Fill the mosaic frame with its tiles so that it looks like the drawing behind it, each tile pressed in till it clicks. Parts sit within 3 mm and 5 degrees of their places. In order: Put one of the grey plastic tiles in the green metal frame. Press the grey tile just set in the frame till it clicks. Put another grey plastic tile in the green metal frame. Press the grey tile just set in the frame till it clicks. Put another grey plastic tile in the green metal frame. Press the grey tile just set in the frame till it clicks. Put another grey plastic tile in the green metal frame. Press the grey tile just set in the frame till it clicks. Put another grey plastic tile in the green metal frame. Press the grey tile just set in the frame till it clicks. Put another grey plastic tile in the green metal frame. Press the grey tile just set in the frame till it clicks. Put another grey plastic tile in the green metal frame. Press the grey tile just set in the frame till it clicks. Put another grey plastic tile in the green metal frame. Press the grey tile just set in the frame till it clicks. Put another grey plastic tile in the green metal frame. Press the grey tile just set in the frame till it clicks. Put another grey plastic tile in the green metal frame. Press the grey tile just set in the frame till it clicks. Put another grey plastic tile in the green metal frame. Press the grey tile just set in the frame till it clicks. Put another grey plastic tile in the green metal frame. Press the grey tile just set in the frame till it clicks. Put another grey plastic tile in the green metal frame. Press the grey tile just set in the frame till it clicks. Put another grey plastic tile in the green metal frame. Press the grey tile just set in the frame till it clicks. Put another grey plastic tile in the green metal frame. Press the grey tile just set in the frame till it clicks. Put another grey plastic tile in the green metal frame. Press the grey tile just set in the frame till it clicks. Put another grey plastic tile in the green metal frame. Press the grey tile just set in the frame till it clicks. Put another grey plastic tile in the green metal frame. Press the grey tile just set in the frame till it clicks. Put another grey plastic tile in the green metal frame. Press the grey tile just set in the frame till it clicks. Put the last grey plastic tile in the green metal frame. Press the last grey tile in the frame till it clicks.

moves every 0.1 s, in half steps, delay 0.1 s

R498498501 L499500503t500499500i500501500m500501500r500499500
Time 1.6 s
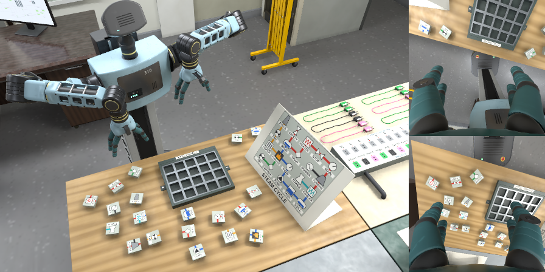C548 R418733449500600500583500555112t519434631i519566631m481566631r481434631e342671459 L478719503500600500417500445112t519566631i519434631m481434631r481566631e522680563

R490488500500504500500 L509514503500486500500t500488500i500512500m500512500r500488500
R476468497500508500500 L524536503500464500500
R458442492500516500500 L544564504500432500500t500489500i500511500m500511500r500489500
R442418489500522500500 L562590506500404500500t500489500i500511500m500511500r500489500
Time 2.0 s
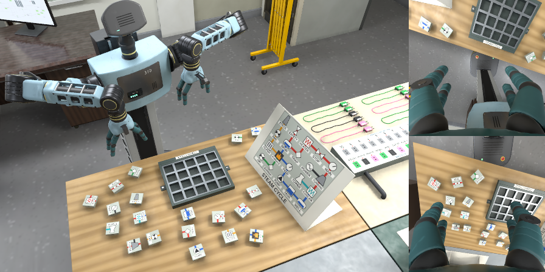C548 R415730449500600500585500552112t519434631i519566631m481566631r481434631e339672460 L481724503500600500426500433093t519554631i519445631m481445631r481555631e524682565

R436412488500522500500 L576608508499386498500t500489500i500511500m500511500r500489500e526546545
R442420489501520502500 L583618508499376498500t500491500i500511500m500511500r500489500e525548546
R457442494501516502500 L586622508499372498500t500492500i500513500m500513500r500487500e521548544
R473466497499510503500 L588624507500370500500t500498500i500503500m500503500r500496500
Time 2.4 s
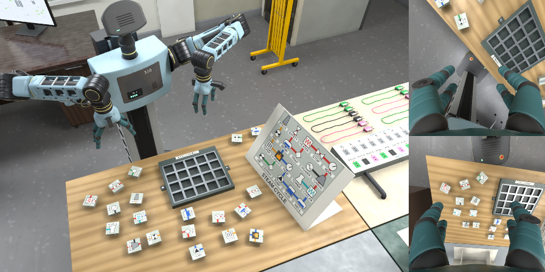C548 R406718447501600500590499543112t519434631i519566631m481566631r481434631e332673464 L493741504500600500479500402069t519543631i519457632m481457632r481543631e528689572

L588624507502370499500t500490499i500514499m500514499r500486499
L588624507501370497500t500501500i500498500m500498500r500502500
L588624507501370497500
L588624507501370497500t500505500
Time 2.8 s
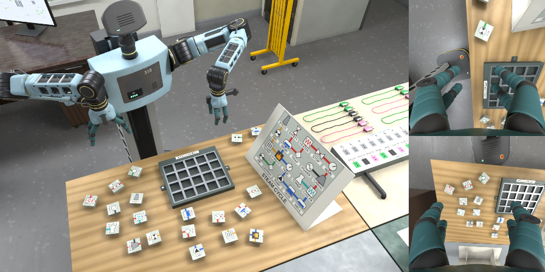C548 R405716446500600500591500541112t519434631i519566631m481566631r481434631e331673464 L506760504499600500546501411062t519540631i519461632m481461632r481538631e530697577

L586624508501370497500e514568520
L588624507501370497500
L581614507499382496500
L568596507499400496500
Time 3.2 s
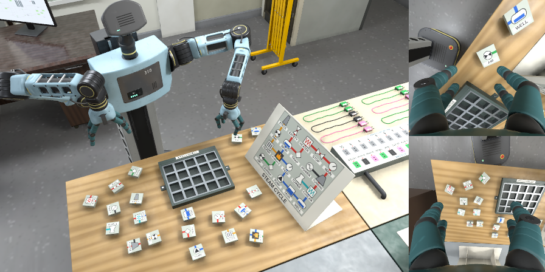C548 R405716446500600500591500541112t519434631i519566631m481566631r481434631e331673464 L518777505499600501588501453067t519542631i519458632m481458632r481542632e532705578

L548568506498430497500
L528542505499458498500e502522503
L514522503e502518499
L504510502
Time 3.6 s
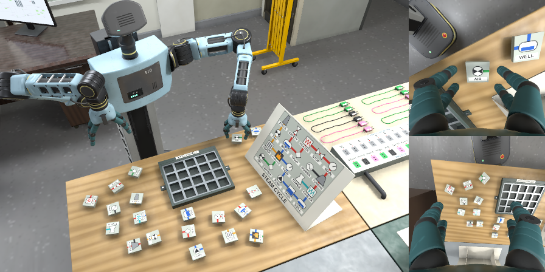C548 R405716446500600500591500541112t519434631i519566631m481566631r481434631e331673464 L526788506499600500599501489067t519542631i519458632m481458632r481542632e532711579

L500504500499498498500
hold
hold
L498498501
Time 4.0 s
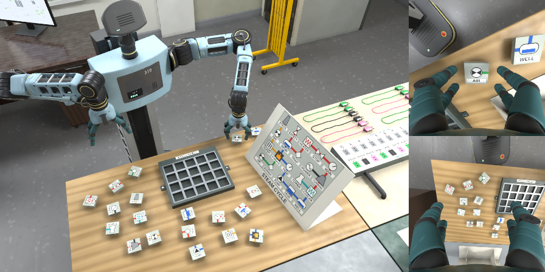C548 R405716446500600500591500541112t519434631i519566631m481566631r481434631e331673464 L526788506500600500599500490067t519542631i519458632m481458632r481542632e532711579

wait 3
L498498504
R497498502
hold
hold
L498498501
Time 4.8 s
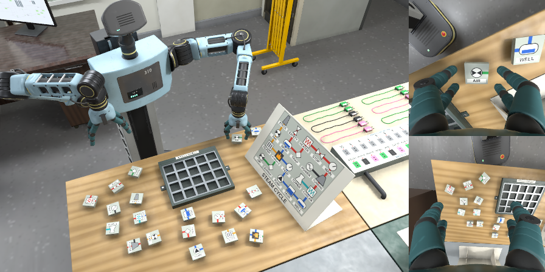C548 R405716446500600500591500541112t519434631i519566631m481566631r481434631e331673464 L526788506500600500599500490067t519542631i519458632m481458632r481542632e532711579

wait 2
L498520501t500495500i500504500m500504500r500496500
L498540501
L497542502t500495500
Lt500495500i500504500m500504500r500496500
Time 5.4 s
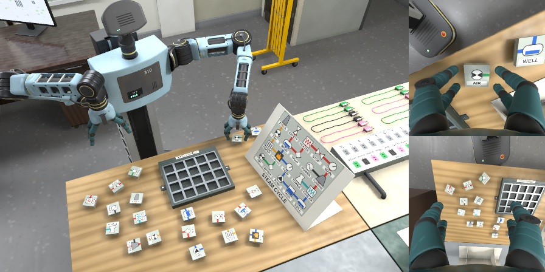C548 R405716446500600500591500541112t519434631i519566631m481566631r481434631e331673464 L526792506500600500599500490060t519538631i519461632m481461632r481539632e533712578

Lt500495500i500504500m500504500r500495500
L498502501t500495500i500504500m500504500
Lt500495500i500505499m500505499r500495499
Lt500495500i500505500m500505500r500495500
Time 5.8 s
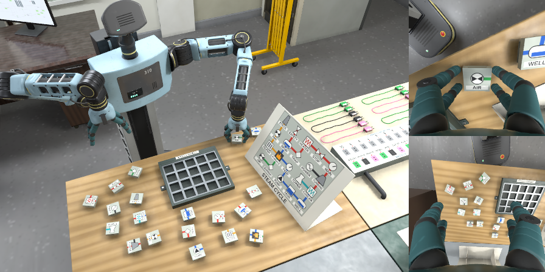C548 R405716446500600500591500541112t519434631i519566631m481566631r481434631e331673464 L525794506500600500599500490050t519532631i519466631m481466631r481534631e533713578

Lt500495500i500505500m500505500r500495500
Lt500500499i500501500m500505500r500495500
Lt500499500i500502500m500502500r500498500
Lt500493499i500511498m500511498r500490498
L498494501t500486497i500520495m500519495r500481495
L498474501t500483496i500525493m500525493r500476493
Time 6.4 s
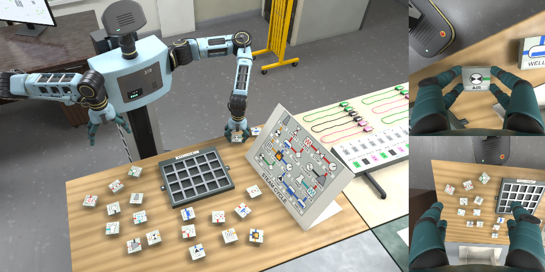C548 R405716446500600500591500541112t519434631i519566631m481566631r481434631e331673464 L526794506500600500599500490044t519529631i519468631m481469631r481530631e533713578

L497452499500504500500
L491446494500522500500
L483454490500546500500t500485496
L472462481500578500500
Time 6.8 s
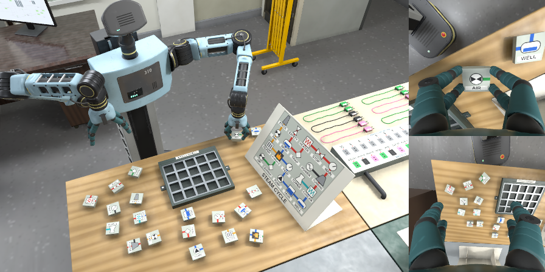C548 R405715446500600500591500541112t519434631i519566631m481566631r481434631e331673464 L525787505500600500598500481043t519528631i519469631m481470631r481529631e532711579

L463466472500602500500e500478466
L457474466500616500500
L452484463500622500500
L448492460500624500500
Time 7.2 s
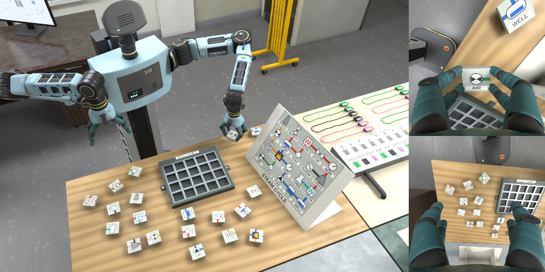C548 R405716446500600500591500541112t519434631i519566631m481566631r481434631e331673464 L519783500500600500573500432043t519528631i519469631m481470631r481529631e533709573

L445496460500626500500
L444498458500628500500
L444498458498628501500e493490437
L444500458498628501500
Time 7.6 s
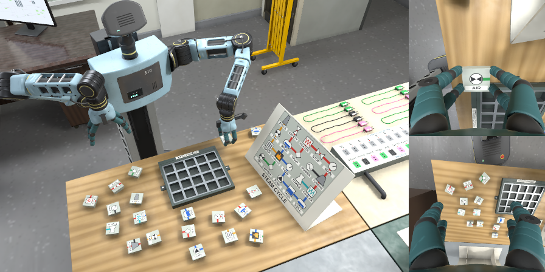C548 R405716446500600500591500541112t519434631i519566631m481566631r481434631e331673464 L511783494500600500514500401043t519528631i519469631m481470631r481529631e532708564

L444498458498626501500
L444498458498626501500
L446498457500626500500
L447504459500628500500
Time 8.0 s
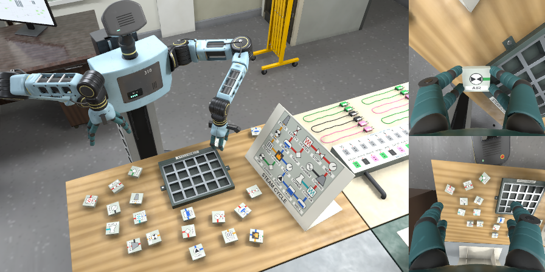C548 R404716446500600500591500541112t519434631i519566631m481566631r481434631e331673464 L503783487500600500449500414043t519528631i519469631m481470631r481529631e531707555

L448510460500624500500e482502439
L454512466498608501500e482504446
L463512475498588501500e485504457
L477512484498556501500
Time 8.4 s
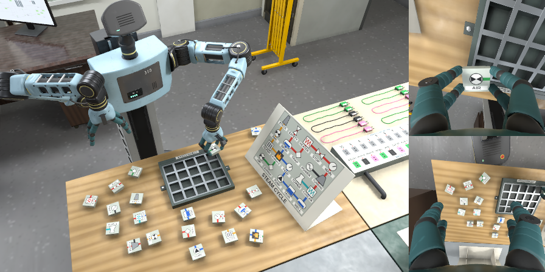C548 R404716446500600500591500541112t519434631i519566631m481566631r481434631e331673464 L496784481500600501409501458043t519528631i519469631m481470631r481529631e528707546

L488510494
L494508499498512501500
L498504501
hold
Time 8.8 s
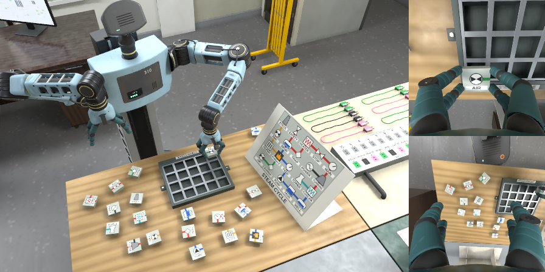C548 R404716446500600500591500541112t519434631i519566631m481566631r481434631e331673464 L494786480500600500405500470043t519528631i519469631m481470631r481529631e528708545

hold
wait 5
L501506502
L503514501
L503524501
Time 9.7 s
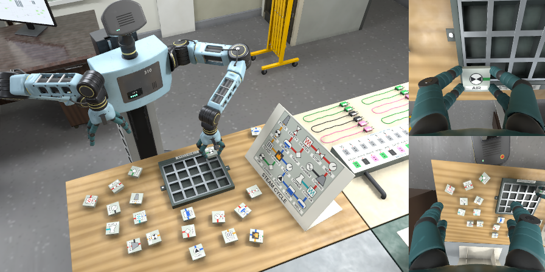C548 R404716446500600500591500541112t519434631i519566631m481566631r481434631e331673464 L494787480500600500405500470043t519528631i519469631m481470631r481529631e528708545

L501528502
L499522503
L498514501
hold
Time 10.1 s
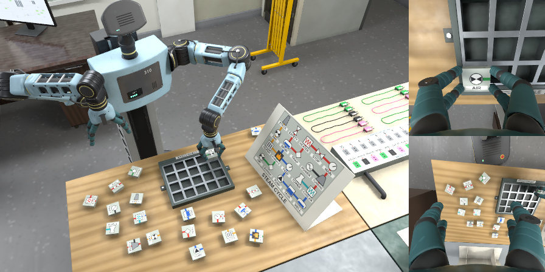C548 R404716446500600500591500541112t519434631i519566631m481566631r481434631e331673464 L494790479500600500405500470043t519528631i519469631m481470631r481529631e528710544

hold
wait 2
L499500503t500492498i500512497m500512497r500488497
L499502503t500501500i500501500m500501500r500501500
Lt500502500i500498500m500498500r500502500
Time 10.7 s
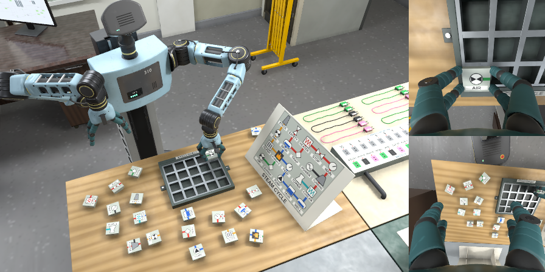C548 R404716446500600500591500541112t519434631i519566631m481566631r481434631e331673464 L494791479500600500405500470045t519529631i519468631m481469631r481530631e528710544

L499498503t500504500i500496500m500496500r500504500
L499484503t500511500i500490500m500490500r500510500
L504472502t500513500i500488500m500488500r500512500
L523468508501500494500t500509500i500493500m500492500r500508500
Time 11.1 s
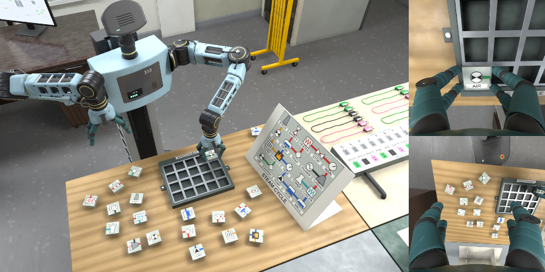C548 R404716446500600500591500541112t519434631i519566631m481566631r481434631e331673464 L495789480500600500405500470063t519539631i519460631m481461631r481538631e528710544

L545476515503500491500t500503500i500498500m500497500
L557486519504500488500
L557496519505500489500
L539506514
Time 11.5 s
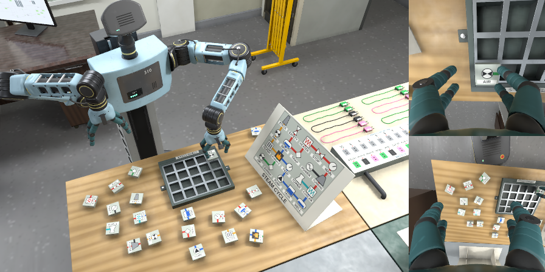C548 R404716446500600500591500541112t519434631i519566631m481566631r481434631e331673464 L502786482505600501405505470068t519542631i519458631m481458631r481542631e529708548

L521516510501500494500
L508524504
L502528503
hold
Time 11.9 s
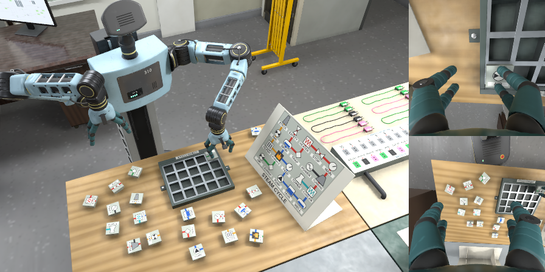C548 R404715447500600500591500541112t519434631i519566631m481566631r481434631e331673464 L504788483506600501405506470068t519542631i519458631m481458631r481541631e530709549

L502522503
hold
hold
Lt500501501r500501501
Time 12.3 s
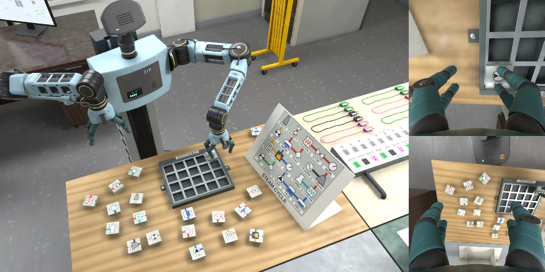C548 R404716447500600500591500541112t519434631i519566631m481566631r481434631e331673464 L504789483505600501405505470068t519542630i519458631m481458631r481541630e530710549

hold
L501514502
L501494502r500502502
L503476508504496495500e497480499
L509472530502482496500
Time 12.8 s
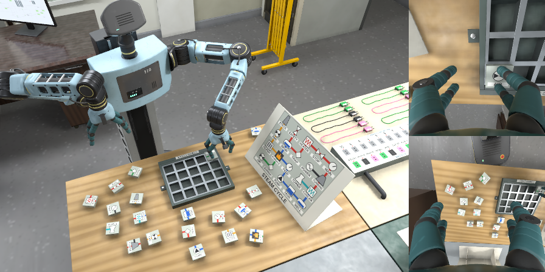C548 R404716447500600500591500541112t519434631i519566631m481566631r481434631e331673464 L505789483504600501405504470068t519542631i519458631m481458631r481542631e530710549

L519476560500464500500
L533488601498442504500r500499499
L547498628497424507500
L567500639496412508500
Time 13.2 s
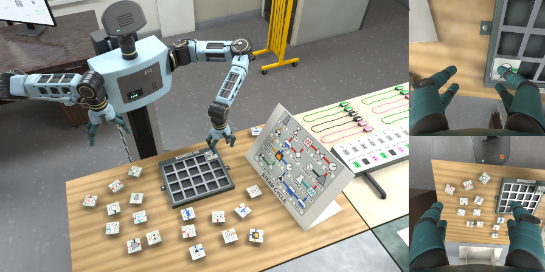C548 R404716446500600500591500541112t519434631i519566631m481566631r481434631e331673464 L508785492504600501412504452069t519543631i519458631m481458631r481543632e532708563

L585502633496406508500
R501500502 L610500609496404505500
L632500581499404503500
L647500551500404500500
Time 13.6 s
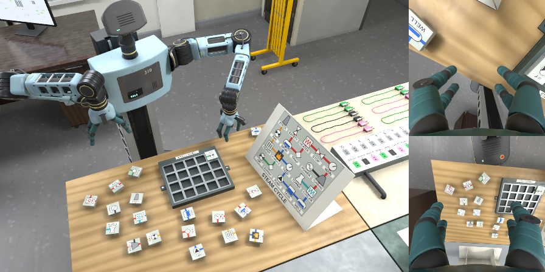C548 R405715447500600500591500541112t519434631i519566631m481566631r481434631e331673464 L521786511500600499445499417069t519543631i519458631m481458631r481542631e531713587

L655502527502406499500
L640508512502418499500
L613512505502434499500
L573514503501456497500
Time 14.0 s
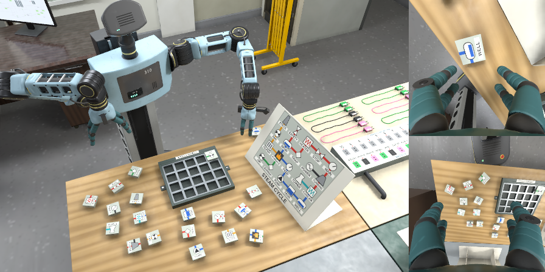C548 R405716446500600500591500541112t519434631i519566631m481566631r481434631e331673464 L543786516499600500489499401069t519543631i519458631m481458631r481542631e530714589

L538510503
L516506501
hold
hold
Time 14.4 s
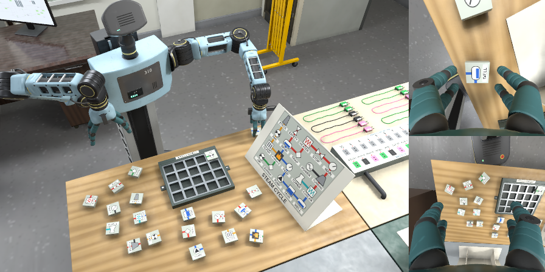C548 R405715447500600500591500541112t519434631i519566631m481566631r481434631e331673464 L550788516500600500503500400069t519543631i519458631m481458631r481542631e531714588

hold
hold
L497522499t500496500i500505500m500505500r500495500e501496487
L499542498
L499542498t500496500i500505500r500495500
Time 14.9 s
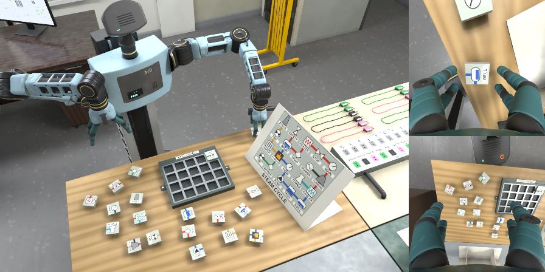C548 R405716447500600500591500541112t519434631i519566631m481566631r481434631e331673464 L550790516500600500503500400065t519541632i519460631m481460631r481541631e531714587

Lt500496500i500505500m500505500r500495500
L498510501500500500500t500495500i500505500m500505500r500495500
Li500505500m500505500r500495500
Lt500495500i500505500m500505500r500495500
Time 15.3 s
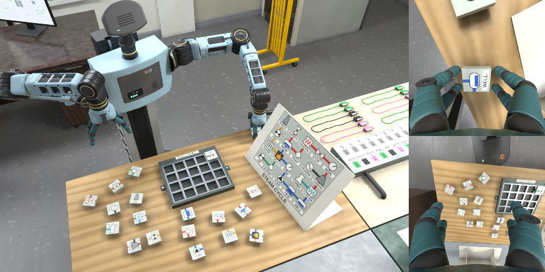C548 R405716446500600500591500541112t519434631i519566631m481566631r481434631e331673464 L550794516500600500503500400054t519536632i519465631m481465631r481535631e531714586

Lt500495500i500505500m500505500r500495500
Lt500495500i500505500m500505500r500495500
Lt500494500i500502500m500501500r500499500
Lt500494498i500509498m500509498r500492498
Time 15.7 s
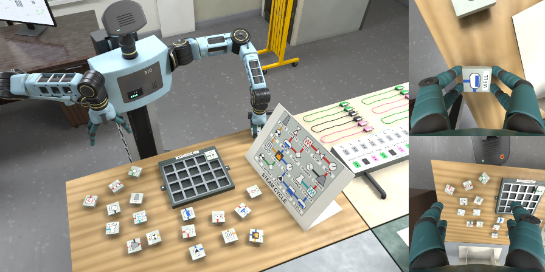C548 R405716446500600500591500541112t519434631i519566631m481566631r481434631e331673464 L550794516500600500503500400046t519531632i519469631m481469632r481531631e531714586

Lt500489497i500518496m500518496r500483496
Lt500485495i500526492m500526492r500475493
Lt500485496
L497498499r500477493
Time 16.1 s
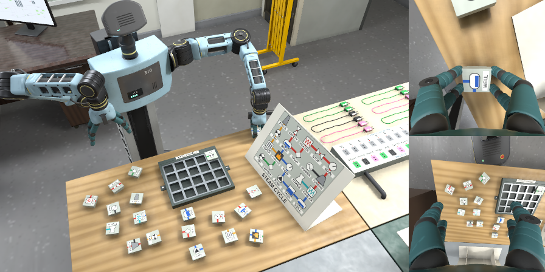C548 R405716447500600500591500541112t519434631i519566631m481566631r481434631e331673464 L550794516500600500503500400043t519529631i519470631m481470631r481530631e531714586

hold
hold
L497474499
L494450502500502500500
L474432511500520500500
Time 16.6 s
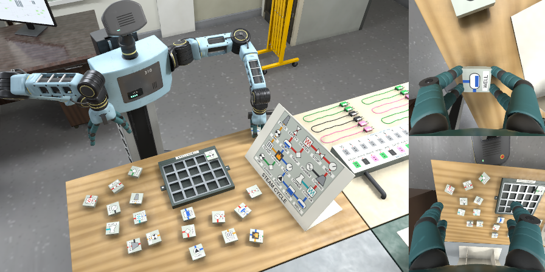C548 R405716446500600500591500541112t519434631i519566631m481566631r481434631e331673464 L550792515500600500503500400043t519529631i519470631m481470631r481530631e531714586

L447432522500544500500
L405450532500572500500
L372472533500594500500
L347488511501608502500
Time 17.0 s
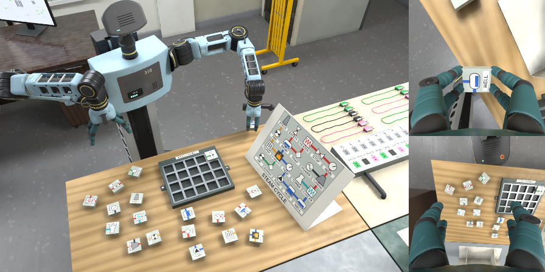C548 R405715447500600500591500541112t519434631i519566631m481566631r481434631e331673464 L539783519501600499474500404043t519529631i519470631m481470631r481530631e529715594

L337496482501614502500
L334498450503618501500e522470416
L335500430501620502500e526460380
L340500416501620502500e521454351
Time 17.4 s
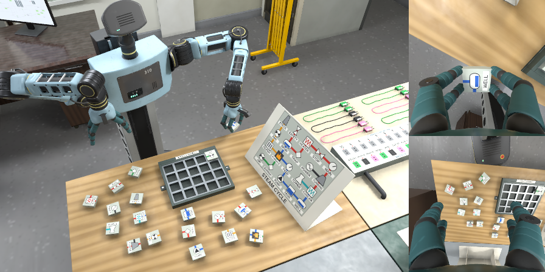C548 R405715447500600500591500541112t519434631i519566631m481566631r481434631e331673464 L518783515501600500429501430043t519529631i519470631m481470631r481530631e530714591

L344500411501620502500e508458332
L346500405501618502500e491466319
L348500401499618503500e472474315
L349500395501620504500
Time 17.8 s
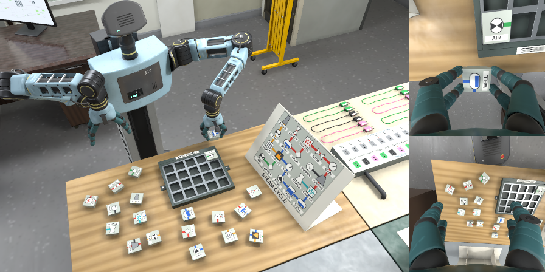C548 R405716446500600500591500541112t519434631i519566631m481566631r481434631e331673464 L492783498502600501400502493043t519529631i519470631m481470631r481530631e532706559

L350500392501620504500
L350500392499620503500
L351500394498620504500
L351502394498620504500
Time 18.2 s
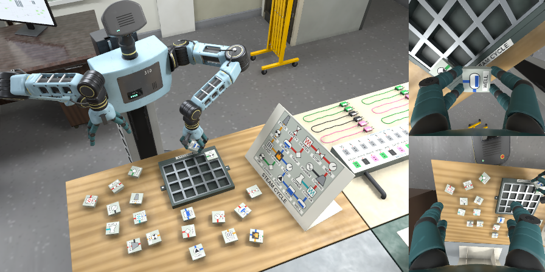C548 R405716446500600500591500541112t519434631i519566631m481566631r481434631e331673464 L471783481501600501415500553043t519529631i519470631m481470631r481530631e521706533

L355504396498616504500
L372512411498602504500e395526398
L398518430498582504500e412524425
L434520458497554502500
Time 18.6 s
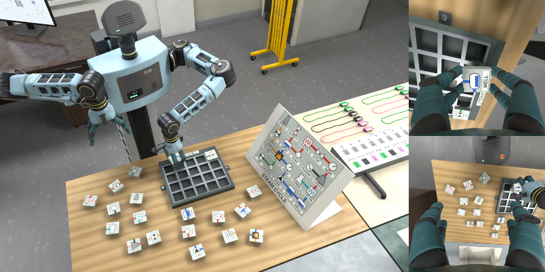C548 R404716446500600500591500541112t519434631i519566631m481566631r481434631e331673464 L451784466501600502456499590043t519529631i519470631m481470631r481530631e506709515

L464518479
L485512493
hold
hold
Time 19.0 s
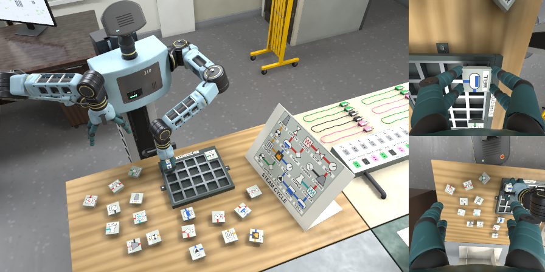C548 R405716446500600500591500541112t519434631i519566631m481566631r481434631e331673464 L447786463500600500468500595043t519529631i519470631m481470631r481530631e502711512

hold
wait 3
L502500503
L503500505
hold
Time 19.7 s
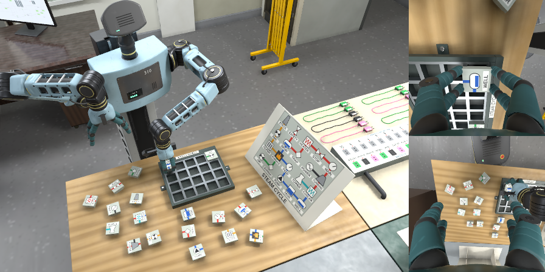C548 R404716446500600500591500541112t519434631i519566631m481566631r481434631e331673464 L447787463500600500468500595043t519529631i519470631m481470631r481530631e502711512

hold
hold
hold
L499502503
L499508503
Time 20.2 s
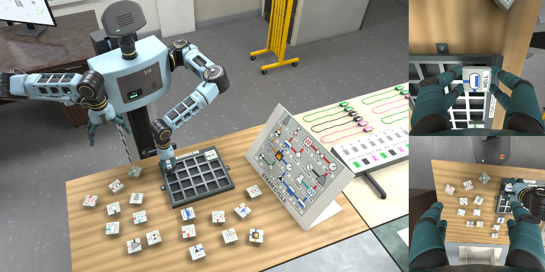C548 R404716446500600500591500541112t519434631i519566631m481566631r481434631e331673464 L447787463500600500468500595043t519529631i519470631m481470631r481530631e502711512

L499518503
L501526502
L501522502
hold
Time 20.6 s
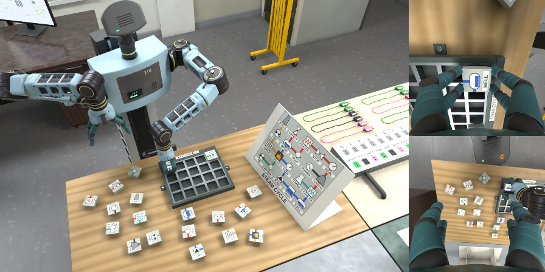C548 R404716446500600500591500541112t519434631i519566631m481566631r481434631e331673464 L447790463500600500468500595043t519529631i519470631m481470631r481530631e502713512

hold
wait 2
L499500503t500493498i500513497m500513497r500488497
L499502503t500501500i500501500m500501500r500501500
Lt500502500i500498500m500498500r500502500
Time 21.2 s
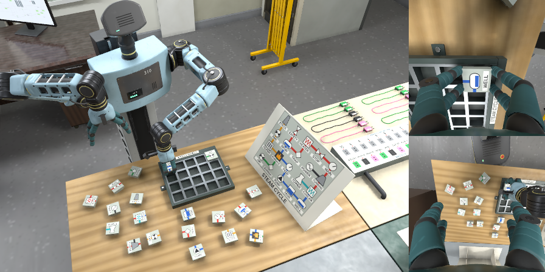C548 R404716446500600500591500541112t519434631i519566631m481566631r481434631e331673464 L447791463500600500468500595045t519531630i519470631m481470631r481531631e502713512

L501498502t500503500i500496500m500496500r500504500
L501484502t500510500i500490500m500490500r500510500
L500472507t500511500i500488500m500488500r500511500
L494468526504500502500t500508500i500492500m500492500r500508500
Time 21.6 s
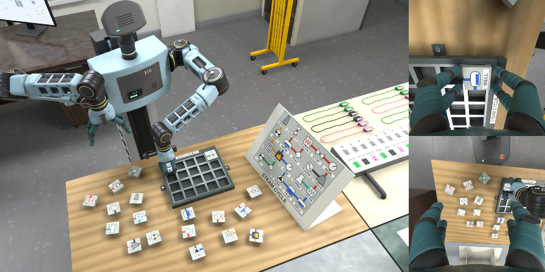C548 R404716446500600500591500541112t519434631i519566631m481566631r481434631e331673464 L447790463500600500468500595057t519537631i519464631m481464631r481537631e502713512

L486474546509500503500
L484486557512500504500r500501500
L483496556512500504500
L488508540
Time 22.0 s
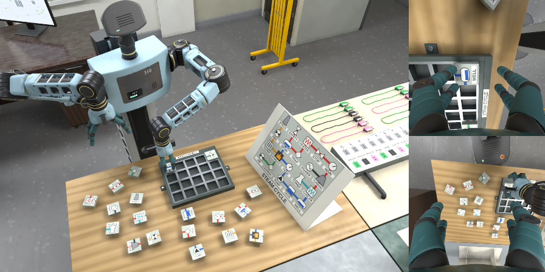C548 R404716446500600500591500541112t519434631i519566631m481566631r481434631e331673464 L445787470498600505468495594068t519542631i519458631m481458631r481542631e504711513

L493516525
L498524511
L499526506
L501524504
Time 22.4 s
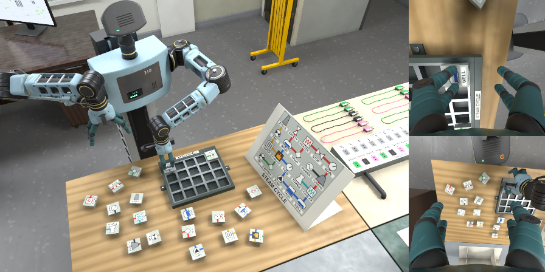C548 R404715446500600500591500541112t519434631i519566631m481566631r481434631e331673464 L444788473498600506467494594068t519542631i519458631m481458631r481542631e504712513

hold
hold
Lm500501501
hold
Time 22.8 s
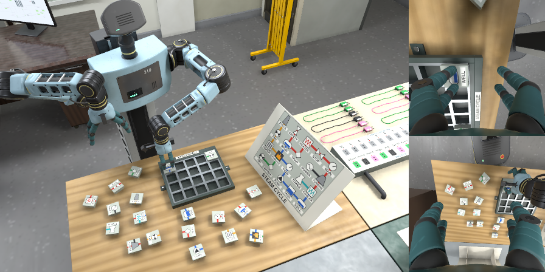C548 R404716447500600500591500541112t519434631i519566631m481566631r481434631e331673464 L444789473499600504467496594068t519542631i519458630m481458630r481542631e504712514

Li500500501
L501514504
L501494504i500500502
L505474507m500501502
L526472521507492503500
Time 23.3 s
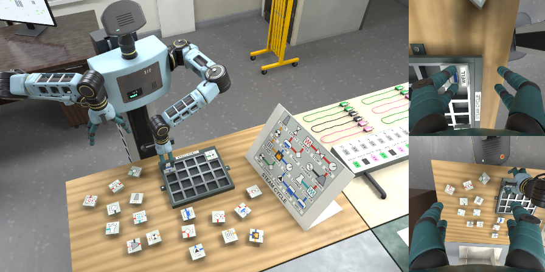C548 R404716446500600500591500541112t519434631i519566631m481566631r481434631e331673464 L444788473498600505468495594069t519542631i519457631m481458631r481542631e504712514

L555476540503482501500
L589488569500470500500i500500499m500500499
L616496587497462499500e597476601
L634500599497456499500
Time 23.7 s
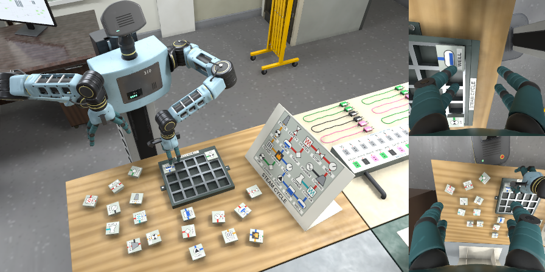C548 R404716446500600500591500541112t519434631i519566631m481566631r481434631e331673464 L454786481497600505456495590068t519542631i519458631m481459631r481542631e514709523

L641502605498452497500
L643502608498450497500
L643500608499450496500
L644500610499450496500
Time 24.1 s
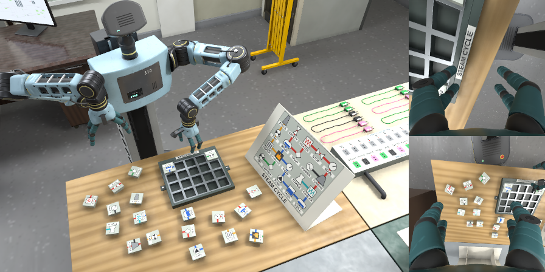C548 R405716446500600500591500541112t519434631i519566631m481566631r481434631e331673464 L476786496497600502435497576068t519542631i519458631m481458631r481542631e529707547

L643500608499452496500
L643500608499452496500
L643500605499452496500
L645500604499450496500
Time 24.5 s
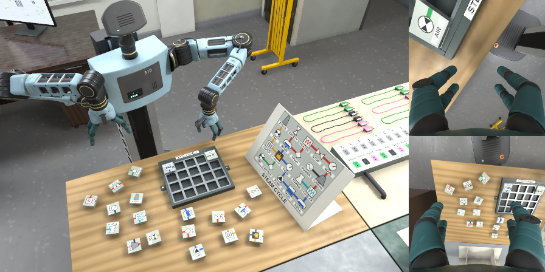C548 R405715446500600500591500541112t519434631i519566631m481566631r481434631e331673464 L498786513498600500418499557068t519542631i519458631m481458631r481542631e532712579

L647500603502450496500
L650500598502450496500
L653502591502450496500
L657502583502450496500e451532580
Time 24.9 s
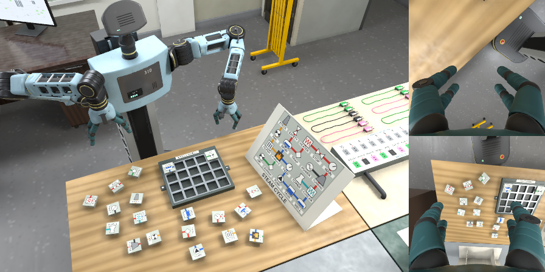C548 R405715447500600500591500541112t519434631i519566631m481566631r481434631e331673464 L521786527499600499406499534068t519542631i519458631m481458631r481542631e525718603

L663500574503450498500
L667500559502452499500
L670500538502452499500
L666500501501452497500
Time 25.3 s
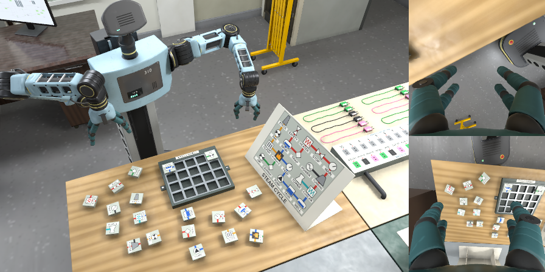C548 R405715447500600500591500541112t519434631i519566631m481566631r481434631e331673464 L546786537498600500400498509068t519542631i519458631m481458631r481542631e521721609

L661498462502450496500
L650498425502450496500
L639496402501452494500e554456346
L613502403499458496500e540468351
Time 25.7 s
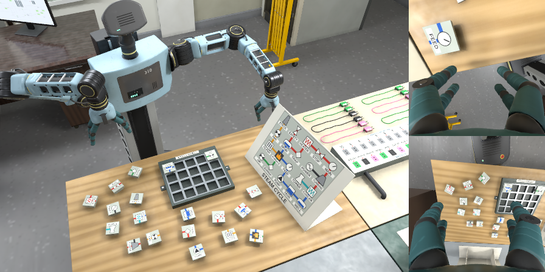C548 R405715447500600500591500541112t519434631i519566631m481566631r481434631e331673464 L569786530498600501401498483068t519542631i519458631m481458631r481542631e530715592

L587508418498466494500e527484370
L555510445498478494500e512492412
L528510471e504500453
L513504486
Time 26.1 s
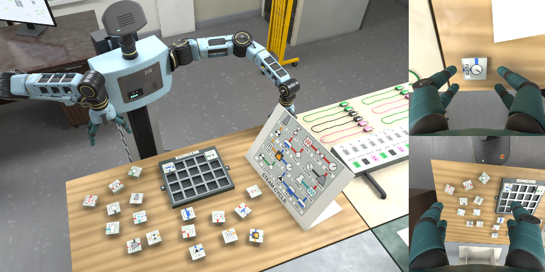C548 R405716446500600500591500541112t519434631i519566631m481566631r481434631e331673464 L581788520499600501405499469068t519542631i519458631m481458631r481542631e533713576

hold
hold
hold
hold
hold
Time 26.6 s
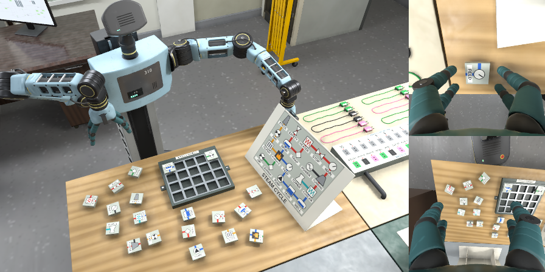C548 R405716447500600500591500541112t519434631i519566631m481566631r481434631e331673464 L581789519500600500405500468068t519542631i519458631m481458631r481542631e533713575

hold
hold
L496498501
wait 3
L497520499t500494500i500505500m500505500r500495500
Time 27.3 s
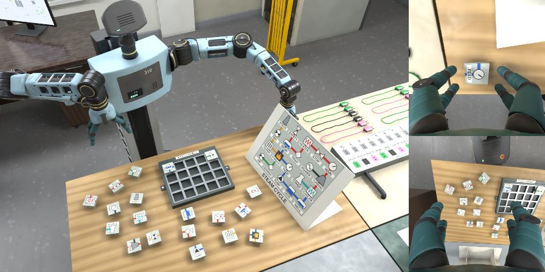C548 R405715447500600500591500541112t519434631i519566631m481566631r481434631e331673464 L581789519500600500405500468068t519542631i519458631m481458631r481542631e533713575

L497538499
L497540499t500494500i500505500m500505500r500495500
Lt500495500i500505500m500505500r500495500
Lt500495500i500505500m500505500r500495500
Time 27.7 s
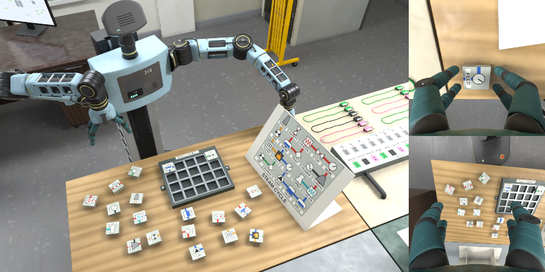C548 R405716446500600500591500541112t519434631i519566631m481566631r481434631e331673464 L581794519500600500405500468056t519536631i519463631m481463631r481537631e533714574

Lt500495500i500505500m500505500r500495500
Lt500495500i500505500m500505500r500495500
Lt500495500i500505500m500505500r500495500
Lt500499500i500505500m500505500r500495500
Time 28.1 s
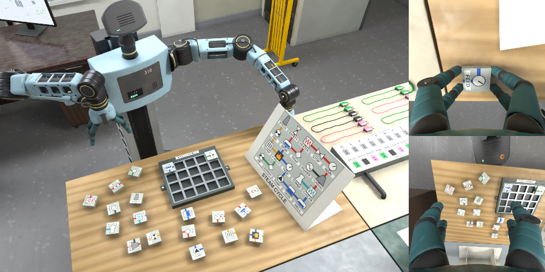C548 R405715447500600500591500541112t519434631i519566631m481566631r481434631e331673464 L581794519500600500405500468046t519530631i519468631m481468631r481531631e533715574

Li500501500m500501500r500499500
Lt500494499i500510498m500510498r500491498
Lt500487498i500518496m500518496r500482496
L498494501t500484496i500524493m500524493r500476493
L498472501
L495448503500498500500
L477434516500490500500
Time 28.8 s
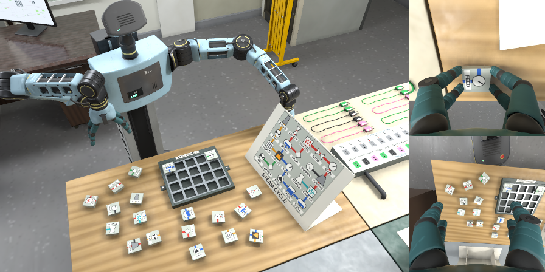C548 R405716446500600500591500541112t519434631i519566631m481566631r481434631e331673464 L581792519500600500405500468043t519529630i519469631m481470631r481529631e533714575

L455434534500480500500r500478494
L423452558500468500500
L394472578500458500500
L370488583501452502500
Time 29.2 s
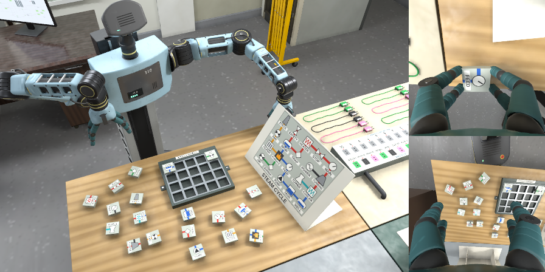C548 R405716446500600500591500541112t519434631i519566631m481566631r481434631e331673464 L576784522501600500408500461043t519529630i519469631m481470631r481529631e532712583

L353496573501448502500
L344498535499446503500
L340498497499446503500
L342498458499446503500
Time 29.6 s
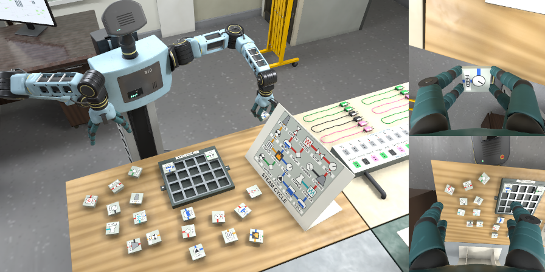C548 R405715447500600500591500541112t519434631i519566631m481566631r481434631e331673464 L553783533501600499424501436043t519529630i519469631m481470631r481529631e524718604

L347498431501446502500
L355500410502446503500e536468419
L361500397501446504500e542454386
L369500389499448503500
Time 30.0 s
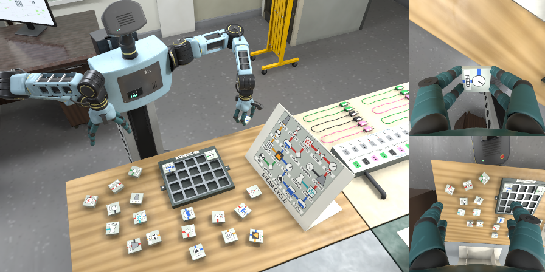C548 R405715446500600500591500541112t519434631i519566631m481566631r481434631e331673464 L530783522501600500445501417043t519529630i519469631m481470631r481529631e528715595

L375498382499446503500
L378498380498446501500
L379500375498446501500e502458328
L381500371498446501500e486466325
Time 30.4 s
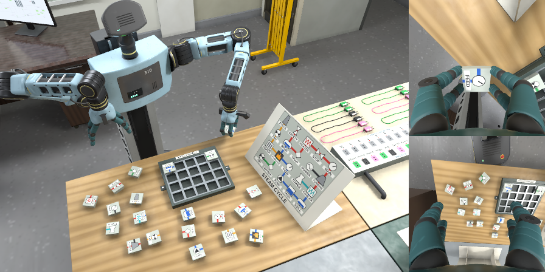C548 R405716446500600500591500541112t519434631i519566631m481566631r481434631e331673464 L512782504501600501470501405043t519529630i519469631m481470631r481529631e533707571

L381500371498448501500e470476326
L381500371497448502500e453488331
L381500371497448502500e440494340
L381500371497446502500
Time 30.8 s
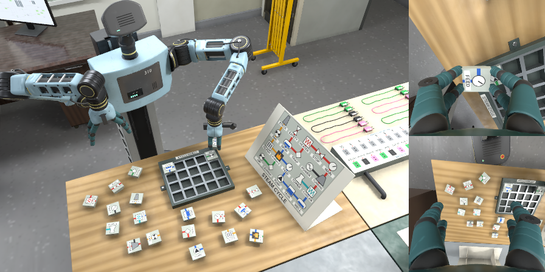C548 R405716446500600500591500541112t519434631i519566631m481566631r481434631e331673464 L496783484501600501497501400043t519529630i519469631m481470631r481529631e527704545

L383502374497448502500
L398510391497454502500
L419516415498462501500
L448518446
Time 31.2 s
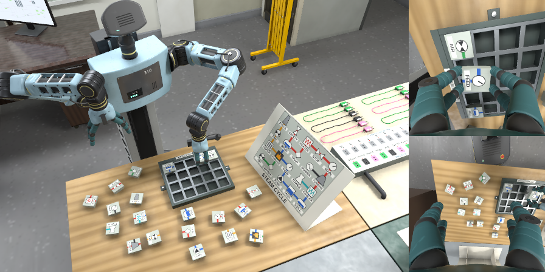C548 R404716446500600500591500541112t519434631i519566631m481566631r481434631e331673464 L479783465500600501523501403043t519529630i519469631m481470631r481529631e516706525

L472516473
L488512489
hold
hold
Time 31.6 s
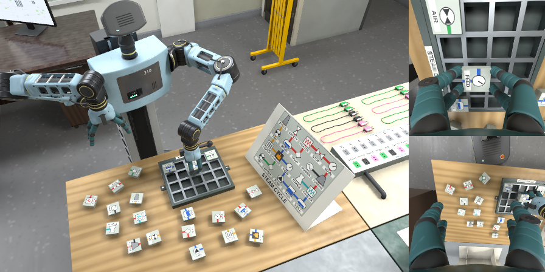C548 R404716446500600500591500541112t519434631i519566631m481566631r481434631e331673464 L475786460500600501531501405043t519529630i519469631m481470631r481529631e513707521

hold
L499500503
L499500503498500501500
hold
hold
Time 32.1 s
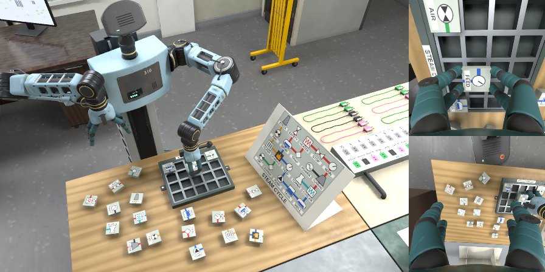C548 R404716446500600500591500541112t519434631i519566631m481566631r481434631e331673464 L474786459500600500531500405043t519529630i519469631m481470631r481529631e513708522

L503506505
L506512505500498500500
L506522505
L505528504
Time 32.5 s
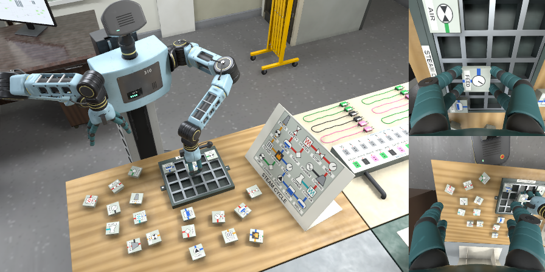C548 R404716446500600500591500541112t519434631i519566631m481566631r481434631e331673464 L475787460500600500531500405043t519529630i519469631m481470631r481529631e513708522

L502522503
hold
hold
hold
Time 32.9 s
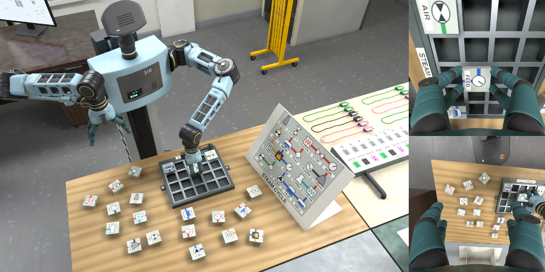C548 R404716446500600500591500541112t519434631i519566631m481566631r481434631e331673464 L475790460500600500532500405043t519529630i519469631m481470631r481529631e513710521

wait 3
L501502502t500493499i500512498m500512498r500489498
Lt500499500i500499500m500499500r500499500
Lt500502500i500498500m500498500r500502500
Lt500504500i500496500m500496500r500504500
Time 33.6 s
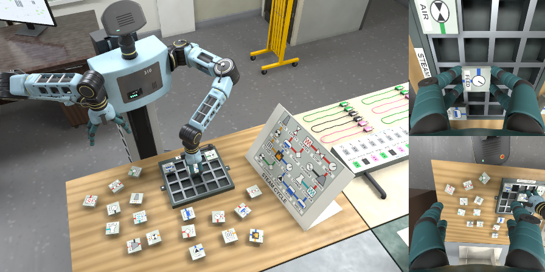C548 R404716446500600500591500541112t519434631i519566631m481566631r481434631e331673464 L475791460500600500532500405047t519530631i519467631m481468631r481531631e513710521

L499486503t500511500i500491500m500491500r500511500
L502472499t500512500i500489500m500489500r500512500
L506468481494500499500t500508500i500493500m500493500r500508500
L513474459491500497500
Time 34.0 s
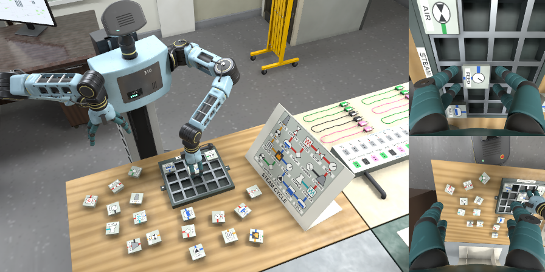C548 R404716446500600500591500541112t519434631i519566631m481566631r481434631e331673464 L475788459500600500532500405067t519541631i519458631m481459631r481541631e513709522

L514484446488500496500
L514494446489500495500
L510506462
L506516481
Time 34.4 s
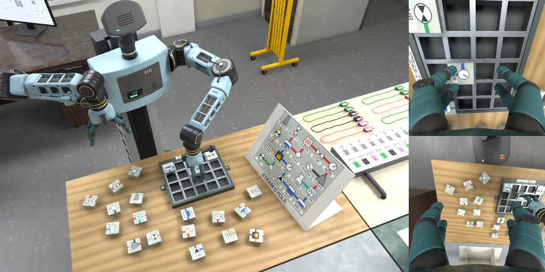C548 R404716446500600500591500541112t519434631i519566631m481566631r481434631e331673464 L478787451502600495532494405068t519542631i519458631m481458631r481542631e510709519

L503524493
L501526502497500499500
L501522502
hold
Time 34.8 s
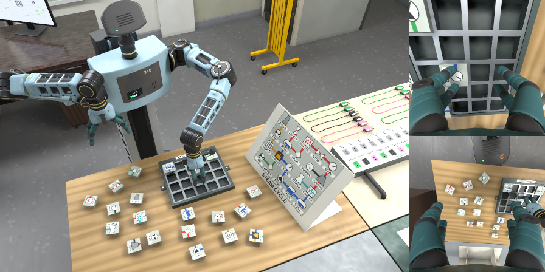C548 R404715447500600500591500541112t519434631i519566631m481566631r481434631e331673464 L478789450502600494532494405067t519542631i519458630m481458631r481542631e510711518

Li500500501
L501518502m500499501
hold
hold
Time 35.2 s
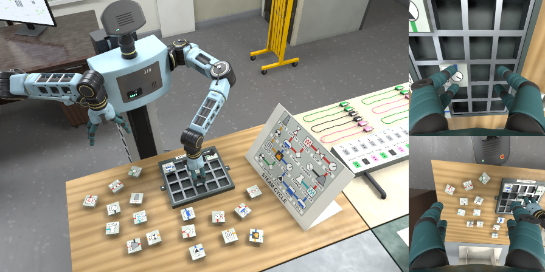C548 R404716447500600500591500541112t519434631i519566631m481566631r481434631e331673464 L478789450501600496532495405067t519542631i519458630m481458630r481542631e509711518

hold
R499498498
R493498490501502497500
R483496475498502494500 Li500500502m500499502
R470496460499504491500e471518511
R457496445496504488500e461522517 Lm500498502
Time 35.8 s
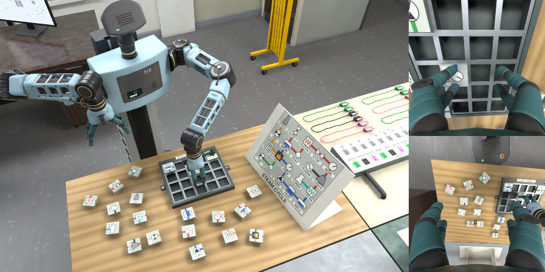C548 R403715444502600500592498540112t519434631i519566631m481566631r481434631e329675464 L478789450501600496532495405067t519542631i519458631m481459631r481542631e509711518

R442498433497506485500e453528523
R429504422496506481500e445540523
R418512416497504478500e440552522
R410526412497500478500e439564521
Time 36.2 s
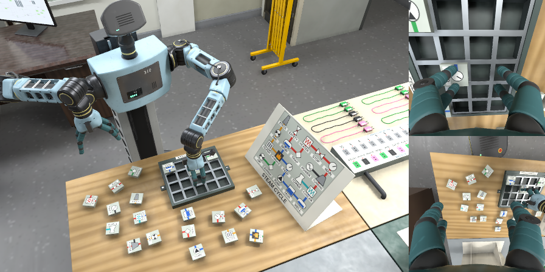C548 R394715434511599499592490537112t519434631i519566631m481566631r481434631e321680468 L478789450501600496532496405067t519542631i519458631m481459631r481542631e509711518

R407542411497496475500e441576517
R411562413497490475500e446586510 Lm500497501
R421582418500484476500e457594501
R439602426498476477500e469600490
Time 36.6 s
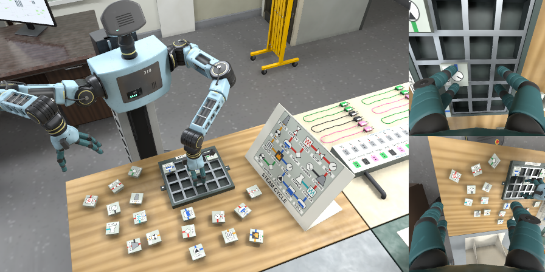C548 R380722420525597499589477540112t519434631i519566631m481566631r481434631e312693469 L478789450501600496531496405067t519542631i519458631m481459632r481542631e509711518

R463618436499466481500e482606478 Lm500497500
R493630444497458482500e499600464
R520636452495448489500e515594451
R545636459493440493500e533588443 Li500499500
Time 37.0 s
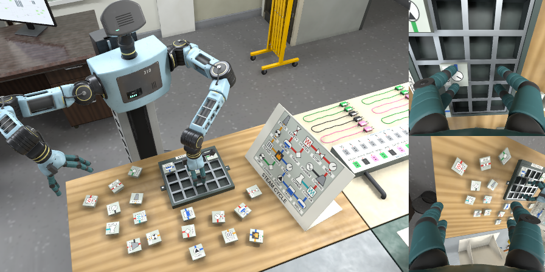C548 R375739410537593505577467554112t519434631i519566631m481566631r481434631e310709465 L478789450502600496531496405067t519542631i519458631m481459631r481542631e509711518

R565630467489434498500 Lm500496500
R577618474486430505500e558576433
R581604480482428510500e564546434
R578588480479426515500e566510437 Li500500501
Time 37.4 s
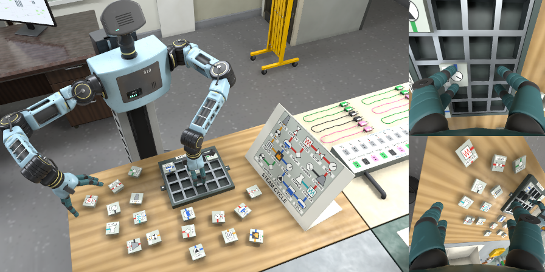C548 R383759405535593513554469578112t519434631i519566631m481566631r481434631e318721455 L478789450502600496532495405068t519542631i519457631m481458631r481542631e509711518

R571572480475428520500e567482442 Lm500497501e501504502
R559556476473430524500e566472447
R545540474472436527500e561468455 Le501504502
R531528471475442527500e557468463 Li500501501e501504502
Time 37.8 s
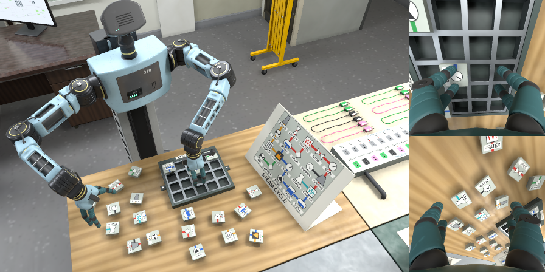C548 R393769402523596514526480594112t519434631i519566631m481566631r481434631e326720449 L478789450501600496532495405068t519542631i519457631m481458631r481542631e509711518

R520518469477450526500e552470469
R511508470480460524500e541468479
R505502475482468520500e532474483
R501500480486478515500e524478488
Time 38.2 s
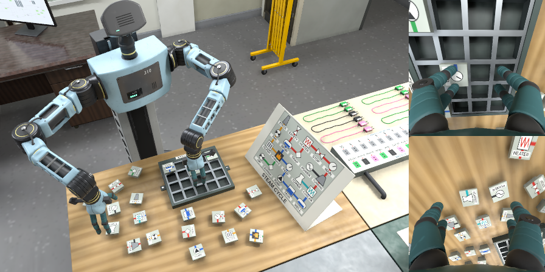C548 R397774397506600505498495600112t519434631i519566631m481566631r481434631e336714443 L478789450501600496532495405068t519542631i519458631m481458631r481542631e509710518

R501498487491486511500e514482495
R500500493495492506500e509492496
hold
hold
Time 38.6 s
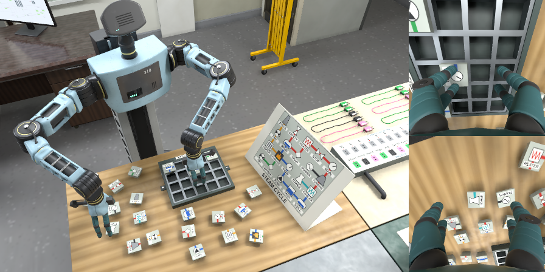C548 R397773395500600500490500599112t519434631i519566631m481566631r481434631e337712442 L478789450501600496532496405068t519542631i519458631m481458631r481542631e509710518

hold
hold
Lm500496501
hold
R504500502
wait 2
Li500501501
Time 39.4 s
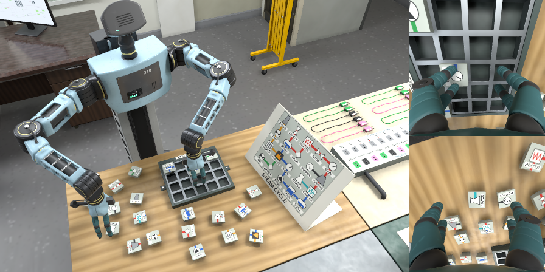C548 R397774394500600500489500599112t519434631i519566631m481566631r481434631e337712442 L478789450501600496532495405068t519542631i519458631m481458631r481542631e509710518

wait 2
R501528502t500508500i500492500m500492500r500508500 L499494503
R501558502t500512500i500488500m500488500r500512500 L503472505i500501501
R501580502t500511500i500489500m500489500r500511500 L518450512496496498500i500501501m500496501
R499578503t500511499i500489499m500489499r500511499 L538430523497490499500m500499500
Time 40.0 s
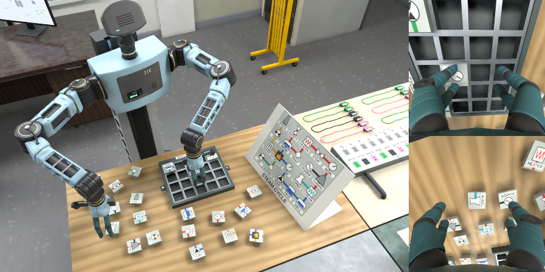C548 R397779394500600500489500599098t519443631i519558632m481557632r481443632e338714442 L478787450502600495532494405067t519542631i519458632m481456632r481542631e510709519

R499560506t500511500i500489500m500489500r500511500 L562414537503482501500i500500499m500502499
R499538506t500510500i500489500m500489500r500511500 L582402548505476504500i500499499m500503499
Rt500505500 L595392553508472504500
Rt500515499i500477498m500477498r500523498 L602386556508472504500
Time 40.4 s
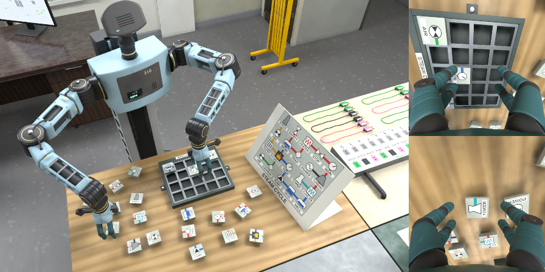C548 R397788394500600500489500599073t519456631i519545631m481545631r481455631e339716441 L487774455502600495540495409067t519542631i519458631m481457631r481542631e517702528

Rt500505500i500493500m500493500r500507500 L603384558508472504500
Rt500499500i500502500m500502500r500498500 L603382558507472503500
L601384559506472501500
L601382559503470501500e519460567
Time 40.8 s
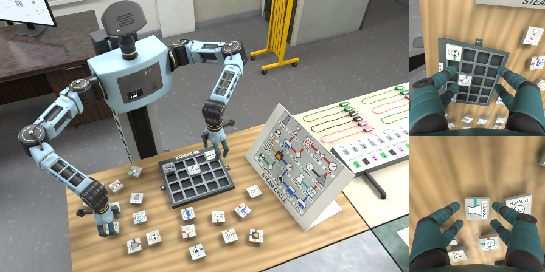C548 R397788394500600500489500599061t519461631i519538631m481538631r481462631e339716441 L503757463500600498553498415068t519542631i519458631m481458631r481542631e523696540

L601384559503470501500
L601386559503472501500
L590408552503476501500
L575434545503480501500
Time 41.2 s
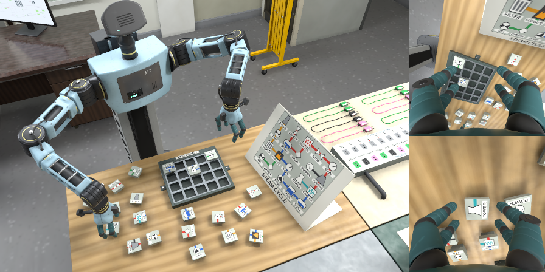C548 R397788394500600500489500599067t519458631i519542631m481542631r481458631e339716441 L518739472500600499566499425068t519542631i519458631m481458631r481542631e525691550

L550462531
hold
hold
hold
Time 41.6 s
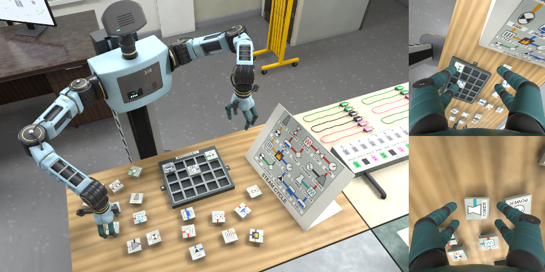C548 R397788394500600500489500599067t519458631i519542631m481542631r481458631e339716441 L526733476500600500571500429068t519542631i519458631m481458631r481542631e526690552

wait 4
L501500504
R499498503
hold
hold
R498518504t500505500i500496500m500496500r500504500
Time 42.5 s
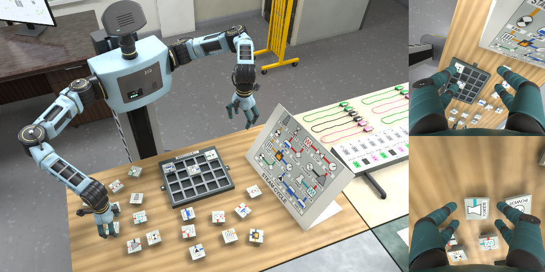C548 R397788394500600500489500599067t519458631i519542631m481542631r481458631e339716441 L526733477500600500571500429068t519542631i519458631m481458631r481542631e526690553

R497534502
R497536502t500505500i500496500m500496500r500504500
Rt500505500i500496500m500496500r500504500 L501500502
Rt500505500i500495500m500495500r500505500
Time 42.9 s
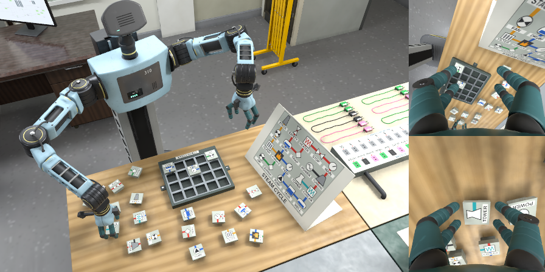C548 R397793394500600500489500599058t519464631i519538631m481538631r481462631e339718441 L526733477500600500571500429068t519542631i519458631m481458631r481542631e526690553

Rt500505500
Rt500505500i500495500m500495500r500505500
R499500503t500505500i500495500m500495500r500505500
Rt500505500i500495500m500495500r500505500
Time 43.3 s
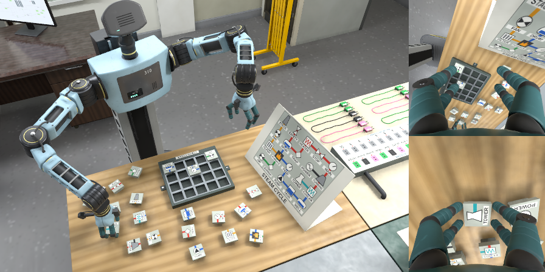C548 R397793394500600500489500599047t519470631i519533631m481533631r481467631e339718441 L526733477500600500571500429068t519542631i519458631m481458631r481542631e526690553

Rt500500499i500499500m500495500r500505500
Rt500501500m500499500r500501500
Rt500507499i500490498m500490498r500509498
R499494503t500513497i500481495m500481495r500518495
R499474503t500517495i500474492m500475492r500525492
R503450505i500475493r500524493
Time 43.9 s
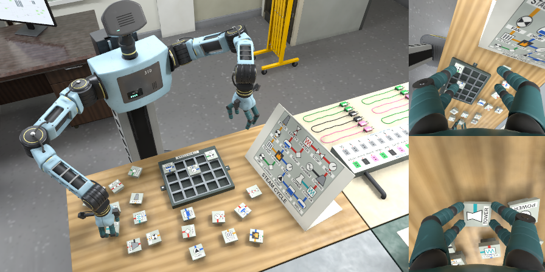C548 R397793395500600500489500599043t519472631i519531631m481530631r481471631e339718441 L526733477500600500571500429068t519542631i519458631m481458631r481542631e526690553

R518438519500498500500m500476493
R538438537500496500500t500515496
R569456564500492500500e523480491
R596474586500490500500 L499500503
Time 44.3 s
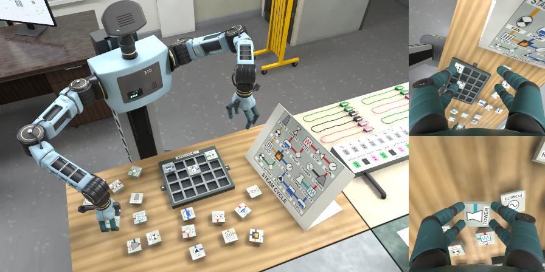C548 R401784399500600500488500599043t519472630i519531631m481530631r481471631e339715441 L526733477500600500571500429068t519542631i519458631m481458631r481542631e526690552

R613490604500488500500
R621496611500488500500
R623498614502486499500
R624498616502486499500
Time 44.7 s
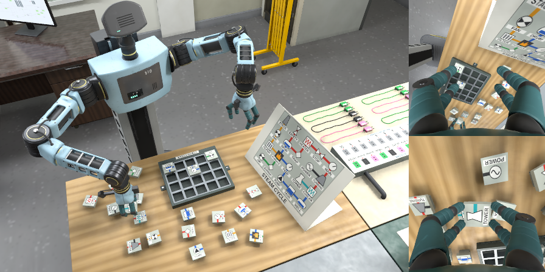C548 R419783415500600499481501598043t519472630i519531631m481530631r481471631e347714438 L526733477500600500571500429068t519542631i519458631m481458631r481542631e526691552

R624498616502486499500
R624500616502486499500
R624500616502486499500e620498490
R624500616502488499500e625494498
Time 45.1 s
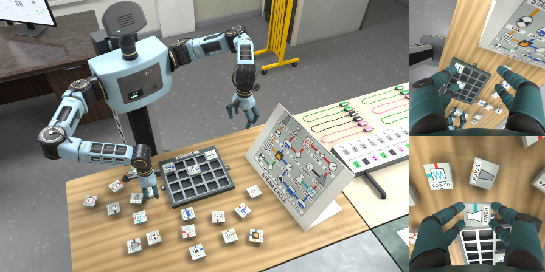C548 R435783430499600500475500597043t519472630i519531631m481530631r481471631e358714436 L526733477500600500571500429068t519542631i519458631m481458631r481542631e526691552

R624498616502488499500e629496508
R622500613502488499500 Le499498498
R604504598501488497500
R584510578499490498500
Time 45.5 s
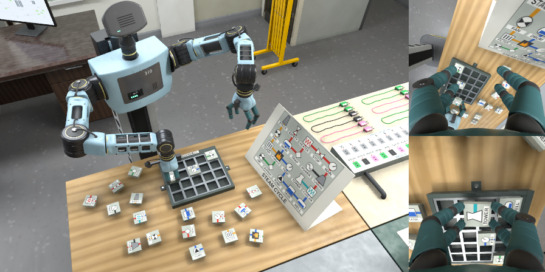C548 R456783449499600500468500595043t519472630i519531631m481530631r481471631e382713438 L527733477500600500571500429068t519542631i519458631m481458631r481542631e526690553

R553516551
R527514528
R510510510
hold
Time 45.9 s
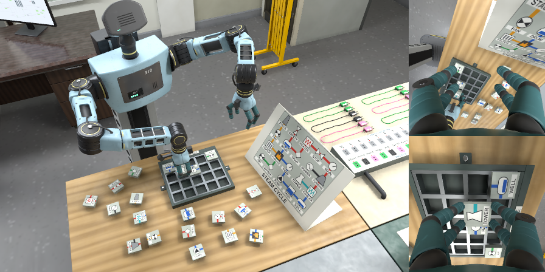C548 R463785455499600499465500594043t519472630i519531631m481530631r481471631e390714440 L527733477500600500571500429068t519542631i519458631m481458631r481542631e526690553

hold
hold
R498498501502500499500
hold
hold
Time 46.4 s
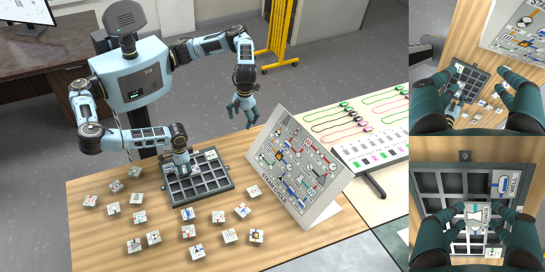C548 R463785456500600500465500594043t519472630i519531631m481530631r481471631e390714440 L527733477500600500571500429068t519542631i519458631m481458631r481542631e526690553

R494506499
R492512498
R492520498
R494522499
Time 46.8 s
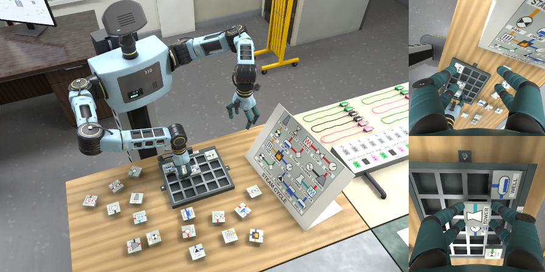C548 R463787455500600500465500594043t519472630i519531631m481530631r481471631e390714440 L527733477500600500571500429068t519542631i519458631m481458631r481542631e526690553

hold
R498510501
hold
R497502502
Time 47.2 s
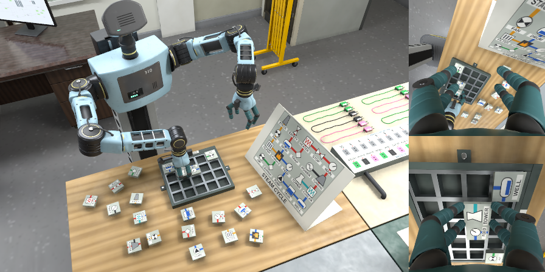C548 R463789455500600500465500594043t519472630i519531631m481530631r481471631e390716440 L527733477500600500571500429068t519542631i519458631m481458631r481542631e526690553

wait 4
R496500501
hold
R494500499
hold
hold
R496502501t500511498i500481496m500482496r500517496
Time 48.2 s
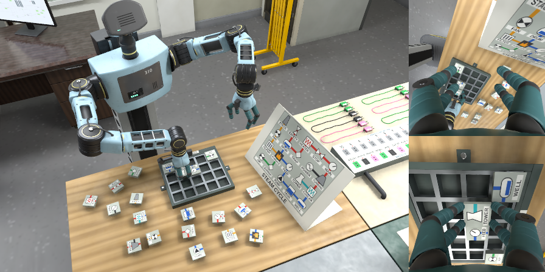C548 R463789455500600500465500594044t519472631i519531631m481530631r481471631e389716440 L527733477500600500571500429068t519542631i519458631m481458631r481542631e526690553

Rt500504499i500494499m500494499r500506499
Rt500499500i500501500m500501500r500499500
R496500501t500497500i500503500m500503500r500497500
R496488501t500495500i500505500m500505500r500495500
R498474497t500487500i500513500m500512500r500488500
R507470478494500499500i500511500m500510500
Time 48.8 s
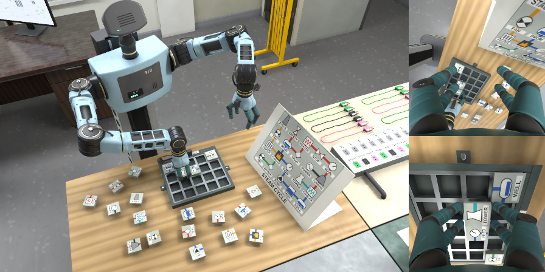C548 R462788455500600500465500594056t519465631i519537631m481536631r481465631e389715440 L527733477500600500571500429068t519542631i519458631m481458631r481542631e526690553

R515478458491500497500t500493500i500506500m500506500r500493500
R520492448488500496500i500501500
R521504449489500495500i500499500
R514514464
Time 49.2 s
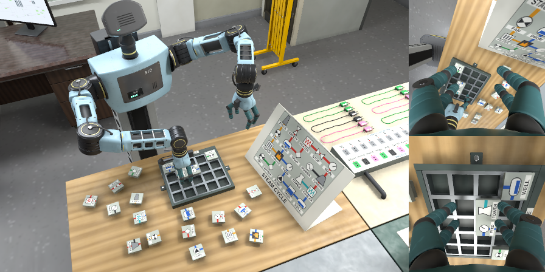C548 R465786448501600496465505594069t519458631i519543631m481542631r481458631e390714440 L527733477500600500571500429068t519542631i519458631m481458631r481542631e526690553

R506520481
R500524493
R499526498
R497522499
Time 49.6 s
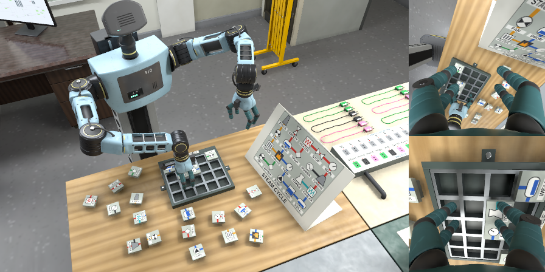C548 R466788446502600494465506594069t519458631i519543631m481542631r481458631e391715440 L527733477500600500571500429068t519542631i519458631m481458631r481542631e526690553

R497520499497500499500
hold
hold
Rm500501501
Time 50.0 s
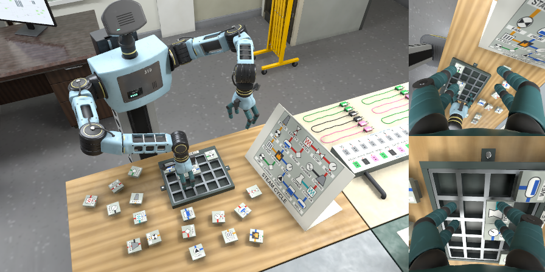C548 R466789446502600495465505594068t519458631i519542630m481542630r481458631e391716440 L526733477500600500571500429068t519542631i519458631m481458631r481542631e526690552

Ri500499501
R498512501
R498494501
R493474497i500499502
R477472482497500499500
R455474463500502500500i500500501
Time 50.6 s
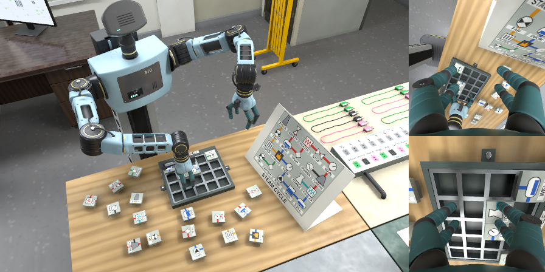C548 R466788445502600495465506594068t519458631i519542632m481542631r481458631e390715440 L527734477500600500571500429068t519542631i519458631m481458631r481542631e526690552

R426488439504502502500i500500499
R404498418507504503500
R391502405509504503500
R384502400509504503500
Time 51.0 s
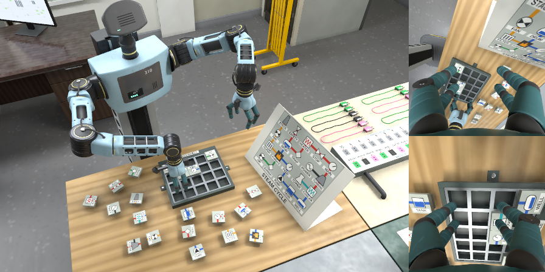C548 R456786436501600497466504594068t519458631i519542631m481543631r481458631e378714437 L527733477500600500571500429068t519542631i519458631m481458631r481542631e526690553

R382500399507504503500
R382498399503506501500
R382498399
R384500403498506501500
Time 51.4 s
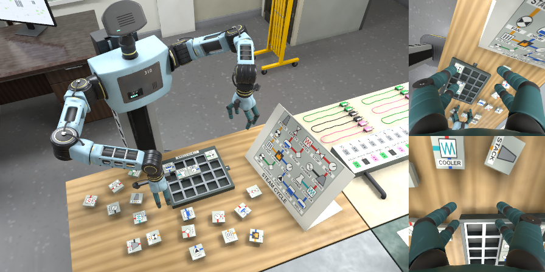C548 R438786420501600500469500595068t519458631i519542631m481543631r481458631e363715436 L527733477500600500571500429068t519542631i519458631m481458631r481542631e526690553

R399506414
R419512432
R449514458
R474514479
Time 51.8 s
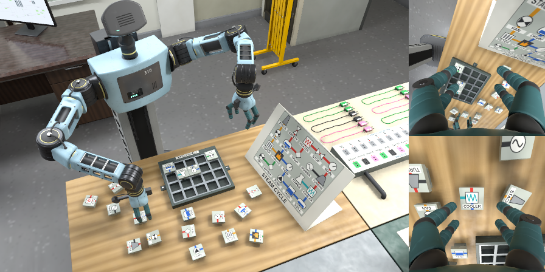C548 R424787407500600500471500596068t519458631i519542631m481543631r481458631e354716437 L526733477500600500571500429068t519542631i519458631m481458631r481542631e526690553

hold
hold
R498500501500502500500
hold
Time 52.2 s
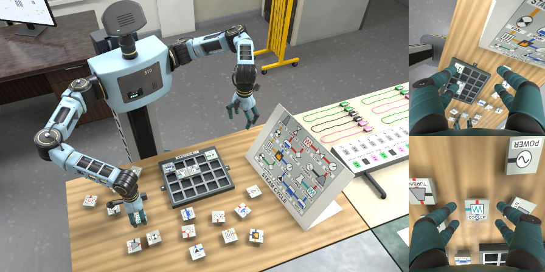C548 R422788405500600500471500596068t519458631i519542631m481543631r481458631e353717437 L526733477500600500571500429068t519542631i519458631m481458631r481542631e526690553

hold
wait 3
R501498504
hold
hold
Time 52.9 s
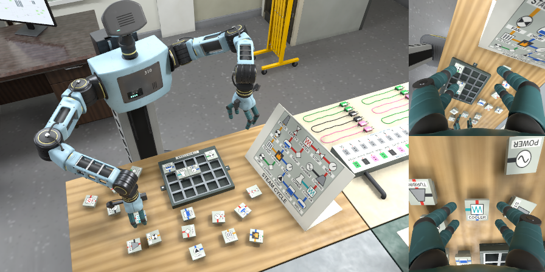C548 R422788405500600500472500596068t519458631i519542631m481543631r481458631e353717437 L526733477500600500571500429068t519542631i519458631m481458631r481542631e526690553

hold
R501520502t500506500i500495500m500496499r500505500
R501536502500498500500
R501536502i500495500m500496500r500505500
R501524502t500505500i500495500m500495500r500505500
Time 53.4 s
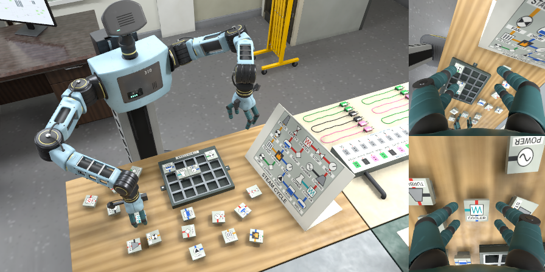C548 R422790405500600500471500596061t519462631i519539631m481540631r481461631e354717437 L526733477500600500571500429068t519542631i519458631m481458631r481542631e526690553

Rt500505500i500495500m500495500r500505500
Rt500505500i500495500m500495500r500505500
Rt500505500i500495500m500495500r500505500
Rt500505500i500495500m500495500r500505500
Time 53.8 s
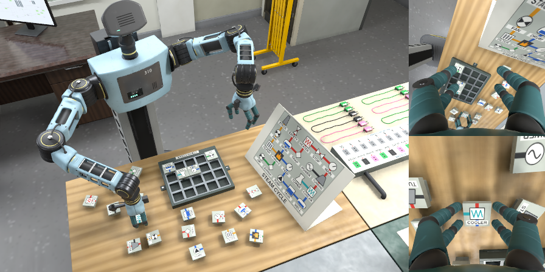C548 R422794405500600500471500596050t519467631i519534631m481535631r481466631e355719437 L526733477500600500571500429068t519542631i519458631m481458631r481542631e526690553

Rt500501500i500495500m500495500r500505500
Rt500499500i500501500m500495500r500505500
Rt500505499i500492499m500492499r500508499
Rt500512497i500483496m500484496r500517496
R498494501t500517496i500475493m500477494r500524493
R498474501m500477493
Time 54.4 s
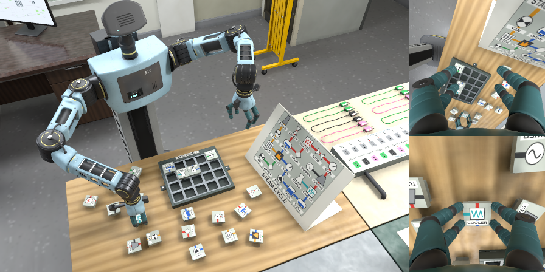C548 R422794405500600500471500596044t519471630i519531631m481531631r481471631e355719437 L526733477500600500571500429068t519542631i519458631m481458631r481542631e526690553

R501450504500496500500
R509438520500480500500e500472500 Le498500494
R523440540500456500500m500477494
R542456568500428500500
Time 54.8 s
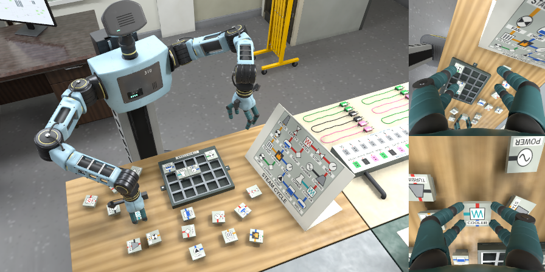C548 R423786407500600500463500593043t519471630i519531631m481531631r481471631e354715437 L526733477500600500571500429068t519542631i519458631m481458631r481542631e526690553

R559474593500406500500
R569488610500392500500
R573496620500386500500
R575498623500382500500
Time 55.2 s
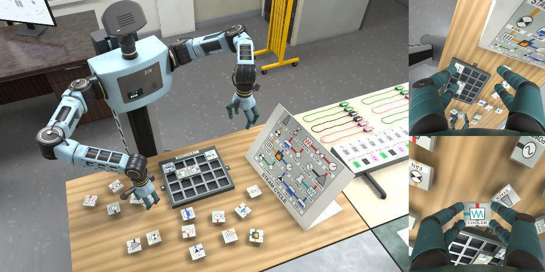C548 R433783422500600500421500562043t519471630i519531631m481531631r481471631e359714436 L526733477500600500571500429068t519542631i519458631m481458631r481542631e526690553

R575500626500382500500e573496496
R577500625500382500500
R574500621500384500500
R563506605502400499500
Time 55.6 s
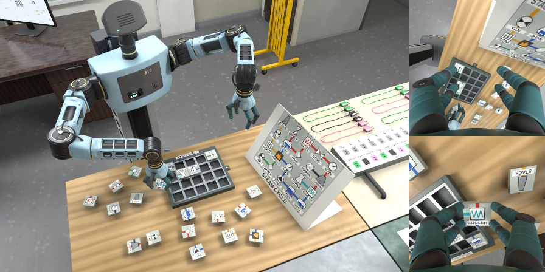C548 R445783441500600499400500504043t519471630i519531631m481531631r481471631e370713436 L526733477500600500571500429068t519542631i519458631m481458631r481542631e526690553

R549510585502420499500
R530514554502448499500
R515512529
R505508511
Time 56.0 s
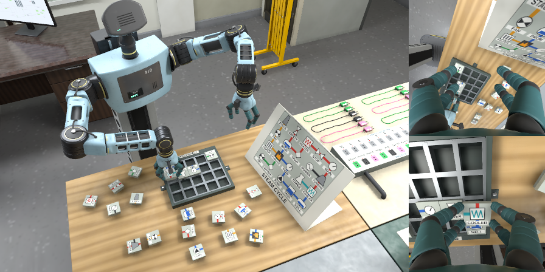C548 R451785451500600499405499469043t519471630i519531631m481531631r481471631e377714437 L527733477500600500571500429068t519542631i519458631m481458631r481542631e526690553

hold
R498502501
hold
hold
hold
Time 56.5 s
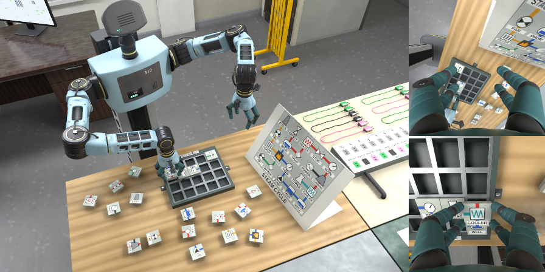C548 R451786452500600500405500467043t519471630i519531631m481531631r481471631e378715437 L527733477500600500571500429068t519542631i519458631m481458631r481542631e526690553

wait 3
R496500501
hold
hold
R498498501
hold
hold
R501504502
R501510502500498500500
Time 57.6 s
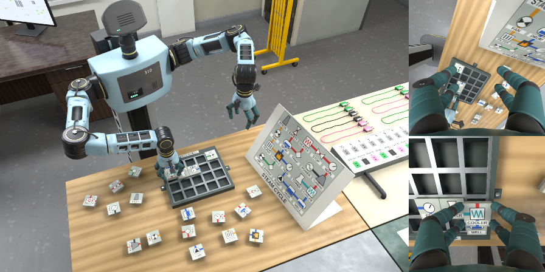C548 R451786452500600500405500467043t519471630i519531631m481531631r481471631e378715437 L527733477500600500571500429068t519542631i519458631m481458631r481542631e526690553

R501518502
R500520500
hold
R498508501
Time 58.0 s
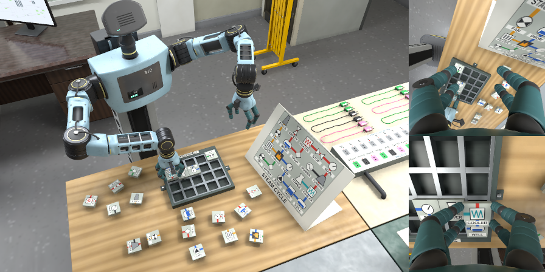C548 R452788452500600500406500467043t519471630i519531631m481531631r481471631e378716437 L527733477500600500571500429068t519542631i519458631m481458631r481542631e526690553

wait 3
R498500501t500511498i500482496m500483496r500517496
R498502501t500504499i500494499m500494499r500506499
Rt500499500i500501500m500501500r500499500
R498500501t500497500i500503500m500503500r500497500
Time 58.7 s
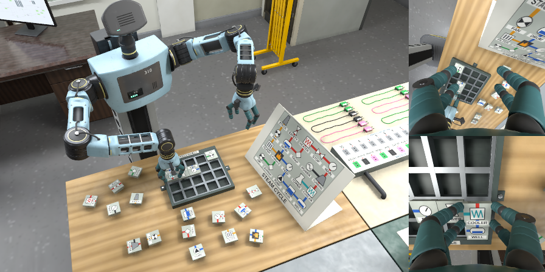C548 R451789452500600500406500467046t519470630i519532631m481532631r481470631e378717437 L527733477500600500571500429068t519542631i519458631m481458631r481542631e526690553

R498486501t500495500i500505500m500504500r500495500
R494472499t500487500i500511500m500511500r500486500
R475470493498500504500t500489501i500509500m500509500r500488500
R454478486497500509500t500493501i500506500m500506500r500492500
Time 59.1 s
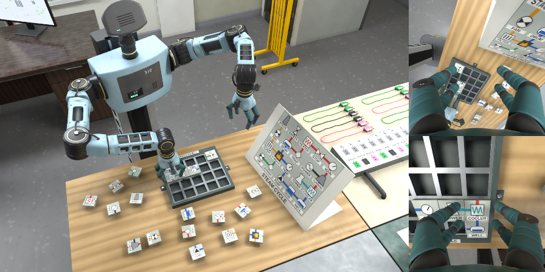C548 R451786451500600500406500467065t519460631i519541631m481540631r481460631e377715437 L527733477500600500571500429068t519542631i519458631m481458631r481542631e526690553

R441494482496500512500
R441508482496500512500
R458518488
R474524494
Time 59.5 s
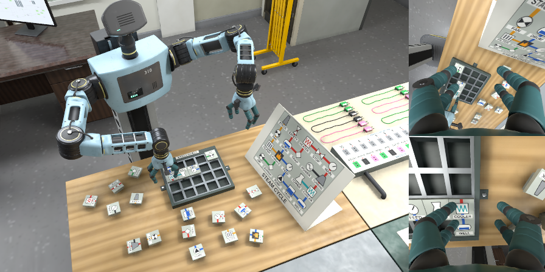C548 R443787448494600498406494467068t519458631i519542631m481542631r481458631e372715436 L526733477500600500571500429068t519542631i519458631m481458631r481542631e526690553

R489526498
R496528501
R496524501
hold
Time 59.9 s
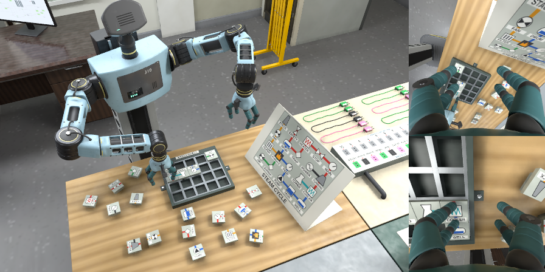C548 R442789448495600497406494467068t519458631i519542631m481542631r481458631e371716436 L526733477500600500571500429068t519542631i519458631m481458631r481542631e526690553

hold
hold
hold
R497496499
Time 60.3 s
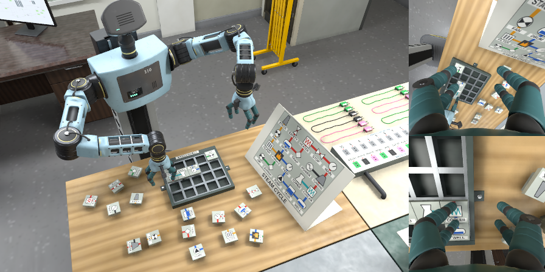C548 R442789448497600498406496467068t519458631i519542631m481542631r481458631e370716436 L526733477500600500571500429068t519542631i519458631m481458631r481542631e526690552

R495476496500498507500e506480501
R489472474499484506500r500500501
R481476445499466503500
R469486410501444497500
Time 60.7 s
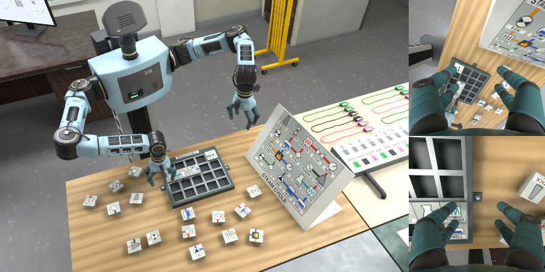C548 R441786445494600498408494461068t518458631i519542631m481542631r481458631e369714436 L527734476500600500571500429068t519542631i519458631m481458631r481542631e525690552

R460494379502426496500
R454498359505414494500
R450500350505410494500
R450500347504408495500r500500499
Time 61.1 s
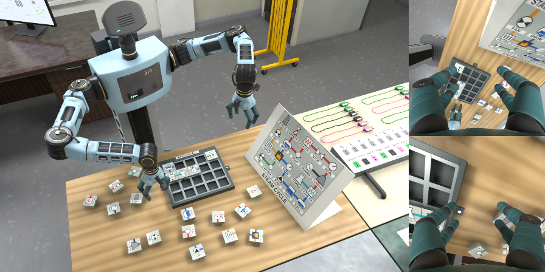C548 R436786428497600499427497431068t519458631i519542631m481542631r481458632e364714436 L526733477500600500571500429068t519542631i519458631m481458631r481542631e525690553

R449500346502406496500
R450500347501406497500
R450498347499406498500
R450498347499406498500
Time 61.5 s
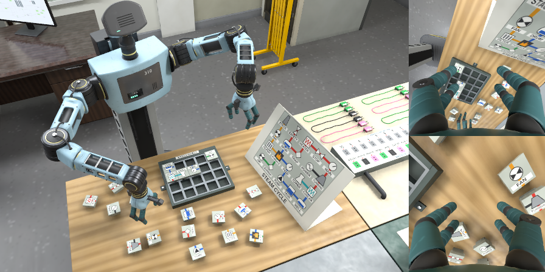C548 R428786401500600501474501403068t519458631i519542631m481542631r481458631e361716436 L526733477500600500571500429068t519542631i519458631m481458631r481542631e525690553

R451500352497408499500
R457506371497420499500
R468512401497434499500
R479514439497458499500
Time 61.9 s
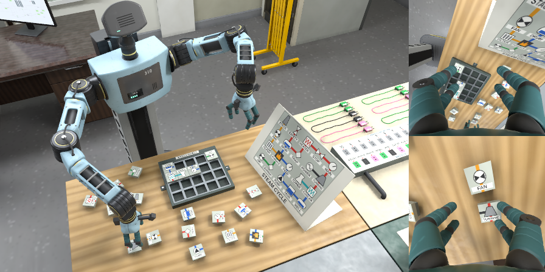C548 R421787380500600501518501402068t519458631i519542631m481542631r481458631e370719436 L526733477500600500571500429068t519542631i519458631m481458631r481542631e525690553

R488512469
hold
hold
hold
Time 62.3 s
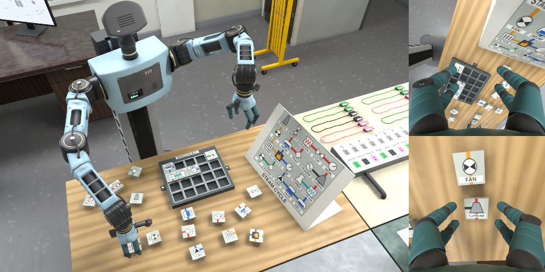C548 R420788376500600500528500404068t519458631i519542631m481542631r481458631e374721436 L526733477500600500571500429068t519542631i519458631m481458631r481542631e525690553

R499500503
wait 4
R499498506
hold
hold
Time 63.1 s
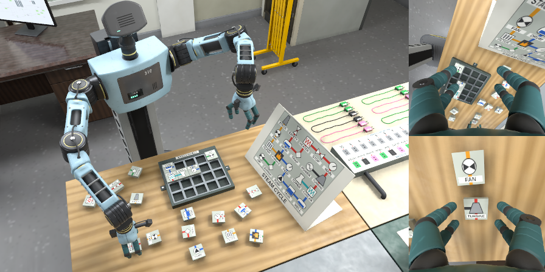C548 R420788376500600500528500404068t519458631i519542631m481542631r481458631e374721436 L526733477500600500571500429068t519542631i519458631m481458631r481542631e525690553

hold
hold
R499518506500498500500t500504499i500495500m500495500r500506500
R499536506
R499536506t500505500i500495500m500495500
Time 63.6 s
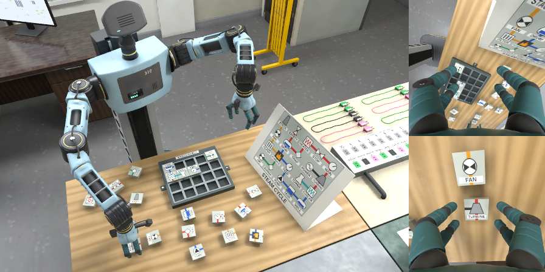C548 R420790376500600500528500404063t519460631i519540631m481539631r481461631e374722436 L526733477500600500571500429068t519542631i519458631m481458631r481542631e525690553

Rt500505500i500495500m500495500r500505500
Rt500505500i500495500m500495500r500505500
Rt500505500i500495500m500495500r500505500
Rt500505500i500495500m500495500r500505500
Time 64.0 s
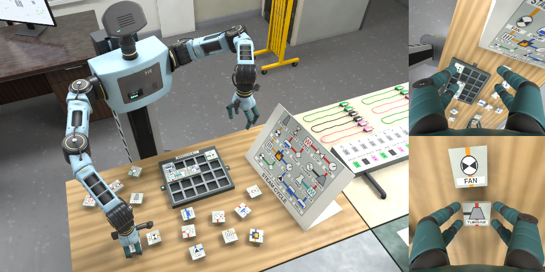C548 R420793376500600500529500404052t519466631i519534631m481534631r481467631e375723437 L526733477500600500571500429068t519542631i519458631m481458631r481542631e525690553

Rt500505500i500495500m500495500r500505500
R499500503t500505500i500495500m500495500r500505500
Rt500501500i500498500m500498500r500501500
Rt500506499i500490498m500490498r500510498
Rt500512497i500481495m500481495r500519495
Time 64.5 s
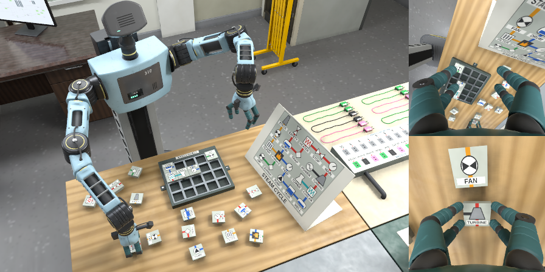C548 R420793376500600500529500404045t519470631i519531631m481531631r481470631e375723437 L526733477500600500571500429068t519542631i519458631m481458631r481542631e525690553

R499496503t500516496i500475493m500475493r500524493
R498474504m500476493
R500450507500502500500
R509436523500516500500
R522438546500534500500i500477494
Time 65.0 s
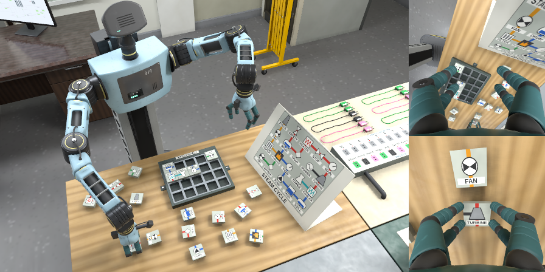C548 R421790377500600500528500404043t519471631i519530631m481530631r481470630e373721436 L526733477500600500571500429068t519542631i519458631m481458631r481542631e525690553

R540456579500558500500e463466496
R557474607500574500500e468470500
R569488627500586500500
R574496638500592500500
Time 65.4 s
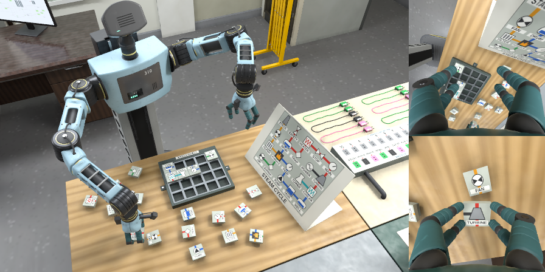C548 R427783388500600499499499400043t519471631i519530631m481530631r481470630e367716436 L526733477500600500571500429068t519542631i519458631m481458631r481542631e526690553

R575498643502594499500
R576498645502594499500
R577500643502594499500
R577500643502594499500
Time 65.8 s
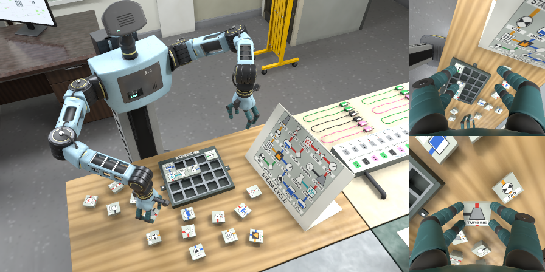C548 R437783406500600499458499409043t519471631i519530631m481530631r481470630e367714436 L526733477500600500571500429068t519542631i519458631m481458631r481542631e526690553

R576500642502594499500
R574500638502592499500e558492506
R563504619502580499500e556494507
R550510597502564499500e552496508
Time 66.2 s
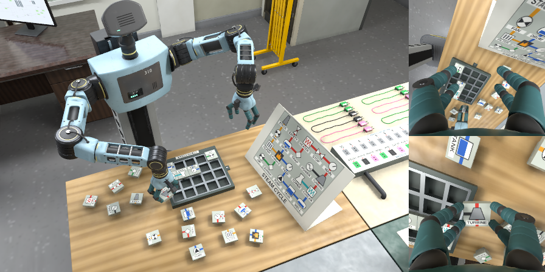C548 R450783430500600499416499445043t519471631i519530631m481530631r481470630e376713437 L527733477500600500571500429068t519542631i519458631m481458631r481542631e526690553

R530512562502542499500
R516512533
R505510514502510499500
hold
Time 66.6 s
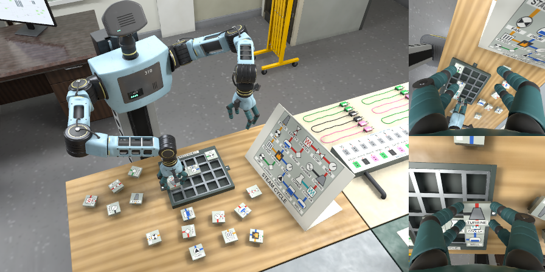C548 R455785440500600499406499465043t519471631i519530631m481530631r481470630e380713437 L527733477500600500571500429068t519542631i519458631m481458631r481542631e526690553

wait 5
R497498499
hold
R497498499
hold
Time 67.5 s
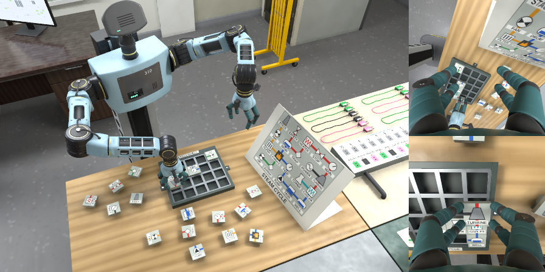C548 R455785440500600500406500466043t519471631i519530631m481530631r481470630e380713437 L527733477500600500571500429068t519542631i519458631m481458631r481542631e526690553

hold
R499506498
R499514498500502500500
R499522498
R497524499
R498518501
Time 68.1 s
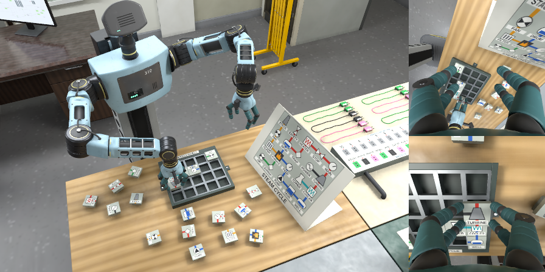C548 R455787440500600500406500467043t519471631i519530631m481530631r481470630e381715437 L527733477500600500571500429068t519542631i519458631m481458631r481542631e526690553

R498510501
hold
hold
hold
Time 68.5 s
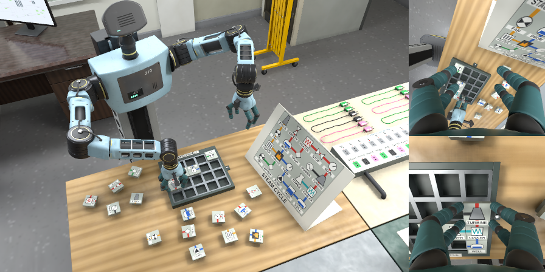C548 R455789440500600500406500467043t519471631i519530631m481530631r481470630e381715437 L527733477500600500571500429068t519542631i519458631m481458631r481542631e526690553

R498502501t500511498i500483496m500482496r500517496
Rt500504499i500494499m500494499r500506499
Rt500499500i500501500m500501500r500499500
R498498501t500497500i500503500m500503500r500497500
R498484501t500495500i500505500m500505500r500495500
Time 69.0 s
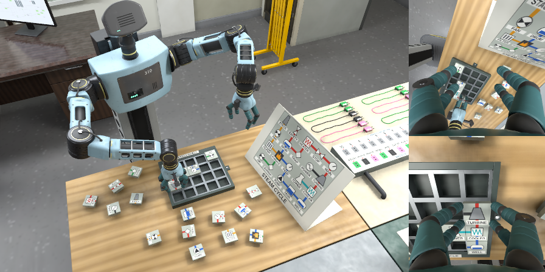C548 R455790439500600500406500467047t519469631i519532631m481532631r481468631e381716437 L527733477500600500571500429068t519542631i519458631m481458631r481542631e526690553

R501472502t500488500i500512500m500512500r500488500
R520470508501500494500t500490500i500509500m500510500r500490500
R541478518503500491500m500506500r500493500
R554494521504500488500
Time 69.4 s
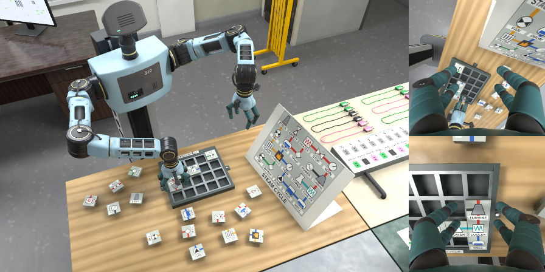C548 R458786440502600500406502467067t519458631i519541631m481542631r481459631e382714438 L526733477500600500571500429068t519542631i519458631m481458631r481542631e526690553

R554506521
R537514515502500492500
R518520509
R505526504
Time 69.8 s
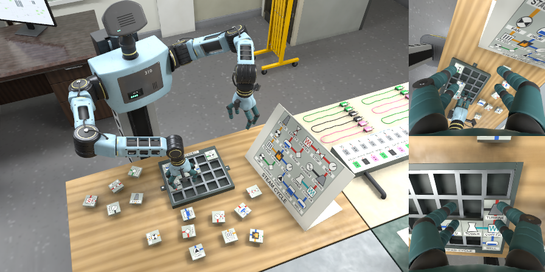C548 R465787443505600502406506467068t519458631i519542631m481542631r481458631e386716439 L527733477500600500571500429068t519542631i519458631m481458631r481542631e526690553

R498528501
R498524501
hold
hold
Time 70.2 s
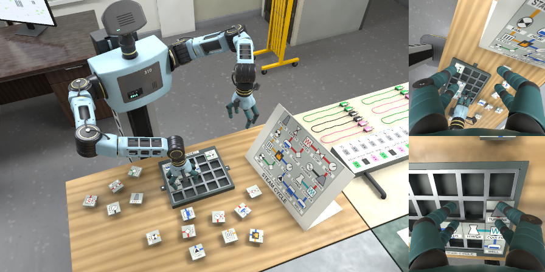C548 R465789443505600501406505467069t519458631i519542630m481542630r481458631e388717439 L526733477500600500571500429068t519542631i519458631m481458631r481542631e526690552

hold
Ri500499501
Rm500500502
R496514501i500499502
R496496501m500499502
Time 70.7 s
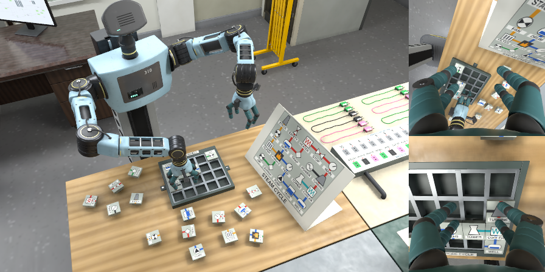C548 R465789443504600501406504467069t519458631i519543630m481542630r481458631e389717439 L527733477500600500571500429068t519542631i519458631m481458631r481542631e525690552

R496472501502500496500
R497450499501500502500i500499501
R498432501498500508500
R498444504497500509500i500500499m500500499
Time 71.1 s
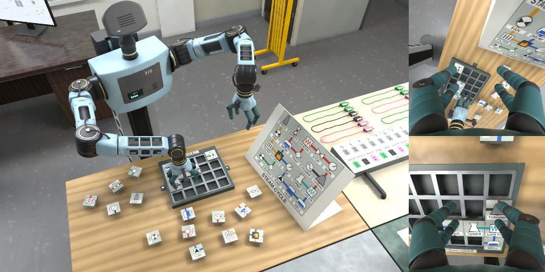C548 R465784443503600501406503467068t519458631i519542632m481542632r481458631e388714439 L527733476500600500571500429068t519542631i519458631m481458631r481542631e525690553

R498464504
hold
hold
hold
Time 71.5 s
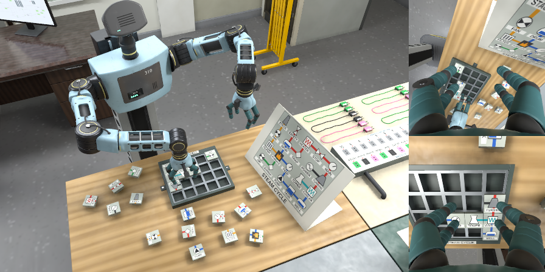C548 R465780443500600500406500467068t519458631i519542631m481542631r481458631e389712440 L527733477500600500571500429068t519542631i519458631m481458631r481542631e525690553

hold
hold
R498488501e506488501 L497488502e501490497
R498472501e506470501 L497472502e501474497
R498454501e506452501 L498452501e501454497
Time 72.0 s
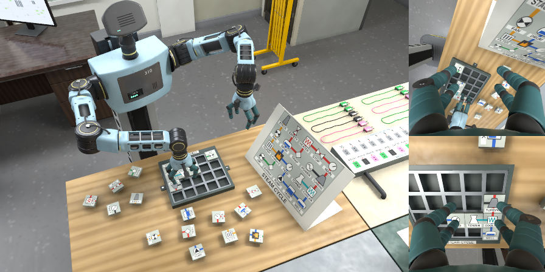C548 R465779443500600500406500467068t519458631i519542631m481542631r481458631e389712440 L527733477500600500571500429068t519542631i519458631m481458631r481542631e526690553

R497442502e504444502 L497442502e499444498
R497440502e504442502 L497438502e498440497
R497448502e504450502 L497448502e501448497
hold
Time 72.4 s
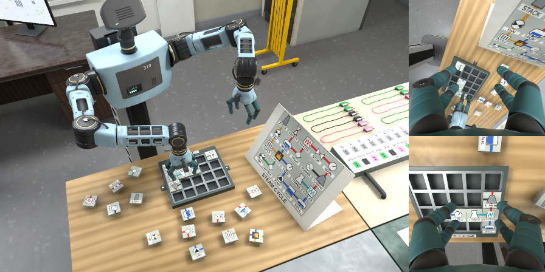C548 R465770443500600500406500467068t519458631i519542631m481542631r481458631e389702440 L527724477500600500571500429068t519542631i519458631m481458631r481542631e526680553

R498484501
hold
hold
hold
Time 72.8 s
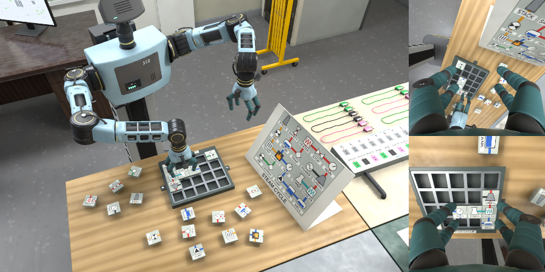C548 R465768443500600500406500467068t519458631i519542631m481542631r481458631e389700440 L527722477500600500571500429068t519542631i519458631m481458631r481542631e526678553

hold
B502501501
B510503503
B520507506
B531510508
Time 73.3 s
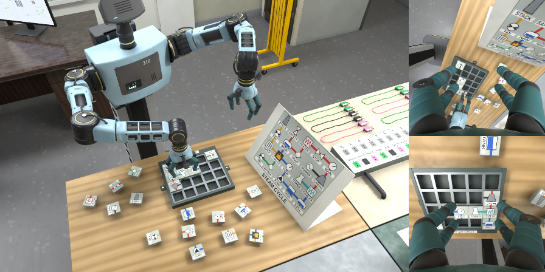C548 R468767442501600500406500466068t519458631i519542631m481542631r481458631e394700437 L529721476500600500571500430068t519542631i519458631m481458631r481542631e529678551

B539513511
B546515513
B549517514
B550517514
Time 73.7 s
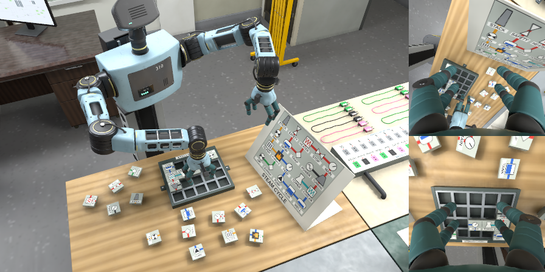C548 R488768432500600500407500463068t519458631i519542631m481542631r481458631e413700425 L548722468500600500574500433068t519542631i519458631m481458631r481542631e544678544

B548516514
B544515513
B537513511
B529510508
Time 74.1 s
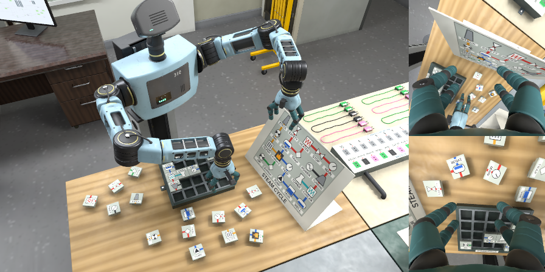C548 R509768423500600500409500460068t519458631i519542631m481542631r481458631e433700414 L567722462500600500576501435068t519542631i519458631m481458631r481542631e560678538

B519506505
hold
hold
L492496503499500498500
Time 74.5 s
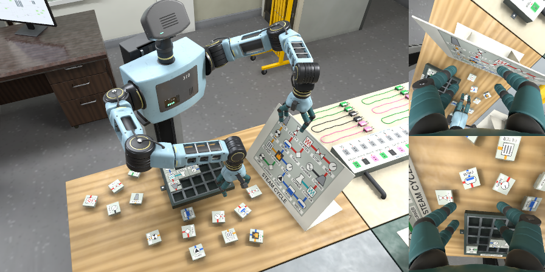C548 R513768421500600500409500459068t519458631i519542631m481542631r481458631e438699411 L572721460500600500577500436068t519542631i519458631m481458631r481542631e564678536

hold
hold
hold
hold
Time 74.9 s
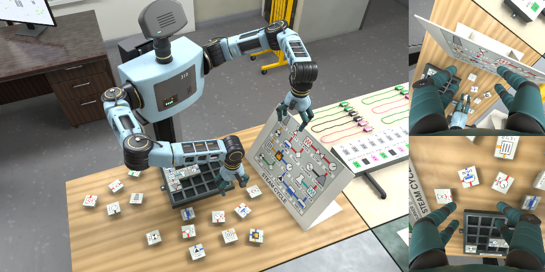C548 R513768421500600500409500459068t519458631i519542631m481542631r481458631e438700411 L572722460500600500577500436068t519542631i519458631m481458631r481542631e564678536

L494496502
hold
hold
hold
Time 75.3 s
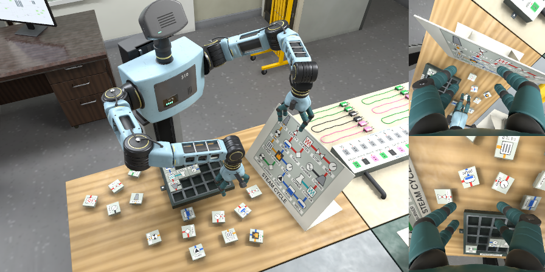C548 R513767421500600500409500459068t519458631i519542631m481542631r481458631e438700411 L571721460500600500577500436068t519542631i519458631m481458631r481542631e564678536

hold
R509522489500492500500
R522546475500482500500
R541578457500470500500
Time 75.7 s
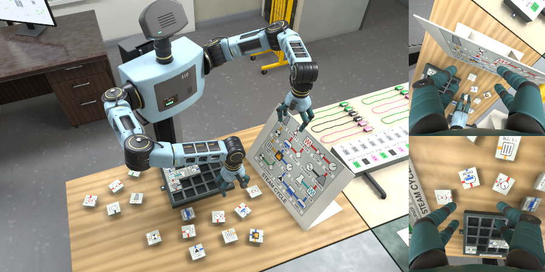C548 R514769420500600500410500457068t519458631i519542631m481542631r481458631e438700411 L571721460500600500577500436068t519542631i519458631m481458631r481542631e564678536

R552596445500462500500
R550596446499462498500
R541582454499468498500
R526556470
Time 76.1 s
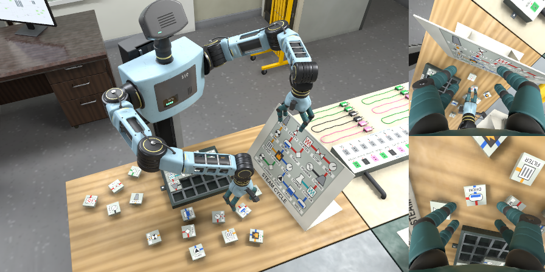C548 R522782413499600501419500441068t519458631i519542631m481542631r481458631e446708416 L571721460500600500577500436068t519542631i519458631m481458631r481542631e564678536

R511534485
R503516493
hold
R497502499499498498500
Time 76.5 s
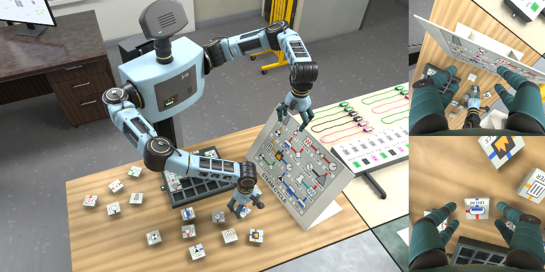C548 R524788410499600501423500436068t519458631i519542631m481542631r481458631e451713419 L571721460500600500577500436068t519542631i519458631m481458631r481542631e564678536

hold
hold
hold
R497518499t500506500i500495500m500495500r500506500
R497534499
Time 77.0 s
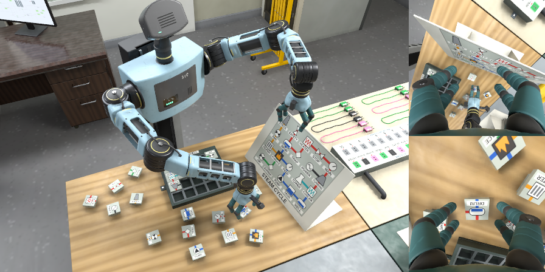C548 R524789410500600500423500436068t519458631i519542631m481542631r481458631e451713419 L571721460500600500577500436068t519542631i519458631m481458631r481542631e564678536

R497536499t500506500i500495500m500495500
Rt500505500i500495500m500495500r500505500
R497510499t500505500i500495500m500495500r500505500
Rt500505500i500495500m500495500r500505500
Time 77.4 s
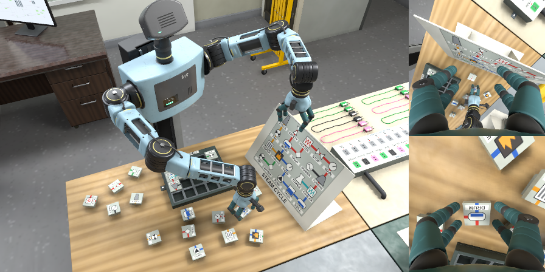C548 R524793410500600500423500436055t519465631i519536631m481536631r481464631e451716420 L571721460500600500577500436068t519542631i519458631m481458631r481542631e564678536

Rt500505500i500495500m500495500r500505500
Rt500505500i500495500m500495500r500505500
Rt500500501i500495500m500495500r500505500
Rt500502500
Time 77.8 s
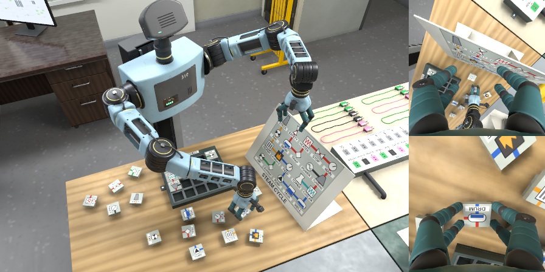C548 R524794410500600500423500436046t519470631i519532631m481532631r481469631e452716420 L571721460500600500577500436068t519542631i519458631m481458631r481542631e564678536

Rt500509498i500486497m500487497r500513497
Rt500515496i500478494m500478494r500522494
R496494501t500516496i500476493m500476493r500524493
R497474502
R495450503499496498500
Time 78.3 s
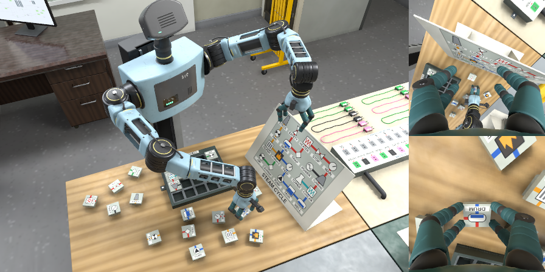C548 R524794410500600500423500436043t519471630i519530631m481530631r481470631e451716420 L571721460500600500577500436068t519542631i519458631m481458631r481542631e564678536

R490444510499478498500
R480448521500454500500
R467460537500422500500
R458470551500398500500
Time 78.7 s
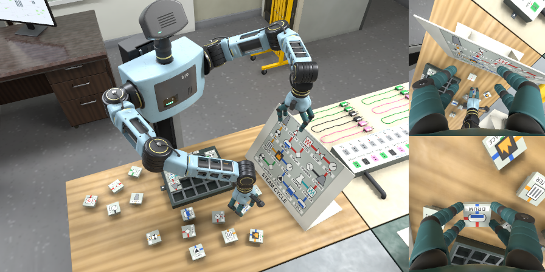C548 R523786411501600500432500426043t519471630i519530631m481530631r481470631e448711417 L571721460500600500577500436068t519542631i519458631m481458631r481542631e564678536

R450480561500382500500
R445490568501374502500
R442496571499370503500
R442498571499370503500
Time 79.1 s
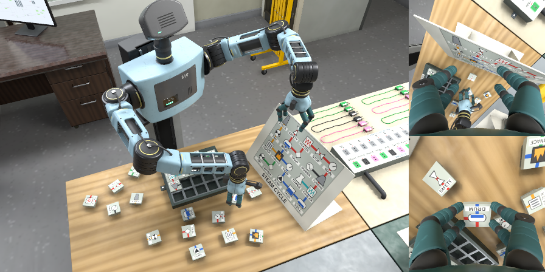C548 R516783420501600499487499401043t519471630i519530631m481530631r481470631e441708412 L571721460500600500577500436068t519542631i519458631m481458631r481542631e564678536

R441500573501370502500e467486484
R441500573501370502500
R441500573501370502500
R441500573501370502500
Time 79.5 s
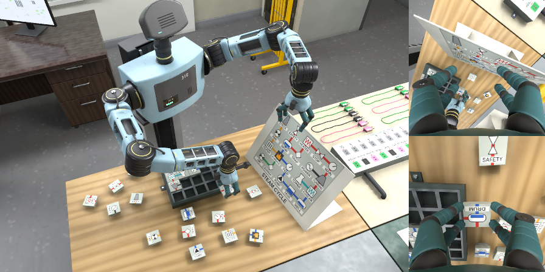C548 R508783430501600499545499411043t519471630i519530631m481530631r481470631e437707410 L571721460500600500577500436068t519542631i519458631m481458631r481542631e564678536

R441500573501370502500
R442500571501370502500
R442502571501370502500
R444504570499372503500
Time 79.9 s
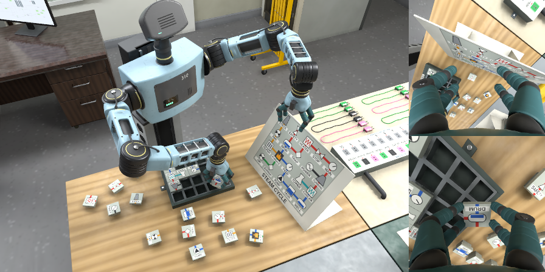C548 R499783442501600499595499468043t519471630i519530631m481530631r481470631e433705409 L571721460500600500577500436068t519542631i519458631m481458631r481542631e564678536

R450508561499388503500
R461510549501410502500e503494501
R474512533501442502500
R485512517
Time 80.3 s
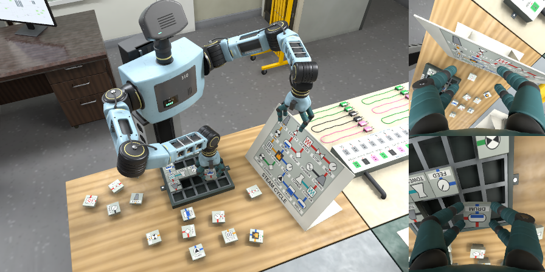C548 R492784451501600499597500525043t519471630i519530631m481530631r481470631e433704409 L571721460500600500577500436068t519542631i519458631m481458631r481542631e564678536

hold
hold
hold
hold
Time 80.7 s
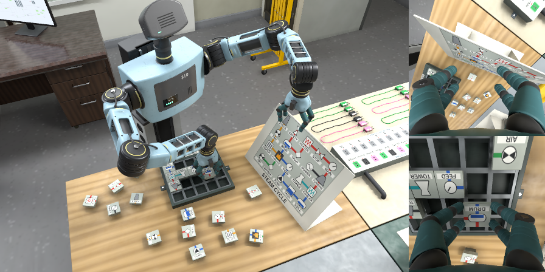C548 R491785452500600500594500533043t519471630i519530631m481530631r481470631e433704409 L571721460500600500577500436068t519542631i519458631m481458631r481542631e564678536

R498506501
R498514504
R498522504
R498524504
R498518501
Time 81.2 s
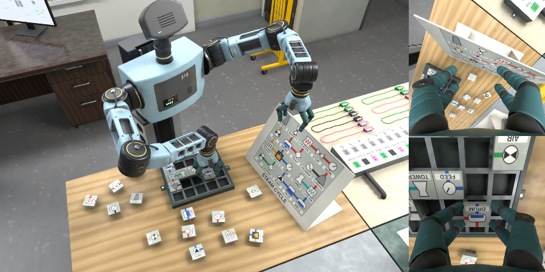C548 R491788452500600500594500533043t519471630i519530631m481530631r481470631e434706409 L571721460500600500577500436068t519542631i519458631m481458631r481542631e564678536

hold
hold
hold
hold
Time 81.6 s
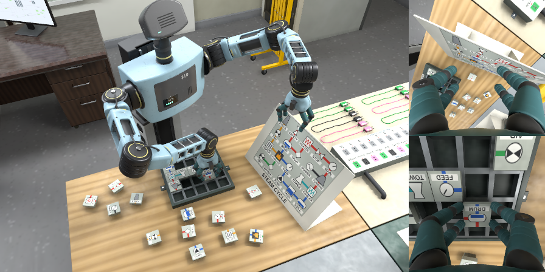C548 R491790452500600500594500533043t519471631i519530631m481530631r481470631e434707409 L571721460500600500577500436068t519542631i519458631m481458631r481542631e564678536

R498500501t500511498i500482496m500482496r500517496
R498502501t500504499i500494499m500494499r500506499
Rt500499500i500501500m500501500r500499500
R498500501t500497500i500503500m500503500r500497500
R498486501t500495500i500505500m500505500r500495500
R501472502t500488500i500512500m500512500r500488500
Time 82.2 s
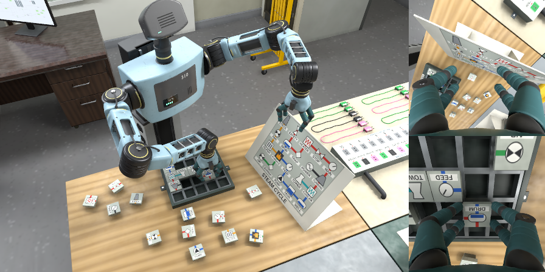C548 R491790452500600500594500533048t519468631i519533631m481533631r481468631e434707409 L571721460500600500577500436068t519542631i519458631m481458631r481542631e564678536

R520470508501500494500i500509500m500510500r500490500
R542478515503500491500t500494500m500506500r500493500
R554492518505500489500
R554504518505500489500
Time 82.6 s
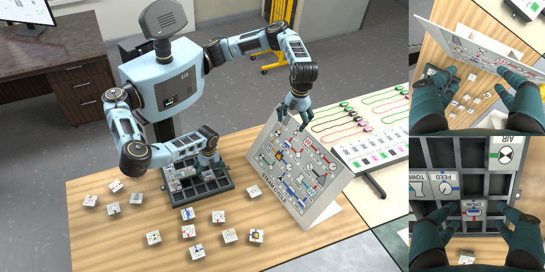C548 R494786453503600501594497533068t519458631i519542631m481542631r481458631e436706410 L571721460500600500577500436068t519542631i519458631m481458631r481542631e564678536

R536514514
R520522508
R505526504
R500528500
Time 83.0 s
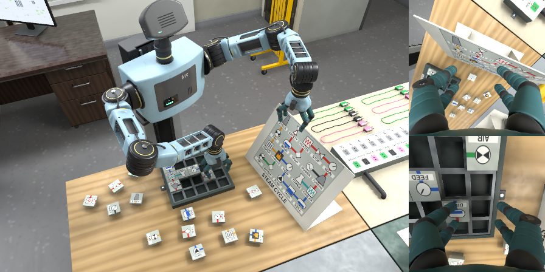C548 R500788456506600502594494533068t519458631i519542631m481542631r481458631e439708412 L571721460500600500577500436068t519542631i519458631m481458631r481542631e564678536

R497524499
Rt500500501
hold
R497520499r500501501
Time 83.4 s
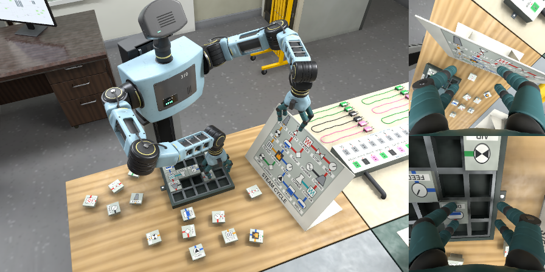C548 R501789456504600501594496534068t518458630i519542631m481542631r481458630e440708412 L571721460500600500577500436068t519542631i519458631m481458631r481542631e564678536

Rr500501502
hold
R496516501
R496496501
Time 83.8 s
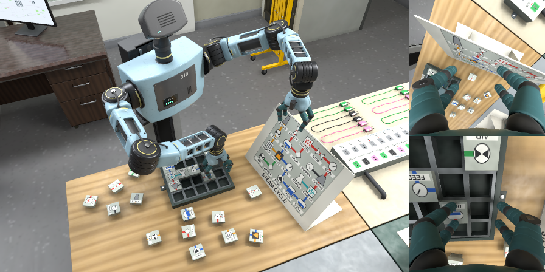C548 R501789456503600501594497534068t518458631i519542631m481542631r481457631e441708412 L571721460500600500577500436068t519542631i519458631m481458631r481542631e564678535

R499478498503502493500
R514474488503520493500t500500501
R533476477501540497500
R555486464499568503500r500500499
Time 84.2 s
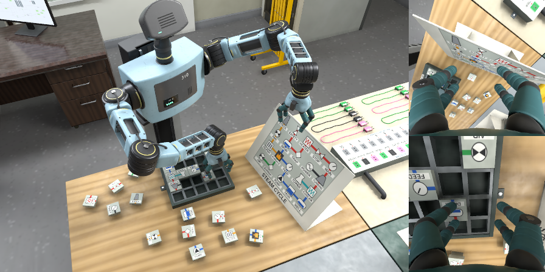C548 R503786454505600502596494526068t518458632i519542631m481542631r481458632e440707412 L571721460500600500577500436068t519542631i519458631m481458631r481542631e564678536

R573494452499588506500t500500499
R587498442500600507500
R592500439500606507500
R590500437502610506500
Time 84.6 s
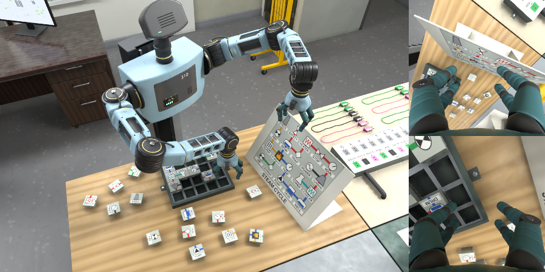C548 R515786446501600500598499478068t518458631i519542631m481542631r481458631e447709416 L571721460500600500577500436068t519542631i519458631m481458631r481542631e564678536

R590498437501610502500
R590500437500610500500
R589502439499608498500
R577506446499596498500
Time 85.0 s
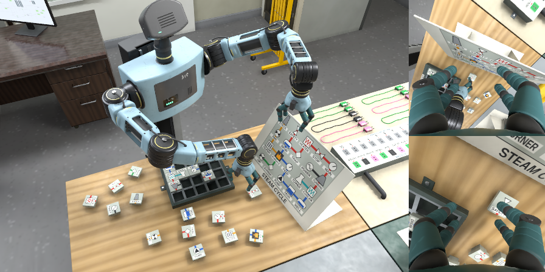C548 R529786437499600501570501428068t518458631i519542631m481542631r481458631e456712424 L571721460500600500577500436068t519542631i519458631m481458631r481542631e564678536

R559510459498576497500
R536512475498550497500
R518510487
hold
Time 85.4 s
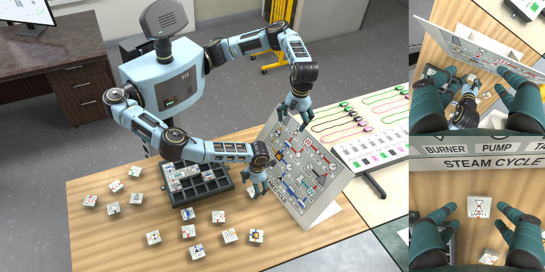C548 R537788432499600501542501409068t518458631i519542631m481542631r481458631e463715431 L572721460500600500577500436068t519542631i519458631m481458631r481542631e564678536

hold
hold
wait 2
R497524502t500506500i500495500m500495500r500505500
R497544502
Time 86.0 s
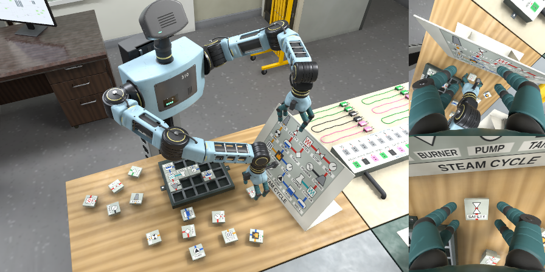C548 R538788431500600500541500409068t518458631i519542631m481542631r481458631e463715432 L571721460500600500577500436068t519542631i519458631m481458631r481542631e564678536

R497544502i500495500m500495500r500505500
R496528501t500505500i500495500m500495500r500505500
Rt500505500i500495500m500495500r500505500
Rt500505500i500495500m500495500r500505500
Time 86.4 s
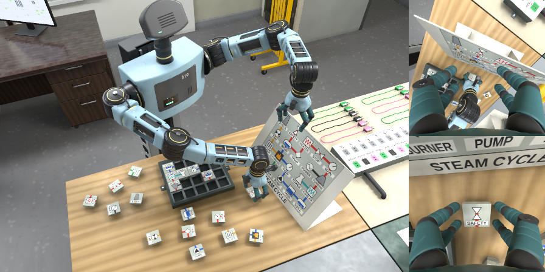C548 R538794432500600500541500409055t518465631i519536631m481536631r481464631e464718434 L571721460500600500577500436068t519542631i519458631m481458631r481542631e564678536

Rt500505500i500495500m500495500r500505500
Rt500505500i500495500m500495500r500505500
Rt500501500i500495500m500495500r500505500
Ri500498500m500498500r500501500
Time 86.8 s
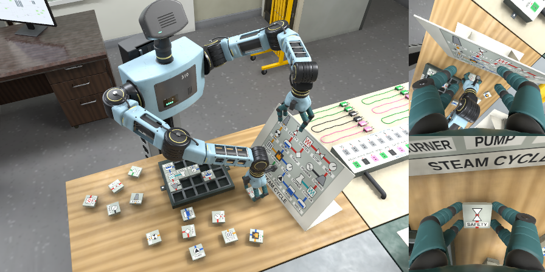C548 R538795432500600500541500409046t518469631i519532631m481531631r481469631e464718434 L571721460500600500577500436068t519542631i519458631m481458631r481542631e564678536

Rt500507499i500489498m500490498r500510498
Rt500513497i500481495m500481495r500519495
R496494501t500517496i500476493m500476493r500524493
R496474501
R494450502500504500500t500515496
R481440504500522500500
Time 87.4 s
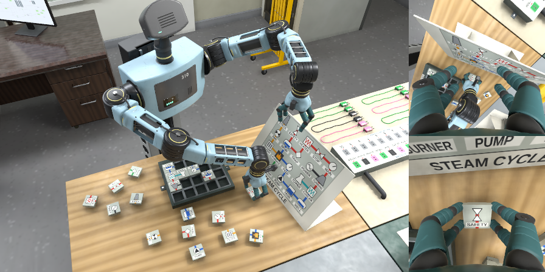C548 R538792432500600500541500409043t518471631i519531631m481530631r481470631e463717433 L571721460500600500577500436068t519542631i519458631m481458631r481542631e564678536

R461444507500544500500
R436456513500574500500
R415466518500596500500
R397478520501612502500e419466429
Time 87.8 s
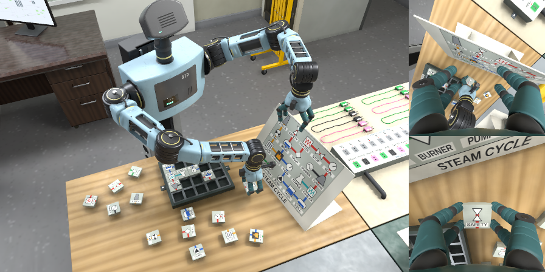C548 R531784433501600499511499401043t518471630i519531631m481530631r481471631e456711423 L571721460500600500577500436068t519542631i519458631m481458631r481542631e564678536

R386488525503618501500
R382494526503622501500
R380498527503622501500
R382504526502622503500
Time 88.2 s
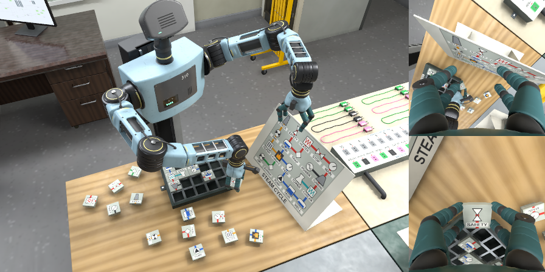C548 R514783436502600499451500413043t518471630i519531631m481530631r481471631e443707413 L571721460500600500577500436068t519542631i519458631m481458631r481542631e564678536

R383508525502620503500
R398514522502606503500
R419516517502586503500
R448516512501556502500
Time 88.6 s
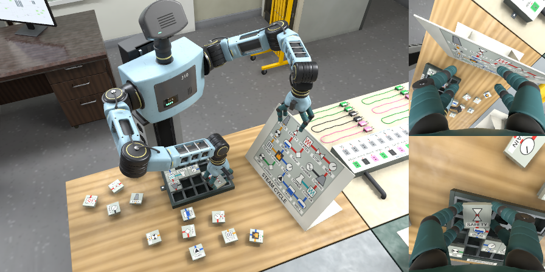C548 R498784439501600499411500454043t518471630i519531631m481530631r481471631e432706408 L571721460500600500577500436068t519542631i519458631m481458631r481542631e564678536

R471516508
hold
hold
hold
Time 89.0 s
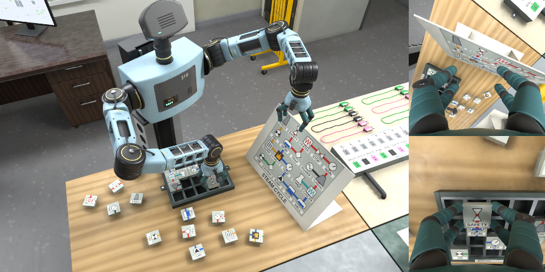C548 R495787440500600499406500466043t518471630i519531631m481530631r481471631e430707408 L571721460500600500577500436068t519542631i519458631m481458631r481542631e564678536

hold
R498506501
R500512500
R500522500
R500526500
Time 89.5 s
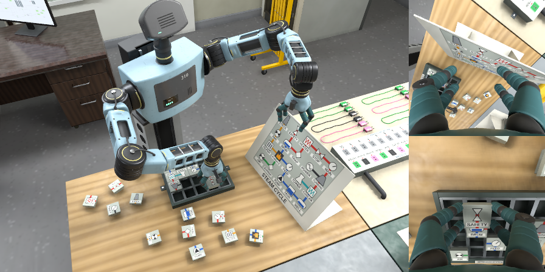C548 R495788440500600500406500466043t518471630i519531631m481530631r481471631e430708408 L571721460500600500577500436068t519542631i519458631m481458631r481542631e564678536

R498522501
hold
hold
hold
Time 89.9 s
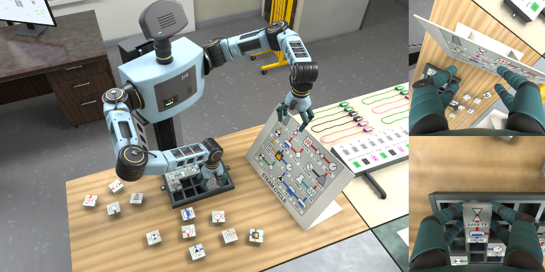C548 R495791440500600499406500466043t518471630i519531631m481530631r481471631e431710408 L571721460500600500577500436068t519542631i519458631m481458631r481542631e564678536

hold
R498502501t500511498i500482496m500482496r500517496
Rt500504499i500494499m500494499r500506499
R498502501t500499500i500501500m500501500r500499500
R498498501t500497500i500503500m500503500r500497500
R498486501t500495500i500505500m500505500r500495500
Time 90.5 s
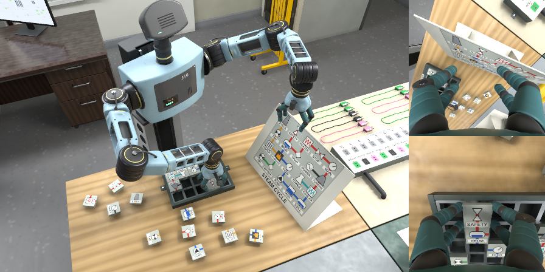C548 R495791440500600499406500466046t518470631i519532631m481532631r481469631e431710408 L571721460500600500577500436068t519542631i519458631m481458631r481542631e564678536

R494472499t500488500i500512500m500512500r500488500
R474468494499500503500i500509500m500510500r500490500
R454474486498500508500t500493500i500506500m500506500
R441484482496500512500
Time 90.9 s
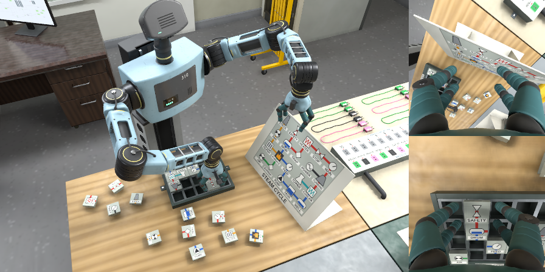C548 R494789440500600499406500466065t518460631i519541631m481540631r481461631e430708408 L571721460500600500577500436068t519542631i519458631m481458631r481542631e564678536

R443494481496500512500r500499500
R458506488
R474516494
R487524499
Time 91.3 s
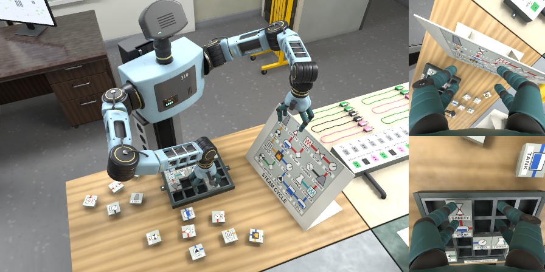C548 R486787437494600498406494466068t518458631i519542631m481542631r481458631e424707406 L571721460500600500577500436068t519542631i519458631m481458631r481542631e564678536

R496528501
hold
R497522499
Rt500499501r500499501
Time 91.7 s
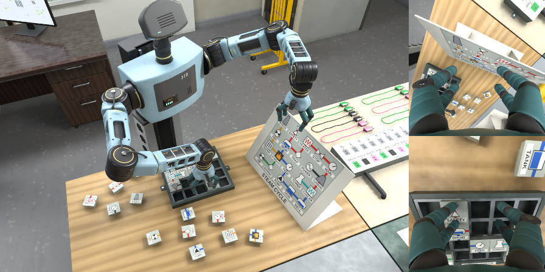C548 R485789437495600498406495466067t519459630i519542631m481542631r481459630e423708406 L571721460500600500577500436068t519542631i519458631m481458631r481542631e564678536

hold
hold
R496494501r500498502
R495476496t500498502e504480499
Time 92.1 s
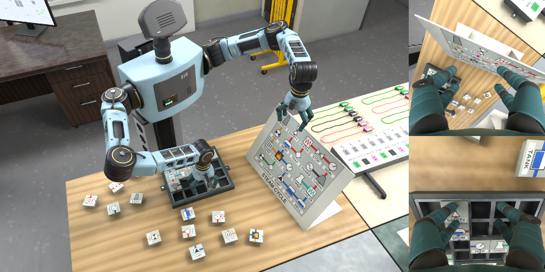C548 R485789437497600498406497466067t519459631i519542631m481542631r481459630e422708406 L571721460500600500577500436068t519542631i519458631m481458631r481542631e564678535

R489472474499502506500
R481476445500506500500t500499500
R467488411501510494500t500501499r500501499
R457496381502514492500
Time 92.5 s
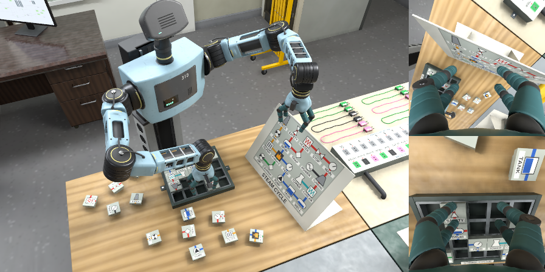C548 R484786432495600498406495467069t519457632i519542631m481542631r481457632e418705405 L572721460500600500577500436068t519542631i519458631m481458631r481542631e564678536

R452500360502514492500
R451500352503516493500
R451500349499516496500
R450500354499516498500e453494503
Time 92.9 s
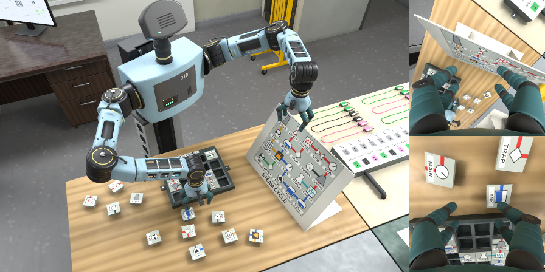C548 R477786411499600501403500475068t519458631i519542631m481542631r481458631e404706405 L571721460500600500577500436068t519542631i519458631m481458631r481542631e564678536

R457506374497514499500e469500504
R465510400497512499500e487504502
R478514437e496506501
R487512467
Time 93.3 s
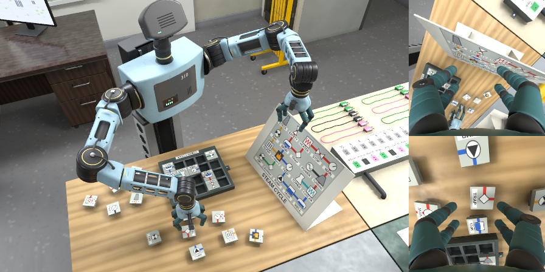C548 R471787392500600500402500482068t519458631i519542631m481542631r481458631e400706405 L571721460500600500577500436068t519542631i519458631m481458631r481542631e564678536

R495508489
hold
R498500501500500500500
hold
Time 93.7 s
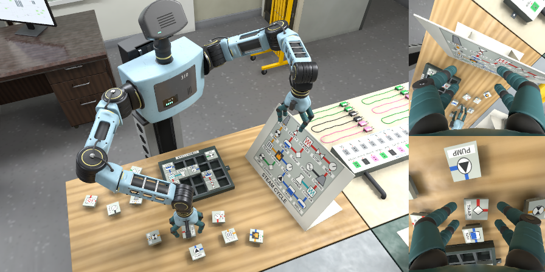C548 R471788389500600500401500483068t519458631i519542631m481542631r481458631e400706405 L571721460500600500577500436068t519542631i519458631m481458631r481542631e564678536

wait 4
R499498503
R502498503
hold
hold
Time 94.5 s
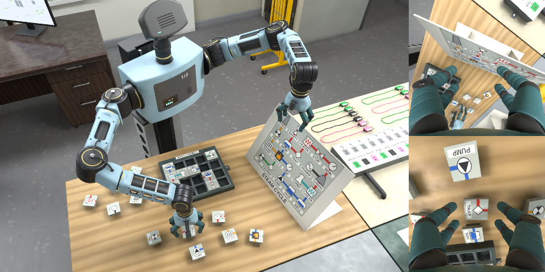C548 R471788389500600500401500483068t519458631i519542631m481542631r481458631e401706405 L571721460500600500577500436068t519542631i519458631m481458631r481542631e564678536

R499500503
hold
hold
R498518501t500505500i500495500m500495500r500505500
R497536499
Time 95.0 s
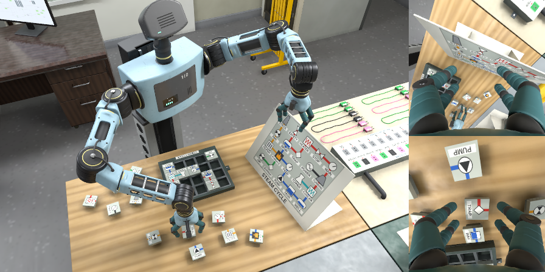C548 R471789389500600500401500483066t519459631i519542631m481541631r481459631e401706405 L571721460500600500577500436068t519542631i519458631m481458631r481542631e564678536

R498536501t500505500m500495500r500505500
R498524501t500505500i500495500m500495500r500505500
Rt500505500i500495500m500495500r500505500
Rt500505500i500495500m500495500r500505500
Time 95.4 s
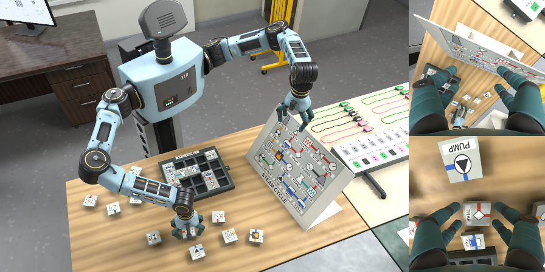C548 R471793389500600500401500483054t519466631i519536631m481535631r481465631e402708405 L571721460500600500577500436068t519542631i519458631m481458631r481542631e564678536

Rt500505500i500495500m500495500r500505500
Rt500505500i500495500m500495500r500505500
Rt500505500i500495500m500495500r500505500
Rt500501500i500498500m500498500r500501500
Rt500506498i500489498m500489498r500510498
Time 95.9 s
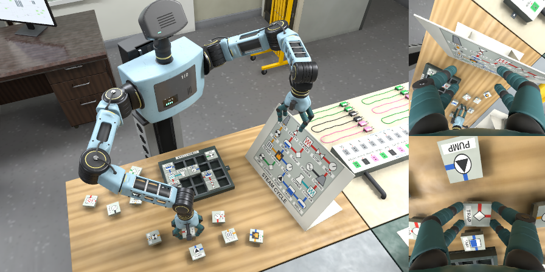C548 R471794389500600500401500483046t519470631i519532631m481532631r481469631e402708405 L571721460500600500577500436068t519542631i519458631m481458631r481542631e564678536

Rt500512497i500480495m500480495r500519495
R498496501t500516496i500475493m500475493r500524493
R498474501
R499452506500496500500t500515496
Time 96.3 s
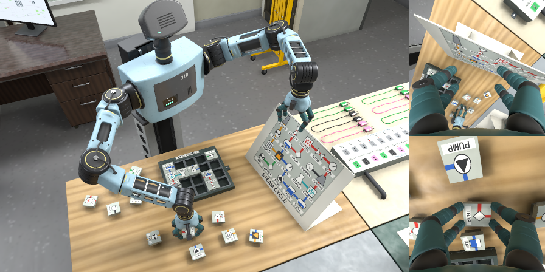C548 R471793389500600500401500483043t519471631i519531631m481530631r481470631e402708405 L571721460500600500577500436068t519542631i519458631m481458631r481542631e564678536

R502438523500478500500
R505438550500454500500
R512456587500422500500
R517474620500398500500
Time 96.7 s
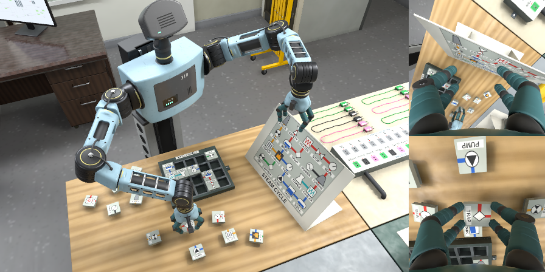C548 R472784395500600500406500465043t519471631i519531631m481530631r481470631e399705405 L571721460500600500577500436068t519542631i519458631m481458631r481542631e564678536

R520490642500382500500e521492495
R520496652500374500500e535490498
R521498656500370500500
R522500658501370502500
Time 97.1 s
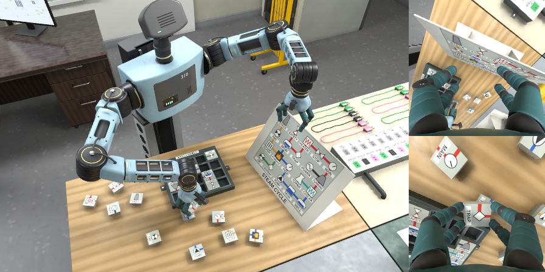C548 R474783413500600499439500421043t519471631i519531631m481530631r481471631e401704405 L571721460500600500577500436068t519542631i519458631m481458631r481542631e564678536

R520500659501370502500
R519502654501374502500
R516506635503390501500
R514510607503410501500e571504504
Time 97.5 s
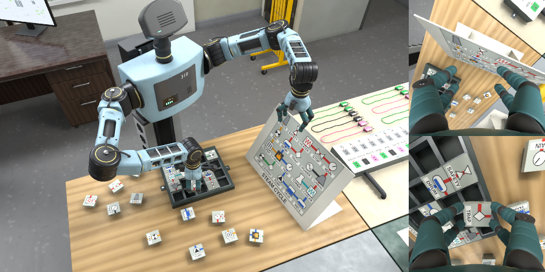C548 R478783439500600499509499400043t519471631i519531631m481530631r481471631e415703405 L571721460500600500577500436068t519542631i519458631m481458631r481542631e564677536

R507514570502442499500e551504506
R503514537502468499500
hold
hold
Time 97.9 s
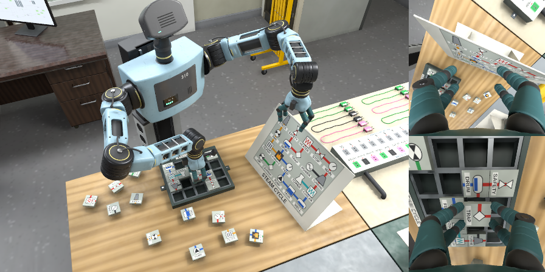C548 R479785448500600499534499406043t519471631i519531631m481530631r481471631e421704406 L571721460500600500577500436068t519542631i519458631m481458631r481542631e564678536

hold
hold
R499506503
R499514503
R499520503
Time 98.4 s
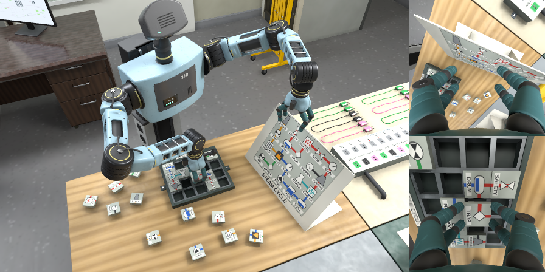C548 R479786448500600500534500406043t519471631i519531631m481530631r481471631e421705406 L571721460500600500577500436068t519542631i519458631m481458631r481542631e564678536

R498522504
R497516502
hold
hold
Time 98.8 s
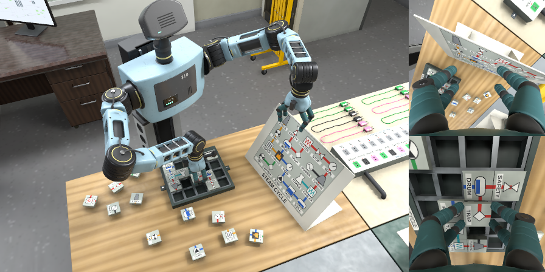C548 R479789448500600500534500406043t519471631i519531631m481530631r481471631e422706406 L571721460500600500577500436068t519542631i519458631m481458631r481542631e564678536

R498502501
hold
hold
Rt500507499i500488498m500488498r500512498
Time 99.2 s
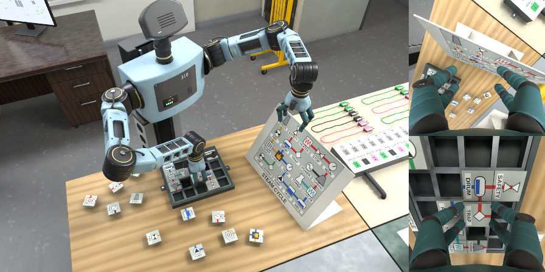C548 R479789448500600500534500406043t519471631i519531631m481530631r481471631e422706406 L571721460500600500577500436068t519542631i519458631m481458631r481542631e564678536

R498502501t500499500i500499500m500501500r500501500
Rt500498500i500502500m500502500r500498500
R498500501t500496500i500504500m500504500r500496500
R498488501t500489500i500510500m500509500r500489500
R499474498t500486500i500512499m500511499r500486500
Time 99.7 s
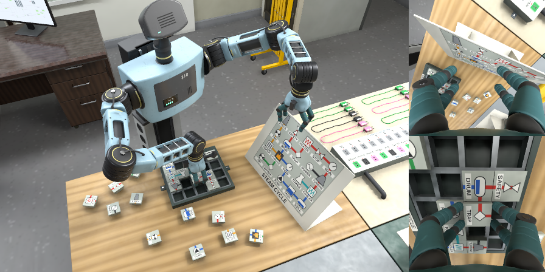C548 R479789448500600500534500406050t519468631i519534631m481534631r481469631e422706406 L571721460500600500577500436068t519542631i519458631m481458631r481542631e564678536

R507470478496500498500t500490500i500507499m500507499r500489500
R514478456491500497500t500497500i500502500m500503500r500495500
R516494445488500496500r500499500
R516508445
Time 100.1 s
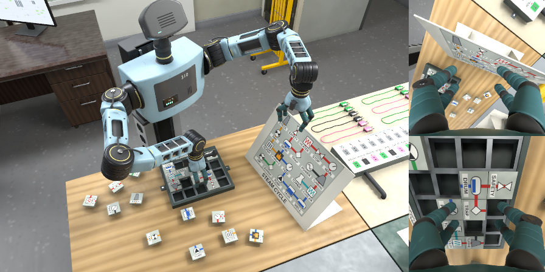C548 R480786446501600498534498406070t519457631i519543631m481542631r481457631e421704406 L571721460500600500577500436068t519542631i519458631m481458631r481542631e564678536

R512518460493500497500r500501500
R507524478
R502526492
R499528498
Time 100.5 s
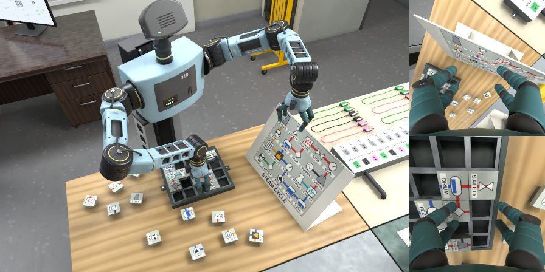C548 R483788438502600494534494406068t519458631i519542631m481542631r481458631e420705405 L571721460500600500577500436068t519542631i519458631m481458631r481542631e564678536

R498524501
hold
Rr500500501
Rr500499502
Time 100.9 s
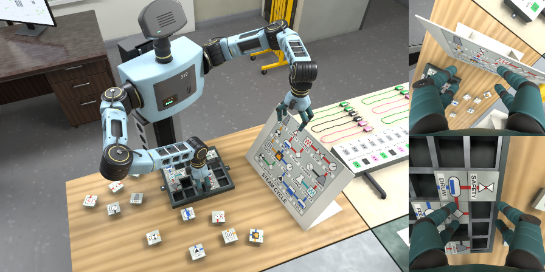C548 R483789439502600496535496406067t518459630i519542631m481542631r481459630e420706405 L571721460500600500577500436068t519542631i519458631m481458631r481542631e564678535

Rt500499502
hold
R497516499t500498502
R497496499
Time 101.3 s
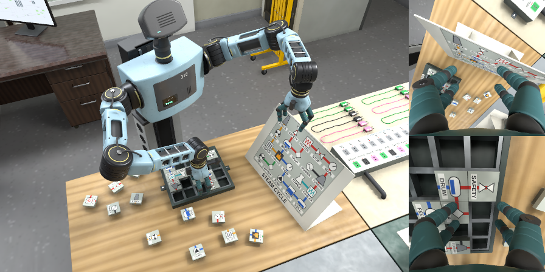C548 R483789439502600497535497406067t518459631i519542631m481542631r481459631e420706405 L571721460500600500577500436068t519542631i519458631m481458631r481542631e564678535

R499478496r500498502
R509474474r500498501
R524478450497502499500t500498499i500498500m500498500r500501500
R540488417501504502500t500506499i500489500m500490500r500511499e506490501
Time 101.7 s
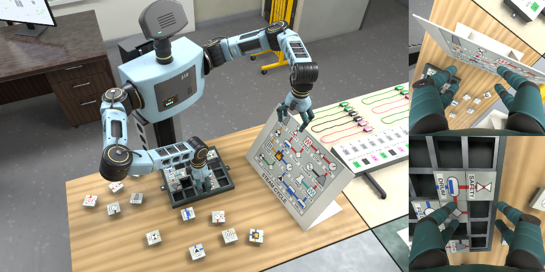C548 R483787436502600495534495406069t518457632i519542631m481542631r481457632e419704405 L572721460500600500577500436068t519542631i519458631m481458631r481542631e564678536

R552496389506506501500t500501499i500500499m500500499r500501499e514498503
R561498370508506502500t500504499i500494499m500493499r500506499
R565498362508506502500t500498500i500505500m500505500r500495500
R566498360506506501500r500496500
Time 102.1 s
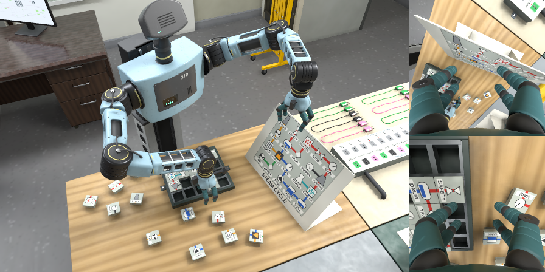C548 R492786420500600498532498405061t518460631i519537631m481537631r481462631e422704406 L571721460500600500577500436068t519542631i519458631m481458631r481542631e564678536

R566498360
R564498361499506498500
R564498364
R554506382498504497500i500501500
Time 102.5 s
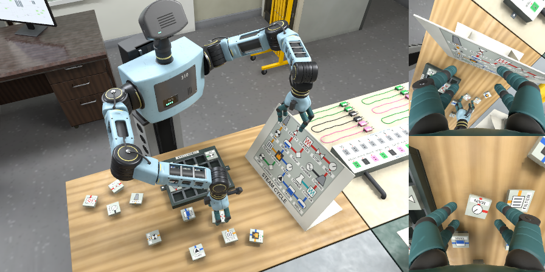C548 R502786399499600501529501404067t518458631i519541631m481542631r481458631e432708408 L571721460500600500577500436068t519542631i519458631m481458631r481542631e564678536

R543512407498504497500
R526514443
R512512472
hold
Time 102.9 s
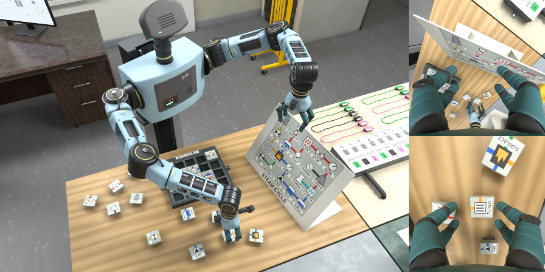C548 R509788385500600501527501404067t518458631i519542631m481542631r481458631e441712413 L571721460500600500577500436068t519542631i519458631m481458631r481542631e564678536

R499504498
hold
hold
hold
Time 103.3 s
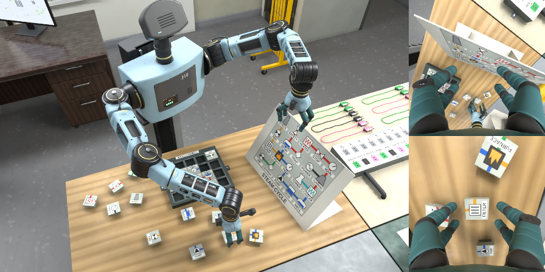C548 R510788384500600500527500404067t518458631i519542631m481542631r481458631e441712413 L571721460500600500577500436068t519542631i519458631m481458631r481542631e564678536

hold
hold
hold
R496498501
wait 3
R497518502t500504500i500495500m500495500r500504500
R498536504
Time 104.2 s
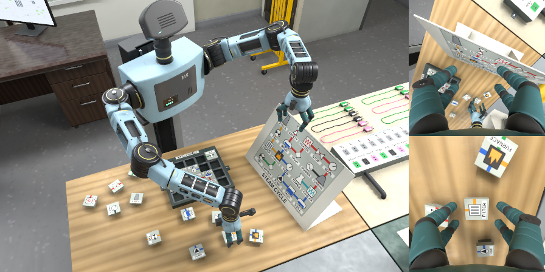C548 R510788384500600500527500404067t518458631i519542631m481542631r481458631e441713413 L571721460500600500577500436068t519542631i519458631m481458631r481542631e564678536

R498536504t500504500
R499524503t500505500i500495500m500495500r500504500
Rt500505500i500495500m500495500r500505500
Rt500505500i500495500m500495500
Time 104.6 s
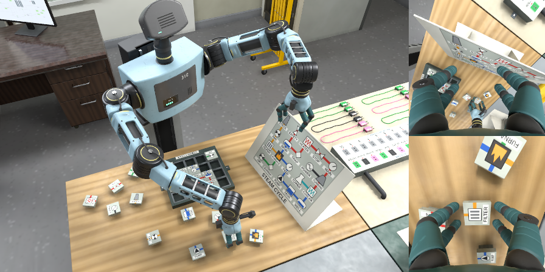C548 R510793384500600500527500404056t518464631i519536631m481536631r481462631e442715414 L571721460500600500577500436068t519542631i519458631m481458631r481542631e564678536

Rt500505500i500495500m500495500r500505500
Rt500505500i500495500m500495500r500505500
Rt500505500i500495500m500495500r500505500
Rt500500499i500499500m500498500r500505500
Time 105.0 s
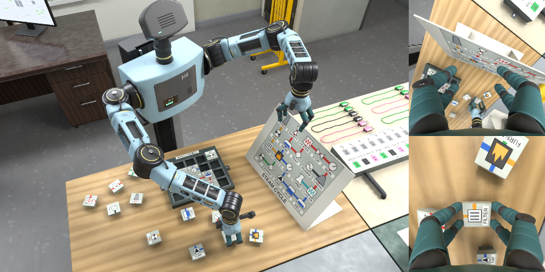C548 R510794384500600500527500404047t518469631i519532631m481532631r481467632e442715414 L571721460500600500577500436068t519542631i519458631m481458631r481542631e564678536

Rt500503499i500495499m500495499r500505499
Rt500509498i500486497m500486497r500513497
R497494502t500516497i500477494m500477494r500522494
R497472502t500517496i500475493m500475493r500524493
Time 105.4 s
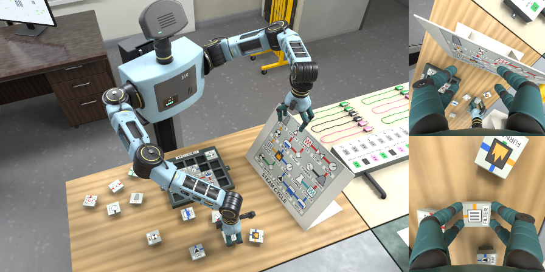C548 R510794384500600500527500404044t518470631i519531631m481530631r481470631e442715414 L571721460500600500577500436068t519542631i519458631m481458631r481542631e564678536

R498450504500504500500
R495440518500522500500
R493444539500548500500
R489458568501578502500
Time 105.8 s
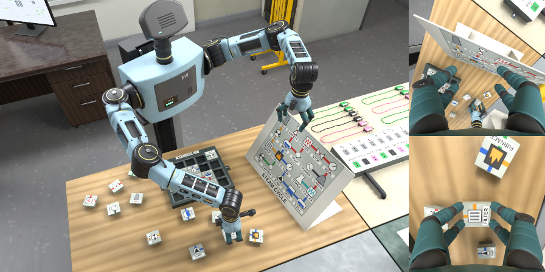C548 R510787385501600500522500402043t518471631i519530631m481530631r481470631e439711412 L571721460500600500577500436068t519542631i519458631m481458631r481542631e564678536

R486472592501602502500e470464484
R484484611501616502500
R481492620501624502500
R482498625503626501500
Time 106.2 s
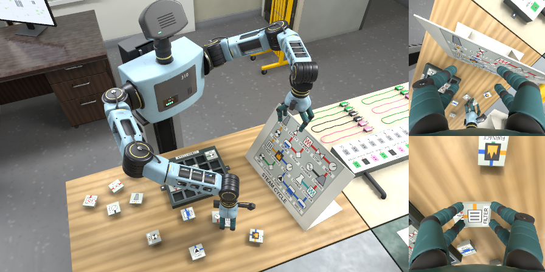C548 R508783398500600499471499404043t518471631i519530631m481530631r481470631e434705409 L571721460500600500577500436068t519542631i519458631m481458631r481542631e564678536

R480500626503628501500
R481500627502628499500
R481500627503628501500
R483500626503628501500e513486505
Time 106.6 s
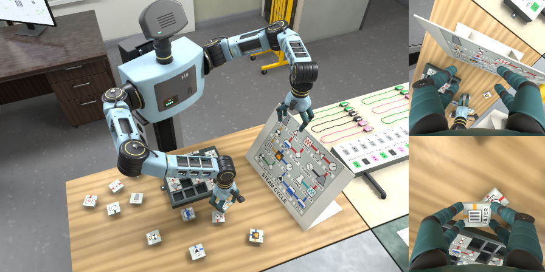C548 R505783417500600499418500443043t518471631i519530631m481530631r481470631e433703409 L571721460500600500577500436068t519542631i519458631m481458631r481542631e564678536

R483500626503628501500
R483500626503628501500
R483500626501628502500
R482500625501628502500
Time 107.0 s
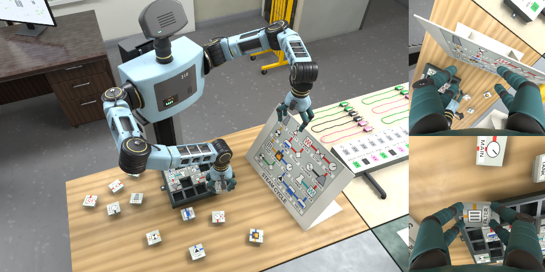C548 R503783434500600499400500499043t518471631i519530631m481530631r481470631e435701410 L571721460500600500577500436068t519542631i519458631m481458631r481542631e564678536

R482500625501628502500
R482500625500628500500
R482500622502626499500e551502528
R484506603502610499500
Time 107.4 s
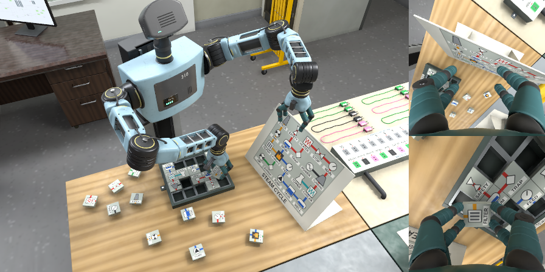C548 R500783455500600499427501568043t518471631i519530631m481530631r481470631e443702414 L571721460500600500577500436068t519542631i519458631m481458631r481542631e564678536

R486512582503588501500
R490514553503556501500
R493514529
R495508511500514500500
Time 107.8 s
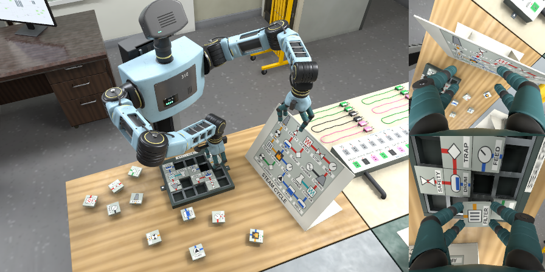C548 R499784467500600500462500592043t518471631i519530631m481530631r481470631e448702417 L571721460500600500577500436068t519542631i519458631m481458631r481542631e564678536

R497504502500504500500
hold
hold
hold
hold
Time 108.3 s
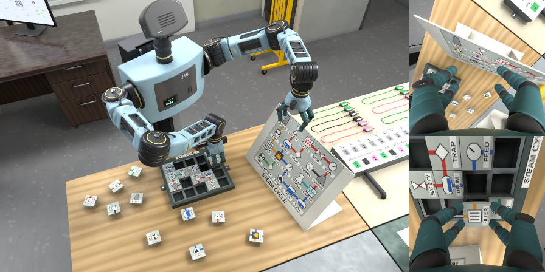C548 R499786468500600500466500594043t518471631i519530631m481530631r481470631e449703417 L571721460500600500577500436068t519542631i519458631m481458631r481542631e564678536

hold
R497500499
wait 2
R497506499
R497514499
R497520499
R497520499
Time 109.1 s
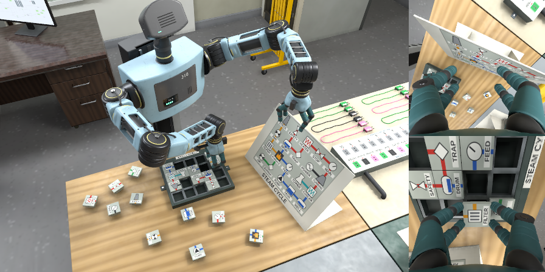C548 R498787468500600500466500594043t518471631i519530631m481530631r481470631e449704417 L571721460500600500577500436068t519542631i519458631m481458631r481542631e564678536

hold
hold
R498502501
hold
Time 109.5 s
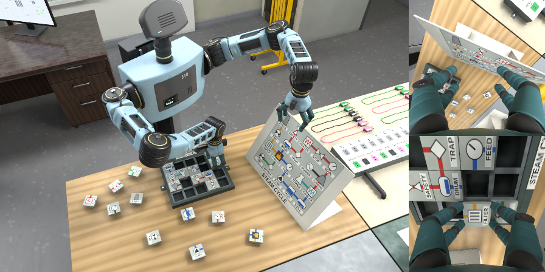C548 R499789468500600500466500594044t518470631i519530631m481530631r481470631e449705417 L571721460500600500577500436068t519542631i519458631m481458631r481542631e564678536

hold
R498502501t500508498i500487497m500487497r500512497
Rt500501500i500501500m500501500r500501500
R497504499t500498500i500502500m500502500r500498500
R497500499t500496500i500504500m500504500r500496500
R497488499t500490500i500510500m500510500r500490500
R498474497t500488500i500513500m500513500r500489500
R505472479496502498500t500492500i500509500r500492500
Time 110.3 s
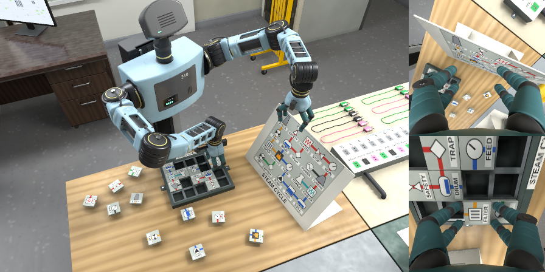C548 R499788467500600500466500594062t518461631i519539631m481538631r481462631e449705417 L571721460500600500577500436068t519542631i519458631m481458631r481542631e564678536

R512478458491502497500i500503500m500504500
R516494445489500495500
R516506445489500495500m500499500
R510518462
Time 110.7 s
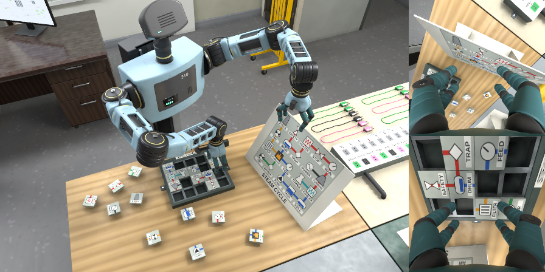C548 R501786461502600496467505594069t518458631i519543631m481543631r481458631e447703416 L571721460500600500577500436068t519542631i519458631m481458631r481542631e564678536

R505524479494500499500
R502528492
R499528498
R497524499
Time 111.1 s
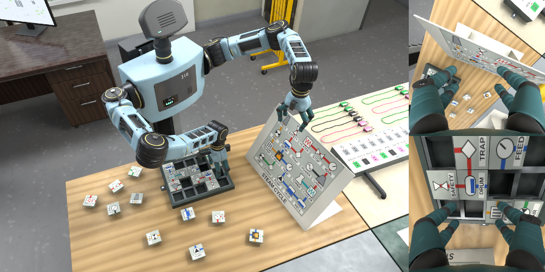C548 R502789458502600494467506594068t518458631i519542631m481543631r481458631e447704416 L571721460500600500577500436068t519542631i519458631m481458631r481542631e564678536

hold
hold
Rm500500501
hold
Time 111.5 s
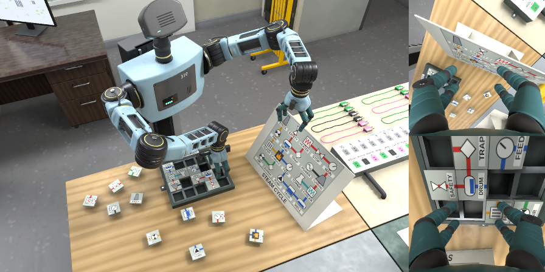C548 R502789458501600496467504594068t518458631i519542630m481542630r481458631e447705416 L571721460500600500577500436068t519542631i519458631m481458631r481542631e564678536

hold
R497496499
R497476495i500500502
R489472471
R481476440499500498500
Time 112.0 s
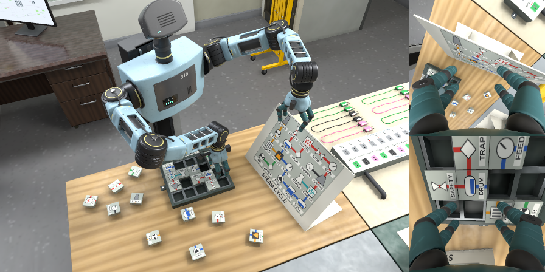C548 R502789458501600495467505594068t518458631i519542631m481543631r481458631e446704416 L571722460500600500577500436068t519542631i519458631m481458631r481542631e564678536

R468486401i500500499
R461496369506500501500e411490459
R456500348506500501500i500500499e403490462
R454500339507500503500
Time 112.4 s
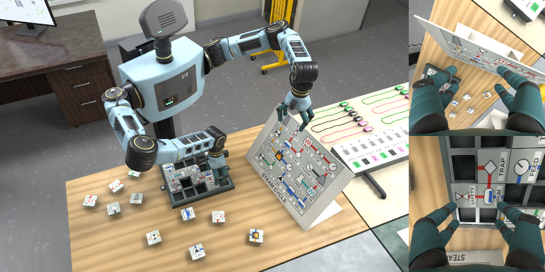C548 R498786443502600496467504594068t518458631i519542631m481542631r481458631e434701409 L571721460500600500577500436068t519542631i519458631m481458631r481542631e564678536

R453500338
R453498338504500502500
R452500339
R451500337
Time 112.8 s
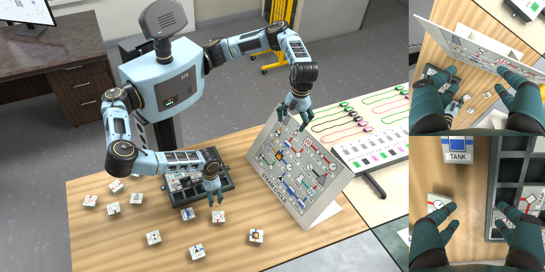C548 R492786418500600500467501594068t518458631i519542631m481542631r481458631e420701405 L571721460500600500577500436068t519542631i519458631m481458631r481542631e564678536

R452500339500502500500
R453500338
R453498338
R454500342
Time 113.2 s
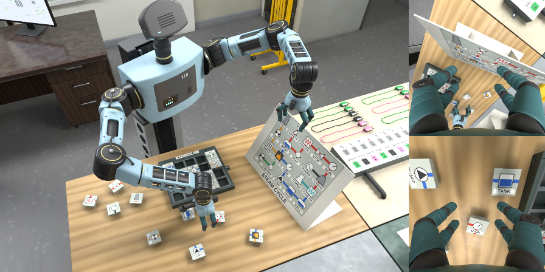C548 R485786393500600501467499594068t518458631i519542631m481542631r481458631e414703405 L571721460500600500577500436068t519542631i519458631m481458631r481542631e564678536

R459506363
R466512392
R478514433
R489512466
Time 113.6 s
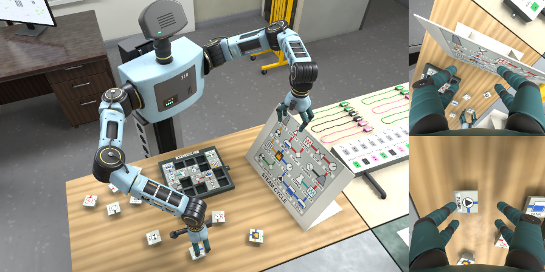C548 R480787373500600501467499594068t518458631i519542631m481542631r481458631e414706405 L571721460500600500577500436068t519542631i519458631m481458631r481542631e564678536

hold
hold
hold
hold
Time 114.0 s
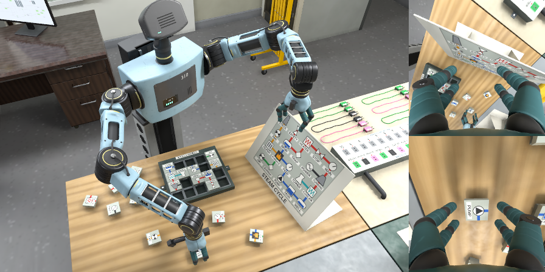C548 R479788369500600500467500595068t518458631i519542631m481542631r481458631e415707405 L571721460500600500577500436068t519542631i519458631m481458631r481542631e564678536

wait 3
R499498503
hold
hold
R499518503500498500500t500505500i500495500m500496500r500505500
R502534503
R501536504t500505500i500495500m500495500r500505500
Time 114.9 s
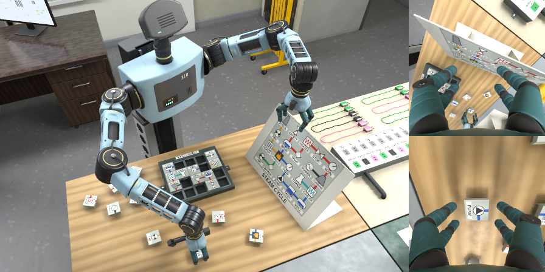C548 R479790369500600500467500594064t518460631i519540631m481541631r481460631e416708405 L571721460500600500577500436068t519542631i519458631m481458631r481542631e564678536

R499524503t500505500i500495500m500495500r500505500
Rt500505500i500495500m500495500r500505500
Rt500505500i500495500m500495500r500505500
Rt500505500i500495500m500495500r500505500
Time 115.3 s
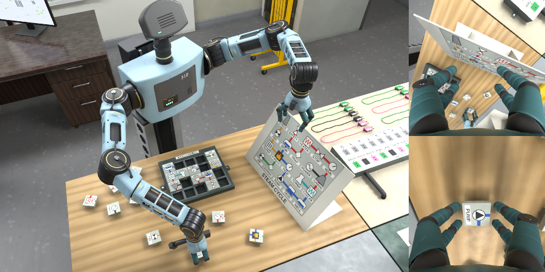C548 R479794369500600500467500594053t518466631i519535631m481535631r481465631e417710405 L571721460500600500577500436068t519542631i519458631m481458631r481542631e564678536

Rt500505500i500495500m500495500r500505500
Rt500505500i500495500m500495500r500505500
Rt500501500i500499500m500499500r500501500
Rt500506499i500490498m500490498r500509498
Rt500511497i500481495m500481495r500518495
R499494503t500516496i500475493m500475493r500525493
R499474503r500524493
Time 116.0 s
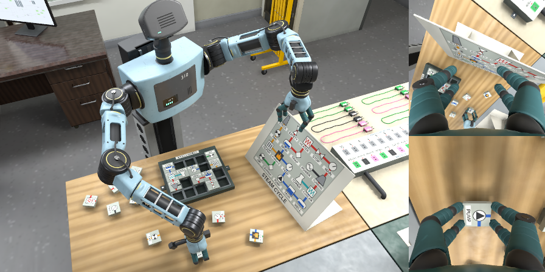C548 R479794369500600500467500594044t518471631i519531631m481530631r481470631e417710405 L571721460500600500577500436068t519542631i519458631m481458631r481542631e564678536

R499450506500496500500e498470497
R496438522500476500500e482460495
R494438548500452500500e471462496
R492456583500420500500
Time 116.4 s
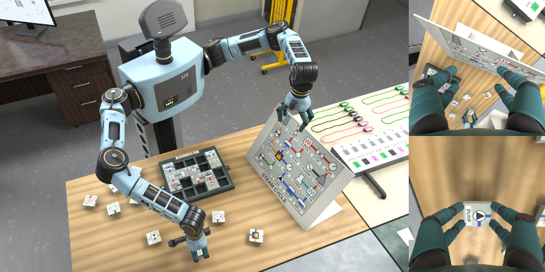C548 R479787370500600500461500592043t518471631i519531631m481530631r481471631e414705405 L571721460500600500577500436068t519542631i519458631m481458631r481542631e564678536

R490474616501396502500
R488488637501380502500
R489496649501374502500
R488498652501370502500
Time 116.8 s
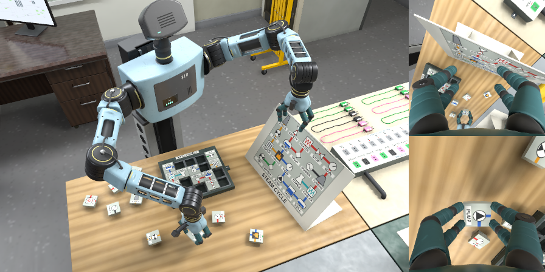C548 R478783387500600499420501561043t518471631i519531631m481530631r481471631e407702405 L571721460500600500577500436068t519542631i519458631m481458631r481542631e564678536

R487500653503370501500e484492501
R487498653503368501500e498490501
R487498653503368501500
R488500654503368501500
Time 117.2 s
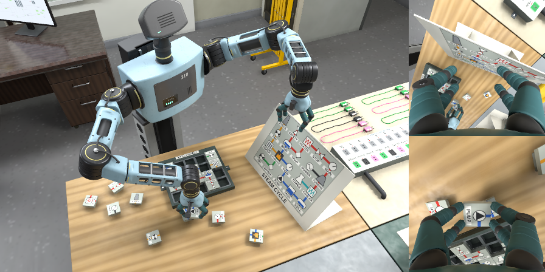C548 R476783409500600499400500496043t518471631i519531631m481530631r481471631e404700405 L571721460500600500577500436068t519542631i519458631m481458631r481542631e564678536

R488500654503368501500
R488500654503368501500e542492498
R488500654503368501500
R485500654503370501500
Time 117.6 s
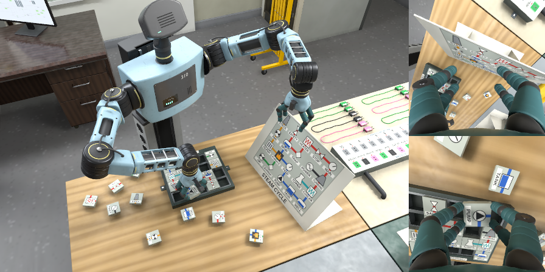C548 R474783430500600499420499440043t518471631i519531631m481530631r481471631e408700405 L571721460500600500577500436068t519542631i519458631m481458631r481542631e564678536

R485500654503370501500
R487498653502370499500
R487500650502372499500e614498524
R488504630502386499500e607502528
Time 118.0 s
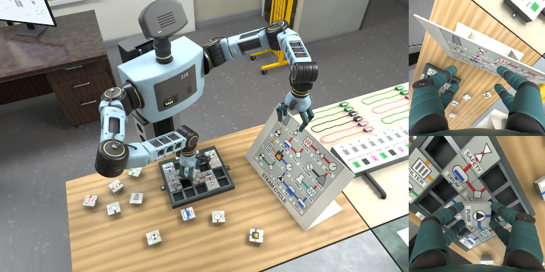C548 R472783455500600499484499401043t518471631i519531631m481530631r481471631e424699406 L571721460500600500577500436068t519542631i519458631m481458631r481542631e564678536

R488512606503408501500
R492514569503440501500
R495514538
hold
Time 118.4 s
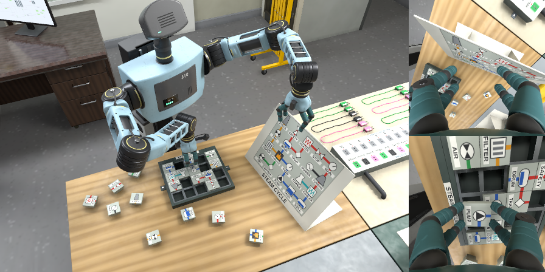C548 R471784470500600499528499404043t518471631i519531631m481530631r481471631e435700410 L571721460500600500577500436068t519542631i519458631m481458631r481542631e564678536

hold
R497502502
hold
hold
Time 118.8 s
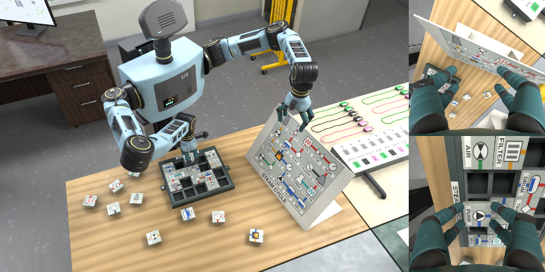C548 R471785472500600500534500406043t518471631i519531631m481530631r481471631e437701410 L571721460500600500577500436068t519542631i519458631m481458631r481542631e564678536

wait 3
R497500499
hold
hold
R500508500
R500514500
R500520500
R500520500
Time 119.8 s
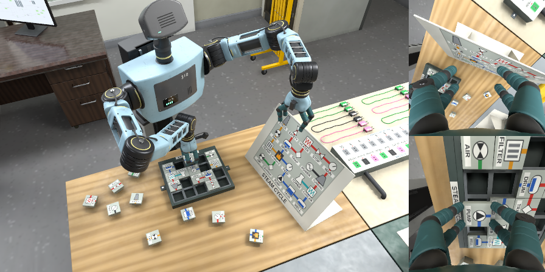C548 R471787472500600500534500406043t518471631i519531631m481530631r481471631e437702410 L571721460500600500577500436068t519542631i519458631m481458631r481542631e564678536

R500516500
hold
hold
hold
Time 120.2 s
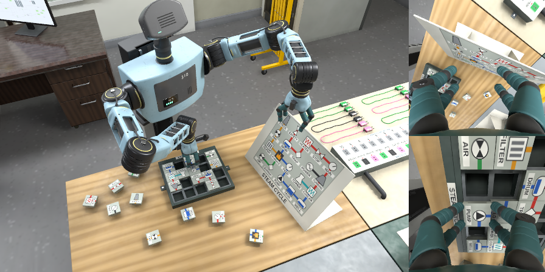C548 R471789472500600500534500406043t518471631i519531631m481530631r481471631e437703411 L571721460500600500577500436068t519542631i519458631m481458631r481542631e564678536

R497502499t500511498i500482496m500482496r500517496
R497504499t500504499i500494499m500494499r500506499
Rt500499500i500501500m500501500r500499500
R497502499t500497500i500503500m500503500r500497500
R497488499t500495500i500505500m500506500r500496500
R499474496500500500500t500488500i500513500m500513500r500488500
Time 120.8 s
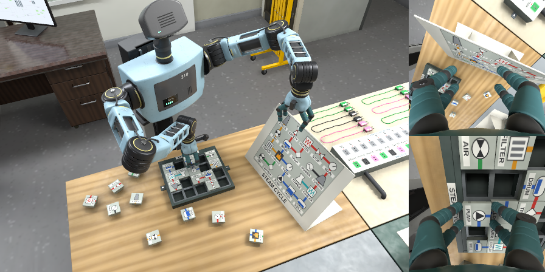C548 R471789472500600500534500406049t518467631i519533631m481532631r481467631e437703411 L571721460500600500577500436068t519542631i519458631m481458631r481542631e564678536

R505472479496500498500i500510500
R512478458491500497500t500494500i500506500m500507500r500493500
R517494447488500496500m500502500
R517506447488500496500
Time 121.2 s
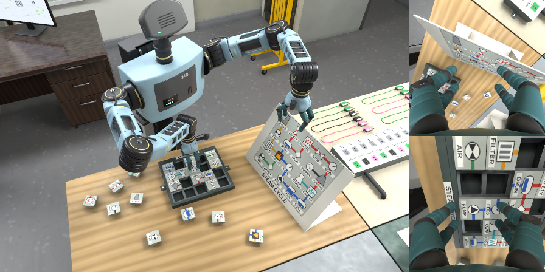C548 R472786467501600497534497406068t518458631i519542631m481542631r481458631e435700410 L571721460500600500577500436068t519542631i519458631m481458631r481542631e564678536

R512518460
R504524478
R502528492
R499528498
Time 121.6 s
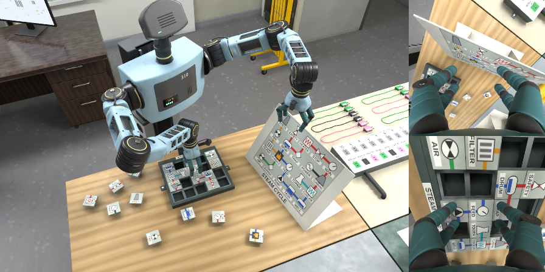C548 R474788462502600494534493406068t518458631i519542631m481542631r481458631e434700409 L571721460500600500577500436068t519542631i519458631m481458631r481542631e564678536

R497524499
hold
Rt500499501
hold
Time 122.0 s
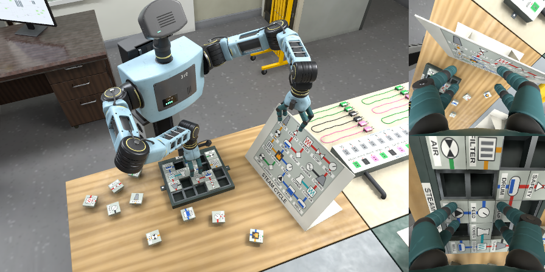C548 R474789462502600496534496406067t518459630i519542631m481542631r481459630e433701409 L571721460500600500577500436068t519542631i519458631m481458631r481542631e564678536

Rt500498501
hold
R497514499t500498502r500498502
R497496499
R497476495t500497502
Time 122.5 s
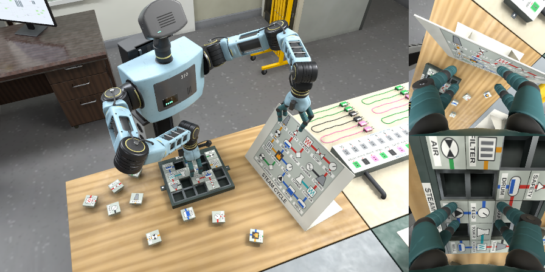C548 R474789462502600497534496406067t518459631i519542631m481542631r481459631e432701409 L571721460500600500577500436068t519542631i519458631m481458631r481542631e564678536

R486474476
R472476449497500499500t500499500
R455488414t500501499r500501499e394472476
R443496386504500502500t500502499e361476479
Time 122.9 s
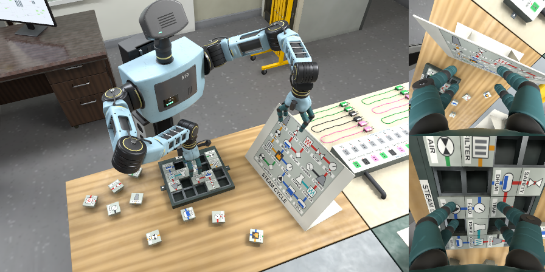C548 R472786457502600494534494406069t518456632i519542631m481542631r481457632e425698407 L572721460500600500577500436068t519542631i519458631m481458631r481542631e564678536

R436500369506500501500e339494490
R430500361507500503500e329510502
R429500359507500503500e331528515
R426500359e347534528
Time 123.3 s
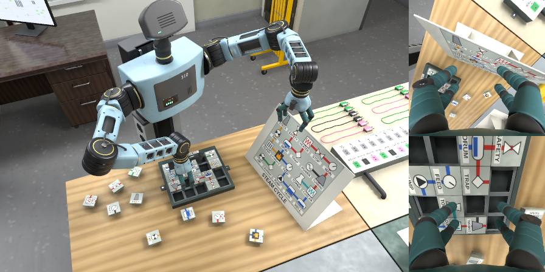C548 R463786438501600498534498406067t518458631i519542631m481542631r481458631e399698405 L571721460500600500577500436068t519542631i519458631m481458631r481542631e564678536

R426500359504500502500e371532536
R426500359e392528538
R428500358
R426500359
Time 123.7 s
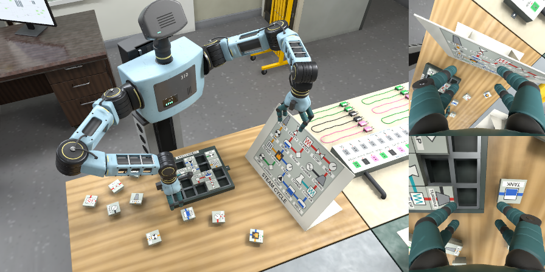C548 R453786416501600501534500406067t518458631i519542631m481542631r481458631e380702411 L571721460500600500577500436068t519542631i519458631m481458631r481542631e564678536

R428500358
R429500362
R438506380
R451510405
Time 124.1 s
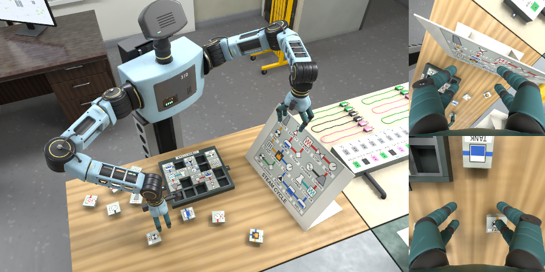C548 R443786394500600501534501406067t518458631i519542631m481542631r481458631e373704415 L571721460500600500577500436068t519542631i519458631m481458631r481542631e564678536

R470514438
R484512467
hold
hold
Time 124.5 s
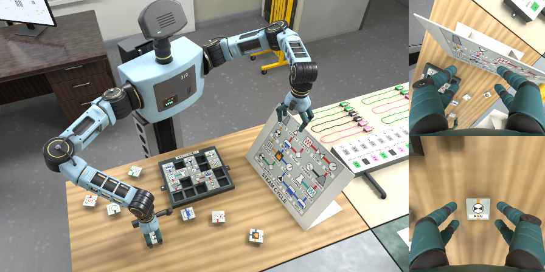C548 R438788384500600501534501406067t518458631i519542631m481542631r481458631e373704415 L571721460500600500577500436068t519542631i519458631m481458631r481542631e564678536

hold
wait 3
R501498504
hold
hold
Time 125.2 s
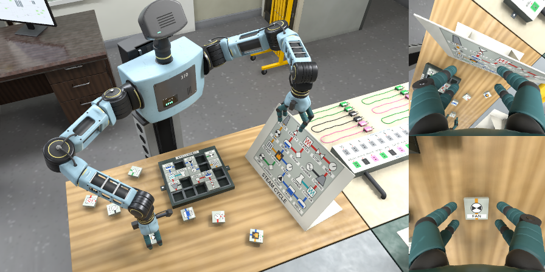C548 R438788384500600500534500406067t518458631i519542631m481542631r481458631e373704414 L571721460500600500577500436068t519542631i519458631m481458631r481542631e564678536

hold
R501518502500498500500t500504500i500495500m500495500r500505500
R502534503
R502536503t500504500i500495500m500495500r500505500
Rt500505500i500495500m500495500r500505500
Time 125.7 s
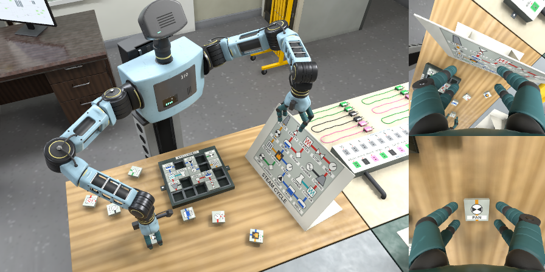C548 R438791384500600500535500406061t519461631i519538631m481539631r481461631e375705414 L571721460500600500577500436068t519542631i519458631m481458631r481542631e564678536

Rt500505500i500495500m500495500r500505500
Rt500505500i500495500m500495500r500505500
Rt500505500i500495500m500495500r500505500
Rt500505500i500495500m500495500r500505500
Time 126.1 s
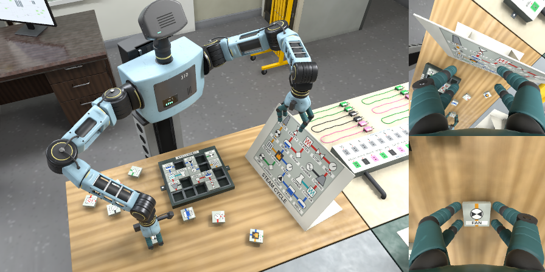C548 R438793384500600500535500406050t519467631i519533631m481534631r481467631e375705413 L571721460500600500577500436068t519542631i519458631m481458631r481542631e564678536

Rt500506500i500495500m500495500r500505500
Rt500501500i500499500m500499500r500501500
Rt500506498i500490498m500490498r500510498
Rt500512496i500481495m500481495r500518495
R498494501t500516495i500475493m500475493r500524493
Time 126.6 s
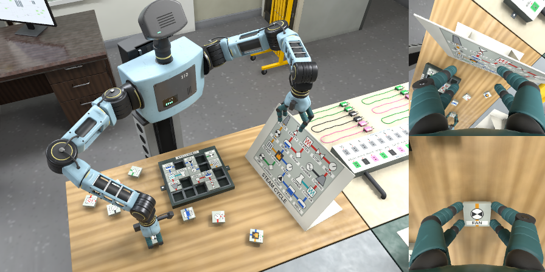C548 R438793384500600500535500406045t519470631i519531631m481531631r481470631e375705413 L571721460500600500577500436068t519542631i519458631m481458631r481542631e564678536

R499474503
R503452505498502501500
R518438522498514501500
R538440544500530500500t500514497
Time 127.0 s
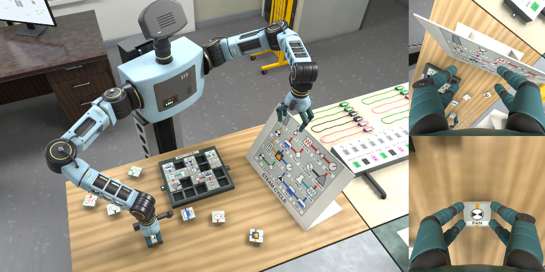C548 R438789384500600500534500406043t519471630i519531631m481530631r481471631e374704414 L571721460500600500577500436068t519542631i519458631m481458631r481542631e564678536

R567456575500552500500e529482485
R593474603500566500500e559484469
R610488621500576500500e582482460
R618496632500582500500e601484457
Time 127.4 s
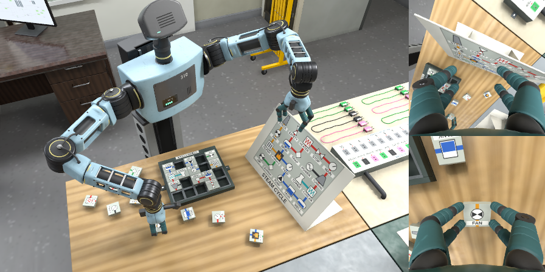C548 R446783393500600499514499401043t519471630i519531631m481530631r481471631e377703413 L571721460500600500577500436068t519542631i519458631m481458631r481542631e564678536

R619498637502584499500
R620500638502584499500
R620500638501584497500
R622500637501584497500e651504483
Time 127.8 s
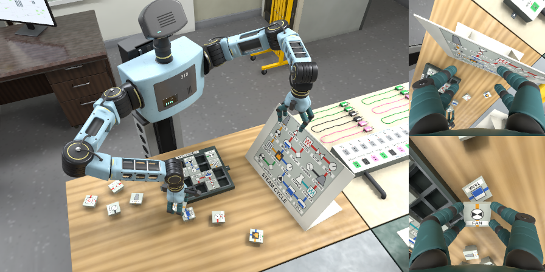C548 R467783415499600499466499406043t519471630i519531631m481530631r481471631e399701405 L571721460500600500577500436068t519542631i519458631m481458631r481542631e564678536

R623500639501584497500e664508498
R623500639501584497500e663512511
R621500640502584499500e665518527
R619500637501584497500e659522540
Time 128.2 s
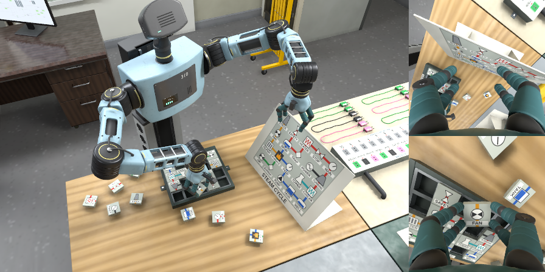C548 R485783436499600499429498430043t519471630i519531631m481530631r481471631e424702406 L571721460500600500577500436068t519542631i519458631m481458631r481542631e564678536

R602504619501572497500e634520546
R582508597502558496500
R552512561502538496500
R527512532
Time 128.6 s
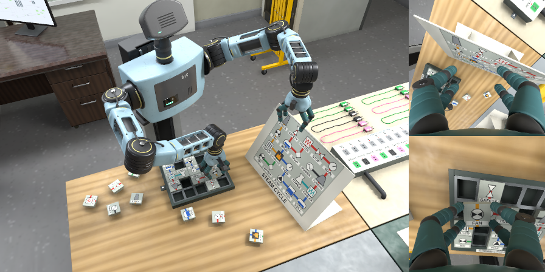C548 R500784454499600499408499461043t519471630i519531631m481530631r481471631e442705413 L572721460500600500577500436068t519542631i519458631m481458631r481542631e564678536

R509510513
hold
hold
hold
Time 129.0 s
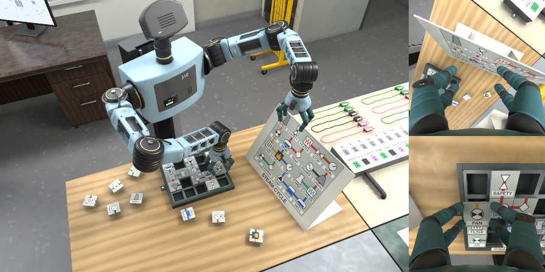C548 R503785456500600500406500467043t519471630i519531631m481530631r481471631e444706414 L571721460500600500577500436068t519542631i519458631m481458631r481542631e564678536

hold
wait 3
R494498499
hold
hold
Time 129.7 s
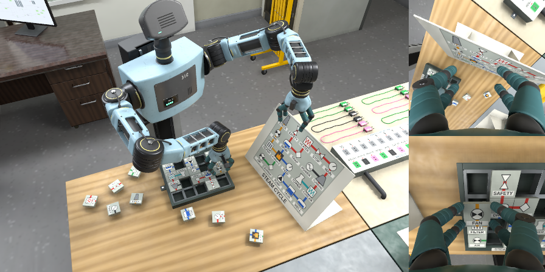C548 R503785456500600500406500466043t519471630i519531631m481530631r481471631e443706414 L571721460500600500577500436068t519542631i519458631m481458631r481542631e564678536

hold
R498500501
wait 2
R500506500
R499514498
R499520498
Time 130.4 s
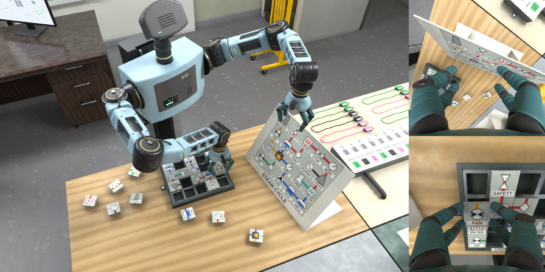C548 R503786456500600500406500467043t519471630i519531631m481530631r481471631e444707414 L571721460500600500577500436068t519542631i519458631m481458631r481542631e564678536

R499522498
hold
R498508501
hold
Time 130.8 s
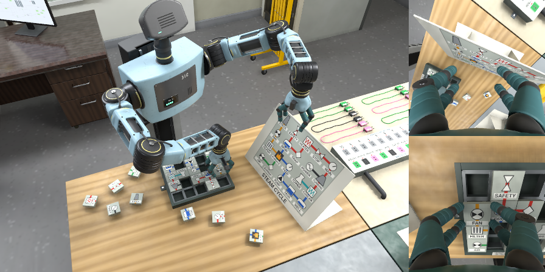C548 R503789456500600500406500466043t519471630i519531631m481530631r481471631e444708414 L571721460500600500577500436068t519542631i519458631m481458631r481542631e564678536

hold
hold
R498502501t500510498i500481495m500482495r500517496
Rt500504500i500494499m500494499r500506499
Rt500499500i500501500m500501500r500499500
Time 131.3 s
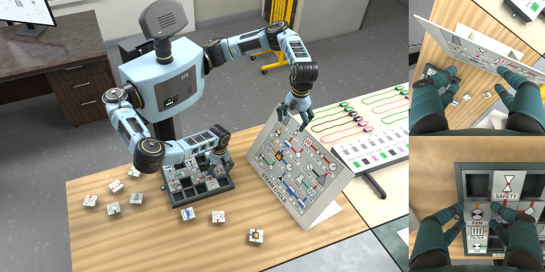C548 R503789456500600500406500467044t519471631i519531631m481531631r481470631e444708414 L571721460500600500577500436068t519542631i519458631m481458631r481542631e564678536

R497500499t500497500i500503500m500503500r500497500
R497486499t500495500i500505500m500505500r500495500
R501474502t500488500i500512500m500512500r500488500
R520470508502500496500t500490500i500509500m500510500
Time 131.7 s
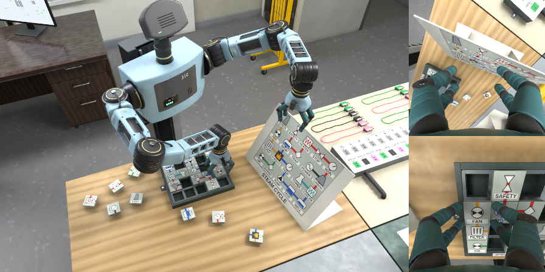C548 R503789456500600500406500467052t519467631i519535631m481534631r481467631e444708414 L571721460500600500577500436068t519542631i519458631m481458631r481542631e564678536

R540478516502500492500m500506500r500493500
R551494521503500491500t500498500
R551508521502500489500
R535516515
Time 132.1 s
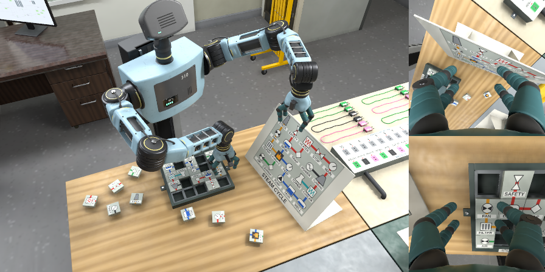C548 R510786458504600501406504467068t519458631i519542631m481542631r481458631e447708416 L571721460500600500577500436068t519542631i519458631m481458631r481542631e564678536

R518522509503500493500
R505526504
R499528503
R498524501
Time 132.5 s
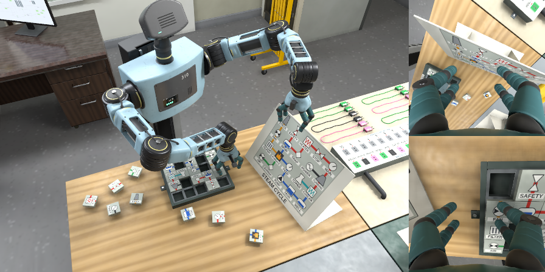C548 R512788459506600502406506467069t519458631i519543631m481542631r481458631e449710417 L571721460500600500577500436068t519542631i519458631m481458631r481542631e564678536

Ri500499501
Rm500500501
hold
hold
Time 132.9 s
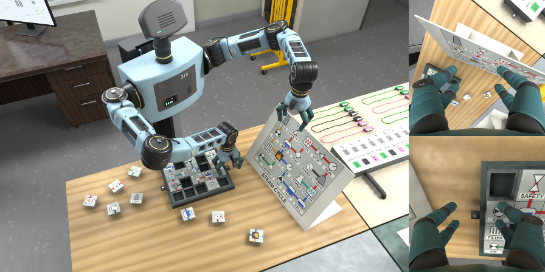C548 R513789460504600501406504466069t519458631i519543630m481542630r481458631e450710418 L571721460500600500577500436068t519542631i519458631m481458631r481542631e564678535

R497496499i500498502m500499502
R497472499501502494500
R497448499500502500500
R498432501496502508500
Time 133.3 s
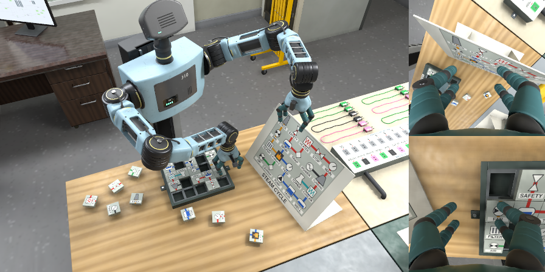C548 R513787459505600501406505467067t519458631i519542632m481542632r481458631e449709418 L572722460500600500577500436068t519542631i519458631m481458631r481542631e564678536

R497444502497500509500i500500499m500500499
R498466504
Ri500501499
hold
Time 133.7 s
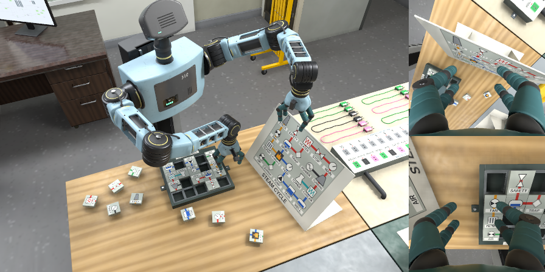C548 R513780460501600500406501467067t519458631i519541631m481542631r481458631e451706418 L571721460500600500577500436068t519542631i519458631m481458631r481542631e564678536

hold
hold
hold
B500502495
B500506485
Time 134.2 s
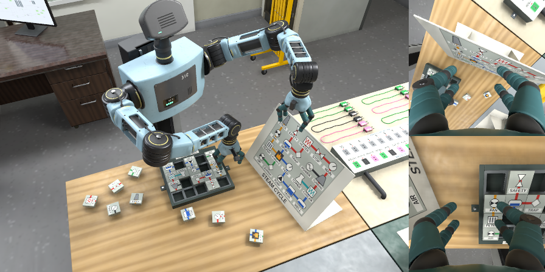C548 R513780460500600500406500467068t519458631i519542631m481542631r481458631e451705419 L571721460500600500577500436068t519542631i519458631m481458631r481542631e564678535

B500510473
B499514463
B499517454
B500521445
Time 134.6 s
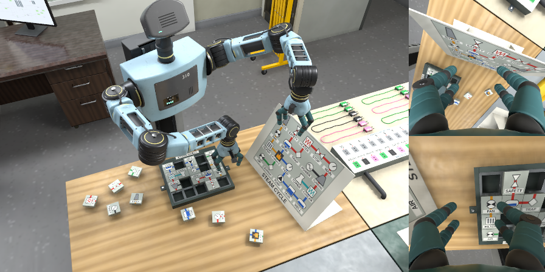C548 R510780457500600500403500475068t519458631i519542631m481542631r481458631e444705422 L569721452500600500571500430068t519542631i519458631m481458631r481542631e568678527

B500524436
B500527429
B500528424
B500530421
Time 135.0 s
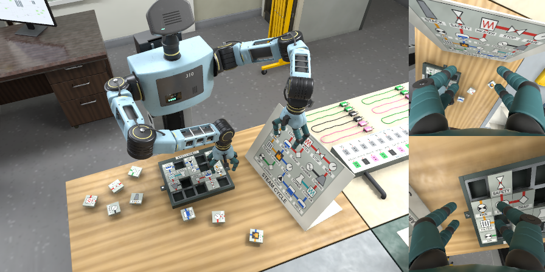C548 R505780452500600500400500494068t519458631i519542631m481542631r481458631e433705430 L561721436500600500557500418068t519542631i519458631m481458631r481542631e575678508

B500531418
B500531417
B501531417
B501530420
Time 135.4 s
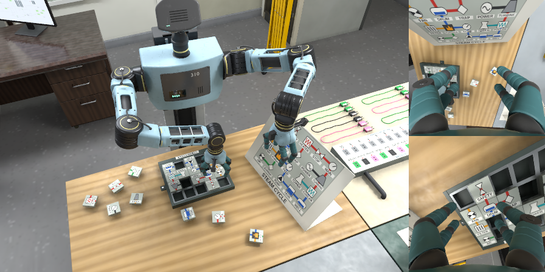C548 R496780447500600500402500517068t519458631i519542631m481542631r481458631e421705443 L548721419500600500535500407068t519542631i519458631m481458631r481542631e578678485

B500529424
B500527429
B500524435
B500521443
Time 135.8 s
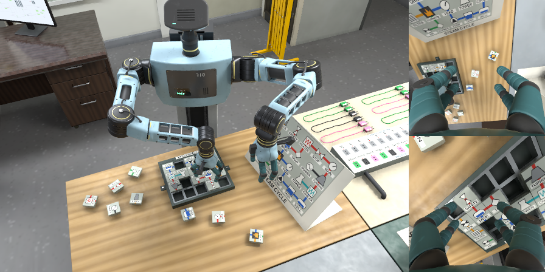C548 R488780444500600500408500538068t519458631i519542631m481542631r481458631e414705457 L532721406500600500514500401068t519542631i519458631m481458631r481542631e576678465

B499518452
B499515462
B500510473
B500506484
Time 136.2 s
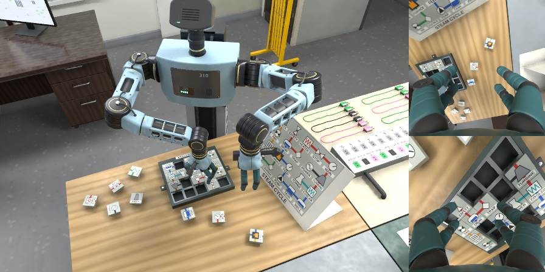C548 R483780444500600500413500550068t519458631i519542631m481542631r481458631e411705465 L522721400500600500501500400068t519542631i519458631m481458631r481542631e574678454

hold
hold
hold
hold
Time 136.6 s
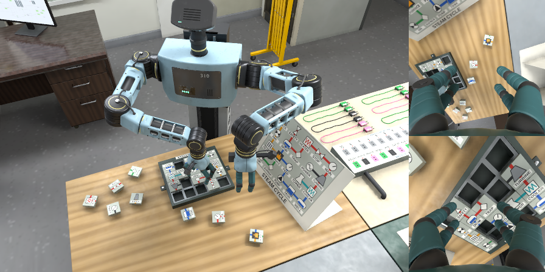C548 R482780444500600500414500552068t519458631i519542631m481542631r481458631e411705465 L520721399500600500500500400068t519542631i519458631m481458631r481542631e573678453

hold
R472502509500514500500
R441506517500530500500
R400510528500550500500
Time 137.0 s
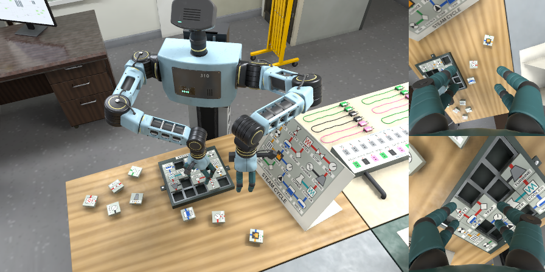C548 R481780444500600500416500554068t519458631i519542631m481542631r481458631e408705466 L520721399500600500500500400068t519542631i519458631m481458631r481542631e573678453

R371514536500566500500
R355514540500576500500
R349516542502580499500
R345516544503580501500
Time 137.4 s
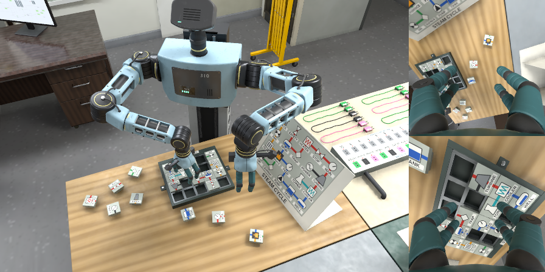C548 R462782448500600499438501579068t519458631i519542631m481542631r481458631e390705474 L520721399500600500500500400068t519542631i519458631m481458631r481542631e573678453

R345518544503582501500
R345518544501582502500e392498611
R345516544501582502500e405498619
R345512544501582502500
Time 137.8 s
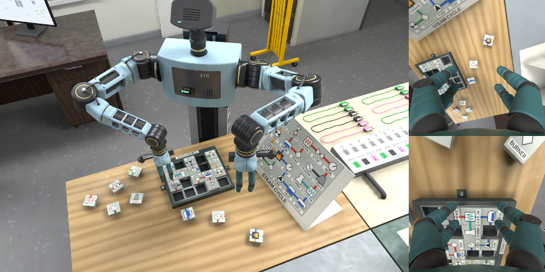C548 R438785454501600499477501597068t519458631i519542631m481542631r481458631e372705491 L520721399500600500500500400068t519542631i519458631m481458631r481542631e573678453

R348510544503580501500
R368512538501570502500
R395514531501556502500
R433516519501536502500
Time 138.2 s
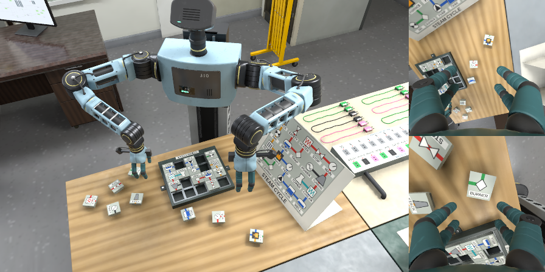C548 R416786460501600499517500599068t519458631i519542631m481542631r481458631e362706510 L520721399500600500500500400068t519542631i519458631m481458631r481542631e573678453

R464514511501520502500
hold
hold
hold
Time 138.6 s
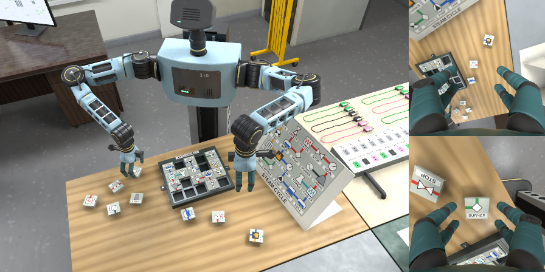C548 R410788461500600500529500596068t519458631i519542631m481542631r481458631e361706514 L520721399500600500500500400068t519542631i519458631m481458631r481542631e573678453

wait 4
R503498501
hold
hold
hold
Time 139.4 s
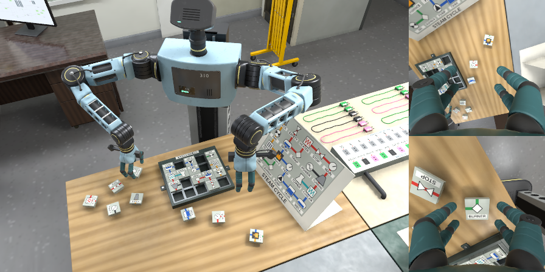C548 R410788461500600500529500596068t519458631i519542631m481542631r481458631e361706514 L520721399500600500500500400068t519542631i519458631m481458631r481542631e573678453

R502520503t500505500i500495500m500495500r500505500
R501536504
R501538504t500505500i500495500m500495500r500505500
Rt500505500i500495500m500495500r500505500
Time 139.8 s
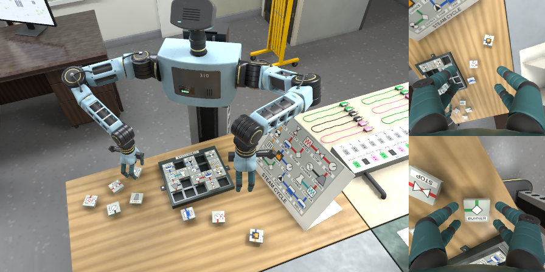C548 R410792462500600500529500596059t519462631i519538631m481538631r481462631e361708513 L520721399500600500500500400068t519542631i519458631m481458631r481542631e573678453

Rt500505500i500495500m500495500r500505500
Rt500505500i500495500m500495500r500505500
Rt500505500i500495500m500495500r500505500
Rt500505500i500495500m500495500r500505500
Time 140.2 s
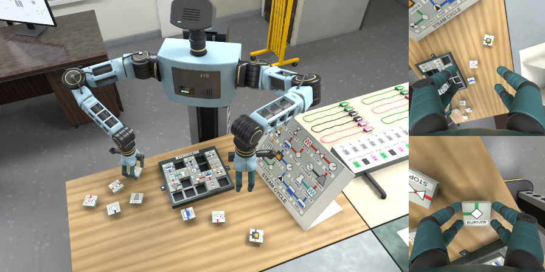C548 R410794462500600500529500596048t519468631i519533631m481532631r481467631e361708512 L520721399500600500500500400068t519542631i519458631m481458631r481542631e573678453

Rt500505500i500495500m500495500r500505500
Rt500502500i500496500m500496500
Rt500508499i500487498m500487498r500512498
Rt500513496i500478494m500479494r500521494
R499496503t500516496i500475493m500476493r500524493
R499474503t500515496i500476493
R504450502500498500500
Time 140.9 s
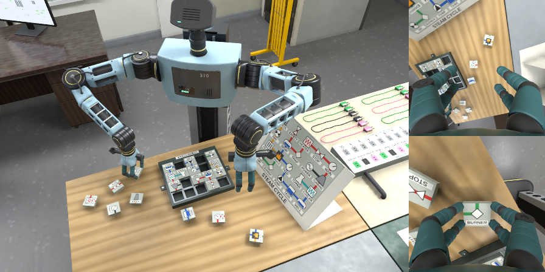C548 R410793462500600500529500596043t519471631i519530631m481530631r481470631e361708513 L520721399500600500500500400068t519542631i519458631m481458631r481542631e573678453

R521438505500480500500e497476499
R543440509500458500500
R576458515500428500500
R604476520500406500500
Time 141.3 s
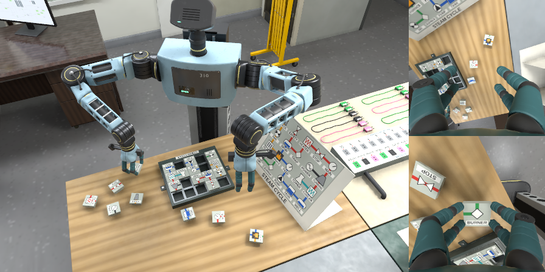C548 R413785462500600500517500599043t519471631i519530631m481530631r481470631e361705512 L520721399500600500500500400068t519542631i519458631m481458631r481542631e573678453

R624490524500392500500
R633496527500386500500e553492390
R636498528500384500500
R639498528500384500500
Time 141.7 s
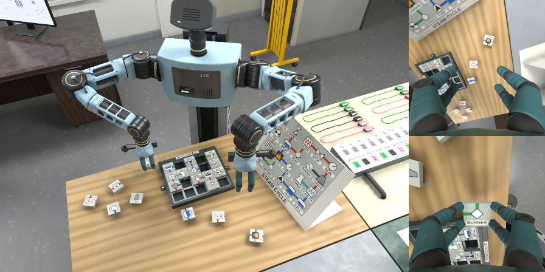C548 R431783466500600500462500593043t519471631i519530631m481530631r481470631e368704496 L520721399500600500500500400068t519542631i519458631m481458631r481542631e573678453

R639498528500384500500
R639498528502382499500
R639500528501382497500
R640500530501382497500e624502409
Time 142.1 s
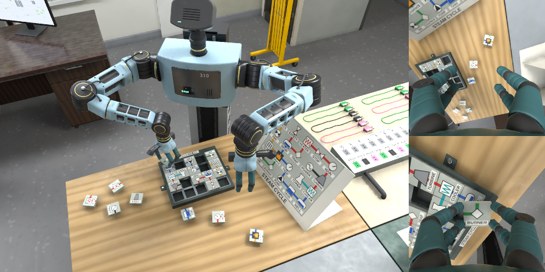C548 R452783470499600500416499554043t519471631i519530631m481530631r481470631e384704479 L520721399500600500500500400068t519542631i519458631m481458631r481542631e573678453

R640500530501384497500
R637500529501386497500
R618504526501400497500
R594510520501420497500
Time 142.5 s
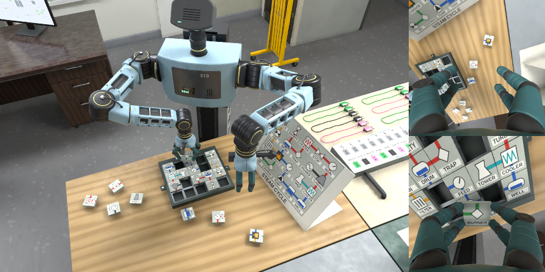C548 R473783474499600500400499495043t519471631i519530631m481530631r481470631e404704467 L520721399500600500500500400068t519542631i519458631m481458631r481542631e573678453

R558514513499448498500
R530514508
hold
hold
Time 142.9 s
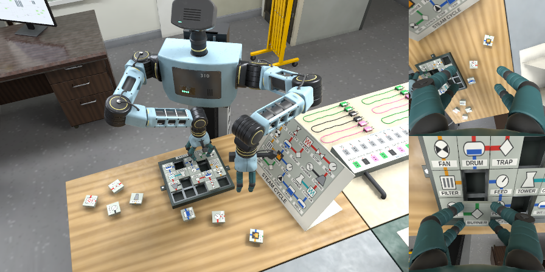C548 R483785476499600500406499467043t519471631i519530631m481530631r481470631e412706465 L520721399500600500500500400068t519542631i519458631m481458631r481542631e573678453

hold
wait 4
R497500502
hold
hold
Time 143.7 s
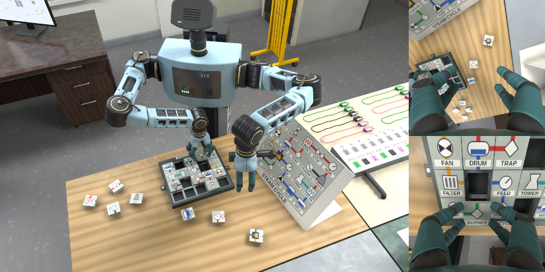C548 R483786476499600500406499466043t519471631i519530631m481530631r481470631e412706465 L520721399500600500500500400068t519542631i519458631m481458631r481542631e573678453

hold
R498506501
R497512499
R497518499
R498520501
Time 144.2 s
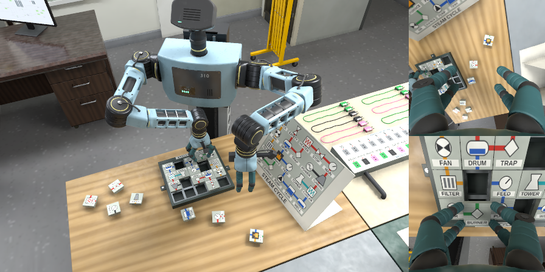C548 R483787476499600500406499466043t519471631i519530631m481530631r481470631e412707465 L520721399500600500500500400068t519542631i519458631m481458631r481542631e573678453

hold
hold
hold
hold
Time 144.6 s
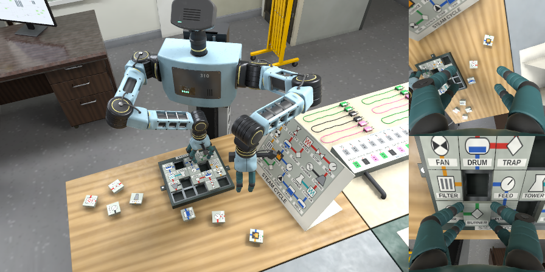C548 R483789476499600500406499466043t519471631i519530631m481530631r481470631e412708465 L520721399500600500500500400068t519542631i519458631m481458631r481542631e573678453

hold
R497502502t500507499i500488498m500488498r500512498
Rt500499500i500499500m500499500r500499500
Rt500498500i500502500m500502500r500498500
R499500503t500496500i500504500m500504500r500496500
R499488503t500490500i500511500m500510500r500490500
R496474501t500488500i500513500m500513500r500487500
R477472494499500503500t500492500i500508500m500508500r500490500
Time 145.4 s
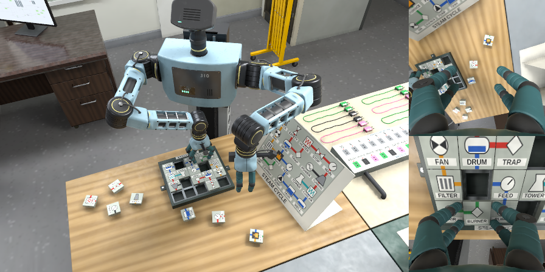C548 R483789476500600500406499466058t519463631i519537631m481536631r481464631e412707465 L520721399500600500500500400068t519542631i519458631m481458631r481542631e573678453

R455478487497498507500t500497500i500503500r500496500
R444494483497498509500
R444508483495500511500r500501500
R460518488
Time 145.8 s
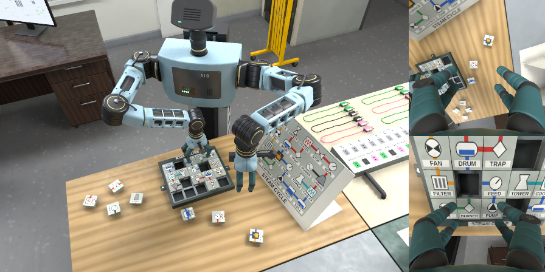C548 R477786474497600499406496466069t519458631i519543631m481542631r481457631e407705467 L520721399500600500500500400068t519542631i519458631m481458631r481542631e573678453

R477524494
R490526500499500503500
R496528501
R497524502
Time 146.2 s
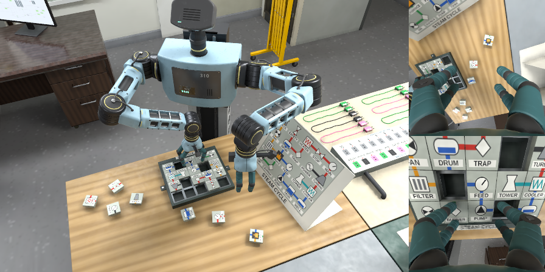C548 R473788472494600498406494466068t519458631i519543631m481542631r481458631e405705467 L520721399500600500500500400068t519542631i519458631m481458631r481542631e573678453

hold
hold
hold
hold
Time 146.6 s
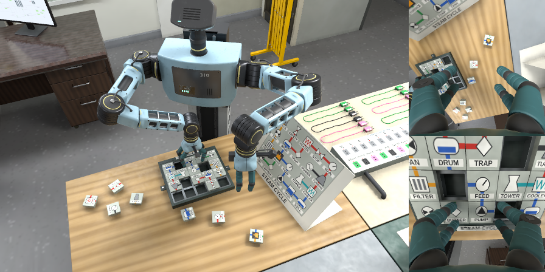C548 R473789472497600498406496466068t519458630i519543631m481542631r481458630e404706467 L520721399500600500500500400068t519542631i519458631m481458631r481542631e573678453

Rt500499502r500499502
R497514502
R497496502
R494476499498498508500
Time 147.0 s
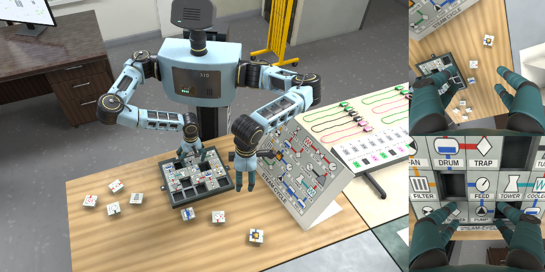C548 R473789472497600498406497466068t519458631i519543631m481542631r481458631e404706468 L520721399500600500500500400068t519542631i519458631m481458631r481542631e573678453

R475474485497488507500
R454478469499474503500t500503500i500495500m500495500r500505500
R424488446501456497500t500509499i500486499m500486499r500514499
R400496426502442496500t500500499i500500499m500501500r500500499
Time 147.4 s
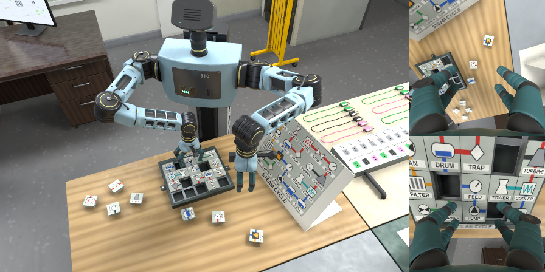C548 R468786468496600498410495456062t519460632i519538631m481538631r481462632e399703469 L520721399500600500500500400068t519542631i519458631m481458631r481542631e573678453

R384500413504434495500i500504500m500504500
R377500407504430495500e416482558
R375500407504430495500e425484557
R375498407502428496500
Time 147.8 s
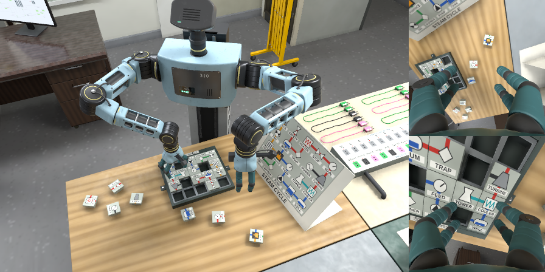C548 R450786454499600499431499428067t519458631i519542631m481541631r481459631e385700478 L520721399500600500500500400068t519542631i519458631m481458631r481542631e573678453

R376498408501428497500
R376500408500428500500
R376500406498428501500
R379500409498430501500
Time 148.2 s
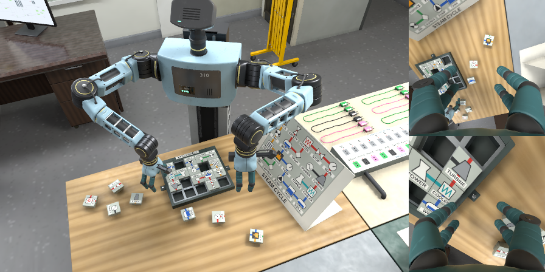C548 R431786439501600501463501407068t519458631i519542631m481542631r481458631e378700484 L520721399500600500500500400068t519542631i519458631m481458631r481542631e573678453

R395506422498438501500
R417512440498450501500
R448514463498466501500
R472512481
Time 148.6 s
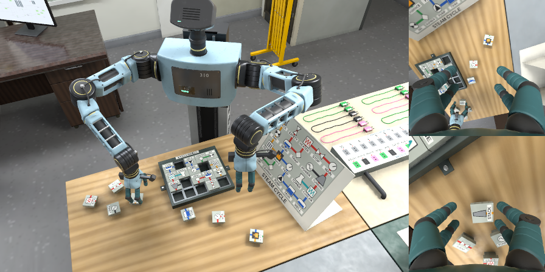C548 R418787429501600501489501401068t519458631i519542631m481542631r481458631e376701486 L520721399500600500500500400068t519542631i519458631m481458631r481542631e573678453

hold
hold
hold
R501500502
hold
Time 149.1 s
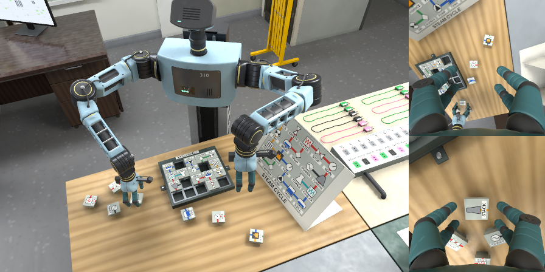C548 R416789427500600500494500400068t519458631i519542631m481542631r481458631e377702485 L520721399500600500500500400068t519542631i519458631m481458631r481542631e573678453

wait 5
R502518503t500505500i500496500m500495500r500505500
R502536503
R502536503t500505500i500496500r500505500
R502524503t500505500i500495500m500495500r500505500
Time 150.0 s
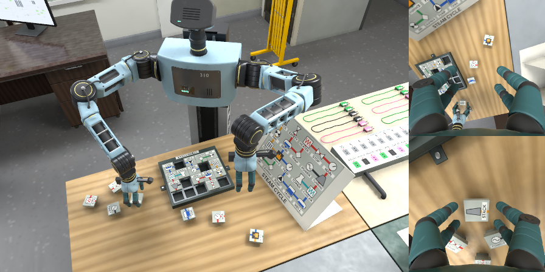C548 R416791427500600500494500400061t519462631i519539631m481538631r481462631e377704484 L520721399500600500500500400068t519542631i519458631m481458631r481542631e573678453

Rt500505500i500495500m500495500r500505500
Rt500505500i500495500m500495500r500505500
Rt500505500i500495500m500495500r500505500
Rt500505500i500495500m500495500r500505500
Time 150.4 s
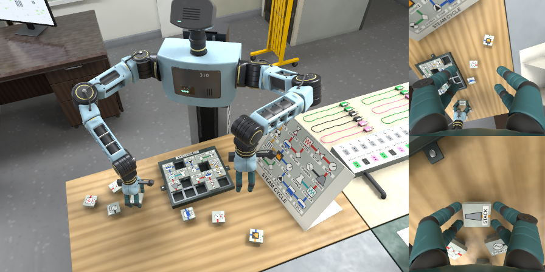C548 R416794427500600500494500400051t519467631i519534631m481533631r481467631e378705484 L520721399500600500500500400068t519542631i519458631m481458631r481542631e573678453

Rt500505500i500495500m500495500r500505500
Rt500501500i500498500m500498500r500502500
Rt500506498i500489498m500489498r500510498
Rt500512497i500480495m500480495r500519495
R499494503t500516496i500475493m500475493r500524493
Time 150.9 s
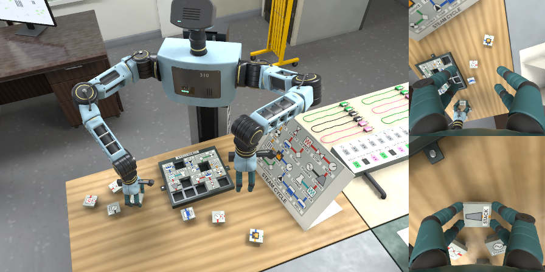C548 R416794427500600500494500400045t519470631i519531631m481531631r481470631e378705484 L520721399500600500500500400068t519542631i519458631m481458631r481542631e573678453

R499474503
R504450502500504500500t500515496
R521438505500524500500
R546440510500548500500e512468489
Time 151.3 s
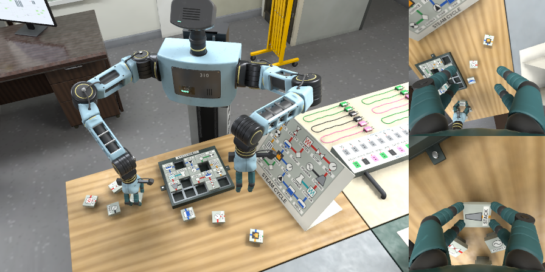C548 R416790427500600500494500400043t519471631i519531631m481530631r481470631e377702485 L520721399500600500500500400068t519542631i519458631m481458631r481542631e573678453

R582456516500578500500
R612474522500600500500
R635488526500616500500
R645496526500624500500
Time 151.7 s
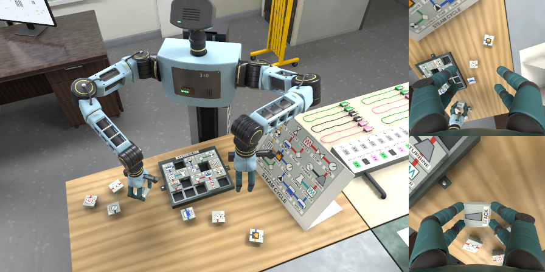C548 R429783429500600499455500411043t519471631i519531631m481530631r481470631e382699481 L520721399500600500500500400068t519542631i519458631m481458631r481542631e573678453

R649498528502626499500e578498441
R649498528502628499500e587500442
R647498530500628500500e598496444
R648500531499628498500
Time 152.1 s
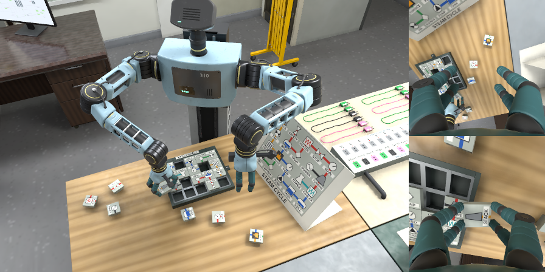C548 R448783433500600500414500450043t519471631i519531631m481530631r481470631e391698474 L520721399500600500500500400068t519542631i519458631m481458631r481542631e573678453

R648500531499628498500
R649498528499626498500
R649498528499628498500
R647498530499628498500
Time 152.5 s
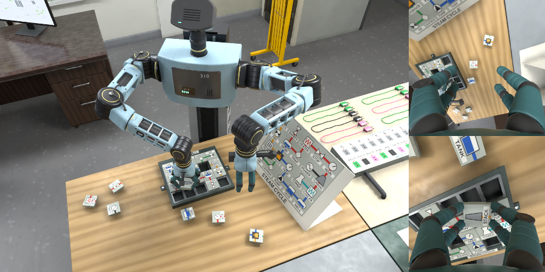C548 R474783437499600500403499523043t519471631i519531631m481530631r481470631e412699465 L520721399500600500500500400068t519542631i519458631m481458631r481542631e573678453

R648500531499628498500
R644500529499624498500
R625506526499608498500
R598510522499588498500
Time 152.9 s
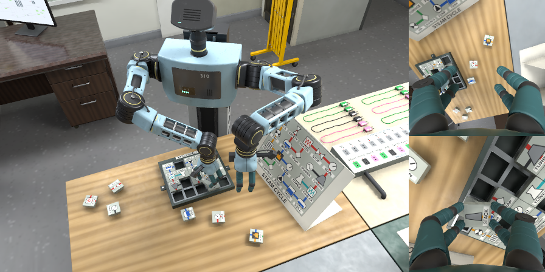C548 R494783441499600500432499573043t519471631i519531631m481530631r481470631e426701464 L520721399500600500500500400068t519542631i519458631m481458631r481542631e573678453

R561512514499556498500
R530512508499530498500
hold
hold
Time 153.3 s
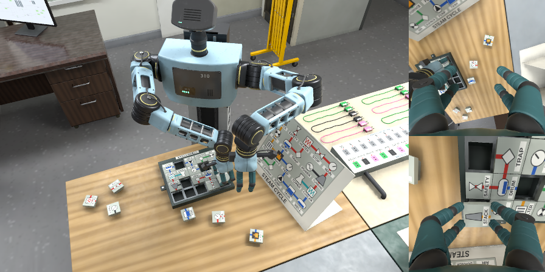C548 R507785444499600500465500594043t519471631i519531631m481530631r481470631e438703464 L520721399500600500500500400068t519542631i519458631m481458631r481542631e573678453

R499502503
hold
hold
hold
hold
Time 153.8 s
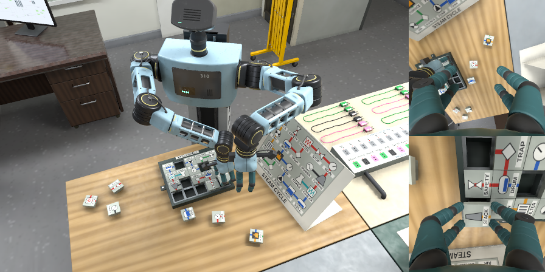C548 R507786444500600500465500594043t519471631i519531631m481530631r481470631e438704464 L520721399500600500500500400068t519542631i519458631m481458631r481542631e573678453

hold
R497498502
R496498501
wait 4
R498506504
R496512505
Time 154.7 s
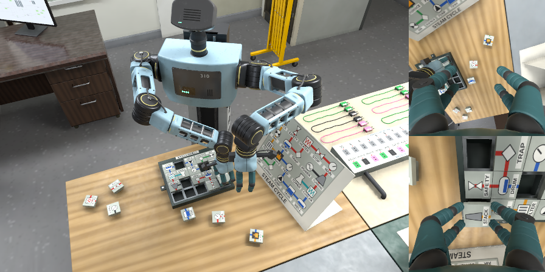C548 R506786444500600500465500594043t519471631i519531631m481530631r481470631e438704464 L520721399500600500500500400068t519542631i519458631m481458631r481542631e573678453

R496518505
R495518503
R497514502
hold
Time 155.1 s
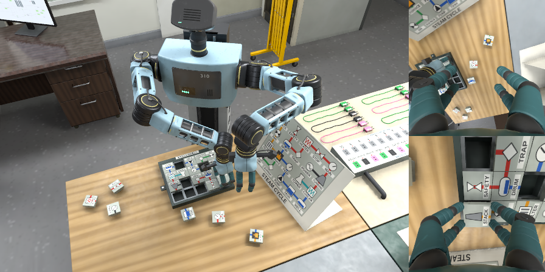C548 R506788444500600500465500594043t519471631i519531631m481530631r481470631e438705464 L520721399500600500500500400068t519542631i519458631m481458631r481542631e573678453

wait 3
R499502503t500507498i500488497m500487497r500512497
Rt500501500i500501500m500501500r500501500
Rt500498500i500502500m500502500r500498500
R498500504t500496500i500504500m500504500r500496500
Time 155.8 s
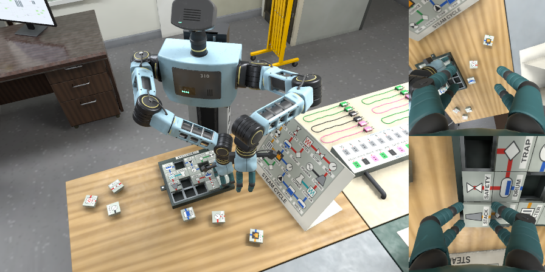C548 R506789444500600500465500594046t519470631i519533631m481532631r481469631e438705464 L520721399500600500500500400068t519542631i519458631m481458631r481542631e573678453

R498486504t500489500i500510500m500510500r500490500
R497474507t500487500i500513500m500513500r500487500
R491470526503500501500t500492500i500508500m500510500r500491500
R485478545507500503500i500503500m500504500r500496500
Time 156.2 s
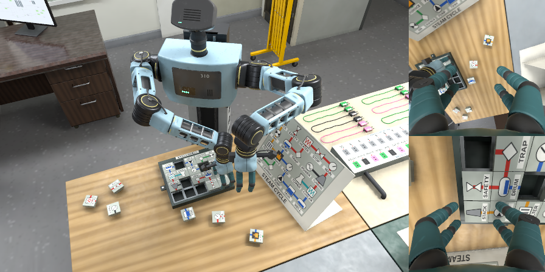C548 R506787445500600500465500594069t519458631i519543631m481542631r481458631e437704464 L520721399500600500500500400068t519542631i519458631m481458631r481542631e573678453

R479494558511500505500i500499500
R481508557512500504500m500499500
R485516542
R491522526
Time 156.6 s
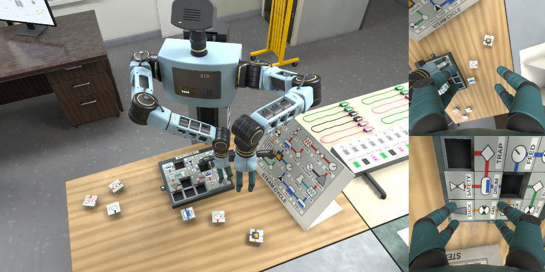C548 R503787453498600505465494594068t519458631i519542631m481543631r481457631e435703464 L520721399500600500500500400068t519542631i519458631m481458631r481542631e573678453

R496526512
R499528506
R498522504
R498522504t500500501
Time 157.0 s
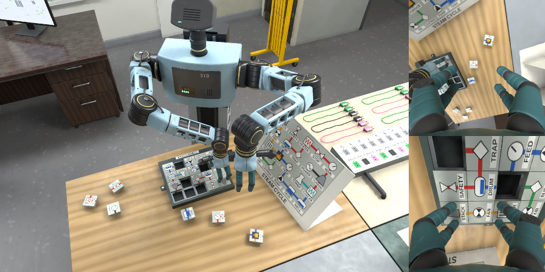C548 R503789454499600505466495594068t519458630i519542631m481542631r481458630e435704464 L520721399500600500500500400068t519542631i519458631m481458631r481542631e573678453

R499520503504500502500r500501501
hold
hold
hold
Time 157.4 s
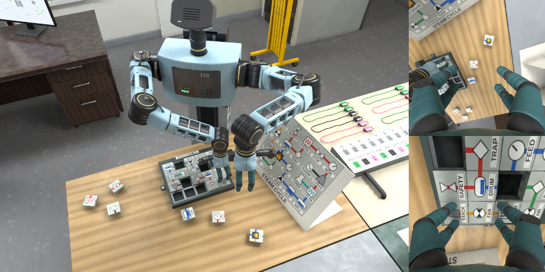C548 R503789454499600503466497594068t519458631i519542631m481542631r481458631e435704464 L520721399500600500500500400068t519542631i519458631m481458631r481542631e573678453

R498494504
R492476503
R466472500507496503500t500500501r500500501
R432474496503492501500
R387486495499488498500e402466502
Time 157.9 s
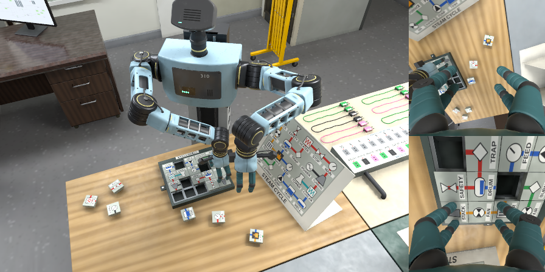C548 R501787453498600505465494594068t519458631i519542631m481542631r481458631e431702464 L520722398500600500500500400068t519542631i519458631m481458631r481542631e573678453

R352496493496486498500
R332500490496484498500
R322500489494484499500
R319500489494482499500
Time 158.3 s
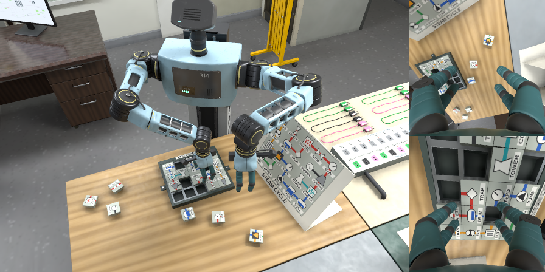C548 R480786451499600503458497591068t519458632i519542631m481542631r481458632e410696466 L520721399500600500500500400068t519542631i519458631m481458631r481542631e573678453

R319498489494482499500
R318498490497482499500
R318500490497482499500
R318500490498482501500
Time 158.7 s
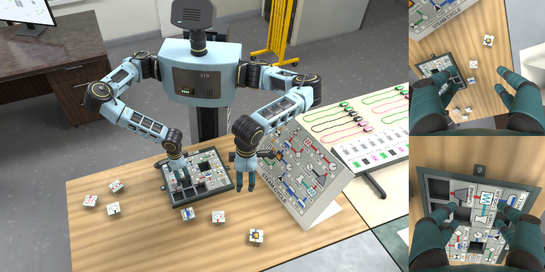C548 R452786449500600500450500587068t519458632i519542631m481542631r481458632e388694477 L520721399500600500500500400068t519542631i519458631m481458631r481542631e573678453

R319500489498482501500e393514601
R318498487499482503500e405518605
R318500487501482502500e414534608
R317500488501482502500
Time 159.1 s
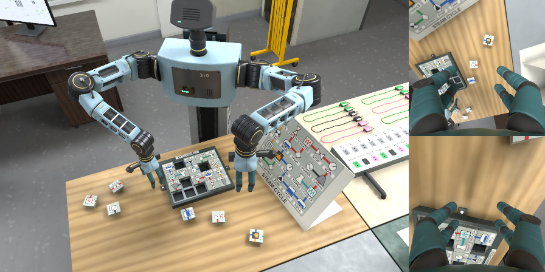C548 R425786446501600500442501581068t519458632i519542631m481542631r481458632e371696493 L520721399500600500500500400068t519542631i519458631m481458631r481542631e573678453

R321502490501482502500
R343508492499486503500
R375512494499488503500
R420514497
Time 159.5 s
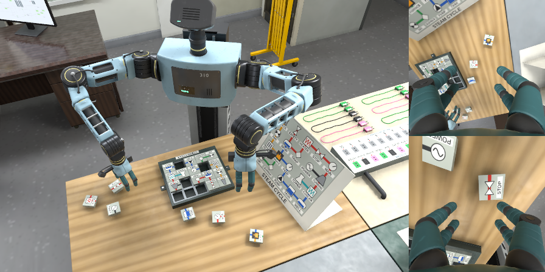C548 R399786444501600500435500576068t519458632i519542631m481542631r481458632e364700505 L520721399500600500500500400068t519542631i519458631m481458631r481542631e573678453

R457512498
hold
hold
hold
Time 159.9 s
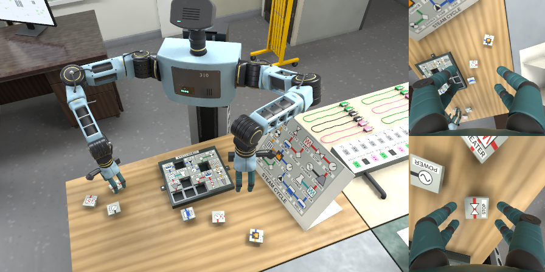C548 R392788443500600500433500574068t519458632i519542631m481542631r481458632e363701507 L520721399500600500500500400068t519542631i519458631m481458631r481542631e573678453

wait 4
R504500502
hold
hold
hold
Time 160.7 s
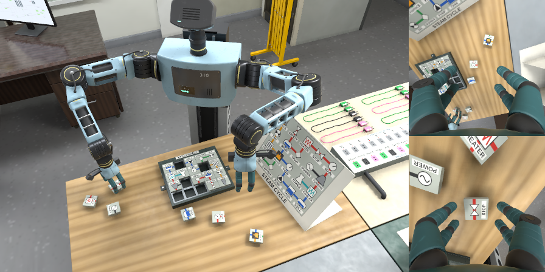C548 R392788443500600500433500574068t519458632i519542631m481542631r481458632e363701507 L520721399500600500500500400068t519542631i519458631m481458631r481542631e573678453

R501498502
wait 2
R500518500t500504500i500495500m500495500r500504500
R500534500
R500536500i500495500m500495500
Rt500504500i500495500m500495500r500504500
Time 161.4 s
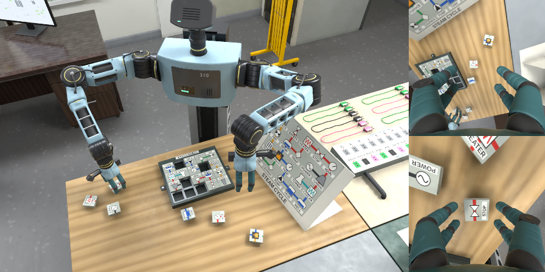C548 R392791443500600500433500574061t519461632i519539631m481539631r481461632e364702505 L520721399500600500500500400068t519542631i519458631m481458631r481542631e573678453

Rt500504500i500495500m500495500r500504500
R501502502t500504500i500495500m500495500r500504500
Rt500505500i500495500m500495500r500505500
Rt500505500i500495500m500495500r500505500
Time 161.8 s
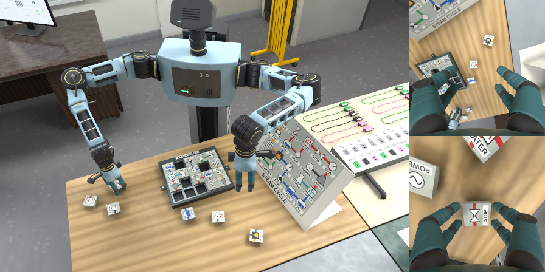C548 R392793443500600500433500574052t519465632i519533631m481534631r481464632e364702505 L520721399500600500500500400068t519542631i519458631m481458631r481542631e573678453

Rt500506500i500495500m500495500r500505500
Rt500501500i500499500m500495500r500506500
Rt500502499i500498499m500498499r500502499
Rt500508498i500489498m500489498r500511498
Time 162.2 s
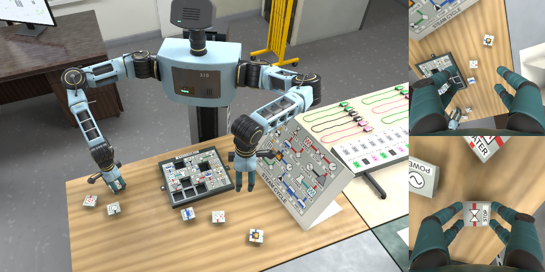C548 R392794443500600500433500574047t519468632i519532631m481531631r481468632e364702505 L520721399500600500500500400068t519542631i519458631m481458631r481542631e573678453

R501494502t500514497i500479495m500480495r500519495
R501474502t500517496i500474493m500475493r500525493
R506452501r500524493
R526438499500504500500i500476493
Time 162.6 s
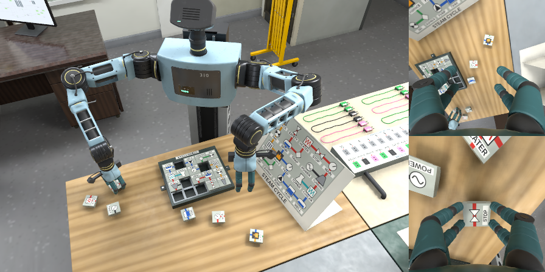C548 R392791443500600500433500574043t519470631i519530631m481529631r481470631e363702506 L520721399500600500500500400068t519542631i519458631m481458631r481542631e573678453

R554440494500508500500
R597456486500514500500
R633476481500518500500
R658488478500522500500
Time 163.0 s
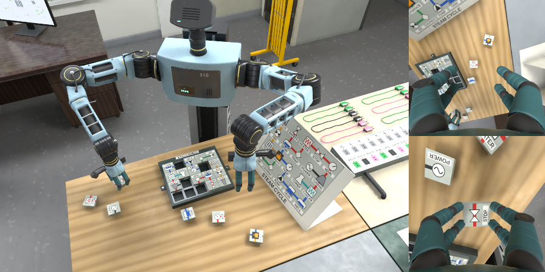C548 R400784442500600500437500577043t519470631i519530631m481529631r481470631e364700504 L520721399500600500500500400068t519542631i519458631m481458631r481542631e573678453

R669496478500524500500
R675498479499524498500e581496393
R675498479499524498500
R675498479499524498500
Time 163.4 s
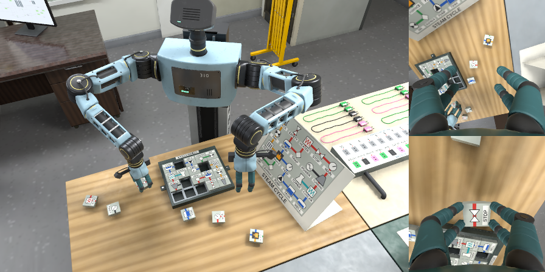C548 R429783437499600500448500585043t519470631i519530631m481529631r481470631e377699485 L520721399500600500500500400068t519542631i519458631m481458631r481542631e573678453

R675498479501524497500
R677498477501524497500
R672500478499524498500
R650504481499520498500
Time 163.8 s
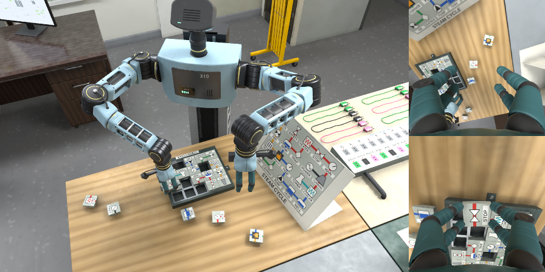C548 R456783434499600501459499591043t519470631i519530631m481529631r481470631e395700471 L520721399500600500500500400068t519542631i519458631m481458631r481542631e573678453

R619510486499516498500
R575512492
R539512497
hold
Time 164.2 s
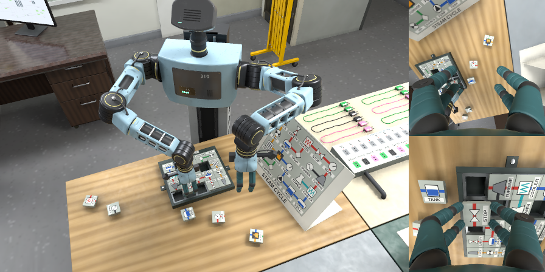C548 R470784432499600501466499594043t519470631i519530631m481529631r481470631e407703467 L520721399500600500500500400068t519542631i519458631m481458631r481542631e573679453

hold
hold
hold
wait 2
R497500502
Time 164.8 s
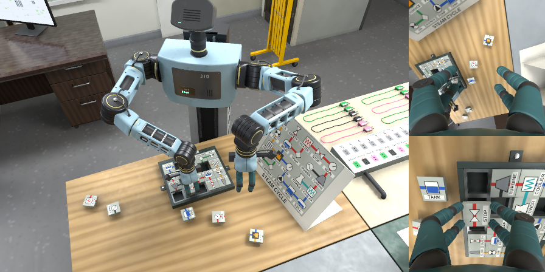C548 R472785432500600500466500594043t519470631i519530631m481529631r481470631e408704466 L520721399500600500500500400068t519542631i519458631m481458631r481542631e573679453

R494500502
hold
hold
hold
R499498503
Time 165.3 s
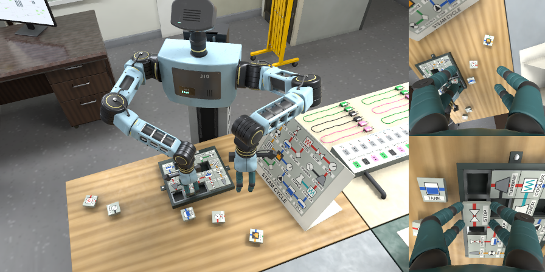C548 R471785432500600500466500594043t519470631i519530631m481529631r481470631e408704466 L520721399500600500500500400068t519542631i519458631m481458631r481542631e573679453

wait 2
R498506504500502500500
R498512504
R498520504
R498524501
hold
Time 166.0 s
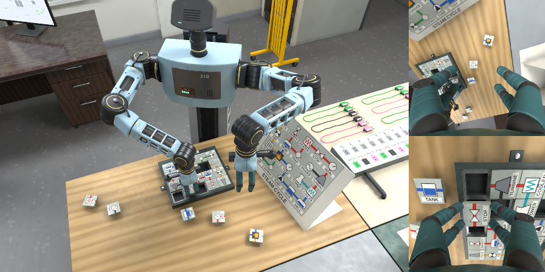C548 R471788432500600500467500594043t519470631i519530631m481529631r481470631e408705466 L520721399500600500500500400068t519542631i519458631m481458631r481542631e573679453

R498512501
hold
hold
hold
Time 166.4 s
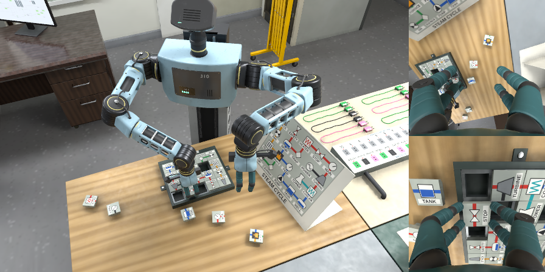C548 R471789432500600500467500594043t519470631i519530631m481530631r481470631e409706466 L520721399500600500500500400068t519542631i519458631m481458631r481542631e573679453

hold
R499500503t500511498i500481495m500481495r500517496
Rt500504499i500494499m500494499r500506499
R499502503t500499500i500501500m500501500r500499500
R499498503t500497500i500503500m500503500r500497500
R498486504t500495500i500505500m500505500r500495500
R497472507t500488500i500512500m500512500r500488500e492482503
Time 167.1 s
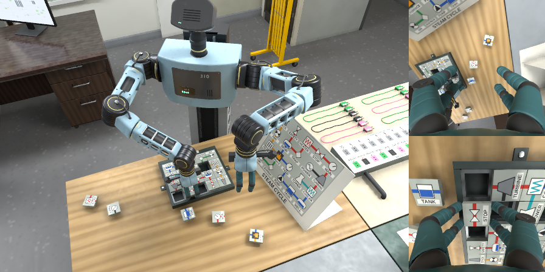C548 R471789432500600500467500594050t519467631i519533631m481533631r481467631e409706466 L520721399500600500500500400068t519542631i519458631m481458631r481542631e573679453

R490470524503500501500t500490500i500510500r500490500e486476505
R483478546507500503500t500494500i500507500m500507500r500494500
R478492556509500503500i500502500
R481504557511500505500
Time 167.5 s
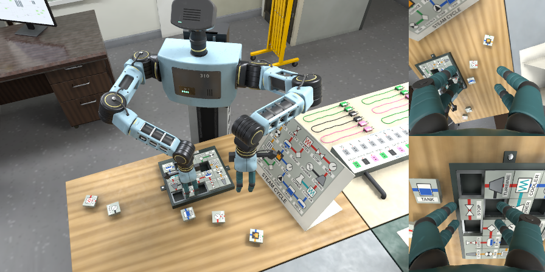C548 R469786437499600502467497594068t519458631i519542631m481542631r481458631e406702467 L520721399500600500500500400068t519542631i519458631m481458631r481542631e573678453

R485514542
R493522525506500501500
R496526512
R498528504
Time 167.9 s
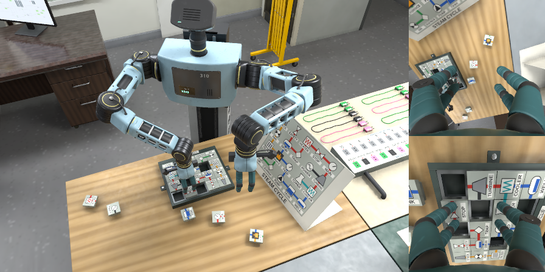C548 R468788442498600506467494594068t519458631i519542631m481542631r481458631e404703467 L520721399500600500500500400068t519542631i519458631m481458631r481542631e573678453

R498522504
R498522504
hold
hold
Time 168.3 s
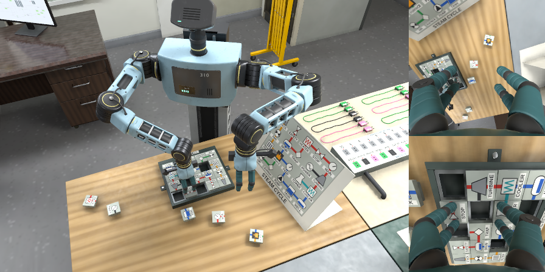C548 R468789442499600503467496594068t519458631i519542631m481542631r481459631e404704467 L520721399500600500500500400068t519542631i519458631m481458631r481542631e573678453

R497494502r500499501
R494474502507496503500
R471472493506482501500
R440476483501464502500
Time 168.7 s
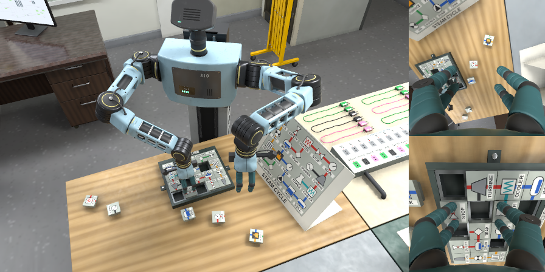C548 R467787441498600505465495593068t519458631i519542631m481542631r481458631e403703468 L520722398500600500500500400068t519542631i519458631m481458631r481542631e573678453

R400488472497440499500
R372494462496422498500
R352498454495412496500
R344500450494406495500
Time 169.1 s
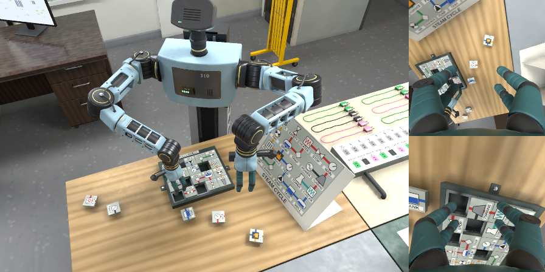C548 R450786436498600503435497576068t519458631i519542631m481542631r481458632e392701473 L520721399500600500500500400068t519542631i519458631m481458631r481542631e573678453

R341500450494404495500
R339500451495402496500e432500557
R339500451497402499500e449504545
R339498451497402499500e460508537
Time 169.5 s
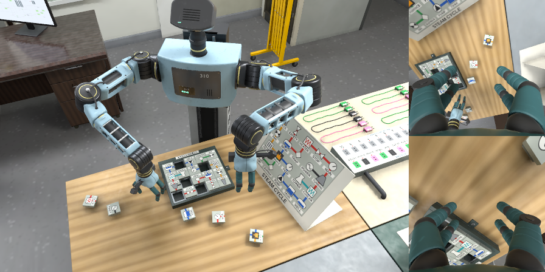C548 R429786428500600500408500540068t519458631i519542631m481542631r481458632e382702480 L520721399500600500500500400068t519542631i519458631m481458631r481542631e573678453

R340498448498402501500e470512530
R345502452498404501500e480514521
R364506458498416501500
R392510468498432501500
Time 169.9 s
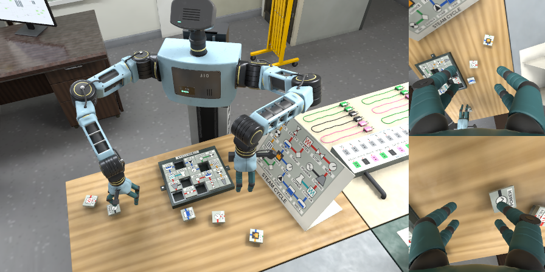C548 R402786419501600500401501485068t519458631i519542631m481542631r481458632e376704486 L520721399500600500500500400068t519542631i519458631m481458631r481542631e573678453

R433512481498456501500
R466512490
hold
R498504501499496503500
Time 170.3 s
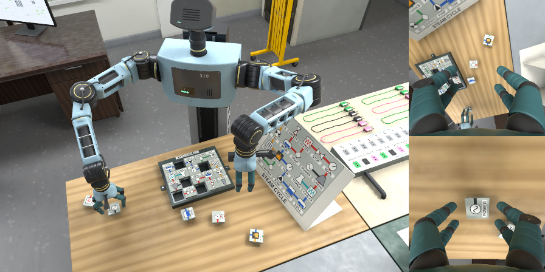C548 R394788416501600500406501466068t519458631i519542631m481542631r481458632e376706486 L520721399500600500500500400068t519542631i519458631m481458631r481542631e573678453

hold
hold
hold
hold
hold
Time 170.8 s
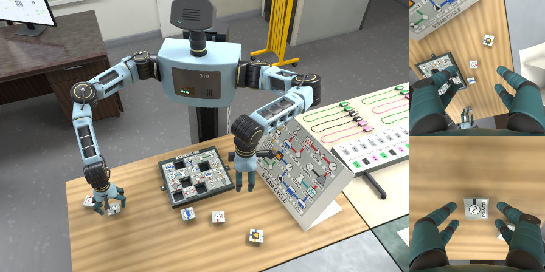C548 R394788416500600500406500466068t519458631i519542631m481542631r481458632e376706486 L520721399500600500500500400068t519542631i519458631m481458631r481542631e573678453

hold
R502498503
hold
hold
R501498502
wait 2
R503520501t500505500i500495500m500496500r500504500
R502536499
R502536499t500505500m500496500
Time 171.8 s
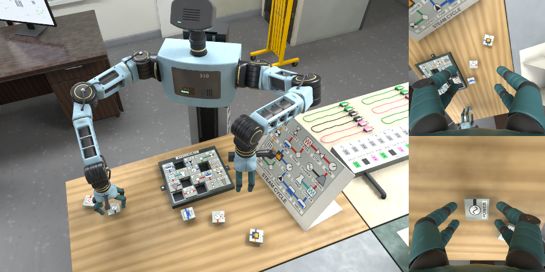C548 R394790416500600500406500466062t519461631i519539631m481540631r481460632e377707485 L520721399500600500500500400068t519542631i519458631m481458631r481542631e573678453

R500522500t500505500i500495500m500496500r500504500
R501510502t500505500i500495500m500495500r500505500
Rt500505500i500495500
Rt500505500i500495500m500495500r500505500
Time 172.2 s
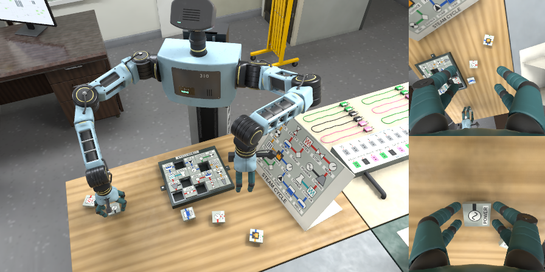C548 R394793416500600500406500466051t519467631i519534631m481535631r481464632e377708485 L520721399500600500500500400068t519542631i519458631m481458631r481542631e573678453

Rt500505500i500495500m500495500r500505500
Rt500505500i500495500m500495500r500505500
Rt500499500i500500499m500495500r500505500
Rt500499500m500499500r500506500
Rt500504499i500494499m500495499r500505499
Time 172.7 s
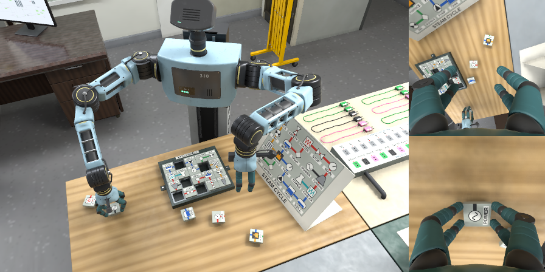C548 R394794416500600500406500466047t519469631i519532631m481532632r481469632e377708485 L520721399500600500500500400068t519542631i519458631m481458631r481542631e573678453

R499494503t500511498i500485498m500485497r500514497
R499474503t500516496i500476494m500476493r500523493
R505450504499502498500t500516496i500475493m500474492r500525492
R524438510500516500500t500516496
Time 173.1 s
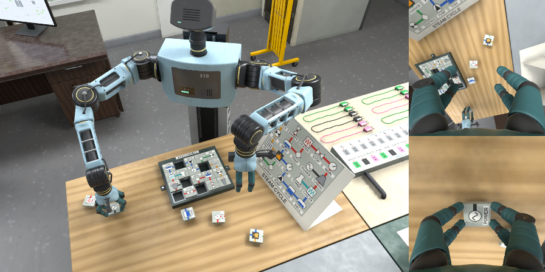C548 R394792416500600500406500466044t519471631i519531631m481530631r481471631e377707485 L520721399500600500500500400068t519542631i519458631m481458631r481542631e573678453

R551440521500536500500
R590456535500560500500
R622474547500578500500
R645488558502588499500e520480479
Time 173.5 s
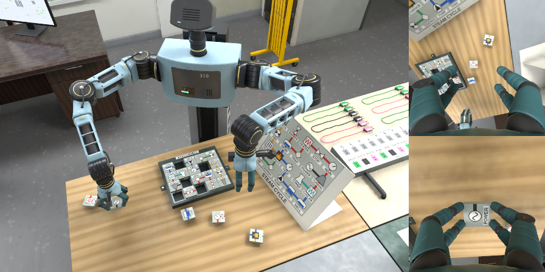C548 R402784419500600499401500485043t519471631i519531631m481530631r481471631e376702486 L520721399500600500500500400068t519542631i519458631m481458631r481542631e573678453

R657496562502594499500e530480470
R660498562502596499500
R661500564501598497500
R661500564501598497500
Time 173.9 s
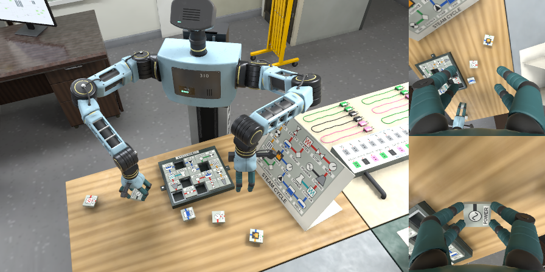C548 R426783427499600499406500533043t519471631i519531631m481530631r481471631e381699482 L520721399500600500500500400068t519542631i519458631m481458631r481542631e573678453

R661500564501600497500
R661500564502600499500
R657500562502596499500
R635504555502584499500e585502451
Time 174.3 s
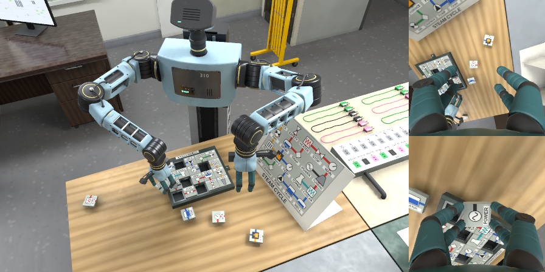C548 R450783437499600499435500576043t519471631i519531631m481530631r481471631e392699473 L520721399500600500500500400068t519542631i519458631m481458631r481542631e573678453

R608510544501568497500
R567512529501544497500
R533512516
R512508506
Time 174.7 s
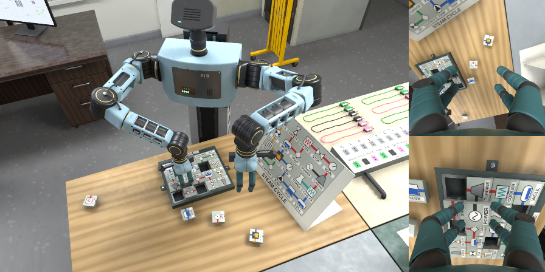C548 R466784443500600500464500593043t519471631i519531631m481530631r481471631e401700469 L520721399500600500500500400068t519542631i519458631m481458631r481542631e573678453

hold
hold
R499500503
hold
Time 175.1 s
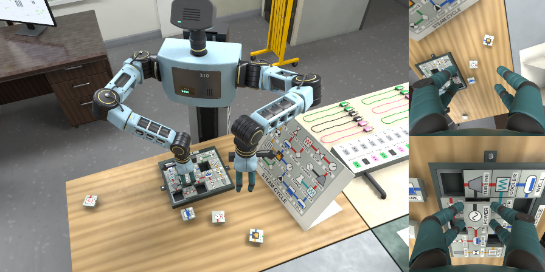C548 R467785444500600500466500594043t519471631i519531631m481530631r481471631e401700469 L520721399500600500500500400068t519542631i519458631m481458631r481542631e573678453

hold
hold
hold
R497500502
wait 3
R497506502
R495514503498502501500
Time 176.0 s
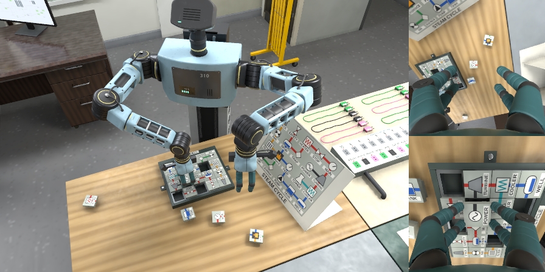C548 R467785444500600500466500594043t519471631i519531631m481530631r481471631e401701469 L520721399500600500500500400068t519542631i519458631m481458631r481542631e573678453

R497520502
R497520502
R498514501
hold
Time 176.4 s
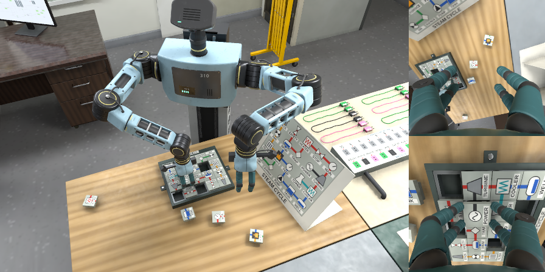C548 R467788444500600500467500594043t519471631i519531631m481530631r481471631e401702469 L520721399500600500500500400068t519542631i519458631m481458631r481542631e573678453

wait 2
R499502503t500512497i500481495m500481495r500518495
R499504503t500504499i500493499m500494499r500506499
Rt500499500i500501500m500501500r500499500
R498500501t500497500i500503500m500503500r500497500
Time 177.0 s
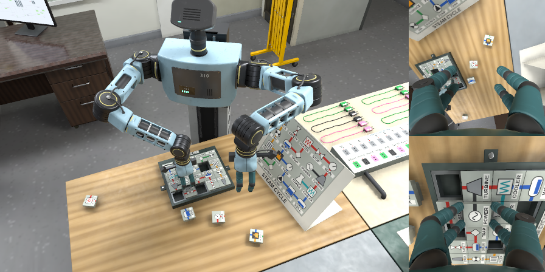C548 R467789444500600499467500594045t519470631i519531631m481531631r481470631e401702468 L520721399500600500500500400068t519542631i519458631m481458631r481542631e573678453

R498488504t500495500i500505500m500505500r500495500
R497474507500500500500t500488500i500512500m500513500r500487500
R491470526504500502500i500510500m500511500
R486478546509500503500t500493500i500506500m500507500r500493500
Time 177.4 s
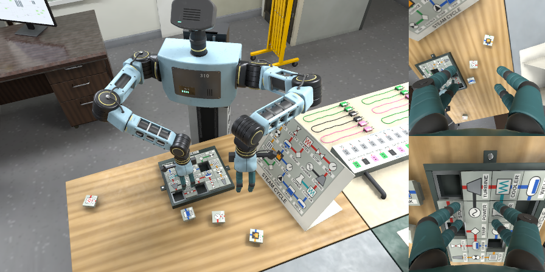C548 R466787444500600500467500595065t519460631i519540631m481541631r481460631e401701469 L520721399500600500500500400068t519542631i519458631m481458631r481542631e573678453

R482494559512500504500t500498500m500502500
R482508559512500504500
R486518544
R491524526
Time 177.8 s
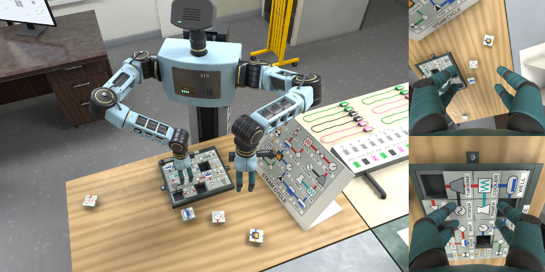C548 R464787453498600505468494594068t519458631i519542631m481543631r481458631e398701470 L520721399500600500500500400068t519542631i519458631m481458631r481542631e573678453

R496528512
R498528504
R498524504
hold
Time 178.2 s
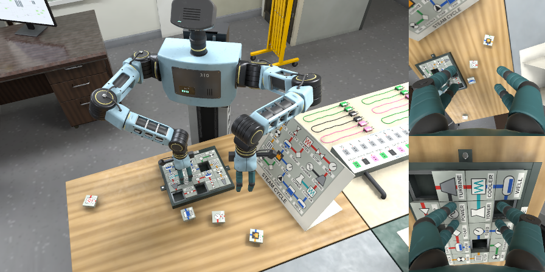C548 R463789454498600505468495594068t519458631i519542631m481543631r481458631e398702470 L520721399500600500500500400068t519542631i519458631m481458631r481542631e573678453

Rt500500501
hold
hold
Rt500500501
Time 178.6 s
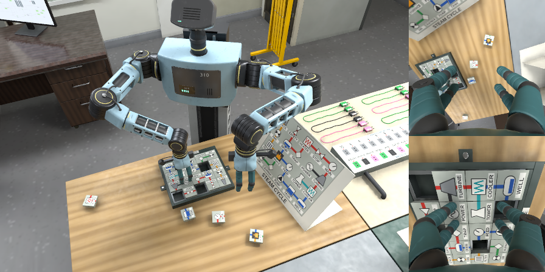C548 R463789454499600503468497595067t519458631i519542631m481543631r481459631e397702470 L520721399500600500500500400068t519542631i519458631m481458631r481542631e573678453

R498514504
R498496504r500499501
R494476502
R472472495506502501500
R442476487503508501500
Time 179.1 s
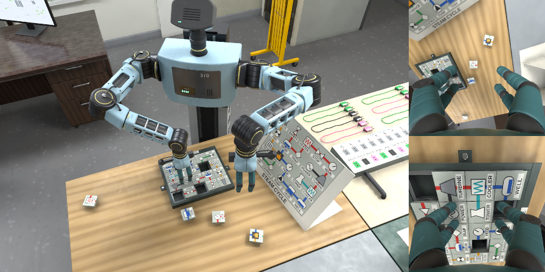C548 R463787453498600505468495594068t519458632i519542631m481543631r481457631e397701471 L520722398500600500500500400068t519542631i519458631m481458631r481542631e573678453

R405488478499512498500
R374496468497518499500
R355500462494520499500e411488569
R346500461494520499500
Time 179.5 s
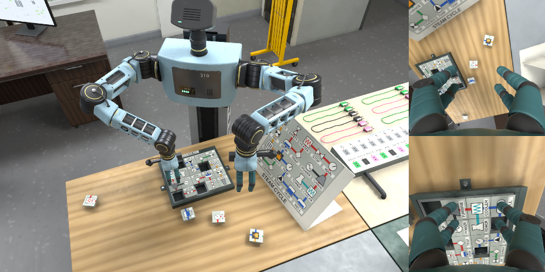C548 R446786449499600504475496597068t519458632i519542631m481543631r481457631e385699478 L520721399500600500500500400068t519542631i519458631m481458631r481542631e573678453

R346500461493520500500
R346498461493520500500
R345498462494522502500
R343498460496522501500
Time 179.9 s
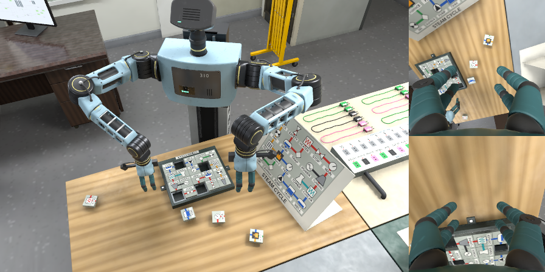C548 R423786442500600501486499599068t519458632i519542631m481543631r481457631e373699490 L520721399500600500500500400068t519542631i519458631m481458631r481542631e573678453

R343500460497522502500
R343500460498522501500
R345500459498520501500e483502529
R345498459498520501500e490506517
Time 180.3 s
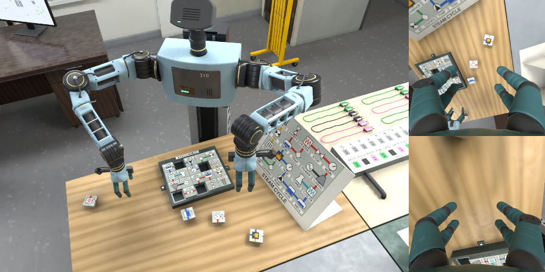C548 R399786435501600500497500600068t519458632i519542631m481543631r481457631e367700498 L520721399500600500500500400068t519542631i519458631m481458631r481542631e573678453

R345498459499522503500e496508508
R351498460499522503500e502512496
R370504466499518503500
R397510474498514501500
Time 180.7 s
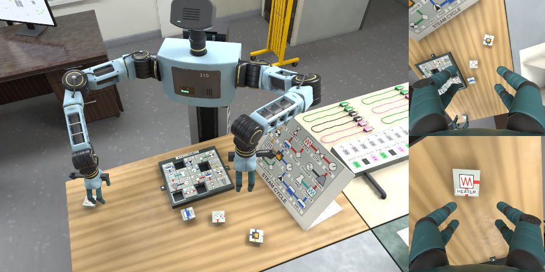C548 R376786428501600500508500600068t519458632i519542631m481543631r481457631e367702499 L520721399500600500500500400068t519542631i519458631m481458631r481542631e573678453

R435512484
R467512491
hold
R499504498499502503500
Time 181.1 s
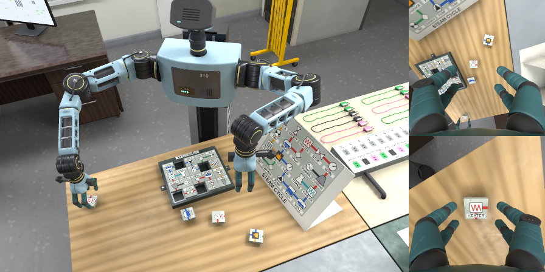C548 R367788426501600500512500599068t519458632i519542631m481543631r481457631e367704498 L520721399500600500500500400068t519542631i519458631m481458631r481542631e573678453

hold
hold
hold
R502498503
hold
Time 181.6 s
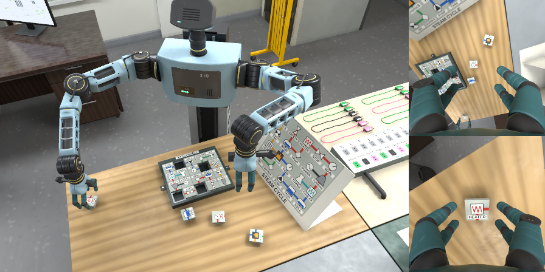C548 R368788426500600500512500599068t519458632i519542631m481543631r481457631e368704497 L520721399500600500500500400068t519542631i519458631m481458631r481542631e573678453

R502508503t500504500i500495500m500495500r500504500
R502528503500498500500
R504536502i500495500r500504500
R503530501t500504500i500495500m500495500r500504500
Rt500504500i500495500m500495500r500505500
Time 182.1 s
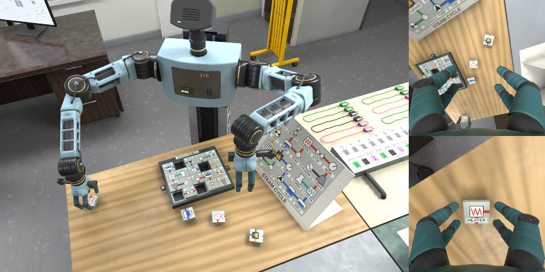C548 R368793426500600500512500599058t519462632i519537631m481538631r481461631e368706496 L520721399500600500500500400068t519542631i519458631m481458631r481542631e573678453

R502504503t500504500i500495500m500495500
Rt500505500i500495500m500495500r500505500
Rt500505500i500495500m500495500r500505500
R501498502t500505500i500495500m500495500r500505500
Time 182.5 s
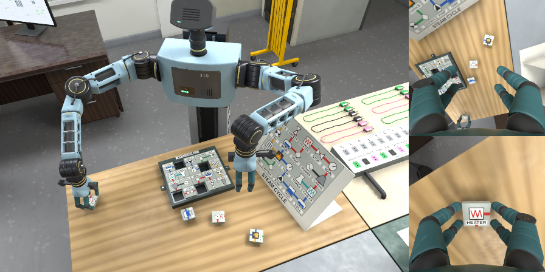C548 R368793426500600500512500599048t519468632i519532631m481532631r481467632e368706496 L520721399500600500500500400068t519542631i519458631m481458631r481542631e573678453

Rt500501500i500499500m500495500r500505500
Rt500503499i500496499m500496499r500504499
Rt500509498i500486497m500487497r500513497
Rt500515496i500478494m500479494r500521494
Rt500517496i500475493m500476493r500524493
Rt500516496
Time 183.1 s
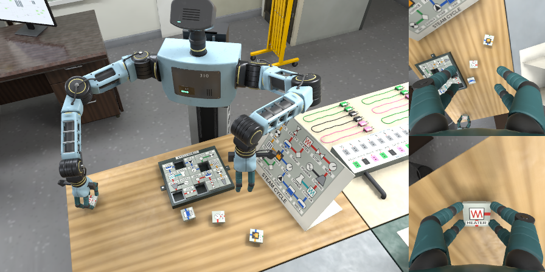C548 R368793426500600500512500599043t519470631i519530631m481530631r481470631e368706496 L520721399500600500500500400068t519542631i519458631m481458631r481542631e573678453

R504498502m500476493
hold
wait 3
R501472502
R505450504500498500500
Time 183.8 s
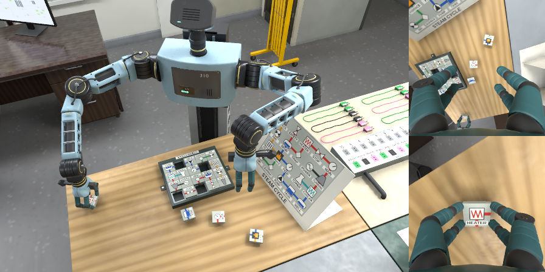C548 R368793426500600500512500599043t519470631i519530631m481530631r481470631e368706496 L520721399500600500500500400068t519542631i519458631m481458631r481542631e573678453

R525434505500486500500
R553438507500470500500
R593456508500448500500
R629474510500432500500e508482487
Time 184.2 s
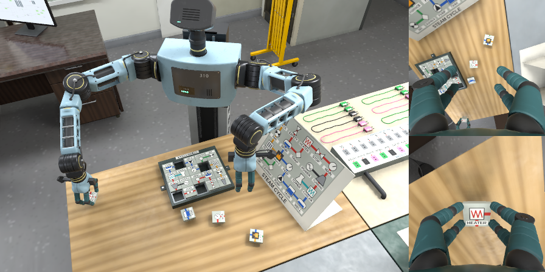C548 R372785426500600499503501600043t519470631i519530631m481530631r481470631e367702499 L520721399500600500500500400068t519542631i519458631m481458631r481542631e573678453

R653490513500422500500e516484474
R664496515500418500500e524486461
R668498518502418499500e530492455
R668498518502416499500e541492443
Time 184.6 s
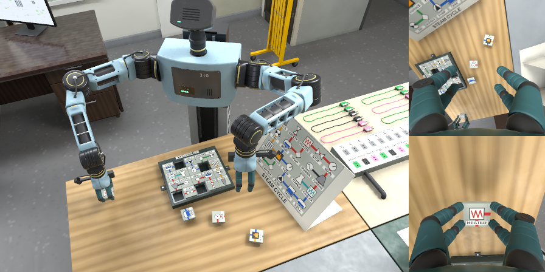C548 R395783428499600499464500593043t519470631i519530631m481530631r481470631e370699494 L520721399500600500500500400068t519542631i519458631m481458631r481542631e573678453

R670498516502416499500
R670500516500416500500
R670500516499416498500
R670500516501416497500
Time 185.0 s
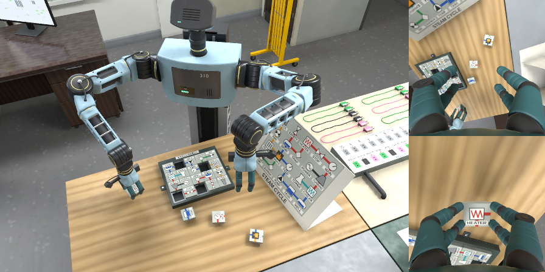C548 R420783430499600500427499569043t519470631i519530631m481530631r481470631e378698485 L520721399500600500500500400068t519542631i519458631m481458631r481542631e573678453

R668498518501416497500
R668500518502416499500
R668498518499416498500e603506431
R668500518499416498500
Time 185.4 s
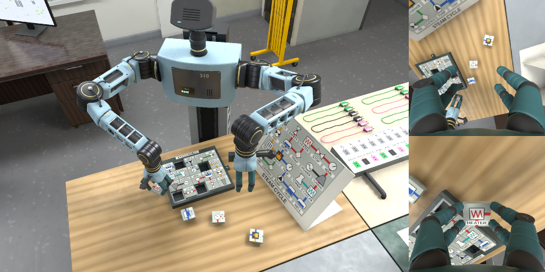C548 R446783433499600500405499530043t519470631i519530631m481530631r481470631e391699474 L520721399500600500500500400068t519542631i519458631m481458631r481542631e573678453

R668498518499418498500
R664500515499420498500
R643504513499430498500
R613512512499442498500
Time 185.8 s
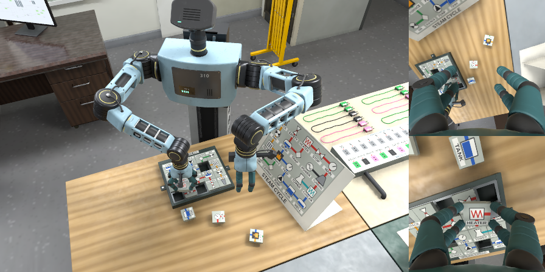C548 R471783435499600500401499487043t519470631i519530631m481530631r481470631e409701466 L520721399500600500500500400068t519542631i519458631m481458631r481542631e573678453

R572514509499462498500
R536514507
hold
hold
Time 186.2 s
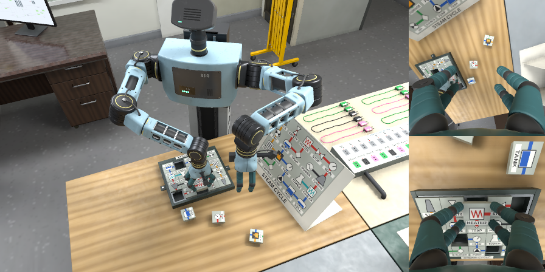C548 R483785436499600500406499467043t519470631i519530631m481530631r481470631e417704464 L520721399500600500500500400068t519542631i519458631m481458631r481542631e573678453

hold
hold
hold
hold
R497500502
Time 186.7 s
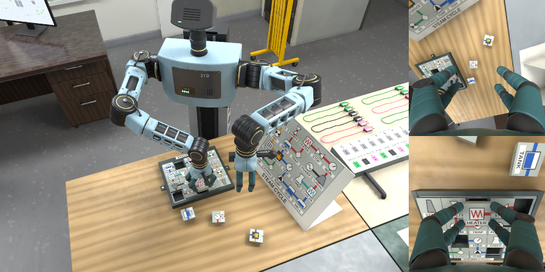C548 R483786436500600499406500466043t519470631i519530631m481530631r481470631e417704464 L520721399500600500500500400068t519542631i519458631m481458631r481542631e573678453

hold
hold
R497498502
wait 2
R496506501
R496512501
R497518499
R498520501
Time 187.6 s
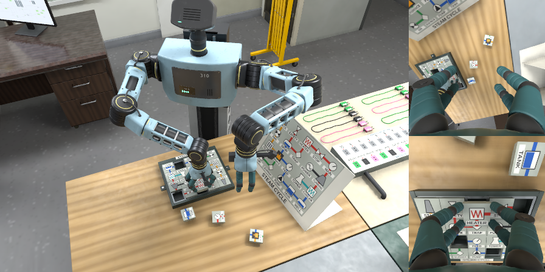C548 R483787436500600499406499466043t519470631i519530631m481530631r481470631e417705464 L520721399500600500500500400068t519542631i519458631m481458631r481542631e573678453

hold
hold
R498502501
hold
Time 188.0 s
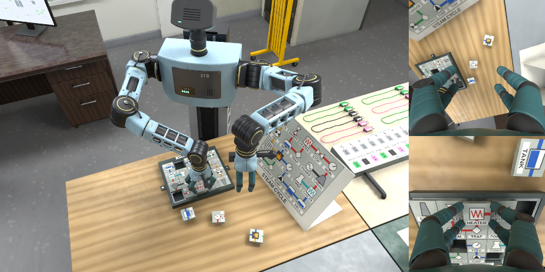C548 R483789436500600499406500466043t519470631i519530631m481530631r481470631e417706464 L520721399500600500500500400068t519542631i519458631m481458631r481542631e573678453

hold
R497502502t500511498i500481495m500482495r500517496
Rt500504499i500493499m500494499r500506499
Rt500499500i500501500m500501500r500499500
R499498503t500497500i500503500m500503500r500497500
R499486503t500495500i500505500m500505500r500495500
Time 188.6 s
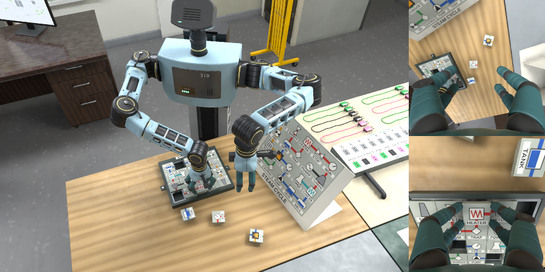C548 R483789436500600499406500466047t519468631i519532631m481531631r481468631e417706464 L520721399500600500500500400068t519542631i519458631m481458631r481542631e573678453

R502474503t500488500i500512500m500513500r500488500
R521470510502500496500t500490500i500510500m500511500r500490500
R543478519503500491500t500494500i500507500m500507500r500494500
R555494523505500489500
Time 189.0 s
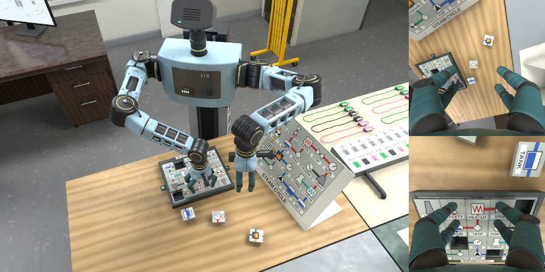C548 R484786436501600500406500466067t519458631i519541631m481541631r481459631e417705464 L520721399500600500500500400068t519542631i519458631m481458631r481542631e573678453

R555508523504500488500
R537516515
R522522511
R507526507
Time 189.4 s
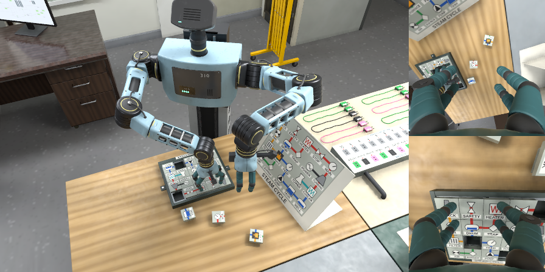C548 R492788439506600502406506466068t519458631i519542631m481542631r481458631e421707464 L520721399500600500500500400068t519542631i519458631m481458631r481542631e573678453

R501526504
R499522503
hold
Ri500499501
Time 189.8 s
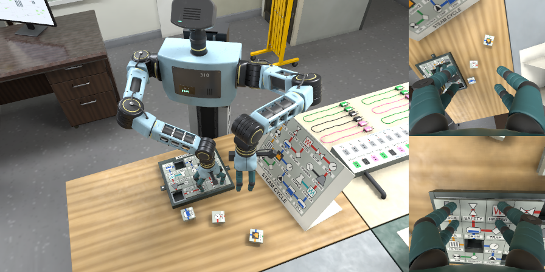C548 R493789440505600501406505466069t519458631i519543631m481543630r481458631e423708464 L520721399500600500500500400068t519542631i519458631m481458631r481542631e573678453

Rm500499501
Ri500498501
Rm500498501
R497514502i500498501
R497494502m500498502
R497470502503502493500i500498501 L496504501500504500500
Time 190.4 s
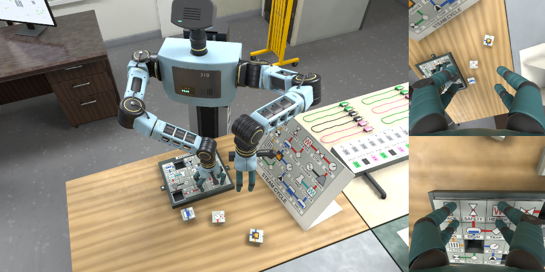C548 R493789440504600500406504467069t519458631i519543631m481543630r481458631e423708464 L520721399500600500500500400068t519542631i519458631m481458631r481542631e573678453

R492438503504508495500i500498501 L488528504500520500500
R485408503501516497500i500499500m500499500 L480560509500542500500
R467388508499526503500i500501500m500500499e461432507 L469600514500570500500
R444384507499534506500m500501499e444428514 L460632516500590500500
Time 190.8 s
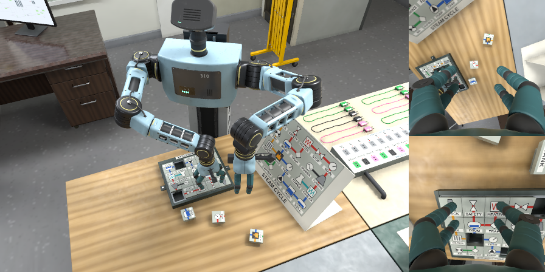C548 R492780440506600501404506471067t519458631i519541631m481541632r481458631e418702464 L518727399500600500487500401068t519542631i519458631m481458631r481542631e573681452

R402412510500540507500e415436525 L451654514500604500500
R364446511500542507500e391454536 L447664515500610500500
R335476515500544507500e370470551 L445668516498614501500
R322492516503544508500e366480563 L445670519498614501500
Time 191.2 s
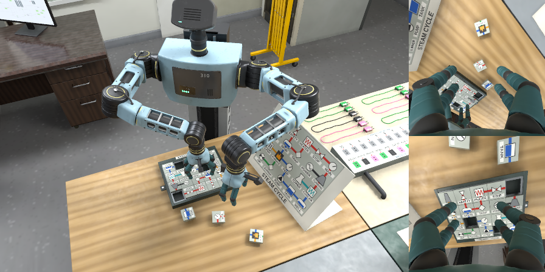C548 R477768440503600499400503491068t519458631i519542631m481542631r481458631e403693469 L512750400501600501439501421068t519542631i519458631m481458631r481542631e570690447

R317496517502544506500e370486576 L448670519499614503500
R317498517503544505500 L449666518499612503500
R316500518502544503500 L457644515499598503500
R316500518502544503500 L465616512498578501500
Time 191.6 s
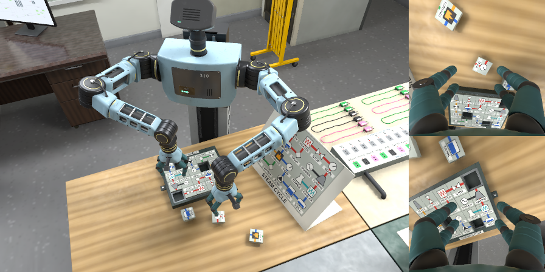C548 R453767442501600499401501511068t519458631i519542631m481542631r481458631e388692477 L504772402501600501407501463068t519542631i519458631m481458631r481542631e565698444

R316502518501544502500 L477578509497552502500
R320500518501542502500 L487546506
R343500516501536502500
R374500514502530503500e458510576
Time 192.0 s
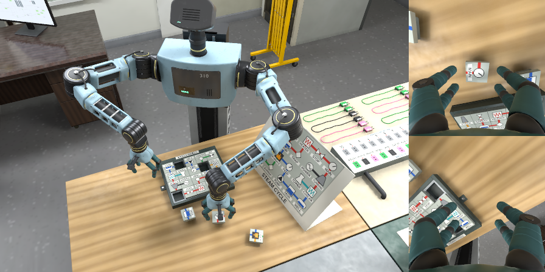C548 R422767444501600499407502536068t519458631i519542631m481542631r481458631e368694499 L500788404500600500400500497068t519542631i519458631m481458631r481542631e560706442

R419500510
R456500506
R482500503
hold
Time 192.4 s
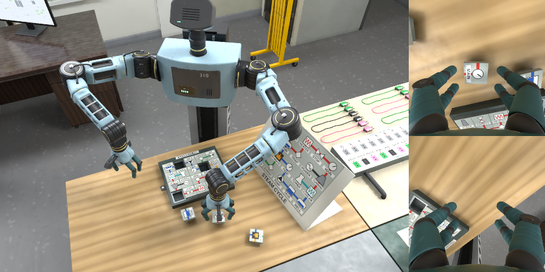C548 R409767445500600500411500545068t519458631i519542631m481542631r481458631e364695505 L499788404500600500400500498068t519542631i519458631m481458631r481542631e560706442

hold
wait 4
R504498502
hold
hold
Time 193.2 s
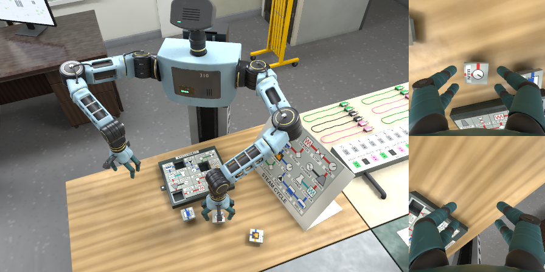C548 R409767445500600500411500546068t519458631i519542631m481542631r481458631e364695505 L499788404500600500400500498068t519542631i519458631m481458631r481542631e560706442

hold
hold
L502518503t500494500i500505500m500505500r500495500
L504534502
L504536502t500494500i500505500m500505500r500495500
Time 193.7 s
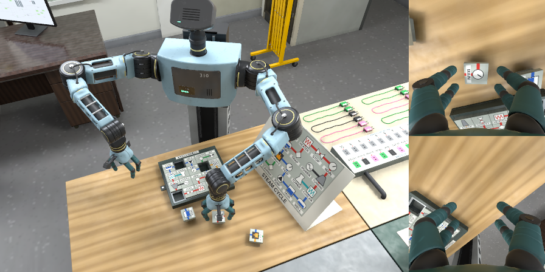C548 R409767445500600500411500546068t519458631i519542631m481542631r481458631e364695505 L499789404500600500400500498066t519541631i519458631m481458631r481541631e560706442

Lt500495500i500505500m500505500r500495500
L501510502500498500500t500495500i500505500m500505500r500495500
Lt500495500i500505500m500505500r500495500
Lt500495500i500505500m500505500r500495500
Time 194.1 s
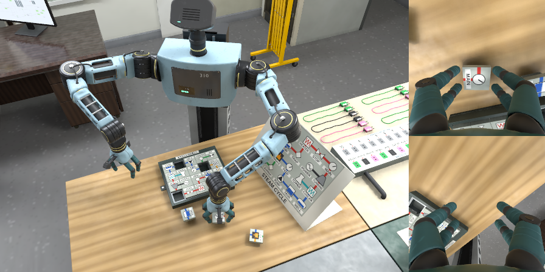C548 R409767445500600500411500546068t519458631i519542631m481542631r481458631e364695505 L500793404500600500400500498051t519533631i519465631m481465631r481534631e559708442

Lt500495500i500505500m500505500r500495500
Lt500500501i500501500m500505500r500495500
Lm500501500r500499500
Lt500494498i500510498m500509498r500491498
Lt500487497i500519496m500518496r500483496
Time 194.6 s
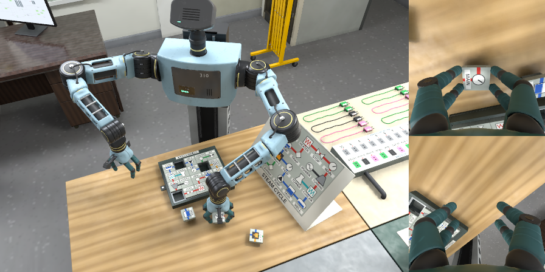C548 R409767445500600500411500546068t519458631i519542631m481542631r481458631e364695505 L500793404500600500400500497047t519531632i519467631m481468631r481531631e559708442

L501494502t500483495i500525493m500525493r500475493
L501474502t500485496
L499452503500498500500r500477493
L490444510500480500500
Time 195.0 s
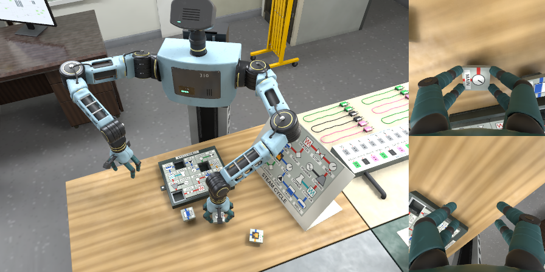C548 R409767445500600500411500546068t519458631i519542631m481542631r481458631e364695505 L500792404500600500400500497043t519528630i519469631m481469631r481529631e560707442

Re502500496 L474448518500458500500e489472498
L454462532500430500500e474476494
L436472542500410500500
L423484551500396500500
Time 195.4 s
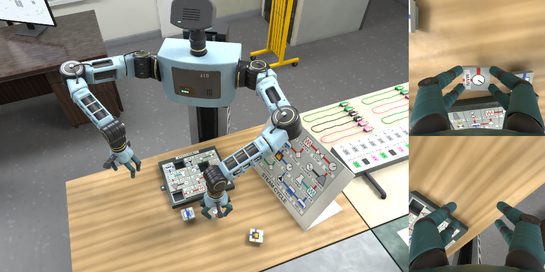C548 R409767445500600500411500546068t519458631i519542631m481542631r481458631e365695505 L495784406500600500403500474043t519528630i519469631m481469631r481529631e558703441

L416490554500390500500
L413496558500386500500
L413498558500386500500
L413500558500384500500
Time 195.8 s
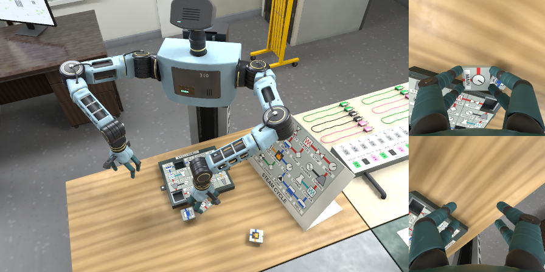C548 R409767445500600500411500546068t519458631i519542631m481542631r481458631e365694505 L482783414500600500433500426043t519528630i519469631m481469631r481529631e549702440

L412500556500384500500
L412500556501384502500e422498503
L414500555501388502500e421498506
L427504548498402501500e432500508
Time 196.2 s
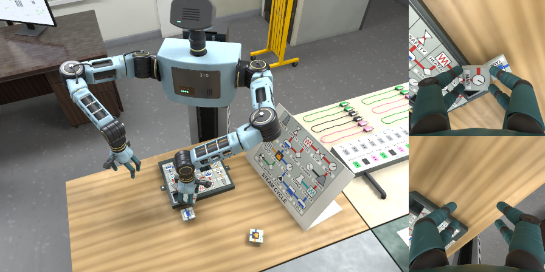C548 R409767445500600500411500546068t519458631i519542631m481542631r481458631e365695505 L469783422501600500488500401043t519528630i519469631m481469631r481529631e537702440

L442508540500422500500
L465514527500448500500
L483512514
L495508506
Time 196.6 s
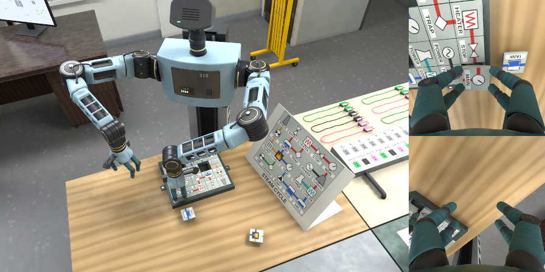C548 R409767445500600500411500546068t519458631i519542631m481542631r481458631e365694505 L459785428501600500528500404043t519528630i519469631m481469631r481529631e530703441

L501504502
hold
L503500501498500501500
hold
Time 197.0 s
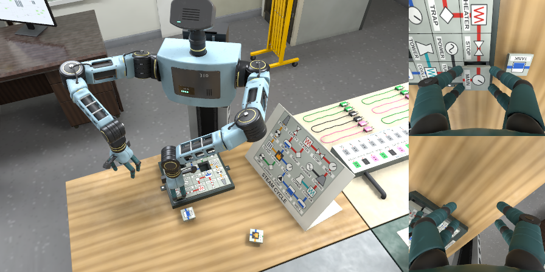C548 R409767445500600500411500546068t519458631i519542631m481542631r481458631e365694505 L459786428501600500531500405043t519528630i519469631m481469631r481529631e530704441

hold
L504504502
L507510503
L507516503
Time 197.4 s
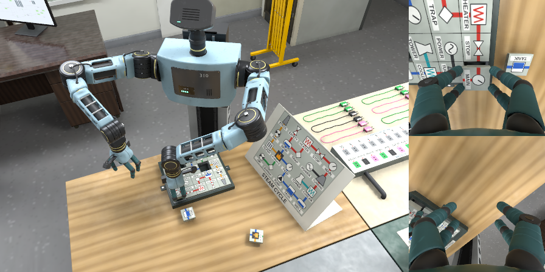C548 R409767445500600500411500546068t519458631i519542631m481542631r481458631e365694505 L459786428500600500531500405043t519528630i519469631m481469631r481529631e530704441

L504518502
L504514502
hold
hold
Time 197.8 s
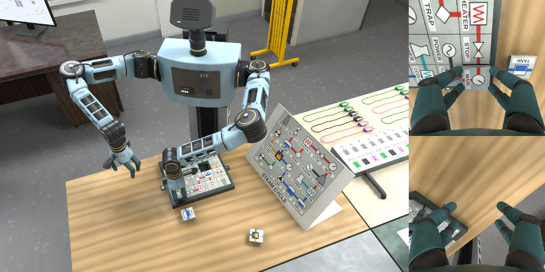C548 R409767445500600500411500546068t519458631i519542631m481542631r481458631e365694505 L460789428500600500531500405043t519528630i519469631m481469631r481529631e530705441

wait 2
L501500502t500493499i500513498m500513498r500488498
L501502502t500501500i500501500m500499500r500499500
Lt500502500i500498500m500498500r500502500
L503498501t500504500i500496500m500496500r500504500
L503486501t500510500i500490500m500490500r500511500
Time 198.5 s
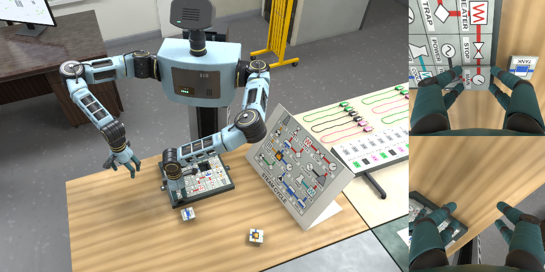C548 R409767445500600500411500546068t519458631i519542631m481542631r481458631e365694505 L459789428500600500531500405047t519531631i519467631m481468631r481531631e529705441

L503472498t500512500i500489500m500487500r500512500
L508470480494500499500t500509500i500493500m500491500r500509500
L515478458492500498500t500504500m500497500r500504500
L518494446489500498500
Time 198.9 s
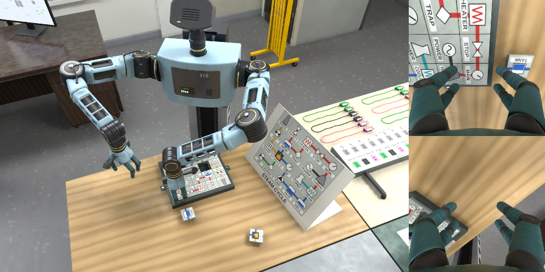C548 R409767445500600500411500546068t519458631i519542631m481542631r481458631e365695505 L460786426501600499531499405068t519542631i519458631m481457631r481542631e530703441

L518508446489500498500
L514518464
L508524480
L504526495
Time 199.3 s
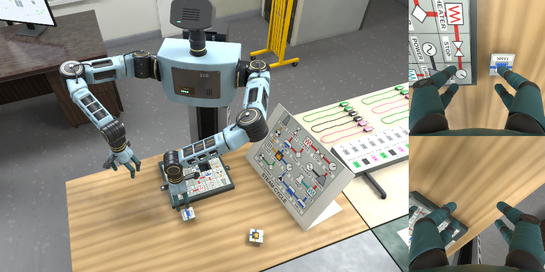C548 R409767445500600500411500546068t519458631i519542631m481542631r481458631e365695505 L462787419502600494531494405068t519542631i519458631m481457631r481542631e531704441

L503528501
hold
R502500499 L503522501
Li500499501
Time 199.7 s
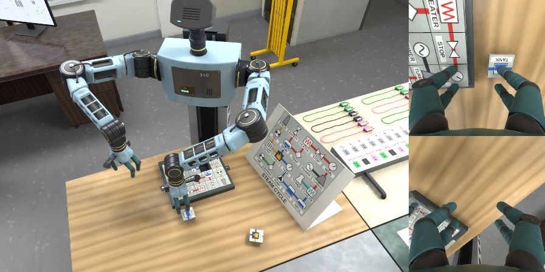C548 R409767445500600500411500546068t519458631i519542631m481542631r481458631e365694505 L462789418501600495531495405067t519542631i519459630m481459631r481542631e530706441

hold
hold
hold
L503494501
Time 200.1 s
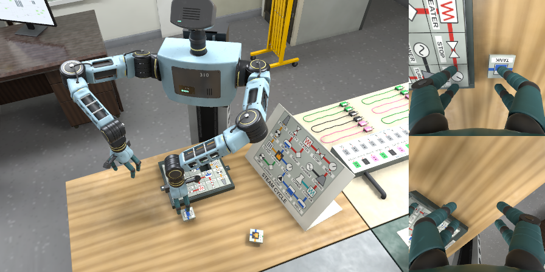C548 R409767445500600500411500546068t519458631i519542631m481542631r481458631e365695504 L462789418501600496531496405068t519542631i519458630m481458631r481542631e530706441

L503476501493504497500
L507472495496520498500
L509476492500542500500
L515486487503570501500
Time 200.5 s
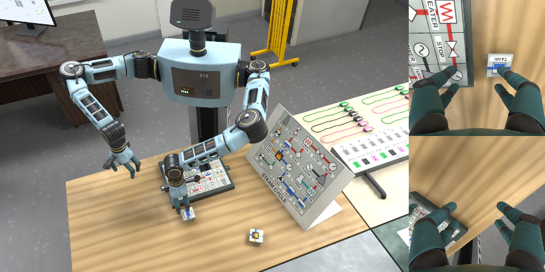C548 R409767444500600500411500546068t519458631i519542631m481542631r481458631e365695505 L463787417502600494526494404068t519542631i519458631m481458631r481542631e531704440

L519496482506592501500
L520500476507608500500
L519502475509614499500
L521502474506616498500
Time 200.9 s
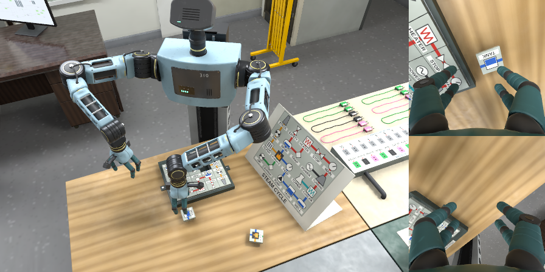C548 R409767445500600500411500546068t519458631i519542631m481542631r481458631e365695505 L465786415500600498479498402068t519542631i519458631m481458631r481542631e534706440

L519504475503616498500
L520506476500616500500
L520508476500614500500
L518506480500600500500
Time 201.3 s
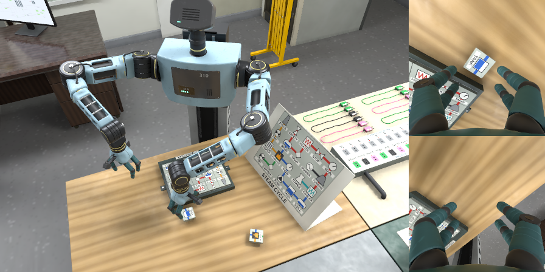C548 R409767445500600500411500546068t519458631i519542631m481542631r481458631e365694505 L468787411500600500427500432068t519542631i519458631m481458631r481542631e535708440

L515506483500580500500
L510506490498552501500
L507508495
hold
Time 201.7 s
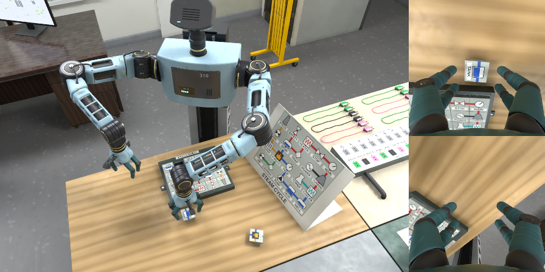C548 R409767445500600500411500546068t519458631i519542631m481542631r481458631e365694505 L469788408500600500406500465068t519542631i519458631m481458631r481542631e535709440

hold
hold
L501500502500500500500
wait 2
L504518502t500495500i500504500m500505500r500495500
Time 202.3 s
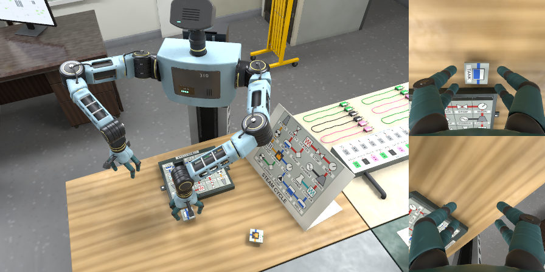C548 R409767445500600500411500546068t519458631i519542631m481542631r481458631e365694505 L470788408500600500405500470068t519542631i519458631m481458631r481542631e535709440

L504534502
L504534502t500495501m500505500
Lt500495501i500504500m500505500r500495500
Lt500495500i500505500m500505500r500495500
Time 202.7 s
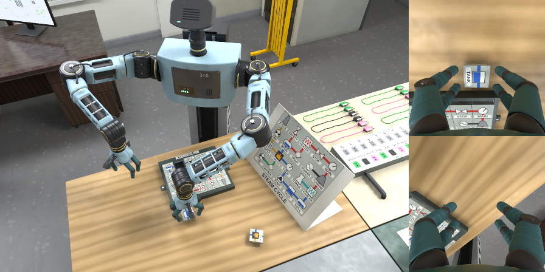C548 R409767445500600500411500546068t519458631i519542631m481542631r481458631e365694505 L470793408500600500405500470060t519537631i519461631m481462631r481538631e534712440

Lt500495500m500505500r500495500
Lt500495500i500505500m500505500r500495500
Lt500495500i500505500m500505500r500495500
Lt500495500i500505500m500505500r500495500
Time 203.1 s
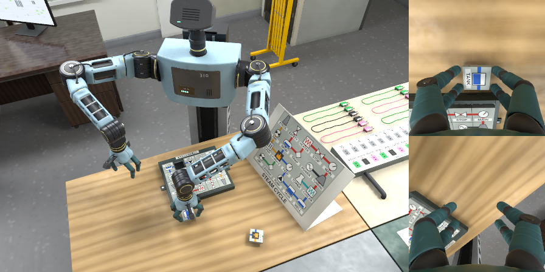C548 R409767445500600500411500546068t519458631i519542631m481542631r481458631e365694505 L470793408500600500405500470049t519531631i519466632m481468631r481532631e534712440

Lt500499500i500505500m500501500r500495500
Lt500494498i500509498m500509498r500492498
Lt500488497i500518496m500518496r500483496
L503496501t500483495i500525493m500526493r500476493
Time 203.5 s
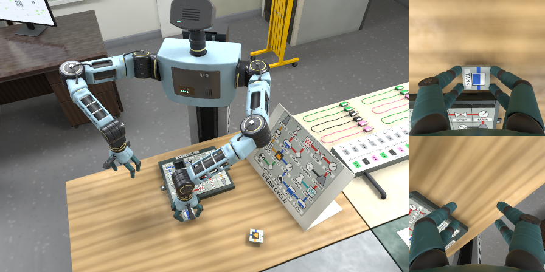C548 R409767445500600500411500546068t519458631i519542631m481542631r481458631e365695505 L470793408500600500405500470045t519529631i519468631m481469631r481530631e534712440

L501476502m500525493
L501452504500498500500
L497438524500480500500t500485496
L494440551500458500500e514454495
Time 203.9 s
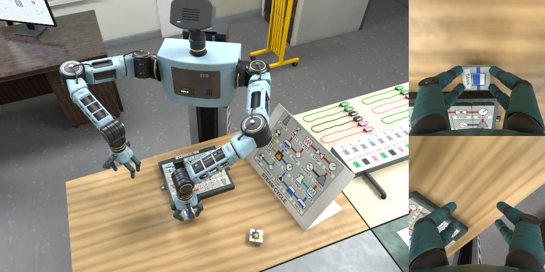C548 R409767445500600500411500546068t519458631i519542631m481542631r481458631e365694505 L470789408500600500405500469043t519528631i519469631m481470631r481529631e536709440

L488456588500430500500e515460497
L484476621502408499500e507464500
L479490646502394499500
L479498656502386499500
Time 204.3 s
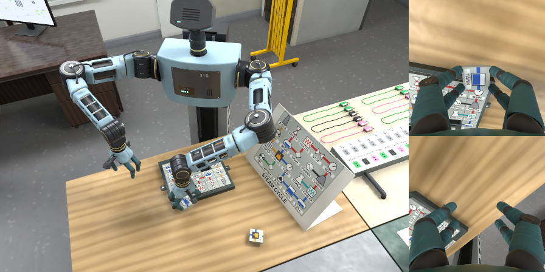C548 R409767445500600500411500546068t519458631i519542631m481542631r481458631e365695505 L467783421500600499421499438043t519528631i519469631m481470631r481529631e538703440

L477498660502384499500
L478500661503384501500
L476500662503384501500
L477502657503386501500
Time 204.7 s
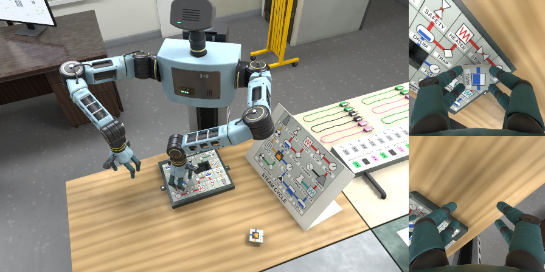C548 R409767445500600500411500546068t519458631i519542631m481542631r481458631e365695505 L463783444500600499471499404043t519528631i519469631m481470631r481529631e533700440

L481506637503400501500
L486510610502418499500
L491512572502448499500
L497512538500472500500
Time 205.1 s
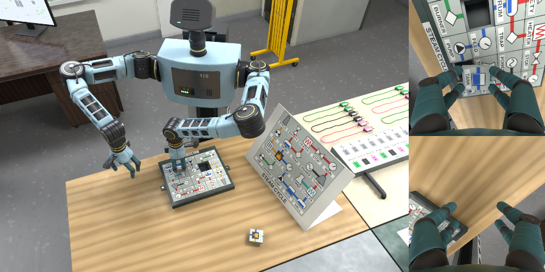C548 R409767445500600500411500546068t519458631i519542631m481542631r481458631e365695505 L459784464500600499522499402043t519528631i519469631m481470631r481529631e526700442

hold
L503506508501496502500
hold
hold
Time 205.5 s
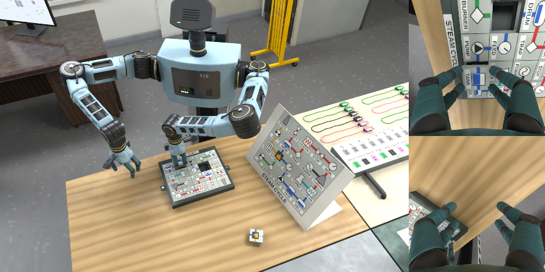C548 R409767445500600500411500546068t519458631i519542631m481542631r481458631e365695505 L459785467500600500530500405043t519528631i519469631m481470631r481529631e525701442

hold
hold
L503504501
L502512499
L503518501
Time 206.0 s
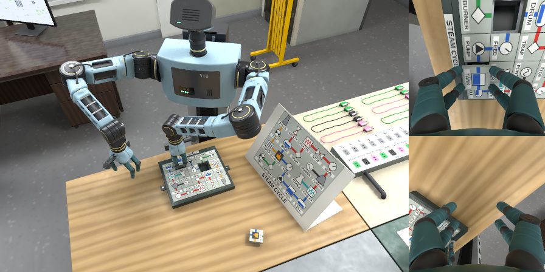C548 R409767445500600500411500546068t519458631i519542631m481542631r481458631e365695505 L459786467500600500530500405043t519528631i519469631m481470631r481529631e525701442

L503520501
L501514502
hold
hold
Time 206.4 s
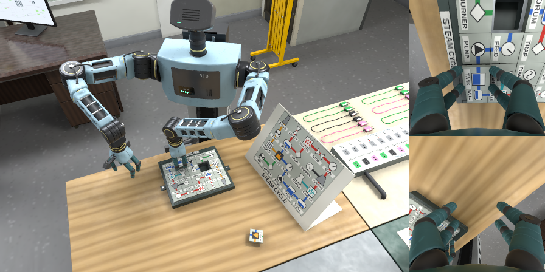C548 R409767445500600500411500546068t519458631i519542631m481542631r481458631e365695505 L459788467500600500530500405043t519528631i519469631m481470631r481529631e524703442

hold
L503502501t500489497i500518495m500519495r500483495
L503504501t500496499i500506499m500506499r500494499
Lt500501500i500499500m500499500r500501500
L501500502t500503500i500497500m500497500r500503500
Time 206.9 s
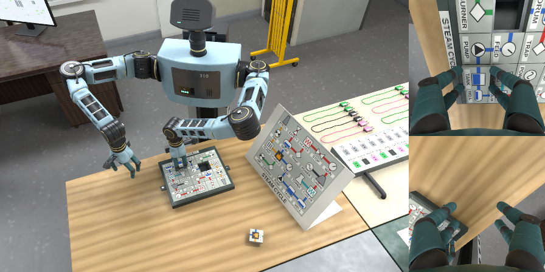C548 R409767445500600500411500546068t519458631i519542631m481542631r481458631e365695505 L459789467500600500530500405045t519529631i519467631m481468631r481530631e524703442

L501486502t500505500i500495500m500495500r500505500
L503472498t500513500i500488500m500488500r500513500
L510470479496500498500i500491500m500490500r500511500
L516478460491500497500t500507500i500495500m500494500r500507500
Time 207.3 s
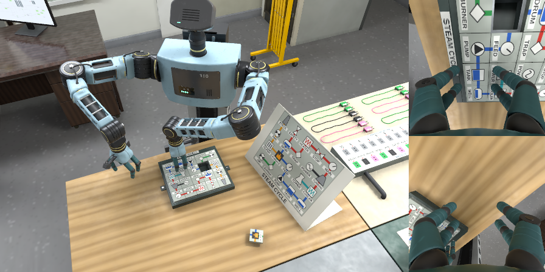C548 R409767445500600500411500546068t519458631i519542631m481542631r481458631e365695505 L459786467500600500530500405065t519540631i519459631m481459631r481540631e525702442

L520494448488500496500
L520508448489500498500
L514518464
L510522479
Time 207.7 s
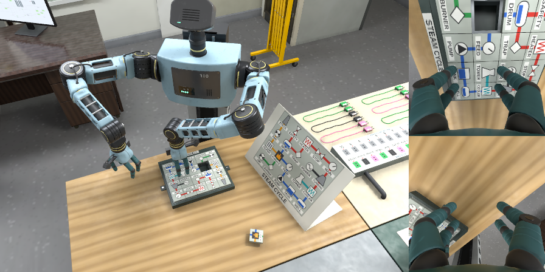C548 R409767445500600500411500546068t519458631i519542631m481542631r481458631e365695505 L462786459501600494530494405068t519542631i519458631m481458631r481542631e528700441

L504526492497500499500
L503528498
L503522501
L503522501
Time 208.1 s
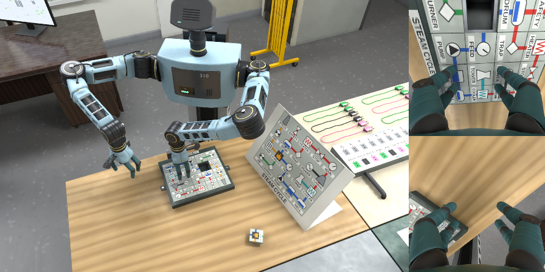C548 R409767445500600500411500546068t519458631i519542631m481542631r481458631e365695505 L462789458501600495530494405067t519542631i519458631m481459631r481542631e528702441

hold
hold
hold
hold
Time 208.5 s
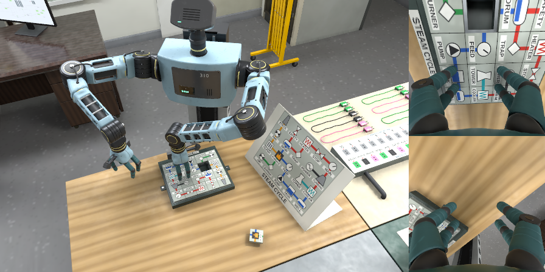C548 R409767445500600500411500546068t519458631i519542631m481542631r481458631e365695504 L462789458501600496530496405067t519542631i519458630m481459630r481542631e528702441

L503494501
L505474497493502497500m500498501
L522470480493516497500
L544474458497536499500m500500501
L575488429500558500500m500501500
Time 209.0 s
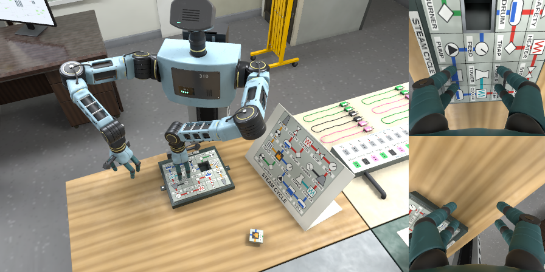C548 R409767445500600500411500546068t519458631i519542631m481542631r481458631e365695505 L463786456501600494526494404068t519542631i519458631m481457631r481542631e531700441

L596498404504576499500e609484493
L610502388504586499500e621488499
L616502383506592498500e617490507
L617500380506594498500
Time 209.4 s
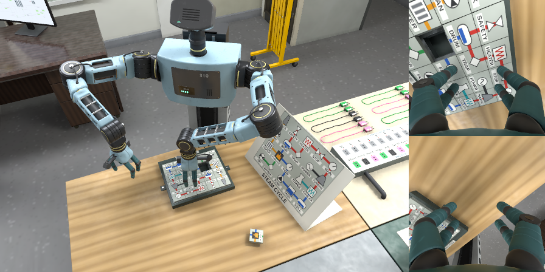C548 R409767445500600500411500546068t519458631i519542631m481542631r481458631e365695505 L477786442499600496488496401068t519542631i519458631m481458631r481542631e549698440

L617500380505596497500
L617500380503596498500
L619500381503596498500
L619500381502596499500
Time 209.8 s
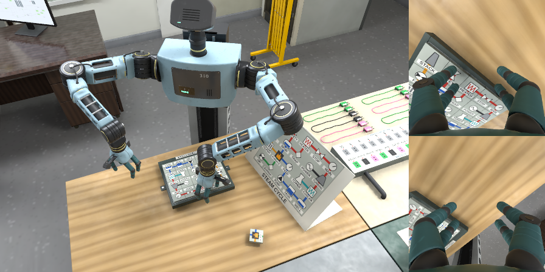C548 R409767445500600500411500546068t519458631i519542631m481542631r481458631e365695505 L495786423499600500441499419068t519542631i519458631m481458631r481542631e564698443

L619500381499596498500
L618500382497596499500
L617498380497598499500
L617498380497598499500e512514504
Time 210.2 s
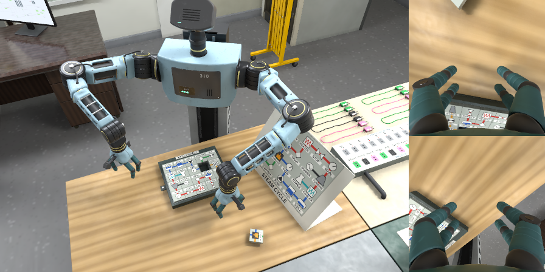C548 R409767445500600500411500546068t519458631i519542631m481542631r481458631e365695505 L513786405499600501409500458068t519542631i519458631m481458631r481542631e571701446

L614500384497594499500
L600506399497582499500
L579512421497566499500
L551514450497544499500
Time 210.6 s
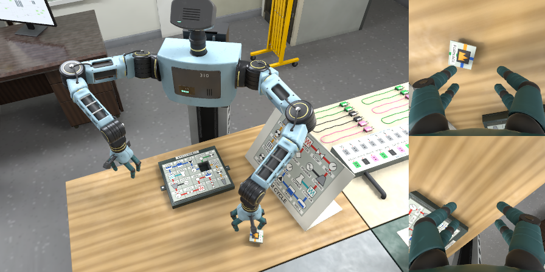C548 R409767445500600500411500546068t519458631i519542631m481542631r481458631e365694505 L530786388499600501400499504068t519542631i519458631m481458631r481542631e571704446

L526512475
hold
hold
hold
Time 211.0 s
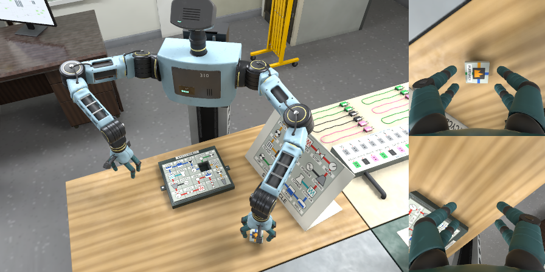C548 R409767445500600500411500546068t519458631i519542631m481542631r481458631e365694505 L535788383499600500402499518068t519542631i519458631m481458631r481542631e571706446

hold
hold
L499500503
hold
L498500504
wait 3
L498516501t500494500i500505500m500505500r500495500
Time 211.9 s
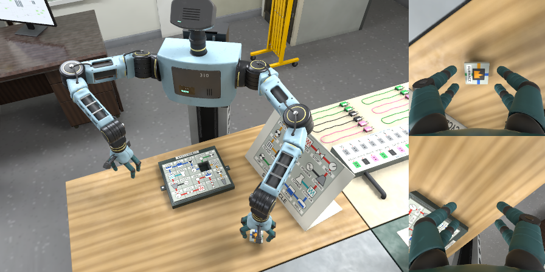C548 R409767445500600500411500546068t519458631i519542631m481542631r481458631e365694505 L535789383500600500402500518068t519542631i519458631m481458631r481542631e570706446

L498532501
L498534501t500494500r500495500
Lt500495500i500505500m500505500r500495500
Lt500495500i500505500m500505500r500495500
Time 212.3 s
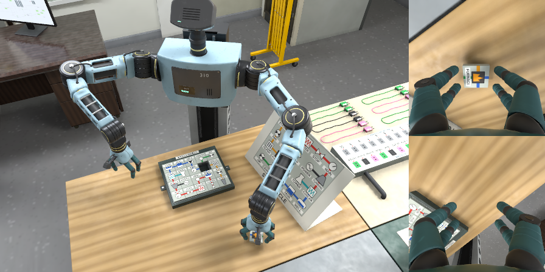C548 R409767445500600500411500546068t519458631i519542631m481542631r481458631e365694505 L534793383500600500402500518057t519536631i519462631m481462631r481537631e569708445

Lt500495500i500505500m500505500r500495500
Lt500495500i500505500m500505500r500495500
Lt500495500i500505500m500505500r500495500
Lt500500501i500505500m500505500r500495500
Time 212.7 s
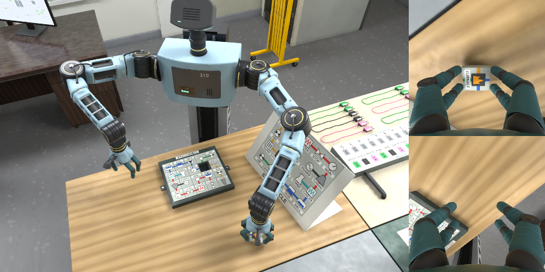C548 R409767445500600500411500546068t519458631i519542631m481542631r481458631e365694505 L534793383500600500402500518047t519530631i519467631m481467631r481532631e569708445

Lt500501500i500500499m500500499r500499500
Lt500494499i500509498m500509498r500492498
Lt500487497i500517496m500518496r500482496
L501496502t500483496i500525494m500525494r500476493
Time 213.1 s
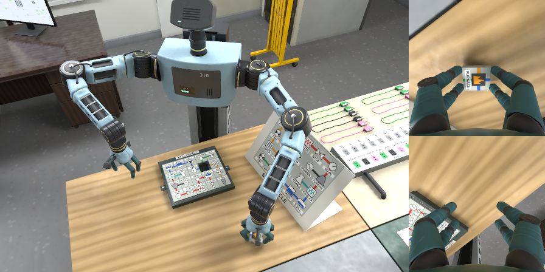C548 R409767445500600500411500546068t519458631i519542631m481542631r481458631e365694505 L534793383500600500402500518045t519530631i519468631m481469631r481530631e569708445

L501474502
L499452506500496500500t500485496m500524493
L488438525500480500500r500477493
L475440551502458499500
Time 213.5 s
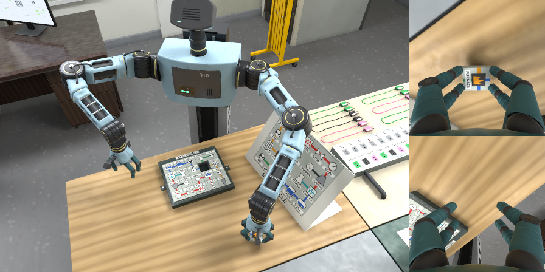C548 R409767445500600500411500546068t519458631i519542631m481542631r481458631e365694505 L534789383500600500402500517043t519529631i519469631m481470631r481529631e571705446

L453456586502432499500
L436474618502412499500
L423488641500400500500e526466516
L416496653500394500500
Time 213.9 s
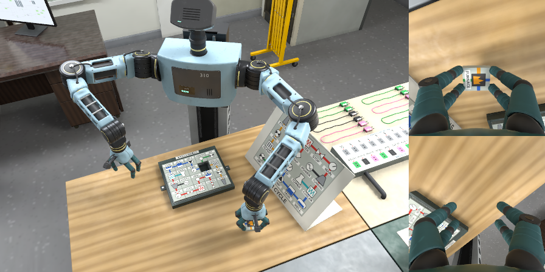C548 R409767445500600500411500546068t519458631i519542631m481542631r481458631e365694505 L527783395500600499401500483043t519529631i519469631m481470631r481529631e576700449

L414498657501390502500
L412500658503390501500
L412500658503390501500
L412500658503390501500
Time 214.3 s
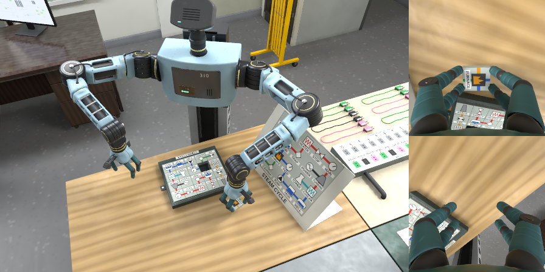C548 R409767445500600500411500546068t519458631i519542631m481542631r481458631e365695505 L513783418500600499426499433043t519529631i519469631m481470631r481529631e576697449

L414500657503390501500
L414500660503388501500e431496470
L415500659501388502500
L417500655501392502500
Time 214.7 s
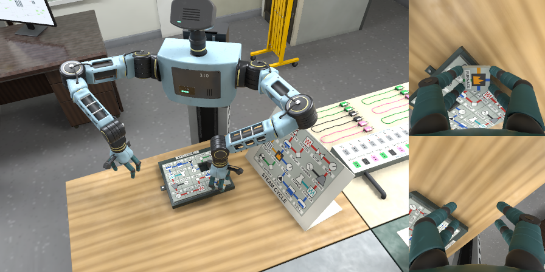C548 R409767445500600500411500546068t519458631i519542631m481542631r481458631e365695505 L501783439501600499468499405043t519529631i519469631m481470631r481529631e570696446

L428506635501406502500
L443512608501424502500
L463516569501450502500
L481514540
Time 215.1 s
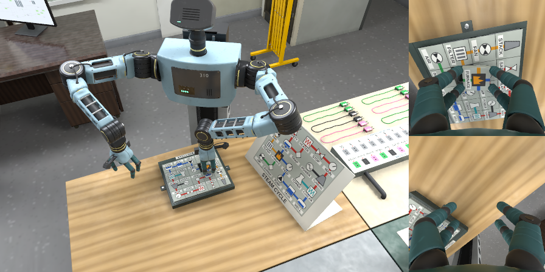C548 R409767445500600500411500546068t519458631i519542631m481542631r481458631e365694505 L489783459501600499520499402043t519529631i519469631m481470631r481529631e556698441

L493510517
hold
hold
L501500502501500502500
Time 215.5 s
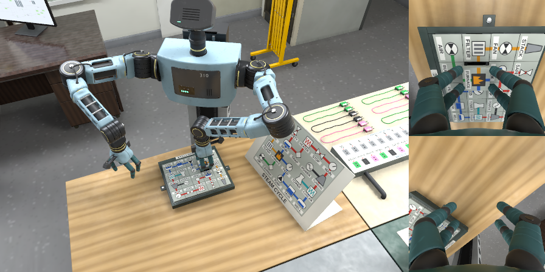C548 R409767445500600500411500546068t519458631i519542631m481542631r481458631e365694505 L486785464501600499531499405043t519529631i519469631m481470631r481529631e552700440

hold
hold
L504504502
L506512501500502500500
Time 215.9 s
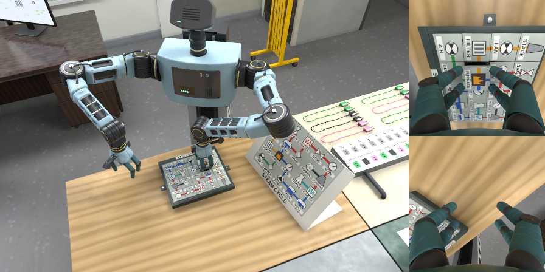C548 R409767445500600500411500546068t519458631i519542631m481542631r481458631e365694505 L486785464500600500531500405043t519529631i519469631m481470631r481529631e552700440

L506518501
L504520502
hold
L502508503
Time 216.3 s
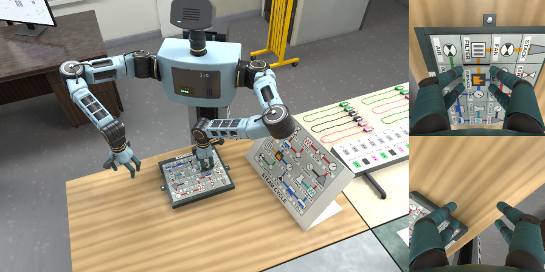C548 R409767445500600500411500546068t519458631i519542631m481542631r481458631e365694505 L487788464500600500531500405043t519529631i519469631m481470631r481529631e552701440

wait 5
L503500501
hold
hold
L503500501t500489497i500518496m500518496r500483496
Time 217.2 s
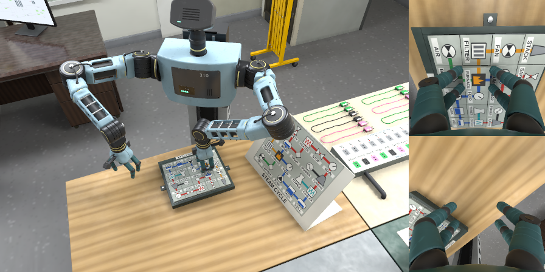C548 R409767445500600500411500546068t519458631i519542631m481542631r481458631e365694505 L487789464500600500530500405044t519529630i519469631m481469631r481530631e552702440

L503502501t500496499i500506499m500506499r500494499
Lt500501500i500499500m500499500r500501500
L503500501t500503500i500497500m500497500r500503500
L504486502t500505500i500495500m500495500r500505500
L503472498t500513500i500488500m500488500r500512500e504476502
L508470480496500498500t500511500i500491500m500490500e509474503
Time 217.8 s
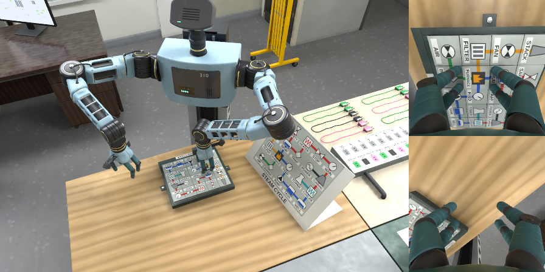C548 R409767445500600500411500546068t519458631i519542631m481542631r481458631e365694505 L487788464500600500530500405056t519535631i519463631m481464631r481535631e553701440

L513478459492500498500t500507500i500495500m500494500r500507500
L516494445489500498500
L517508447489500498500
L513518462
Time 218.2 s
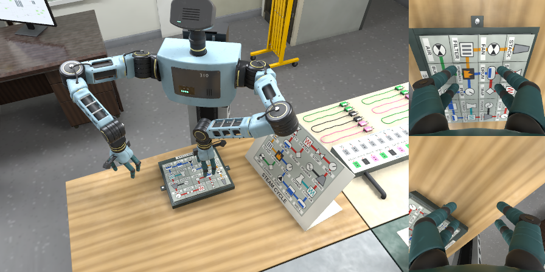C548 R409767445500600500411500546068t519458631i519542631m481542631r481458631e365694505 L489785458501600496530496405068t519542631i519458631m481458631r481542631e555698441

L508524480
L504528492
L502528499
hold
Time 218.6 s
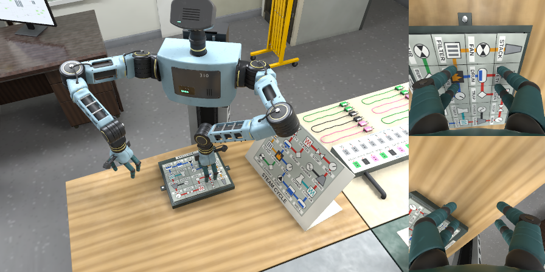C548 R409767445500600500411500546068t519458631i519542631m481542631r481458631e365694505 L490788454501600494530494405068t519542631i519458631m481458631r481542631e556700441

L503522501
L502518499496498498500
L502518499i500499501
Lm500498501
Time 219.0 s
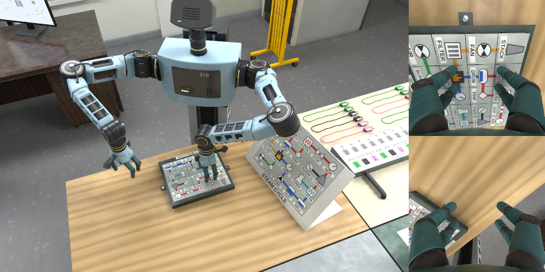C548 R409767445500600500411500546068t519458631i519542631m481542631r481458631e365694504 L490789454501600496530496405067t519542631i519459630m481459630r481542631e556700441

hold
L502514499t500505500i500494501m500493501r500505500
L502494499t500517501i500479501m500479501r500517500
L503470498t500522500i500468498m500468498r500524500
L512450496496500498500t500517500i500467496m500467496
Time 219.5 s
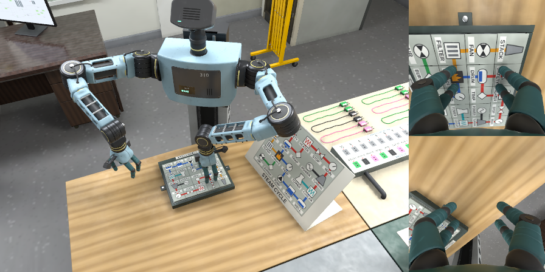C548 R409767445500600500411500546068t519458631i519542631m481542631r481458631e365695504 L490789453501600496531496405086t519553632i519451632m481451632r481551632e557700441

L525428487499500498500t500509499i500484497m500482496e539456514
L542410473503500501500t500503500i500501500m500499500e569448525
L556394461507500503500i500507502m500507502r500501500
L563384454509500503500m500507502
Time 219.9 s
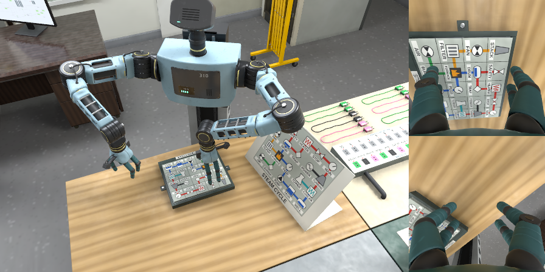C548 R409767445500600500411500546068t519458631i519542631m481542631r481458631e365695505 L493780452502600495531495405112t519566631i519428629m481427629r481566631e561695443

L570382449509500503500i500503501
L579404443
L594432435
L607462426
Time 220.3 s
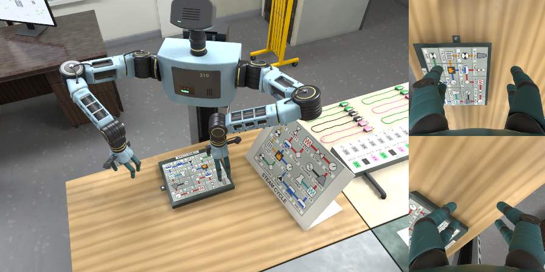C548 R409767445500600500411500546068t519458631i519542631m481542631r481458631e365694505 L505761443499600499531500405112t519566631i519434631m481434631r481566631e581689453

L612482420
L602494427
R501500502 L584498442
L555500464
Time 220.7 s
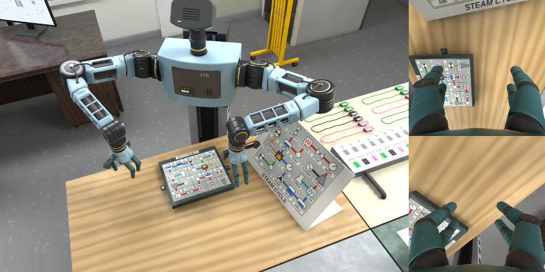C548 R409767445500600500411500546068t519458631i519542631m481542631r481458631e365694505 L521758431499600500531501405112t519566631i519434631m481434631r481566631e592693462

hold
L513500494
hold
hold
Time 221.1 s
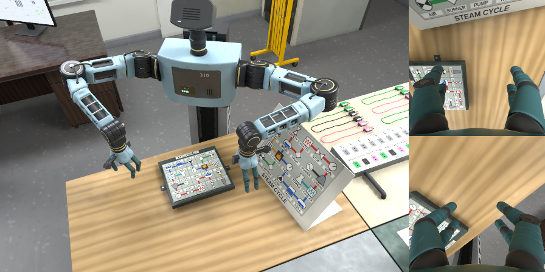C548 R409767445500600500411500546068t519458631i519542631m481542631r481458631e365694505 L526758428500600500531500405112t519566631i519434631m481434631r481566631e593693464

hold
hold
hold
hold
L498498501
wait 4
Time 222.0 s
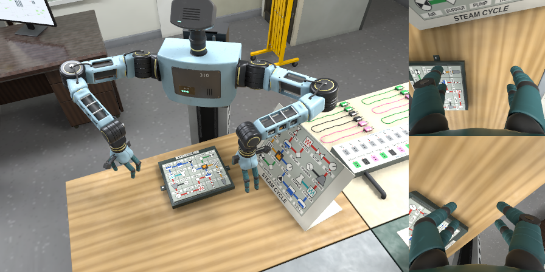C548 R409767445500600500411500546068t519458631i519542631m481542631r481458631e365694505 L526758428500600500531500405112t519566631i519434631m481434631r481566631e593693463

hold
hold
hold
hold
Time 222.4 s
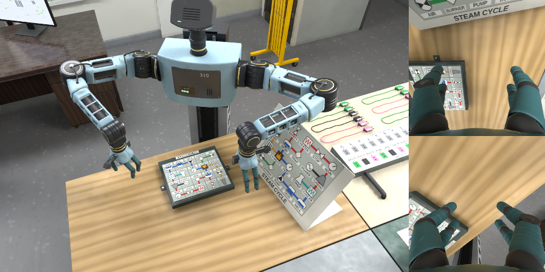C548 R409767445500600500411500546068t519458631i519542631m481542631r481458631e365694505 L526758428500600500531500405112t519566631i519434631m481434631r481566631e593693463

hold
hold
hold
hold
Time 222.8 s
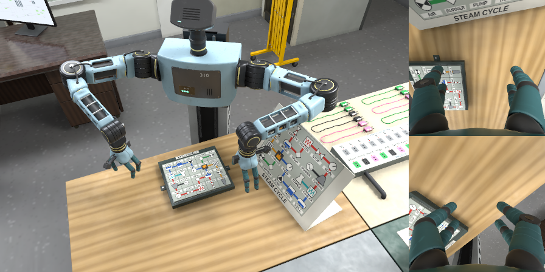C548 R409767445500600500411500546068t519458631i519542631m481542631r481458631e365694505 L526758428500600500531500405112t519566631i519434631m481434631r481566631e593693463

done
